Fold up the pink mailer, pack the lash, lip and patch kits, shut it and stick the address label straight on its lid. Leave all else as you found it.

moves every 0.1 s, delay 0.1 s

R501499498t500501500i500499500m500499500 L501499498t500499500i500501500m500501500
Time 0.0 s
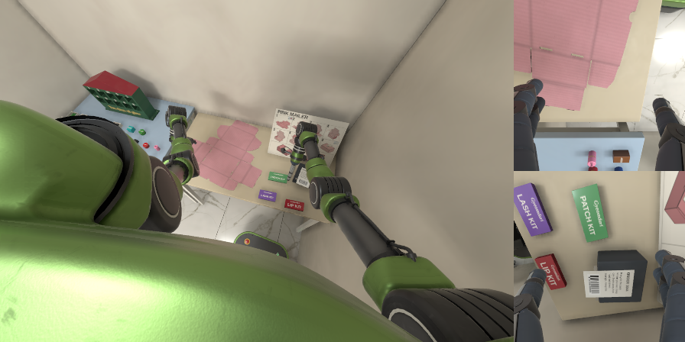C564 R546710360500600500536500593126t500425646i512574647m488574647e553628293 L396710385500600500464500407126t500575645i512426647m488426647e431636321

R503501499503495502500t500509500i500491500m500491500 L509500505503499501500t500491500i500509500m500509500
R506503502508487506500t500512500i500488500m500488500 L521502514507498502500t500488500i500512500m500512500
R510505503514478510500t500511499i500489499m500489499 L537504525512497503500t500489500i500511500m500511500
R513504504518470512500t500510499i500490499m500490499 L550505532516496504500t500489500i500511500m500511500
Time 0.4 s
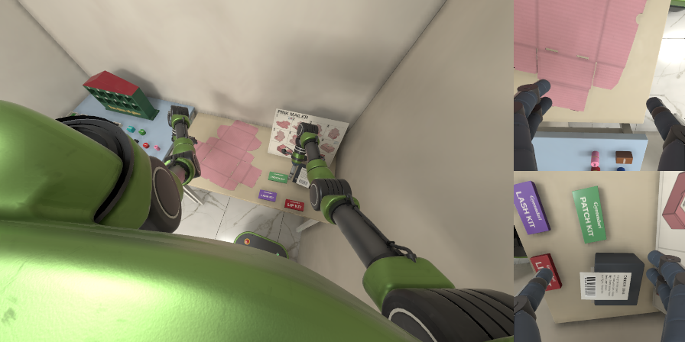C564 R547711361496600504529497596111t500435646i512563647m488563647e554629292 L400711388499600504465504406112t500565646i512436647m488436647e432636321

R514503502520465512500t500511500i500489500m500489500 L559505535517494503500t500489500i500511500m500511500
R513500501521462511500t500512500i500488500m500488500 L564504534518493502500t500489500i500511500m500511500
R512498498520461509500t500512500i500488500m500488500 L566502531518492500500t500489500i500511500m500511500
R511497495519460507500t500512500i500488500m500488500 L568502527518492499500t500497500i500503500m500503500
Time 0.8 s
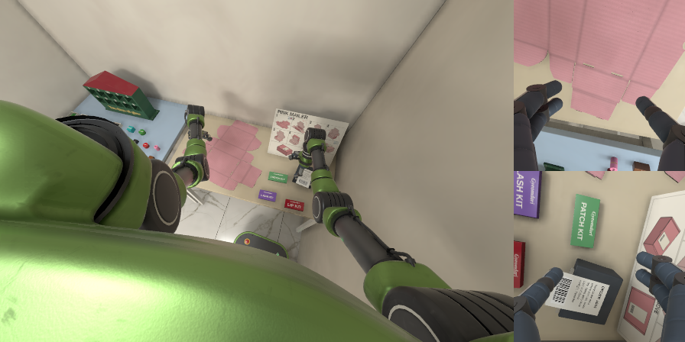C564 R551712363477595522492476597085t500449645i512550647m488550647e556636284 L418713400494597523471520407086t500552646i512449647m488449647e440639320

R510497492517458505500t500512500i500488500m500488500 L570501522518491497500t500487500i500510500m500510500
R511498489516457503500t500512500i500488500m500488500 L572499519517491496500t500498500i500502500m500502500
R512498485514457500500t500503500i500498500m500498500 L573498514516490494500t500488498i500510499m500510499
R514500482513457498500t500512498i500491499m500491499 L574497510515489493500t500503500i500499500m500499500
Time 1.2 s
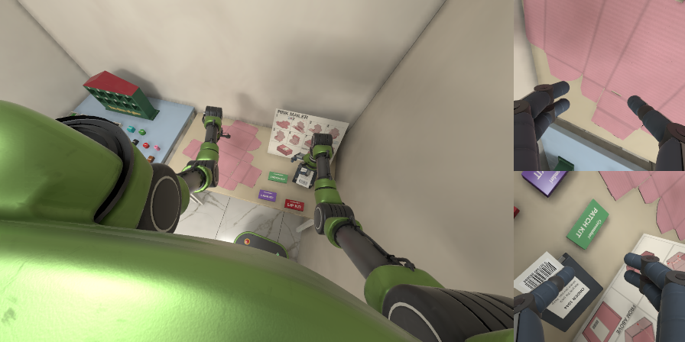C564 R554711361460588525452457576056t500463645i512536647m488536647e558642276 L442714409493591541481539410070t500544646i512456647m488456647e448642316

R515502478511456496500t500502500i500498500m500498500 L574496505513489492500
R516504475509456494500t500512498i500490499m500490499 L574496500512489491500t500506500
R517506472507456492500t500500501i500500501m500500501 L565496497510490491500
R519508469505456491500t500508499i500494499m500494499 L551497494507492492500
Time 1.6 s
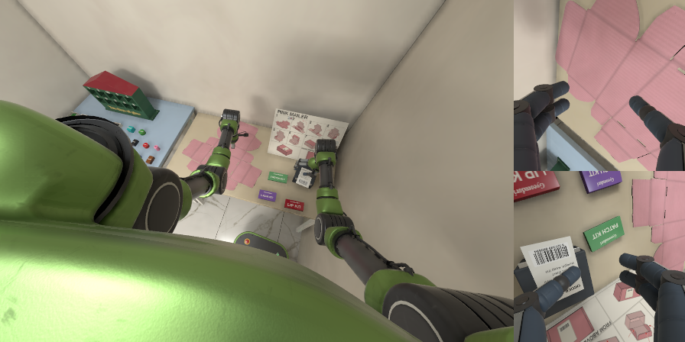C564 R559712353455588512418453533041t500472644i512530646m488530646e558647266 L468712411495584554498554416073t500546645i512456647m488456647e457645311

R518508470504461490500t500496501i500502500m500502500 L532497495505494494500
R516506475502470491500 L516498497
R510504483501481494500 L506499498
R505501491500490497500
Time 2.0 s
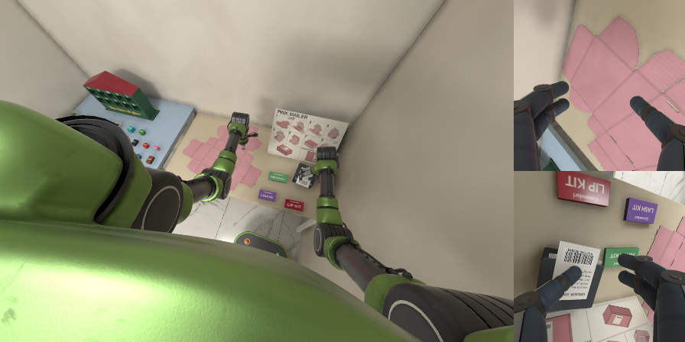C564 R564715345461592499408461500045t500469645i512531646m488531646e557650260 L476712410496582557505557418073t500546645i512456647m488456647e459646309

R502500496 L500499499
hold
hold
hold
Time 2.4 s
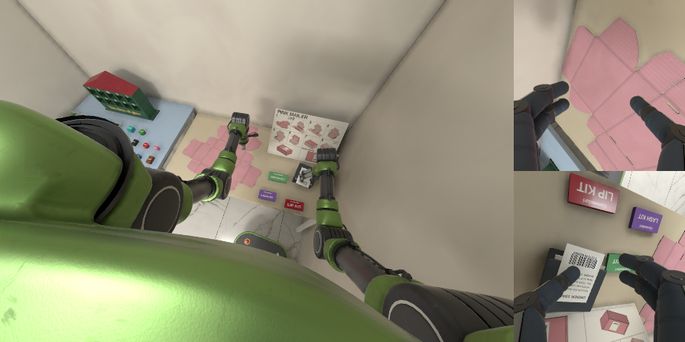C564 R565715343462593497408462494047t500468645i512531646m488531646e557650258 L477712410496582557506557418073t500546645i512456647m488456647e459646309

hold
hold
R500499498 L500498498
hold
R500499498 L500498498
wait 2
B500501500
B501506501
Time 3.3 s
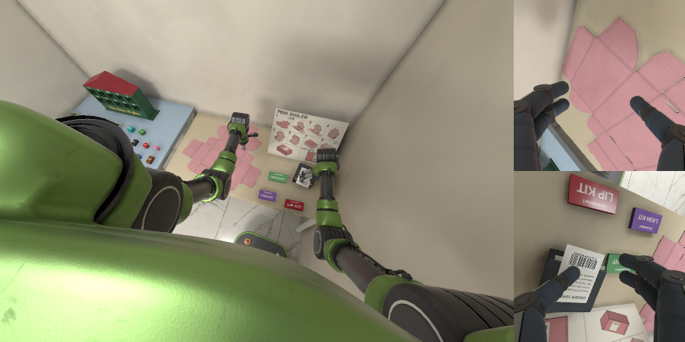C564 R565715343462593497408462494047t500468645i512531646m488531646e557650258 L477711410496582557506557418073t500546645i512456647m488456647e459646308

B502515502
B504526503
B505537505
B506546506
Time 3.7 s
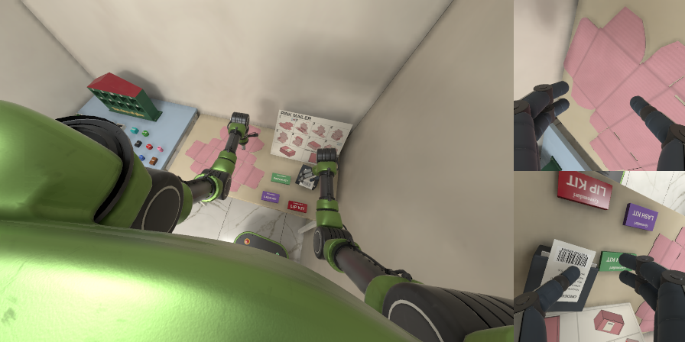C564 R564715344462592497408462494047t500468645i512531646m488531646e556650259 L475711411496582557505558418073t500546645i512456647m488456647e458646309

B507553507
B508558508
B508561508
B508562508
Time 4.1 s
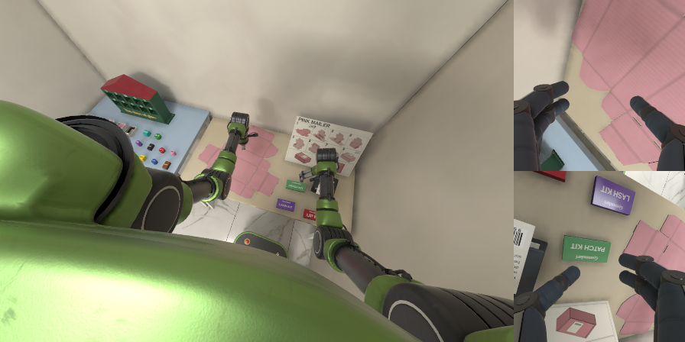C564 R565715343462593497408462494047t500468645i512531646m488531646e560650256 L477712410496582557506557418073t500546645i512456647m488456647e462646307

B508562508
R500499498 B508561509
B507557508
B507551507
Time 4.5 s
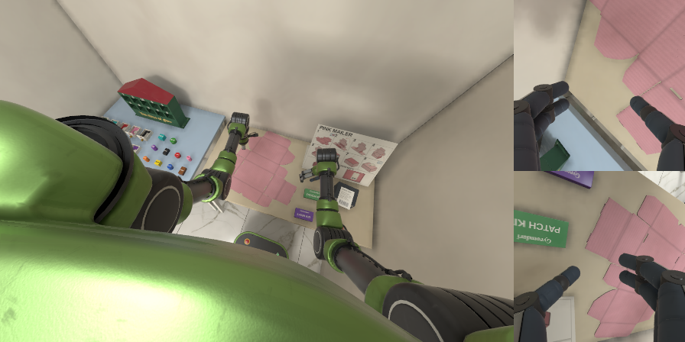C564 R565715343463593497407462494047t500468645i512531646m488531646e557650258 L477712410496582557506557418073t500546645i512456647m488456647e459646308

B506543506
B505535505
B503525503
B502515502
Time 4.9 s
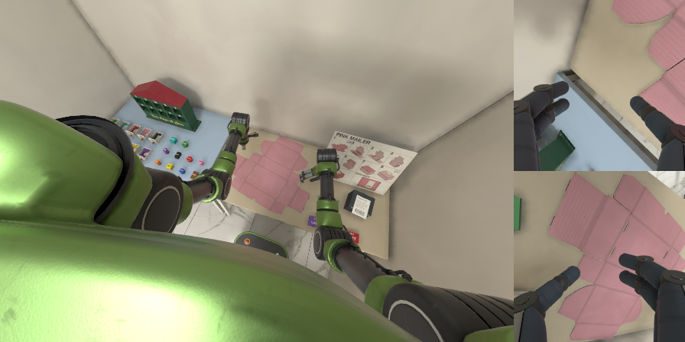C564 R566715342463593497407463495047t500468645i512531646m488531646e559650257 L478712409497582557506557418073t500546645i512456647m488456647e461646307

hold
hold
hold
hold
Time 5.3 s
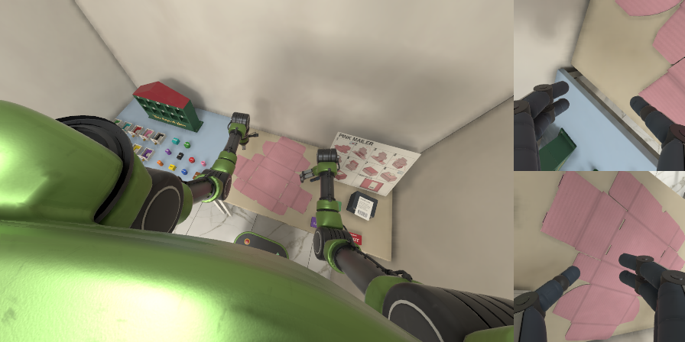C564 R565715343462593497408462494047t500468645i512531646m488531646e557650258 L477711410496582557505557418073t500546645i512456647m488456647e459646308

hold
hold
hold
hold
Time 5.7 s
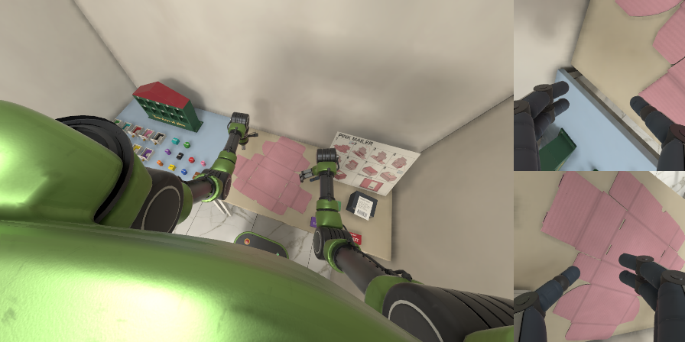C564 R565715343463593497408462494047t500468645i512531646m488531646e557650258 L477712410496582557506557418073t500546645i512456647m488456647e459646308

hold
hold
R500501499 L500500499
R500507499e500507502 L500506499e501506502
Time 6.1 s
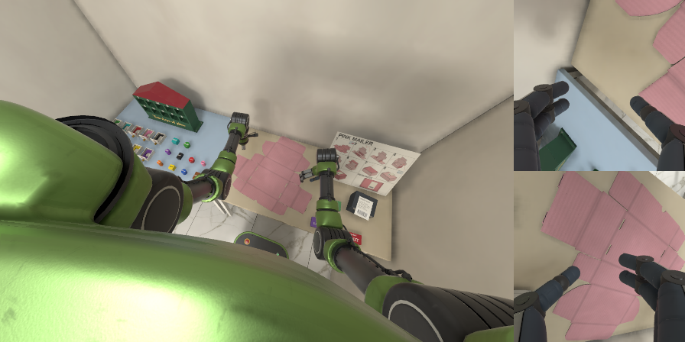C564 R565715343462593497408462494047t500468645i512531646m488531646e557650258 L477711410496582557506557418073t500546645i512456647m488456647e459646308

R500515499e500516502 L500515499e501515502
R500524499e500523502 L500524499e501523502
R500527499e500526502 L500528499e501526502
R500526499e500527502 L500526499e500526502
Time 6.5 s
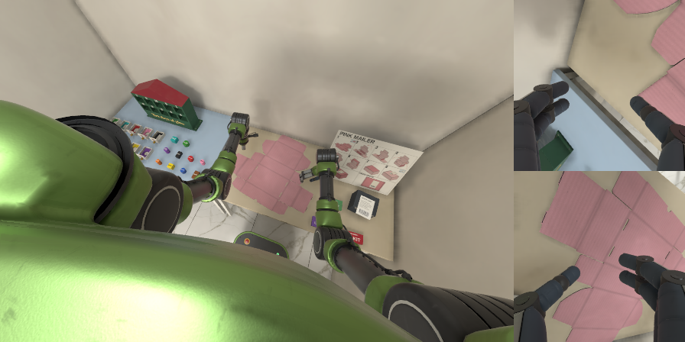C564 R565715343462593497408462495047t500468645i512531646m488531646e557650258 L477712410496582557506557418073t500546645i512456647m488456647e459646308

R500519499e500522502 L500519499e500522501
hold
hold
hold
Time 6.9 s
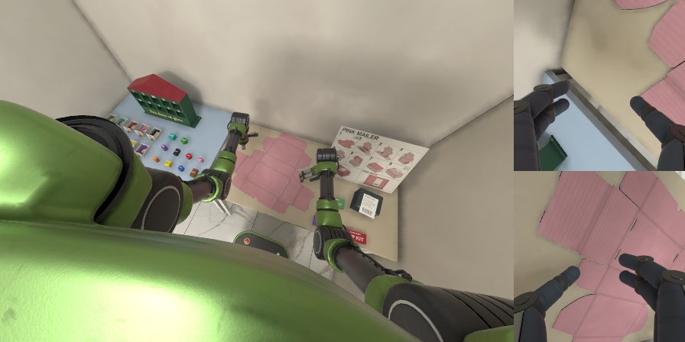C564 R565714343462593497408462494047t500468645i512531646m488531646e557650258 L477711410496582557506557418073t500546645i512456647m488456647e459646308

hold
R502510499 L502509500
R503520499 L504519501500501500500
R505531499501501500500 L507530501
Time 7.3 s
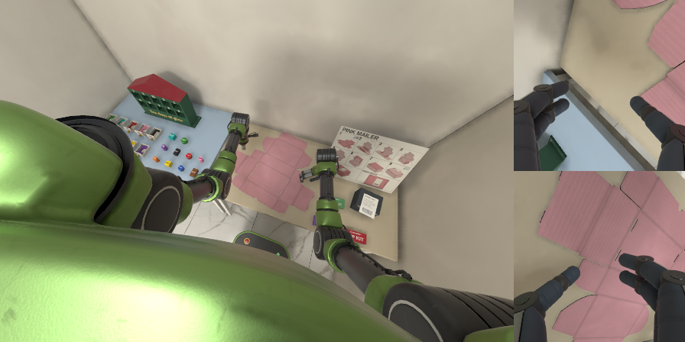C564 R565716343462593497408462494047t500468645i512531646m488531646e557650258 L477713410496582557506557418073t500546645i512456647m488456647e459646309

R505535498 L508534500
R505532497 L507531498500501500500
R503526496 L505524497
R501522496 L502522496
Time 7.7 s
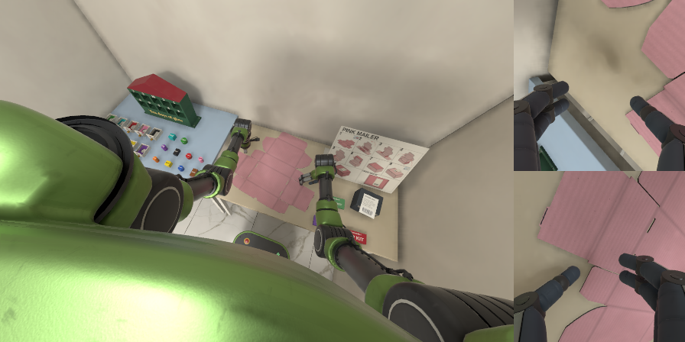C564 R567728343462593498408462495047t500468645i512531646m488531646e558650259 L479724410497582557505557418074t500546645i512456647m488456647e460644312

R500521496 L500521496
R499519497 L499519497
R499515498 L499514498
L499508498
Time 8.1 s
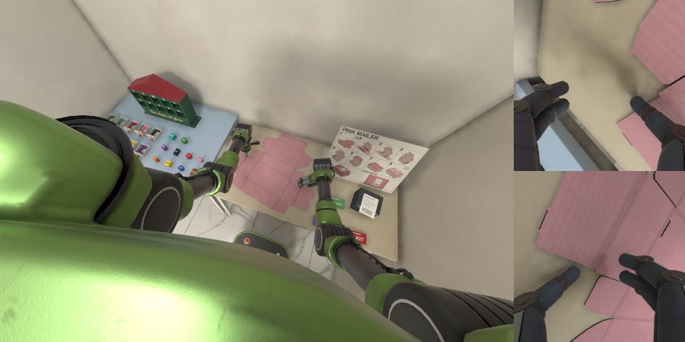C564 R567734342462593498408462495047t500468645i512531646m488531646e558649261 L479731410497582557504557418074t500546645i512456647m488456647e461642314

R500504499 L500504498
hold
R499502498
Rt500498501 Lt500502501
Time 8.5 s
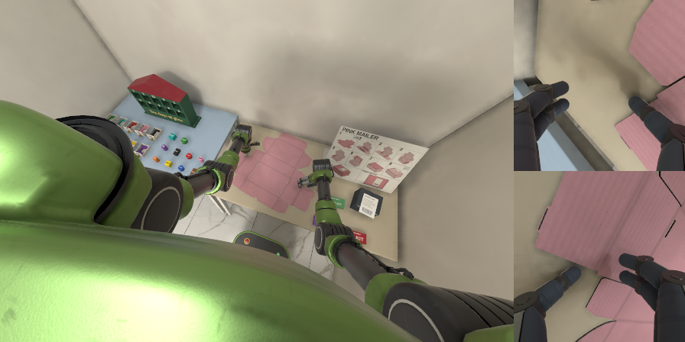C564 R567735343463593498407463495045t500469645i512531646m488531646e558649262 L479732410497582557504557418071t500544645i512456647m488456647e461642316

Rt500497501 Lt500503501
R497502495 L497501494
R494502489500499500500 L491501484501499500500t500504501
R489502478499496501500t500497501 L481501465501496500500t500505500
R483502465499493501500t500496501 L469501441500492500500
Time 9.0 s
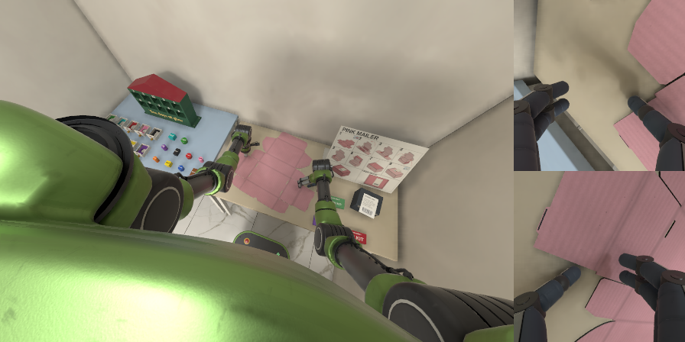C564 R566735342463593499407463495046t500469645i512531646m488531646e557650260 L479732409497582557505557418070t500543646i512456647m488456647e461643313

R479502455499490501500 L460501423500490500500t500507500
R478502451500488501500 L455501413500488500500t500508500
R477502450500488501500 L454501410500488501500
R477503451499488501500 L454501410500487501500
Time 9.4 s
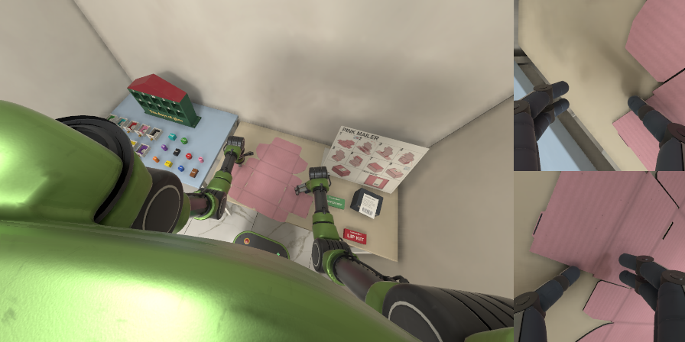C564 R560735329464593495408463484047t500467646i512531646m488531646e554654244 L466732385491582556514557419072t500544646i512456647m488456647e452655282

R480503457499489501500 L460502421500489501500t500507500
R485503467499492501500 L470502440500491501500t500507499
R491501479499495501500 L482500463
R496497491 L491496483t500507499
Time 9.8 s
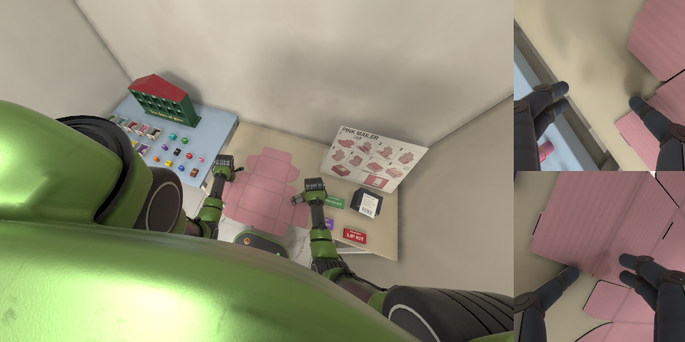C564 R555735318465593491410464474047t500467646i512531646m488531646e553656235 L454731364485582555523557421072t500545646i512456647m488456647e449656263

R498486498 L497485495
R500470502 L499470500
R500458501t500501500 L500458501t500499501
R500453499t500502499 L500453500t500496501
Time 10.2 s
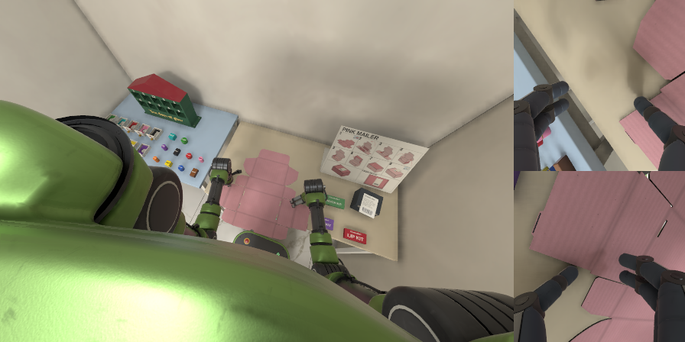C564 R554731315465593489411463473049t500465646i512531646m488531646e553656232 L452728359483582554524557421079t500551645i512456647m488456647e449655258

R500461498 L500460499t500495501
R500476499 L500475499t500496500
hold
R500497500
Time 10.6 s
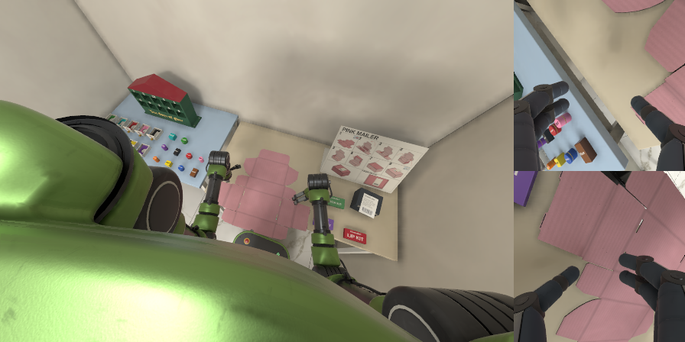C564 R554718316465593490411463473047t500467645i512531646m488531646e553656231 L452714360483582555524557421074t500547646i512456647m488456647e449655257

hold
hold
B500500501
B498497507
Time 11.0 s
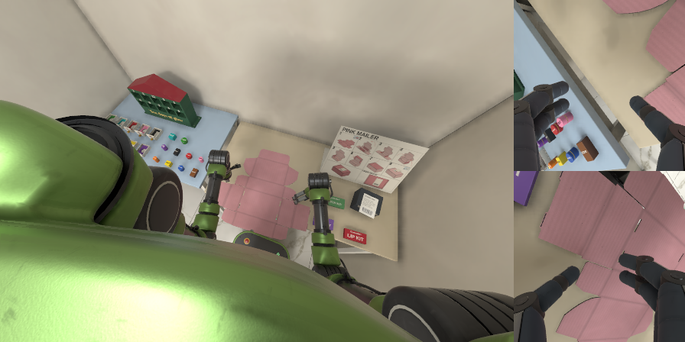C564 R554717316464593489411463473047t500467645i512531646m488531646e553656230 L452714360483582555524557421073t500546646i512456647m488456647e449655257

B496491517
B493484530
B490477542
B487471553
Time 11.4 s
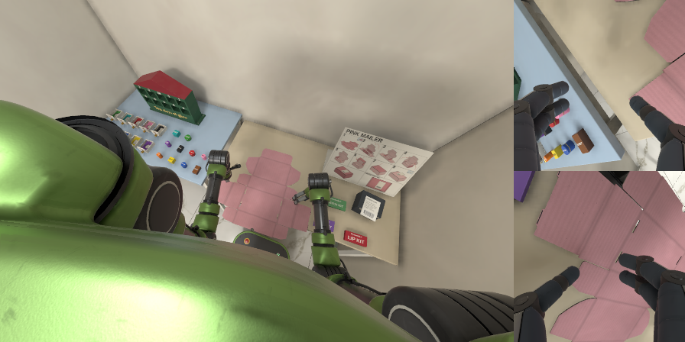C564 R554717315465593489411463473047t500467645i512531646m488531646e554656229 L453714359483582554524557421073t500546646i512456647m488456647e450655256

B486467562
B485463569
B483460574
B483458577
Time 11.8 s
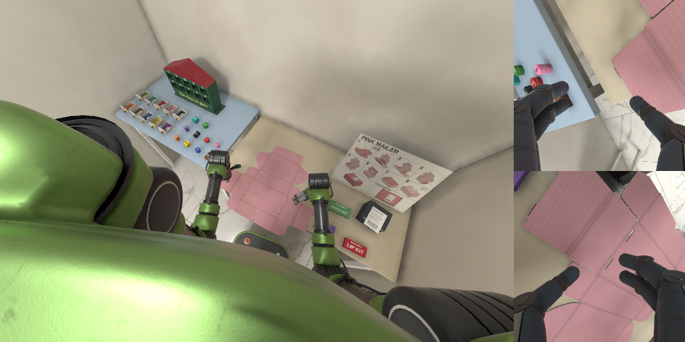C564 R554717316464593489411463473047t500467645i512531646m488531646e553656231 L452714360483582555524557421073t500546646i512456647m488456647e449655257

B483458578
B483459577
B484461574
B485464568
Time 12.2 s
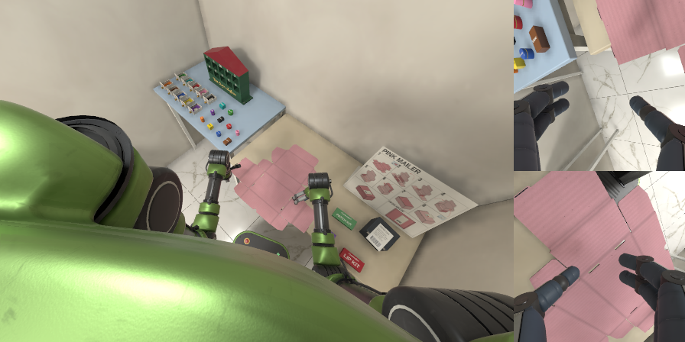C564 R554717316464593489411463473047t500467645i512531646m488531646e553656231 L452714360483582555524557421073t500546646i512456647m488456647e449655257

B487468560
B488473551
B491479540
B493486528
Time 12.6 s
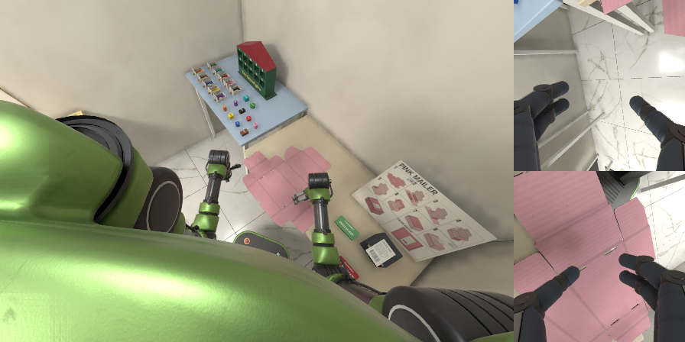C564 R554717316464593489411463473047t500467645i512531646m488531646e553656231 L452714360483582555524557422073t500546646i512456647m488456647e448655256

B496493515
hold
hold
hold
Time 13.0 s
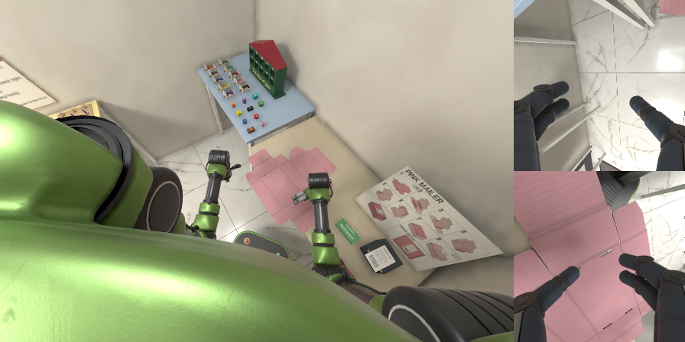C564 R554717316464593489411463473047t500467645i512531646m488531646e552656231 L452714360483582555524557422073t500546646i512456647m488456647e448655258

hold
hold
hold
R508500502501503504500 L514502494501510500500
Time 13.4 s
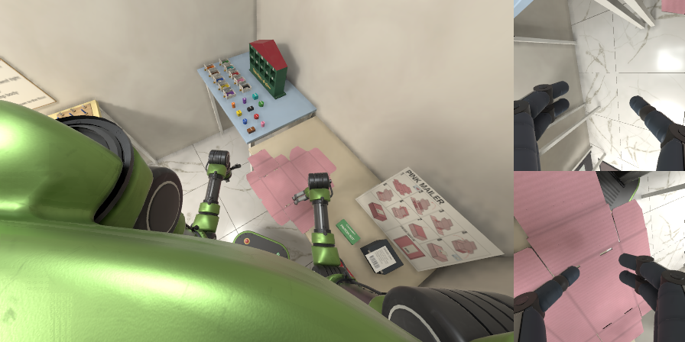C564 R554717316464593489411463473047t500467645i512531646m488531646e553656230 L452714360483582555524557421073t500546646i512456647m488456647e449655257

R515501507502505507500 L529506490501520501500
R521502511503508510500 L546508484501531501500
R524501512504509511500 L555508480501537500500
R528501512505510512500 L560507476501540499500
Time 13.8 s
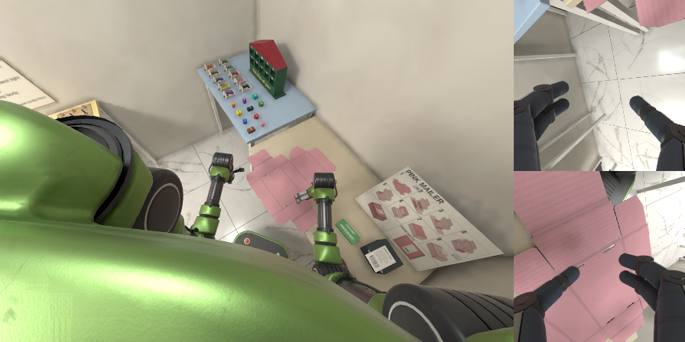C564 R557718318458590492413458476047t500467645i512531646m488531646e553656232 L460715357492581557509558419073t500546646i512456647m488456647e447655255

R531499512505510512500 L562507474500540499500
R533499511506511512500 L561507473500539498500
R534497511507511511500 L561509471501538498500
R534497510507511511500 L559511470502536497500
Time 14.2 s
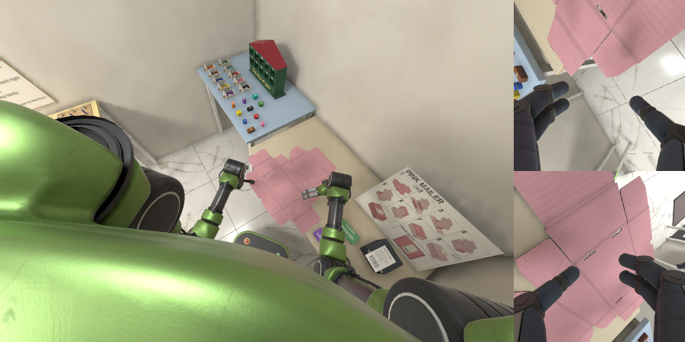C564 R567718322445584503417447483047t500467645i512531646m488531646e555655236 L481718350518581556473558423073t500546646i512456647m488456647e443654252

R533496508507511510500 L558513468503535496500
R529496507506509508500 L556516466504533496500
R524496505505508506500 L553518465505531495500
R519497503504506504500 L543516469504525495500
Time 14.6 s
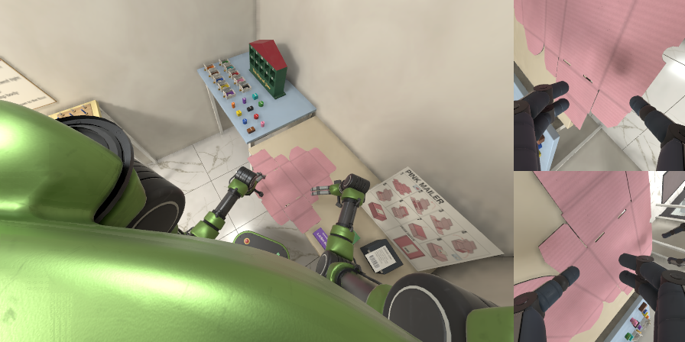C564 R577717326437576516422438489047t500467645i512531646m488531646e558655239 L501722339542579546447562442073t500546646i512456647m488456647e440654253

R515497502504505503500 L530513476503518496500
R510498501503503502500 L517507485502511497500
hold
hold
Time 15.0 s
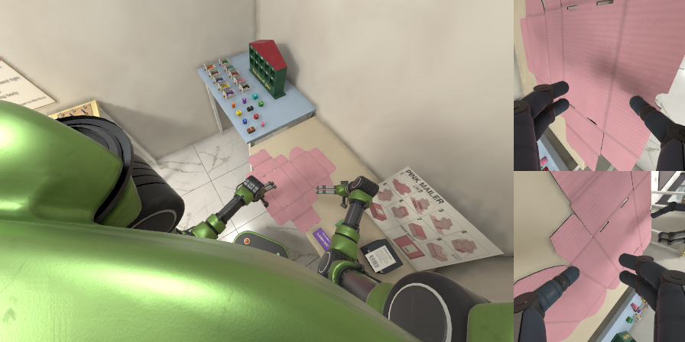C564 R583716327435572523425435491047t500467645i512531646m488531646e560655240 L513727331555575538438566458073t500546646i512456647m488456647e437654254

L500500499
hold
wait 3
R498499500 L499500500
hold
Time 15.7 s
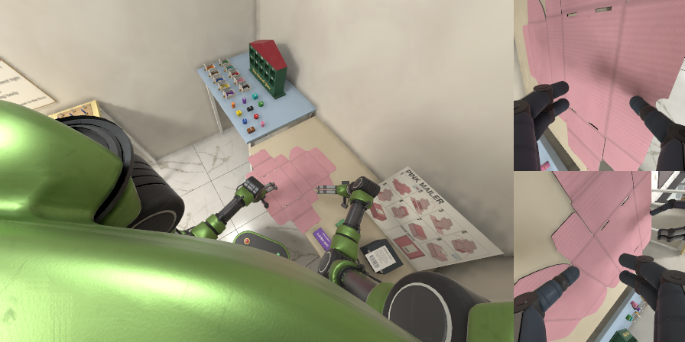C564 R583716327435572524425435491047t500467645i512531646m488531646e560655240 L514727330556574537438567459073t500546646i512456647m488456647e437654254

hold
hold
L500500500
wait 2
R500500499 L499505499
R500500498 L499511498
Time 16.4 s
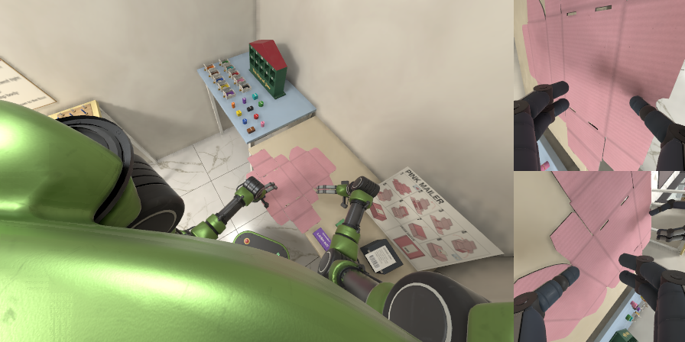C564 R583716327435572524425435491047t500467645i512531646m488531646e560655240 L514727330556574537438567459073t500546646i512456647m488456647e437654254

L499518498
L499522498
L500523499
L501522500t500501500
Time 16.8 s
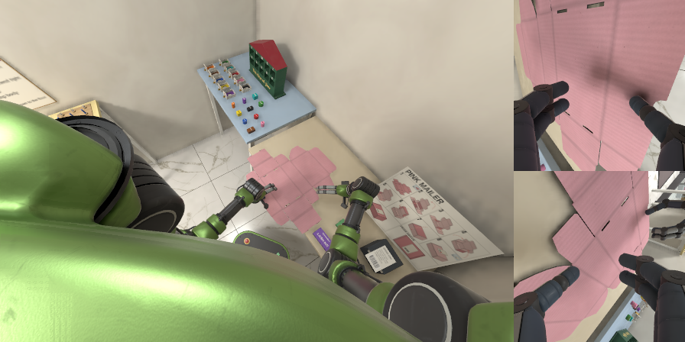C564 R583716327435572524425435491047t500467645i512531646m488531646e560655240 L513733330556574537438567459072t500545646i512456647m488456647e438654255

L501515500
R500502499
R502513501 Lt500502500
R504526503
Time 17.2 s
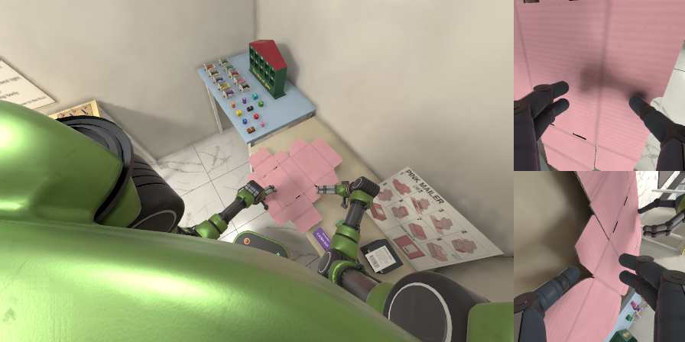C564 R583716327435572524425435491047t500467645i512531646m488531646e560655240 L514738330556574537438567459072t500545646i512456647m488456647e439655256

R503534505501500500500
R498533507504501501500
R486524509509501502500
R474515511513501503500 Lt500502500
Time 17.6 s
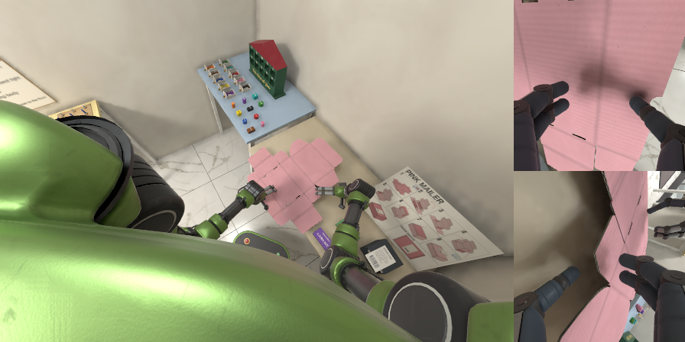C564 R584726329434571525425434490047t500467645i512531646m488531646e562654243 L514738330556574537438567459073t500546646i512456647m488456647e439655257

R465508512516502504500
R463504513517502504500
R467501512515502504500 L499500499
R473499510512502503500
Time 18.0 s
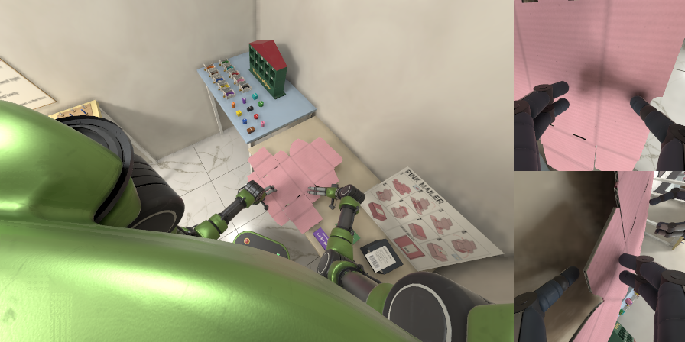C564 R573730334432562538428434479047t500467645i512531646m488531646e558655238 L514738330556574537438567459074t500546646i512456647m488456647e439655257

R483498506508501502500
hold
hold
hold
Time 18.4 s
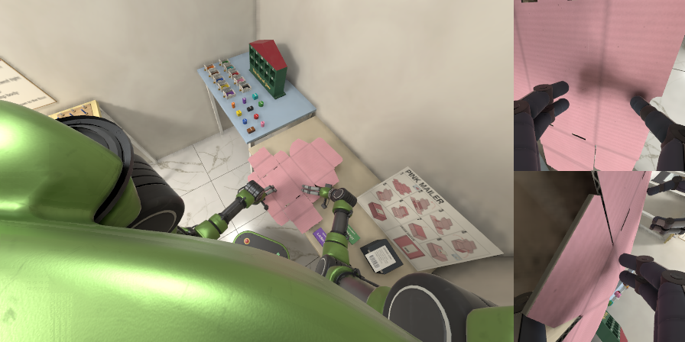C564 R568729336431558543429434474047t500467645i512531646m488531646e557655236 L514738330556574537438567459074t500547646i512456647m488456647e439655257

hold
R499499499 L498489498t500500499
R499498499 L501479499
R500498499499500501500 L516470505502500498500
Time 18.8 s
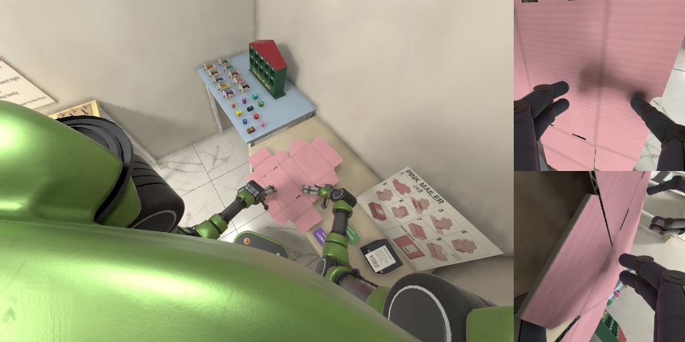C564 R568729336431557544429434474047t500467645i512531646m488531646e556655235 L514737330556574537438567459074t500547645i512456647m488456647e439655256

R500498500498500503500 L535468514504500495500
R501499500 L548470523505500493500t500499501
L553474530505500492500
L553482533504500493500
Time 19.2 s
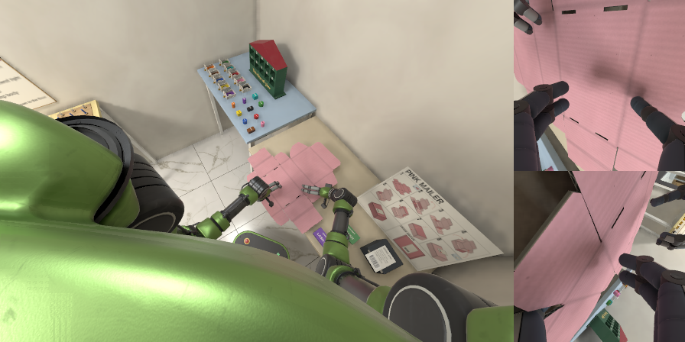C564 R568729337429556543431432475047t500467645i512531646m488531646e557655237 L522728334559571539441571461074t500547645i512456647m488456647e441655259

R499499499501500499500t500501501 L549491531504500494500
R497501498506500491500 L536504520
R495503496512501482500 L521515508
R493506494516501475500 L508519501
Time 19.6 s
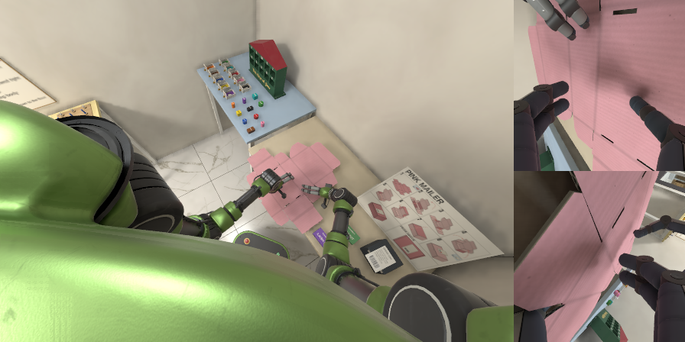C564 R567729336432558545428436473047t500468646i512531646m488531646e555656232 L539725344563565542446576465073t500546646i512456647m488456647e452656270

R491507493519500472500 L502517498
R491505493519500472500 L500514498t500502500
R491503493518500473500t500502499 L500512499
R491501495516500476500 L501510501t500508501
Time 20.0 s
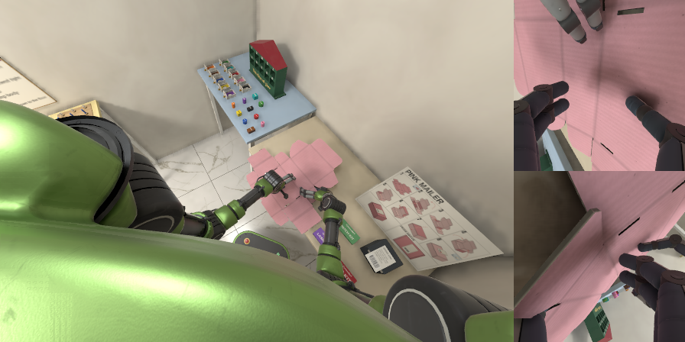C564 R567732335449566555414463465049t500466646i512531646m488531646e551656224 L541729345563565542446576465067t500540645i512456647m488456647e454656272

R491499495514500480500 Lt500511501
R491497496512500483500t500504499 Lt500513501
R492497496511500486500 Lt500514501
R493497497510500487500 Lt500515501
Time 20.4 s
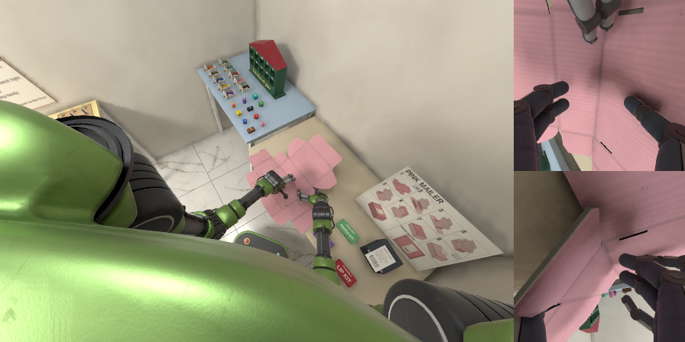C564 R564733334465567566408491461048t500466646i512531646m488531646e549655215 L541730345563565542445576464066t500539645i512456647m488456647e454656272

R494498497510500486500 Lt500516501
R494498497510500485500t500503500 Lt500516500
R493498497511500484500 Lt500517500
R493497496512499483500t500503500 Lt500517499
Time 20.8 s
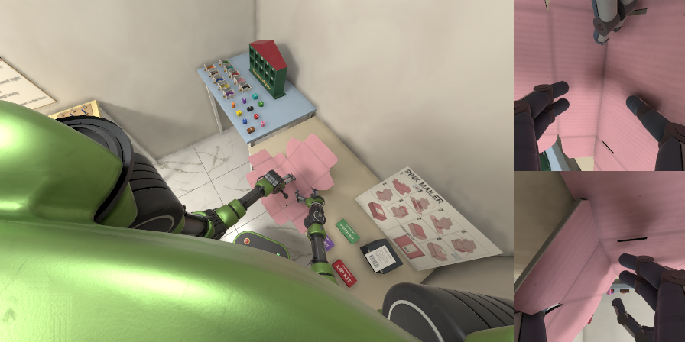C564 R563733333477564573409511461047t500467645i512531646m488531646e551654212 L541730345563565542446576464069t500542646i512456647m488456647e454656272

R492494496514496481500 Lt500518499
R492492496515494481500 Lt500518499
R491493496512495485500 Lt500518499
R491495496 Lt500519499
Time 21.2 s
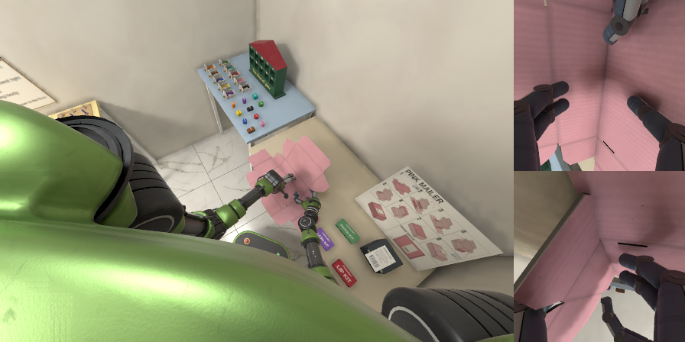C564 R561731331486557581415535461046t500469646i512531646m488531646e552654210 L541730345563565542446576465070t500543646i512456647m488456647e454656273

R493496498
Lt500520498
Rt500501499 Lt500520498
Lt500520498
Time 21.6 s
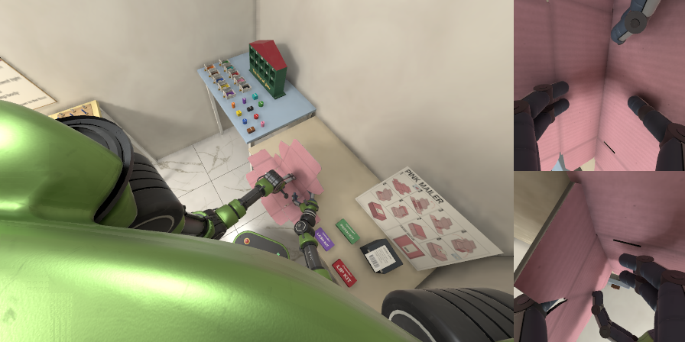C564 R559731330487553583417540461046t500469646i512531646m488531646e553654210 L541729345563565542446576465071t500544646i512456647m488456647e454656273

Rt500501499 Lt500520498
Rt500501500 Lt500520498
R499500502 L498508498t500521498
R498502502t500501500
R498505502
R498508502 Lt500521498
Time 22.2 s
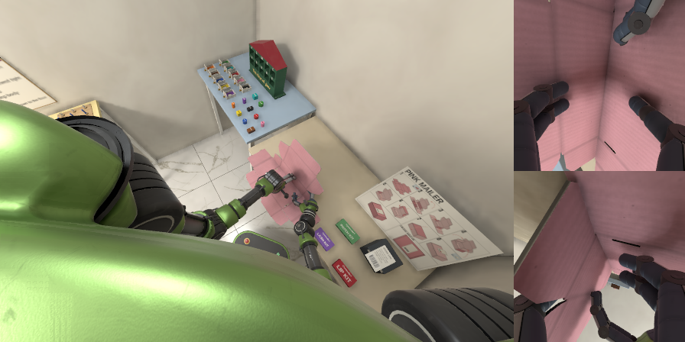C564 R558731330487553584417540462047t500467645i512531646m488531646e553654210 L542729345563565542446576465072t500545645i512456647m488456647e454656273

R499511501
R499512500 Lt500522498
R500510500 L497500499
R500510500t500503500 L497489499
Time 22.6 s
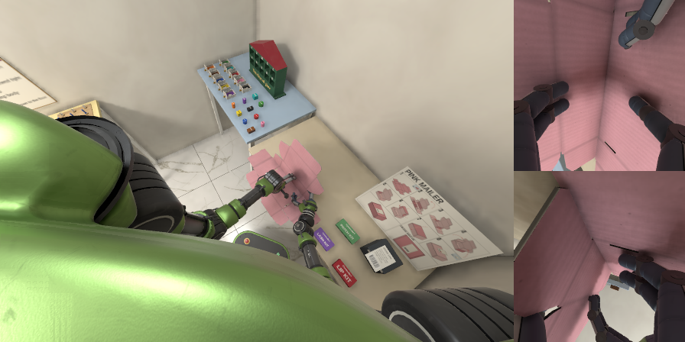C564 R558733331487553584417540462048t500466645i512530646m488531646e553655212 L542729345564564542446576465072t500545645i512456647m488456647e455656273

Ri500500501m500498500 L484479488500500499500t500521497
Rt500507499i500498501m500496500 L465473472501500497500
Rt500509498i500496500m500494499 L447477456503500495500t500503499
R500509499i500497501 L436489445504500495500t500486502
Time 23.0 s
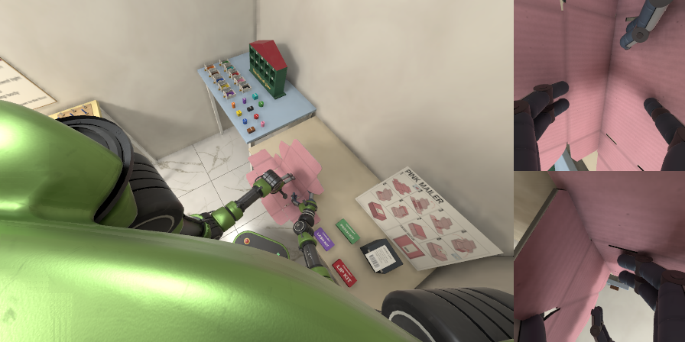C564 R558733331486553583417540461046t500466645i512529645m488530646e553655212 L538724342564564542447577465092t500565644i512456647m488456647e449656268

Rt500506499i500500501m500499500 L433503441504500495500t500482502
Rt500503500i500503501m500502500 L434514442504500494500t500485502
Rt500502501m500503501 L445525450503500494500
Rt500501501i500505502m500503501 L460534462503500494500t500496500
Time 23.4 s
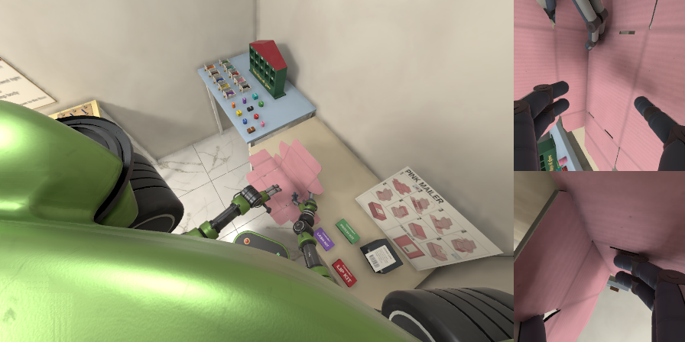C564 R559734331487554583417541461041t500468644i512525645m488527646e553655213 L517723324568558545451581468077t500550645i512456647m488456647e428651248

Rm500503501 L481536478503500496500
Rt500502500 L500531492
Rt500502500i500506501 L516520504
Rm500501500 L525507512
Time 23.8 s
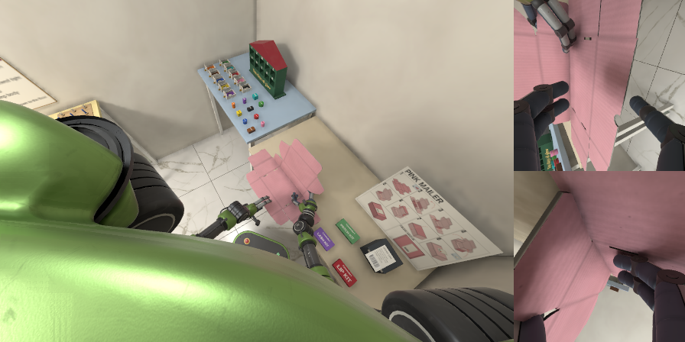C564 R559734331488554584417541461045t500466645i512525645m488530647e554655213 L508733315571553547456585471073t500546646i512456647m488456647e422647242

Rt500502500 L524492514
L515481509499501501500
Rt500504500i500505502 L509472506498500502500
Rt500506500i500504502m500498500 L508467505498500502500
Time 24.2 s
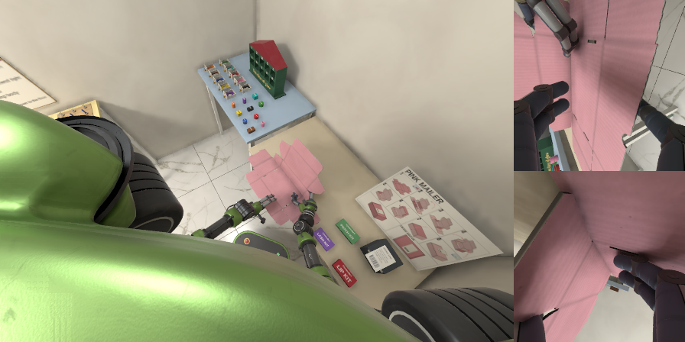C564 R558734331487554583417541461046t500465645i512525645m488531647e553655213 L515732318571553547455585471074t500547645i512456647m488456647e424650246

Rt500507499i500503501m500497499 L512465508498500503500
L518466512498500503500
Rt500504500i500506502m500499500 L524469516498500503500
Rt500502500i500507502m500501500 L530474520498500503500t500494501
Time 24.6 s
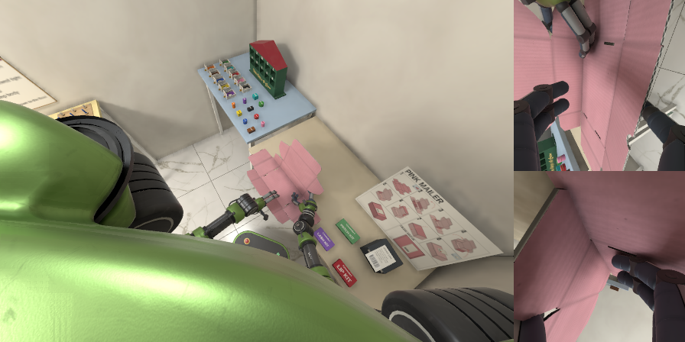C564 R559733331487553584417540461042t500467645i512523644m488528646e554655213 L518722320569557545452582469078t500551645i512456647m488456647e426651249

Ri500508502m500502500 L534481522498500503500t500492501
Rt500502500m500502500 L536488524498500503500t500490501
Rt500502500 L535495523498500503500t500490500
L533501522498500503500t500490500
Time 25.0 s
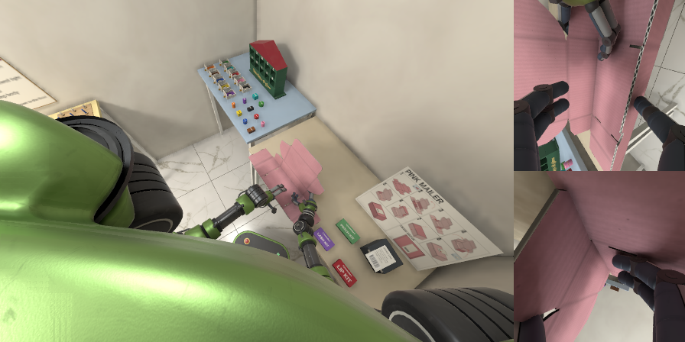C564 R559733331487553584417541462044t500466645i512523644m488530646e554655213 L528716327566561544449579467077t500549646i512456647m488456647e435654257

L529506519498500502500
Rt500504500i500506501 L524509515498500502500t500493500
Rt500506500i500504501m500498500 L518510512
Rt500507499 L514509509
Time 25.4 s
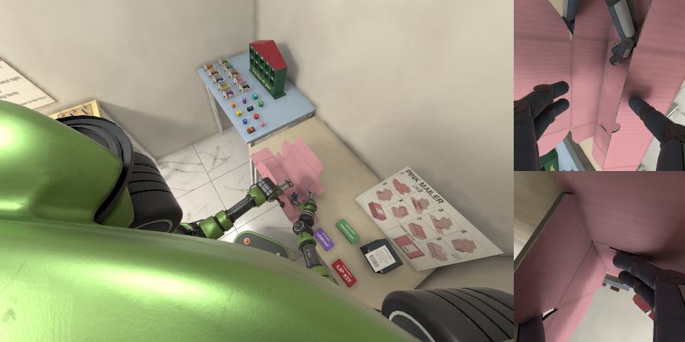C564 R558734331488553584417541462046t500465645i512524645m488530646e553655213 L535717331564564542447577465071t500544646i512456647m488456647e442655262

L504501503t500498500
Rt500506500 L491490494501500498500
Rt500504500i500505501m500501500 L478481486502500497500t500499500
Rt500503500 L465477478503500496500t500501500
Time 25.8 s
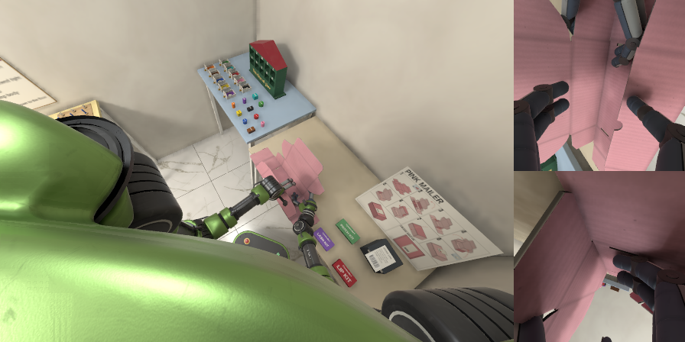C564 R558734331488553584417541462043t500466645i512524645m488528646e553655213 L536717332564564542446577465069t500542645i512456647m488456647e441655262

Rt500502500i500506501m500502500 L461474474503500496500
Ri500506502 L461472474503500496500t500502500
L471477480t500502500
Rt500504500 L483486489t500503500
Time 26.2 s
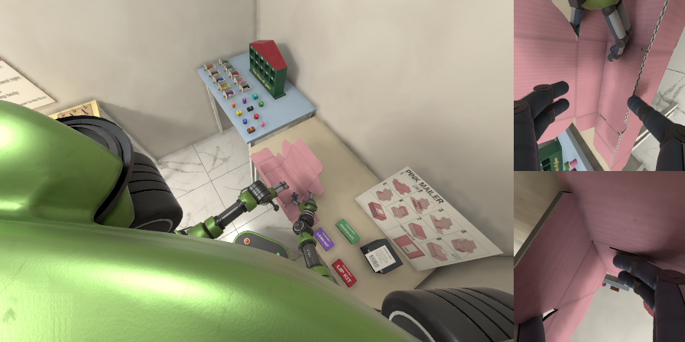C564 R559734331488553584417541462045t500465645i512524645m488530646e553655213 L524709324567560544450580467071t500543645i512456647m488456647e428652251

Rt500505500i500505501m500499500
hold
hold
hold
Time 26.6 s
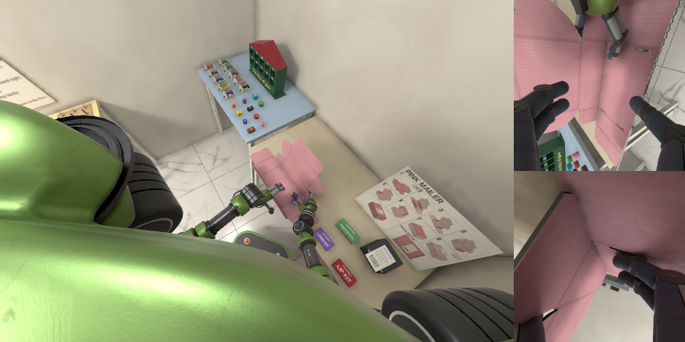C564 R558734331487553584417541462045t500466645i512524645m488530646e553655213 L521706322567559544450581468073t500546645i512456647m488456647e426651249

L500500500
Rt500504500
Ri500506501 L500501500
Rm500501500
Rt500503500
Ri500506502
hold
Rt500504500i500505502
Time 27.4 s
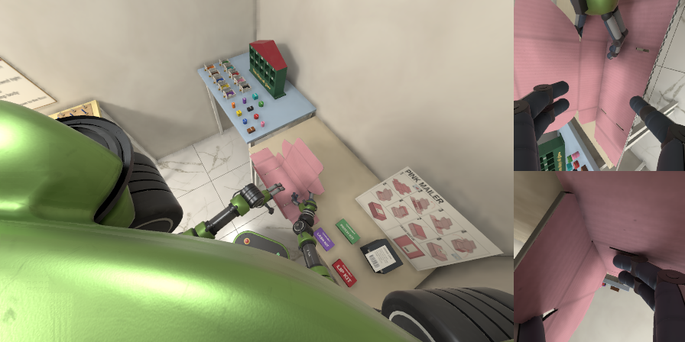C564 R558734331488553584417541462045t500465645i512524645m488530646e553655213 L521706322567559544450581468073t500546645i512456647m488456647e426651249

Rt500505500m500499500 Lt500501500i500499500m500499500
L499496507503506500500t500509500i500490500m500490500
L496489516508514500500t500514500i500486500m500486500
L493482525514525502500
Rt500504500i500506501 L490479531519533504500t500506500
Rt500503500m500501500 L489480534521538508500
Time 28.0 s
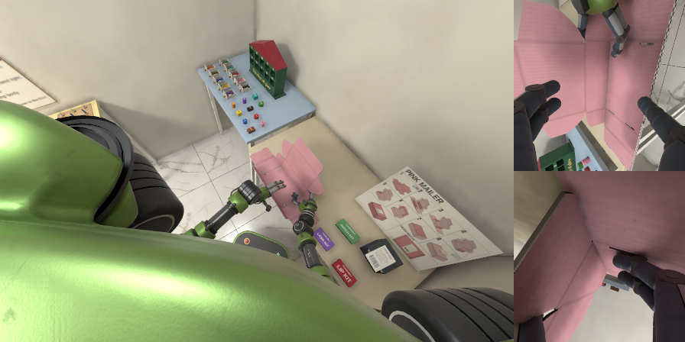C564 R559734331487553584417541462044t500466645i512524645m488529646e553655213 L520703327574556537445583485099t500559646i512443647m488443647e430651246

L489484536521540510500
L491490537519541513500
L494497540517542514500
Rt500504500 L497504545514542515500
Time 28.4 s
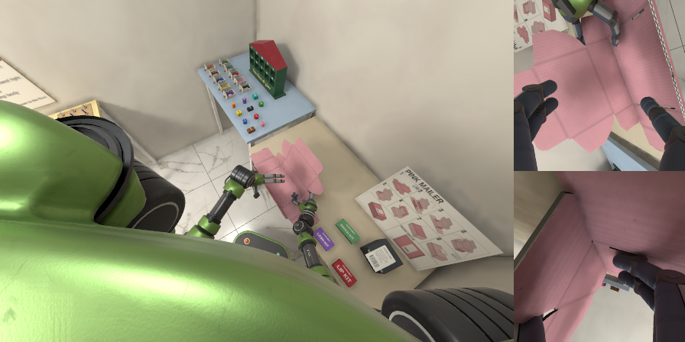C564 R559734331488553584417541462045t500465645i512524645m488530646e553655213 L517698337580557518441576525101t500560646i512442647m488442647e438653249

Rm500499500 L501510551513543515500
L506515558511543515500
L511518563510543514500
L516520567509541513500
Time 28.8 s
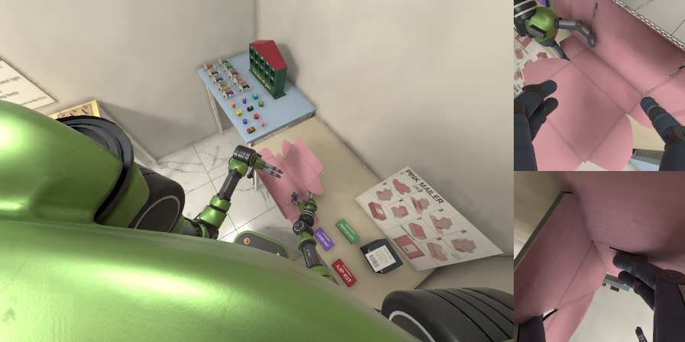C564 R558734331488553584417541462045t500465645i512524645m488530646e553655213 L517700352572569490452560563101t500560646i512442647m488442647e450656268

L520520568508539511500
L523520567507537510500
Rm500501500 L524518564507535509500
L524516556506532508500
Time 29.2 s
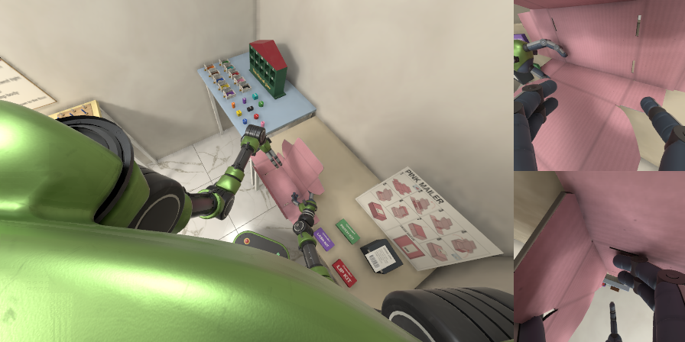C564 R558734331488553584417541462045t500465645i512524645m488529646e553655212 L523708373552579467479549585101t500560646i512442647m488442647e463650298

L520512544506526507500
L515514527505519505500
L509524507
Rt500505500i500505502m500499500 L506530489
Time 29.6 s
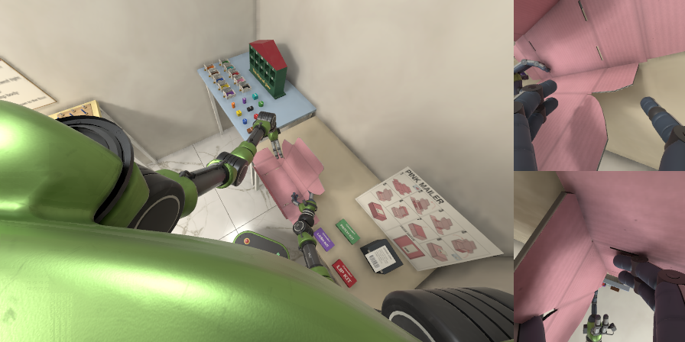C564 R558734331487553584417541462045t500465645i512525645m488530646e553655212 L529714390532585457506543590101t500560646i512442647m488442647e476633323

L506527475
L502516468
L491506463500500500500
Rt500504500 L481499463
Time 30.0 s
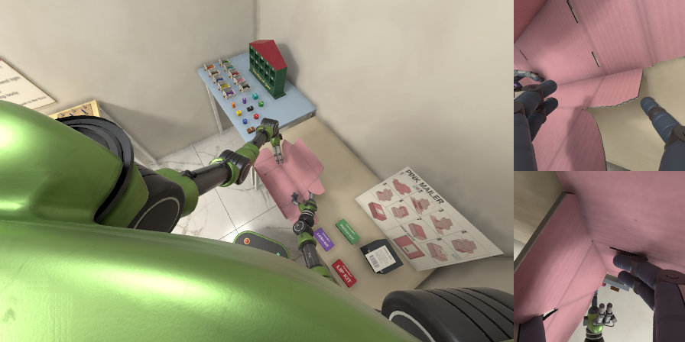C564 R558734331487553584417541461044t500466645i512524645m488529646e553655212 L531721382531585458508542590101t500560646i512442647m488442647e474639316

Rm500501500 L478496463
Rt500503500 L481495464
Ri500506501 L488496463
L497497463
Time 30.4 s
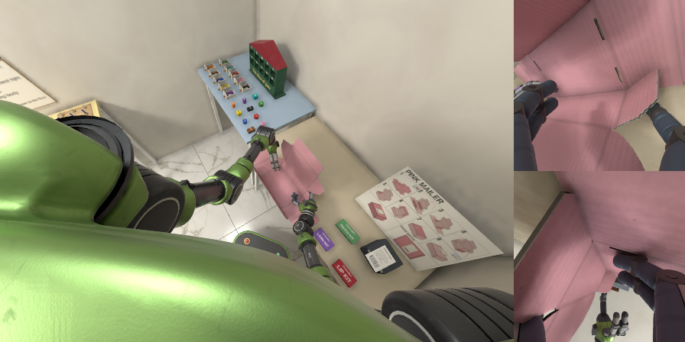C564 R558734331487554583417541461044t500466645i512524645m488530646e553655212 L525720372531586458508542591102t500561645i512442647m488442647e469646305

L506498463
L515499466t500497501
Rt500504500i500505502 L522501470
Rm500499500 L529502476
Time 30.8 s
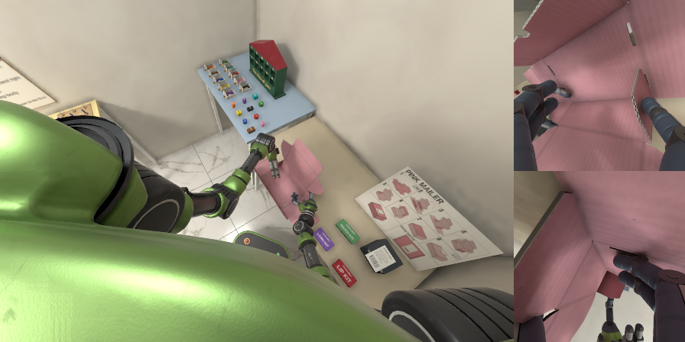C564 R558734331487554583417541461045t500466645i512525644m488530646e553655212 L527720359531585458507542591102t500561646i512442647m488442647e465651293

L533503483t500497500
L531503490
L521502496
Rm500501500
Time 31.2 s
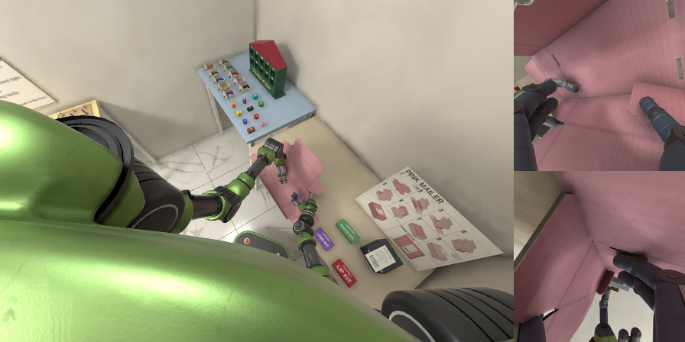C564 R558734331487554583417541461044t500466645i512524645m488529646e553655213 L536720354531585458507542590099t500558646i512442647m488442647e468651293

Rt500503500 Lt500501500
Ri500506501
Lt500502500
Rt500504500
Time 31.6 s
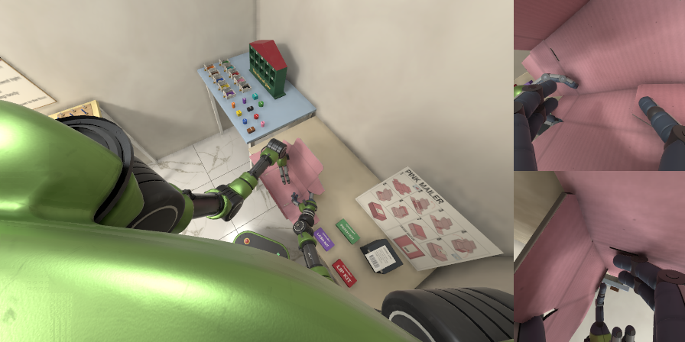C564 R558734331487554583417541461045t500465645i512524645m488530646e553655212 L538721354531585458507542590099t500558646i512442647m488442647e469650294

Ri500505502m500499500
Rt500505500i500504502 L499499500t500502500
L493492498t500502499
L486482498
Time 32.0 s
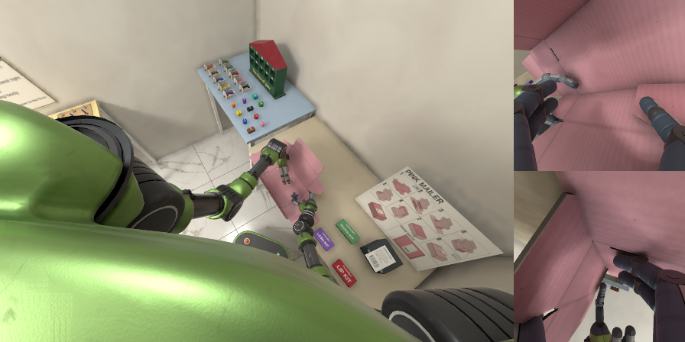C564 R558734331487554583417541461045t500465645i512525645m488530646e553655212 L538721354531585458508542590100t500559646i512442647m488442647e469650294

Ri500505501 L479469501
Rt500504500 L474461506
Rt500503500m500501500 L467469506500501501500
Ri500506502 L459484502
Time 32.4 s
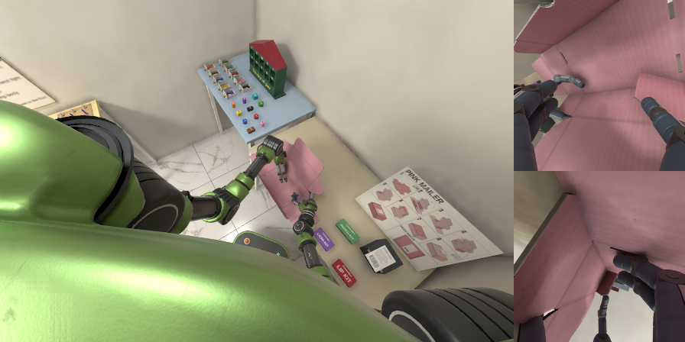C564 R558734331487554583417541461045t500466645i512525645m488529646e553655212 L532712354531585458507542591101t500560645i512442647m488442647e465652291

L448497499498501503500t500499501
Rt500504500i500505502 L438500499497500503500
L432500500496500503500
Rm500499500 L429500501496500502500
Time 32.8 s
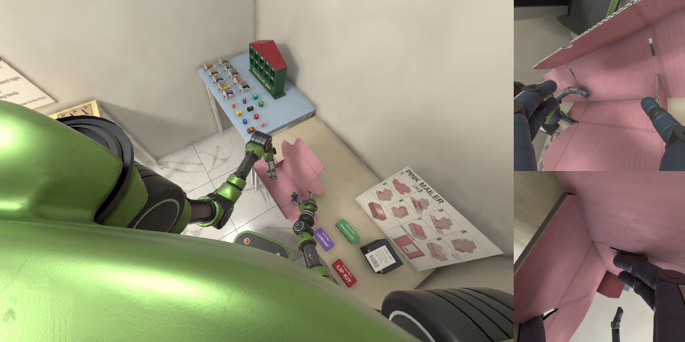C564 R558734331487554583417541461045t500465645i512525645m488530646e553655212 L517709355529586457507543590101t500560646i512442647m488442647e459654287

L429503501497500500500
L431508500499500499500
L444512497502500498500
L461516495504500498500
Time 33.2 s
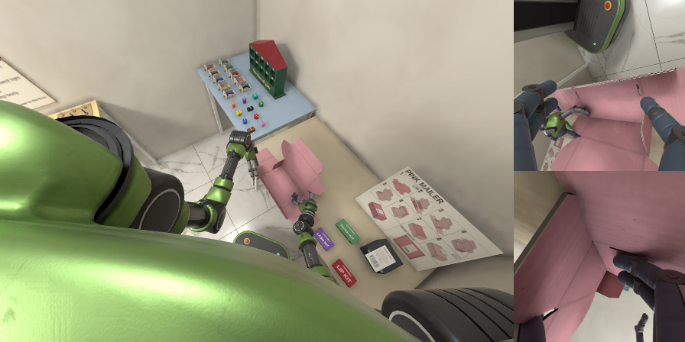C564 R559734331487554583417541461045t500465645i512524645m488530646e553655212 L493709355529584454507546589101t500560646i512442647m488442647e454655282

Rm500501501 L486526496504500498500
Rt500503500 L509535500
Ri500506501m500501500 L528530506
L540515512
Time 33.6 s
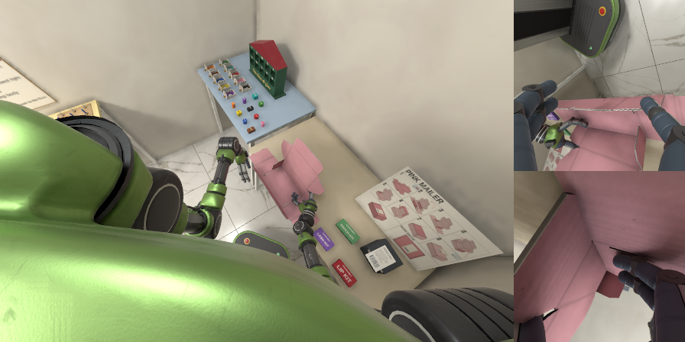C564 R559734331487554583417541461045t500465645i512524645m488530647e553655213 L485717354531585457508543590101t500559646i512442647m488442647e452655278

Ri500507502 L543500512
Ri500506502 L541492506
Rt500504500m500499500 L538490496
Rt500505500i500505502 L535491487
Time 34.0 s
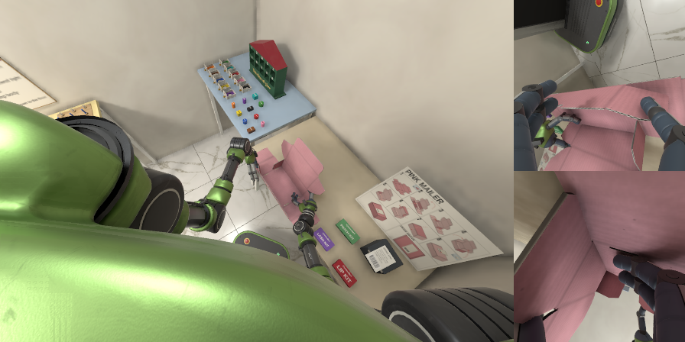C564 R559734331487554583417541461046t500465645i512524645m488531646e553655212 L498720357531585457508542590101t500560646i512442647m488442647e455654283

L531493479
L525496473t500499500
Rt500504500 L518500468
Rt500503500i500506501m500501500 L511503465t500499500
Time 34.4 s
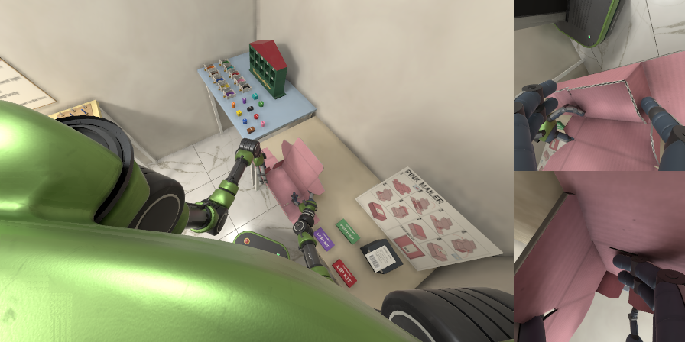C564 R558734331487554584417541461045t500465645i512524645m488530646e553655212 L508718352531585458507542590101t500560646i512442647m488442647e456655281

L503507464
Rt500502500 L496509466
Rt500503500 L494508475t500499500
Rt500504500 L496504486
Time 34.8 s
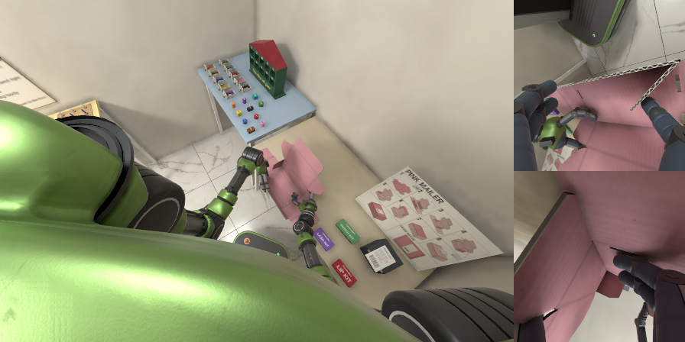C564 R558734331487554584417541461046t500465645i512524645m488530646e553655213 L511719341531585458507542591101t500560646i512442647m488442647e452656272

Rt500505500i500505502m500499500 L501492498
Rt500506500 L504480507
L502466515t500498500
Rt500505500 L497458519
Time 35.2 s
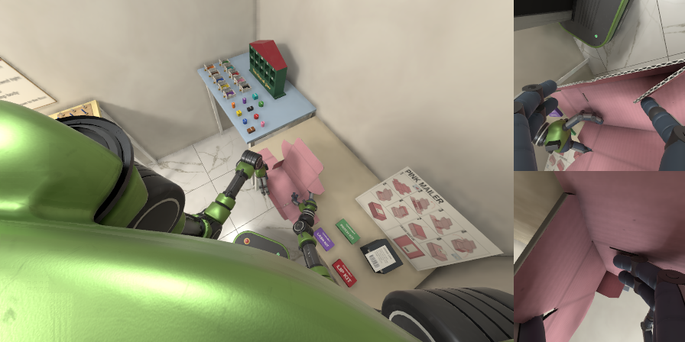C564 R558734331487554584417541461045t500466645i512524645m488530646e553655213 L510716339531585458508542590101t500560645i512442647m488442647e451656271

Rt500503500 L496466516
Ri500506501m500501500 L496480509t500501500
Rt500502500
hold
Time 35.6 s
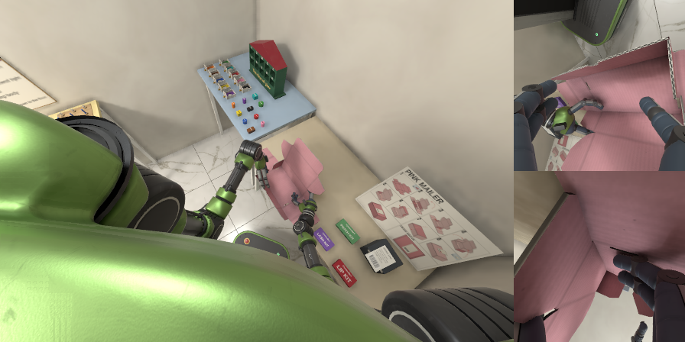C564 R558734331487554583417541461045t500466645i512525645m488530646e553655213 L509707343531585458508542590100t500559645i512442647m488442647e452656274

hold
Rt500504500
Rt500505500i500505502m500499500
hold
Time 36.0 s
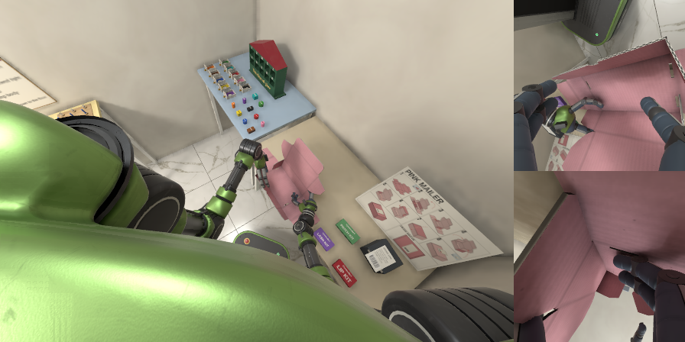C564 R558734331487554584417541461046t500465645i512524645m488530646e553655213 L509706343531585458508542590101t500560645i512442647m488442647e453656274

hold
L491497505499492497500
R499508498501500499500t500504500 L479494510497483492500
R499507498501500498500t500503500i500506502m500501500 L467495516493472487500
R498507498502500497500 L461499519490464485500
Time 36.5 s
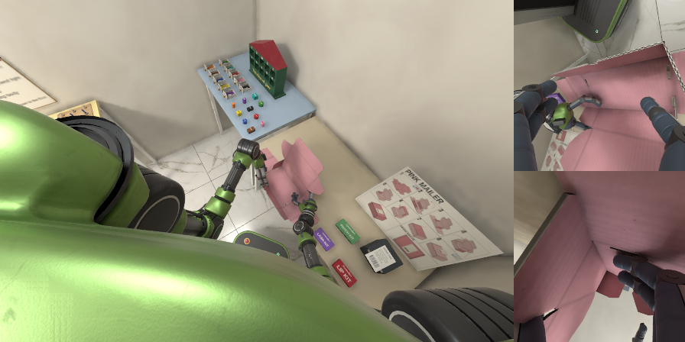C564 R558734331487553584417541461045t500465645i512524645m488530646e553655213 L506705345540583460500544590101t500560645i512442647m488442647e451656272

R498507498502500496500 L460506520486460485500
R499507498503500495500t500502500i500507502m500501500 L463513521483458485500
R499506498503500495500 L469520521480459485500
R499506498503500494500 L474525522479459486500
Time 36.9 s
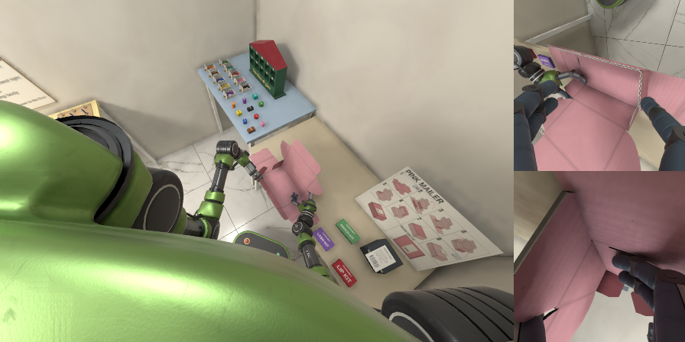C564 R558734331489552585419545462045t500465645i512523645m488530646e554655213 L495706352565569470475557578101t500560645i512442647m488442647e450656269

R500506498503500494500 L480529525478460486500
R500506498 L485532528478460486500
R500507498502500496500 L491534532478459486500
L495536534478459487500
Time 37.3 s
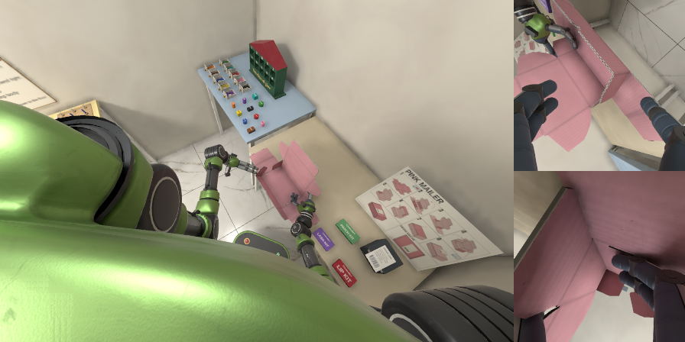C564 R558733331491550586421549463045t500465646i512523645m488531646e554655214 L488714360585551491458579544101t500560645i512442647m488442647e450656273

R501507499 L501536538479459488500
Rm500501500 L505536541480459488500
L508531537484464490500
L510523531488472492500
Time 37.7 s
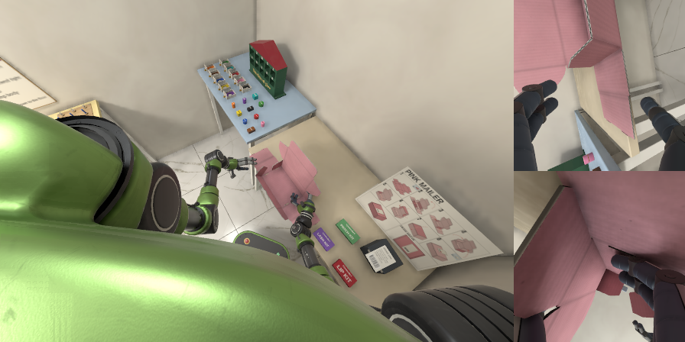C564 R558733331491550586421550463044t500465646i512522645m488531646e554655214 L488727375589537525462592498101t500560645i512442647m488442647e449655284

L519513526493483496500
L531504525496491498500
L530492520
L522480513
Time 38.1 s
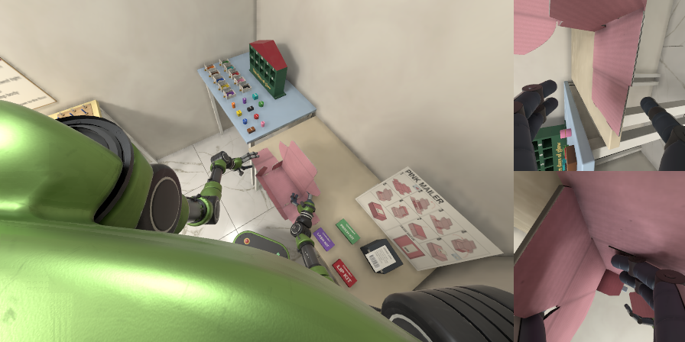C564 R558733331491550586421550463045t500465646i512522645m488532646e554655214 L495731384585535540469594482101t500560645i512442647m488442647e451653291

L512467504500500501500
L509456496499500502500
L511451488498500504500
L516450482497500505500
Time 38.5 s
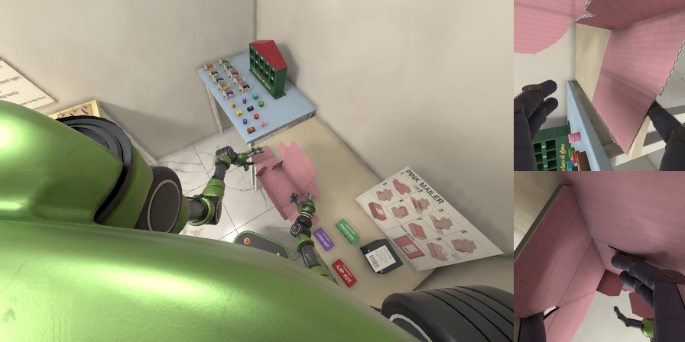C564 R558733330491550586421549463045t500465646i512522645m488532646e554655214 L499723386584536540468593482102t500561645i512442647m488442647e451654287

L521456476493499505500t500498501
L523463474489497504500
L523474474484494503500
L521485477482492502500t500497500
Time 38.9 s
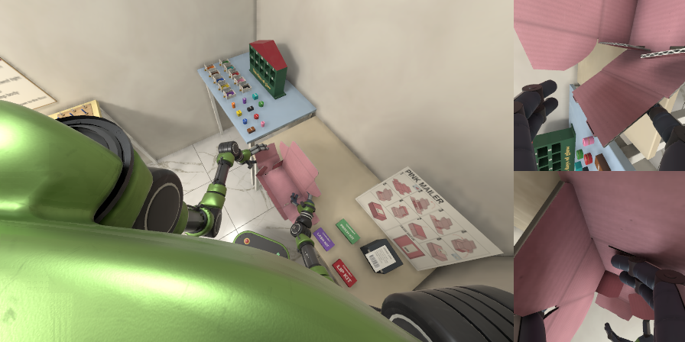C564 R558733331491549587421550464045t500465646i512522645m488532646e554655214 L504708379581544538463590475102t500561646i512442647m488442647e452655278

L518503483483493504500
L515519490485495509500
L512531495488499514500
L507536496491502517500
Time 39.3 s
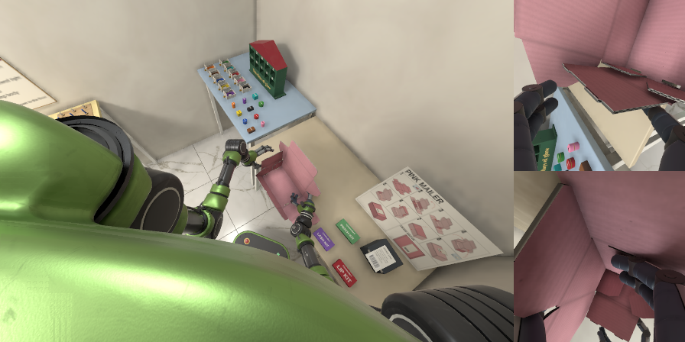C564 R558733331491550586421550463045t500465646i512522645m488532646e554655214 L510707373576555535462581456099t500558646i512442647m488442647e453655278

L494533491495506516500
L479528483499510512500t500501500
L468520477500508505500
L464512474500503498500t500502500
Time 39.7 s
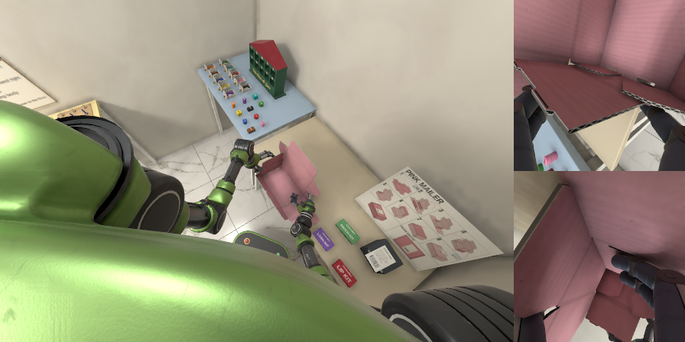C564 R557733330491550586421550463045t500465646i512523645m488532646e554655214 L509718370566570527446570453098t500557646i512442647m488442647e454655282

L474506475496493490500
L487503478490486485500
L498502485490486486500
L501501493493491491500
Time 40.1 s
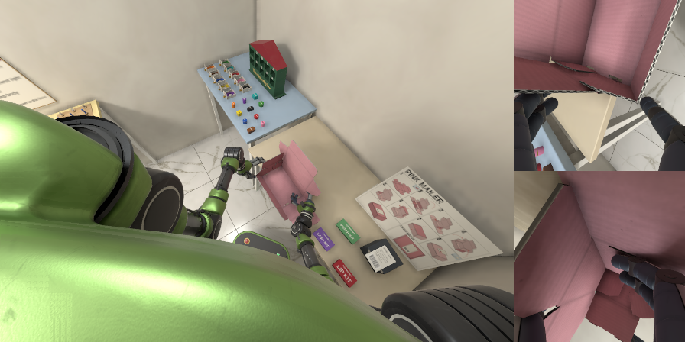C564 R558733331491550586422550463045t500465646i512522645m488532646e554655214 L500721362570566527453571448101t500559646i512441647m488442647e451656273

hold
hold
hold
L508498501501502498500t500498500i500502500m500501500
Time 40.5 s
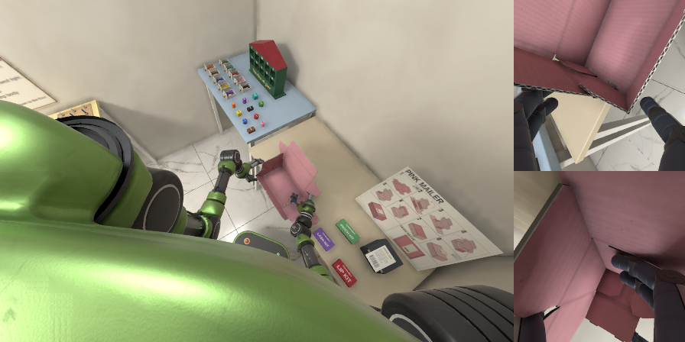C564 R558733331491550586421550463045t500465646i512522645m488532646e554655214 L500721360573562529463571441101t500559646i512441647m488442647e451656272

L515497503501503496500t500490500i500510500m500510500
L520496505502503495500t500489500i500511500m500511500
L520497507503503497500t500493500i500511500m500511500
L518497504507505499500t500504500i500512500m500511500
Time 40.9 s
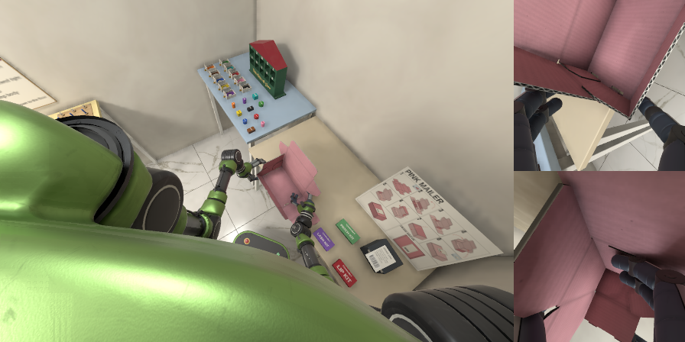C564 R558733331491550586421550463045t500465646i512522645m488532646e554655214 L504721361576559528464573442087t500552646i512448647m488449647e451656273

L516497501511508502500t500496500i500502500m500502500
L513498495515513507500t500493500i500501500m500500499
L512499492517516512500t500489500i500501500m500500499
L512501490517519518500i500505500m500502500
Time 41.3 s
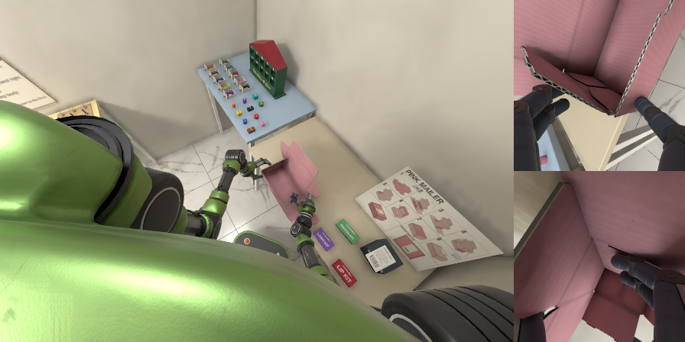C564 R558733330491550586421550463045t500465646i512522645m488532646e554655214 L509720361577558527456578456077t500549645i512454647m488456647e451656272

L512504490514520522500t500494500
L513506492508520526500
L512508495502518528500t500494500i500506500m500503500
L510508498498515528500
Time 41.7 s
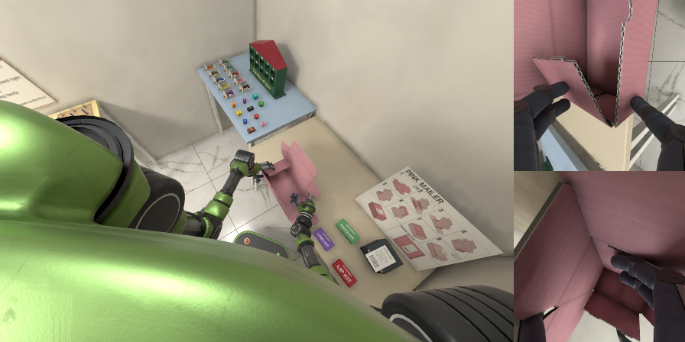C564 R558733331491550586421550463045t500465646i512522645m488532646e554655214 L512721358568570522434571476072t500546645i512456647m488457647e452656272

L507508499496512526500t500494500i500506500m500504500
L505507499495511522500t500494500i500506500m500504500
L504507499495510520500t500494500i500506500m500504500
L503507499494508517500t500493500i500503500m500505500
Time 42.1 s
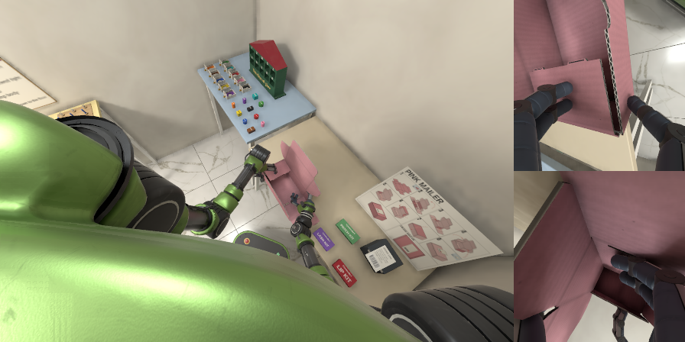C564 R558733331491550586421550463045t500465646i512522645m488532646e554655214 L514724357547587510414548487064t500542645i512462647m488460647e458655281

L503506500494506515500t500493500i500502500m500506500
L502504500496504511500t500493499i500502499m500506499
Lt500493499i500503499m500507499
Li500503500
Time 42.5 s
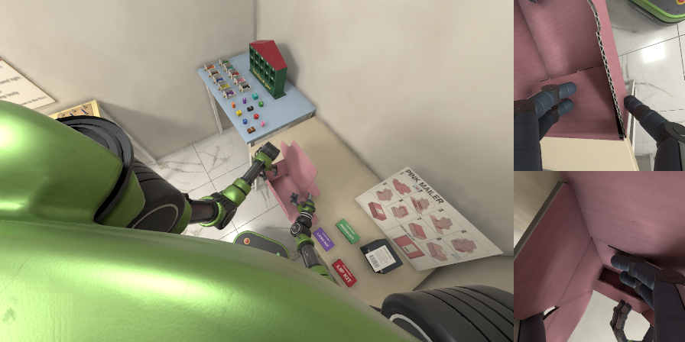C564 R558733331491550586421550463045t500465646i512522645m488532646e554655214 L514725357532595501405532492056t500537645i512466646m488462646e464653288

L501501500499500501500t500495499i500501500m500505500
Lt500497500i500499501
Lt500498500m500503500
L497501502497507501500t500498500i500498500
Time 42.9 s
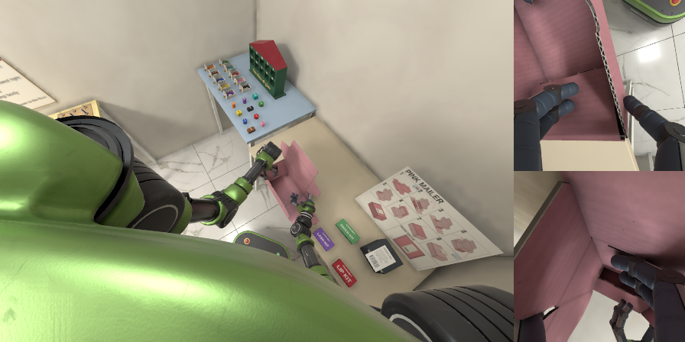C564 R558733331491550586421550463045t500465646i512522645m488532646e554655214 L514725356531595501405531492055t500537645i512467646m488463646e465653289

L490501504493520503500t500501500i500497500m500500501
L486500507489535505500t500503500i500495500m500498500
L485500510488548508500t500504500i500495500m500498500
L492500512491548509500
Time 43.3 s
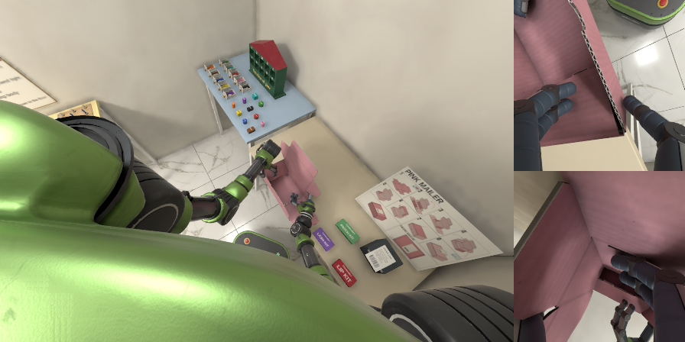C564 R558733331491550586421550463045t500465646i512522645m488532646e554655214 L512725357528595490405529507059t500538645i512464646m488460647e466652292

L503500513496539507500
L515500514501521504500m500503500
L524501513506501500500
L525501511507490498500m500503500
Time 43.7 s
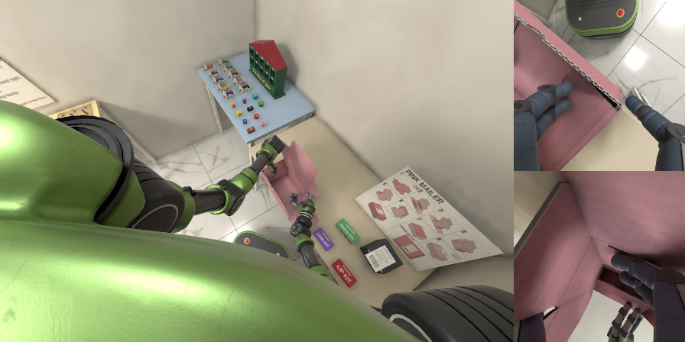C564 R558733331491550586421550463045t500465646i512522645m488532646e554655214 L512725361511596474416523549064t500541645i512461646m488458646e473648300

Lm500504500
L508501504
hold
Lm500504501
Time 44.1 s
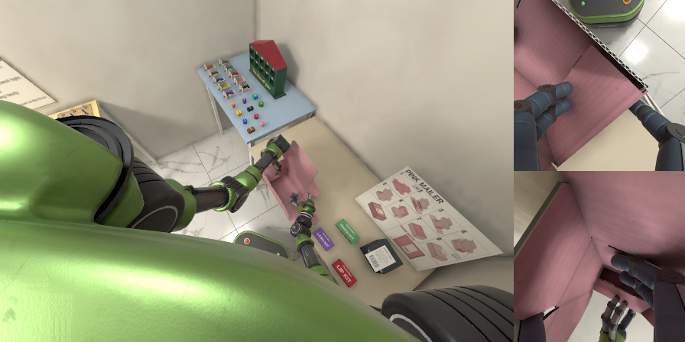C564 R557733331491550586421550463045t500465646i512522645m488532646e554655214 L518726364516597480412523542064t500541645i512461646m488459646e474647301

hold
hold
L500502498506510498500t500496500i500504500m500502500
L500503496511519497500t500488500i500512500m500500499
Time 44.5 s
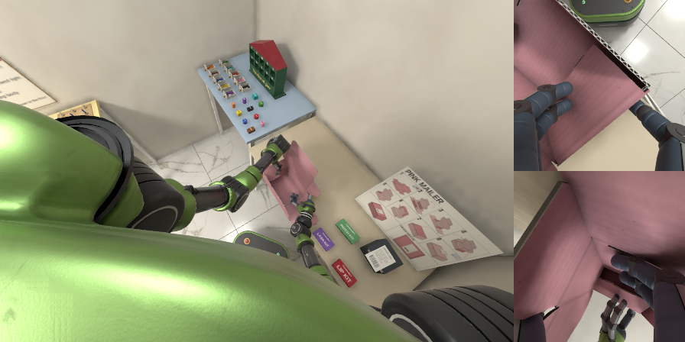C564 R558733331491550586421550463045t500465646i512522645m488532646e554655214 L518726364516597480412523542064t500541645i512461646m488460647e474647301

L499504495512523498500t500488500i500512500
L499505497509520501500t500497500i500502500m500504500
L500507498506516504500t500498499m500505500
L501510499506515506500t500495499i500503499m500509500
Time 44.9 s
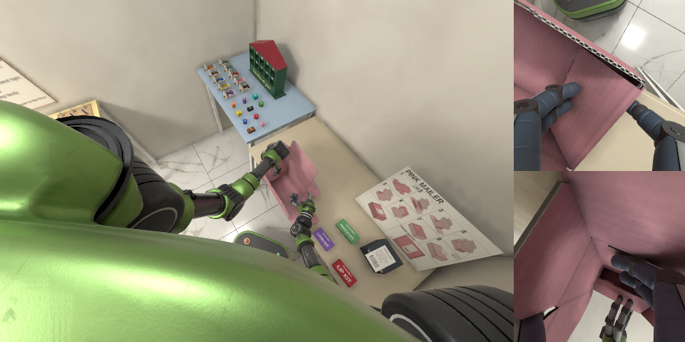C564 R558733331491550586421550463045t500465646i512522645m488532646e554655214 L518727363514598488425518564053t500534646i512467647m488461646e470650293

L501512500506514506500
L500513501505514505500
L500512501505514504500t500495499i500503500
L499511501505514504500t500495499i500503500m500504500
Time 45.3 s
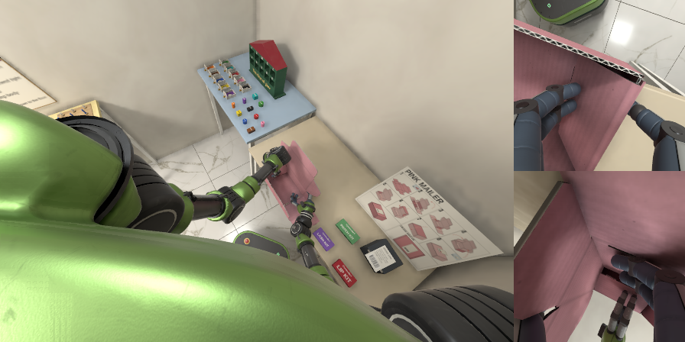C564 R557733331491550586421550463045t500465646i512522645m488532646e554655214 L518730363507599492434510574046t500532645i512470646m488466646e470651292

L500511501505514504500i500503500m500504500
L500510502505513504500t500496500i500504500m500504500
L502509501504509503500t500496500i500504500m500504500
L502506501504505502500t500494499i500505499m500504499
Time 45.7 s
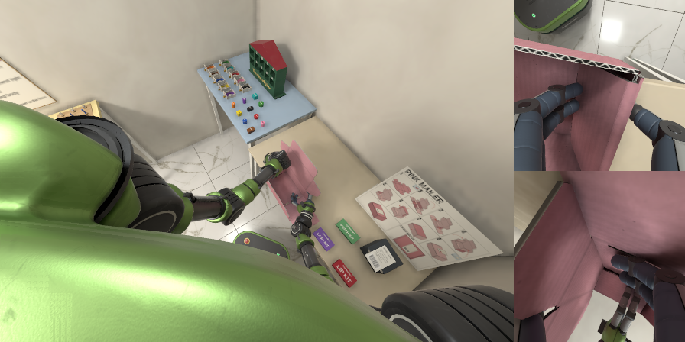C564 R558733331491550586421550463045t500465646i512522645m488532646e554655214 L518733364501600498447503585039t500527644i512473646m488470646e470651290

L502504501t500494499i500506499m500506499
Lt500493499m500506499
Lt500492498i500506499m500506499
Lt500491498i500506499m500505499
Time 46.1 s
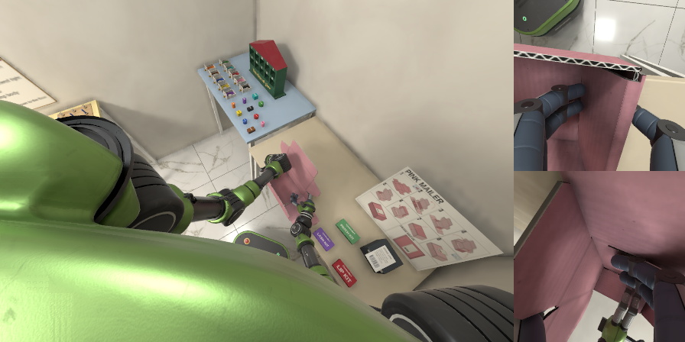C564 R558733331491550586421550463045t500465646i512522645m488532646e554655214 L518734364500600500450500586033t500525644i512476645m488475646e471651290

hold
Lt500494499i500502500m500501500
Lt500497500i500500501m500499501
Lt500496500
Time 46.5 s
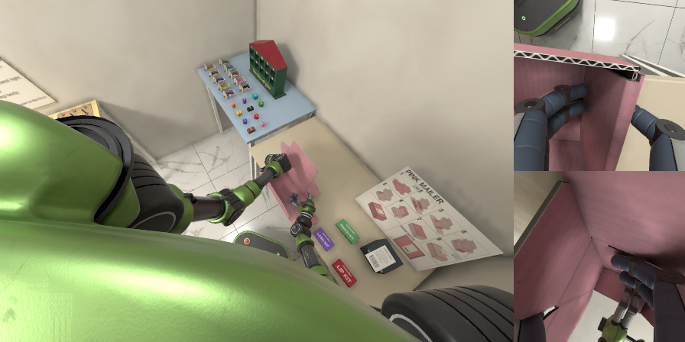C564 R558733330491550586421550463045t500465646i512522645m488532646e554655214 L518734365500600501450499586029t500524644i512479645m488477645e471651290

L501501500t500488497i500507499m500505499
L500501501t500485495i500509497m500508497
L500501502497500499500t500483495i500511497m500510497
L500501503495500497500t500483495i500510497m500508498
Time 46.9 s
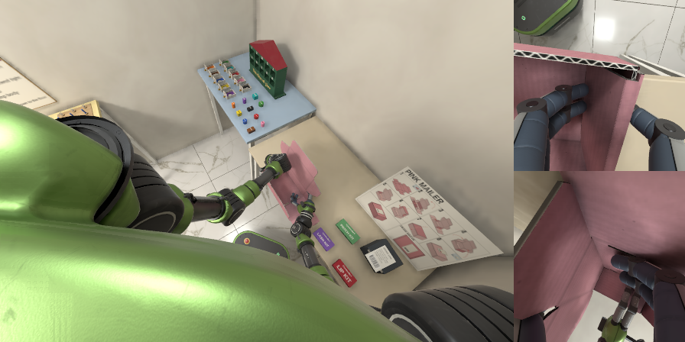C564 R558733330491550586421550463045t500465646i512522645m488532646e554655214 L518734365500600501450499586024t500522644i512481645m488480645e471651290

L499500503492500495500t500484495i500510497m500508498
L499499504491500494500t500484495i500511497m500509498
L498497504489500494500t500484494i500512496m500510497
L498496504490500494500t500483494i500515495m500512496
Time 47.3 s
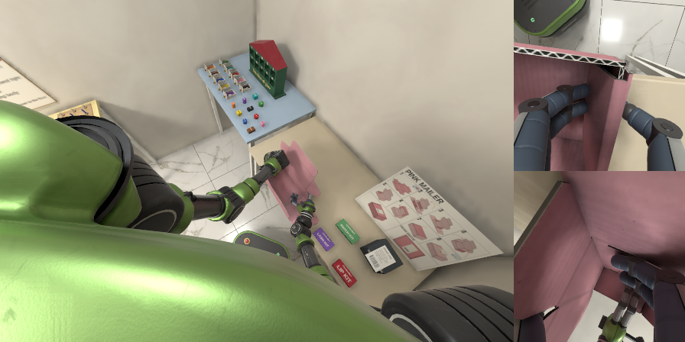C564 R558733331491550586421550463045t500465646i512522645m488532646e554655214 L517734366505600492450509586021t500519644i512481646m488480645e471650293

L498496504492500495500i500516494m500514495
L499497504t500486495m500514496
L499498503499500499500t500488496i500515495m500512496
L500498502502500501500t500488496i500515495m500512496
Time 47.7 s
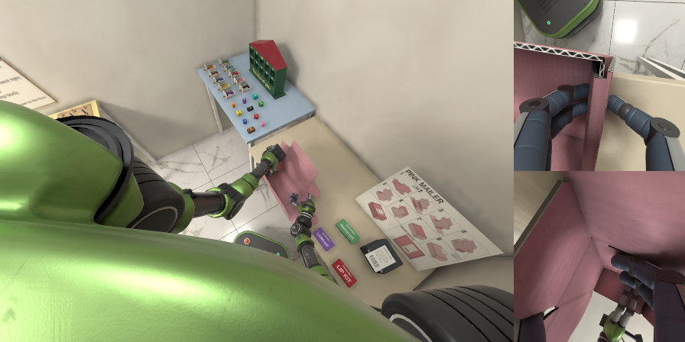C564 R558733330491550586421550464045t500465646i512522645m488532646e554655214 L517734367509598484451519585016t500515643i512483646m488482645e470650295

L501499500506500504500m500512496
L501501499510500506500t500486495i500516494m500514495
L501504499513500507500t500484493i500518492m500515494
L501506498513500508500t500488496i500513495m500511497
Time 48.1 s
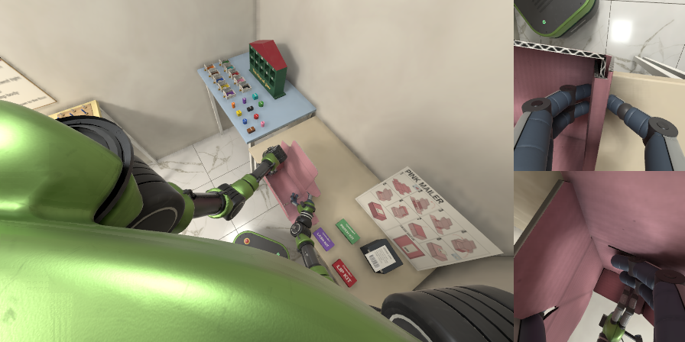C564 R558733331491549587421550464045t500465646i512522645m488532646e554655214 L517734367505599491450510586014t500515644i512485645m488484645e471650293

L501508499511500506500m500509497
L501509499507500504500i500510496
L500510499t500485494i500512496m500509497
Lt500483492i500513495m500511496
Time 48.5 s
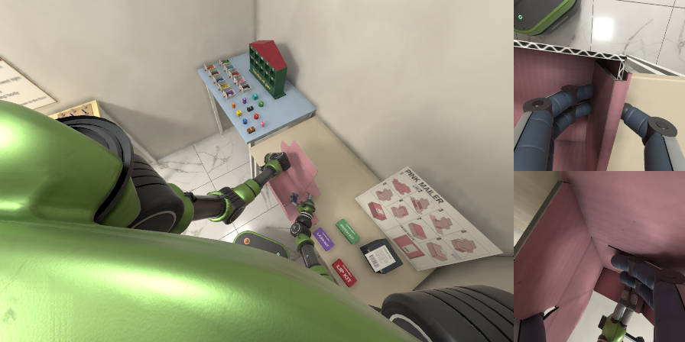C564 R558733331491550586421550463045t500465646i512522645m488532646e554655215 L517735367499600502450498586012t500515644i512487644m488485644e471651292

Lt500479489i500514495m500513495
hold
Lm500512496
Li500510497
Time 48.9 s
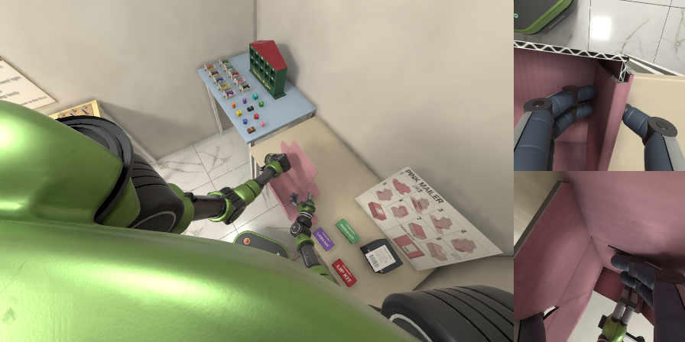C564 R558733331491550586421550463045t500465646i512522645m488532646e554655214 L517736368499600504450496586004t500511642i512491642m488490642e472650292

Lt500483492m500509497
Li500511496
Lt500483493
Lt500486494i500509497m500508498
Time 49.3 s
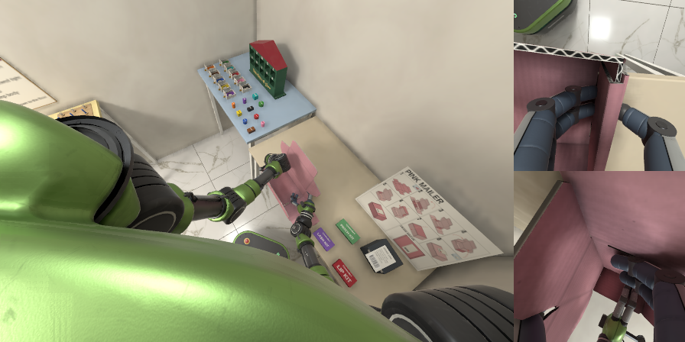C564 R558733331491550586421550463045t500465646i512522645m488532646e554655214 L517736368498600504450496586004t500511641i512491643m488490642e472650292

Lt500494498i500504499m500503499
Lt500501500i500499500m500499500
Lt500502500i500498500m500498500
Lt500502499i500496500m500496500
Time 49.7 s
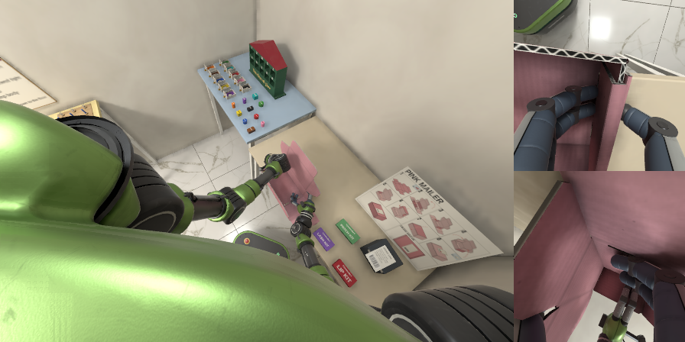C564 R558733331491550586421550463045t500465646i512522645m488532646e554655214 L517736367499600504450496586007t500514642i512491643m488490643e472650291

Lt500502499i500496500m500496500
Lt500512502i500486502m500487502
Lt500522503i500480503m500481503
Li500481503m500482503
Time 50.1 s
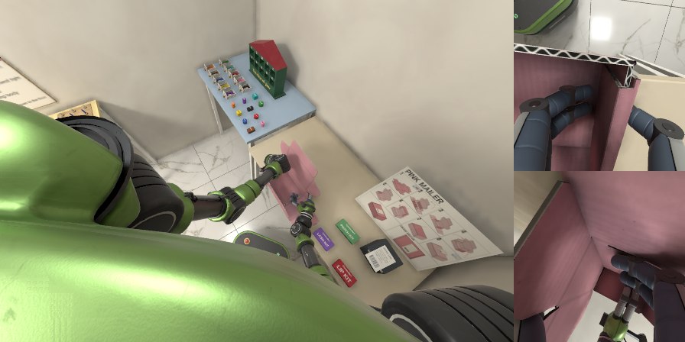C564 R557733331491550586421550463045t500465646i512522645m488532646e554655214 L517737367499600503450497586032t500526644i512478645m488477645e472650291

Lt500510502
Lt500502501i500493501m500494501
Li500494501
Li500494501
Lm500498501
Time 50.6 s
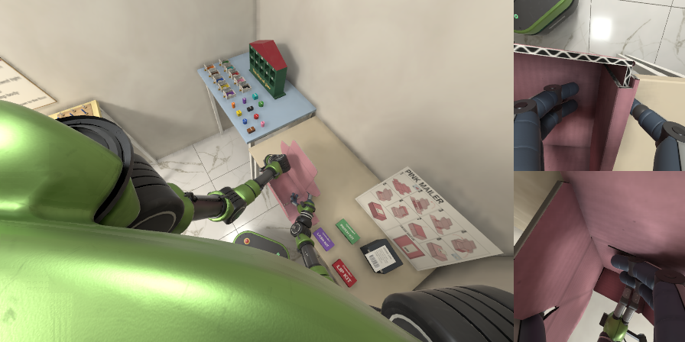C564 R558733331491550586421550463045t500465646i512522645m488532646e554655214 L517737367499600503450497586052t500536646i512467646m488466646e472650291

L500499500i500495501
L496484502498500499500i500495500m500498500
L492464505497498497500m500498500
L488451502501486486500i500501500m500499500
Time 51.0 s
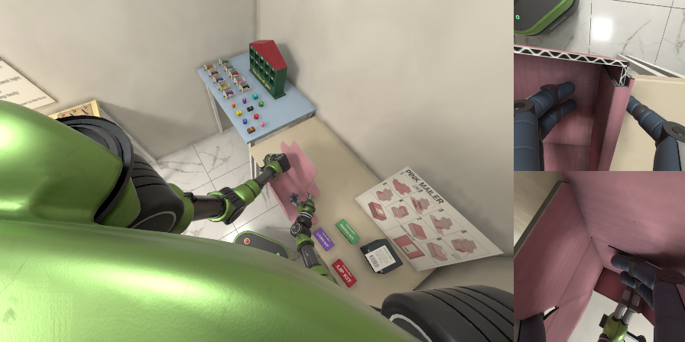C564 R557733331491550586421550463045t500465646i512522645m488532646e554655214 L516732367500600501449499586056t500536646i512462647m488464647e470651290

L485450495508471474500i500503500
L483461491507455473500m500501500
L484473491501446480500
L486486493493443487500
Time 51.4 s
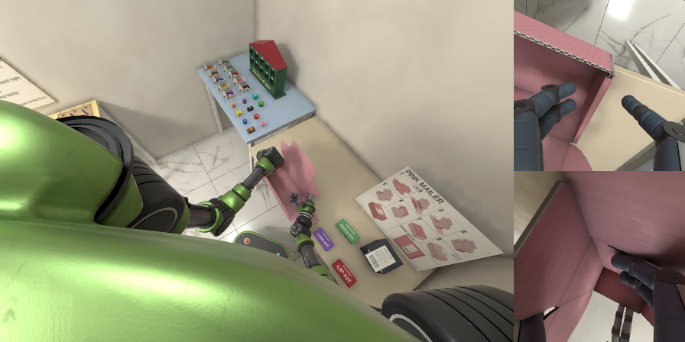C564 R558733331491550586421550463045t500465646i512522645m488532646e554655214 L512718366523597512420512559054t500536646i512464647m488465647e460654282

L489495494488444490500
L492501492487446490500
L496504490487447488500
L499506488488450485500
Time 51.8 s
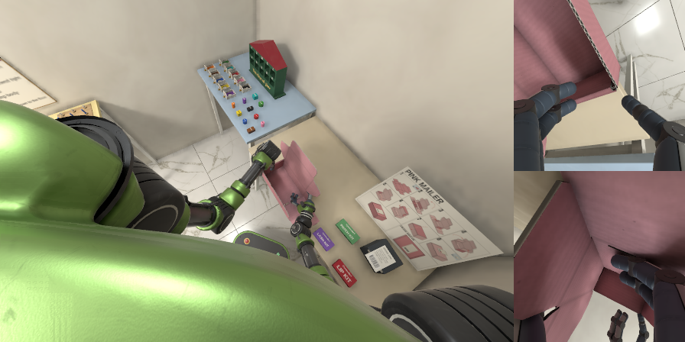C564 R557733331491550586421550463045t500465646i512522645m488532646e554655214 L509717364526595515404526506054t500536646i512464647m488465647e461654284

L503508489490455482500
L502511491494467484500
L501511495498482487500
L500509497500493492500
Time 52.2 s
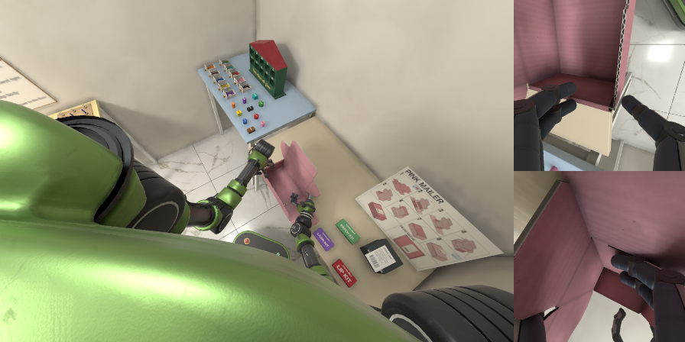C564 R558733331491550586421550463045t500465646i512522645m488532646e554655214 L510720360535591520418541459054t500536646i512465647m488465647e460654284

hold
L500502500
hold
hold
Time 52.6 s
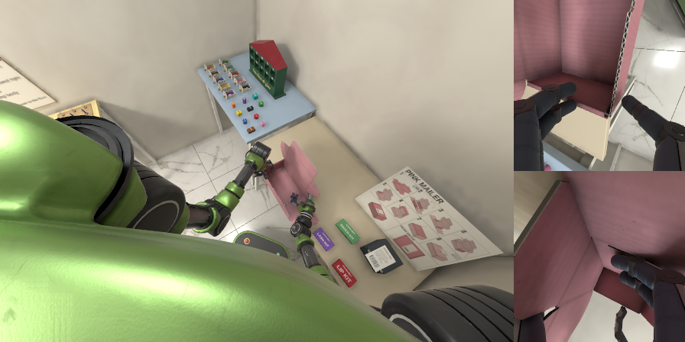C564 R558733331491550586421550463045t500465646i512522645m488532646e554655214 L510721360539589522422545457054t500536646i512465647m488465647e458655282

L501504500502500496500t500495500i500505500m500505500
L502508501504500493500
L502510501506500490500t500495500i500505500m500505500
L501512501507500489500t500496500i500505500m500505500
L501513501506500489500t500495499i500504499m500504500
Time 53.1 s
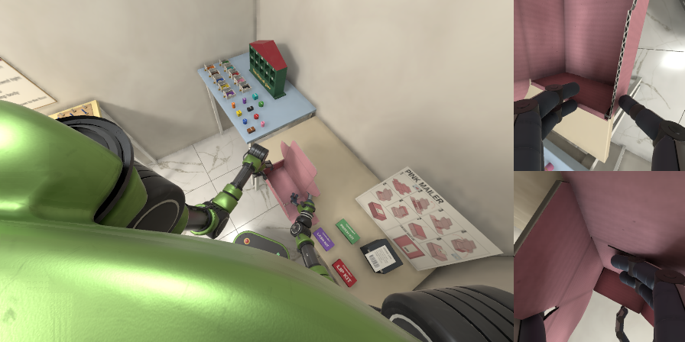C564 R558733331491550586421550463045t500465646i512522645m488532646e554655215 L510722361545585525425552459047t500532646i512469647m488466646e456655280

L501513501505500491500t500494499i500503499m500505500
L502512501503500494500i500502499
L503510502501500496500t500497499
hold
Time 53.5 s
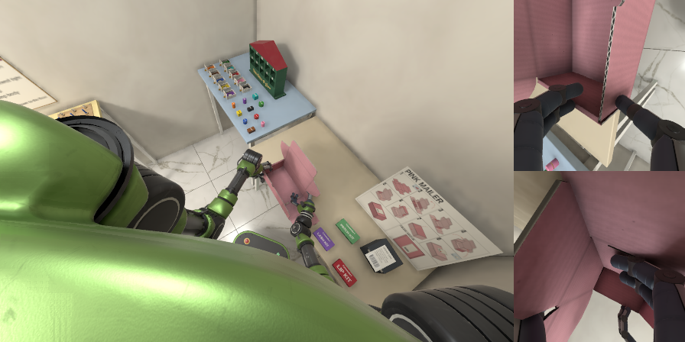C564 R558733331492549587422550464044t500465646i512521645m488532646e554655215 L510724361555577531432563463042t500527645i512473646m488463646e453656275

hold
hold
Rt500501500i500510502 L502502501498500503500
R502505499499501499500t500495500i500517502m500507501 L501497500497500505500t500504501i500496501m500505500
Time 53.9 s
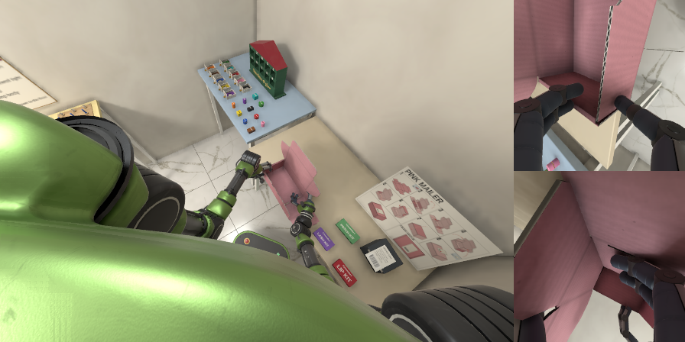C564 R558733331492549587422550464045t500465646i512522645m488532646e554655215 L510725361557576532433565464042t500527644i512473646m488462647e453656274

R504497501497505504500t500484501i500527502m500518501 L500490500495500507500t500513502i500488501m500499500
R506489501495507508500t500477500i500532501m500525500 L498483499494500509500t500518501i500483501m500494500
R505484493498503503500t500481499i500533500m500520499 L496472497493500512500t500515500i500486500m500492500
R503482482503497495500t500489499i500533499 L494464496492499513500
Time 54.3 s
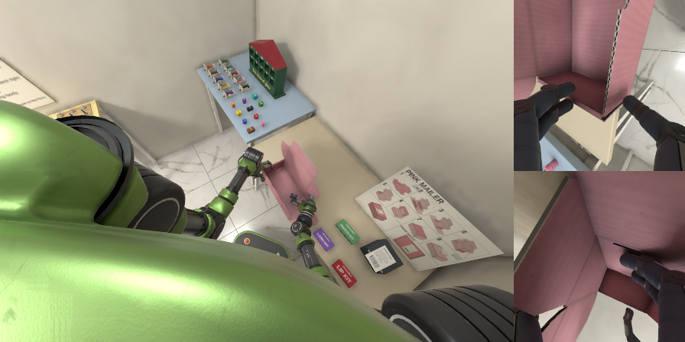C564 R559731330493552585417544466081t500447646i512539647m488551647e554655212 L509721359551582528429558461064t500541646i512461647m488459647e453656274

R503480469505495492500i500526497 L494468499493491508500
R503476460504496494500t500497500i500519497 L495477503495481501500t500501500
R504472452t500499500i500501500 L496484507496471495500
R504470450502501499500i500492502 L496486509496465493500
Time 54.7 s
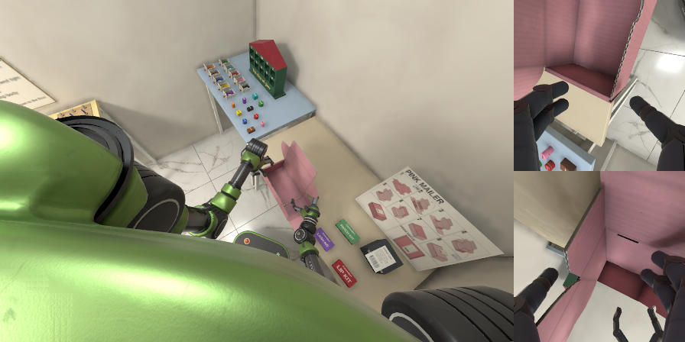C564 R560725321492550586422551464107t500440646i512570644m488558646e554652201 L507712360541587527430549448073t500546645i512455647m488455647e455655278

R506471461506508500500i500489502 L496486508495461492500
R509474476509518502500 L496486507493460492500
R514478485508528505500 L497487506492459492500
R518483487503536509500 L497489505491459493500
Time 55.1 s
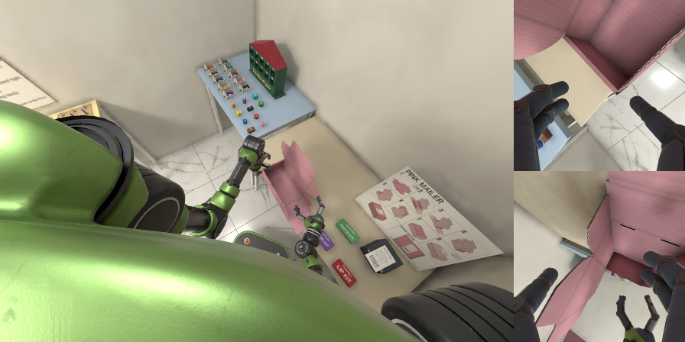C564 R562715309502544590418552476102t500440646i512559646m488558646e559647188 L506707363534586539464550421074t500546645i512455647m488455647e455655279

R515486487497539514500 L497491503489460494500
R509488488492538519500 L497493501488460494500
R500489492488534525500 L497496500486461494500
R494488497486530530500 L497499499485461494500
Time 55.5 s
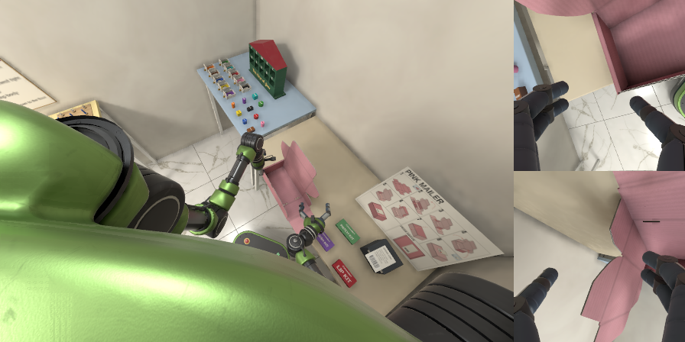C564 R568710305531549582408538512102t500440646i512559646m488558646e570648193 L505705364521589541508540409074t500546645i512455647m488455647e455655279

R491487503484524534500 L498503498484461495500
R489486508484519536500 L499506498483463496500
R489486512483511538500 L501507498485469496500
R490487514483505539500 L500507498489477497500
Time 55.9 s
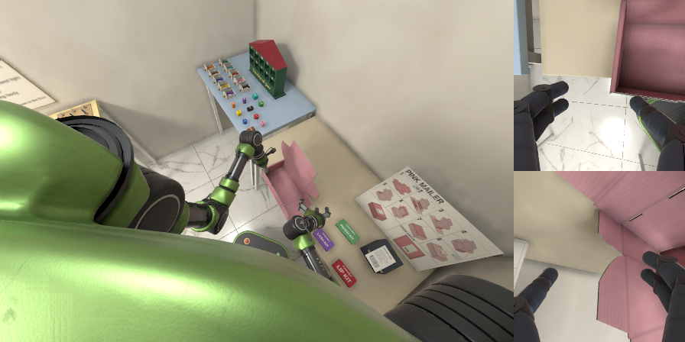C564 R565706306524576560406502535102t500440646i512559646m488558646e563650198 L505706364509595529552520417074t500546645i512455647m488455647e456654283

R491488514485496540500 L500504498494487498500
R491489512488490538500 L500501498497494499500
R492491508492487531500 L500500499
R494493506495488523500
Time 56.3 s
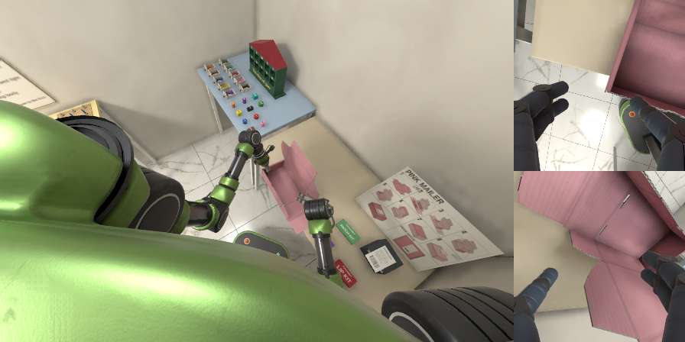C564 R561703310485587548411467531102t500440646i512559646m488558646e552652202 L505707363508597524562514423074t500546645i512455647m488455647e456654284

R497496502498492513500
hold
R499499499
hold
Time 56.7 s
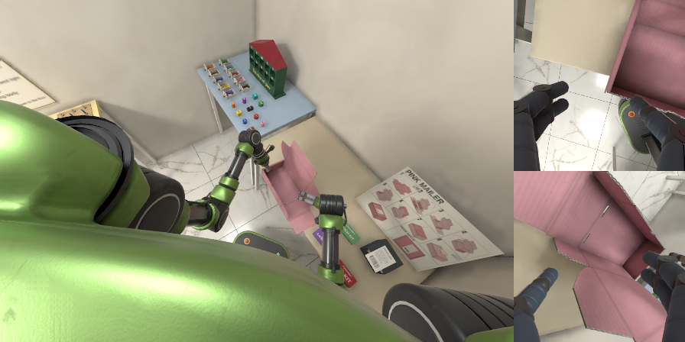C564 R560702311472585545413458526102t500440646i512559646m488558646e549653205 L505707363508597524562514423074t500546645i512455647m488455647e456654284

hold
hold
hold
L499499499
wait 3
B500501499
B502506489
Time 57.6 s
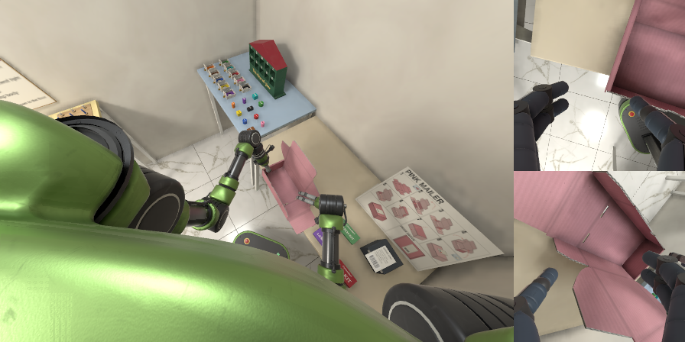C564 R560702311472585545413458526102t500440646i512559646m488558646e549653205 L504707363508597524562514423074t500546645i512455647m488455647e456654284

B505514472
L499500500 B509521456
B510524449
B509522454
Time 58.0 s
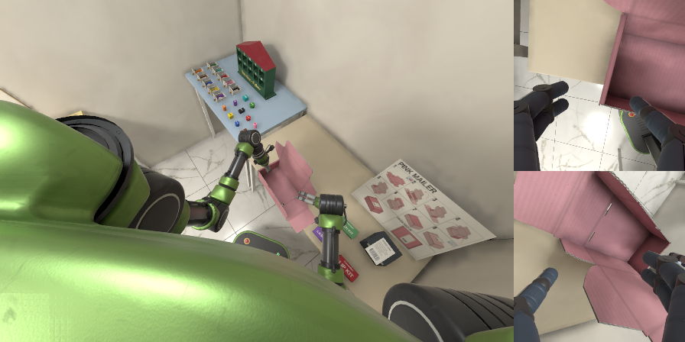C564 R560702311472585545413458525102t500440646i512559646m488558646e549653206 L504707364508597524562514423074t500546645i512455647m488455647e456654285

B506516468
hold
hold
hold
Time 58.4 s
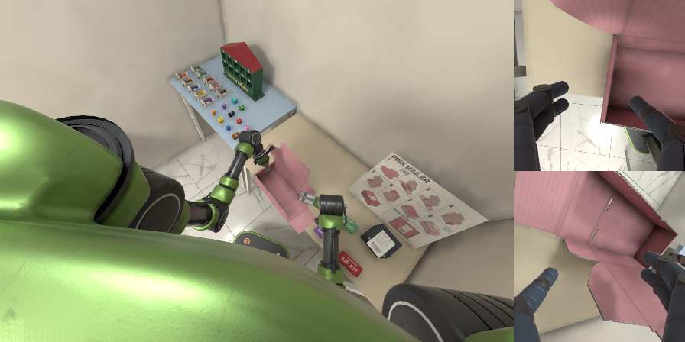C564 R561702310472585544413458526102t500440646i512559646m488558646e550653203 L505708363508597524562514423074t500546645i512455647m488455647e457654282

hold
hold
hold
L498500501
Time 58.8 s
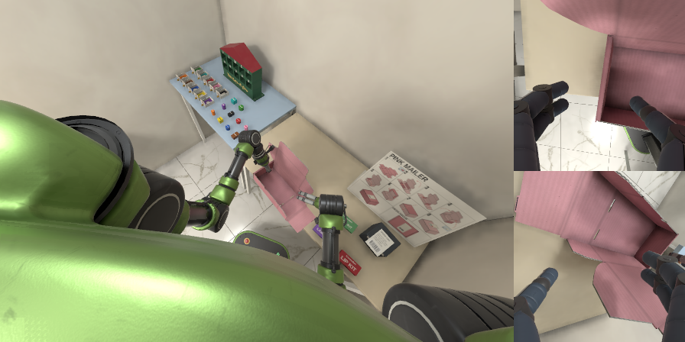C564 R560702311472585545413458525102t500440646i512559646m488558646e549653205 L504707364508597524562514423074t500546645i512455647m488455647e456654284

hold
hold
hold
hold
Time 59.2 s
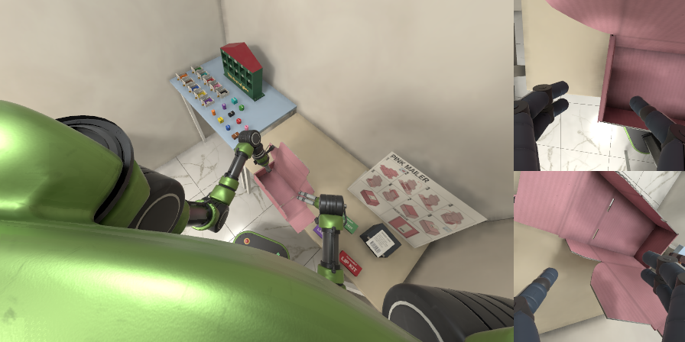C564 R560702310472585545413458526102t500440646i512559646m488558646e549653205 L505707363508597524562514423074t500546645i512455647m488455647e456654284

hold
hold
L502512503500503500500
L504526505500505500500
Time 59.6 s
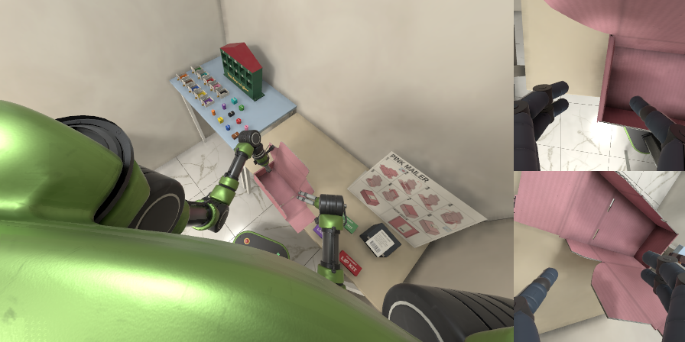C564 R560702311472585545413458526102t500440646i512559646m488558646e549653205 L505707363508597524562514423074t500546645i512455647m488455647e456654284

L504541504499505500500
L502551502
L500554500
L499552499
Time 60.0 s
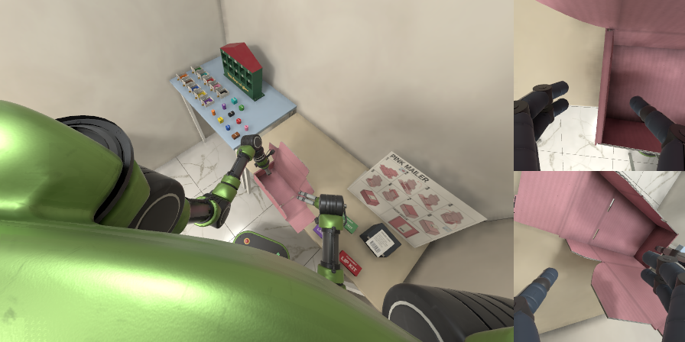C564 R560702311472585545413458526102t500440646i512559646m488558646e549653205 L506723365509597522558513420074t500546645i512455647m488455647e458653288

L499543498
L500532498
L500521499501500500500
L500514499
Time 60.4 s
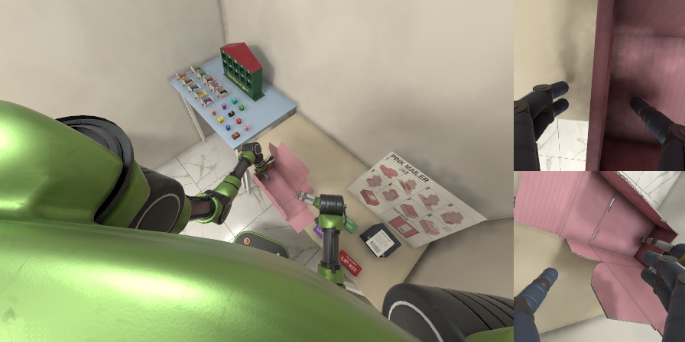C564 R560702311472585545413458526102t500440646i512559646m488558646e549653205 L506735365509597523558513420074t500546645i512455647m488455647e459653290

L499510499
Lt500501501
hold
Lt500502502
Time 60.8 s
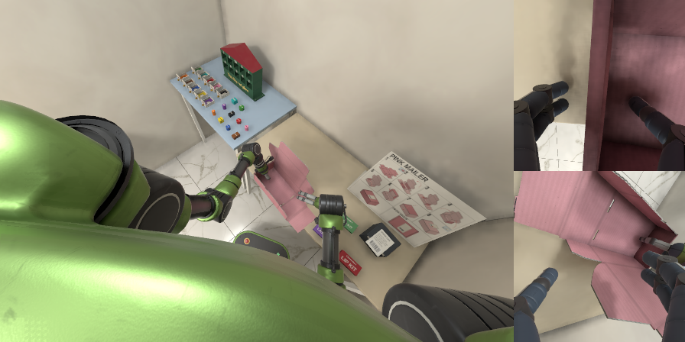C564 R560702311472585545413458525102t500440646i512559646m488558646e550653206 L506736366511597521558512419072t500544644i512455647m488455647e459652293

Lt500503502
hold
R501506505500501500500
R502518513500503500500 Lt500503502
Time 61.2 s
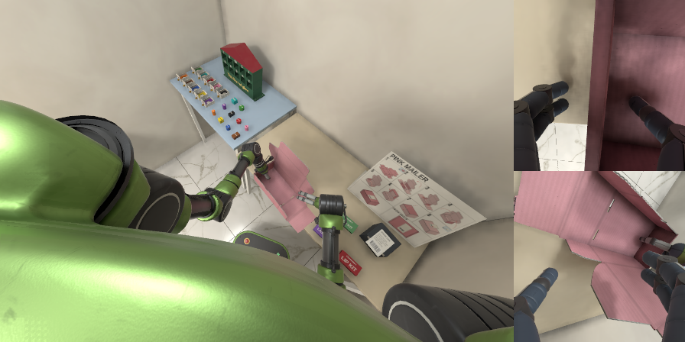C564 R560702311472585545413458526102t500440646i512559646m488558646e550653206 L506736366511597521558511419072t500545645i512455647m488455647e460652293

R504527519499504500500 Lt500504502
R504528520499504500500
R501529518
R496533516
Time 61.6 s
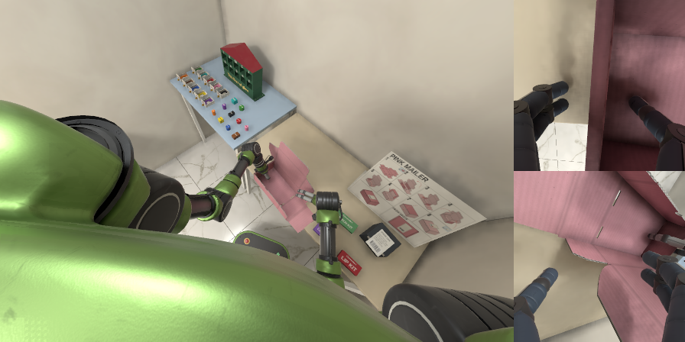C564 R562710317473585545414458529102t500440646i512559646m488558646e550654211 L506736366511597521558511419073t500545646i512455647m488455647e460652293

R490534516 Lt500504500
R483527520 Lt500505500
R472517516
R461507507
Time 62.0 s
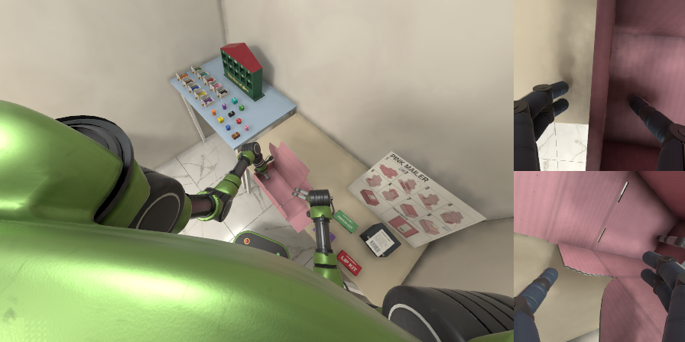C564 R557720323474585545414458530102t500440646i512559646m488558646e552655218 L506736366511597521558511419073t500545645i512455647m488455647e460652293

R453502498
R452499497
R454499504t500502500
R459500515 Lt500505501
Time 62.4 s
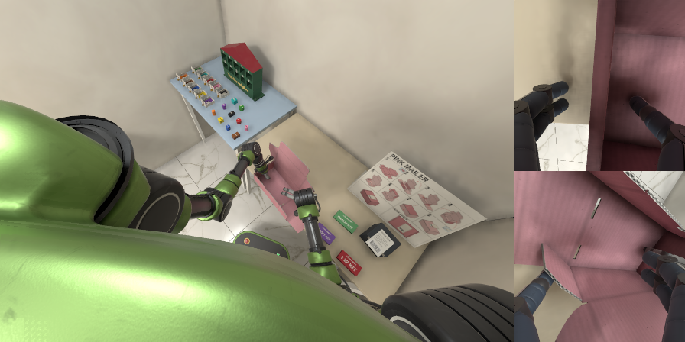C564 R543721323474585545414458530103t500438645i512559646m488558646e554655218 L506736366511597521558511419073t500546645i512455647m488455647e460652293

R466500525
R474500534t500503500
R484500540
R495500543
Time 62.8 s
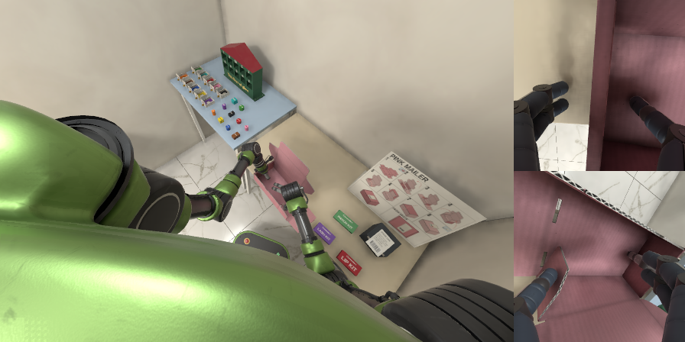C564 R532721333474585545414458530101t500440645i512559646m488558646e552656230 L506736366511597521558511419073t500546645i512455647m488455647e460652293

R503500536t500502501
R505500523
R501495507
R493488492 Lt500505501
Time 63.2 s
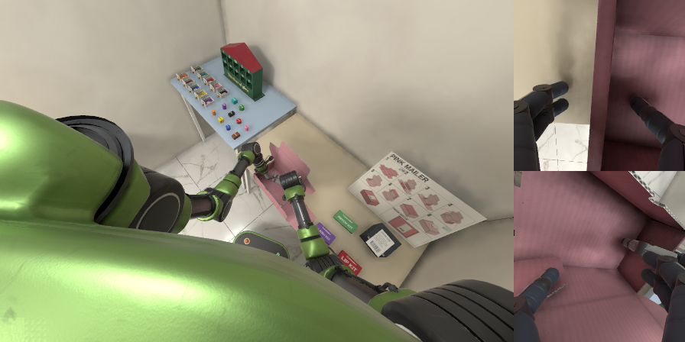C564 R532721341474585545414458530100t500442646i512559646m488558646e551655238 L506736366511597521558511419074t500546645i512455647m488455647e460652292

R490476482t500499500
R492466473
R493464467502501500500
R491471460505501499500t500499500
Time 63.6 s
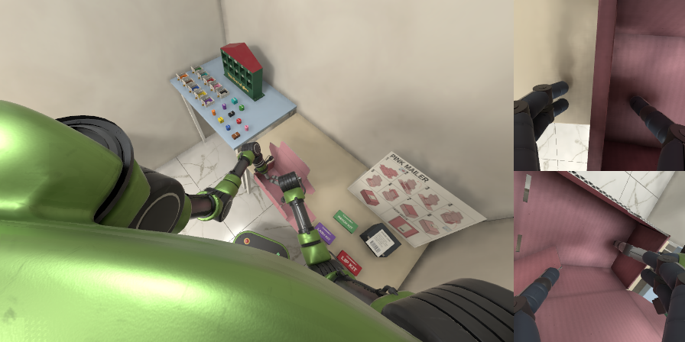C564 R530713336474585545414458530100t500441646i512559646m488558646e551656234 L506736366511597521558511419074t500546645i512455647m488455647e460652293

R490482463507501499500
R493491475
hold
Lt500506502
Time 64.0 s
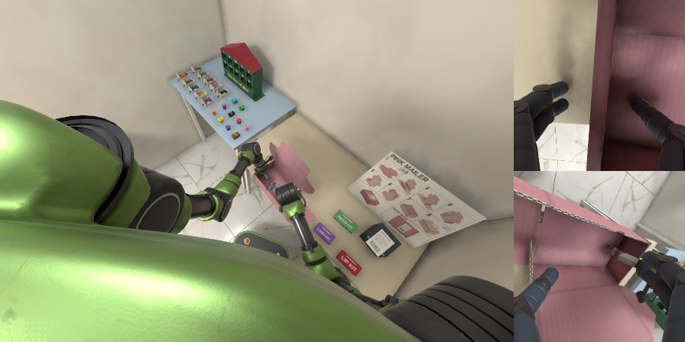C564 R527707325475582551414457528101t500441646i512559646m488558646e555656222 L506736366511597521558511419073t500546645i512455647m488455647e460652293

hold
hold
Lt500506501
Lt500506500
R502501500
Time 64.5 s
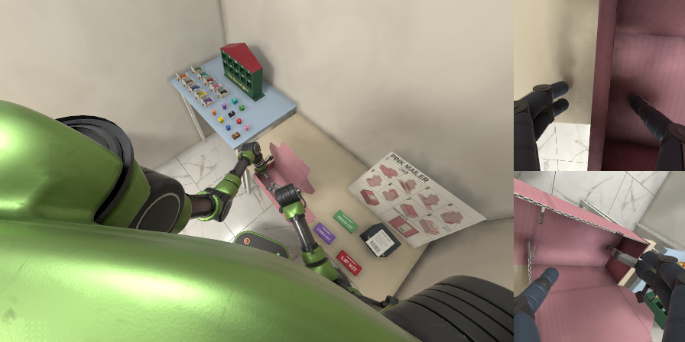C564 R527707325475582551414457528101t500441646i512559646m488558646e556656221 L506735366511597521558511419074t500546646i512455647m488455647e460652293

R502502501
hold
hold
hold
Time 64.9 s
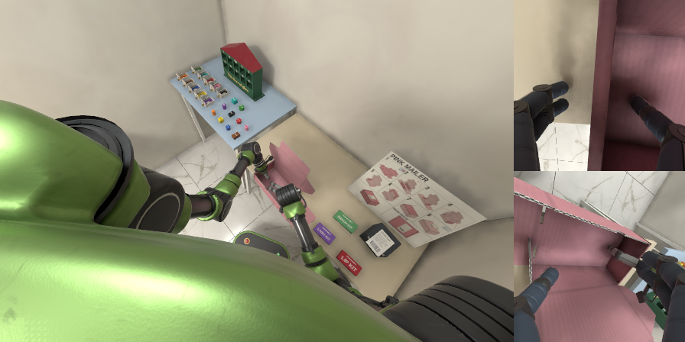C564 R527707325475582551414457528101t500441646i512559646m488558646e555656221 L506736366511597521558511419074t500546646i512455647m488455647e460652293

R495499477500501501500
R490499455499501502500
R485502437496501503500 Lt500505500
R484506435494500502500
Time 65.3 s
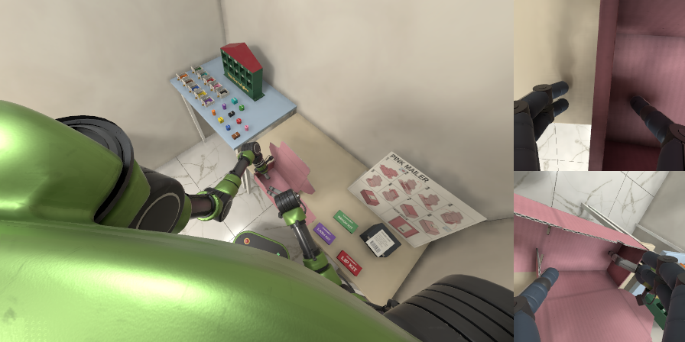C564 R524707314475583550415456529101t500441646i512559646m488558646e560654213 L506736366511597521558511419074t500547646i512455647m488455647e460652293

R485508445494498501500
R488510460496498499500
R491523481498498499500
R496536499
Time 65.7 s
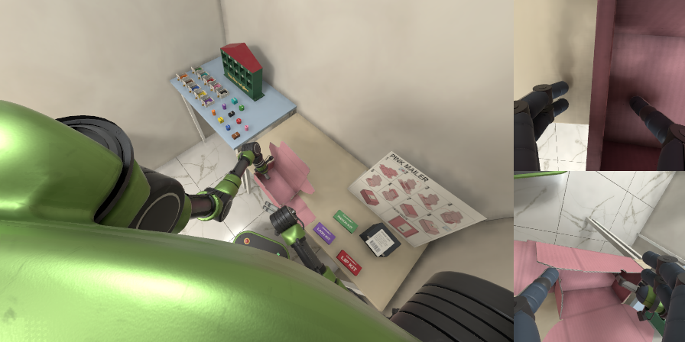C564 R520710300474585546415457530101t500441646i512559646m488558646e566653208 L506736366511597521558511419073t500546645i512455647m488455647e460652293

R509538516
R521528527
R525516534 Lt500506501
R521507535
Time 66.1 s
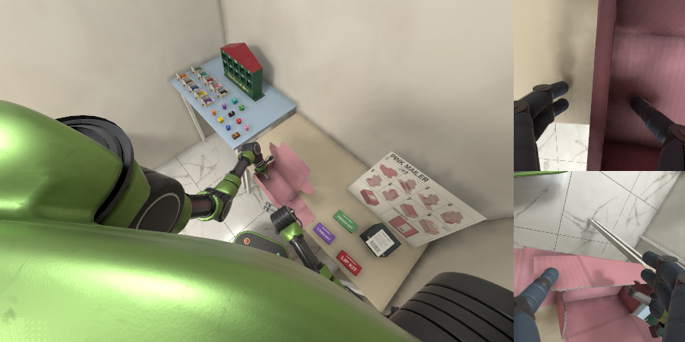C564 R523721304474585545415458530101t500441646i512559646m488558646e564653209 L506736366511597521558511419074t500546645i512455647m488455647e460652293

R512502537t500499499
R503501537
R494500537
R486500534
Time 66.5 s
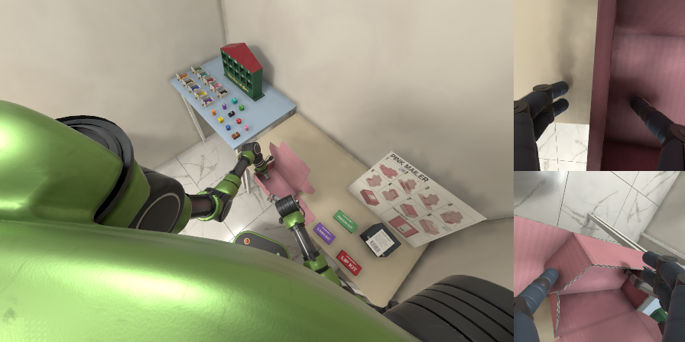C564 R527722316474585545415458530102t500440645i512559646m488558646e558655215 L506736366511597521558511419074t500546645i512455647m488455647e460652293

R478500529
R472500523
R467500515
R466499509t500502501
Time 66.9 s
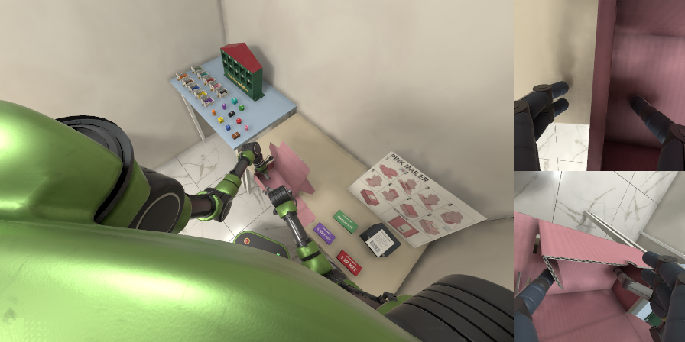C564 R519722325474585546414458530103t500439645i512559646m488558646e554656226 L506736366511597521558511419074t500546645i512455647m488455647e460652293

R475499504
R488498502
R504493503
R516484504t500502500
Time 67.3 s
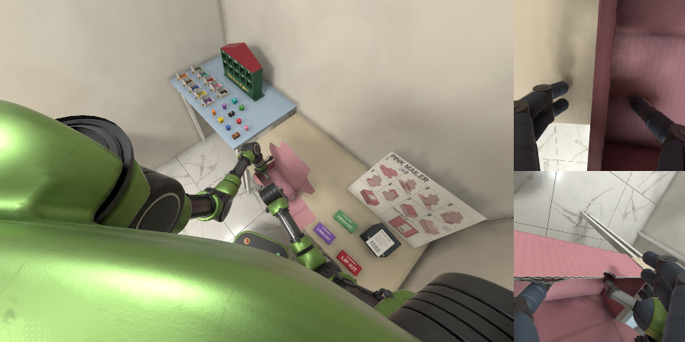C564 R512721327474585546414458530102t500440646i512559646m488558646e551656231 L506736366511597521558511419074t500546645i512455647m488455647e460652293

R526472502
R529464498
R522471497
R513483498
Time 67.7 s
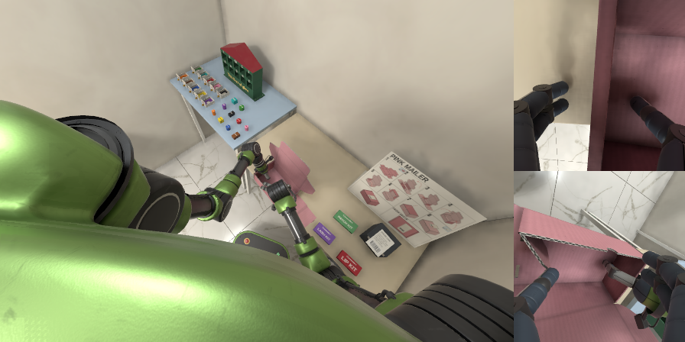C564 R520711327474585545415458530100t500441645i512559646m488558646e553656227 L506736366511597521558511419074t500546645i512455647m488455647e460652293

Rt500499500
hold
R500500500
hold
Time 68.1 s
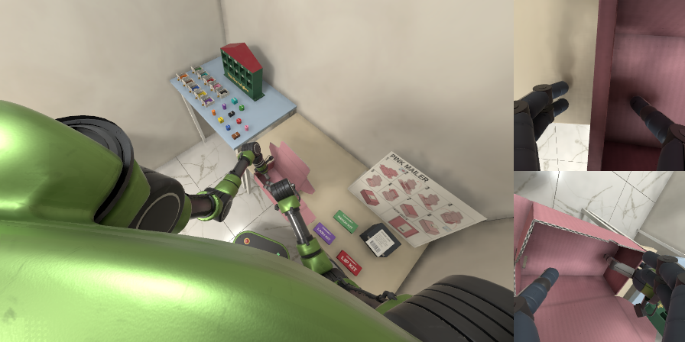C564 R522710327474585545414458530101t500441645i512559646m488558646e553656227 L506736366511597521558511419074t500546645i512455647m488455647e460652293

hold
hold
R496497487506508501500t500504500i500495500m500495500
R491493472513516503500t500512500i500488500m500487500
R488488456519525506500t500512500i500487500
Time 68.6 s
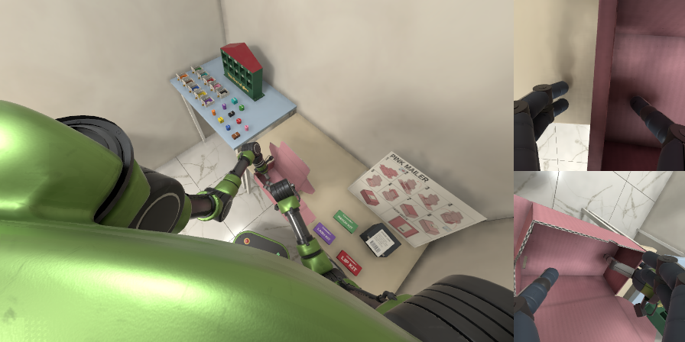C564 R521709325476584549416457532096t500443645i512556646m488556646e555656223 L506736366511597521558511419074t500546645i512455647m488455647e460652292

R489485449522530510500t500504500i500497500m500497500
R494485446521534513500t500513499i500490500m500490500
R499489448519537516500t500504500i500497500m500497500 Lt500505501
R505496451515539517500t500512499i500490500m500490500
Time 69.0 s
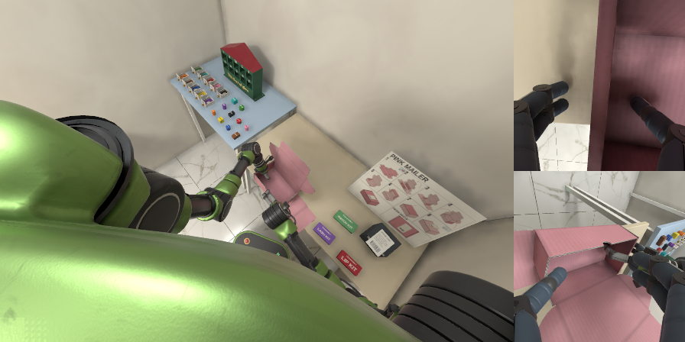C564 R517705312487569571431442544077t500453645i512547647m488547646e565654212 L506736366511597521558511419074t500546645i512455647m488455647e460652293

R510504454512540518500t500496500i500502500m500502500
R515514457509541517500
R519522460507542515500i500504500
R523530465506543513500
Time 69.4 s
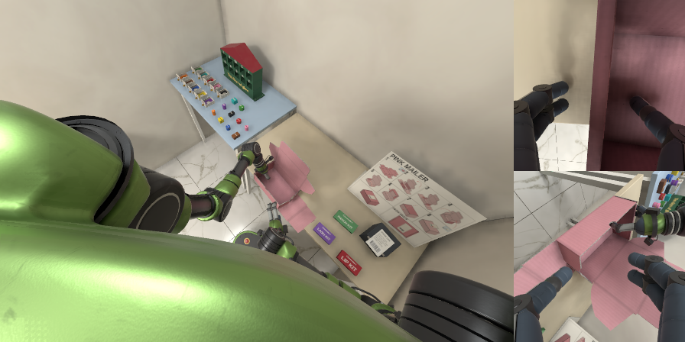C564 R521705294514556582473423557072t500455645i512544647m488544647e579650211 L506736366511597521558511419073t500546645i512455647m488455647e460652293

R527537469506544511500
R531543475507544510500 Lt500506501
R535547480508544509500
R539550486510542509500
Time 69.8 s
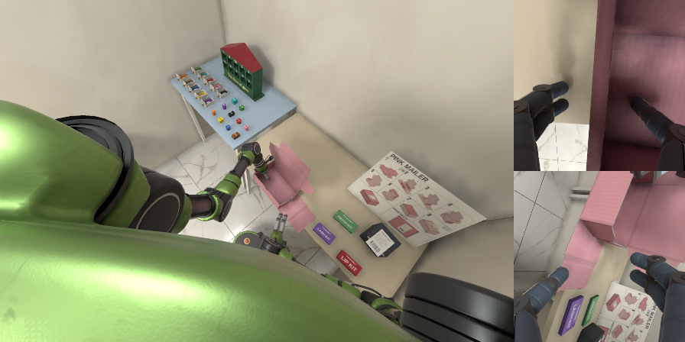C564 R530718284546553571511417554074t500454645i512545647m488545646e579651213 L506736366511597521558511419074t500546646i512455647m488455647e460652293

R541549491511538508500
R536541496510529506500 Lt500506501
R531530500507520504500
R530516509504511503500
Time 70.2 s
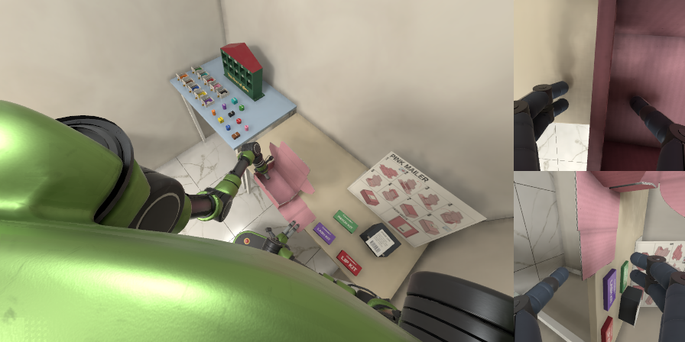C564 R542731281566550555535414536074t500454645i512545647m488545646e576652212 L506736366511597521558511419074t500546646i512455647m488455647e460652293

R532504517
R526489517
R516475512
R505460509
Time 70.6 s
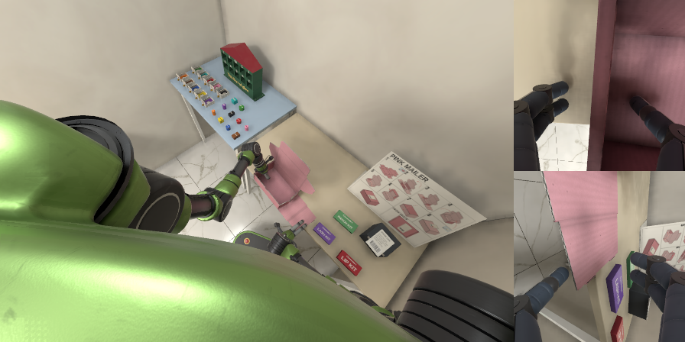C564 R552734285570550550541414529074t500454645i512545647m488545646e573651207 L506736366511597521558511419074t500546646i512455647m488455647e460652293

R499450510
R493446514
R488445520
R483449527500501499500t500502500
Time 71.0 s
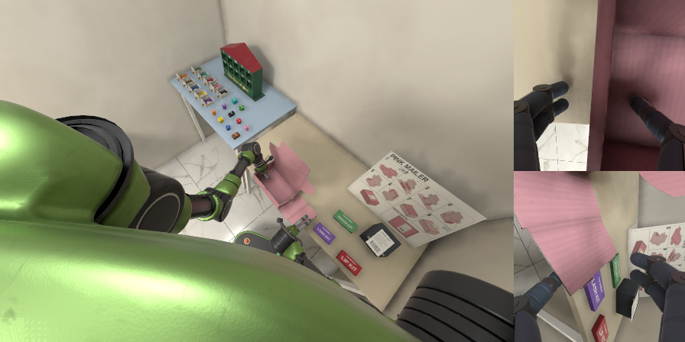C564 R552718289570551551541414530075t500453645i512545647m488545646e574650203 L506736366511597521558511419074t500546646i512455647m488455647e460652293

R478453533500503500500
R474459539500504500500t500502501 Lt500507500
R472466543499506501500
R470474547498508502500
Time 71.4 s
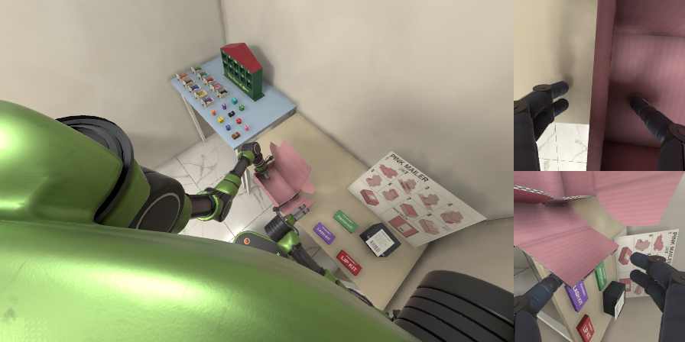C564 R545702299571551549542414529074t500453646i512545647m488545646e565654212 L506736366511597521558511419074t500546646i512455647m488455647e460652293

R470482548497511504500t500502500
R474491545496517507500
R480500540496524511500
R487509534495531515500 Lt500506501
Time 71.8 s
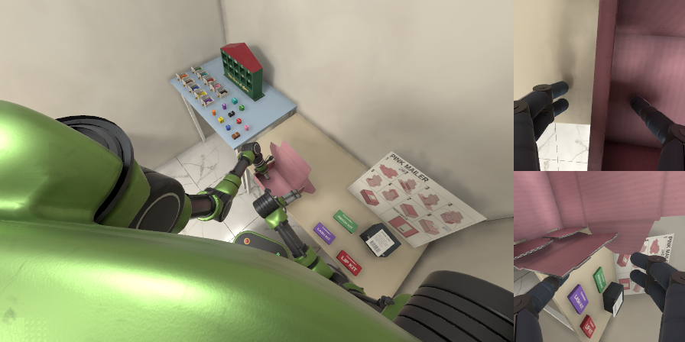C564 R537697312574555539548416526073t500455646i512545647m488545646e555656226 L506736366511597521558511419074t500547645i512455647m488455647e460652293

R492516528496536519500
R497523521497539524500
R501527514499540527500t500499500
R505530506502540530500t500497499
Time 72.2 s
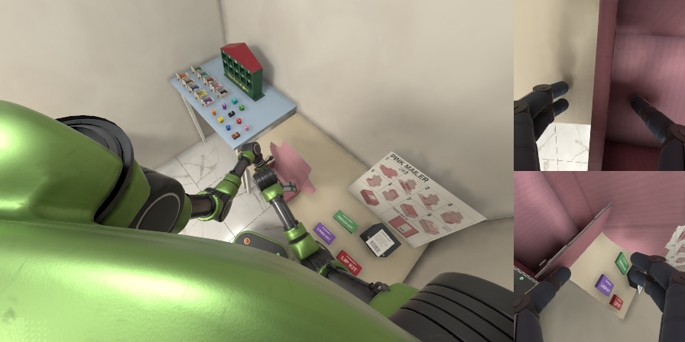C564 R533702321571570508570429507071t500457646i512545647m488545646e546655242 L506736366511597521558511419074t500547645i512455647m488455647e460652293

R507531501506540530500 Lt500505501
R507531495509540530500t500496500
R506529491512539528500t500496500
R505527488514538524500
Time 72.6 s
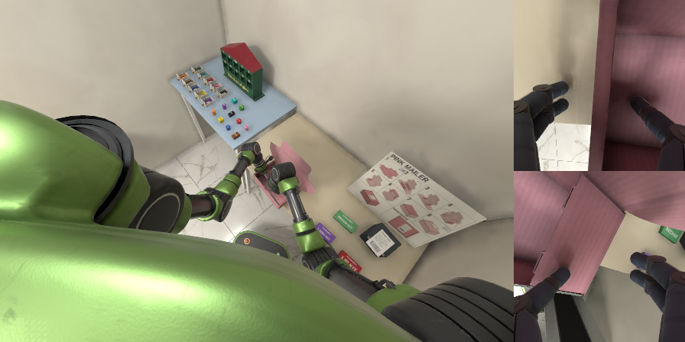C564 R534713322536592484584461463073t500455645i512545647m488545646e550655239 L506736366511597521558511419074t500546646i512455647m488455647e460652293

R504525487514536520500t500497500
R502521488513533514500
R501518489510527509500
R500512493506518505500
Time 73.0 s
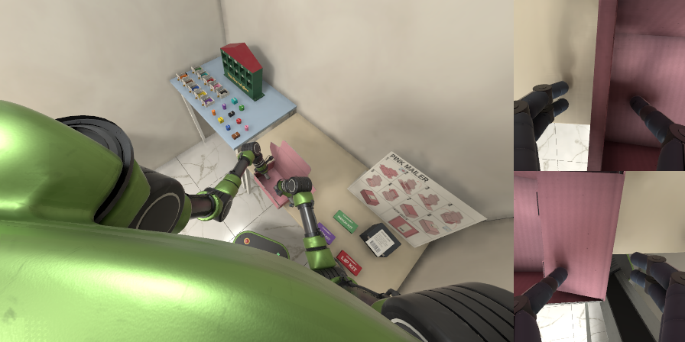C564 R534721318509599490567486427076t500452645i512545647m488545646e553656225 L506736366511597521558511419074t500546646i512455647m488455647e460652293

R500507496503509502500t500501500
Rt500502501
hold
Rt500502501
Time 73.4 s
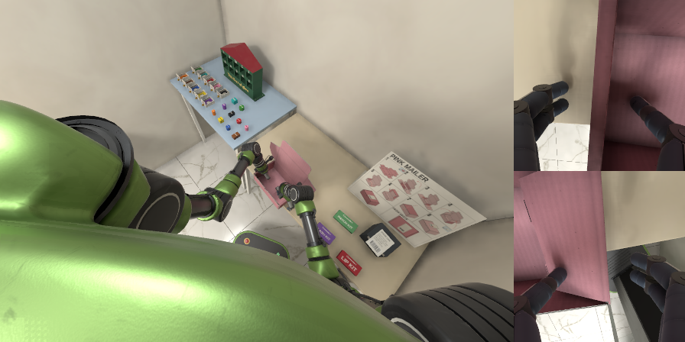C564 R534723317504600493558492419076t500452645i512545647m488545646e554656222 L506736366511597521558511419074t500546646i512455647m488455647e460652293

Rt500502500
Rt500502500i500497500m500497500
R502503501500499500500t500510500i500489500m500489500
R504506502502500501500t500512500i500488500m500488500
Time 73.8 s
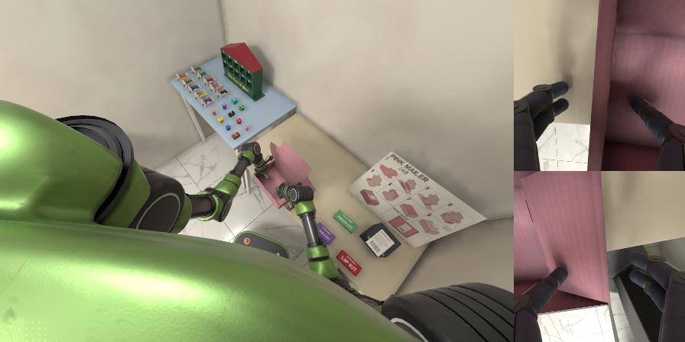C564 R534723317505600494558492419071t500453646i512541647m488541647e554656222 L506736366511597521558511419074t500546646i512455647m488455647e460652293

R504508502502500501500t500512500i500488500m500488500
R504509501502500501500t500512500i500490500m500490500
R502508502t500508500i500495500m500495500
R502507503t500501500i500499500m500499500 Lt500505500
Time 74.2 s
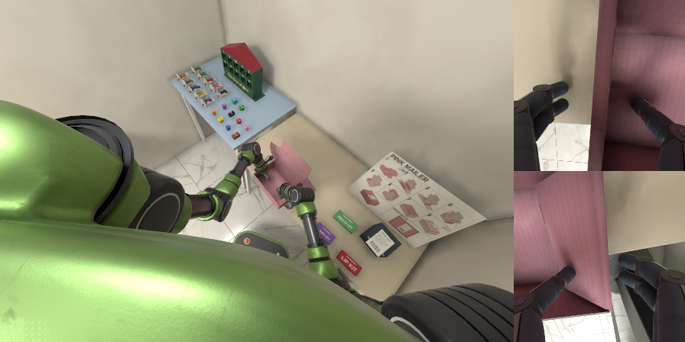C564 R535726318503600496558495419048t500464646i512529647m488529647e554656221 L506736366511597521558511419074t500546646i512455647m488455647e460652293

R501506505t500504498i500497499m500497499
R500506506t500504499
R500506506t500506499i500495499m500495499
R500506505500500500500t500505500
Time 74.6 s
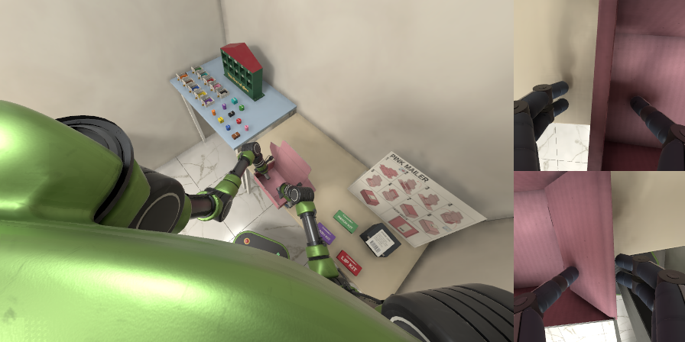C564 R534727320503600496558495419041t500468645i512526646m488526646e553656223 L506736366511597521558511419074t500546645i512455647m488455647e460652293

R501506503t500504500i500497500m500497500
R502507503501500501500t500504500i500496500m500497500 Lt500504501
R503508502502500501500m500496500
R503510501502500501500t500503499i500494499m500494499
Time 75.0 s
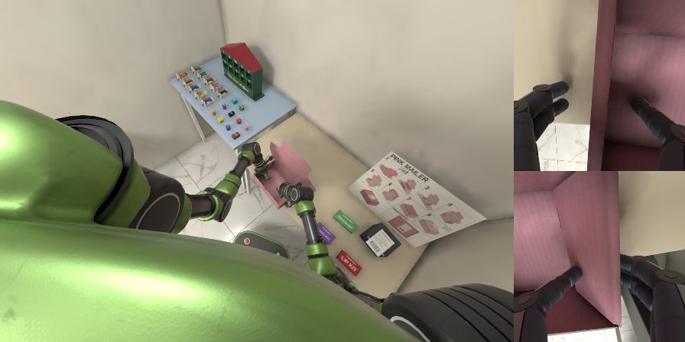C564 R535729320502600497558496419037t500471645i512525646m488525646e553656224 L506736366511597521558511419074t500546645i512455647m488455647e460652293

R503512501502500501500t500504500i500493499m500493499
R503513501503500502500t500505500i500493499m500493499
R502510501t500505499i500493499m500493499
Rt500502499i500495499m500495499 Lt500505502
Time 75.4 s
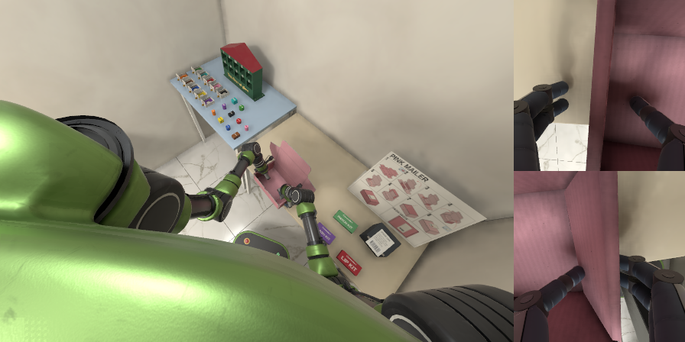C564 R536733320500600500558499419030t500475644i512522646m488522646e553656223 L506736366511597521558511419073t500546645i512455647m488455647e460652293

Rt500499501i500497500m500497500
R500502502t500497501i500499500m500499500
Rt500497501 Lt500506501
Ri500499500m500499500
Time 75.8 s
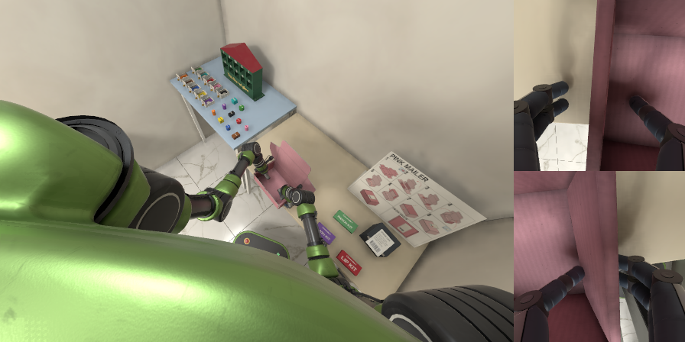C564 R536733321500600500558500419033t500473645i512522646m488522646e553656223 L506735366511597521558511419073t500546646i512455647m488455647e460652293

Rt500499500i500499500m500499500
R500501501t500502499i500497499m500497499 Lt500506500
R501503500t500511497i500490497m500490497
R502504499t500515496i500487496m500487496
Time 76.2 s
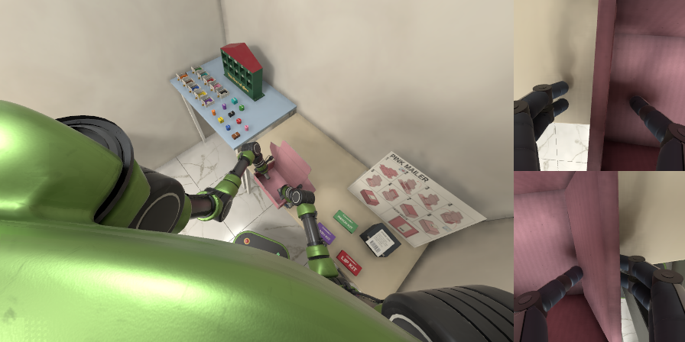C564 R536734321500600500558500419033t500472645i512522646m488523646e553656223 L506736366511597521558511419074t500546646i512455647m488455647e460652293

R503504498503500502500t500515496i500486496m500486496
R503502498505500504500t500511497i500486496m500486496
R503501497508500506500t500512497i500485496m500485496
R503500497509499507500t500513496
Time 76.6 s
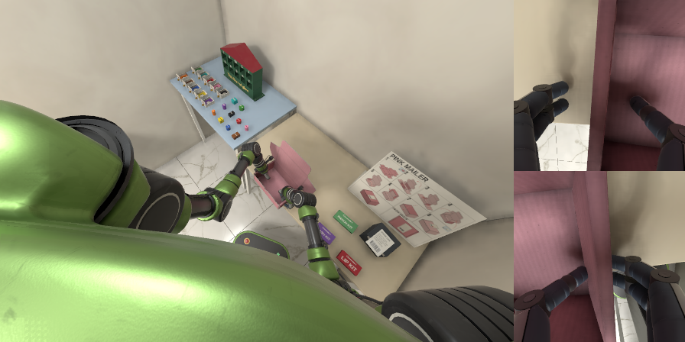C564 R537734320498600503558504419021t500479643i512517645m488517645e553656222 L506736366511597521558511419074t500546646i512455647m488455647e460652293

R503499496510500507500t500515495i500487496m500487496
R503498496509500506500t500518494i500487496m500487496
R503497497507500505500t500520493i500487496m500487496
R503497497t500521492
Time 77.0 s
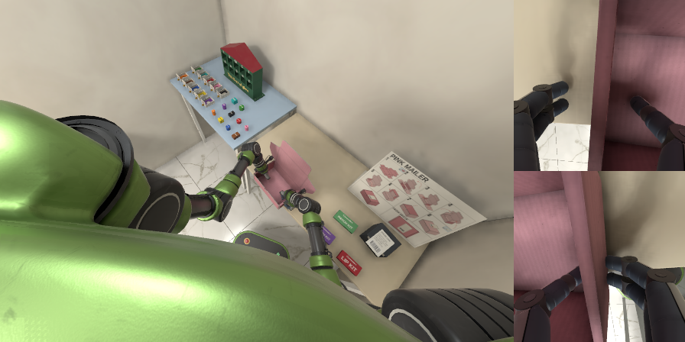C564 R537734318491599513558516420019t500478645i512513644m488513644e553655215 L506736366511597521558511419074t500547645i512455647m488455647e460652293

R502497498501500501500t500522491i500487495m500487495
R501498499498500499500t500521491i500485495m500485495
R500499501494500495500t500520491i500485494m500485494
R499500502490500492500i500484493m500484493
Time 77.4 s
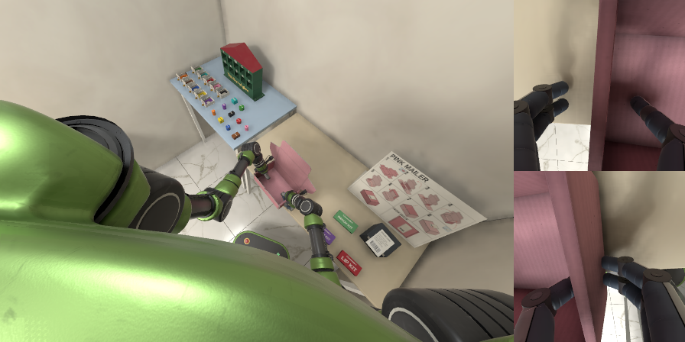C564 R538734318490599514558517420005t500488642i512510644m488510644e552655214 L506736366511597521558511419074t500547645i512455647m488455647e460652293

R498503503488500491500t500516493i500483493m500483493
R499505503488500491500 Lt500505500
R499508502491500493500
R499511501494500496500
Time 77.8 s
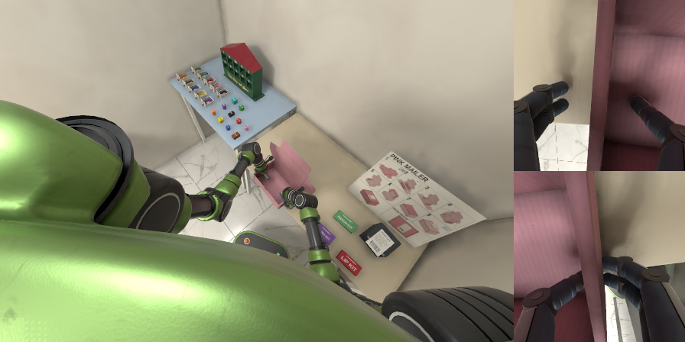C564 R538734318500600501559501419004t500489642i512509645m488509645e553656220 L506736366511597521558511419074t500546645i512455647m488455647e460652293

Lt500505501
Rt500516492i500484493m500484493
R500510500
Lt500506501
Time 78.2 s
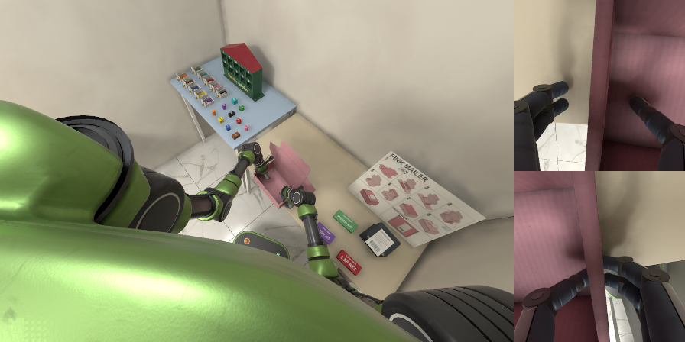C564 R538735319502600498559497419003t500490641i512510645m488510645e553656224 L506736366511597522558511419073t500545645i512455647m488455647e460652294

hold
Rt500514493i500484493m500484493
Rt500507497i500492497m500492497
Rt500499500i500499500m500499500 Lt500506501
Rt500498500i500501500m500501500
Rt500497501i500502500m500502500 Lt500506501
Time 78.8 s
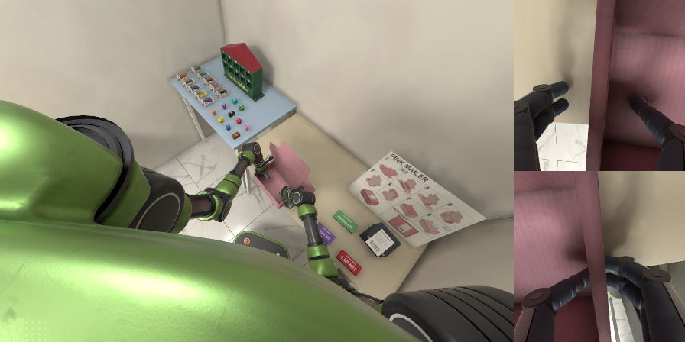C564 R538735319502600498559497419005t500489641i512511645m488511645e553656224 L506736366511597521558511419073t500546645i512455647m488455647e460652293

Rt500497501i500503500m500503500 L499509498t500506501
hold
Rt500498500
Rt500498501i500505500m500504500
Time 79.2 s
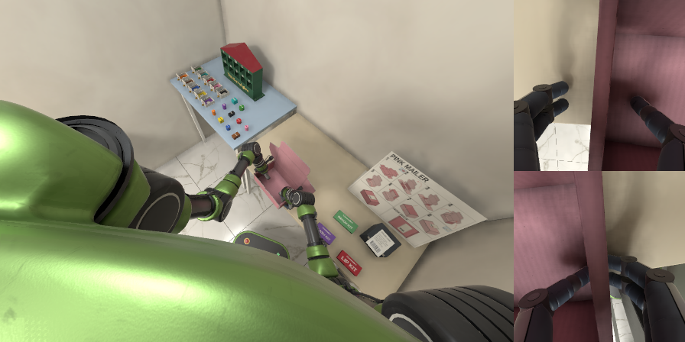C564 R537737318502600497559497419012t500485642i512514645m488514645e553656223 L506736366511597521558511419074t500547646i512455647m488455647e460652293

Rt500496503i500505501m500505501
Rt500495503i500505501m500505501
R500485500498500498500t500496502m500504501
R500462501495500496500t500497501 Lt500505501
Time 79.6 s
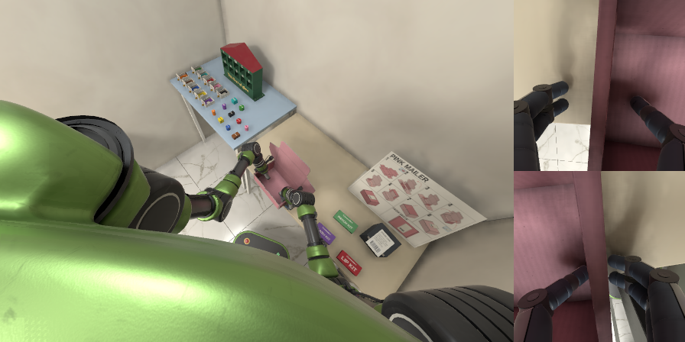C564 R538736318502600497559496419022t500480645i512519646m488519646e553656223 L506736366511597521558511419074t500546646i512455647m488455647e460652293

R500444502491500493500
R500438502488500491500i500501500
R498450508487501491500
R497470518489501492500
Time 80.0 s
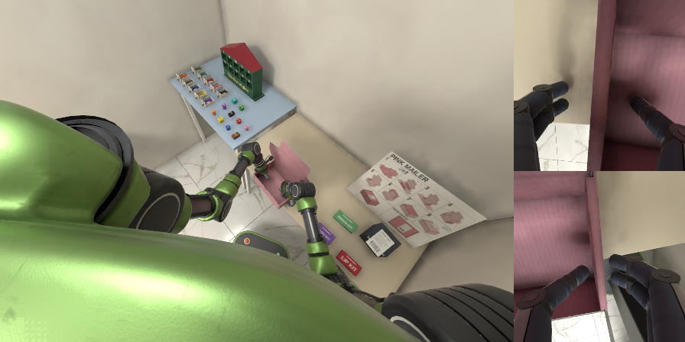C564 R538720319509599488558485420025t500479645i512520646m488520646e553656225 L506736366511597521558511419074t500546646i512455647m488455647e460652293

R497490520492500495500
R498504514495500497500
R499509506
R500511501 Lt500505500
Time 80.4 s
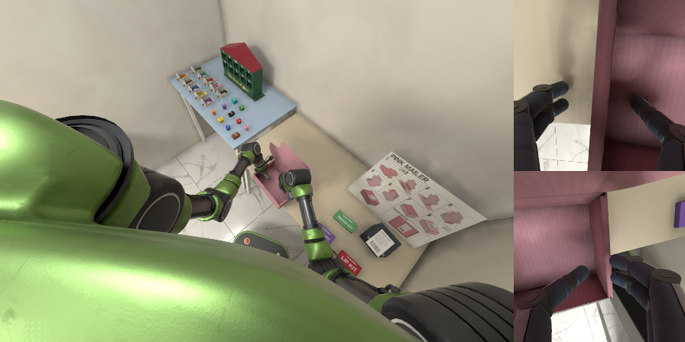C564 R537716323515597479557474422025t500479645i512520646m488520646e552656235 L506736366511597521558511419074t500546646i512455647m488455647e460652292

R500511500
R500511500
R500511500
R500511500 Lt500505501
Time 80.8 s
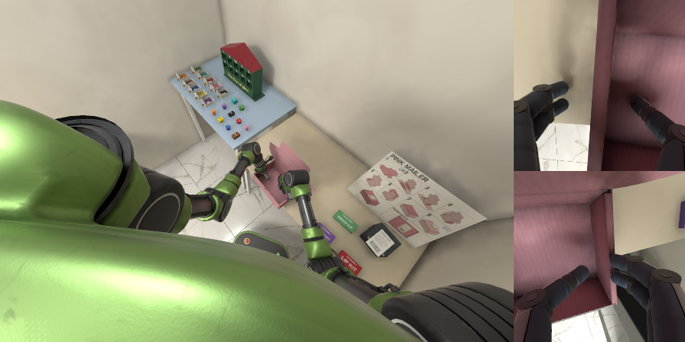C564 R537719324515597479556474422026t500479645i512521646m488521646e551655237 L506736366511597521558511419074t500546645i512455647m488455647e460652293

R501511499
hold
Ri500498501
Ri500497501m500497501
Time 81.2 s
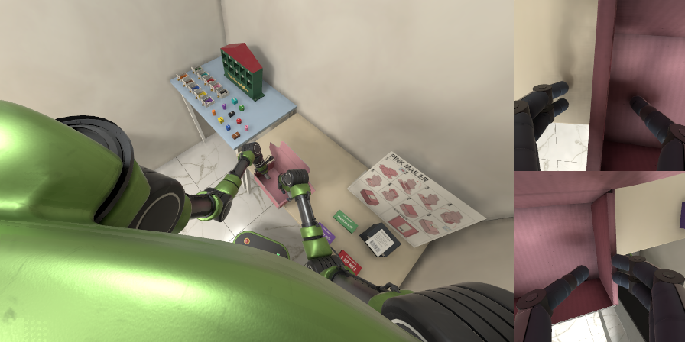C564 R537720325516596478556473422027t500479645i512523646m488523646e552655238 L507736366511597521558511419074t500546645i512455647m488455647e460652293

hold
Rm500496501
R502508498i500496501 Lt500497501i500505500m500505500
R502499498m500495501 L499506498t500495500
R502489498i500496501 L499503498i500505500m500505500
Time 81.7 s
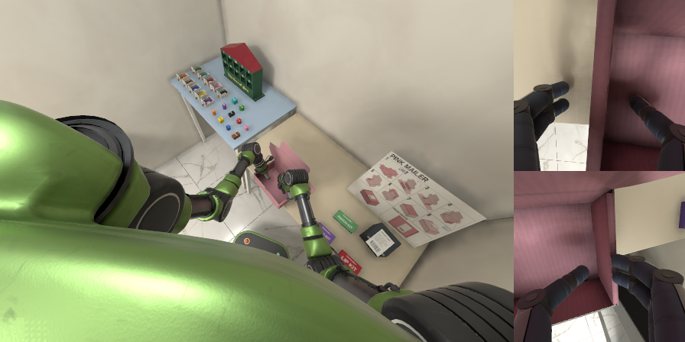C564 R537720324516596478556473422027t500479645i512522646m488522646e551655238 L507736366511597521558511419071t500545645i512457647m488457647e460652293

R501475499m500496501 L499500499t500495500i500505500m500505500
R500466500 L498497500t500494500i500505500m500505500
R499472499i500501500m500501500 L498495500i500505500m500505500
R499484498m500502499 L499492499t500495500i500505500m500505500
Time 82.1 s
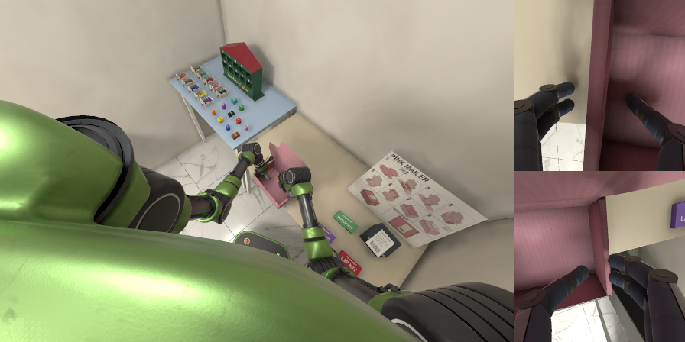C564 R536711323515597479557474422023t500479645i512519647m488518647e551655235 L506735365509597522558513420059t500540645i512464647m488463647e459653290

Rm500503499 L499491498500500501500t500495500i500505500m500505500
Ri500501500 L500492498499500502500t500495500i500505500m500505500
Rm500501500 L500493498497499503500t500495500i500505500m500505500
L500494498496499504500t500495500i500505500m500505500
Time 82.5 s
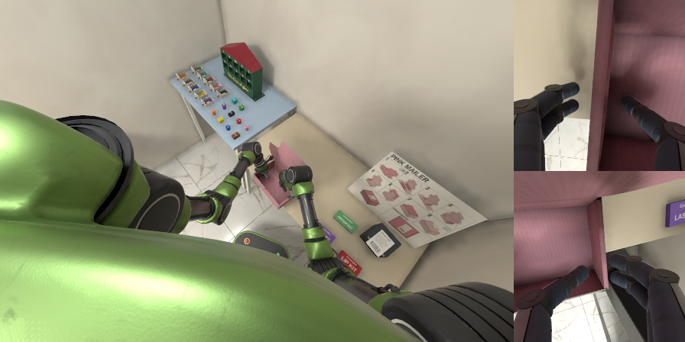C564 R536710323515597479557474422025t500479645i512520647m488521646e551655236 L506732365508597521558513420048t500534645i512469647m488469647e459653290

L499494498494499505500t500496500i500505500m500505500
L499495498494499505500t500495500i500505500m500505500
L499494498494499505500t500496500i500505500m500505500
L499495498495499505500t500496500i500505500m500505500
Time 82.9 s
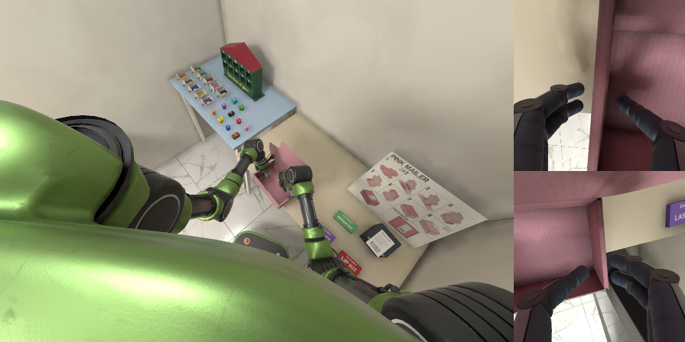C564 R536710323515597479557474422025t500479645i512521647m488521646e551655235 L505731364503599516558511419038t500529645i512474647m488474647e460652292

L499496498496499504500t500496500i500505500m500505500
L499497499496499503500t500496500i500505500m500505500
L499497499t500496500i500505500m500505500
L499497499497500502500t500496500i500505500m500505500
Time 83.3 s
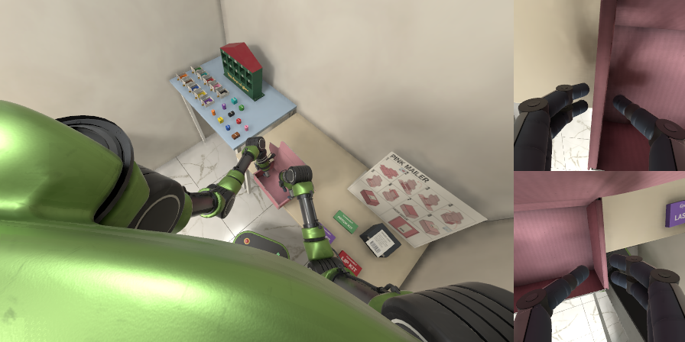C564 R536710323515597479557474422025t500479645i512521647m488521646e551655235 L505730364498599510559510420026t500524645i512481647m488481647e462651295

L499497498498500502500t500496500i500505500m500505500
L500497498498500502500t500496500i500505500m500505500
L500498499498499502500t500496500i500505500m500505500
Lt500496500i500505500m500505500
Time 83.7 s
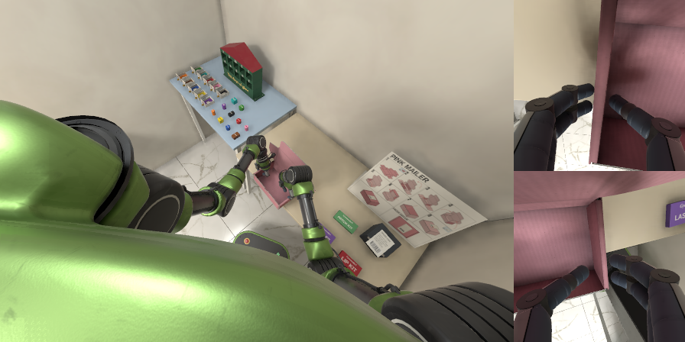C564 R536710323515597479557474422025t500479645i512521647m488521646e551655235 L505729363496600508558509419017t500520645i512486647m488486647e462650296

L500499499t500496500i500505500m500505500
Lt500496501i500505500m500505500
Lt500496501i500506500m500506500
Lt500499500i500501500m500501500
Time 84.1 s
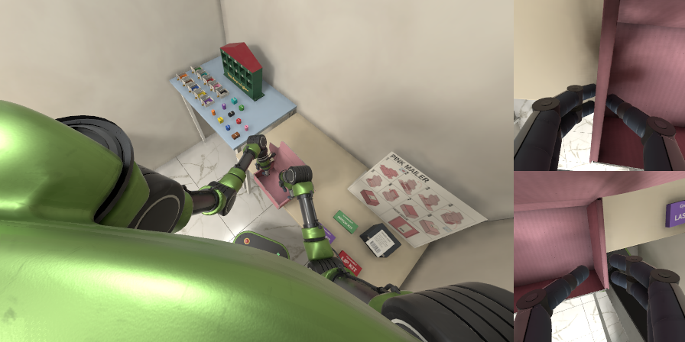C564 R536710323515597479557474422025t500479645i512521647m488521646e551655235 L505729363495600507559509420008t500516646i512491647m488490647e463650297

Lt500490495i500509496m500508496
Lt500481490i500516492m500515492
Lt500475486i500520489m500520489
Lt500477487
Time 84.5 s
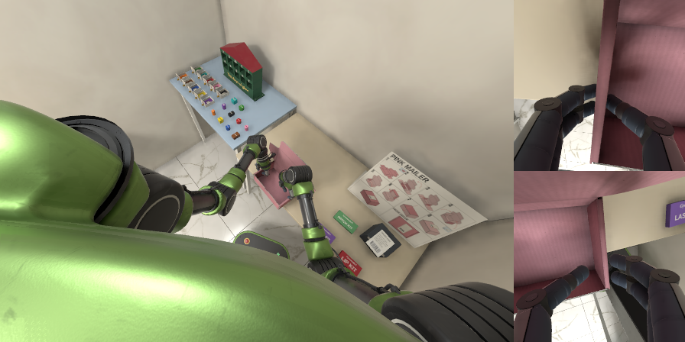C564 R536710323515597479557474422025t500479645i512521647m488521646e551655235 L505729363495600507559509420004t500513645i512492647m488492646e463650297

Lt500477487i500520489
Lt500477488
Li500520490
hold
hold
hold
R499499499
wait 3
L503499502
L508499506500499500500
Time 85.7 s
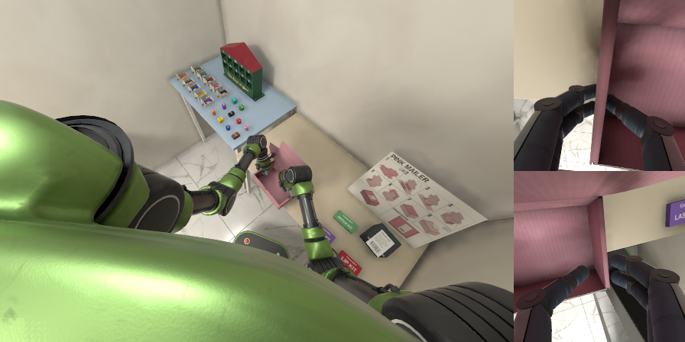C564 R536710323515597479557474422025t500479645i512521647m488521646e551655235 L505729363495600507559509420003t500513644i512493646m488493646e463650297

L516499512500498500500
L522499517500497500500
L527499521500497500500
L527499522500496500500
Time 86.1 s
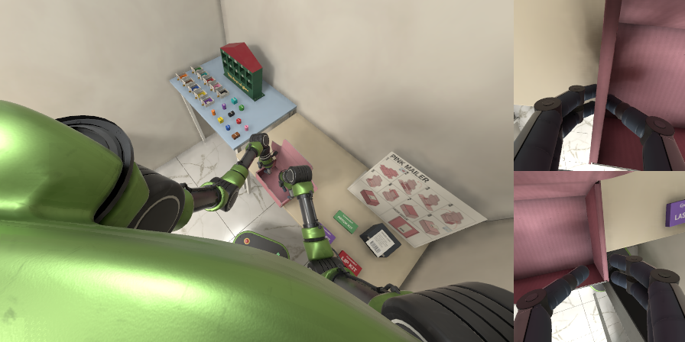C564 R536710323515597479557474422025t500479645i512521647m488521646e551655235 L509729367495600507560509421003t500513644i512493646m488493646e466648301

L523498518
R500499498 L517498512
L510498506500499499500
hold
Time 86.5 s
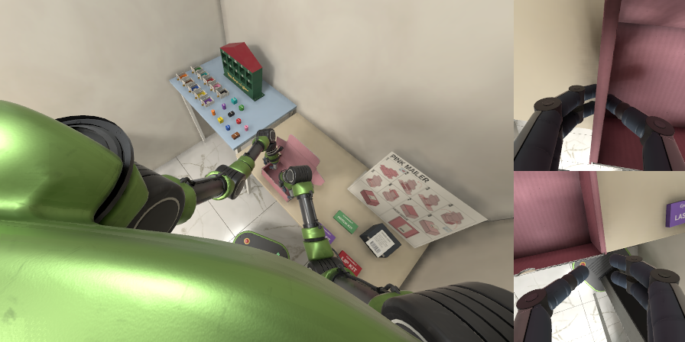C564 R536710323515597479557474422025t500479645i512521647m488521646e551655235 L517729373494600506563509423003t500513644i512493646m488492646e472642311

L501499500
hold
hold
R499502497502491495500t500495500i500504499m500504500 Lt500483492i500516493m500515493
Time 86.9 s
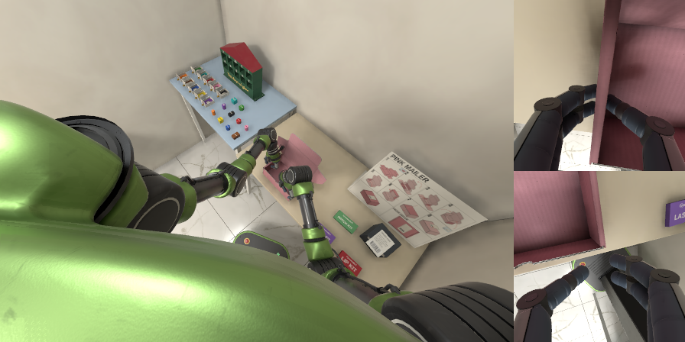C564 R536710323515597479557474422025t500479645i512521647m488521646e551655235 L518729374495600506563508423003t500513644i512493646m488493646e472642311

R498504493504482489500t500487500i500513499m500512500 L500497499t500494498i500506498m500505498
R501505488505471482500t500479500i500521500m500520500 L499487499t500501500i500499500m500499500
R505504484505465479500t500475500i500526500m500525500 L499474499t500502500i500498500m500498500
R512502482503461477500t500473500i500527500m500527500 L499459499t500503500i500497500m500497500
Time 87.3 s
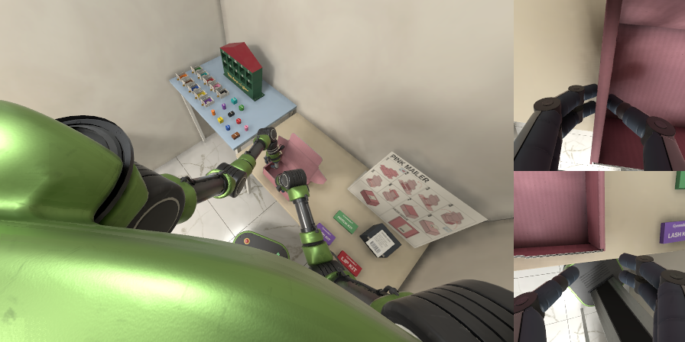C564 R537711320531594488568468434055t500463645i512535647m488535647e551656232 L518727374495600506563508423007t500515645i512491647m488491647e472642311

R518501482500460477500t500473500i500527500m500528500 L499451498501501500500t500503500i500496500m500496500
R523499483498459477500t500475500i500525500m500526500 L494460496506507499500t500513500i500485500m500485500
R526498483495459477500t500484500 L487476492512515498500t500516500i500481500m500481500
R528497483493459478500t500492499i500508499m500508499 L479489488517524497500t500511501
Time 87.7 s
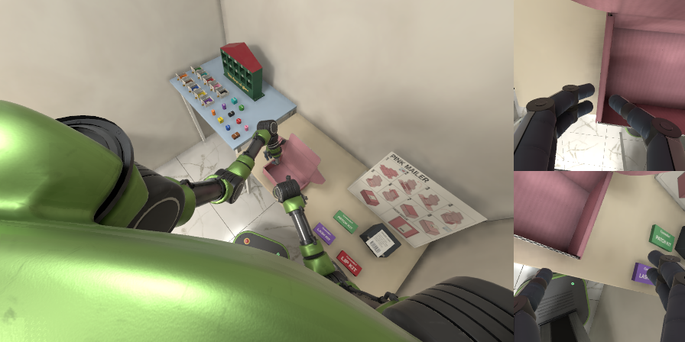C564 R543711316556582509580449469123t500429646i512569647m488570647e553656224 L517713374496599510560511421024t500524645i512482647m488482647e470645307

R528497484490459479500 L474493485521531497500
R528497484488459480500t500499500 L470494484522535498500
R528498484486459481500i500501500 L469494484522537499500
R527501483484459483500 L469494484521538501500
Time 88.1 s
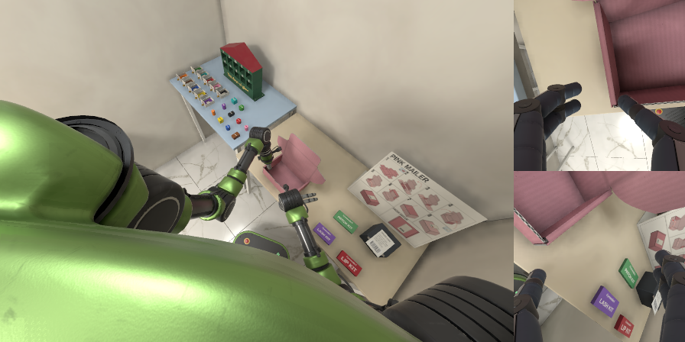C564 R553710311565570530570430513126t500425645i512573647m488574647e556655216 L509711370507594533531529410044t500531646i512471647m488470647e462652292

R526503483481460485500 L470494484519538502500
R524505481479460487500 L470494484518539504500
R523507480477460489500 L471494484516540505500
R520510478476460491500 L470494484514540507500
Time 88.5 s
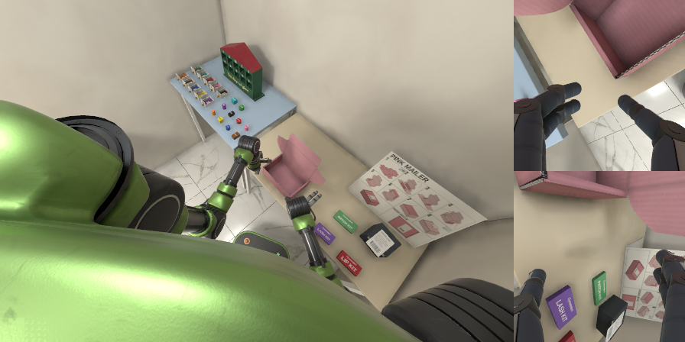C564 R562711306559567545542427555126t500425646i512574647m488574647e558654208 L499709366523586546491549413044t500531646i512470647m488470647e454655278

R519513476475461494500 L471494485512539508500
R518515473473462496500 L475494487509533508500
R517517471472462499500 L481495490506525507500
R517518470471463502500 L489497494503515504500
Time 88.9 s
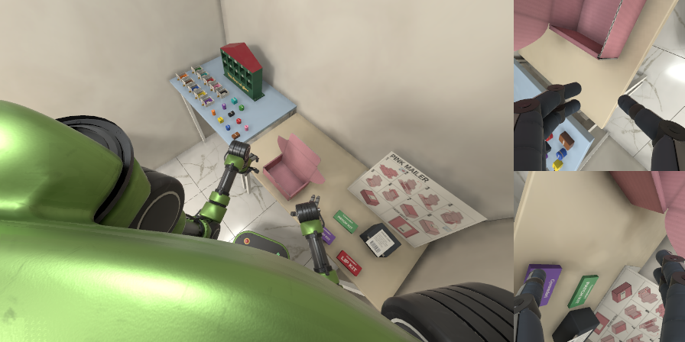C564 R569716298540579546500450586126t500425646i512574647m488574647e555652202 L490707361537582544451557435044t500531646i512470647m488470647e449656267

R517519468471463504500
R519518468470464507500
R521518468470464508500
R526517469470464510500
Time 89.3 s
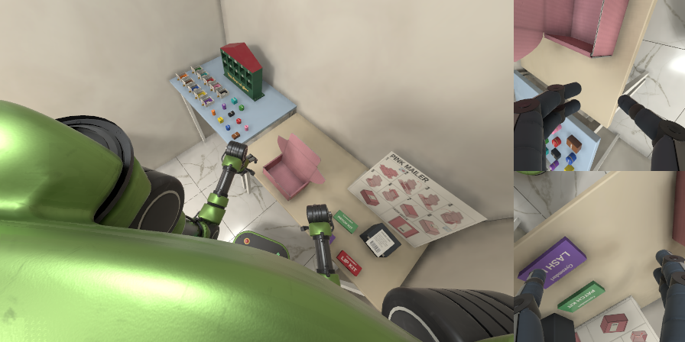C564 R574723287518594529464479591126t500425646i512574647m488574647e550652202 L488706361538582542446557438044t500531646i512470647m488470647e449656266

R530515470471466510500
R530511476476471509500
R525507482482479506500
R516503490490487503500
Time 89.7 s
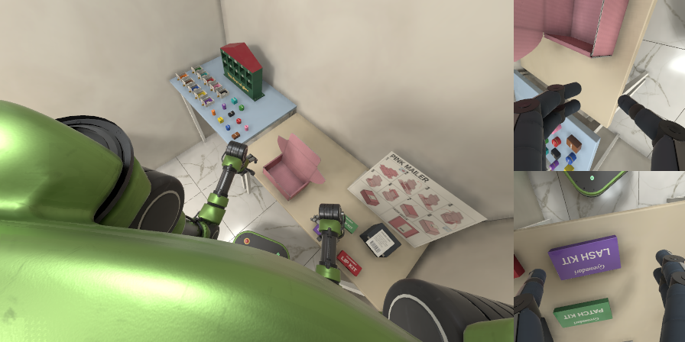C564 R583727278501600504436497577126t500425646i512574647m488574647e546654208 L488706361538582542446557438044t500531646i512470647m488470647e449656266

R508501495495494501500
hold
hold
hold
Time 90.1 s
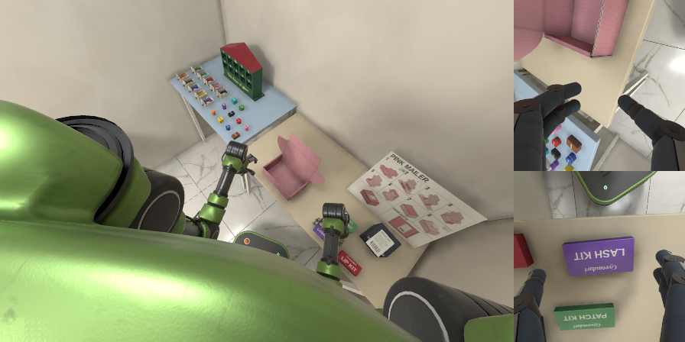C564 R585728277500600500432500573126t500425646i512574647m488574647e546654209 L488706361538582543446557438044t500531646i512470647m488470647e449656266

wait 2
R499508500t500504500i500496500m500496500
R499516499500499500500t500512500i500488500m500488500
R499522499m500488500
R500523499t500510499i500490499m500489499
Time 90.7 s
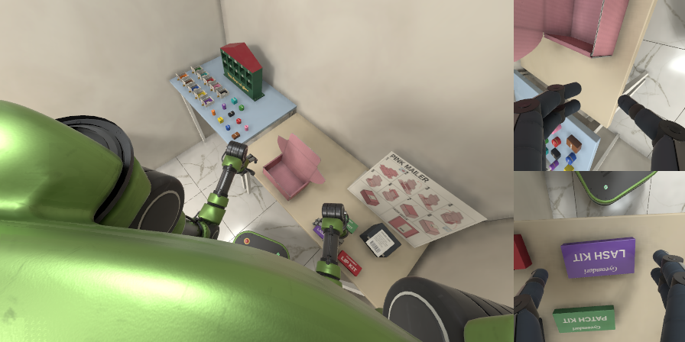C564 R585730277500600500432500573122t500430646i512569647m488568647e547654210 L488706361538582542446557438044t500531646i512470647m488470647e449656266

R500519500t500502500i500499500m500499500
R500515499t500512501i500491501m500491501
Rt500503500i500499500m500499500
Rt500511501i500491501m500490501
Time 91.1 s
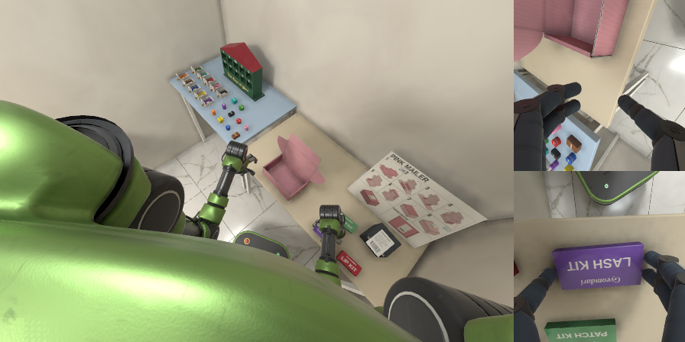C564 R585737277500600500431500573102t500441646i512559647m488559647e547654212 L488706361538582542446557438044t500531646i512470647m488470647e449656266

Rt500522501i500483501m500481501
Rt500527500i500479501m500477501
Rt500523501i500482501m500480501
Rt500521501i500483501m500481501
Rt500517501i500486501m500485501
Rt500514501i500488501m500486501
Rt500513501i500489501m500488501
Rt500512501i500490501
Rt500511501i500491501m500489501
hold
R500497499t500510501i500492501m500490501
R500492499
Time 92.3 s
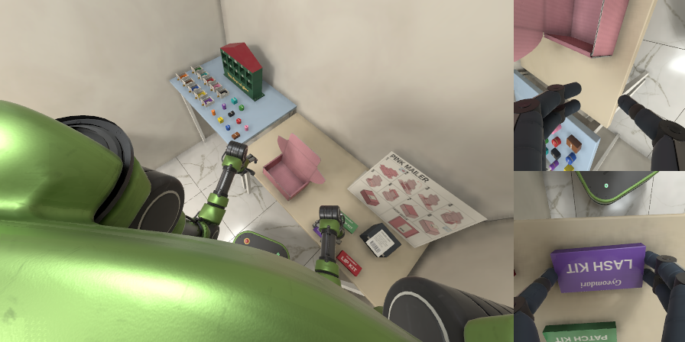C564 R585737277500600500431500573099t500442645i512558647m488558647e547654212 L488706361538582542446557438044t500531646i512470647m488470647e449656266

R500482499
R499471499
R493468505505502499500
R482474515514506498500
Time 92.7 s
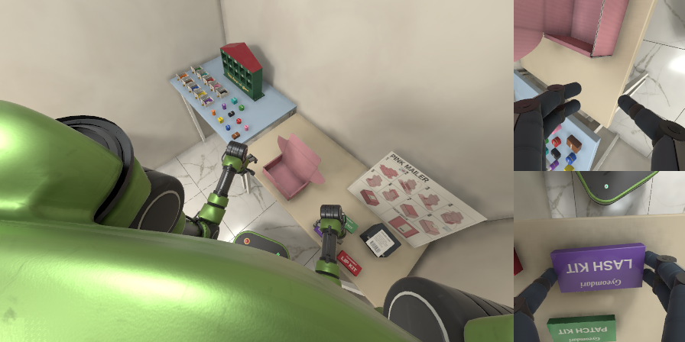C564 R585731277500600500432500573100t500441645i512558647m488558647e546654209 L488706361538582542446557438044t500531646i512470647m488470647e449656266

R471480527525511498500
R463481536533516499500
R461477543537521501500
R461473546538525503500
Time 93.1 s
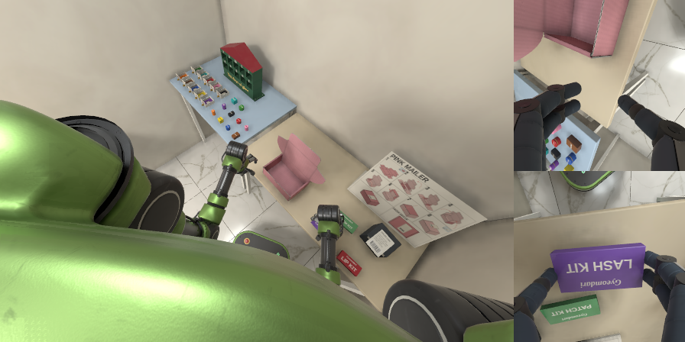C564 R576724286505596527441481578100t500441645i512558647m488558647e548652201 L488706361538582542446557438044t500531646i512470647m488470647e449656266

R464471547536528506500
R467470546534531509500
R470470545532533512500
R472472543529534515500
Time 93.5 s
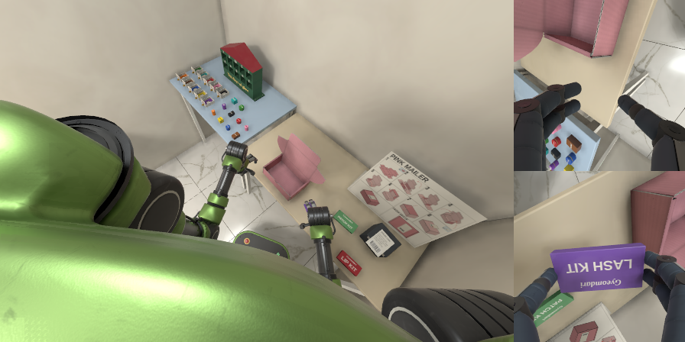C564 R566716301513582556464451579100t500441645i512558647m488558647e552651198 L488706361538582543446557438044t500531646i512470647m488470647e449656266

R474475540526535517500
R476478538524536518500
R477482535521537520500
R477485533518537521500
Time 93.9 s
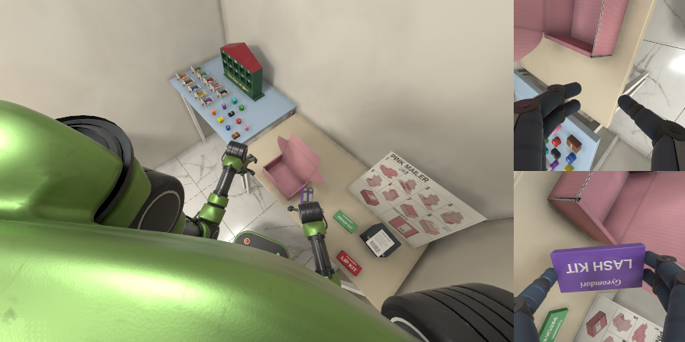C564 R558707315527564572505425566100t500441645i512558647m488558647e556652202 L488706361538582543446557438044t500531646i512470647m488470647e449656266

R477489530515537523500
R477492529512537524500
R476496527510538525500
R476499526507538525500
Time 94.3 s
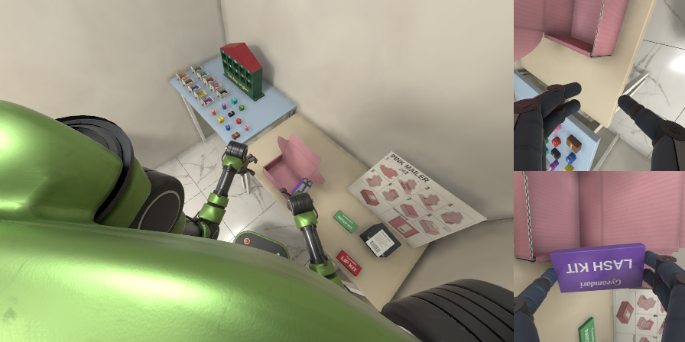C564 R550702327544560567552422535100t500441645i512558647m488558647e556655214 L488706361538582542446557438044t500531646i512470647m488470647e449656266

R475501524505537526500
R475503524503537527500
R475504523501537527500
R476505523499537528500
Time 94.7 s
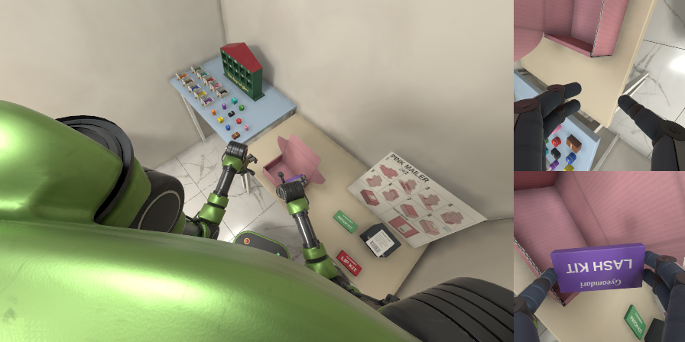C564 R542703335550571550581441502100t500441645i512558647m488558647e553656227 L489706360538582542446557438044t500531646i512470647m488470647e449656266

R478506522497536528500
R480506522496536529500
R484506521495535529500
R488506520493535529500
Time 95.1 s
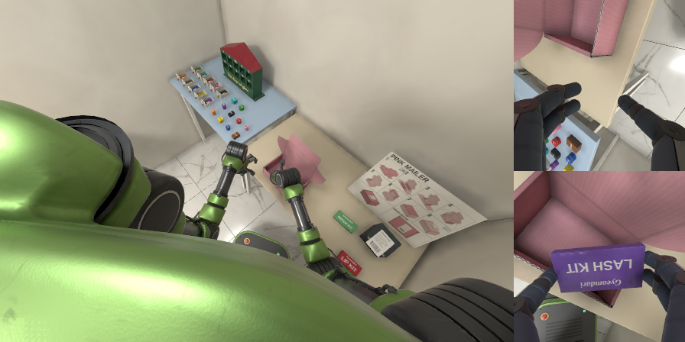C564 R536706342543585530589465471100t500441645i512558647m488558647e550655236 L489706360538582542446557438044t500531646i512470647m488470647e449656266

R494507518492535529500
R501507517491534530500
R506506513492530527500
R509505509494524522500
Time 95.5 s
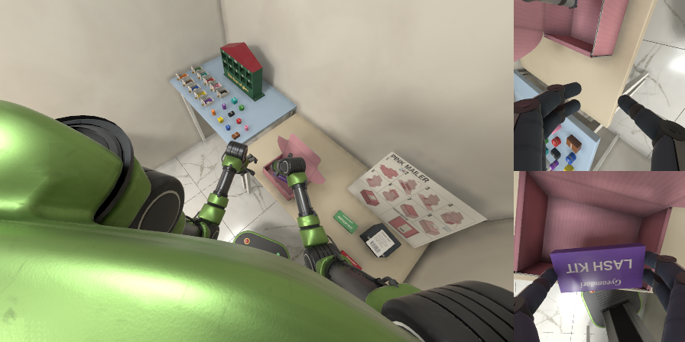C564 R532709348516598506575492435100t500441645i512558647m488558647e550653248 L489706360538582542446557438044t500531646i512470647m488470647e449656266

R508503505496516514500
R505501502498508508500
hold
hold
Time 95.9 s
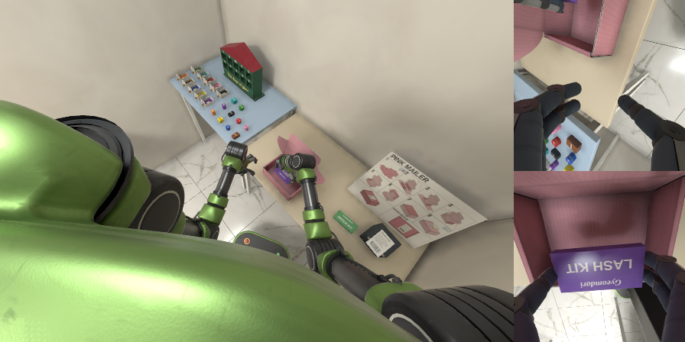C564 R534710350501600500563500423100t500441645i512558647m488558647e551653250 L488706360538582542446557438044t500531646i512470647m488470647e449656265

hold
hold
R499509500500501499500
R498520501
R498537501500501500500
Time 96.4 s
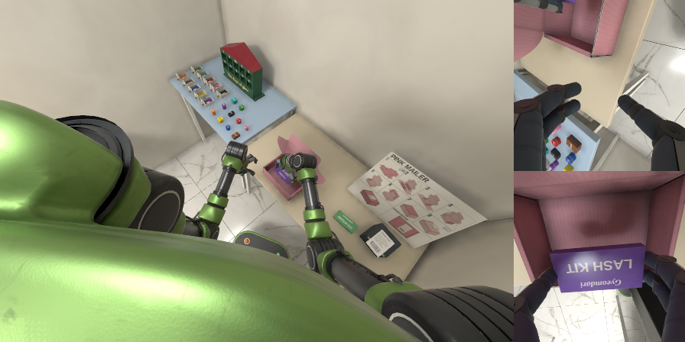C564 R534712350500600500563500422100t500441645i512558647m488558647e551653251 L488706360538582542446557438044t500531646i512470647m488470647e449656266

R499549500
R500555499
R500554498
R500542499
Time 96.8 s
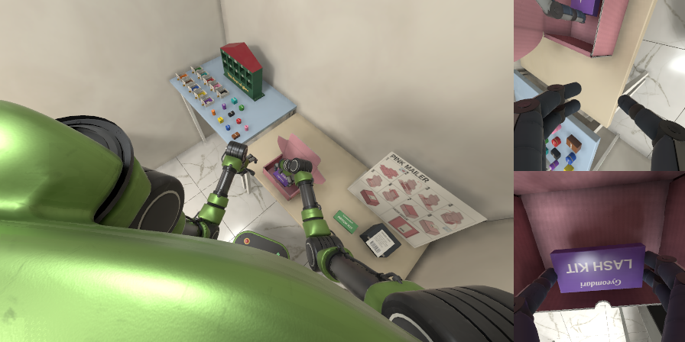C564 R534725351500600499562500422100t500441645i512558647m488558647e551652253 L488706360538582542446557438044t500531646i512470647m488470647e449656266

R500528498
R500514499
hold
hold
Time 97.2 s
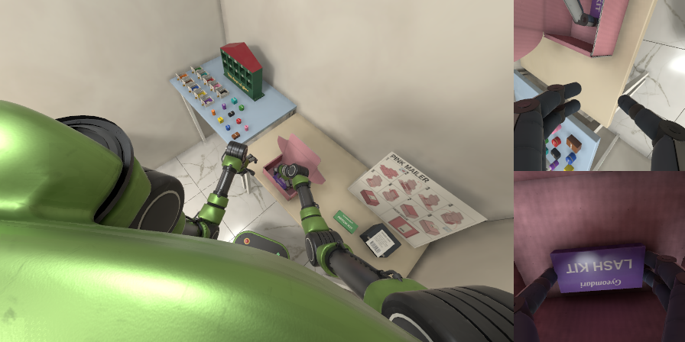C564 R534737351500600500562500422100t500441645i512558647m488558647e550651256 L488706360538582542446557438044t500531646i512470647m488470647e449656265

hold
hold
Rt500508501i500495500m500493500
Rt500503500i500498500m500498500
Rt500499500i500501500m500501500
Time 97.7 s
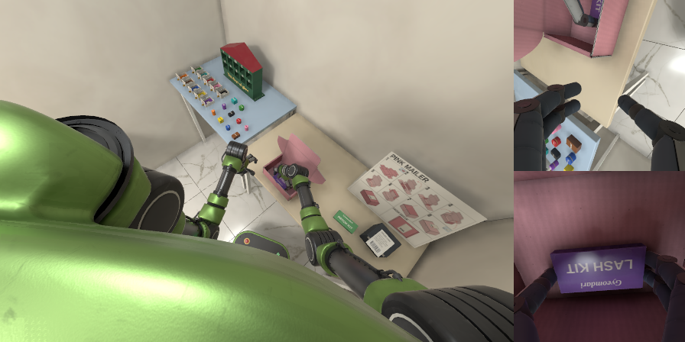C564 R534737351500600500562500422101t500441645i512559646m488559646e550651256 L488706360538582542446557438044t500531646i512470647m488470647e449656266

Rt500498500i500502501m500502501
Rt500497501i500503501m500503501
Rt500496500i500503500m500503500
Rt500488500i500513500m500510500
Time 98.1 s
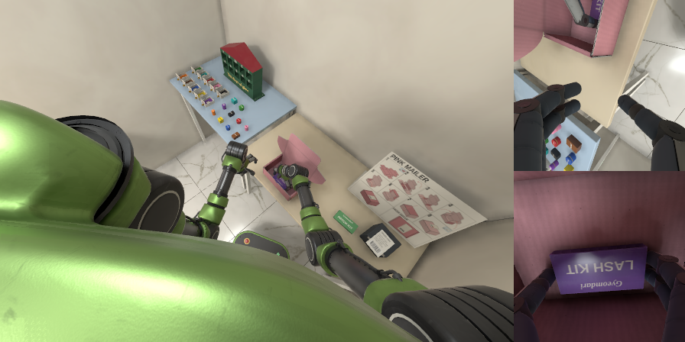C564 R534737351500600500562500422107t500438645i512561647m488562647e550651256 L488706360538582542446557438044t500531646i512470647m488470647e449656266

Rt500490501i500511500m500512500
Rt500492500i500510499
Rt500496500i500503500
R500499499i500501500
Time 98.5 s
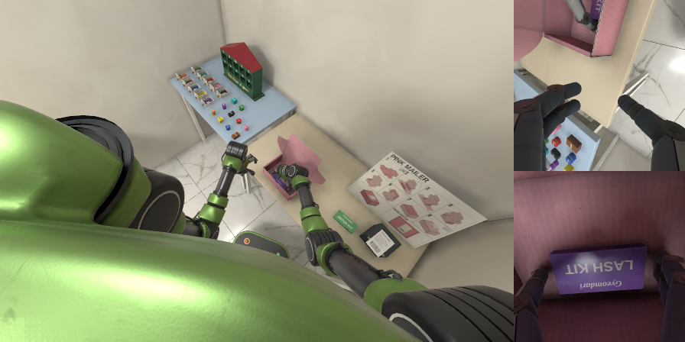C564 R534737351500600500562500422126t500427646i512574647m488574647e550651256 L488706360538582542446557438044t500531646i512470647m488470647e449656266

R500494499i500499500
R500485499
R500464499
R500445499
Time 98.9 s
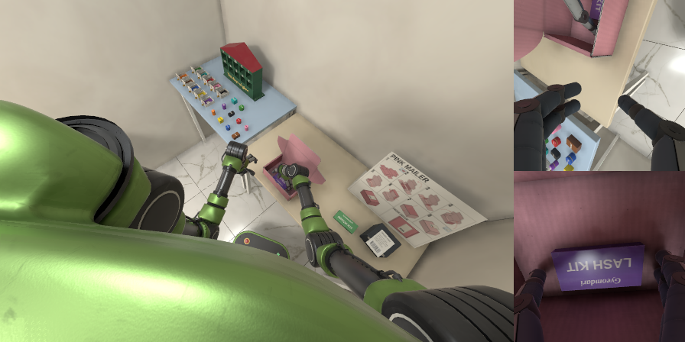C564 R534735351500600500562500422126t500425646i512574647m488574647e550652255 L488706360538582542446557438044t500531646i512470647m488470647e449656265

R500433499
R502434496
R508453483501501499500
R517475465503501498500
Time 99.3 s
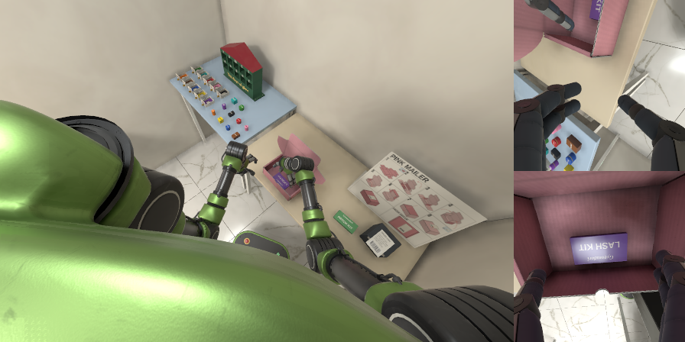C564 R534712350500600501562501422126t500425646i512574647m488574647e551653249 L488706360538582542446557438044t500531646i512470647m488470647e449656266

R524489446504501498500
R528493433505500497500
R529491426504500497500
R528489423503500496500
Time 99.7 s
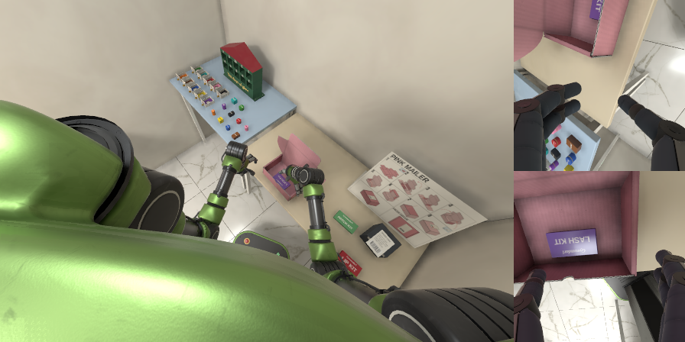C564 R542709331503600506562503421126t500425646i512574647m488574647e552656227 L488706360538582542446557438044t500531646i512470647m488470647e449656266

R528488423500501496500
R528491425497501496500
R532501430490501497500
R538514437485501497500
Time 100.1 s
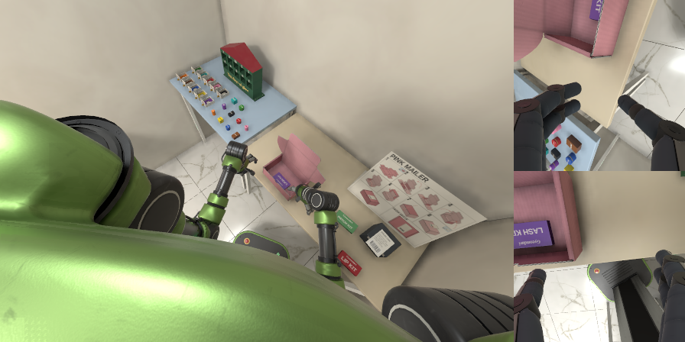C564 R551706309506600506561501421126t500425646i512574647m488574647e551654209 L488706361538582542446557438044t500531646i512470647m488470647e449656266

R546529451480500498500
R554539464477500500500
R562541474478499502500
R568537477480498504500
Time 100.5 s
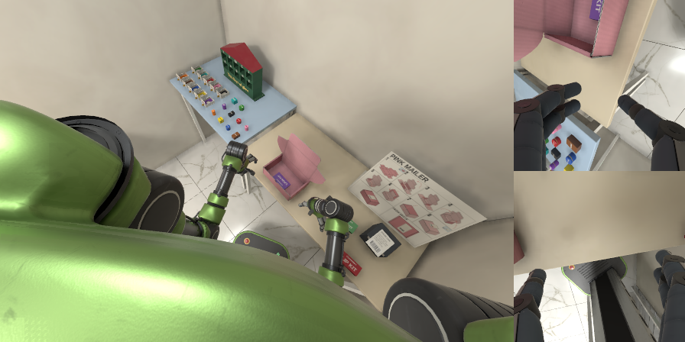C564 R566715293507599485561483422126t500425646i512574647m488574647e546653205 L489706361538582543446557438044t500531646i512470647m488470647e449656266

R570531473485497506500
R570525467490497507500
R567519457496497507500
R562514448501497507500
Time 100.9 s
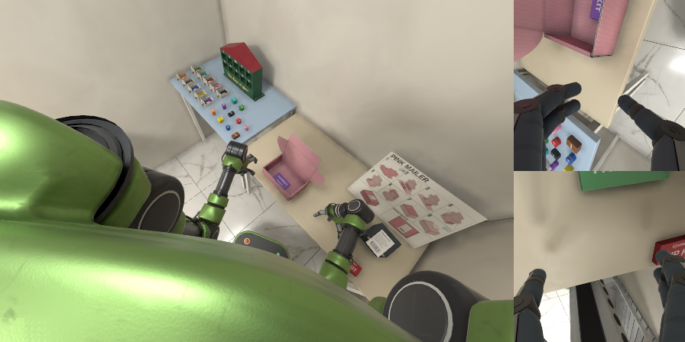C564 R591726281500595469565476428126t500425646i512574647m488574647e547655221 L488706360538582542446557438044t500531646i512470647m488470647e449656266

R555511439506497506500
R546508433510498505500
R533504426516498502500
R521500424520499499500
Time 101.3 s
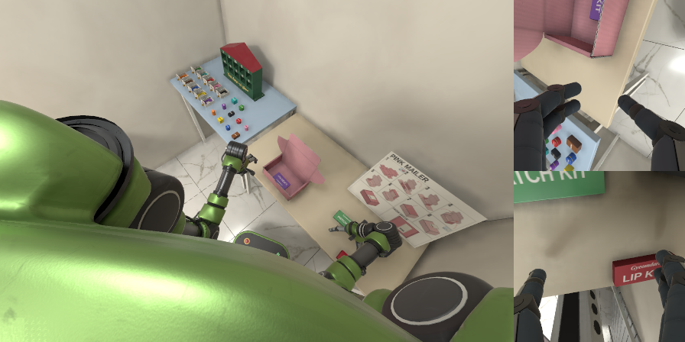C564 R607729261494598479568489428126t500425646i512574647m488574647e545656224 L488706360538582542446557438044t500531646i512470647m488470647e449656266

R509497434519499496500
R500496450516500494500
R498497471
R498498486504500497500
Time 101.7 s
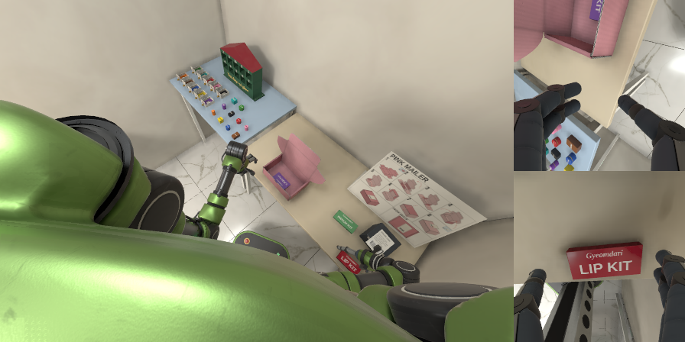C564 R609728244498600498568500427126t500425646i512574647m488574647e539655226 L488706361538582543446557438044t500531646i512470647m488470647e449656266

hold
R500500498
hold
hold
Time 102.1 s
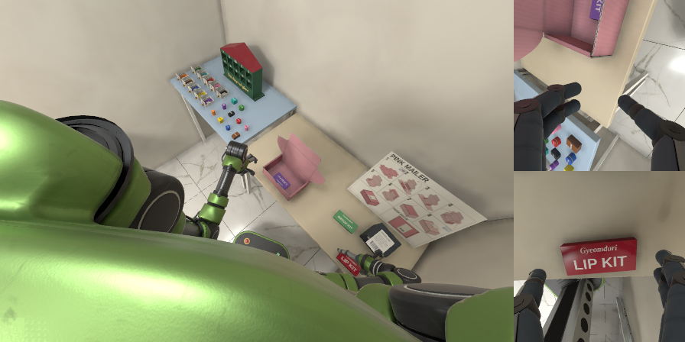C564 R609728242500600500568500427126t500425646i512574647m488574647e537655227 L488706361538582542446557438044t500531646i512470647m488470647e449656266

R501508499
R502516500500499500500
R502522500
R501523500
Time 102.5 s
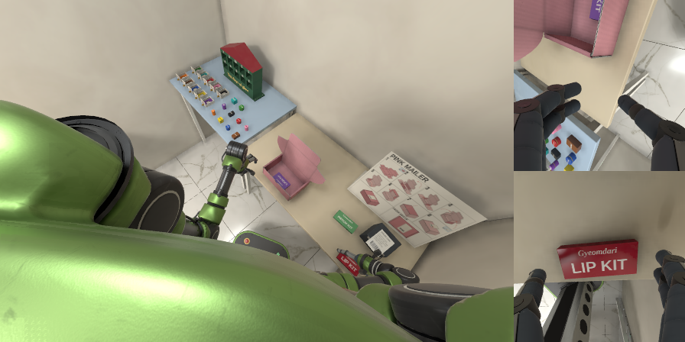C564 R610731242500600500568500427126t500425646i512574647m488574647e538655227 L489706361538582543446557438044t500531646i512470647m488470647e449656266

R499519500
R499514500
R499508499
hold
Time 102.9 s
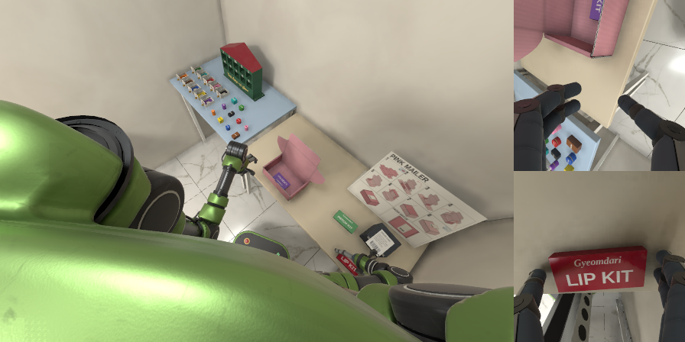C564 R610737243500600500569500427126t500425646i512574647m488574647e540655227 L488706361538582542446557438044t500531646i512470647m488470647e449656266

R500501499
hold
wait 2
Rt500508500i500492500m500491500
Rt500512500i500488500m500488500
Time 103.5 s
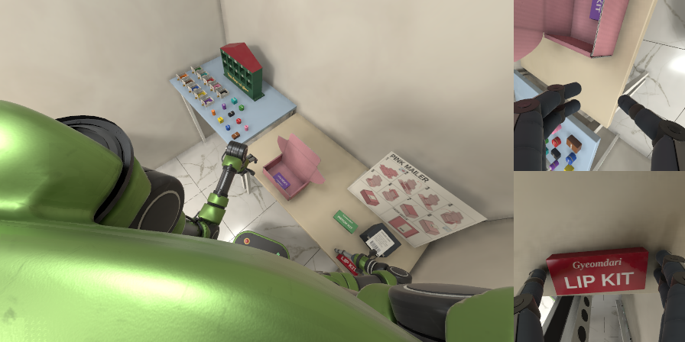C564 R610738242500600500569500427126t500425646i512574647m488574647e540655227 L488706361538582542446557438044t500531646i512470647m488470647e449656266

Rt500511500i500489500m500490500
Rt500503500i500499500m500501500
Rt500511501i500492501m500492501
Rt500522502i500483502m500483502
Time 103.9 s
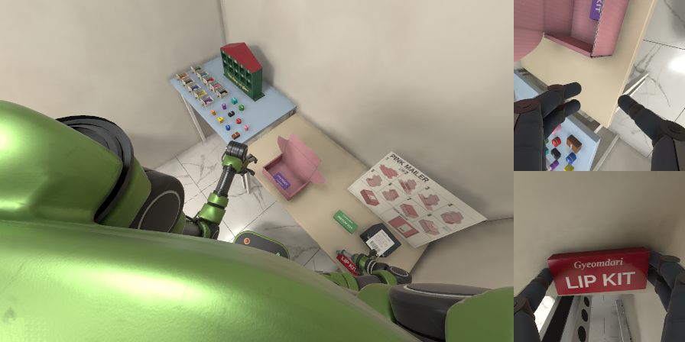C564 R610738242500600500569500427111t500436646i512563647m488564647e540655227 L488706361538582542446557438044t500531646i512470647m488470647e449656266

Rt500530501i500475502m500476502
hold
Ri500476501m500478501
Rt500524501i500478501m500479501
Rt500523501i500479501m500481501
Rt500521501i500481501m500482501
Rt500520501i500482501m500483501
Rt500518501i500483501m500484501
Rt500517501i500484501m500486501
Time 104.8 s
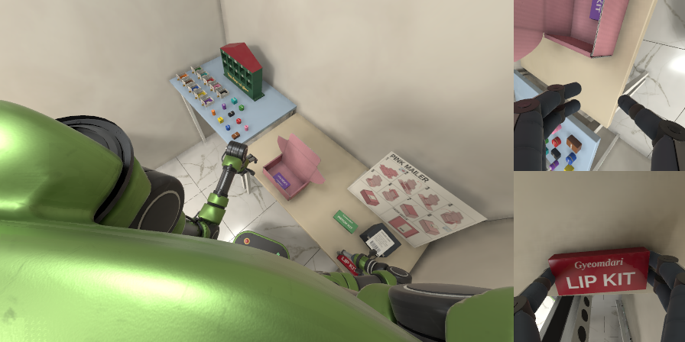C564 R610738242500600500569500427103t500440646i512560647m488560647e540655227 L488706361538582542446557438044t500531646i512470647m488470647e449656266

Rt500516501i500486501m500487501
Rt500515502i500487502m500488502
Rt500513502i500488502m500489502
Rt500512502i500489502m500490502
Rm500490501
Rt500514501i500488501m500489501
Rt500515501i500487501m500488501
R499498499
R499494499t500514502
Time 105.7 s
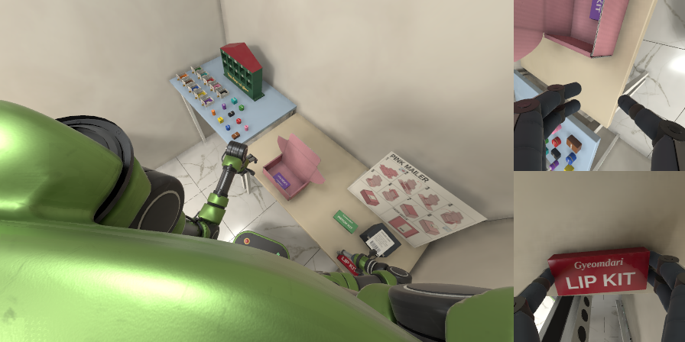C564 R610738242500600500569500427104t500440646i512561647m488561647e540655227 L488706361538582542446557438044t500531646i512470647m488470647e449656266

R499487499t500512502i500489502m500490502
R500476499t500511502i500490502m500491502
R501468502500502500500m500492501
R504471516497509501500m500491501
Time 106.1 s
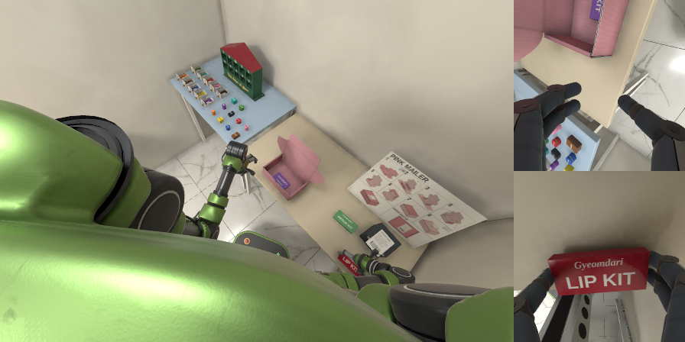C564 R610733242500600500569500427105t500439646i512561647m488561647e539655227 L488706361538582542446557438044t500531646i512470647m488470647e449656266

R505478534493516502500t500514501i500487501m500489501
R499483553490519502500t500515502m500488502
R489484565488518500500
R476483570489514499500t500514502
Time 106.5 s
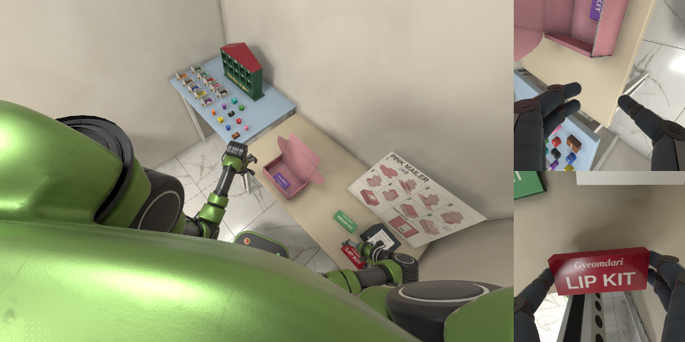C564 R611725254498600491556494417104t500440646i512561647m488561647e539655225 L488706361538582543446557438044t500531646i512470647m488470647e449656266

R466482570491510497500
R457481567494507496500t500513502i500489502m500490501
R451481562497504495500
R446482558500501495500
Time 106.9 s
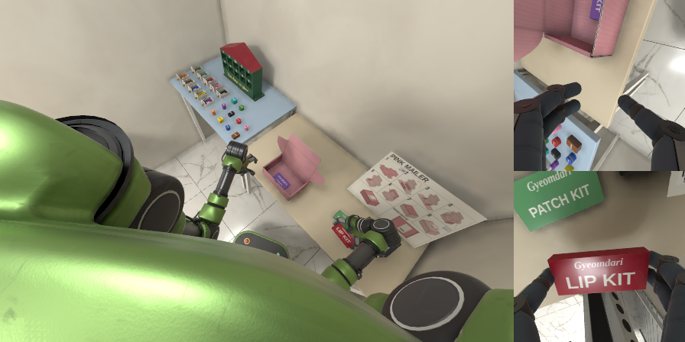C564 R600719276499598480546482413104t500439646i512561647m488561647e541655219 L488706361538582543446557438044t500531646i512470647m488470647e449656266

R442483553502499495500
R438483549503498495500t500514501i500487501m500488501
R435484545505497496500
R432484541506496497500
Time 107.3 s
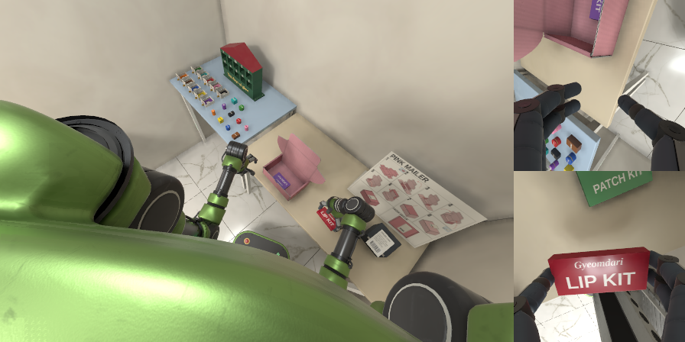C564 R582714294506598480545479413104t500440646i512561647m488561647e544655215 L488706361538582543446557438044t500531646i512470647m488470647e449656266

R430485538507494498500
R428485535508493499500t500512502i500489502m500491502
R427487532509493500500t500511502i500491502
R426489530509492501500t500510502m500492501
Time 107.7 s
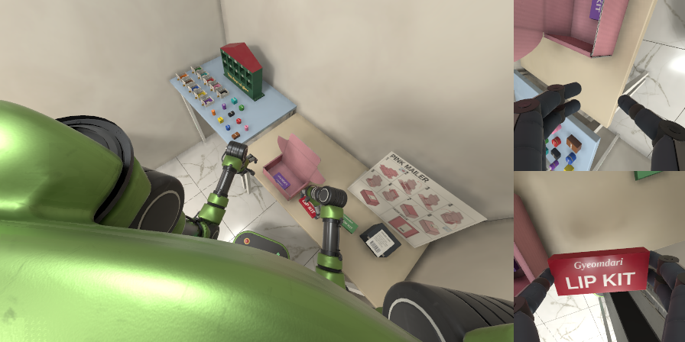C564 R559709307510599487550484415105t500439646i512561647m488561647e550655214 L488706361538582543446557438044t500531646i512470647m488470647e449656266

R427491530509491502500
R428493534508491504500t500513502i500488501m500489501
R433497539507491505500t500515502m500488502
R447502551505492505500t500516501i500486501m500487501
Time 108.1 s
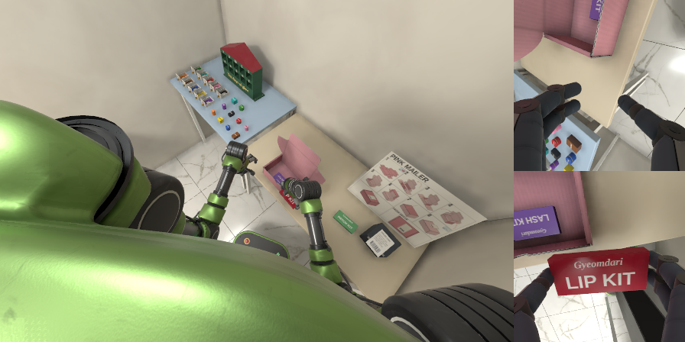C564 R535706318509600498558493419105t500439646i512561647m488561647e554655219 L488706361538582543446557438044t500531646i512470647m488470647e449656266

R466507561503494505500i500487501m500488501
R494509568501497505500
R516509567500500505500t500513502i500488502m500489502
R528506554500501505500t500511502i500490502m500490502
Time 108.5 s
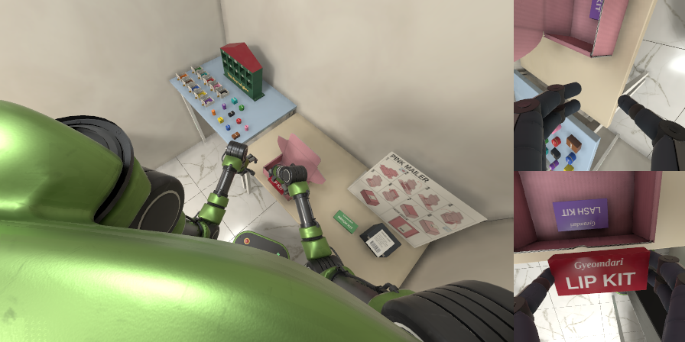C564 R527709341503600500563498423104t500440645i512561647m488561647e550655242 L489706360538582542446557438044t500531646i512470647m488470647e449656266

R528504537500502504500t500509501i500491501m500492501
R519501520
R510500508t500512502i500490501m500491501
Rt500512502
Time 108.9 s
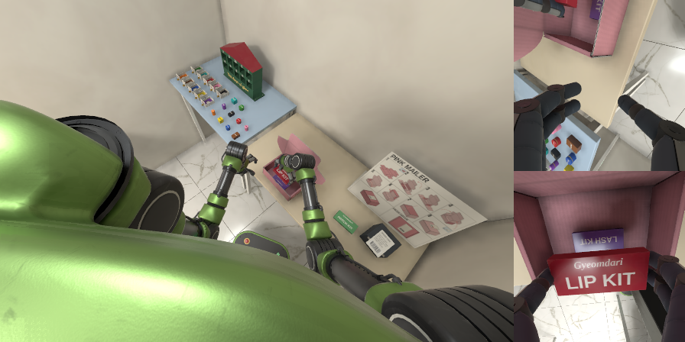C564 R533710350500600500562500422105t500439645i512561647m488561647e550653250 L488706360538582542446557438044t500531646i512470647m488470647e449656265

Rt500511502i500491501m500492501
Rt500510501
hold
R500504499
R500514499i500492501
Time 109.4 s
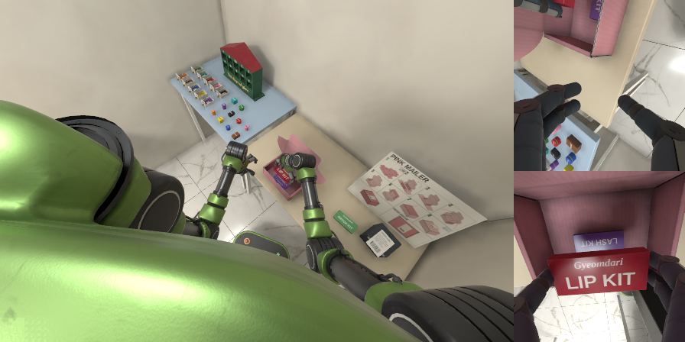C564 R534710351500600500562500421105t500439645i512561646m488561647e551653251 L488706360538582542446557438044t500531646i512470647m488470647e449656266

R500526498t500509502m500493501
R500538499t500508502i500493501
R500544499m500494501
R500546499t500509501i500492501m500493501
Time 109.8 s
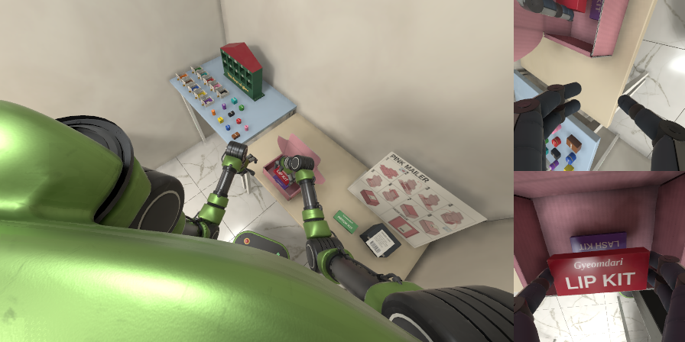C564 R534717351500600500562500421105t500439646i512561646m488561647e551653251 L488706360538582543446557438044t500531646i512470647m488470647e449656266

R501540499t500512501i500491501m500491501
R501530499t500513501i500490501m500490501
R500518498t500512502
R500509498t500510502m500491502
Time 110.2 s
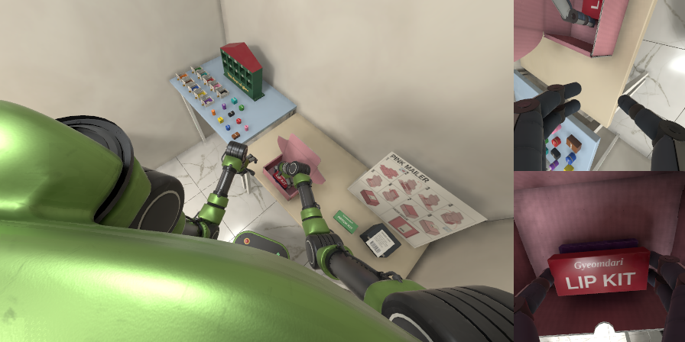C564 R534731351500600500562500421105t500439645i512561646m488561647e551652254 L488706360538582542446557438044t500531646i512470647m488470647e449656265

Rt500508501i500492501m500492501
Rm500493501
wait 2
Rt500504501i500496501m500497501
Rt500500501i500499500m500499500
Rt500498500i500501500m500501500
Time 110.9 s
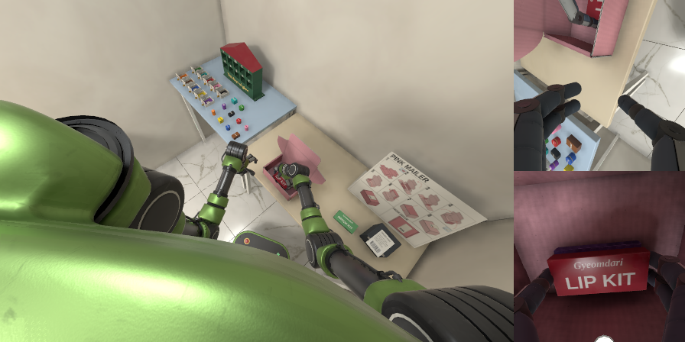C564 R534734351500600500562500421107t500438645i512561646m488561647e551652255 L488706360538582542446557438044t500531646i512470647m488470647e449656266

Rt500498500i500503500m500503500
Rt500497500i500504500m500504500
Rt500492500i500507500m500508500
Rt500492501i500508501m500509500
Rt500492500i500508500m500507500
Ri500504500
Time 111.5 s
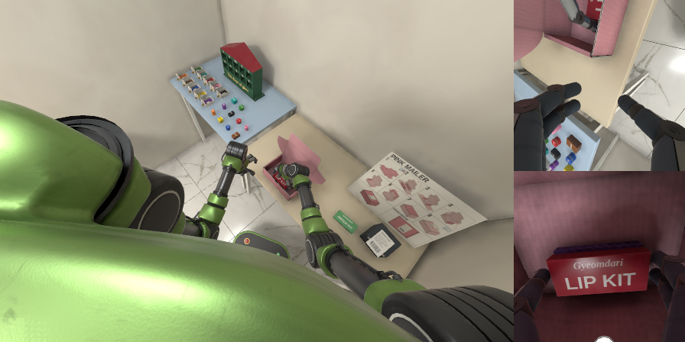C564 R534734351500600500562500421124t500429645i512570646m488571646e551652255 L488706360538582542446557438044t500531646i512470647m488470647e449656265

hold
R500496499
R500490499
R500479499
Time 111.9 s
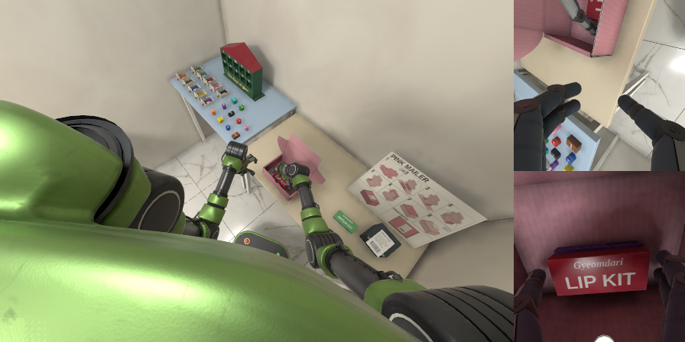C564 R534733351500600500562500421126t500425645i512574646m488574646e551652254 L488706360538582542446557438044t500531646i512470647m488470647e449656265

R500464499
R500451499
R500440499
R500444490503501501500
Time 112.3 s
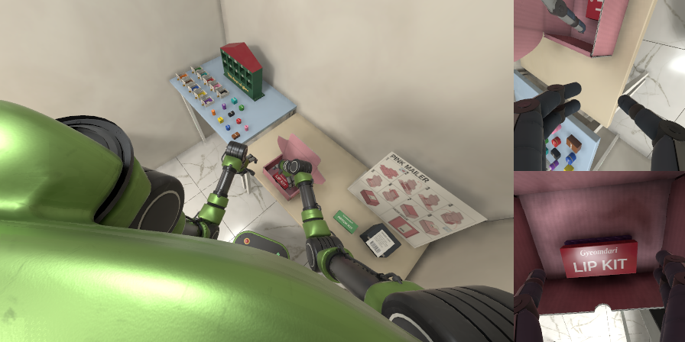C564 R534719351500600500562500422126t500425645i512574646m488574647e551653251 L488706360538582542446557438044t500531646i512470647m488470647e449656266

R501459473508503503500
R506472455511505504500
R514477440513506504500
R525478435511506502500
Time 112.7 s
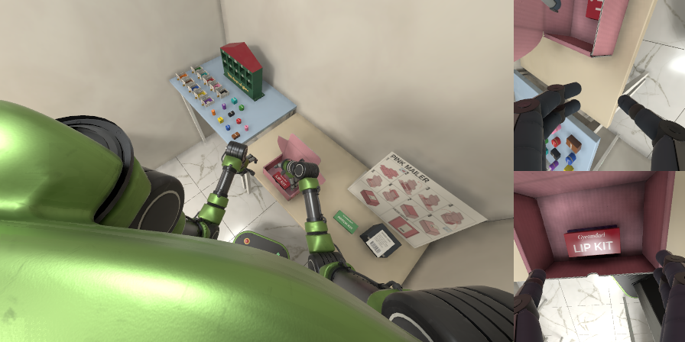C564 R535708342497600509559509420126t500425645i512574646m488574647e552655240 L488707360538582542446557438044t500531646i512470647m488470647e449656265

R536482436507505499500
R547489442501503495500
R554499448495501493500
R558509454490499492500
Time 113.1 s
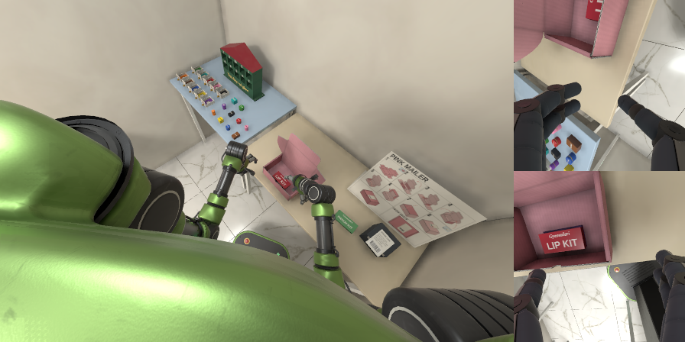C564 R549702321500599516555513418126t500425645i512574646m488574647e551655212 L488706361538582543446557438044t500531646i512470647m488470647e449656266

R561517459487498492500
R563523463486496493500
R564527466485494495500
R565528469485493497500
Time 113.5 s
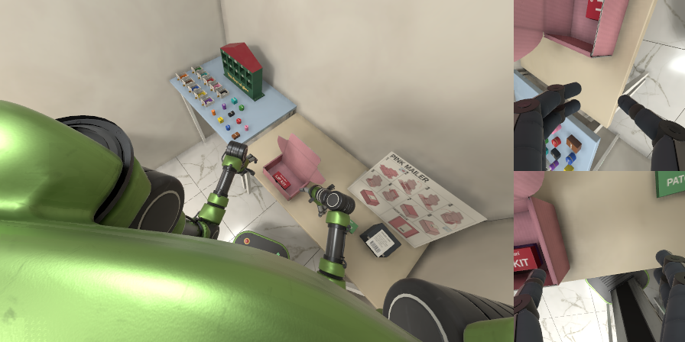C564 R569709308507600501559497419126t500425645i512574646m488574647e547654211 L489706361538582542446557438044t500531646i512470647m488470647e449656266

R566529471487493500500
R567529473490493503500
R568529474494493505500
R570528476499494506500
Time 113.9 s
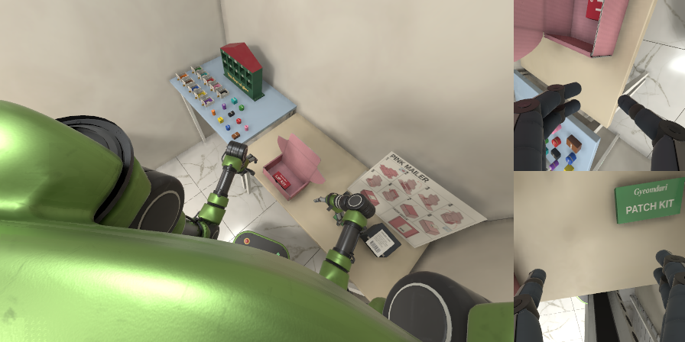C564 R588717300506599490564489424126t500425645i512574646m488574647e547655219 L488706361538582542446557438044t500531646i512470647m488470647e449656266

R571527478504495505500
R564523481508498504500
R552518486509500502500
R535511491507501500500
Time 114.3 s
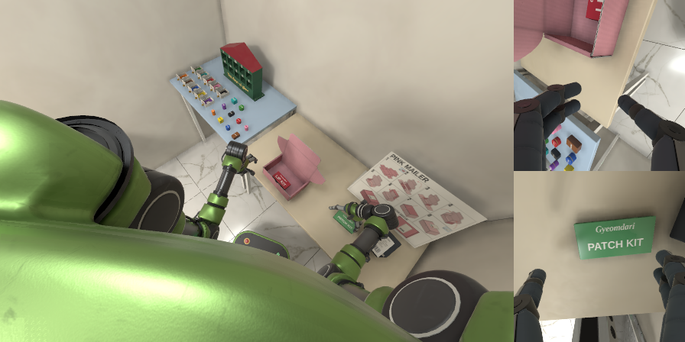C564 R610725293500600495568497427126t500425645i512574646m488574647e554656229 L488706360538582542446557438044t500531646i512470647m488470647e449656266

R518505495
hold
hold
hold
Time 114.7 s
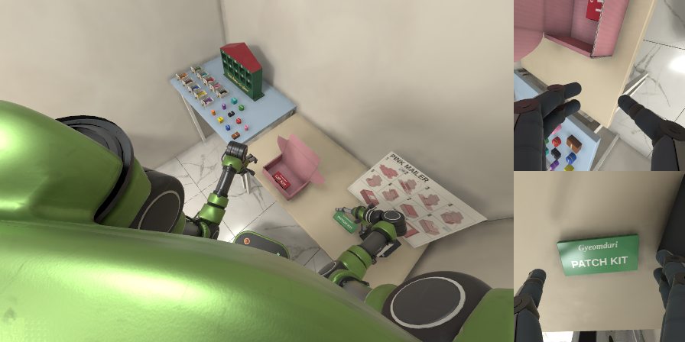C564 R617728292500600500568500427126t500425645i512574646m488574647e558656231 L488706360538582543446557438044t500531646i512470647m488470647e449656266

R501508500
R503516501
R503522501
R501523501
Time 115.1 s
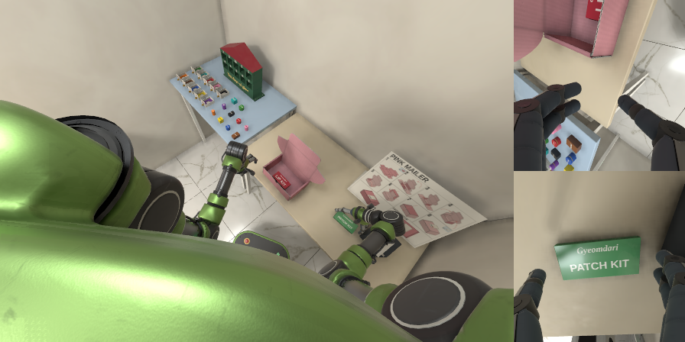C564 R617732292500600500568500427126t500425645i512574646m488574647e560655232 L488706360538582542446557438044t500531646i512470647m488470647e449656266

R500519500
R499514499
R499508499
hold
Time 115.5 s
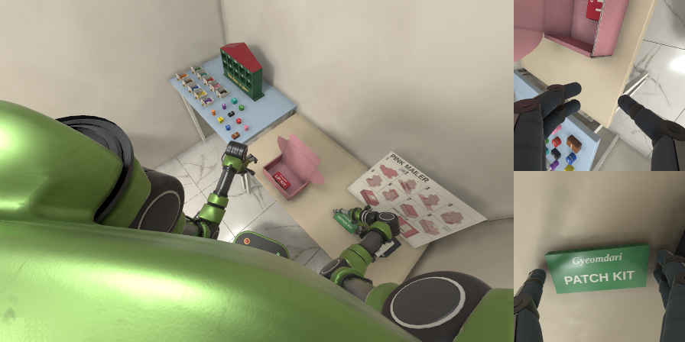C564 R617737292500600500568500427126t500425645i512574646m488574647e561655233 L488706360538582543446557438044t500531646i512470647m488470647e449656266

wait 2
Rt500505500i500495500m500496500
Ri500494500m500495500
Rt500505500i500494500m500495500
Rt500505500i500495500m500495500
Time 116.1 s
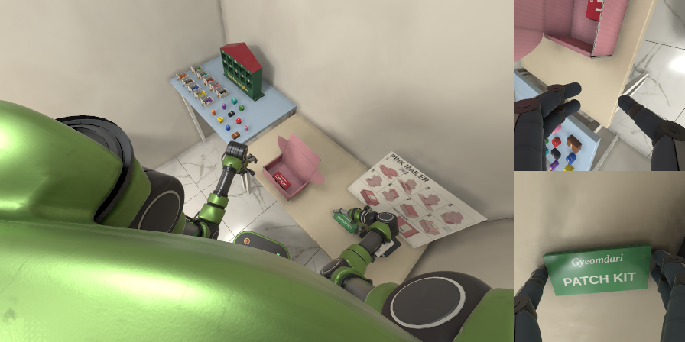C564 R617738292500600500568500427124t500429646i512569646m488570647e561655233 L488706360538582542446557438044t500531646i512470647m488470647e449656266

Rt500505500i500496500m500495500
Rt500507502i500494501m500495501
Rt500517504i500487503m500489503
Rt500522505i500482504m500484504
Rt500518503i500484503m500486503
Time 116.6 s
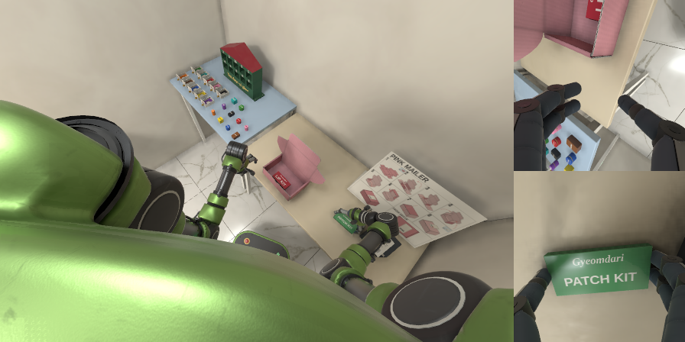C564 R617738292500600500568500427114t500434646i512565647m488565647e561655233 L488706360538582543446557438044t500531646i512470647m488470647e449656266

Rt500518502i500483502m500485502
Rt500519502i500482502m500484502
hold
Rt500518503i500485503m500486503
Rt500515503i500487502m500489502
Rt500513503i500489502m500490502
Rt500512503m500490502
Rm500491502
hold
Rt500514503i500488502m500490502
R500496499t500515503i500487502m500489502
R500491499
R500481499
R499471499
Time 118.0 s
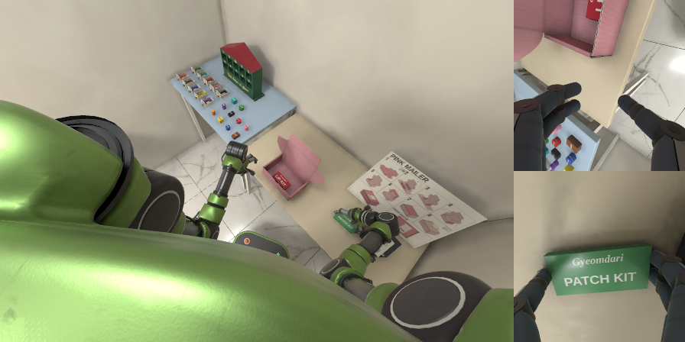C564 R618737292500600500568500427114t500434646i512565647m488565647e561655233 L488706360538582542446557438044t500531646i512470647m488470647e449656266

R491465501501500500500
R476466503502500500500
R459466506503501499500
R444464508
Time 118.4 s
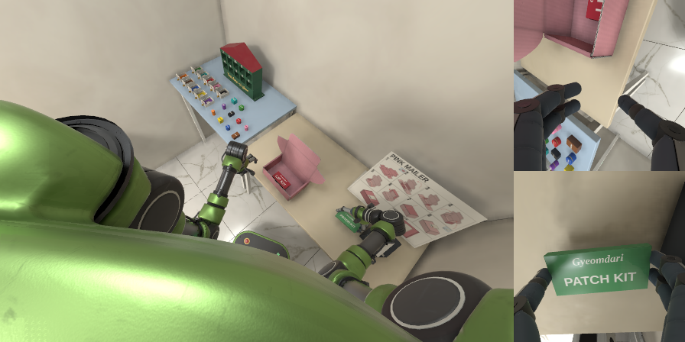C564 R615727292501600501568500427114t500434646i512565647m488565647e557656231 L488706360538582543446557438044t500531646i512470647m488470647e449656266

R436460509502502500500
R433459509
R432460510499502501500
R431462512496502501500
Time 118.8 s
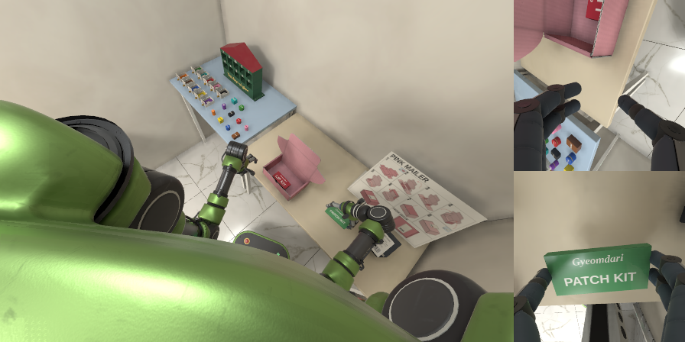C564 R594713296502600503566501425114t500434646i512565647m488565647e544655218 L488706360538582543446557438044t500531646i512470647m488470647e449656266

R430467517494502502500
R430473524493502501500
R431482532494503501500
R434490541494503500500
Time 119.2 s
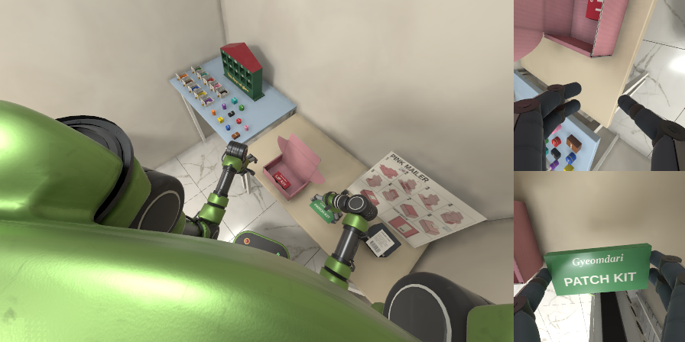C564 R571702302501600496565496424114t500434646i512565647m488565647e547655214 L488706361538582543446557438044t500531646i512470647m488470647e449656266

R437498548496503500500
R440504554498503500500
R444509558500502500500
R449512561502501500500
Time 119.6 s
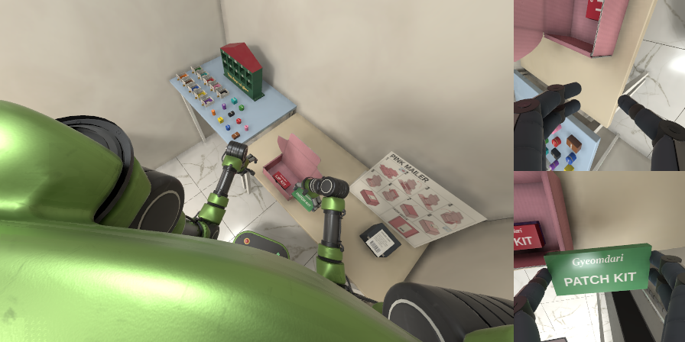C564 R550702318502600490562491422114t500434646i512565647m488565647e552656226 L488706361538582543446557438044t500531646i512470647m488470647e449656266

R455514564504500501500
R463517567506500502500
R474517563507500502500
R486514552507500502500
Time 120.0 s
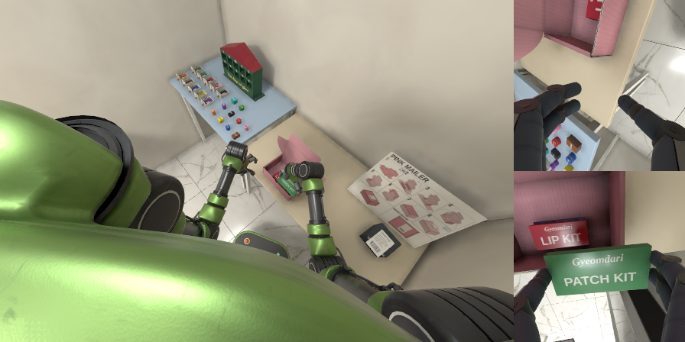C564 R537706336502600493562493422114t500434646i512565647m488565647e552655240 L488706360538582543446557438044t500531646i512470647m488470647e449656266

R495509535506500501500
R500505519
hold
hold
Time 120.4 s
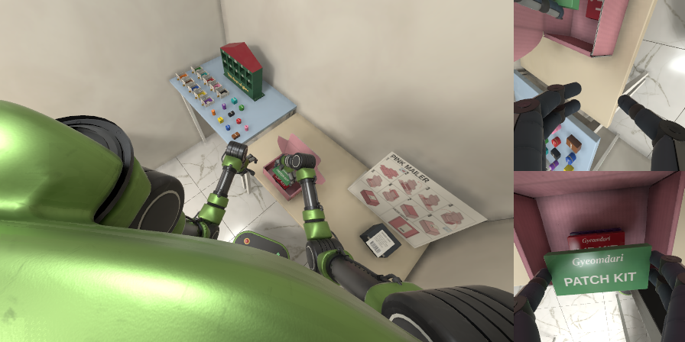C564 R533710350500600499562499421114t500434646i512565647m488565647e551653250 L488706360538582542446557438044t500531646i512470647m488470647e449656265

hold
hold
R500509499
R500519499
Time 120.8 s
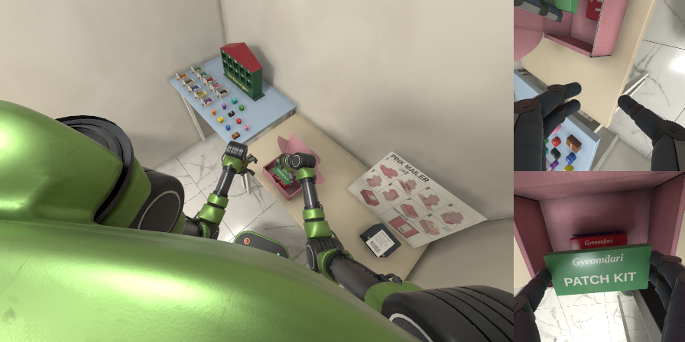C564 R534711351500600500562500421114t500434646i512565647m488565647e551653251 L488706360538582542446557438044t500531646i512470647m488470647e449656266

R500529499500499500500
R501534499
R501535499
R501533499
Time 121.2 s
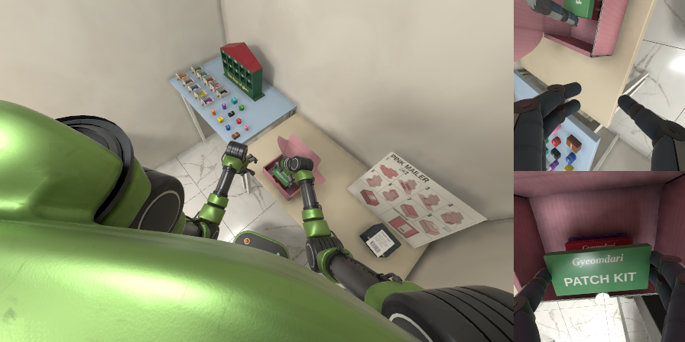C564 R534721351500600499562499422114t500434646i512565647m488565647e551653252 L488706360538582542446557438044t500531646i512470647m488470647e449656266

R500526499
R500519499
R500511499
hold
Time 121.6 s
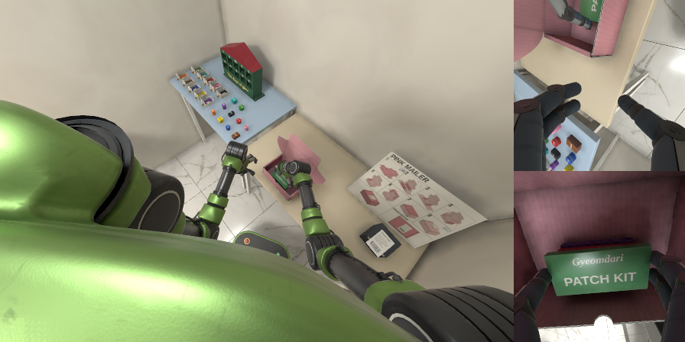C564 R534729351500600500562500422114t500434646i512565647m488565647e551652253 L488706360538582542446557438044t500531646i512470647m488470647e449656265

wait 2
Rt500511502i500491502m500492502
Rt500504501i500497501m500497501
Rt500499500i500501500m500501500
Rt500498500i500502500m500502500
Rt500497500i500503500m500503500
Rt500496500i500504500m500504500
Rt500494500i500506500m500505500
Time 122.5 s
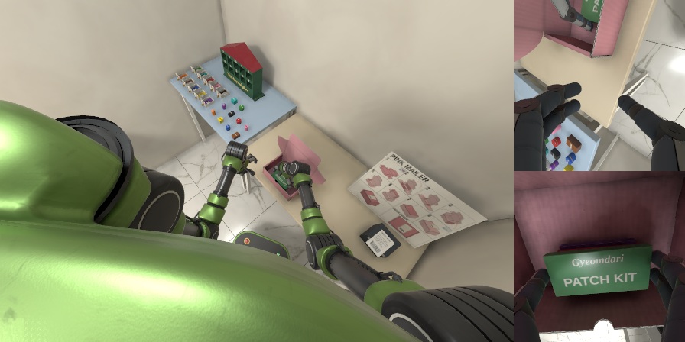C564 R534729351500600500562500422123t500429645i512569646m488569647e551652253 L488706360538582542446557438044t500531646i512470647m488470647e449656266

Rt500496500m500504500
hold
Rm500501500
R500498499
R500494499
R500488499
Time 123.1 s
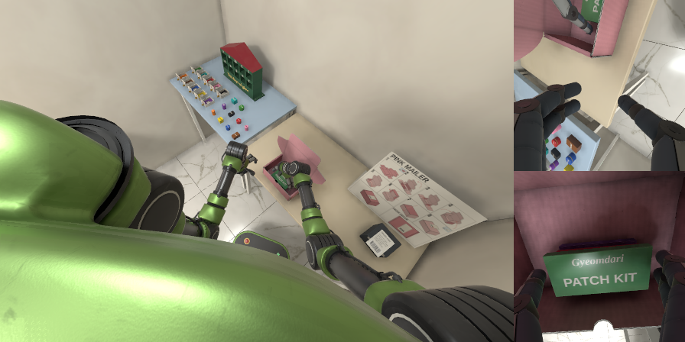C564 R534729351500600500562500422126t500425645i512574646m488574647e551652253 L488706360538582542446557438044t500531646i512470647m488470647e449656265

R500480499
R500472499
R500458499
R500449499
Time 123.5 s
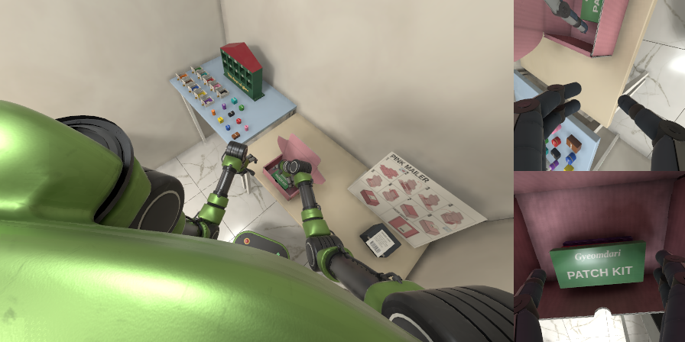C564 R534724351500600500562500422126t500425645i512574646m488574647e551652252 L488706360538582542446557438044t500531646i512470647m488470647e449656265

R500458499
hold
R500491499
hold
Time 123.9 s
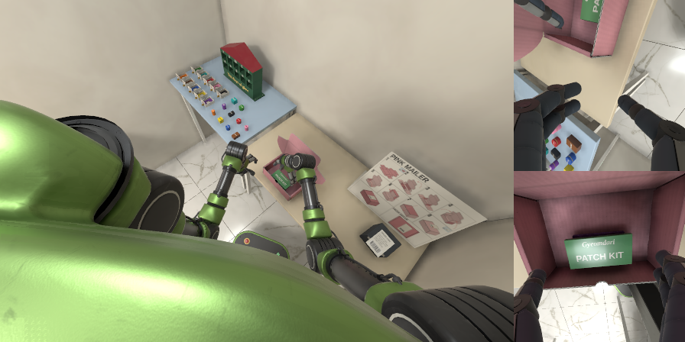C564 R534711351500600500562500422126t500425645i512574646m488574647e551653251 L488706360538582542446557438044t500531646i512470647m488470647e449656266

hold
hold
R494490484t500509500i500491500m500492500
R489482471t500512500i500487500m500488500
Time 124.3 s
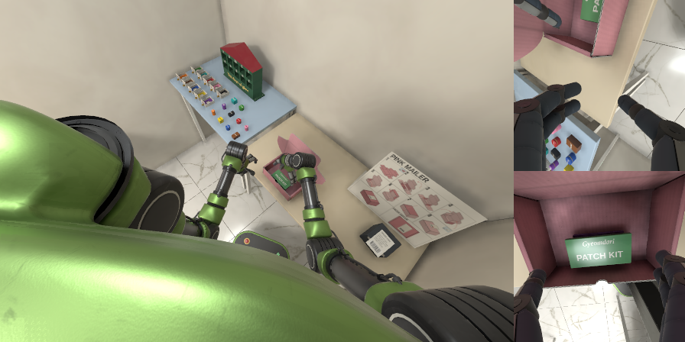C564 R534710351500600500562500422126t500425645i512573646m488574647e551653251 L488706360538582542446557438044t500531646i512470647m488470647e449656265

R486478464t500512500i500488500m500489500
R489480468t500511500i500489500m500490500
R493487479t500511500i500488500m500489500
R497493489t500511500i500488500m500489500
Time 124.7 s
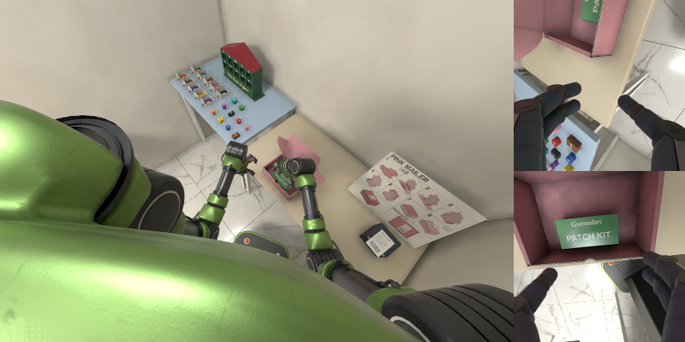C564 R530703340500600500562500422096t500443646i512555647m488557647e551655241 L488706360538582543446557438044t500531646i512470647m488470647e449656266

Rt500511500i500489500m500490500
Rt500511500i500488500m500489500
Rt500511500i500488500m500489500
Rt500511500i500488500m500489500
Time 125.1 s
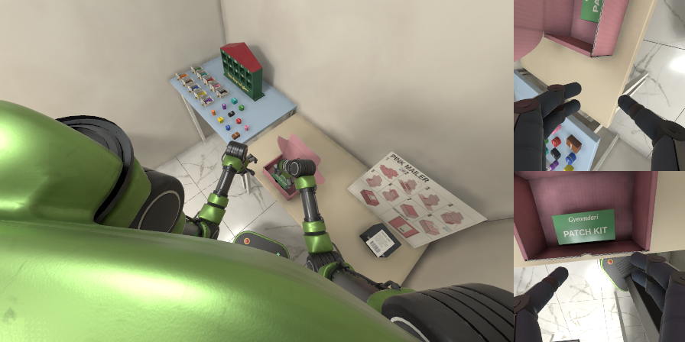C564 R529703339500600500562500422072t500455646i512543647m488545647e551655240 L488707360538582542446557438044t500531646i512470647m488470647e449656266

Rt500512500i500489500m500489500
Rt500505500i500495500m500490500
Rt500505500i500496500m500495500 L501499498
Rt500503499m500498499
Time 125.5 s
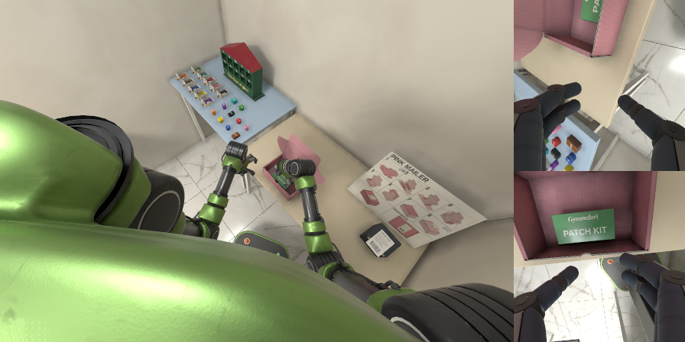C564 R529703339500600500562500422049t500466646i512532647m488532647e551655240 L489706360538582543446557438044t500531646i512470647m488470647e449656266

Rt500508498i500494499m500496499
Rt500503499i500498499m500497499
Rt500500501i500501500m500499500
Ri500502500
hold
R500497499t500499500 L500497499
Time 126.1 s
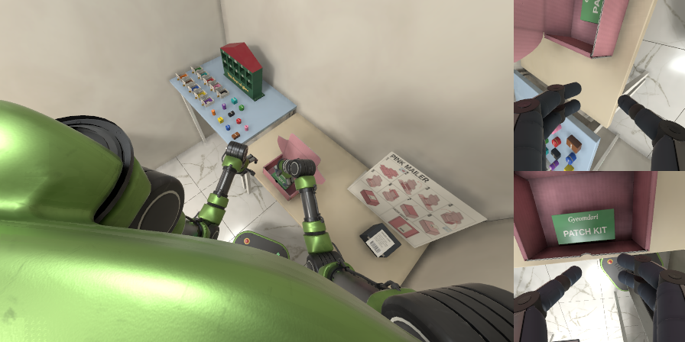C564 R529703339500600500562500422044t500469646i512530646m488530646e551655240 L489706360538582542446557438044t500531646i512470647m488470647e449656266

R500491499e500491500 L500490499e500491501
R500483499e500483500 L500483499e500483500
R500478499e500477500 L500478499e500477500
R500481499e500479500 L500481499e500479500
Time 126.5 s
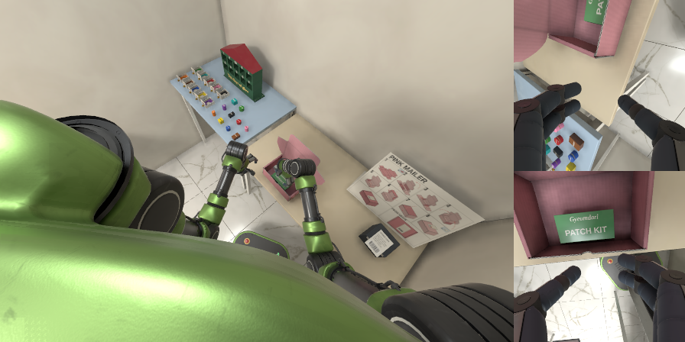C564 R529702339500600500562500422045t500469646i512530646m488530646e551655240 L489706360538582543446557438044t500531646i512470647m488470647e449656265

R500488499 L500487499
R500494499
hold
hold
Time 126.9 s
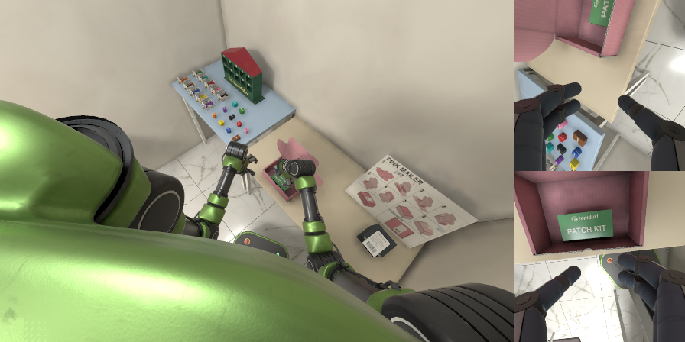C564 R529703339500600500562500422045t500469646i512530646m488530646e551655240 L489706360538582542446557438044t500531646i512470647m488470647e449656266

hold
hold
B501503498
B503512493
B506525486
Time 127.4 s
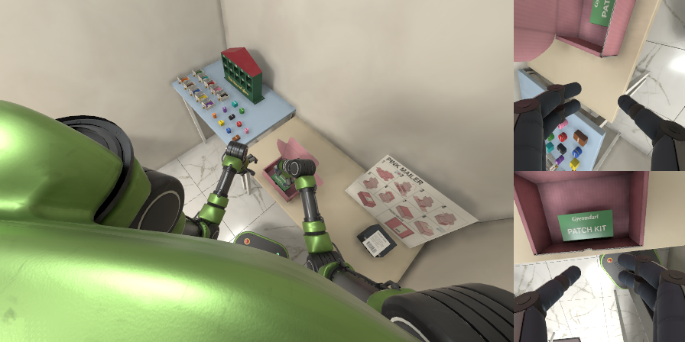C564 R529703339500600500562500422045t500469646i512530646m488530646e551655240 L489706360538582543446557438044t500531646i512470647m488470647e449656266

L497501501500500500500 B508538480
B511548475
B513554471
B514557468
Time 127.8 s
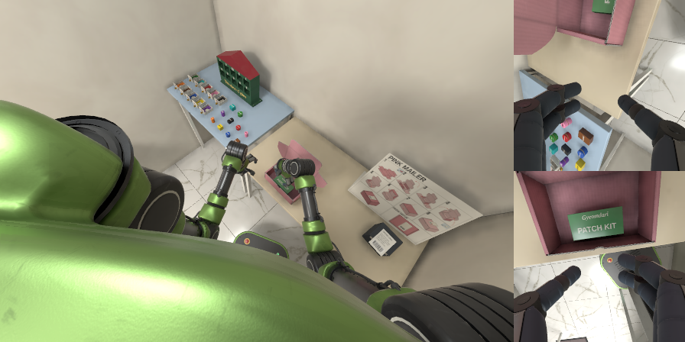C564 R528703340500600500562500422045t500469646i512530646m488530646e549655242 L487706361538582543446557438044t500531646i512470647m488470647e447656267

B514557468
B513553471
B511545475
B509535480
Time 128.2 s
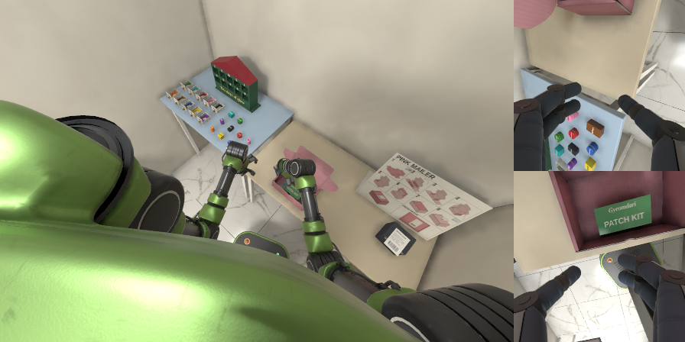C564 R530703339500600500562499422045t500469646i512530646m488530646e550655240 L489707360538582542446557438044t500531646i512470647m488470647e449656267

B506524486
B502511494
hold
hold
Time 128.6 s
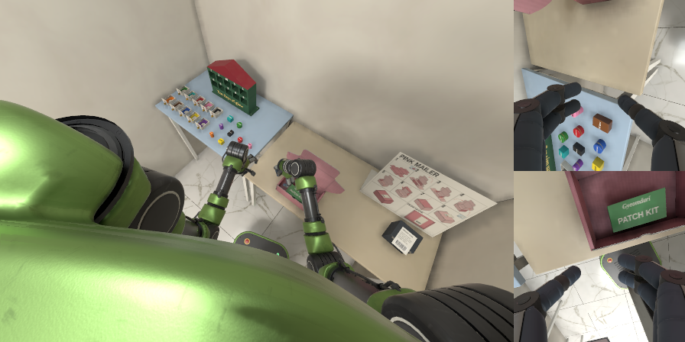C564 R530703338500600500562499422045t500469646i512530646m488530646e553655238 L490707359538582542446557438044t500531646i512470647m488470647e451656264

hold
hold
hold
hold
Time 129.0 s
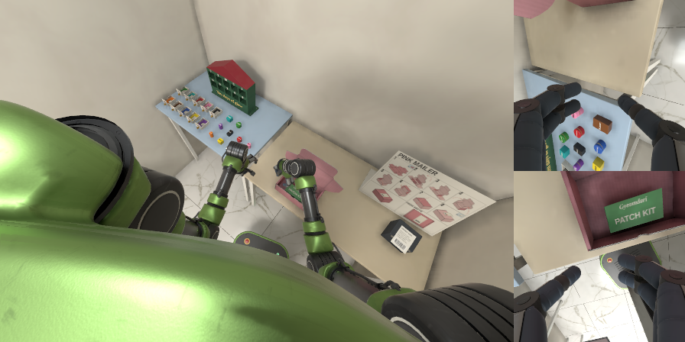C564 R529703340500600500562500422045t500469646i512530646m488530646e550655241 L488706361538582543446557438044t500531646i512470647m488470647e448656266

hold
hold
hold
hold
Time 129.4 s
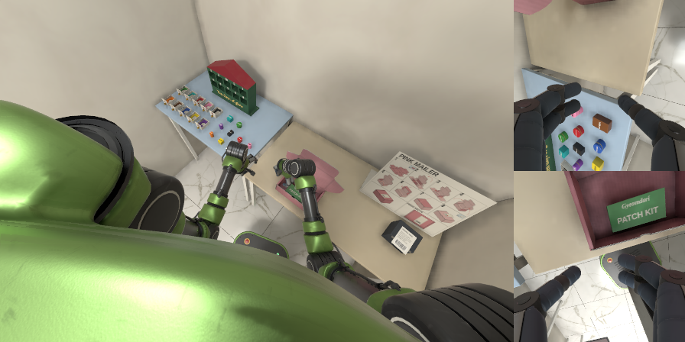C564 R529703339500600500562500422045t500469646i512530646m488530646e551655240 L489706360538582543446557438044t500531646i512470647m488470647e449656265

hold
hold
R517494495500497498500 L512492508503497496500
R535488491500493496500 L527484516505493493500
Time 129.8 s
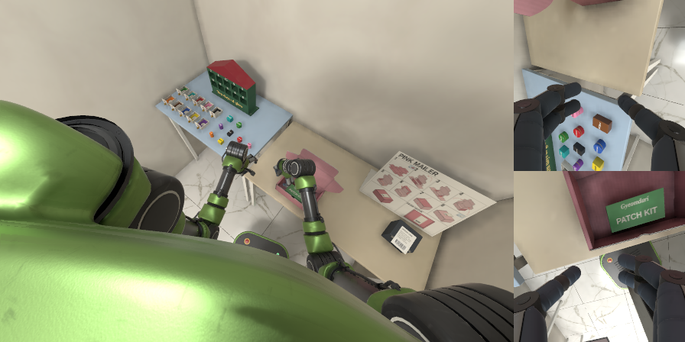C564 R529703339500600500562500422045t500469646i512530646m488530646e551655240 L489706360538582543446557438044t500531646i512470647m488470647e449656266

R556481486500489494500 L544480526503488488500
R568478483500486493500 L556482532498484486500
R574477481501483493500 L564488535488482484500
R577478481502480493500 L568493534478482484500
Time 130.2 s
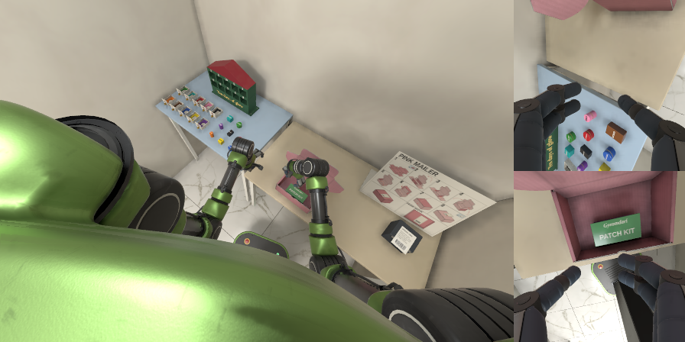C564 R547697335507600501571496430045t500469646i512530646m488530646e553655237 L503701369542576550463564433044t500531646i512470647m488470647e454655277

R578480482503477493500 L570494529469482486500
R579482483505473494500 L570492522464482488500
R580487485509468495500 L570485510461481492500
R578492488513464497500 L567480500460482494500
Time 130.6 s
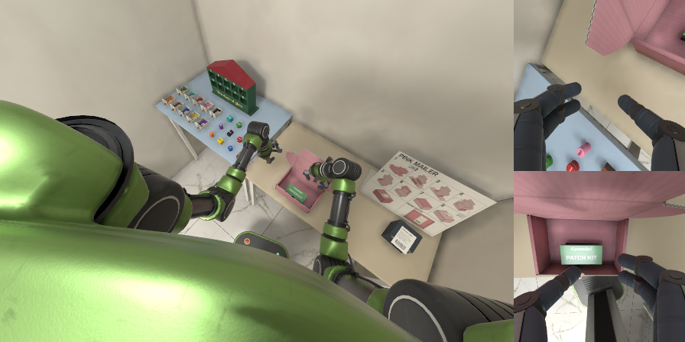C564 R573691329512599508587493451045t500469646i512530646m488530646e556655237 L526699378545583532488541410044t500531646i512470647m488470647e467648301

R569500494518462498500 L556479492466485497500
R555506499522462500500 L541483490475489499500
R535510502521468500500 L524489491485494500500
R518509504518476500500 L510494495493497500500
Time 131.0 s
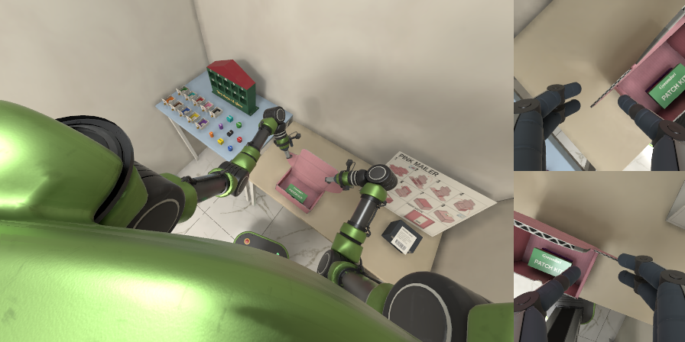C564 R594691328505595532600498491045t500469646i512530646m488530646e561655239 L544694376544590508505506400044t500531646i512470647m488470647e476639314

R506506503511486500500
hold
hold
hold
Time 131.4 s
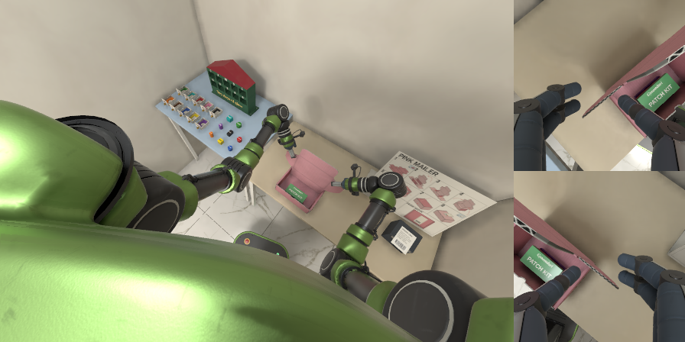C564 R597693330499590544600498507045t500469646i512530646m488530646e562654239 L545693375544590505507502400044t500531646i512470647m488470647e476638315

hold
hold
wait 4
R497511501497500502500 L502512496497500502500
R494523503494500505500 L505523493494500505500
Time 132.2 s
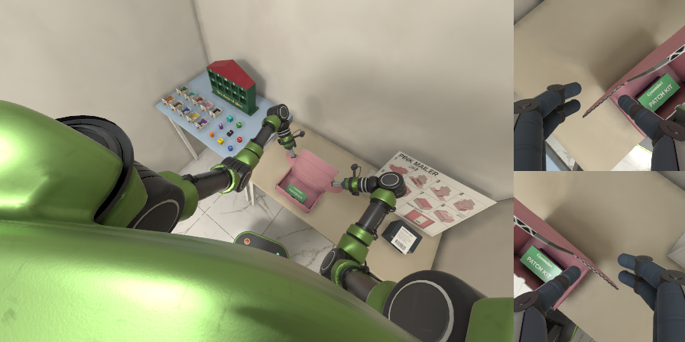C564 R598693330499590544600498507045t500469646i512530646m488530646e562654240 L545693375544590505507502400044t500531646i512470647m488470647e477638315

R493531504492500507500 L506531493492500506500
R494529504493504507500 L506530494493496506500
R494520503495523505500 L504520494494477504500
R493509501497543504500 L501509492495457503500
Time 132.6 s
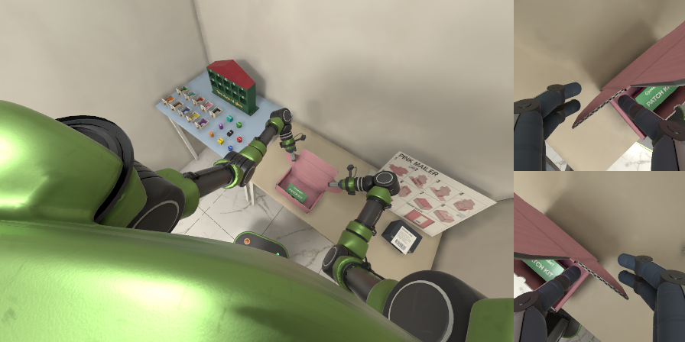C564 R596701331493592538600505506045t500469646i512530646m488530646e564654242 L547702373539592499508495400044t500531646i512470647m488470647e480634319

R490500496499552506500 L496500489493448500500
R489495491502551510500 L493495487491449497500
R488494491504547513500 L493494487488453494500
R488496493506545513500m500499500 L495496487488455493500m500501500
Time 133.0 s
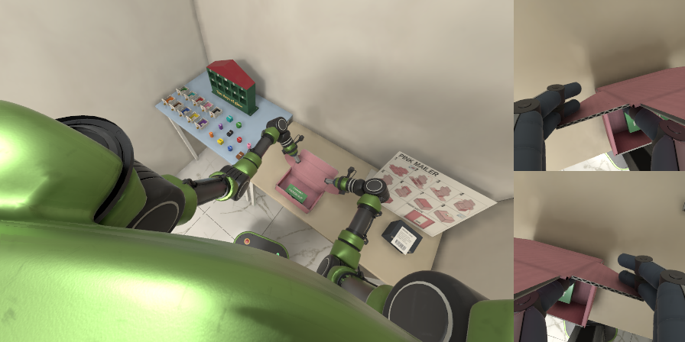C564 R594703330506593535587513452045t500469646i512530646m488531647e554656230 L547703371534593511560487421045t500531646i512470647m488469647e471646304

R486497497504544510500 L499497486490456494500t500500499m500502500
R484499499502543506500m500498500 L502498483494457497500
R481498503500537504500m500498500 L506498481496463500500
R479498506499530503500 L509498479497470501500t500501500m500503500
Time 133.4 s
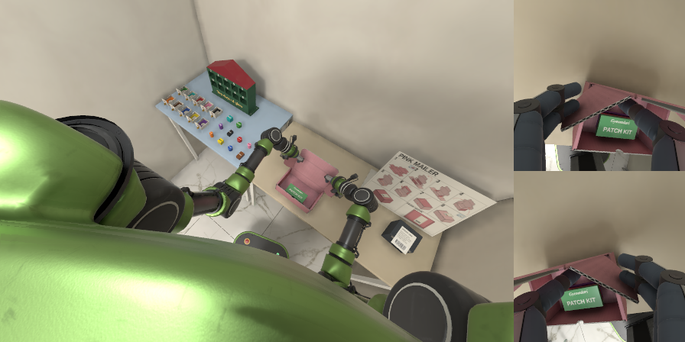C564 R590703329511593534556522420044t500470645i512530646m488531647e549656222 L546703367533593516586477455044t500530645i512470647m488468647e466651293

R478497510500519503500m500497500 L513498480497481500500
R481498512500510503500 L515499483497490500500m500504499
R487499510 L512500488t500502501m500505499
R493500506t500498500m500496499
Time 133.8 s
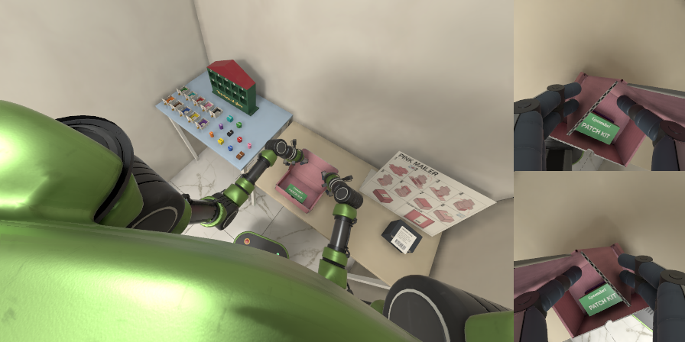C564 R583703333516594529532523408044t500470645i512530646m488532647e549655220 L551703361527594520595477481044t500530645i512470647m488468647e464653286

Lt500502501m500505499
Rm500496499
Rm500496499 Lm500504499
hold
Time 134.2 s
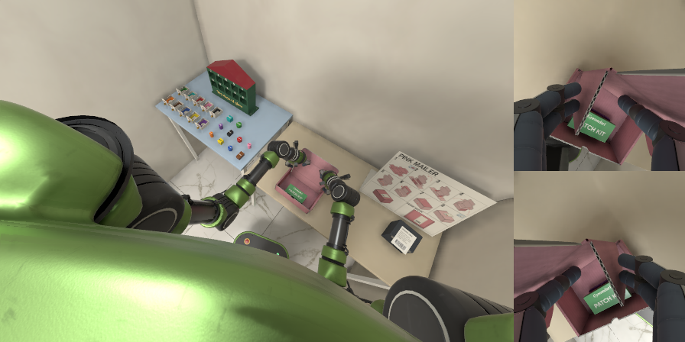C564 R582703334516594529531523408045t500469645i512530646m488531647e549655220 L552703360527594520596477482045t500532646i512470647m488470647e464653286

R502499497t500492500i500508500m500505499 L496499502t500508500i500492500m500496499
R507499492500500499500t500493500m500506499 L491499507502500500500m500494499
R513496489501496498500t500493500m500507499 L487496512503504500500m500493499
R517491487501489497500t500496500m500505500 L486491515504511499500t500504500m500495500
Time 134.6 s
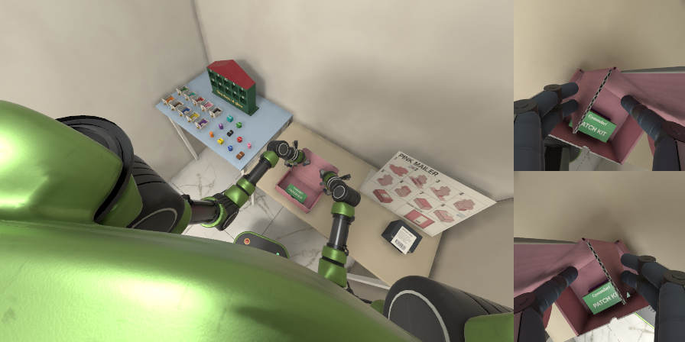C564 R583703333516594529532523408054t500464645i512535646m488534646e549655219 L551703361527594520595477482054t500537646i512465647m488466646e464653286

R518480488502486497500 L486480516503514499500t500502499m500497500
R517467488t500499500 L486467515502511499500
R519460485t500501500 L481460517
R525461478500498499500i500499500 L474461522m500501501
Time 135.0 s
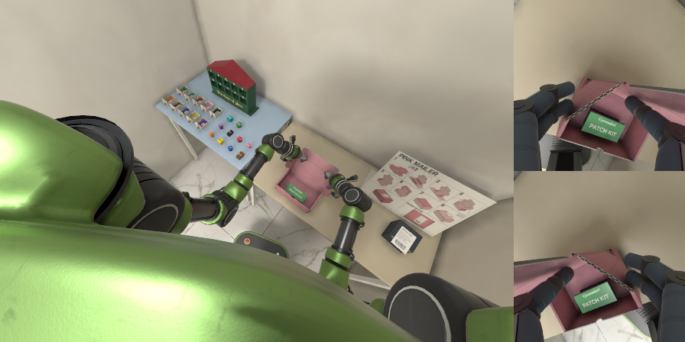C564 R589696329515593533544524413062t500460645i512538646m488539646e547655219 L546696367531593520592476468061t500540645i512463647m488461646e464652290

R527471477498502503500t500505500i500497500m500497500 L472472523496496501500t500499501
R523486483496506510500t500501500i500500501m500498500 L478487519489487503500
R517500491494512517500i500501500 L487501518481479505500t500499500m500501500
R514511497492518522500t500498500 L495512521473472506500t500499500
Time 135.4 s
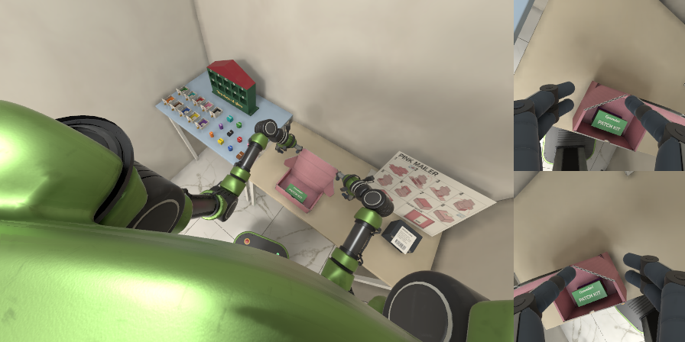C564 R597687323512594532542524412057t500463645i512536646m488538646e548656221 L539687373529594517593476473061t500540646i512463647m488462647e464651294

R513518499491524523500 L500522525469468506500
R513524500491527522500 L504532526467465505500
R513528502492529521500 L504537521471468503500
R515531504492530520500 L503536513478474502500
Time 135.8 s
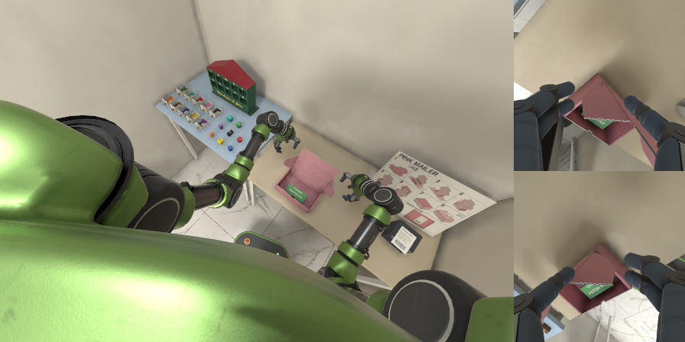C564 R601694322492597521509522403060t500461645i512538646m488538646e552656227 L538696381521597490596482519059t500539646i512463647m488462647e470644308

R515529505494527519500 L501528506486482501500
R514524505496521515500 L500516501
R510516503498514510500
R506508501
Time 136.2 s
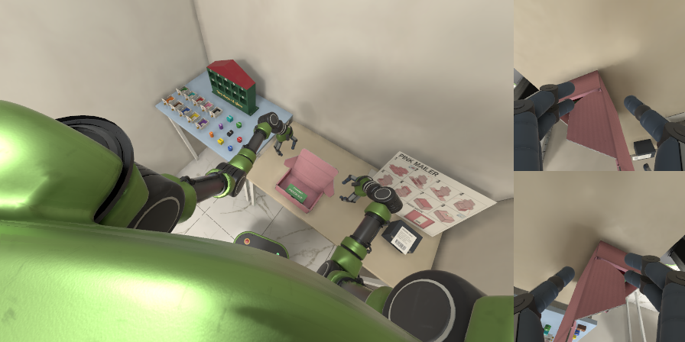C564 R606703323477595519477514404060t500461645i512538646m488538646e557656232 L539704383523595478591488540059t500539646i512463647m488462647e471642311

hold
R500500499500501500500
hold
hold
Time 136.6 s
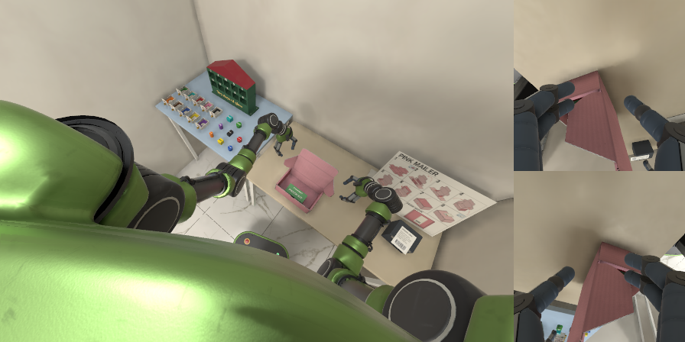C564 R607705324475595520472512405060t500461645i512538646m488538646e557656232 L539705383523595478591488541059t500539646i512463647m488462647e471642311

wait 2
R487505511499500501500 L513505489499500500500
R475510520499501502500 L524510479
R468510520500502504500 L525510472496498499500
R469506511503504507500 L516506471493496496500
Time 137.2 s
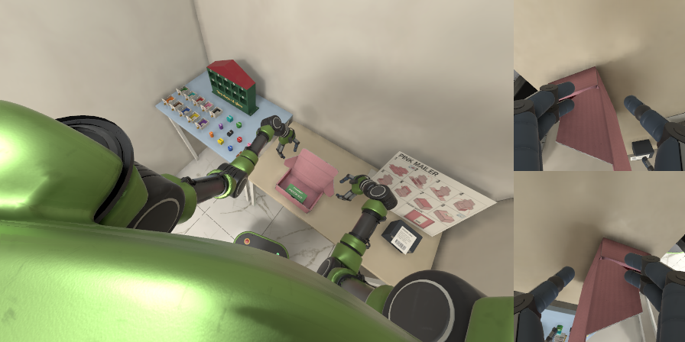C564 R601707329474595519471511405060t500461645i512538646m488538646e557655233 L544707378523595476590489541059t500539646i512463647m488462647e473642310

R471502504506506511500 L508502472490493493500
R474500502508508513500 L506500475489492491500
R482499501506506510500 L504499482491494493500
hold
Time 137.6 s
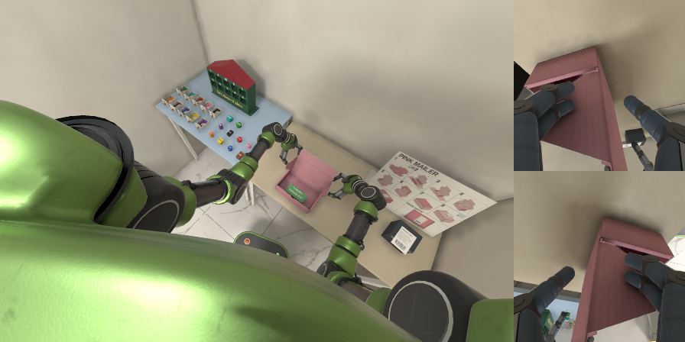C564 R593708330464589527463513408060t500461645i512538646m488538646e554656230 L547708370532589468586487549059t500539646i512463647m488462647e471645305

Rm500500501
R499500500
hold
hold
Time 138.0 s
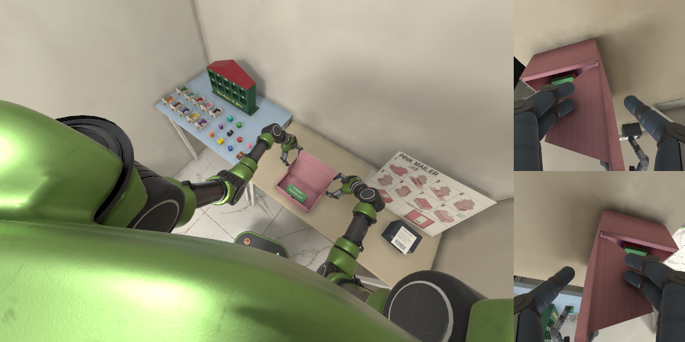C564 R592708331463588528462513409060t500461645i512538646m488538647e554656229 L548708369533588467585487550059t500539646i512463647m488462647e471645305

hold
hold
R498499499 L499499498
L499500498
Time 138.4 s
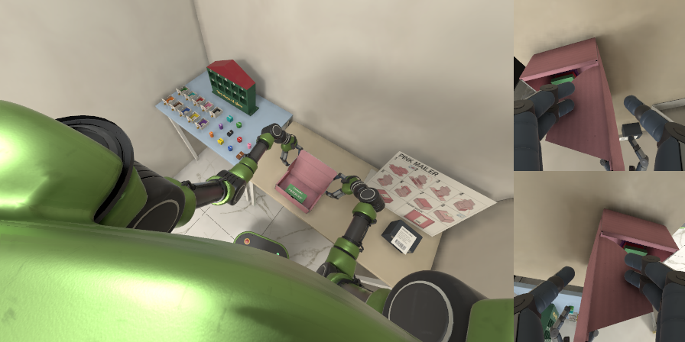C564 R592708331463588529462513409060t500461645i512538646m488538647e554656229 L548708369533588467585487550059t500539646i512463647m488462647e471645305

R498499499
hold
Rm500499499
hold
hold
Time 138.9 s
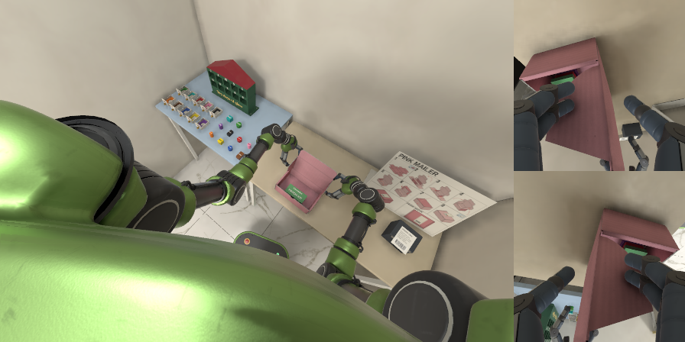C564 R592708330463588528462513409060t500461645i512538646m488538647e553656229 L547708369533588467585487550059t500539646i512463647m488462647e471645305

R499499500
R497500501501502502500t500505500i500495500m500495500 L501499497498499498500t500495500i500505500m500505500
R493500502503503506500 L502500493494497496500
R489501502505505509500t500505500i500495500 L504500490492495494500t500495500i500505500m500505500
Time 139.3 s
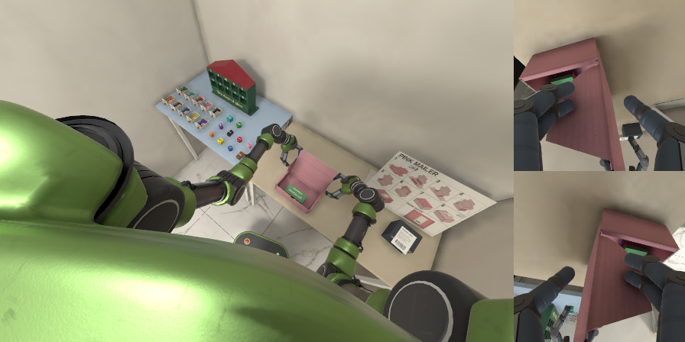C564 R591708331462588529461513409059t500462645i512537646m488538646e554656229 L548708369534588466585487550058t500538646i512463647m488463647e471645305

R489501502505505510500t500505500i500495500m500495500 L504500489491495494500t500495500i500506500m500505500
R489500502505504509500t500505500i500495500m500495500 L504500489492496494500t500495500i500506500m500505500
R490500502504504508500t500505500i500495500m500495500 L504500491492496495500t500495500i500506500m500505500
R491500503504504508500t500505500i500495500m500501500 L504500492493496495500t500494500i500506500m500499500
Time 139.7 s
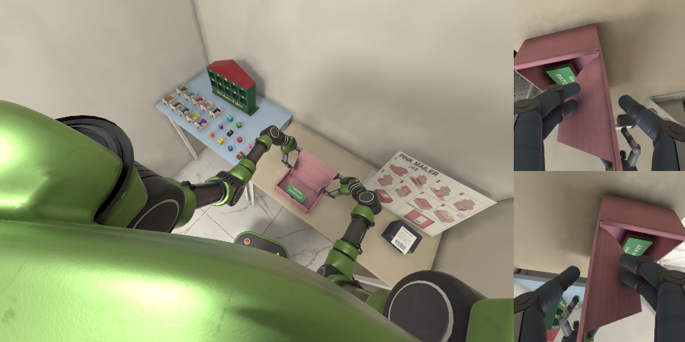C564 R588708332455582535456514411046t500469645i512531646m488533646e553656228 L549708366541582460582486556045t500531646i512470647m488468647e470646304

R492500503504504508500t500505500i500495500 L504500492493496495500t500494500i500506500m500498500
R492500503504503507500t500505500i500495500 L504499493494497495500t500494500i500506500
R492500503504503507500t500505500i500496500 L505500493494497495500t500494500i500506500
R493500504504503507500t500505500i500496500 L505500494494497495500t500499500i500506500
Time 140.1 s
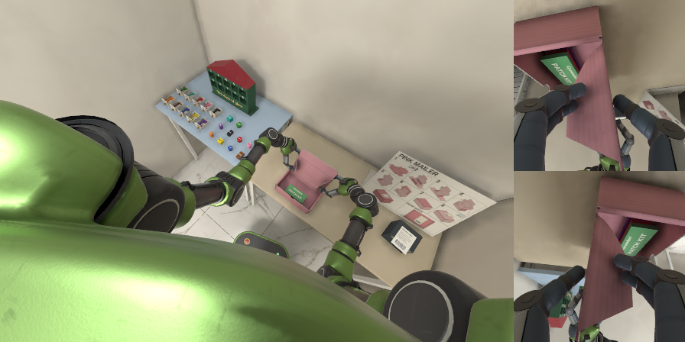C564 R585708333449576541451514414037t500475645i512524646m488534646e552656227 L551708363547576455579486560035t500524646i512478647m488466647e470646304

R493500505504503506500t500499500i500496500 L506500494494496495500i500506500
R494500506504503506500t500498500i500496500 L506499494494496495500t500495498i500504498m500504499
R494499506504503506500t500505498i500497499m500496499 L507499494495497495500t500492498i500504498m500505499
R495499507504503506500t500508498i500497499 L507499495495498495500i500504498
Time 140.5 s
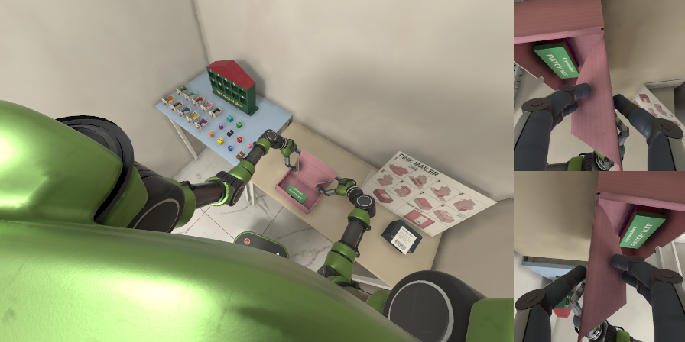C564 R583708335446571545447514416035t500476646i512522647m488534646e552656227 L553708362553570452576486564032t500523646i512482647m488467647e470646304

R496499507504503505500i500497499 L507499496496498496500i500507498m500503500
R496500507504503505500i500496499m500497500 L507499497495497496500t500495499i500509498m500504500
R497500507504503505500t500504499i500494498m500496500 L507499497495497496500t500494498i500509497m500504499
R498500506504503505500i500493498m500496500 L507500498495497495500t500493498i500509497m500504499
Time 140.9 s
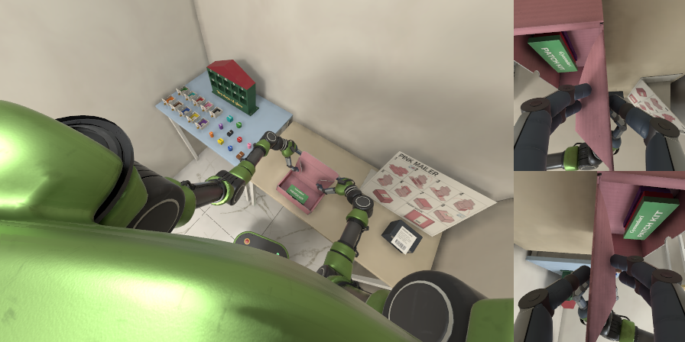C564 R582708338443564551443514419025t500483644i512520646m488530646e552656228 L556708361558564450573487567022t500518645i512483646m488473646e471645306

R499500505504503505500t500504499i500493499m500496500 L506500499496497495500t500492498i500509497m500504499
R499500505503503505500t500505499i500494499m500496500 L505500499496497496500i500510497m500504499
R500500504503502504500t500506499i500494499m500496499 L504500500497498496500t500493498i500510497m500504500
R500500502502502503500t500506499i500494499m500495499 Lt500492498i500511497m500504500
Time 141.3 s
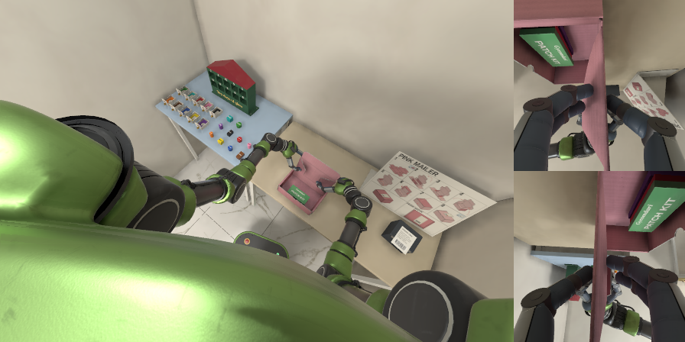C564 R582708340441559555440513421016t500487643i512515645m488525645e553656228 L558708361563559449570487570015t500513644i512486645m488477645e472644307

R500500501t500505499i500493498m500495499 L501500500499499498500t500492497i500511496m500504499
Rt500506498i500491497m500495499 Lt500492497i500511496m500505499
R499499500501500500500t500507498i500489497m500495500 Lt500492497i500512496m500505499
Rt500508497i500488496m500495499 Lt500492497m500504499
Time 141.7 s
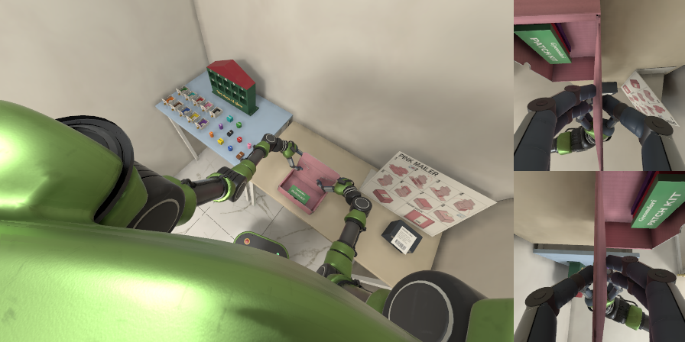C564 R582708340440557557438513422010t500490643i512514645m488519644e553656228 L559708361564557449569486571007t500509643i512489645m488482644e472644308

Rt500509497i500487496m500496499 Lt500491497i500514495m500504499
Rt500510496i500486495m500496499 Lt500490496i500515494m500504499
Rt500511496i500484495m500496499 Lt500489496i500516493m500504499
Rt500512495i500483494m500495499 Lt500488495i500518492m500504499
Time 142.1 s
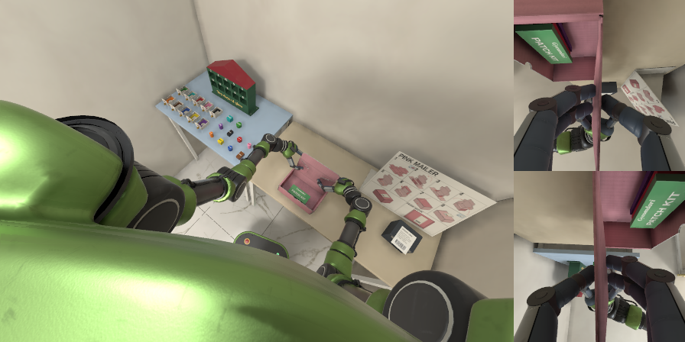C564 R582708340440557557439513422008t500491643i512514645m488516644e553656229 L559708361564557449569486571003t500508643i512489646m488487643e472644308

Rt500513494i500482493m500494498 L500499498t500487495i500519492m500504499
Rt500514494i500481493m500493498 Lt500486494i500520491m500505498
Rt500515493i500480492m500492497 Lt500485493i500521491m500506498
R499499499500499499500t500512495i500485495m500494498 L499499498501501500500t500489495i500517493m500505498
R500498495497497495500t500504498i500495498m500498499 L495498498504503504500t500496498i500506498m500501499
R502497491493494490500t500499500i500501500m500501500 L490497500509506508500t500501500i500499500m500499500
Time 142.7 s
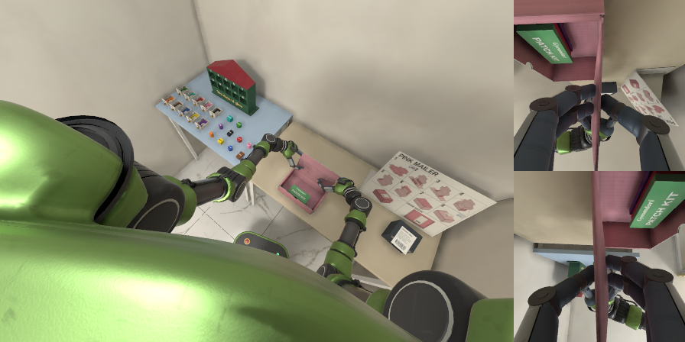C564 R582708340440557556439514422007t500491644i512514646m488515644e553656229 L558708361564557449569486571002t500508643i512489646m488488643e472644308

R509497488489492484500t500498500i500502500m500502500 L483497506515508513500t500502500i500498500m500497500
R517497486487490480500t500497500i500503500m500504500 L478497512518510515500t500503500i500497500m500496501
R522497485487490478500t500497499i500504499m500505500 L478497516520510516500t500503499i500497499m500496500
R523497485488490478500t500483500i500513499m500515501 L479498518520510515500t500516500i500486499m500485502
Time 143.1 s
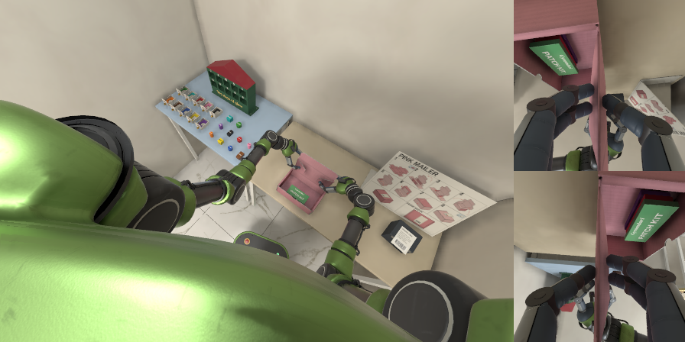C564 R585708337447573544449514415015t500487644i512517646m488519644e554656229 L553708363551573454577486562011t500513644i512486647m488484644e471645306

R521497486490492481500t500472500i500521500m500527501 L481498518517509513500t500527500i500479500m500472502
R521497485492493485500t500469501i500525501m500537500 L482497519514507510500t500527500i500480500
R527496479495496490500t500480501m500523501 L476495525509504506500t500514501m500488501
R534496475497496495500m500506500 L470493531506503503500t500503501i500494500m500500501
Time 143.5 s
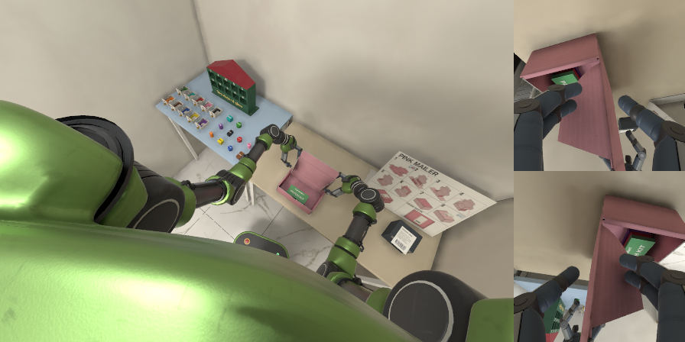C564 R593707331461587530460514409070t500458645i512539647m488550646e555656230 L547708370535587465585486552059t500539644i512466646m488459646e470645306

R527508481497492498500t500498500m500493500 L477486525508508504500m500504500
R513523492496484499500m500492500 L490479515513515507500
R500537502494475499500 L503471504520523510500m500502500
R493543507495469499500 L509465501525528512500
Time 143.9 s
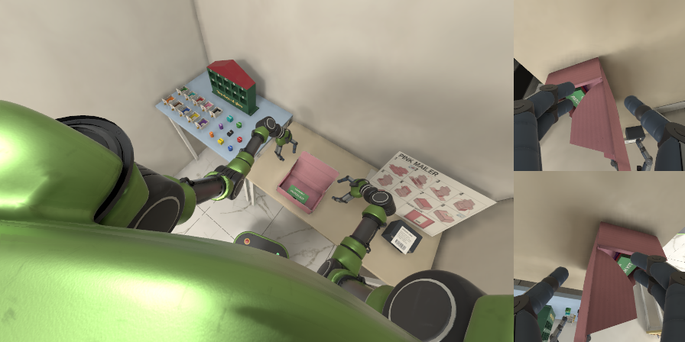C564 R601710326461589525468512406076t500453645i512545647m488548646e558655233 L540704378529591470589486544060t500539645i512463646m488461646e470643310

R490542509496465500500 L512461500528531513500
R487537509499465501500 L512460500529531513500
R488527507501471502500 L512459500530532512500
R490517505502478502500 L512460499529532512500
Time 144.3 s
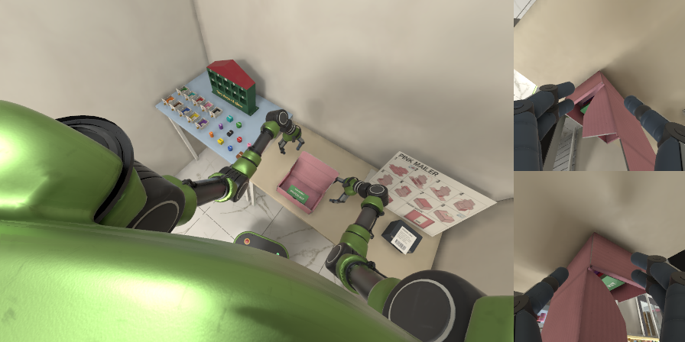C564 R598724328456590504504507400075t500454645i512545647m488546646e568653245 L543693379510599493599491508059t500539645i512463647m488462647e474643307

R493508502 L513460498529533512500
R496503500 L515461497529533511500
R498501499500498500500 L518462496528533511500
L520463494528534511500
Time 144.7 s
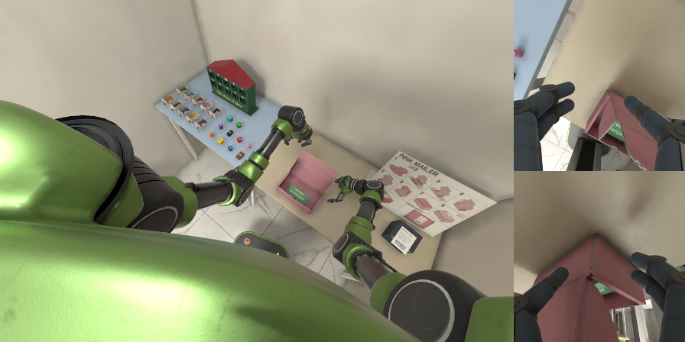C564 R596729329454589497523509403075t500454645i512545647m488546646e573650252 L548678379500595530594511467059t500539645i512463647m488462647e479644302

L523465492527534511500
L525468489527535511500
L527470486526535511500
L529472483526535511500
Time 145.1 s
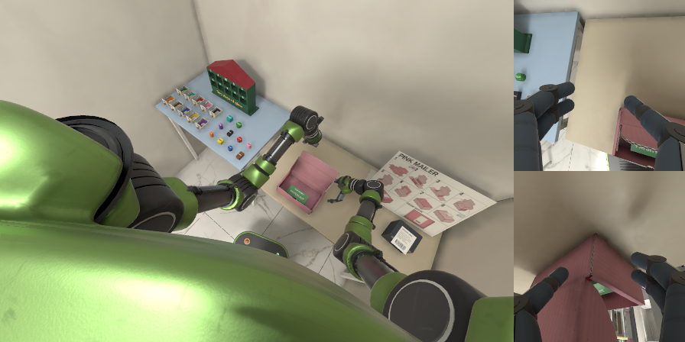C564 R596729329454589496524509403075t500454645i512545647m488546646e573650252 L556667377506582557572536441059t500539645i512463647m488462647e482644298

L531475480526535511500
L532479477526535511500
L533483473526535511500
L533487470526535512500
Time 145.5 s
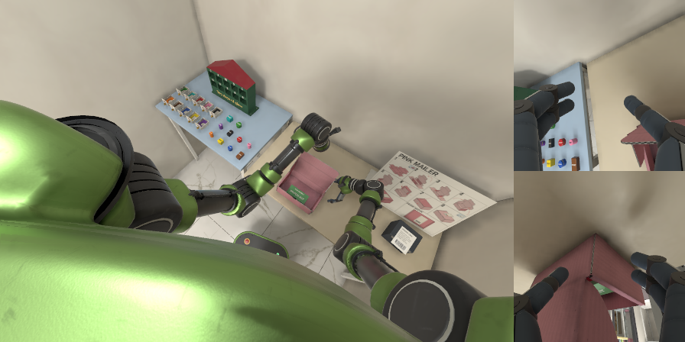C564 R596729329454589496524509403075t500454645i512545647m488546646e573650252 L567659372524564574540563433059t500539645i512463647m488462647e483646293

L533491467527534513500
L532495464528533514500
L530499461528533514500
L528501460528531514500
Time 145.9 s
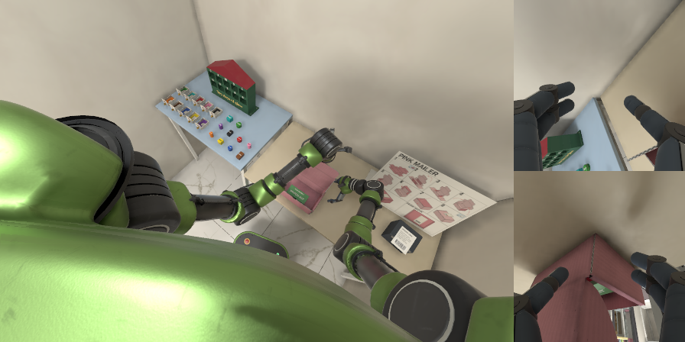C564 R596729330454589496524509403075t500454645i512545647m488546646e573650252 L577656362543547577509583445059t500539645i512463647m488462647e483647288

L521503466524525512500
L515503474519518509500
L508502484511511505500
hold
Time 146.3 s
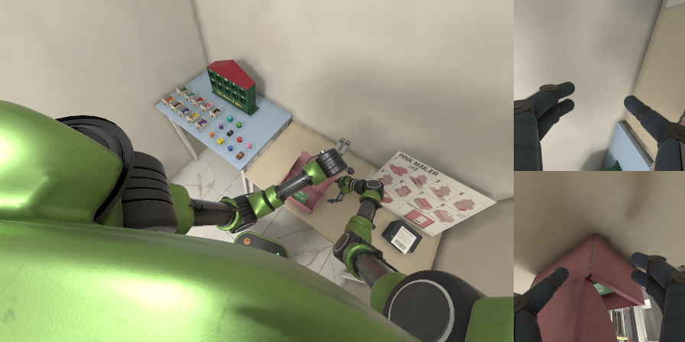C564 R596729330454589496524509403075t500454645i512545647m488546646e573650253 L586656351560533573483594472059t500539645i512463647m488462647e481649282

hold
hold
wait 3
L497499501
hold
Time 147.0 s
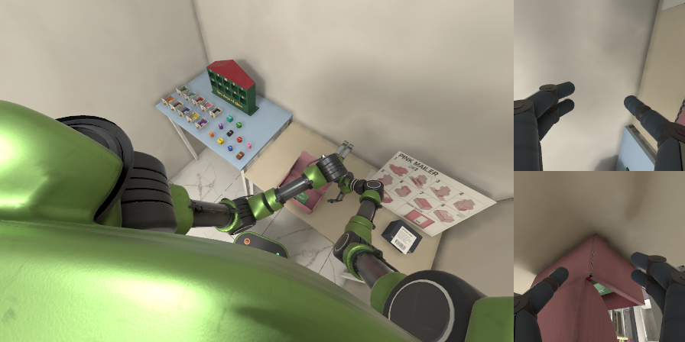C564 R596729330454589496524509403075t500454645i512545647m488546646e573650253 L587656349563531571479595477059t500539645i512463647m488462647e480650281

hold
hold
hold
R494506498500498500500 L498507494500498500500
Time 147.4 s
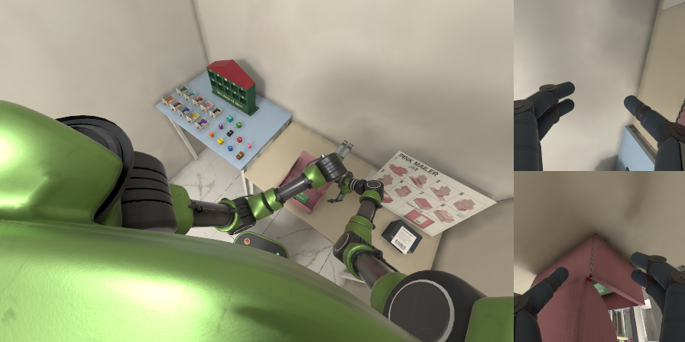C564 R596729330454589496524509403075t500454645i512545647m488546646e573650252 L587656350563531571480595477059t500539645i512463647m488462647e480650281

R490512497500497500500 L497515490500496500500
R488514496500497500500 L497519490
R489511497 L497518493
R492506498 L493512491
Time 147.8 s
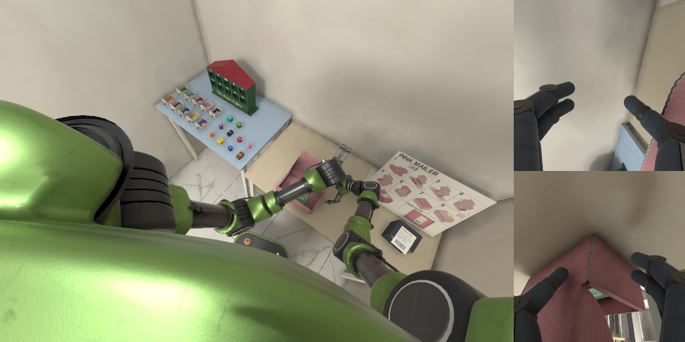C564 R593733329454589495527508404075t500454645i512545647m488546646e573650253 L586662347560531573480595476059t500539645i512463647m488462647e478650279

L488507487
L484503483
L483503481
L484504481t500503500
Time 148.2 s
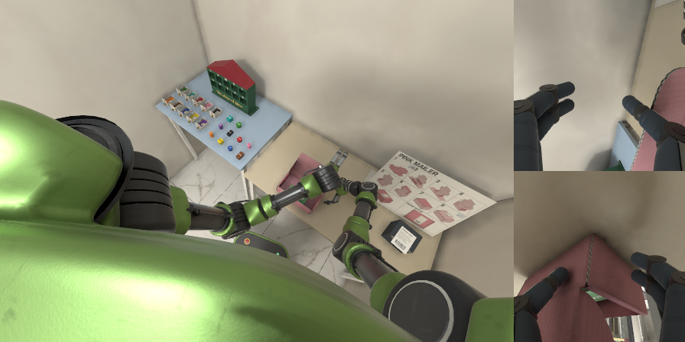C564 R592734329454589495527509404075t500453645i512545647m488546646e573650253 L583663343560531573480595476057t500537645i512463647m488462647e474652277

L486505483
L488505487t500504500
L491505490
L492508491t500505501
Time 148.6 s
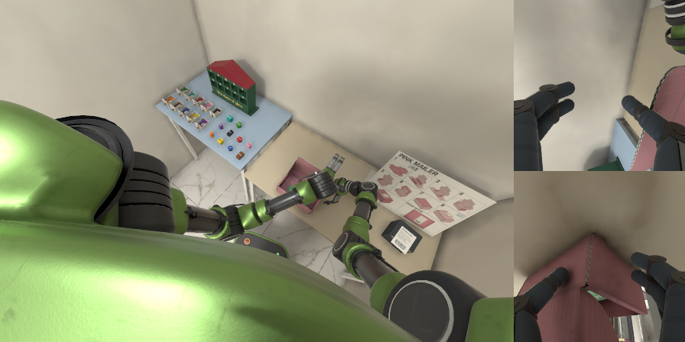C564 R592734329454589495527509404075t500453645i512545647m488546646e573650253 L579664338560531573480595476057t500536645i512463647m488462647e470653275

Rt500500501 L491513490t500506501
L490518489t500507501
L489522488t500510500
L489527487t500514501
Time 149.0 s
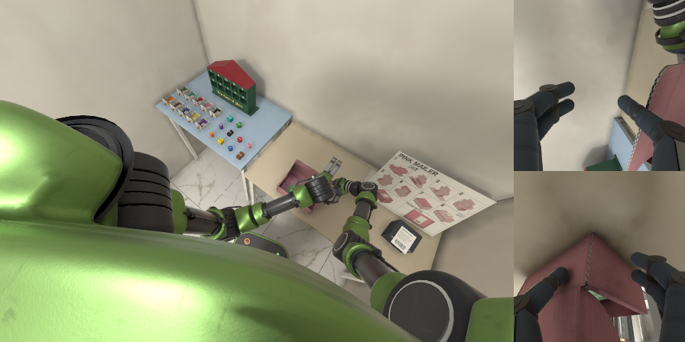C564 R592734329454589495527509404076t500453646i512545647m488546646e574650254 L577667335560531573480595476049t500529645i512463647m488462647e467654274

L489530488t500518501
R500500500500499500500 L493523492t500519501
R499500500t500501499 Lt500513500
L497504498
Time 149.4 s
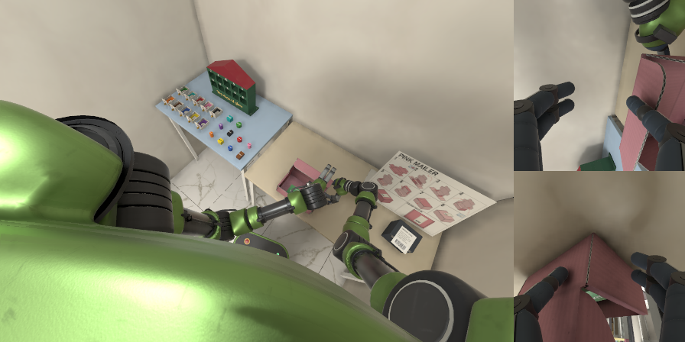C564 R592734329454589495527508404076t500453646i512545647m488546646e573650253 L574675332560532573480595475066t500545646i512463647m488462647e462655271

L498502498501500499500t500504500
L498501499t500501500
Lt500499500
Lt500497500
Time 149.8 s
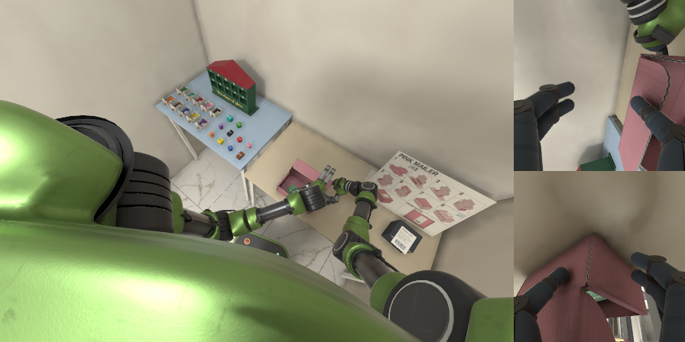C564 R592734329454589495527509404076t500453645i512545647m488546646e573650253 L574675331560531573480595476067t500547646i512463647m488462647e461655271

Lt500496500
Lt500496500
R500499500t500500501 Lt500497500
hold
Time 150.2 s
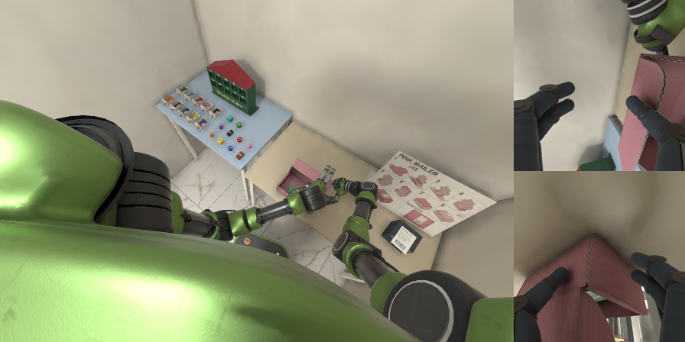C564 R592734329454589495527509404076t500453645i512545647m488546646e573650253 L574675331560531574480595476060t500540646i512463647m488462647e461655271

Lt500499500
R499499500
hold
Rt500500499
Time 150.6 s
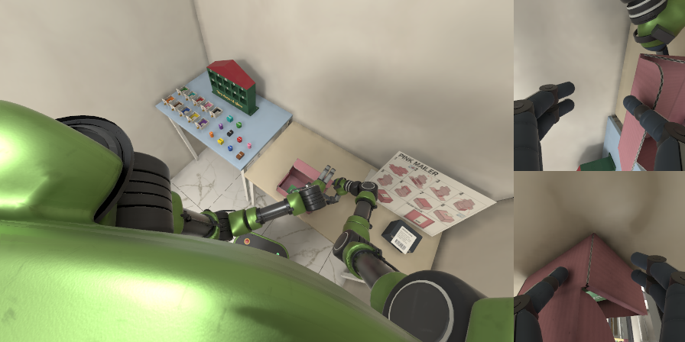C564 R592734329454589495527509404076t500453646i512545647m488546646e573650254 L574675331560531574480595476058t500538645i512463647m488462647e461655271

Lt500502500
L496505496499500501500t500495500i500505500m500505500
L493513491496500503500
L488522485492500507500i500505500m500505500
L486529482488500510500t500498500i500502500m500502500
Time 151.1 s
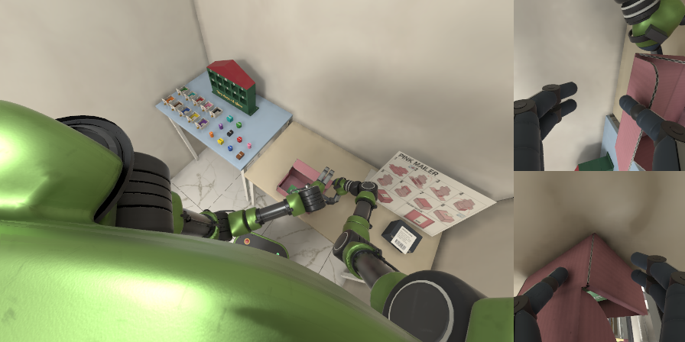C564 R592734329454589495527509404076t500453645i512545647m488546646e573650254 L572678329559536572477593472048t500531645i512467647m488466647e460655271

L484532480484500513500t500501500i500502500m500502500
L484534480480500516500
L484536481477500518500t500503501
L486539483475500520500t500505501m500501500
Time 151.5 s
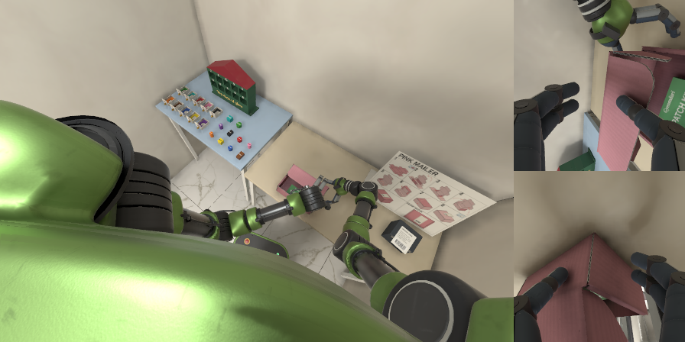C564 R592734329454589495527509404076t500453645i512545647m488546646e573650254 L567688324553555565465583457044t500529645i512468647m488468647e461655271

L488542486473500522500t500506501
L491543490473500522500t500506501
L496538496475500520500t500505501
L502529503479500517500
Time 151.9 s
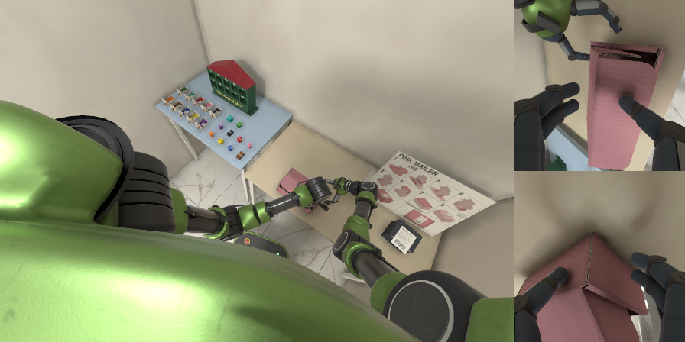C564 R592734329454589495527509404076t500453645i512545647m488546646e573650254 L563704318533585541446553434049t500534646i512469647m488468647e473652277

Rt500501501 L506520507484500512500
L507514509491500507500
L507512510495500503500t500497500
Rt500502500 L507512510497500502500t500495500
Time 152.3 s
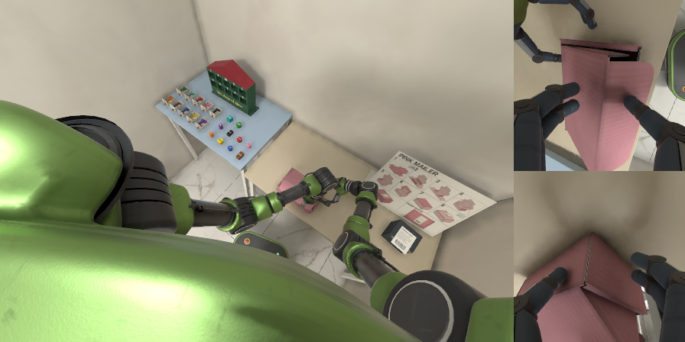C564 R592734329454589495527509404077t500452646i512545647m488546646e573650253 L564710319523593528441537428053t500539646i512469647m488468647e481649281

Rt500503500 L506512509t500493500
L504511506501500499500t500492499
L500511501505500496500t500491499
Rt500504500 L497513497510500492500t500491499
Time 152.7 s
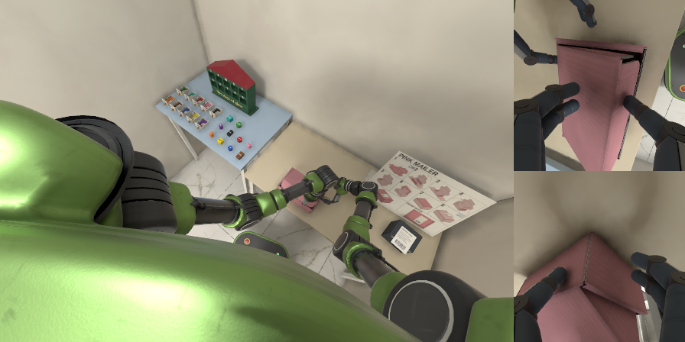C564 R592734329454589495527509404077t500452646i512545647m488546646e573650254 L566714322522594526440534427051t500537646i512469647m488468647e485647284

L494516493513500489500t500492499
Rt500504500 L492517491515500487500
L493514492513500489500t500494500
Rt500504500
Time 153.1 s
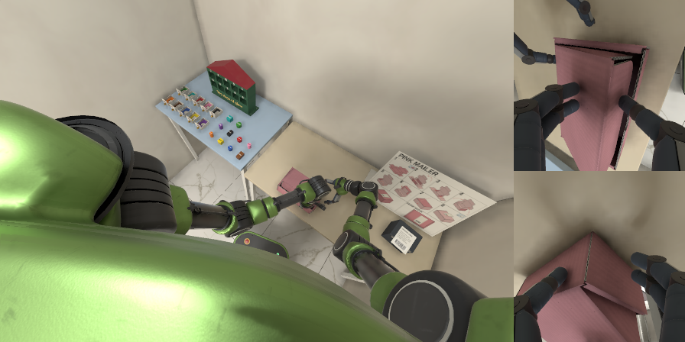C564 R592734329454589495527509404076t500452646i512545647m488546646e573650253 L564719319531587538445549433045t500531645i512469647m488468647e478651279

Rt500504500
L499501500502500498500t500498500
Rt500504500 Lt500499500
hold
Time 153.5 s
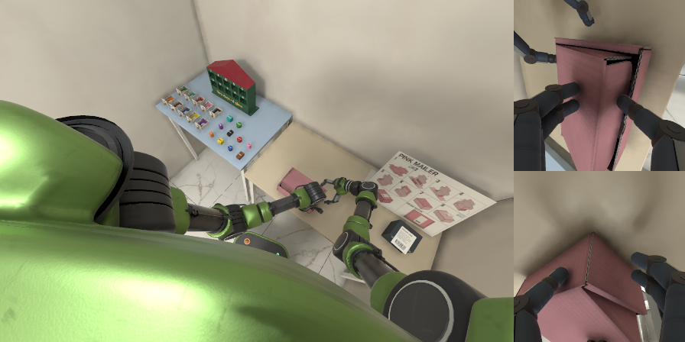C564 R592734329454589495527509404076t500453645i512545647m488546646e573650254 L563720319535584542447555435044t500529645i512468647m488468647e473652276

L500500500499500501500t500503500i500497500m500497500
L498500497492500507500t500513500i500489500m500489500
L496500493484500513500t500519500i500486500m500486500
L494501491483500513500t500518500
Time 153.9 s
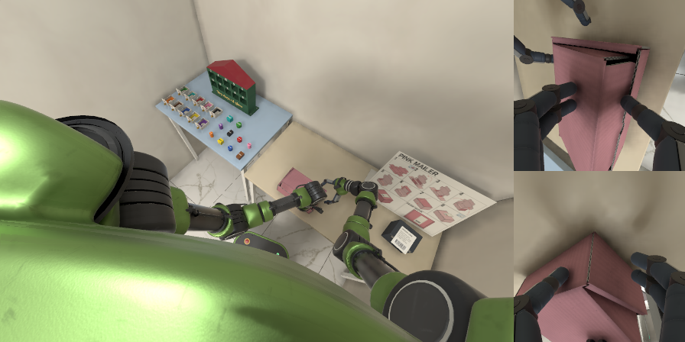C564 R592734329454589495527509404074t500455645i512545647m488546646e573650254 L563721318532586539445550433058t500537646i512462647m488462647e474652277

Rt500500501 L493504491486500511500t500509500
Rt500499500 L493508492491500507500t500501500i500498500m500498500
L494510493t500497500
Rt500498500 L495511495497500502500
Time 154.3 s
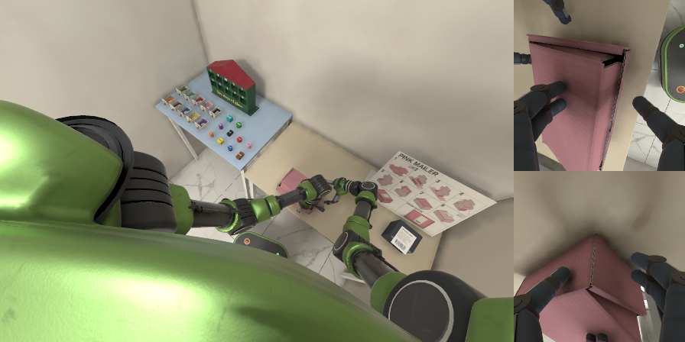C564 R592734329454589495527509404073t500455646i512545647m488546646e573650253 L561722315521594526440533427080t500549646i512452647m488452647e480649280

Rt500498500 L496512496i500502500m500502500
L496513497m500503500
L497513497i500503500m500504500
L497512498
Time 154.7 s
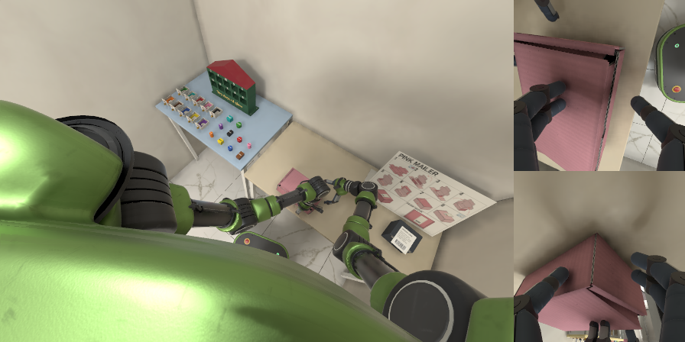C564 R592734329454589495527509404075t500454646i512545647m488546646e573650253 L560726314520595524440531426078t500547646i512452647m488452647e481649281

L498510499i500504500m500504500
Lm500504500
Lm500504500
Li500503500
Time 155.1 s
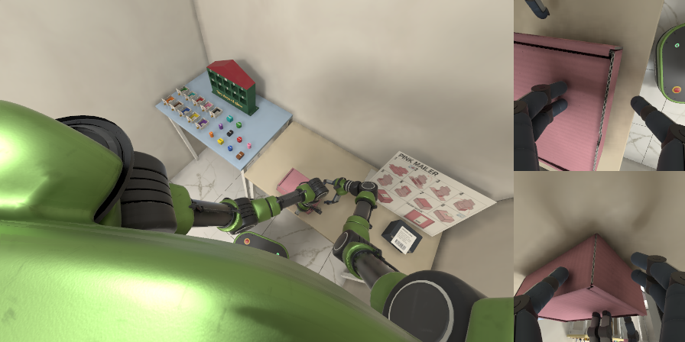C564 R592734329454589495527509404075t500453646i512545647m488546646e573650253 L560729314520595524440531427076t500547646i512454646m488454646e482649281

hold
Lm500503500
hold
R505495500 L499497499501500500500t500492500i500509500m500509500
R517488501 L499491499502500499500t500488500i500513500m500512500
R528474499500501500500 L499482499505500496500t500488500i500512500m500512500
R534456494 L499471500510500492500t500488500i500512500m500512500
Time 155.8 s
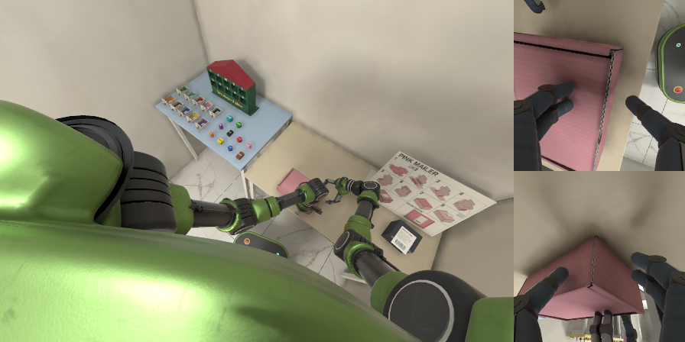C564 R597730329454589495527509404075t500453646i512545647m488546646e575649254 L560727314521594526440534427055t500537646i512465646m488465646e480650280

R529447492 L499465500514500488500t500496499i500503500m500503500
R519447494500500500500 L499462499516500487500t500488497i500510498m500510498
R508449498 L504468494513505487500t500498500i500501500m500501500
R502448502 L513480485508515488500t500490498i500508499m500508499
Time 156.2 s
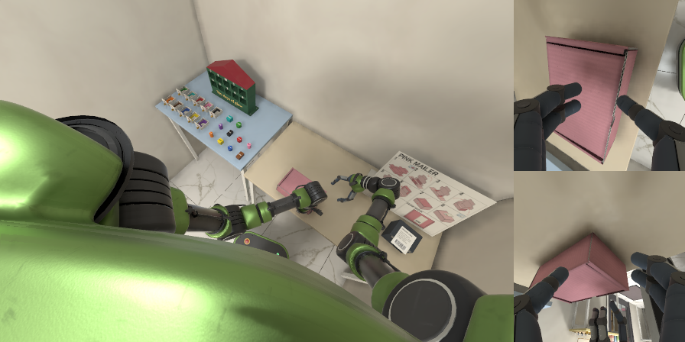C564 R604714328454589496526509404075t500453646i512545647m488546646e575649252 L561716314534585540445552435036t500527644i512473646m488473646e470653275

R500445502 L522491476503526489500t500502501i500499501m500499501
R499443500 L529497469500535489500
R498447497 L532498467498540489500m500498501
R497458496 L531499468498542488500t500502501
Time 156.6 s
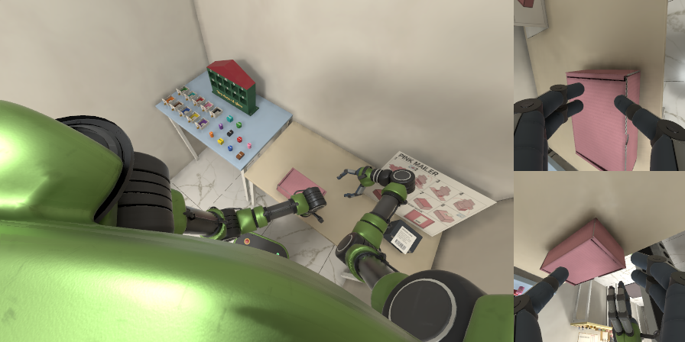C564 R605696328454589496526509404075t500453646i512545647m488546646e575650251 L570713305556579526434561457038t500528645i512473646m488473647e468654273

R497472496 L528498471498543487500
R497485497 L525497476498543486500
L523496481499544486500
L521496486501544486500
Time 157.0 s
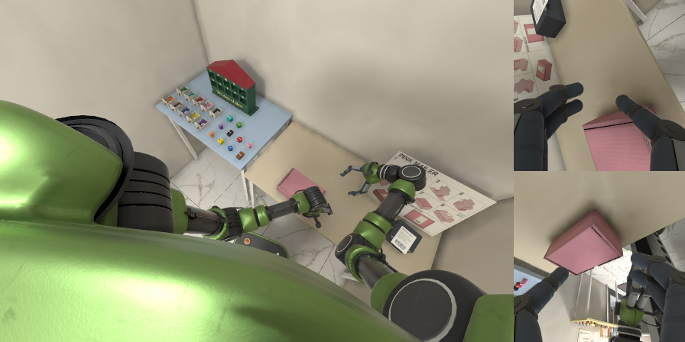C564 R604689327454589496526509404075t500453646i512545647m488546646e575650251 L580713296571570492430571489039t500529646i512473647m488473647e470653275

L519497490503543486500
L518498494504543486500
R499499499 L515499497505539488500
L511499499505531491500
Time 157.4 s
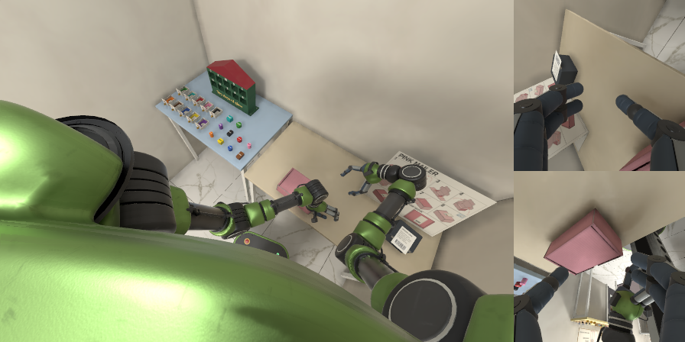C564 R604689327454589495527509404075t500453646i512545647m488546646e575650251 L586712292571560463443580520039t500529646i512473647m488473647e475652278

L506500499504520494500
L502500499502511497500
L500499499
hold
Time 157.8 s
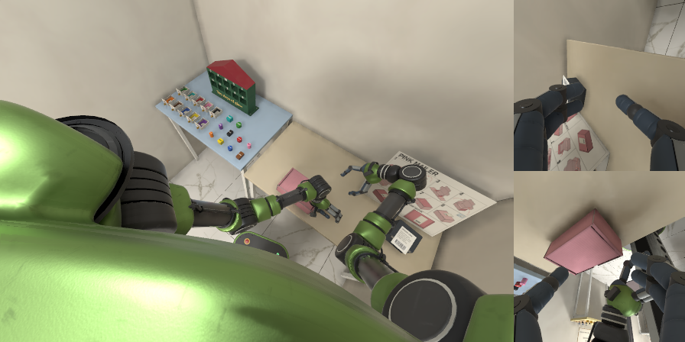C564 R604689327454589495527509404075t500453646i512545647m488546646e574650251 L588712292564557449455582535039t500529646i512473647m488473647e481649281

hold
hold
B501498500
B502490499
B504480497
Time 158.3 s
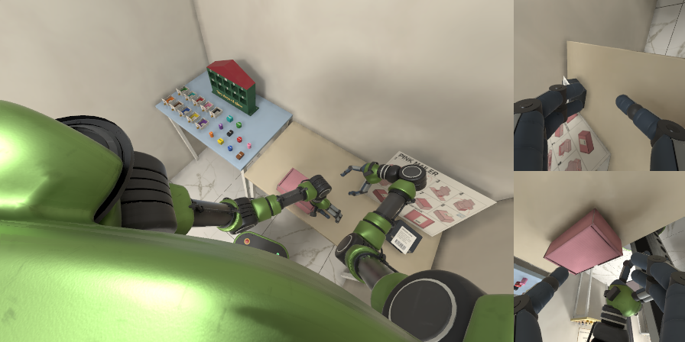C564 R604689327454589495527509404075t500453646i512545647m488546646e575650251 L588712292564557449455582535039t500529646i512473647m488473647e482649281

B506469496
B509460495
B510452494
B511447493
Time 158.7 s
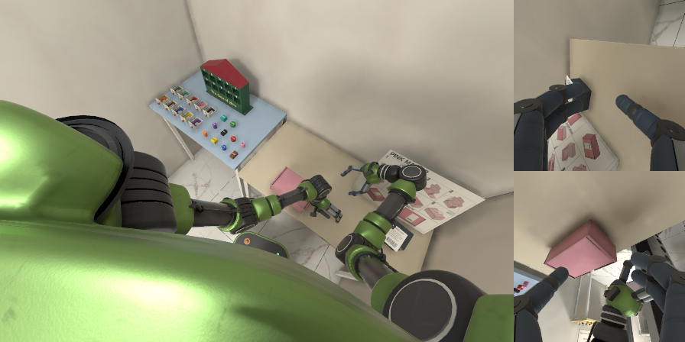C564 R605688327454589495527509404075t500453646i512545647m488546646e579650250 L589712292564557449455582535039t500529646i512473647m488473647e486649281

B512443493
B512441493
B512442492
B512444492
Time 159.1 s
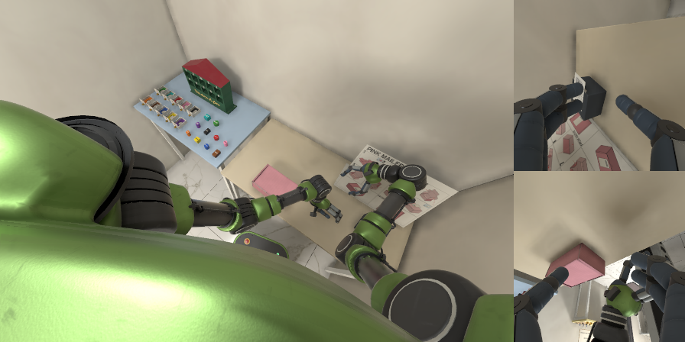C564 R604689327454589495527509404075t500453646i512545647m488546646e577650250 L588712292564557449455582535039t500529646i512473647m488473647e485649280

B511448493
B509454495
B508463495
B506472496
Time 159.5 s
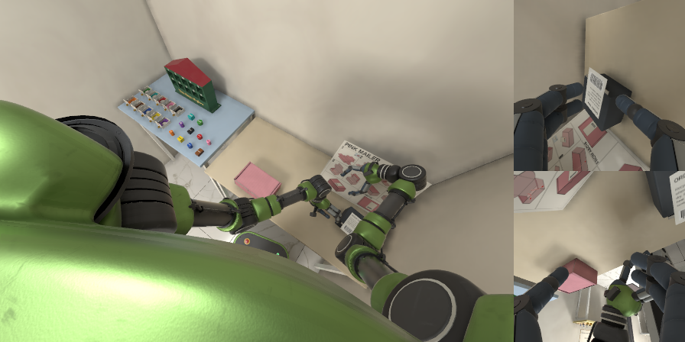C564 R603689327454588495527509404075t500453646i512545647m488546646e574650250 L587712292564558449454582535039t500529646i512473647m488473647e481649281

B504482498
hold
hold
hold
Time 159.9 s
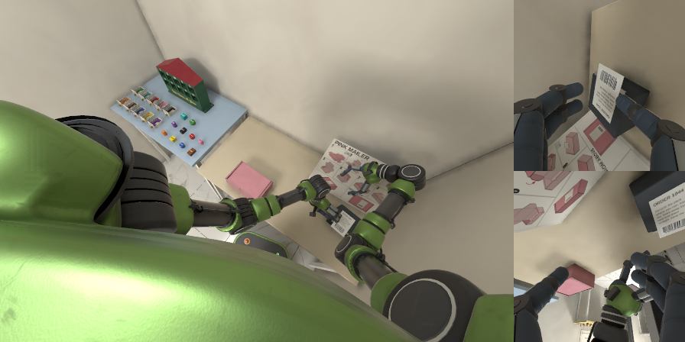C564 R603689327454588495527509404075t500453646i512545647m488546646e572650251 L586712292564558449455582535039t500529646i512473647m488473647e479649281

hold
hold
hold
L501500499
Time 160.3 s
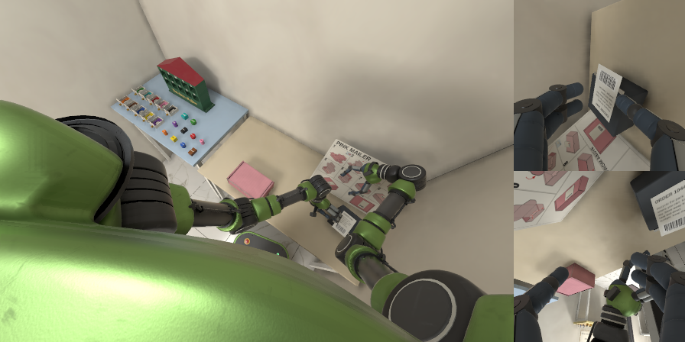C564 R605689327454589495527509404075t500453646i512545647m488546646e575650251 L588712292564557449455582535039t500529646i512473647m488473647e482649281

hold
hold
hold
L499514500
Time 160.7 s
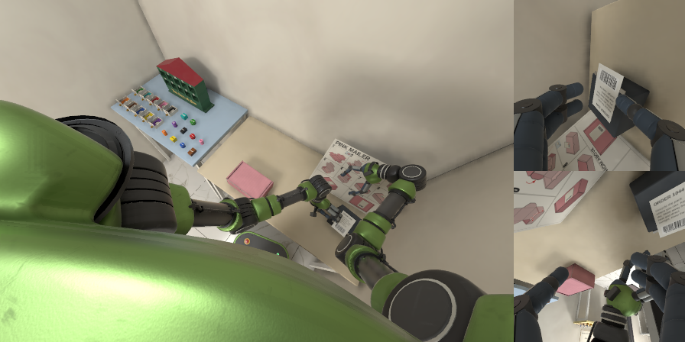C564 R604689327454589495527509404075t500453646i512545647m488546646e574650251 L588712292564557449455582535039t500529646i512473647m488473647e481649281

L501528501
L500535501500499500500
L499531501
L498520500501499499500
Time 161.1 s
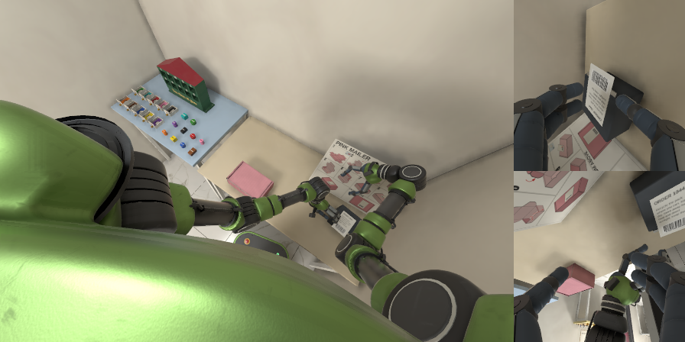C564 R604689327454589495527509404075t500453646i512545647m488546646e575650251 L589719292564557449455582535039t500529646i512473647m488473647e484648282

hold
hold
L498500499
hold
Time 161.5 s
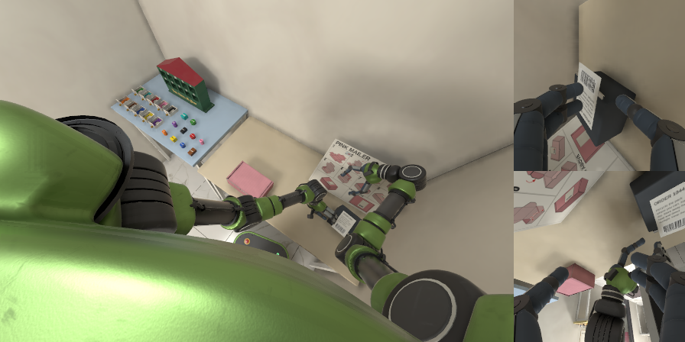C564 R604689327454589495527509404075t500453646i512545647m488546646e575650251 L588724292565557450455582535039t500529646i512473647m488473647e485647283

hold
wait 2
L500499500
hold
R499499499
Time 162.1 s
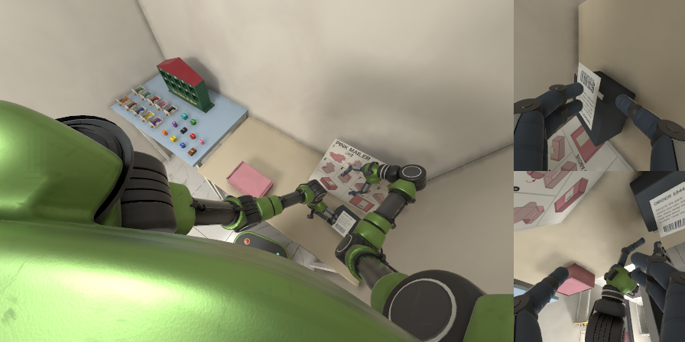C564 R604689327454589495527509404075t500453646i512545647m488546646e575650251 L588724292565557450455582535039t500529646i512473647m488473647e485647283

hold
hold
L505503493t500495500i500505500m500505500
L511507486
L517509481t500495500i500505500m500506500
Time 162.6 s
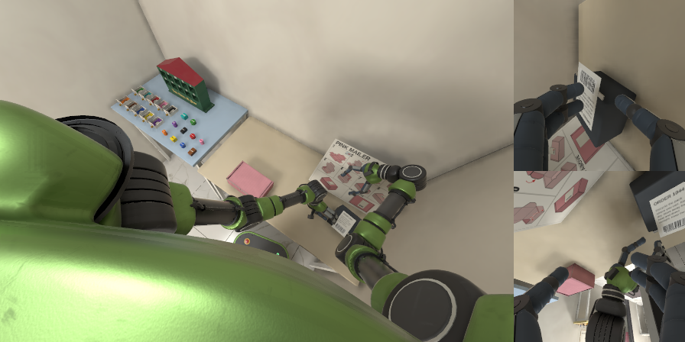C564 R604689327454589495527509404075t500453646i512545647m488546646e575650251 L590725291565557450455582535032t500525646i512476647m488476647e487646283

L517508480t500495500i500505500m500506500
L515504484t500495500i500505500m500505500
L510502487t500495500i500505500m500506500
L506499493t500495500i500505500m500506500
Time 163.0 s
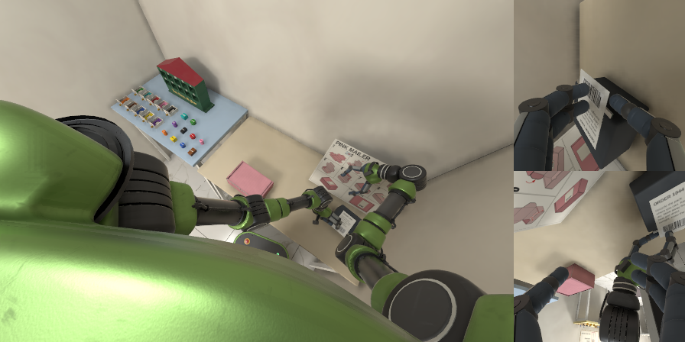C564 R604689327454589495527509404075t500453646i512545647m488546646e574650251 L595727286565557450455582535022t500520646i512481647m488481647e492644282

L501499496t500495500i500505500m500506500
Lt500495500i500505500m500506500
Lt500495500i500505500m500506500
Lt500495500i500505500m500506500
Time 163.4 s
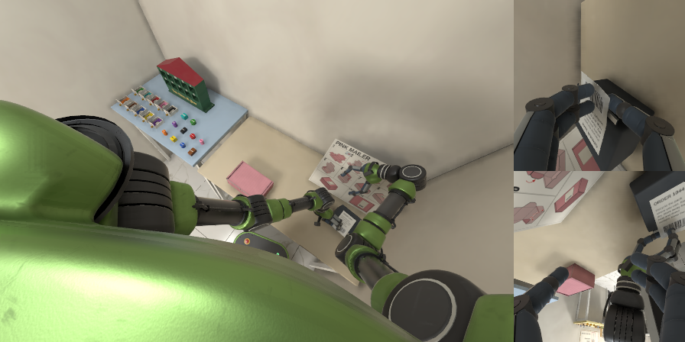C564 R604689327454589495527509404075t500453646i512545647m488546646e575650251 L596727284565557450455582535010t500514646i512486647m488488647e494643282

Lt500495500i500505500m500506500
Lt500495500i500505500m500505500
Lt500495500i500505500
Lt500496498i500503499m500505498
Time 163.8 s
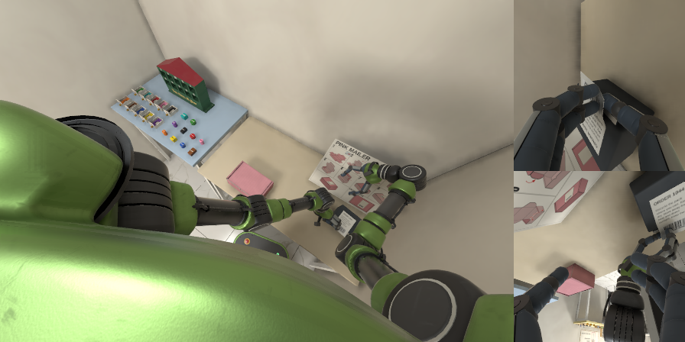C564 R604689327454589495527509404075t500453646i512545647m488546646e574650251 L596727284565557450455582535000t500509646i512492647m488494648e494643282

Lt500487493i500510495m500512494
Lt500479487i500516491m500520489
Lt500477486i500518490m500522488
Li500518490
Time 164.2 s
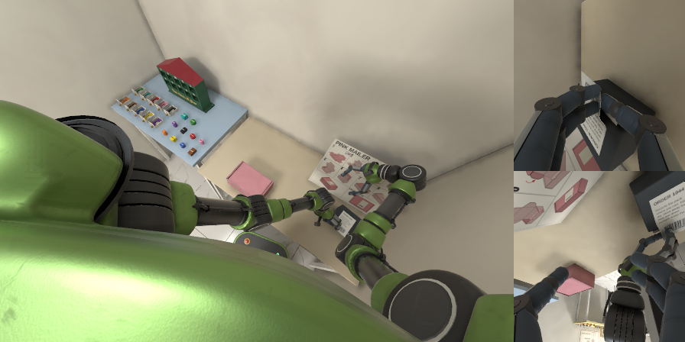C564 R604689327454589495527509404075t500453646i512545647m488546646e574650251 L596727284565557450455582535000t500506644i512494646m488494647e494643282

Li500518491
Lm500522488
hold
L498498500
L498495501
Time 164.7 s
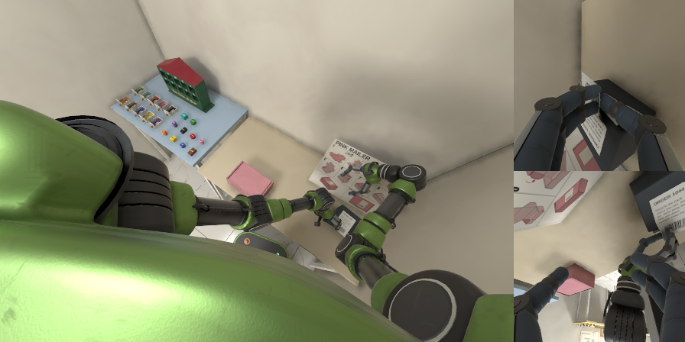C564 R604689327454589495527509404075t500453646i512545647m488546646e574650251 L597727284565557450455582535000t500506644i512494646m488495647e494643282

L499490502
L500484503
L502479505
L503476505
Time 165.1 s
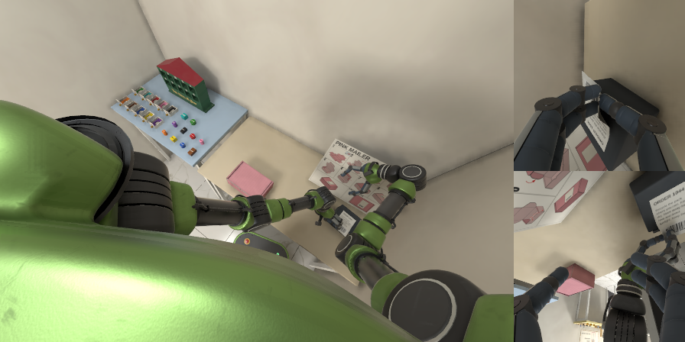C564 R604689327454589495527509404075t500453646i512545647m488546646e574650251 L597723285565557450455582535000t500506644i512494646m488495647e492644282

L503474506
L504471505
L503468504
L502465502
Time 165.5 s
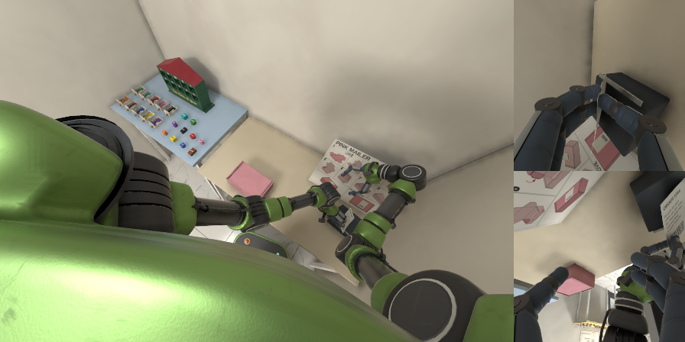C564 R604689327454589495527509404075t500453646i512545647m488546646e575650251 L599716287565557450455582535000t500506644i512494646m488495647e492644282

L500470500
L499480499
hold
hold
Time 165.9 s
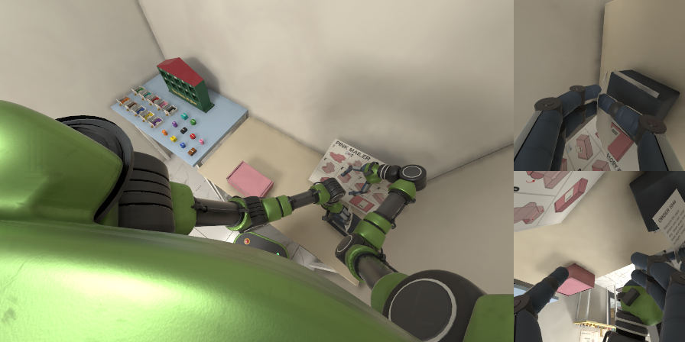C564 R604689327454589495527509404075t500453646i512545647m488546646e575650251 L599707287565557450455582535000t500506644i512494646m488495647e490645281

hold
hold
B500502500
B499508500
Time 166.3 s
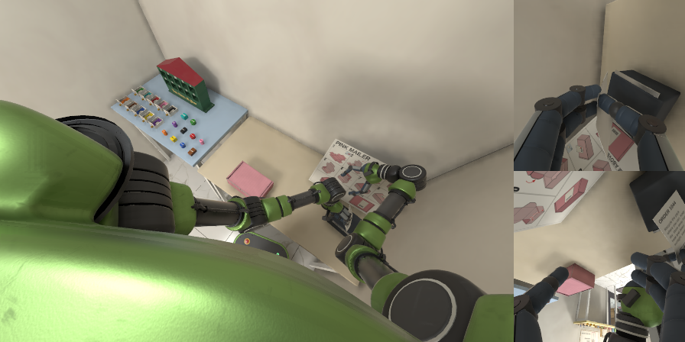C564 R604689327454589495527509404075t500453646i512545647m488546646e574650251 L599707287565557450455582535000t500506644i512494646m488495647e490645281

Lt500479488i500518490m500522487 B498517500
B496527500
B495535499
B494543499
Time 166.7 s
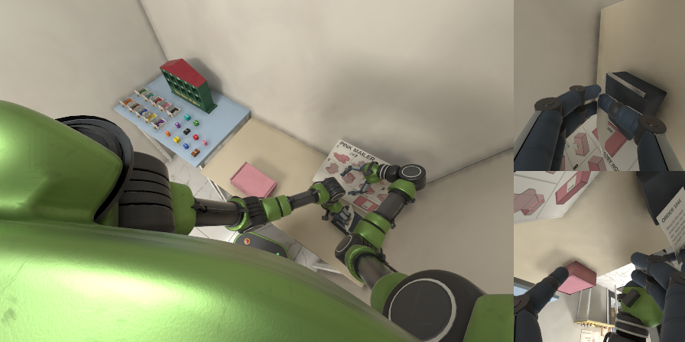C564 R603689327453588495527509404075t500453646i512545647m488546646e574650251 L597707288565557450455582535000t500506644i512494646m488495646e489646281

B493550500
B492557500
B492562499
B492565499
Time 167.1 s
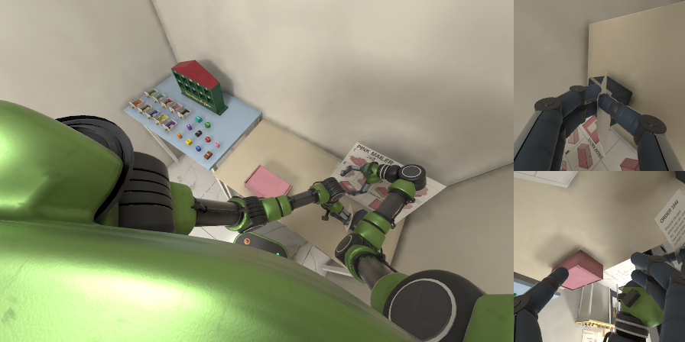C564 R604689327454589495527509404075t500453646i512545647m488546646e577650250 L598707287565557450455582535000t500506644i512494646m488495646e492646281

B491568499
B490570499
B490571499
B491570500
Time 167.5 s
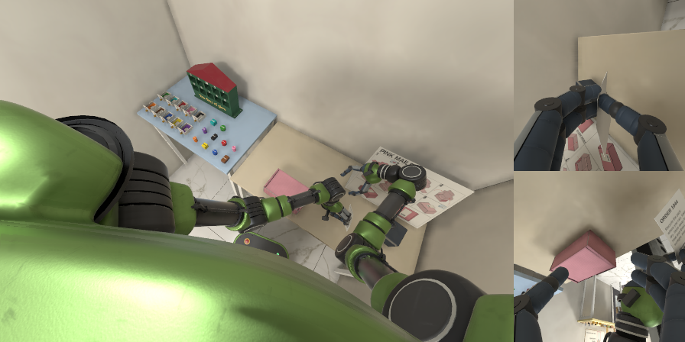C564 R604689327454589495527509404075t500453646i512545647m488546646e578650250 L599707287565557450455582535000t500506644i512494646m488495646e493645280

B491568500
B491564499
B492559499
B493554500
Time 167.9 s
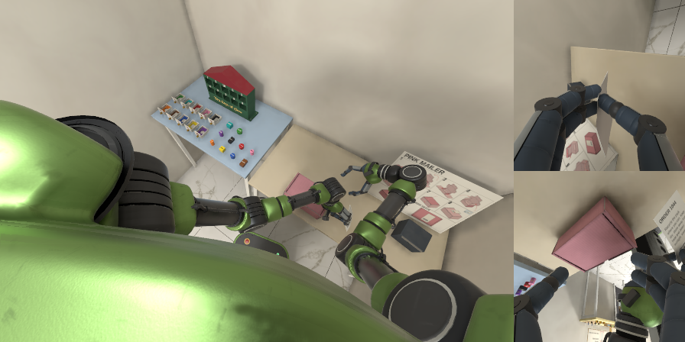C564 R605689327454589495527509404075t500453646i512545647m488546646e579650250 L600706287565557450455582535000t500506644i512494646m488495646e494645280

B493548500
B494540499
Lt500480489m500522487 B496532499
B497524500
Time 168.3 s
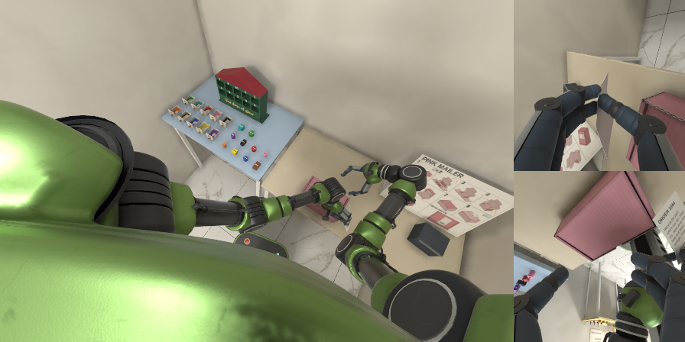C564 R605688327454589495527509404075t500453646i512545647m488546646e578650250 L600706287565557450455582535000t500506644i512494646m488495646e493645281

B498515500
hold
hold
R503500498500499499500t500499500i500501500m500501500 L500501496 B500500500
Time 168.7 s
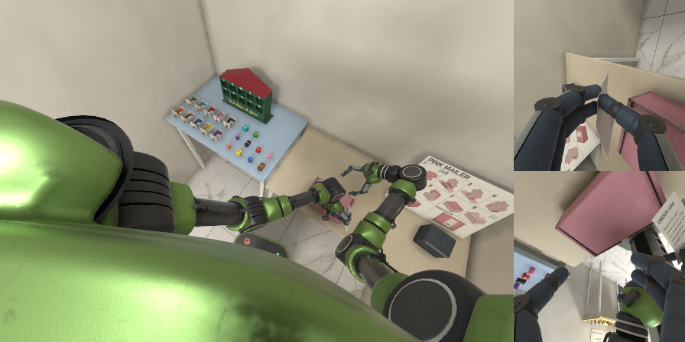C564 R605689327454589495527509404075t500453646i512545647m488546646e576650251 L600706287565557450455582535000t500506644i512494646m488495646e491645281

R508502498502492493500t500491500i500510500m500509500 L489503486503499498500
R513503499503485485500t500485500i500516500m500515500 L474505474506498496500
R520506497504477477500 L456502464508497493500
R527508494505471472500 L444497461509497492500
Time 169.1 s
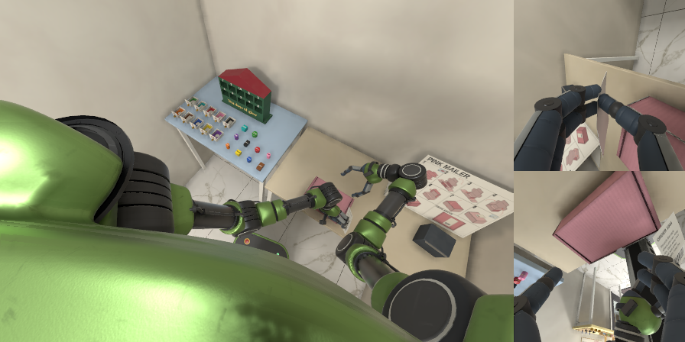C564 R607690327463593493537508407097t500443646i512557647m488557647e574650251 L594708282567558453456582538000t500506644i512494646m488495646e484648279

R532509491505468470500 L436488468508496492500
R534508489505467469500m500501500 L433480479506495493500
R534506489504466469500t500499500 L433474497504494495500
R532504488503465469500 L436473514501493497500
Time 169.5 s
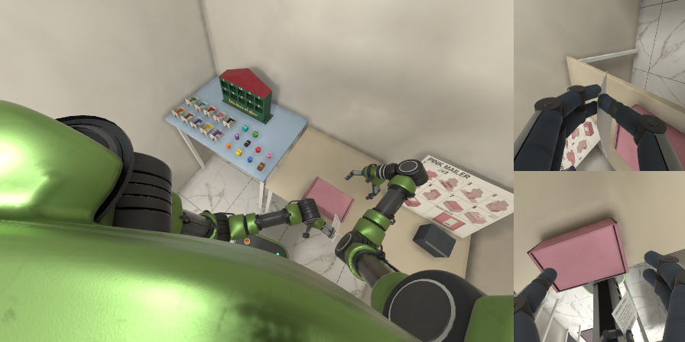C564 R620693324499600492567494426106t500439646i512561647m488561646e575650253 L575704273574556461461581543000t500506644i512494646m488495646e460655270

R530500488501464470500 L451480535497494501500
R526498487500463470500 L470491552494494505500
R524495488499463472500 L496504562492496506500
R521495488497462473500 L517513565491498506500
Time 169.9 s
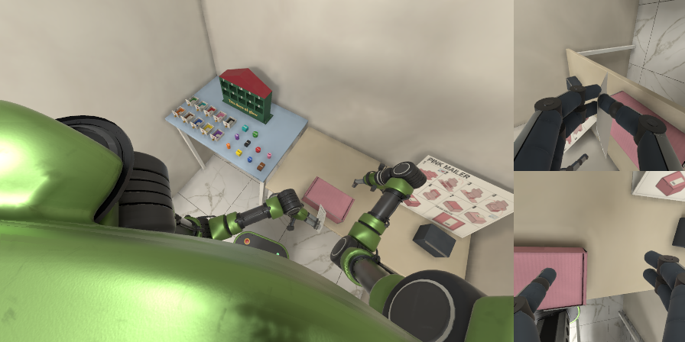C564 R631694320535594501585469458106t500438646i512561647m488561646e572651249 L561698285575556465457582538000t500506644i512494646m488495646e445656266

R517493488495461475500 L535518562492500505500
R513492488493461476500 L545518558493500504500
R508491487491460478500 L553516550496501504500
R503491487489460479500 L556513542498501503500
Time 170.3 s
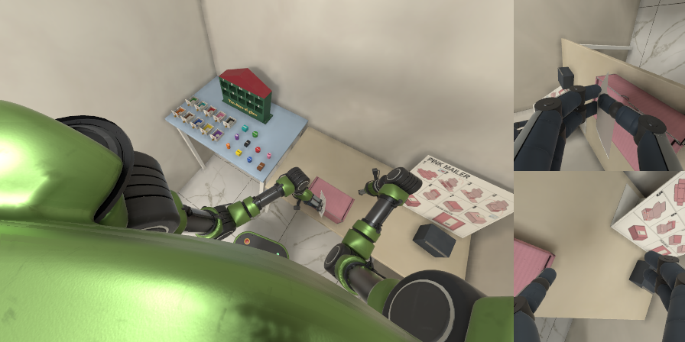C564 R637691317556581517582443499106t500438646i512561647m488561646e565653243 L571704305572556460452583530000t500506644i512494646m488495646e462655275

R499493487487460481500 L549509529
R496495487485460483500 L538506518
R492497487483460485500 L522503508
R489498486481459487500 Lt500481490i500519490m500523487
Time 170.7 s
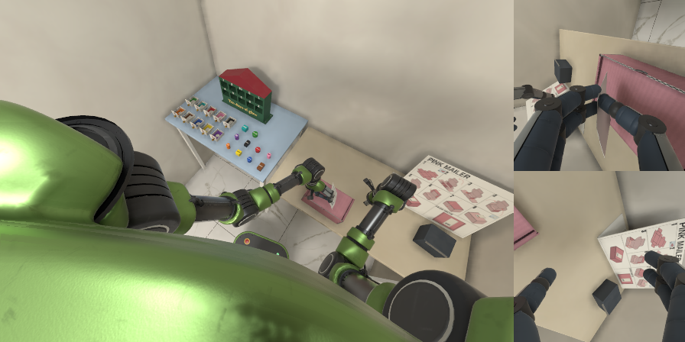C564 R637689313561572533559431542106t500438646i512561647m488561646e560655237 L587708314571557458451582529000t500506644i512494646m488495646e482648287

R486501486480459489500 L502499500
R485504485478460491500 L499499499500500500500
R484508484477461493500
R483511483476461495500
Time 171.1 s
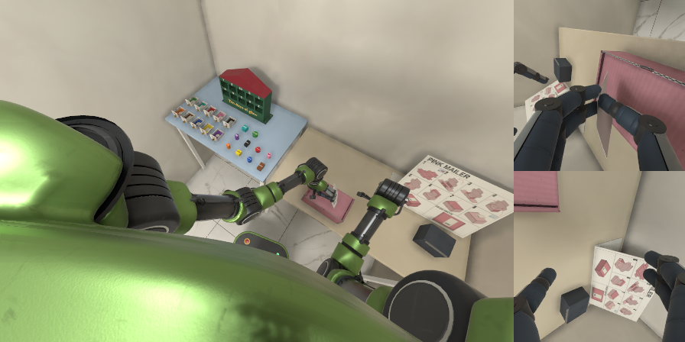C564 R633690308550575544517442580106t500438646i512561647m488561646e555656231 L589708315570557458451582529000t500506644i512494646m488495646e485646289

R483513482475461497500
R482515482474462499500
R483517482473463500500
R483519483472463502500
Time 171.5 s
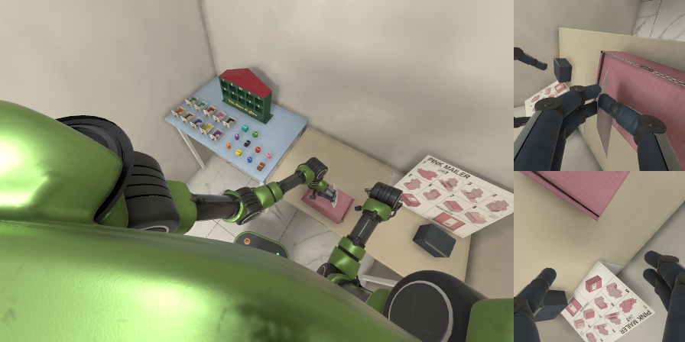C564 R628695303535585540482464592106t500438646i512561647m488561646e553656229 L589708315570557458451582529000t500506644i512494646m488495646e485646289

R484520485471464504500
R485521487471464506500
R487523490471464508500 L499499500
R489523492472466510500
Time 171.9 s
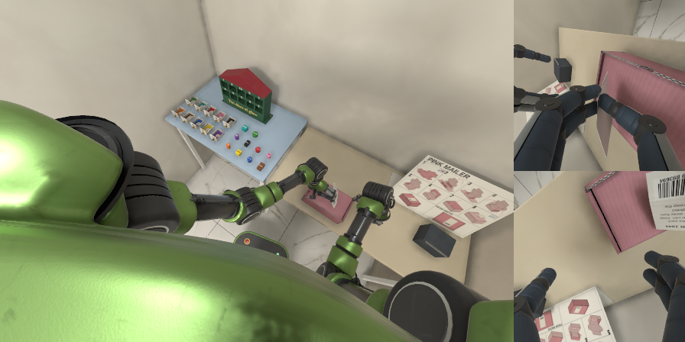C564 R622702298517596521446491584106t500438646i512561647m488561646e554656230 L589708315570557458451582529000t500506644i512494646m488495646e485646289

R491520496477472509500
R493514499483479507500
R495508500490488504500
R497503500496494502500
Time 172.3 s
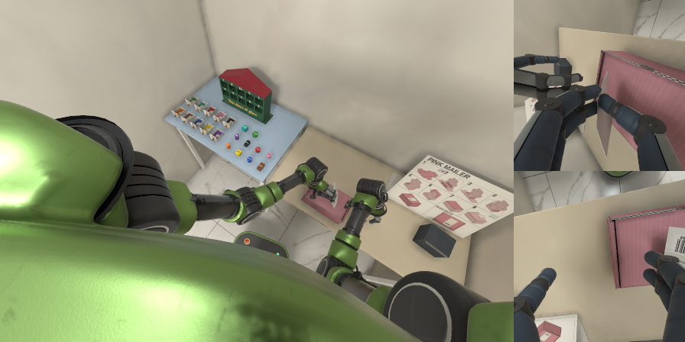C564 R619709296504600499423504563106t500438646i512561647m488561646e556655234 L589708315570557458451582529000t500506644i512494646m488495646e485646289

hold
hold
hold
hold
R497499502 L497506500
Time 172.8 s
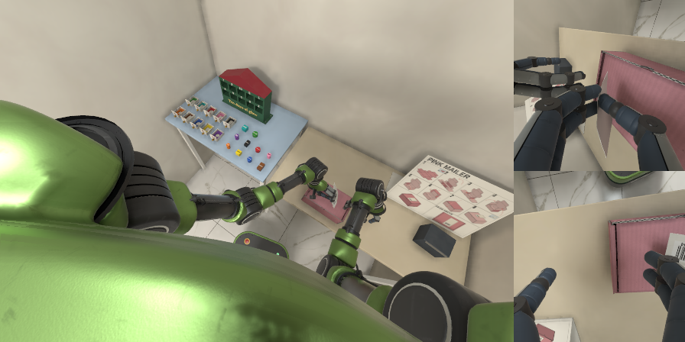C564 R619709296503600498421504561106t500438646i512561647m488561646e557655235 L589708315570557458451582529000t500506644i512494646m488495646e485646289

R494500506 L495512500500499500500
R494501510 L494517500
R495503514 L494517500
R496505517 L494516502
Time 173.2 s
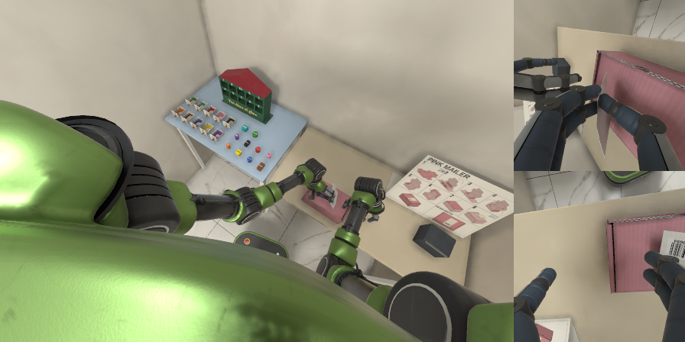C564 R618710298503600498421504561106t500438646i512561647m488561646e557655236 L588711315571557459450582529000t500506644i512494646m488495646e485646289

R496506519 L494515503
R495507520 L493514504
R494506521 L493513504
R493506521 L493513503m500523486
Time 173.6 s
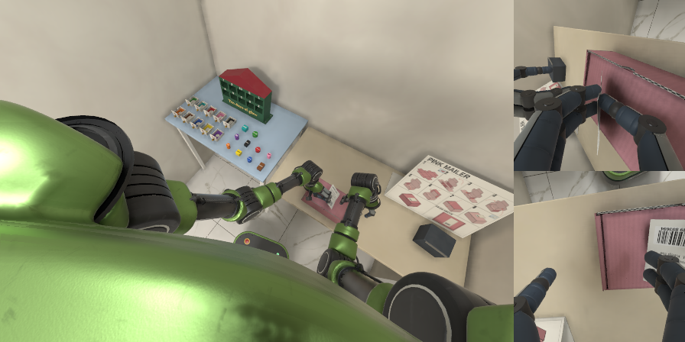C564 R617712304503600497421504561106t500438646i512561647m488561646e559655240 L586717316571557459450582529000t500506644i512494646m488495646e485646290

R492506520 L494512503
R492506517 L495512502
R492505513 L497511501
R494503508 L498508500
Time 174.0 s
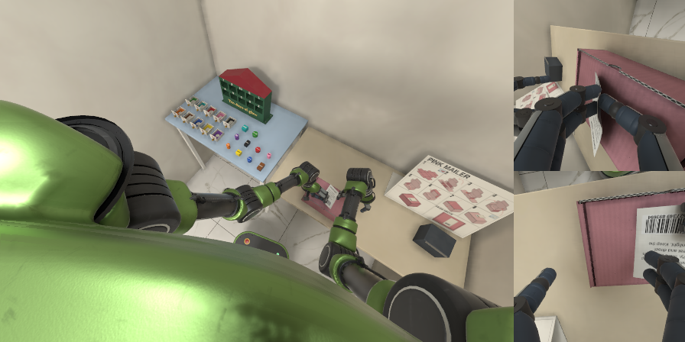C564 R615714311503600497421504561106t500438646i512561647m488561646e561654245 L585721317571557459450582529000t500506644i512494646m488496646e485645291

hold
hold
hold
hold
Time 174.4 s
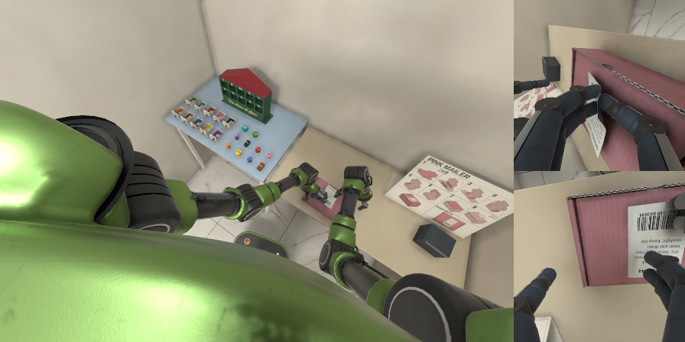C564 R614715313503600498421504561106t500438646i512561647m488561646e561653247 L585723317571557459450582529000t500506644i512494646m488496646e486645291

R499509495
R498518491
R498525489
R497525490
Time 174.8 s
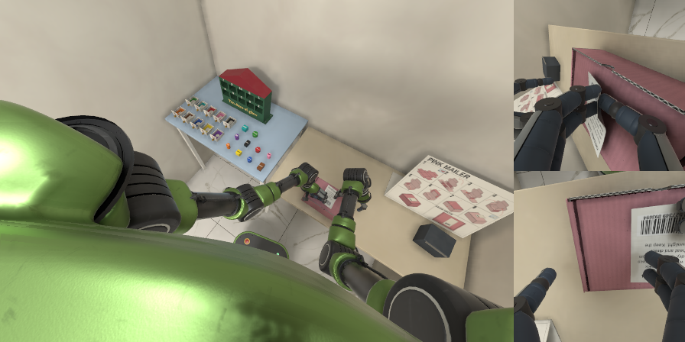C564 R614720311503600497421504561106t500438646i512561647m488561646e561654245 L585723317571557459450582529000t500506644i512494646m488496646e486645291

R498521493
R498516496500500499500
hold
R499503500i500499500
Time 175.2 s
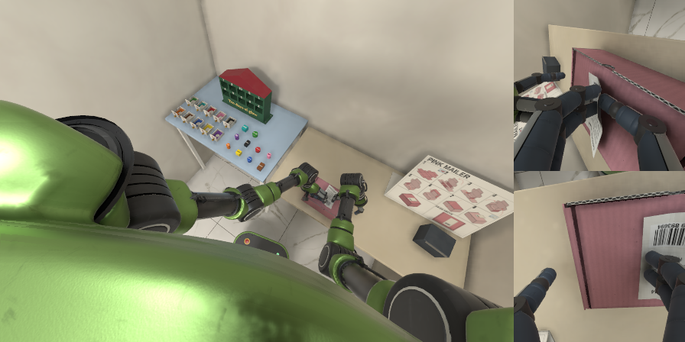C564 R614725310503600498421504561107t500438646i512562646m488562646e561654245 L585723318571557459450582529000t500506644i512494646m488496646e486645292

R502496503
R505489508m500499501
R511490515
R514496520
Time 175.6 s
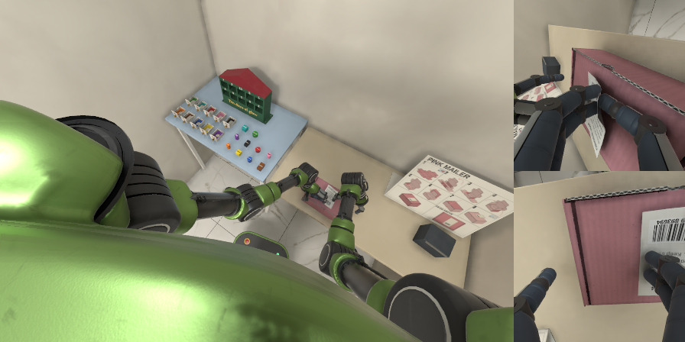C564 R615724311503600498421504561107t500438646i512561646m488561647e561654246 L585723317571558459450582529000t500506644i512494646m488496646e486645292

R512506515
R507511509
hold
R499505500
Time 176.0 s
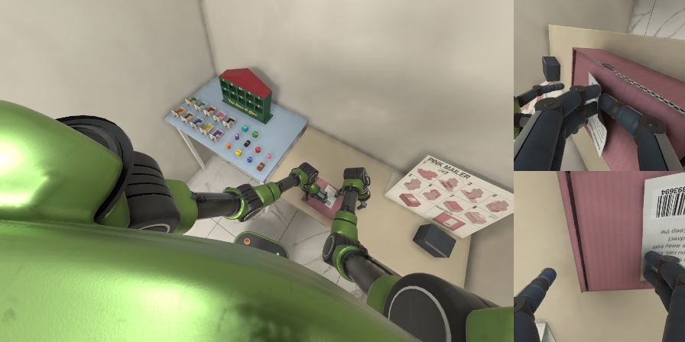C564 R619725316503600498420503560107t500438646i512561646m488562646e565652252 L585723318571557459450582529000t500506644i512494646m488496646e486645292

R496497502 L498500499
R492490504
R487491509
R483497511
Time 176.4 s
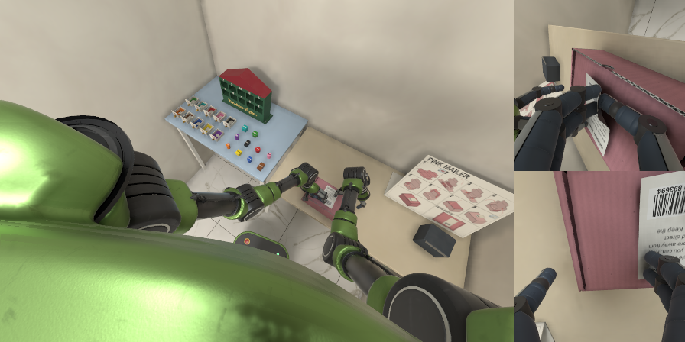C564 R617724317503600498421504561106t500438646i512561646m488561647e564652252 L584723317571558459450582529000t500506644i512494646m488496646e486645291

R485506509
R490511504
R496509501
R498505499
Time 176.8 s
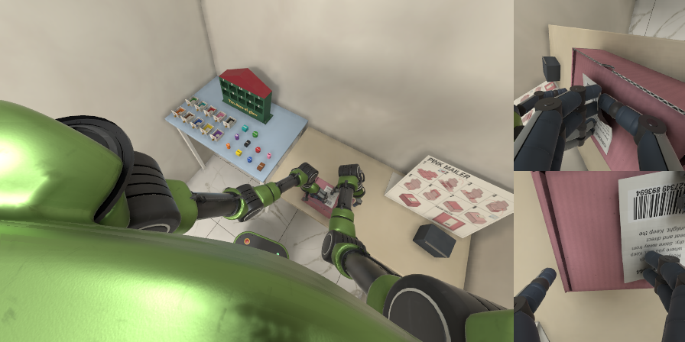C564 R614725320504600498421504561106t500438646i512561646m488560647e564651254 L585723317571557459450582529000t500506644i512494646m488496646e486645291

R496497501m500501500
R493490503
R487491508
R484497511
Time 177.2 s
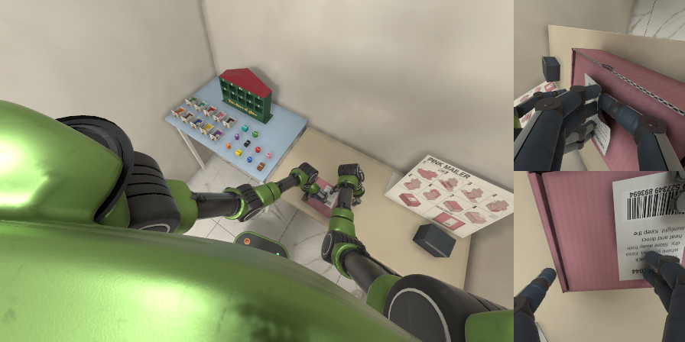C564 R612723321503600498421504561106t500438646i512561646m488561647e563651254 L584723317571558459450582529000t500506644i512494646m488496646e486645291

R486507508
R492512504 Lt500482491i500520489m500524486
R497509501
R499506498
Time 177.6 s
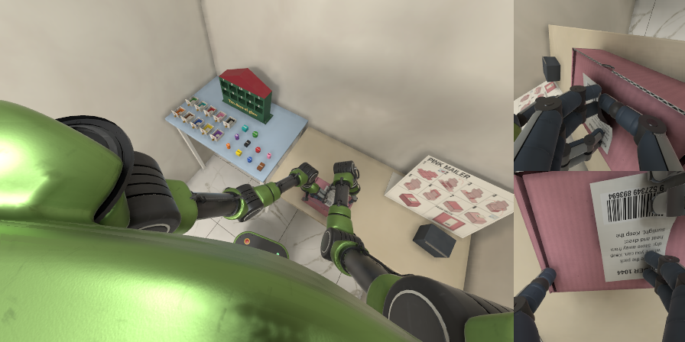C564 R609725324504600498421504561106t500438646i512560646m488560646e563651256 L585723317571557459450582529000t500506644i512494646m488496646e486645291

R500497494
R501490487
R503491477
R505498470
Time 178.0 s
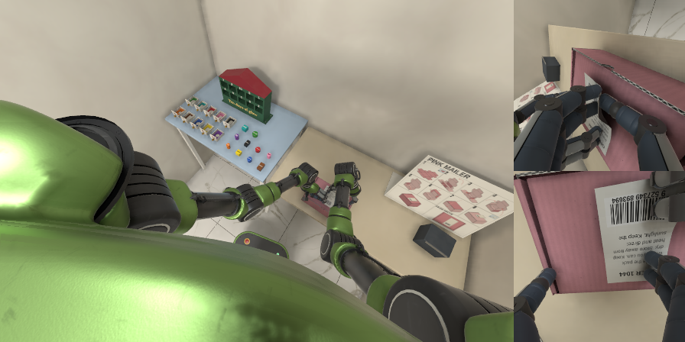C564 R609723320503600498421504561107t500438646i512561646m488561646e562652252 L584723317571557459450582529000t500506644i512494646m488496646e486645291

R504507475
R502512485
R500513493
R499513497
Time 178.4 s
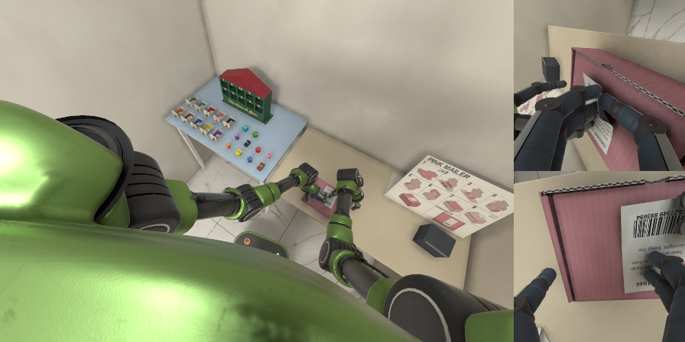C564 R611725315503600498421504561109t500438646i512565645m488561646e561653249 L584724317571558459450582529000t500508645i512494646m488498646e486645292

Ri500495502 Lt500479489i500519489m500520487
R498511498i500493503m500499501
hold
Ri500492503
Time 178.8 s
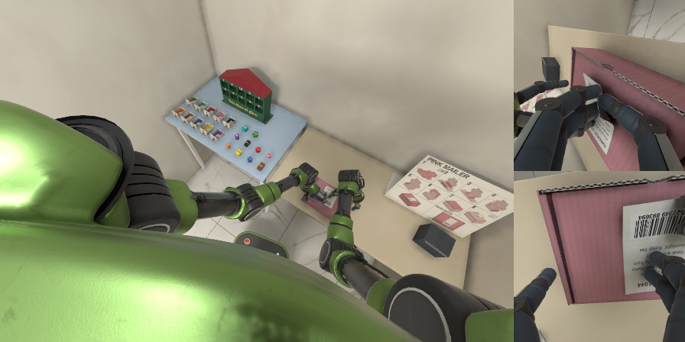C564 R611725315501600500420500561109t500438646i512565645m488562646e562653249 L585724318571558459450582529000t500508645i512494646m488498646e487645292

Ri500491503m500499501
Ri500490503
Ri500490503m500499501 Lt500489495i500510495m500511494
Ri500489503 Lt500499500i500501500m500501500
Ri500489503 Lt500501500i500499500m500498500
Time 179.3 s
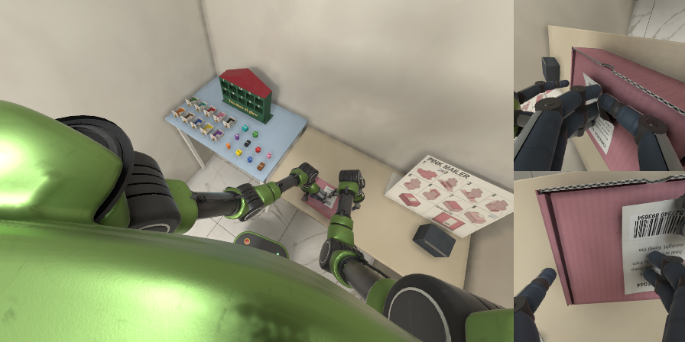C564 R611725315500600501420500561108t500438646i512564646m488561647e562653249 L585723318571558459450582529000t500508645i512494646m488498646e487645292

Ri500488503 Lt500502500i500497500m500497500
Ri500488503 Lt500503499i500497499m500496499
Ri500487503 Lt500508500i500492500m500489500
Lt500512500i500491501m500488501
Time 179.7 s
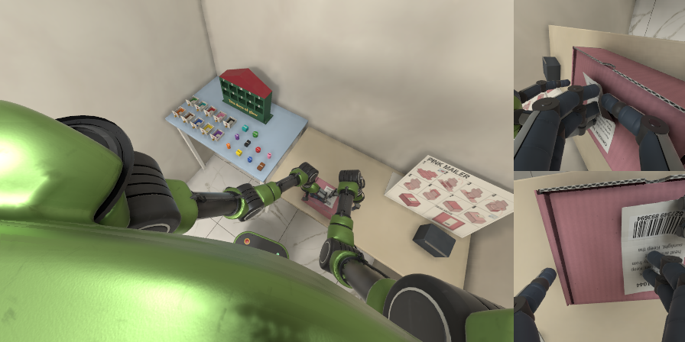C564 R611725315500600501421500561107t500438646i512564646m488560647e562653249 L585723318571557459450582529002t500511645i512491646m488494646e487645292

Ri500486503 Lt500512500m500490501
Rm500501501 Lt500510500
Ri500486503 Lm500497500
Ri500485503 Lt500507501i500499500
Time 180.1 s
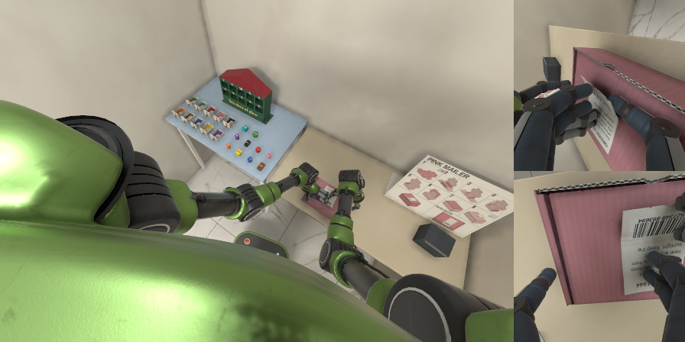C564 R611725316501600501421500561107t500438646i512564646m488560647e562653249 L585723318571557459451582529020t500520644i512483647m488483647e487645293

hold
Ri500484503 L498500502
Lt500506502
Ri500483503 L497499502
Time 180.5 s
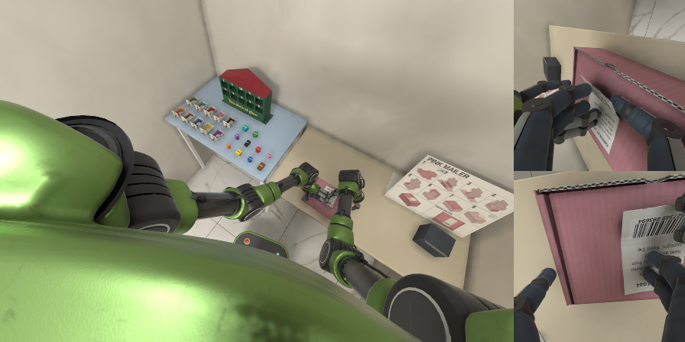C564 R611725316501600501421500561107t500438646i512563646m488560647e562653249 L585723318571557459451582529021t500521644i512482647m488482646e487645292

Rm500502500 L497499502t500505502
Ri500482502 L496499503
L495500503t500503501
Ri500482502 L494500504t500502501
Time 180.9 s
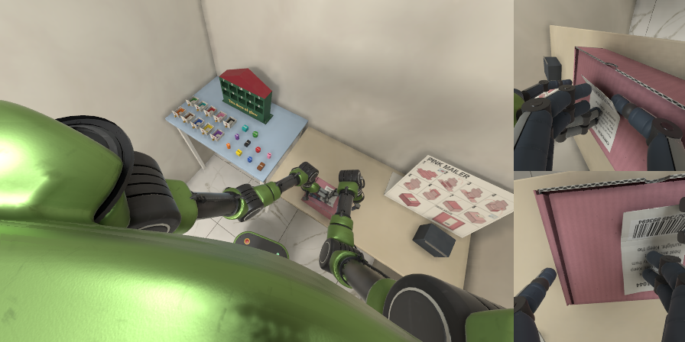C564 R611725316500600501421500561107t500438646i512563646m488560647e562653249 L585722318571557459451582529024t500523646i512482647m488482646e486645292

Ri500482502 L494500503t500501501
Rm500503500 L494500503
Rm500504500 L494500503t500500501
L494500504t500499500
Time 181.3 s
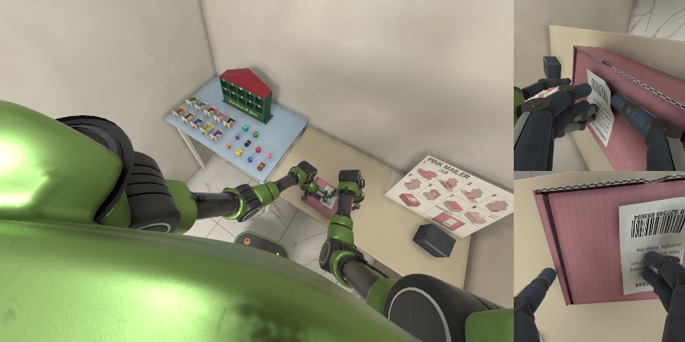C564 R611725315500600501421500561106t500438646i512561646m488559647e562653249 L583722319571557459450582529023t500523646i512482647m488482646e486646292

Ri500483503 L493500506
Rm500505501 L493499506t500499499
Lt500498499
Ri500482503m500505500 Lt500498499
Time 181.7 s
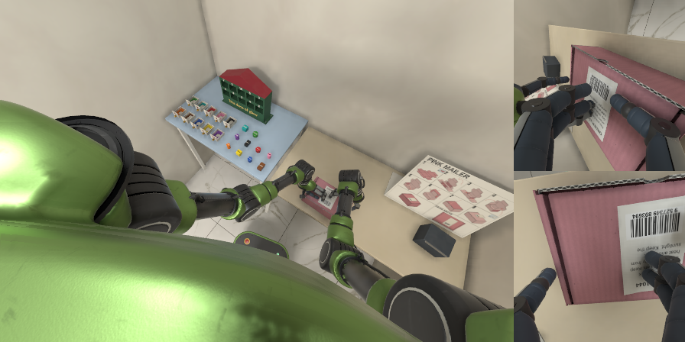C564 R611725315500600501421500561106t500438646i512561647m488560647e562653249 L581722321571557459450582529022t500521646i512482647m488482646e484646292

L500500500
Rm500506499
R499510497i500484502 Lt500499500
hold
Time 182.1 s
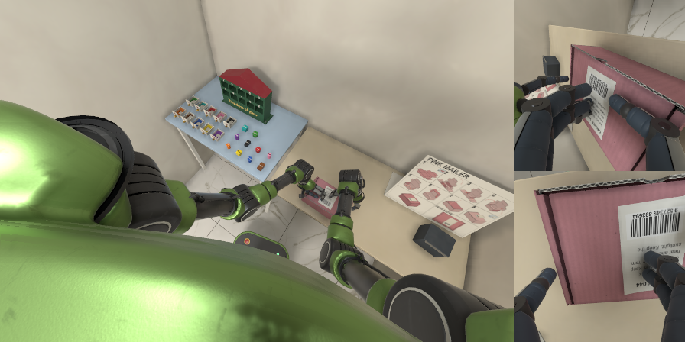C564 R611725315500600501421500561106t500438646i512560647m488561647e562653249 L580722321571557459450582529021t500520645i512482647m488482646e484646292

hold
hold
Rm500501500
Ri500486503m500499500 L501501500
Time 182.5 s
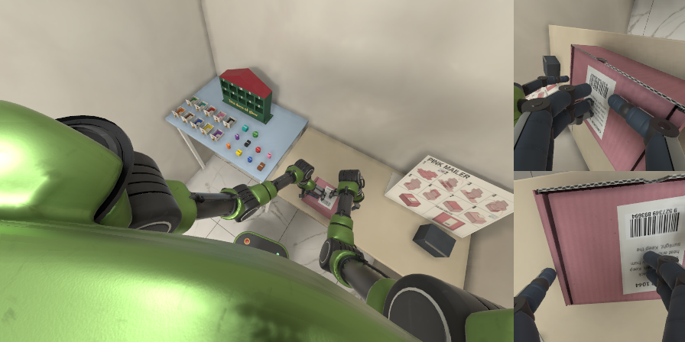C564 R611725315500600501421500561108t500438646i512560646m488565646e562653249 L581722321571557459450582529020t500519645i512482647m488482646e484646292

hold
Rm500498500
Rm500497500
Ri500487503m500497500
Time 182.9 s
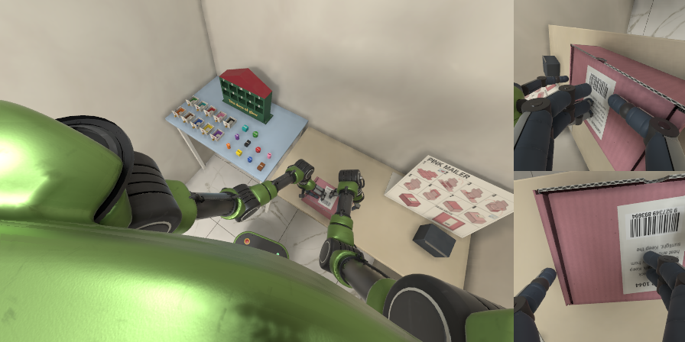C564 R611725315500600500421500561107t500438646i512560646m488564646e562653249 L581722321571557459450582529020t500519645i512482647m488482646e484646292

R499507497m500497500 L499499500t500504500i500496500m500496500
R494498499497497496500m500497501 L491497506t500513500i500487500m500487500
R487489501497495496500 L482493512t500516500i500483500m500484500
R479490504497495497500i500489502 L472487520t500514500m500487500
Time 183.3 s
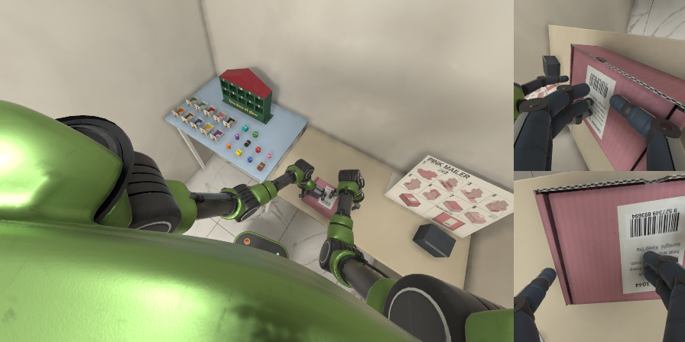C564 R610725315501600500420501560104t500438646i512557648m488561647e561653248 L579721322571557459450582529033t500525645i512475647m488475647e482647292

R474496508i500498501 L465482523t500512500
R478506506i500509498 L463474525t500510500
R487511503i500511498m500501500 L465467524t500503500
R495510501i500509498 L468457523t500498500
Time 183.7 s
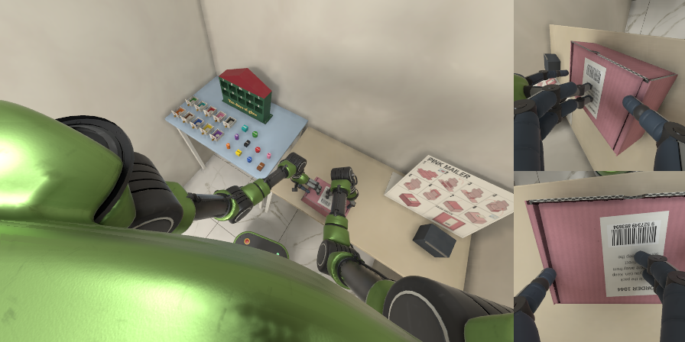C564 R603724317503600498418504557101t500438646i512552649m488560647e559653247 L570716329571558459450582529056t500538645i512465647m488465647e476649291

R498506499i500508499 L471452521
R496498495i500511499 L480462515
R493491490i500512498
R488492483i500510498
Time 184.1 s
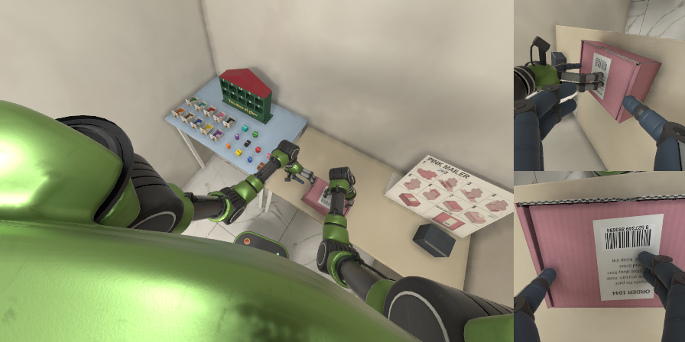C564 R602725317502600499418503557104t500438646i512557647m488561647e559653248 L561702336571558459450582529055t500537645i512465647m488465647e471650291

R485498478i500501500
R487507481i500498501
R492512488i500496501
R497510496
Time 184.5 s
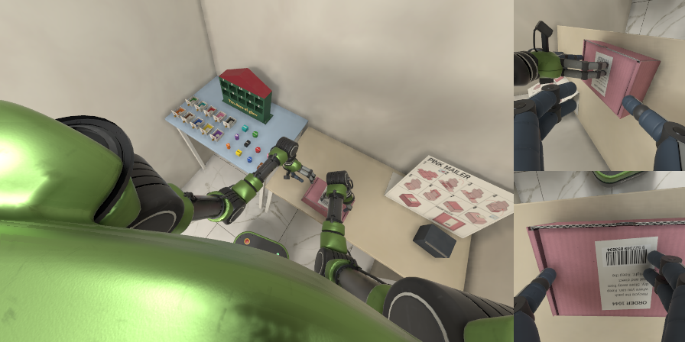C564 R598725311504600498418504557108t500438646i512563647m488561647e556655240 L560700337571557459450582529055t500537645i512465647m488465647e470651290

R500505499
R503497497
R506489494
R512491490m500498500
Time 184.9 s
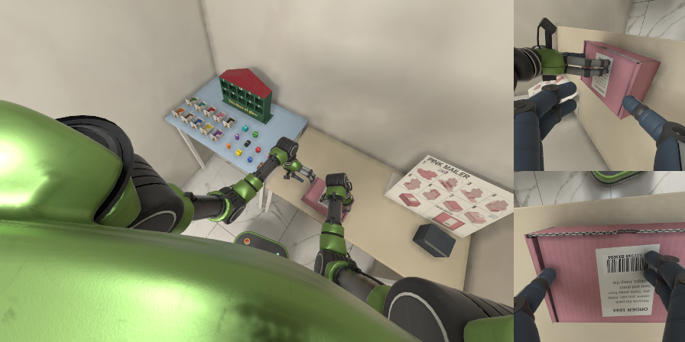C564 R598725311503600499418503557107t500438646i512561647m488562646e556655240 L560701337571557459450582529055t500537645i512465647m488465647e471650291

R516497488m500499500
R513507489
R507512493 L499499498
R502510497
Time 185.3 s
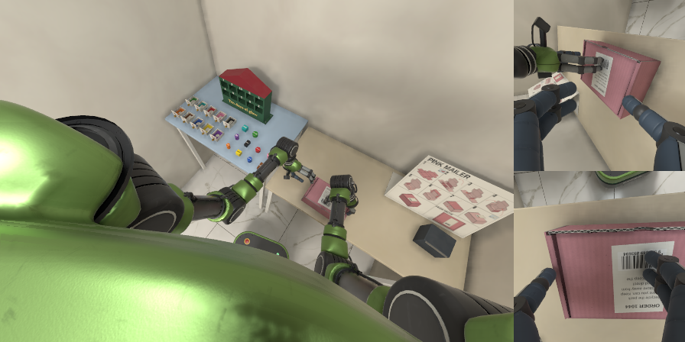C564 R602724307503600498418504557106t500438646i512561647m488561647e556655238 L560700337571557459450582529055t500537645i512465647m488465647e470650290

R501504499
R503496497499500499500
R506489495
R512491491
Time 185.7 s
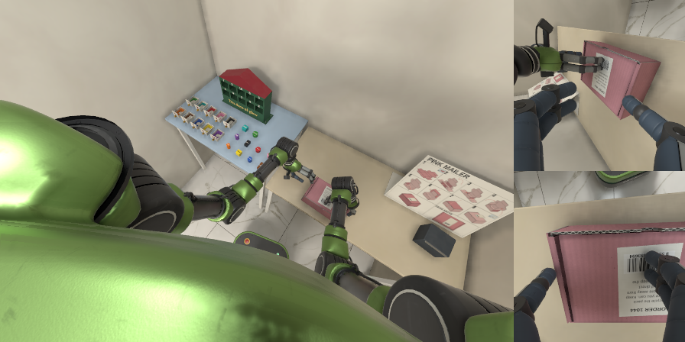C564 R604725306503600498418503557107t500438646i512561647m488562646e557655238 L560701337571557459450582529055t500537645i512465647m488465647e471650291

R515497488
R513507489
R507512493
hold
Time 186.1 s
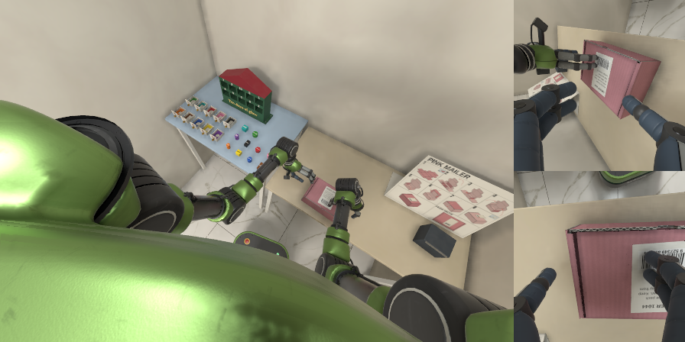C564 R608724303503600498418504557107t500438646i512561647m488561647e556655237 L560700336571557459450582529055t500537645i512465647m488465647e470650290

R500504499
R500496499
R501486498i500499500
R504471494m500498501
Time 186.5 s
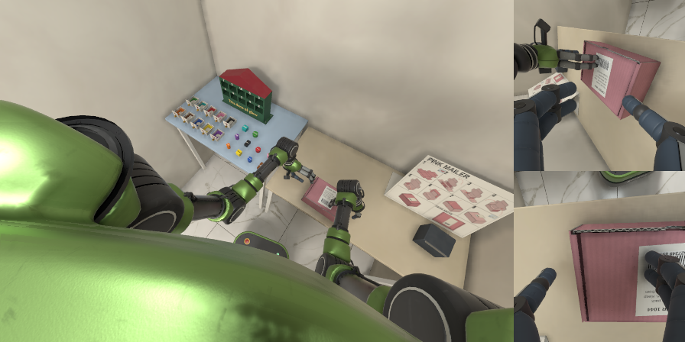C564 R609725303503600498418503557107t500438646i512561647m488562646e557655237 L560701337571557459450582529055t500537645i512465647m488465647e471650291

R509459489m500499500
R516454478
R522454470
R528461463m500501500
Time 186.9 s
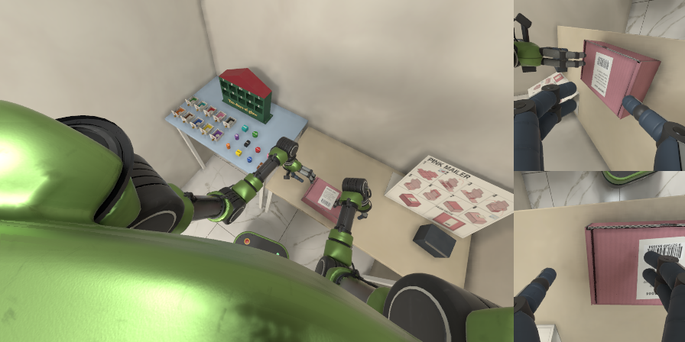C564 R612712299504600498418504557106t500438646i512561647m488560647e555656233 L560700336571557459450582529055t500537645i512465647m488465647e470650290

R530468462
R523472472
R512473484
R503480494
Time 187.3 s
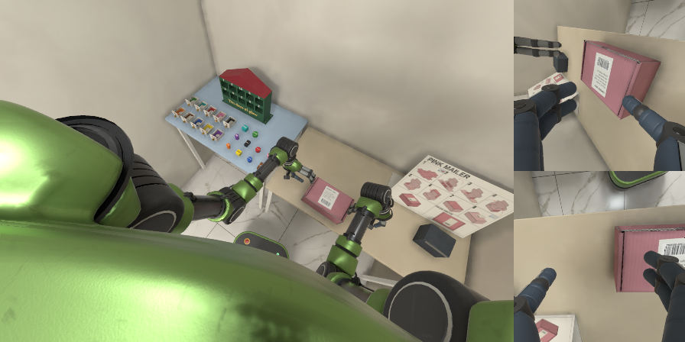C564 R621703289503600498418504557106t500438646i512561647m488561647e554656230 L560700337571557459450582529055t500537645i512465647m488465647e470650291

hold
hold
hold
hold
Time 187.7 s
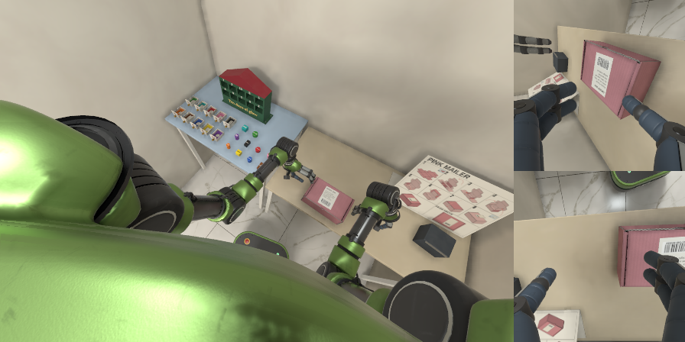C564 R622698287504600498418504557106t500438646i512561647m488561647e554656230 L560700337571557459450582529055t500537645i512465647m488465647e470650291

hold
hold
L498499499
R499499499
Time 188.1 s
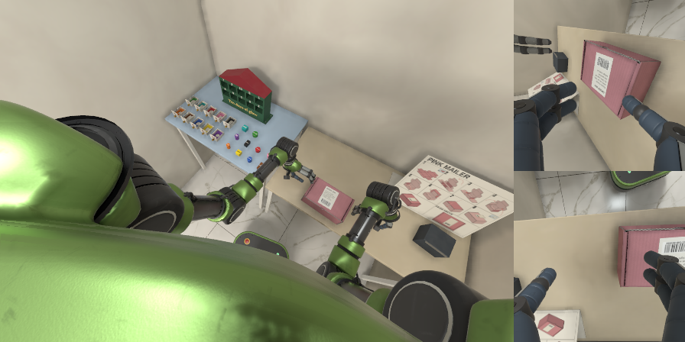C564 R622698287504600497418504557106t500438646i512561647m488561647e554656230 L560701337571557459450582529055t500537645i512465647m488465647e470650291

hold
hold
hold
hold
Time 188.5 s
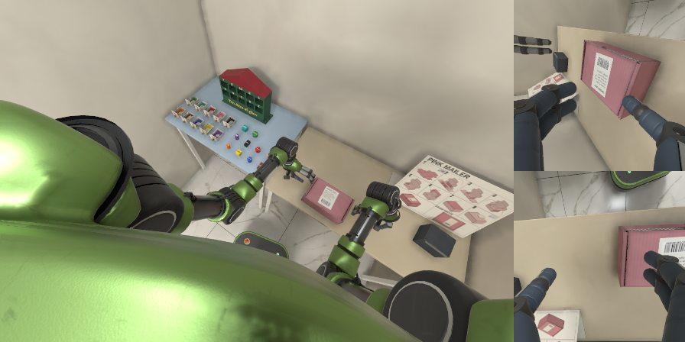C564 R622698287504600497418504557106t500438646i512561647m488561647e554656230 L559700337571557459450582529055t500537645i512465647m488465647e470651290

done
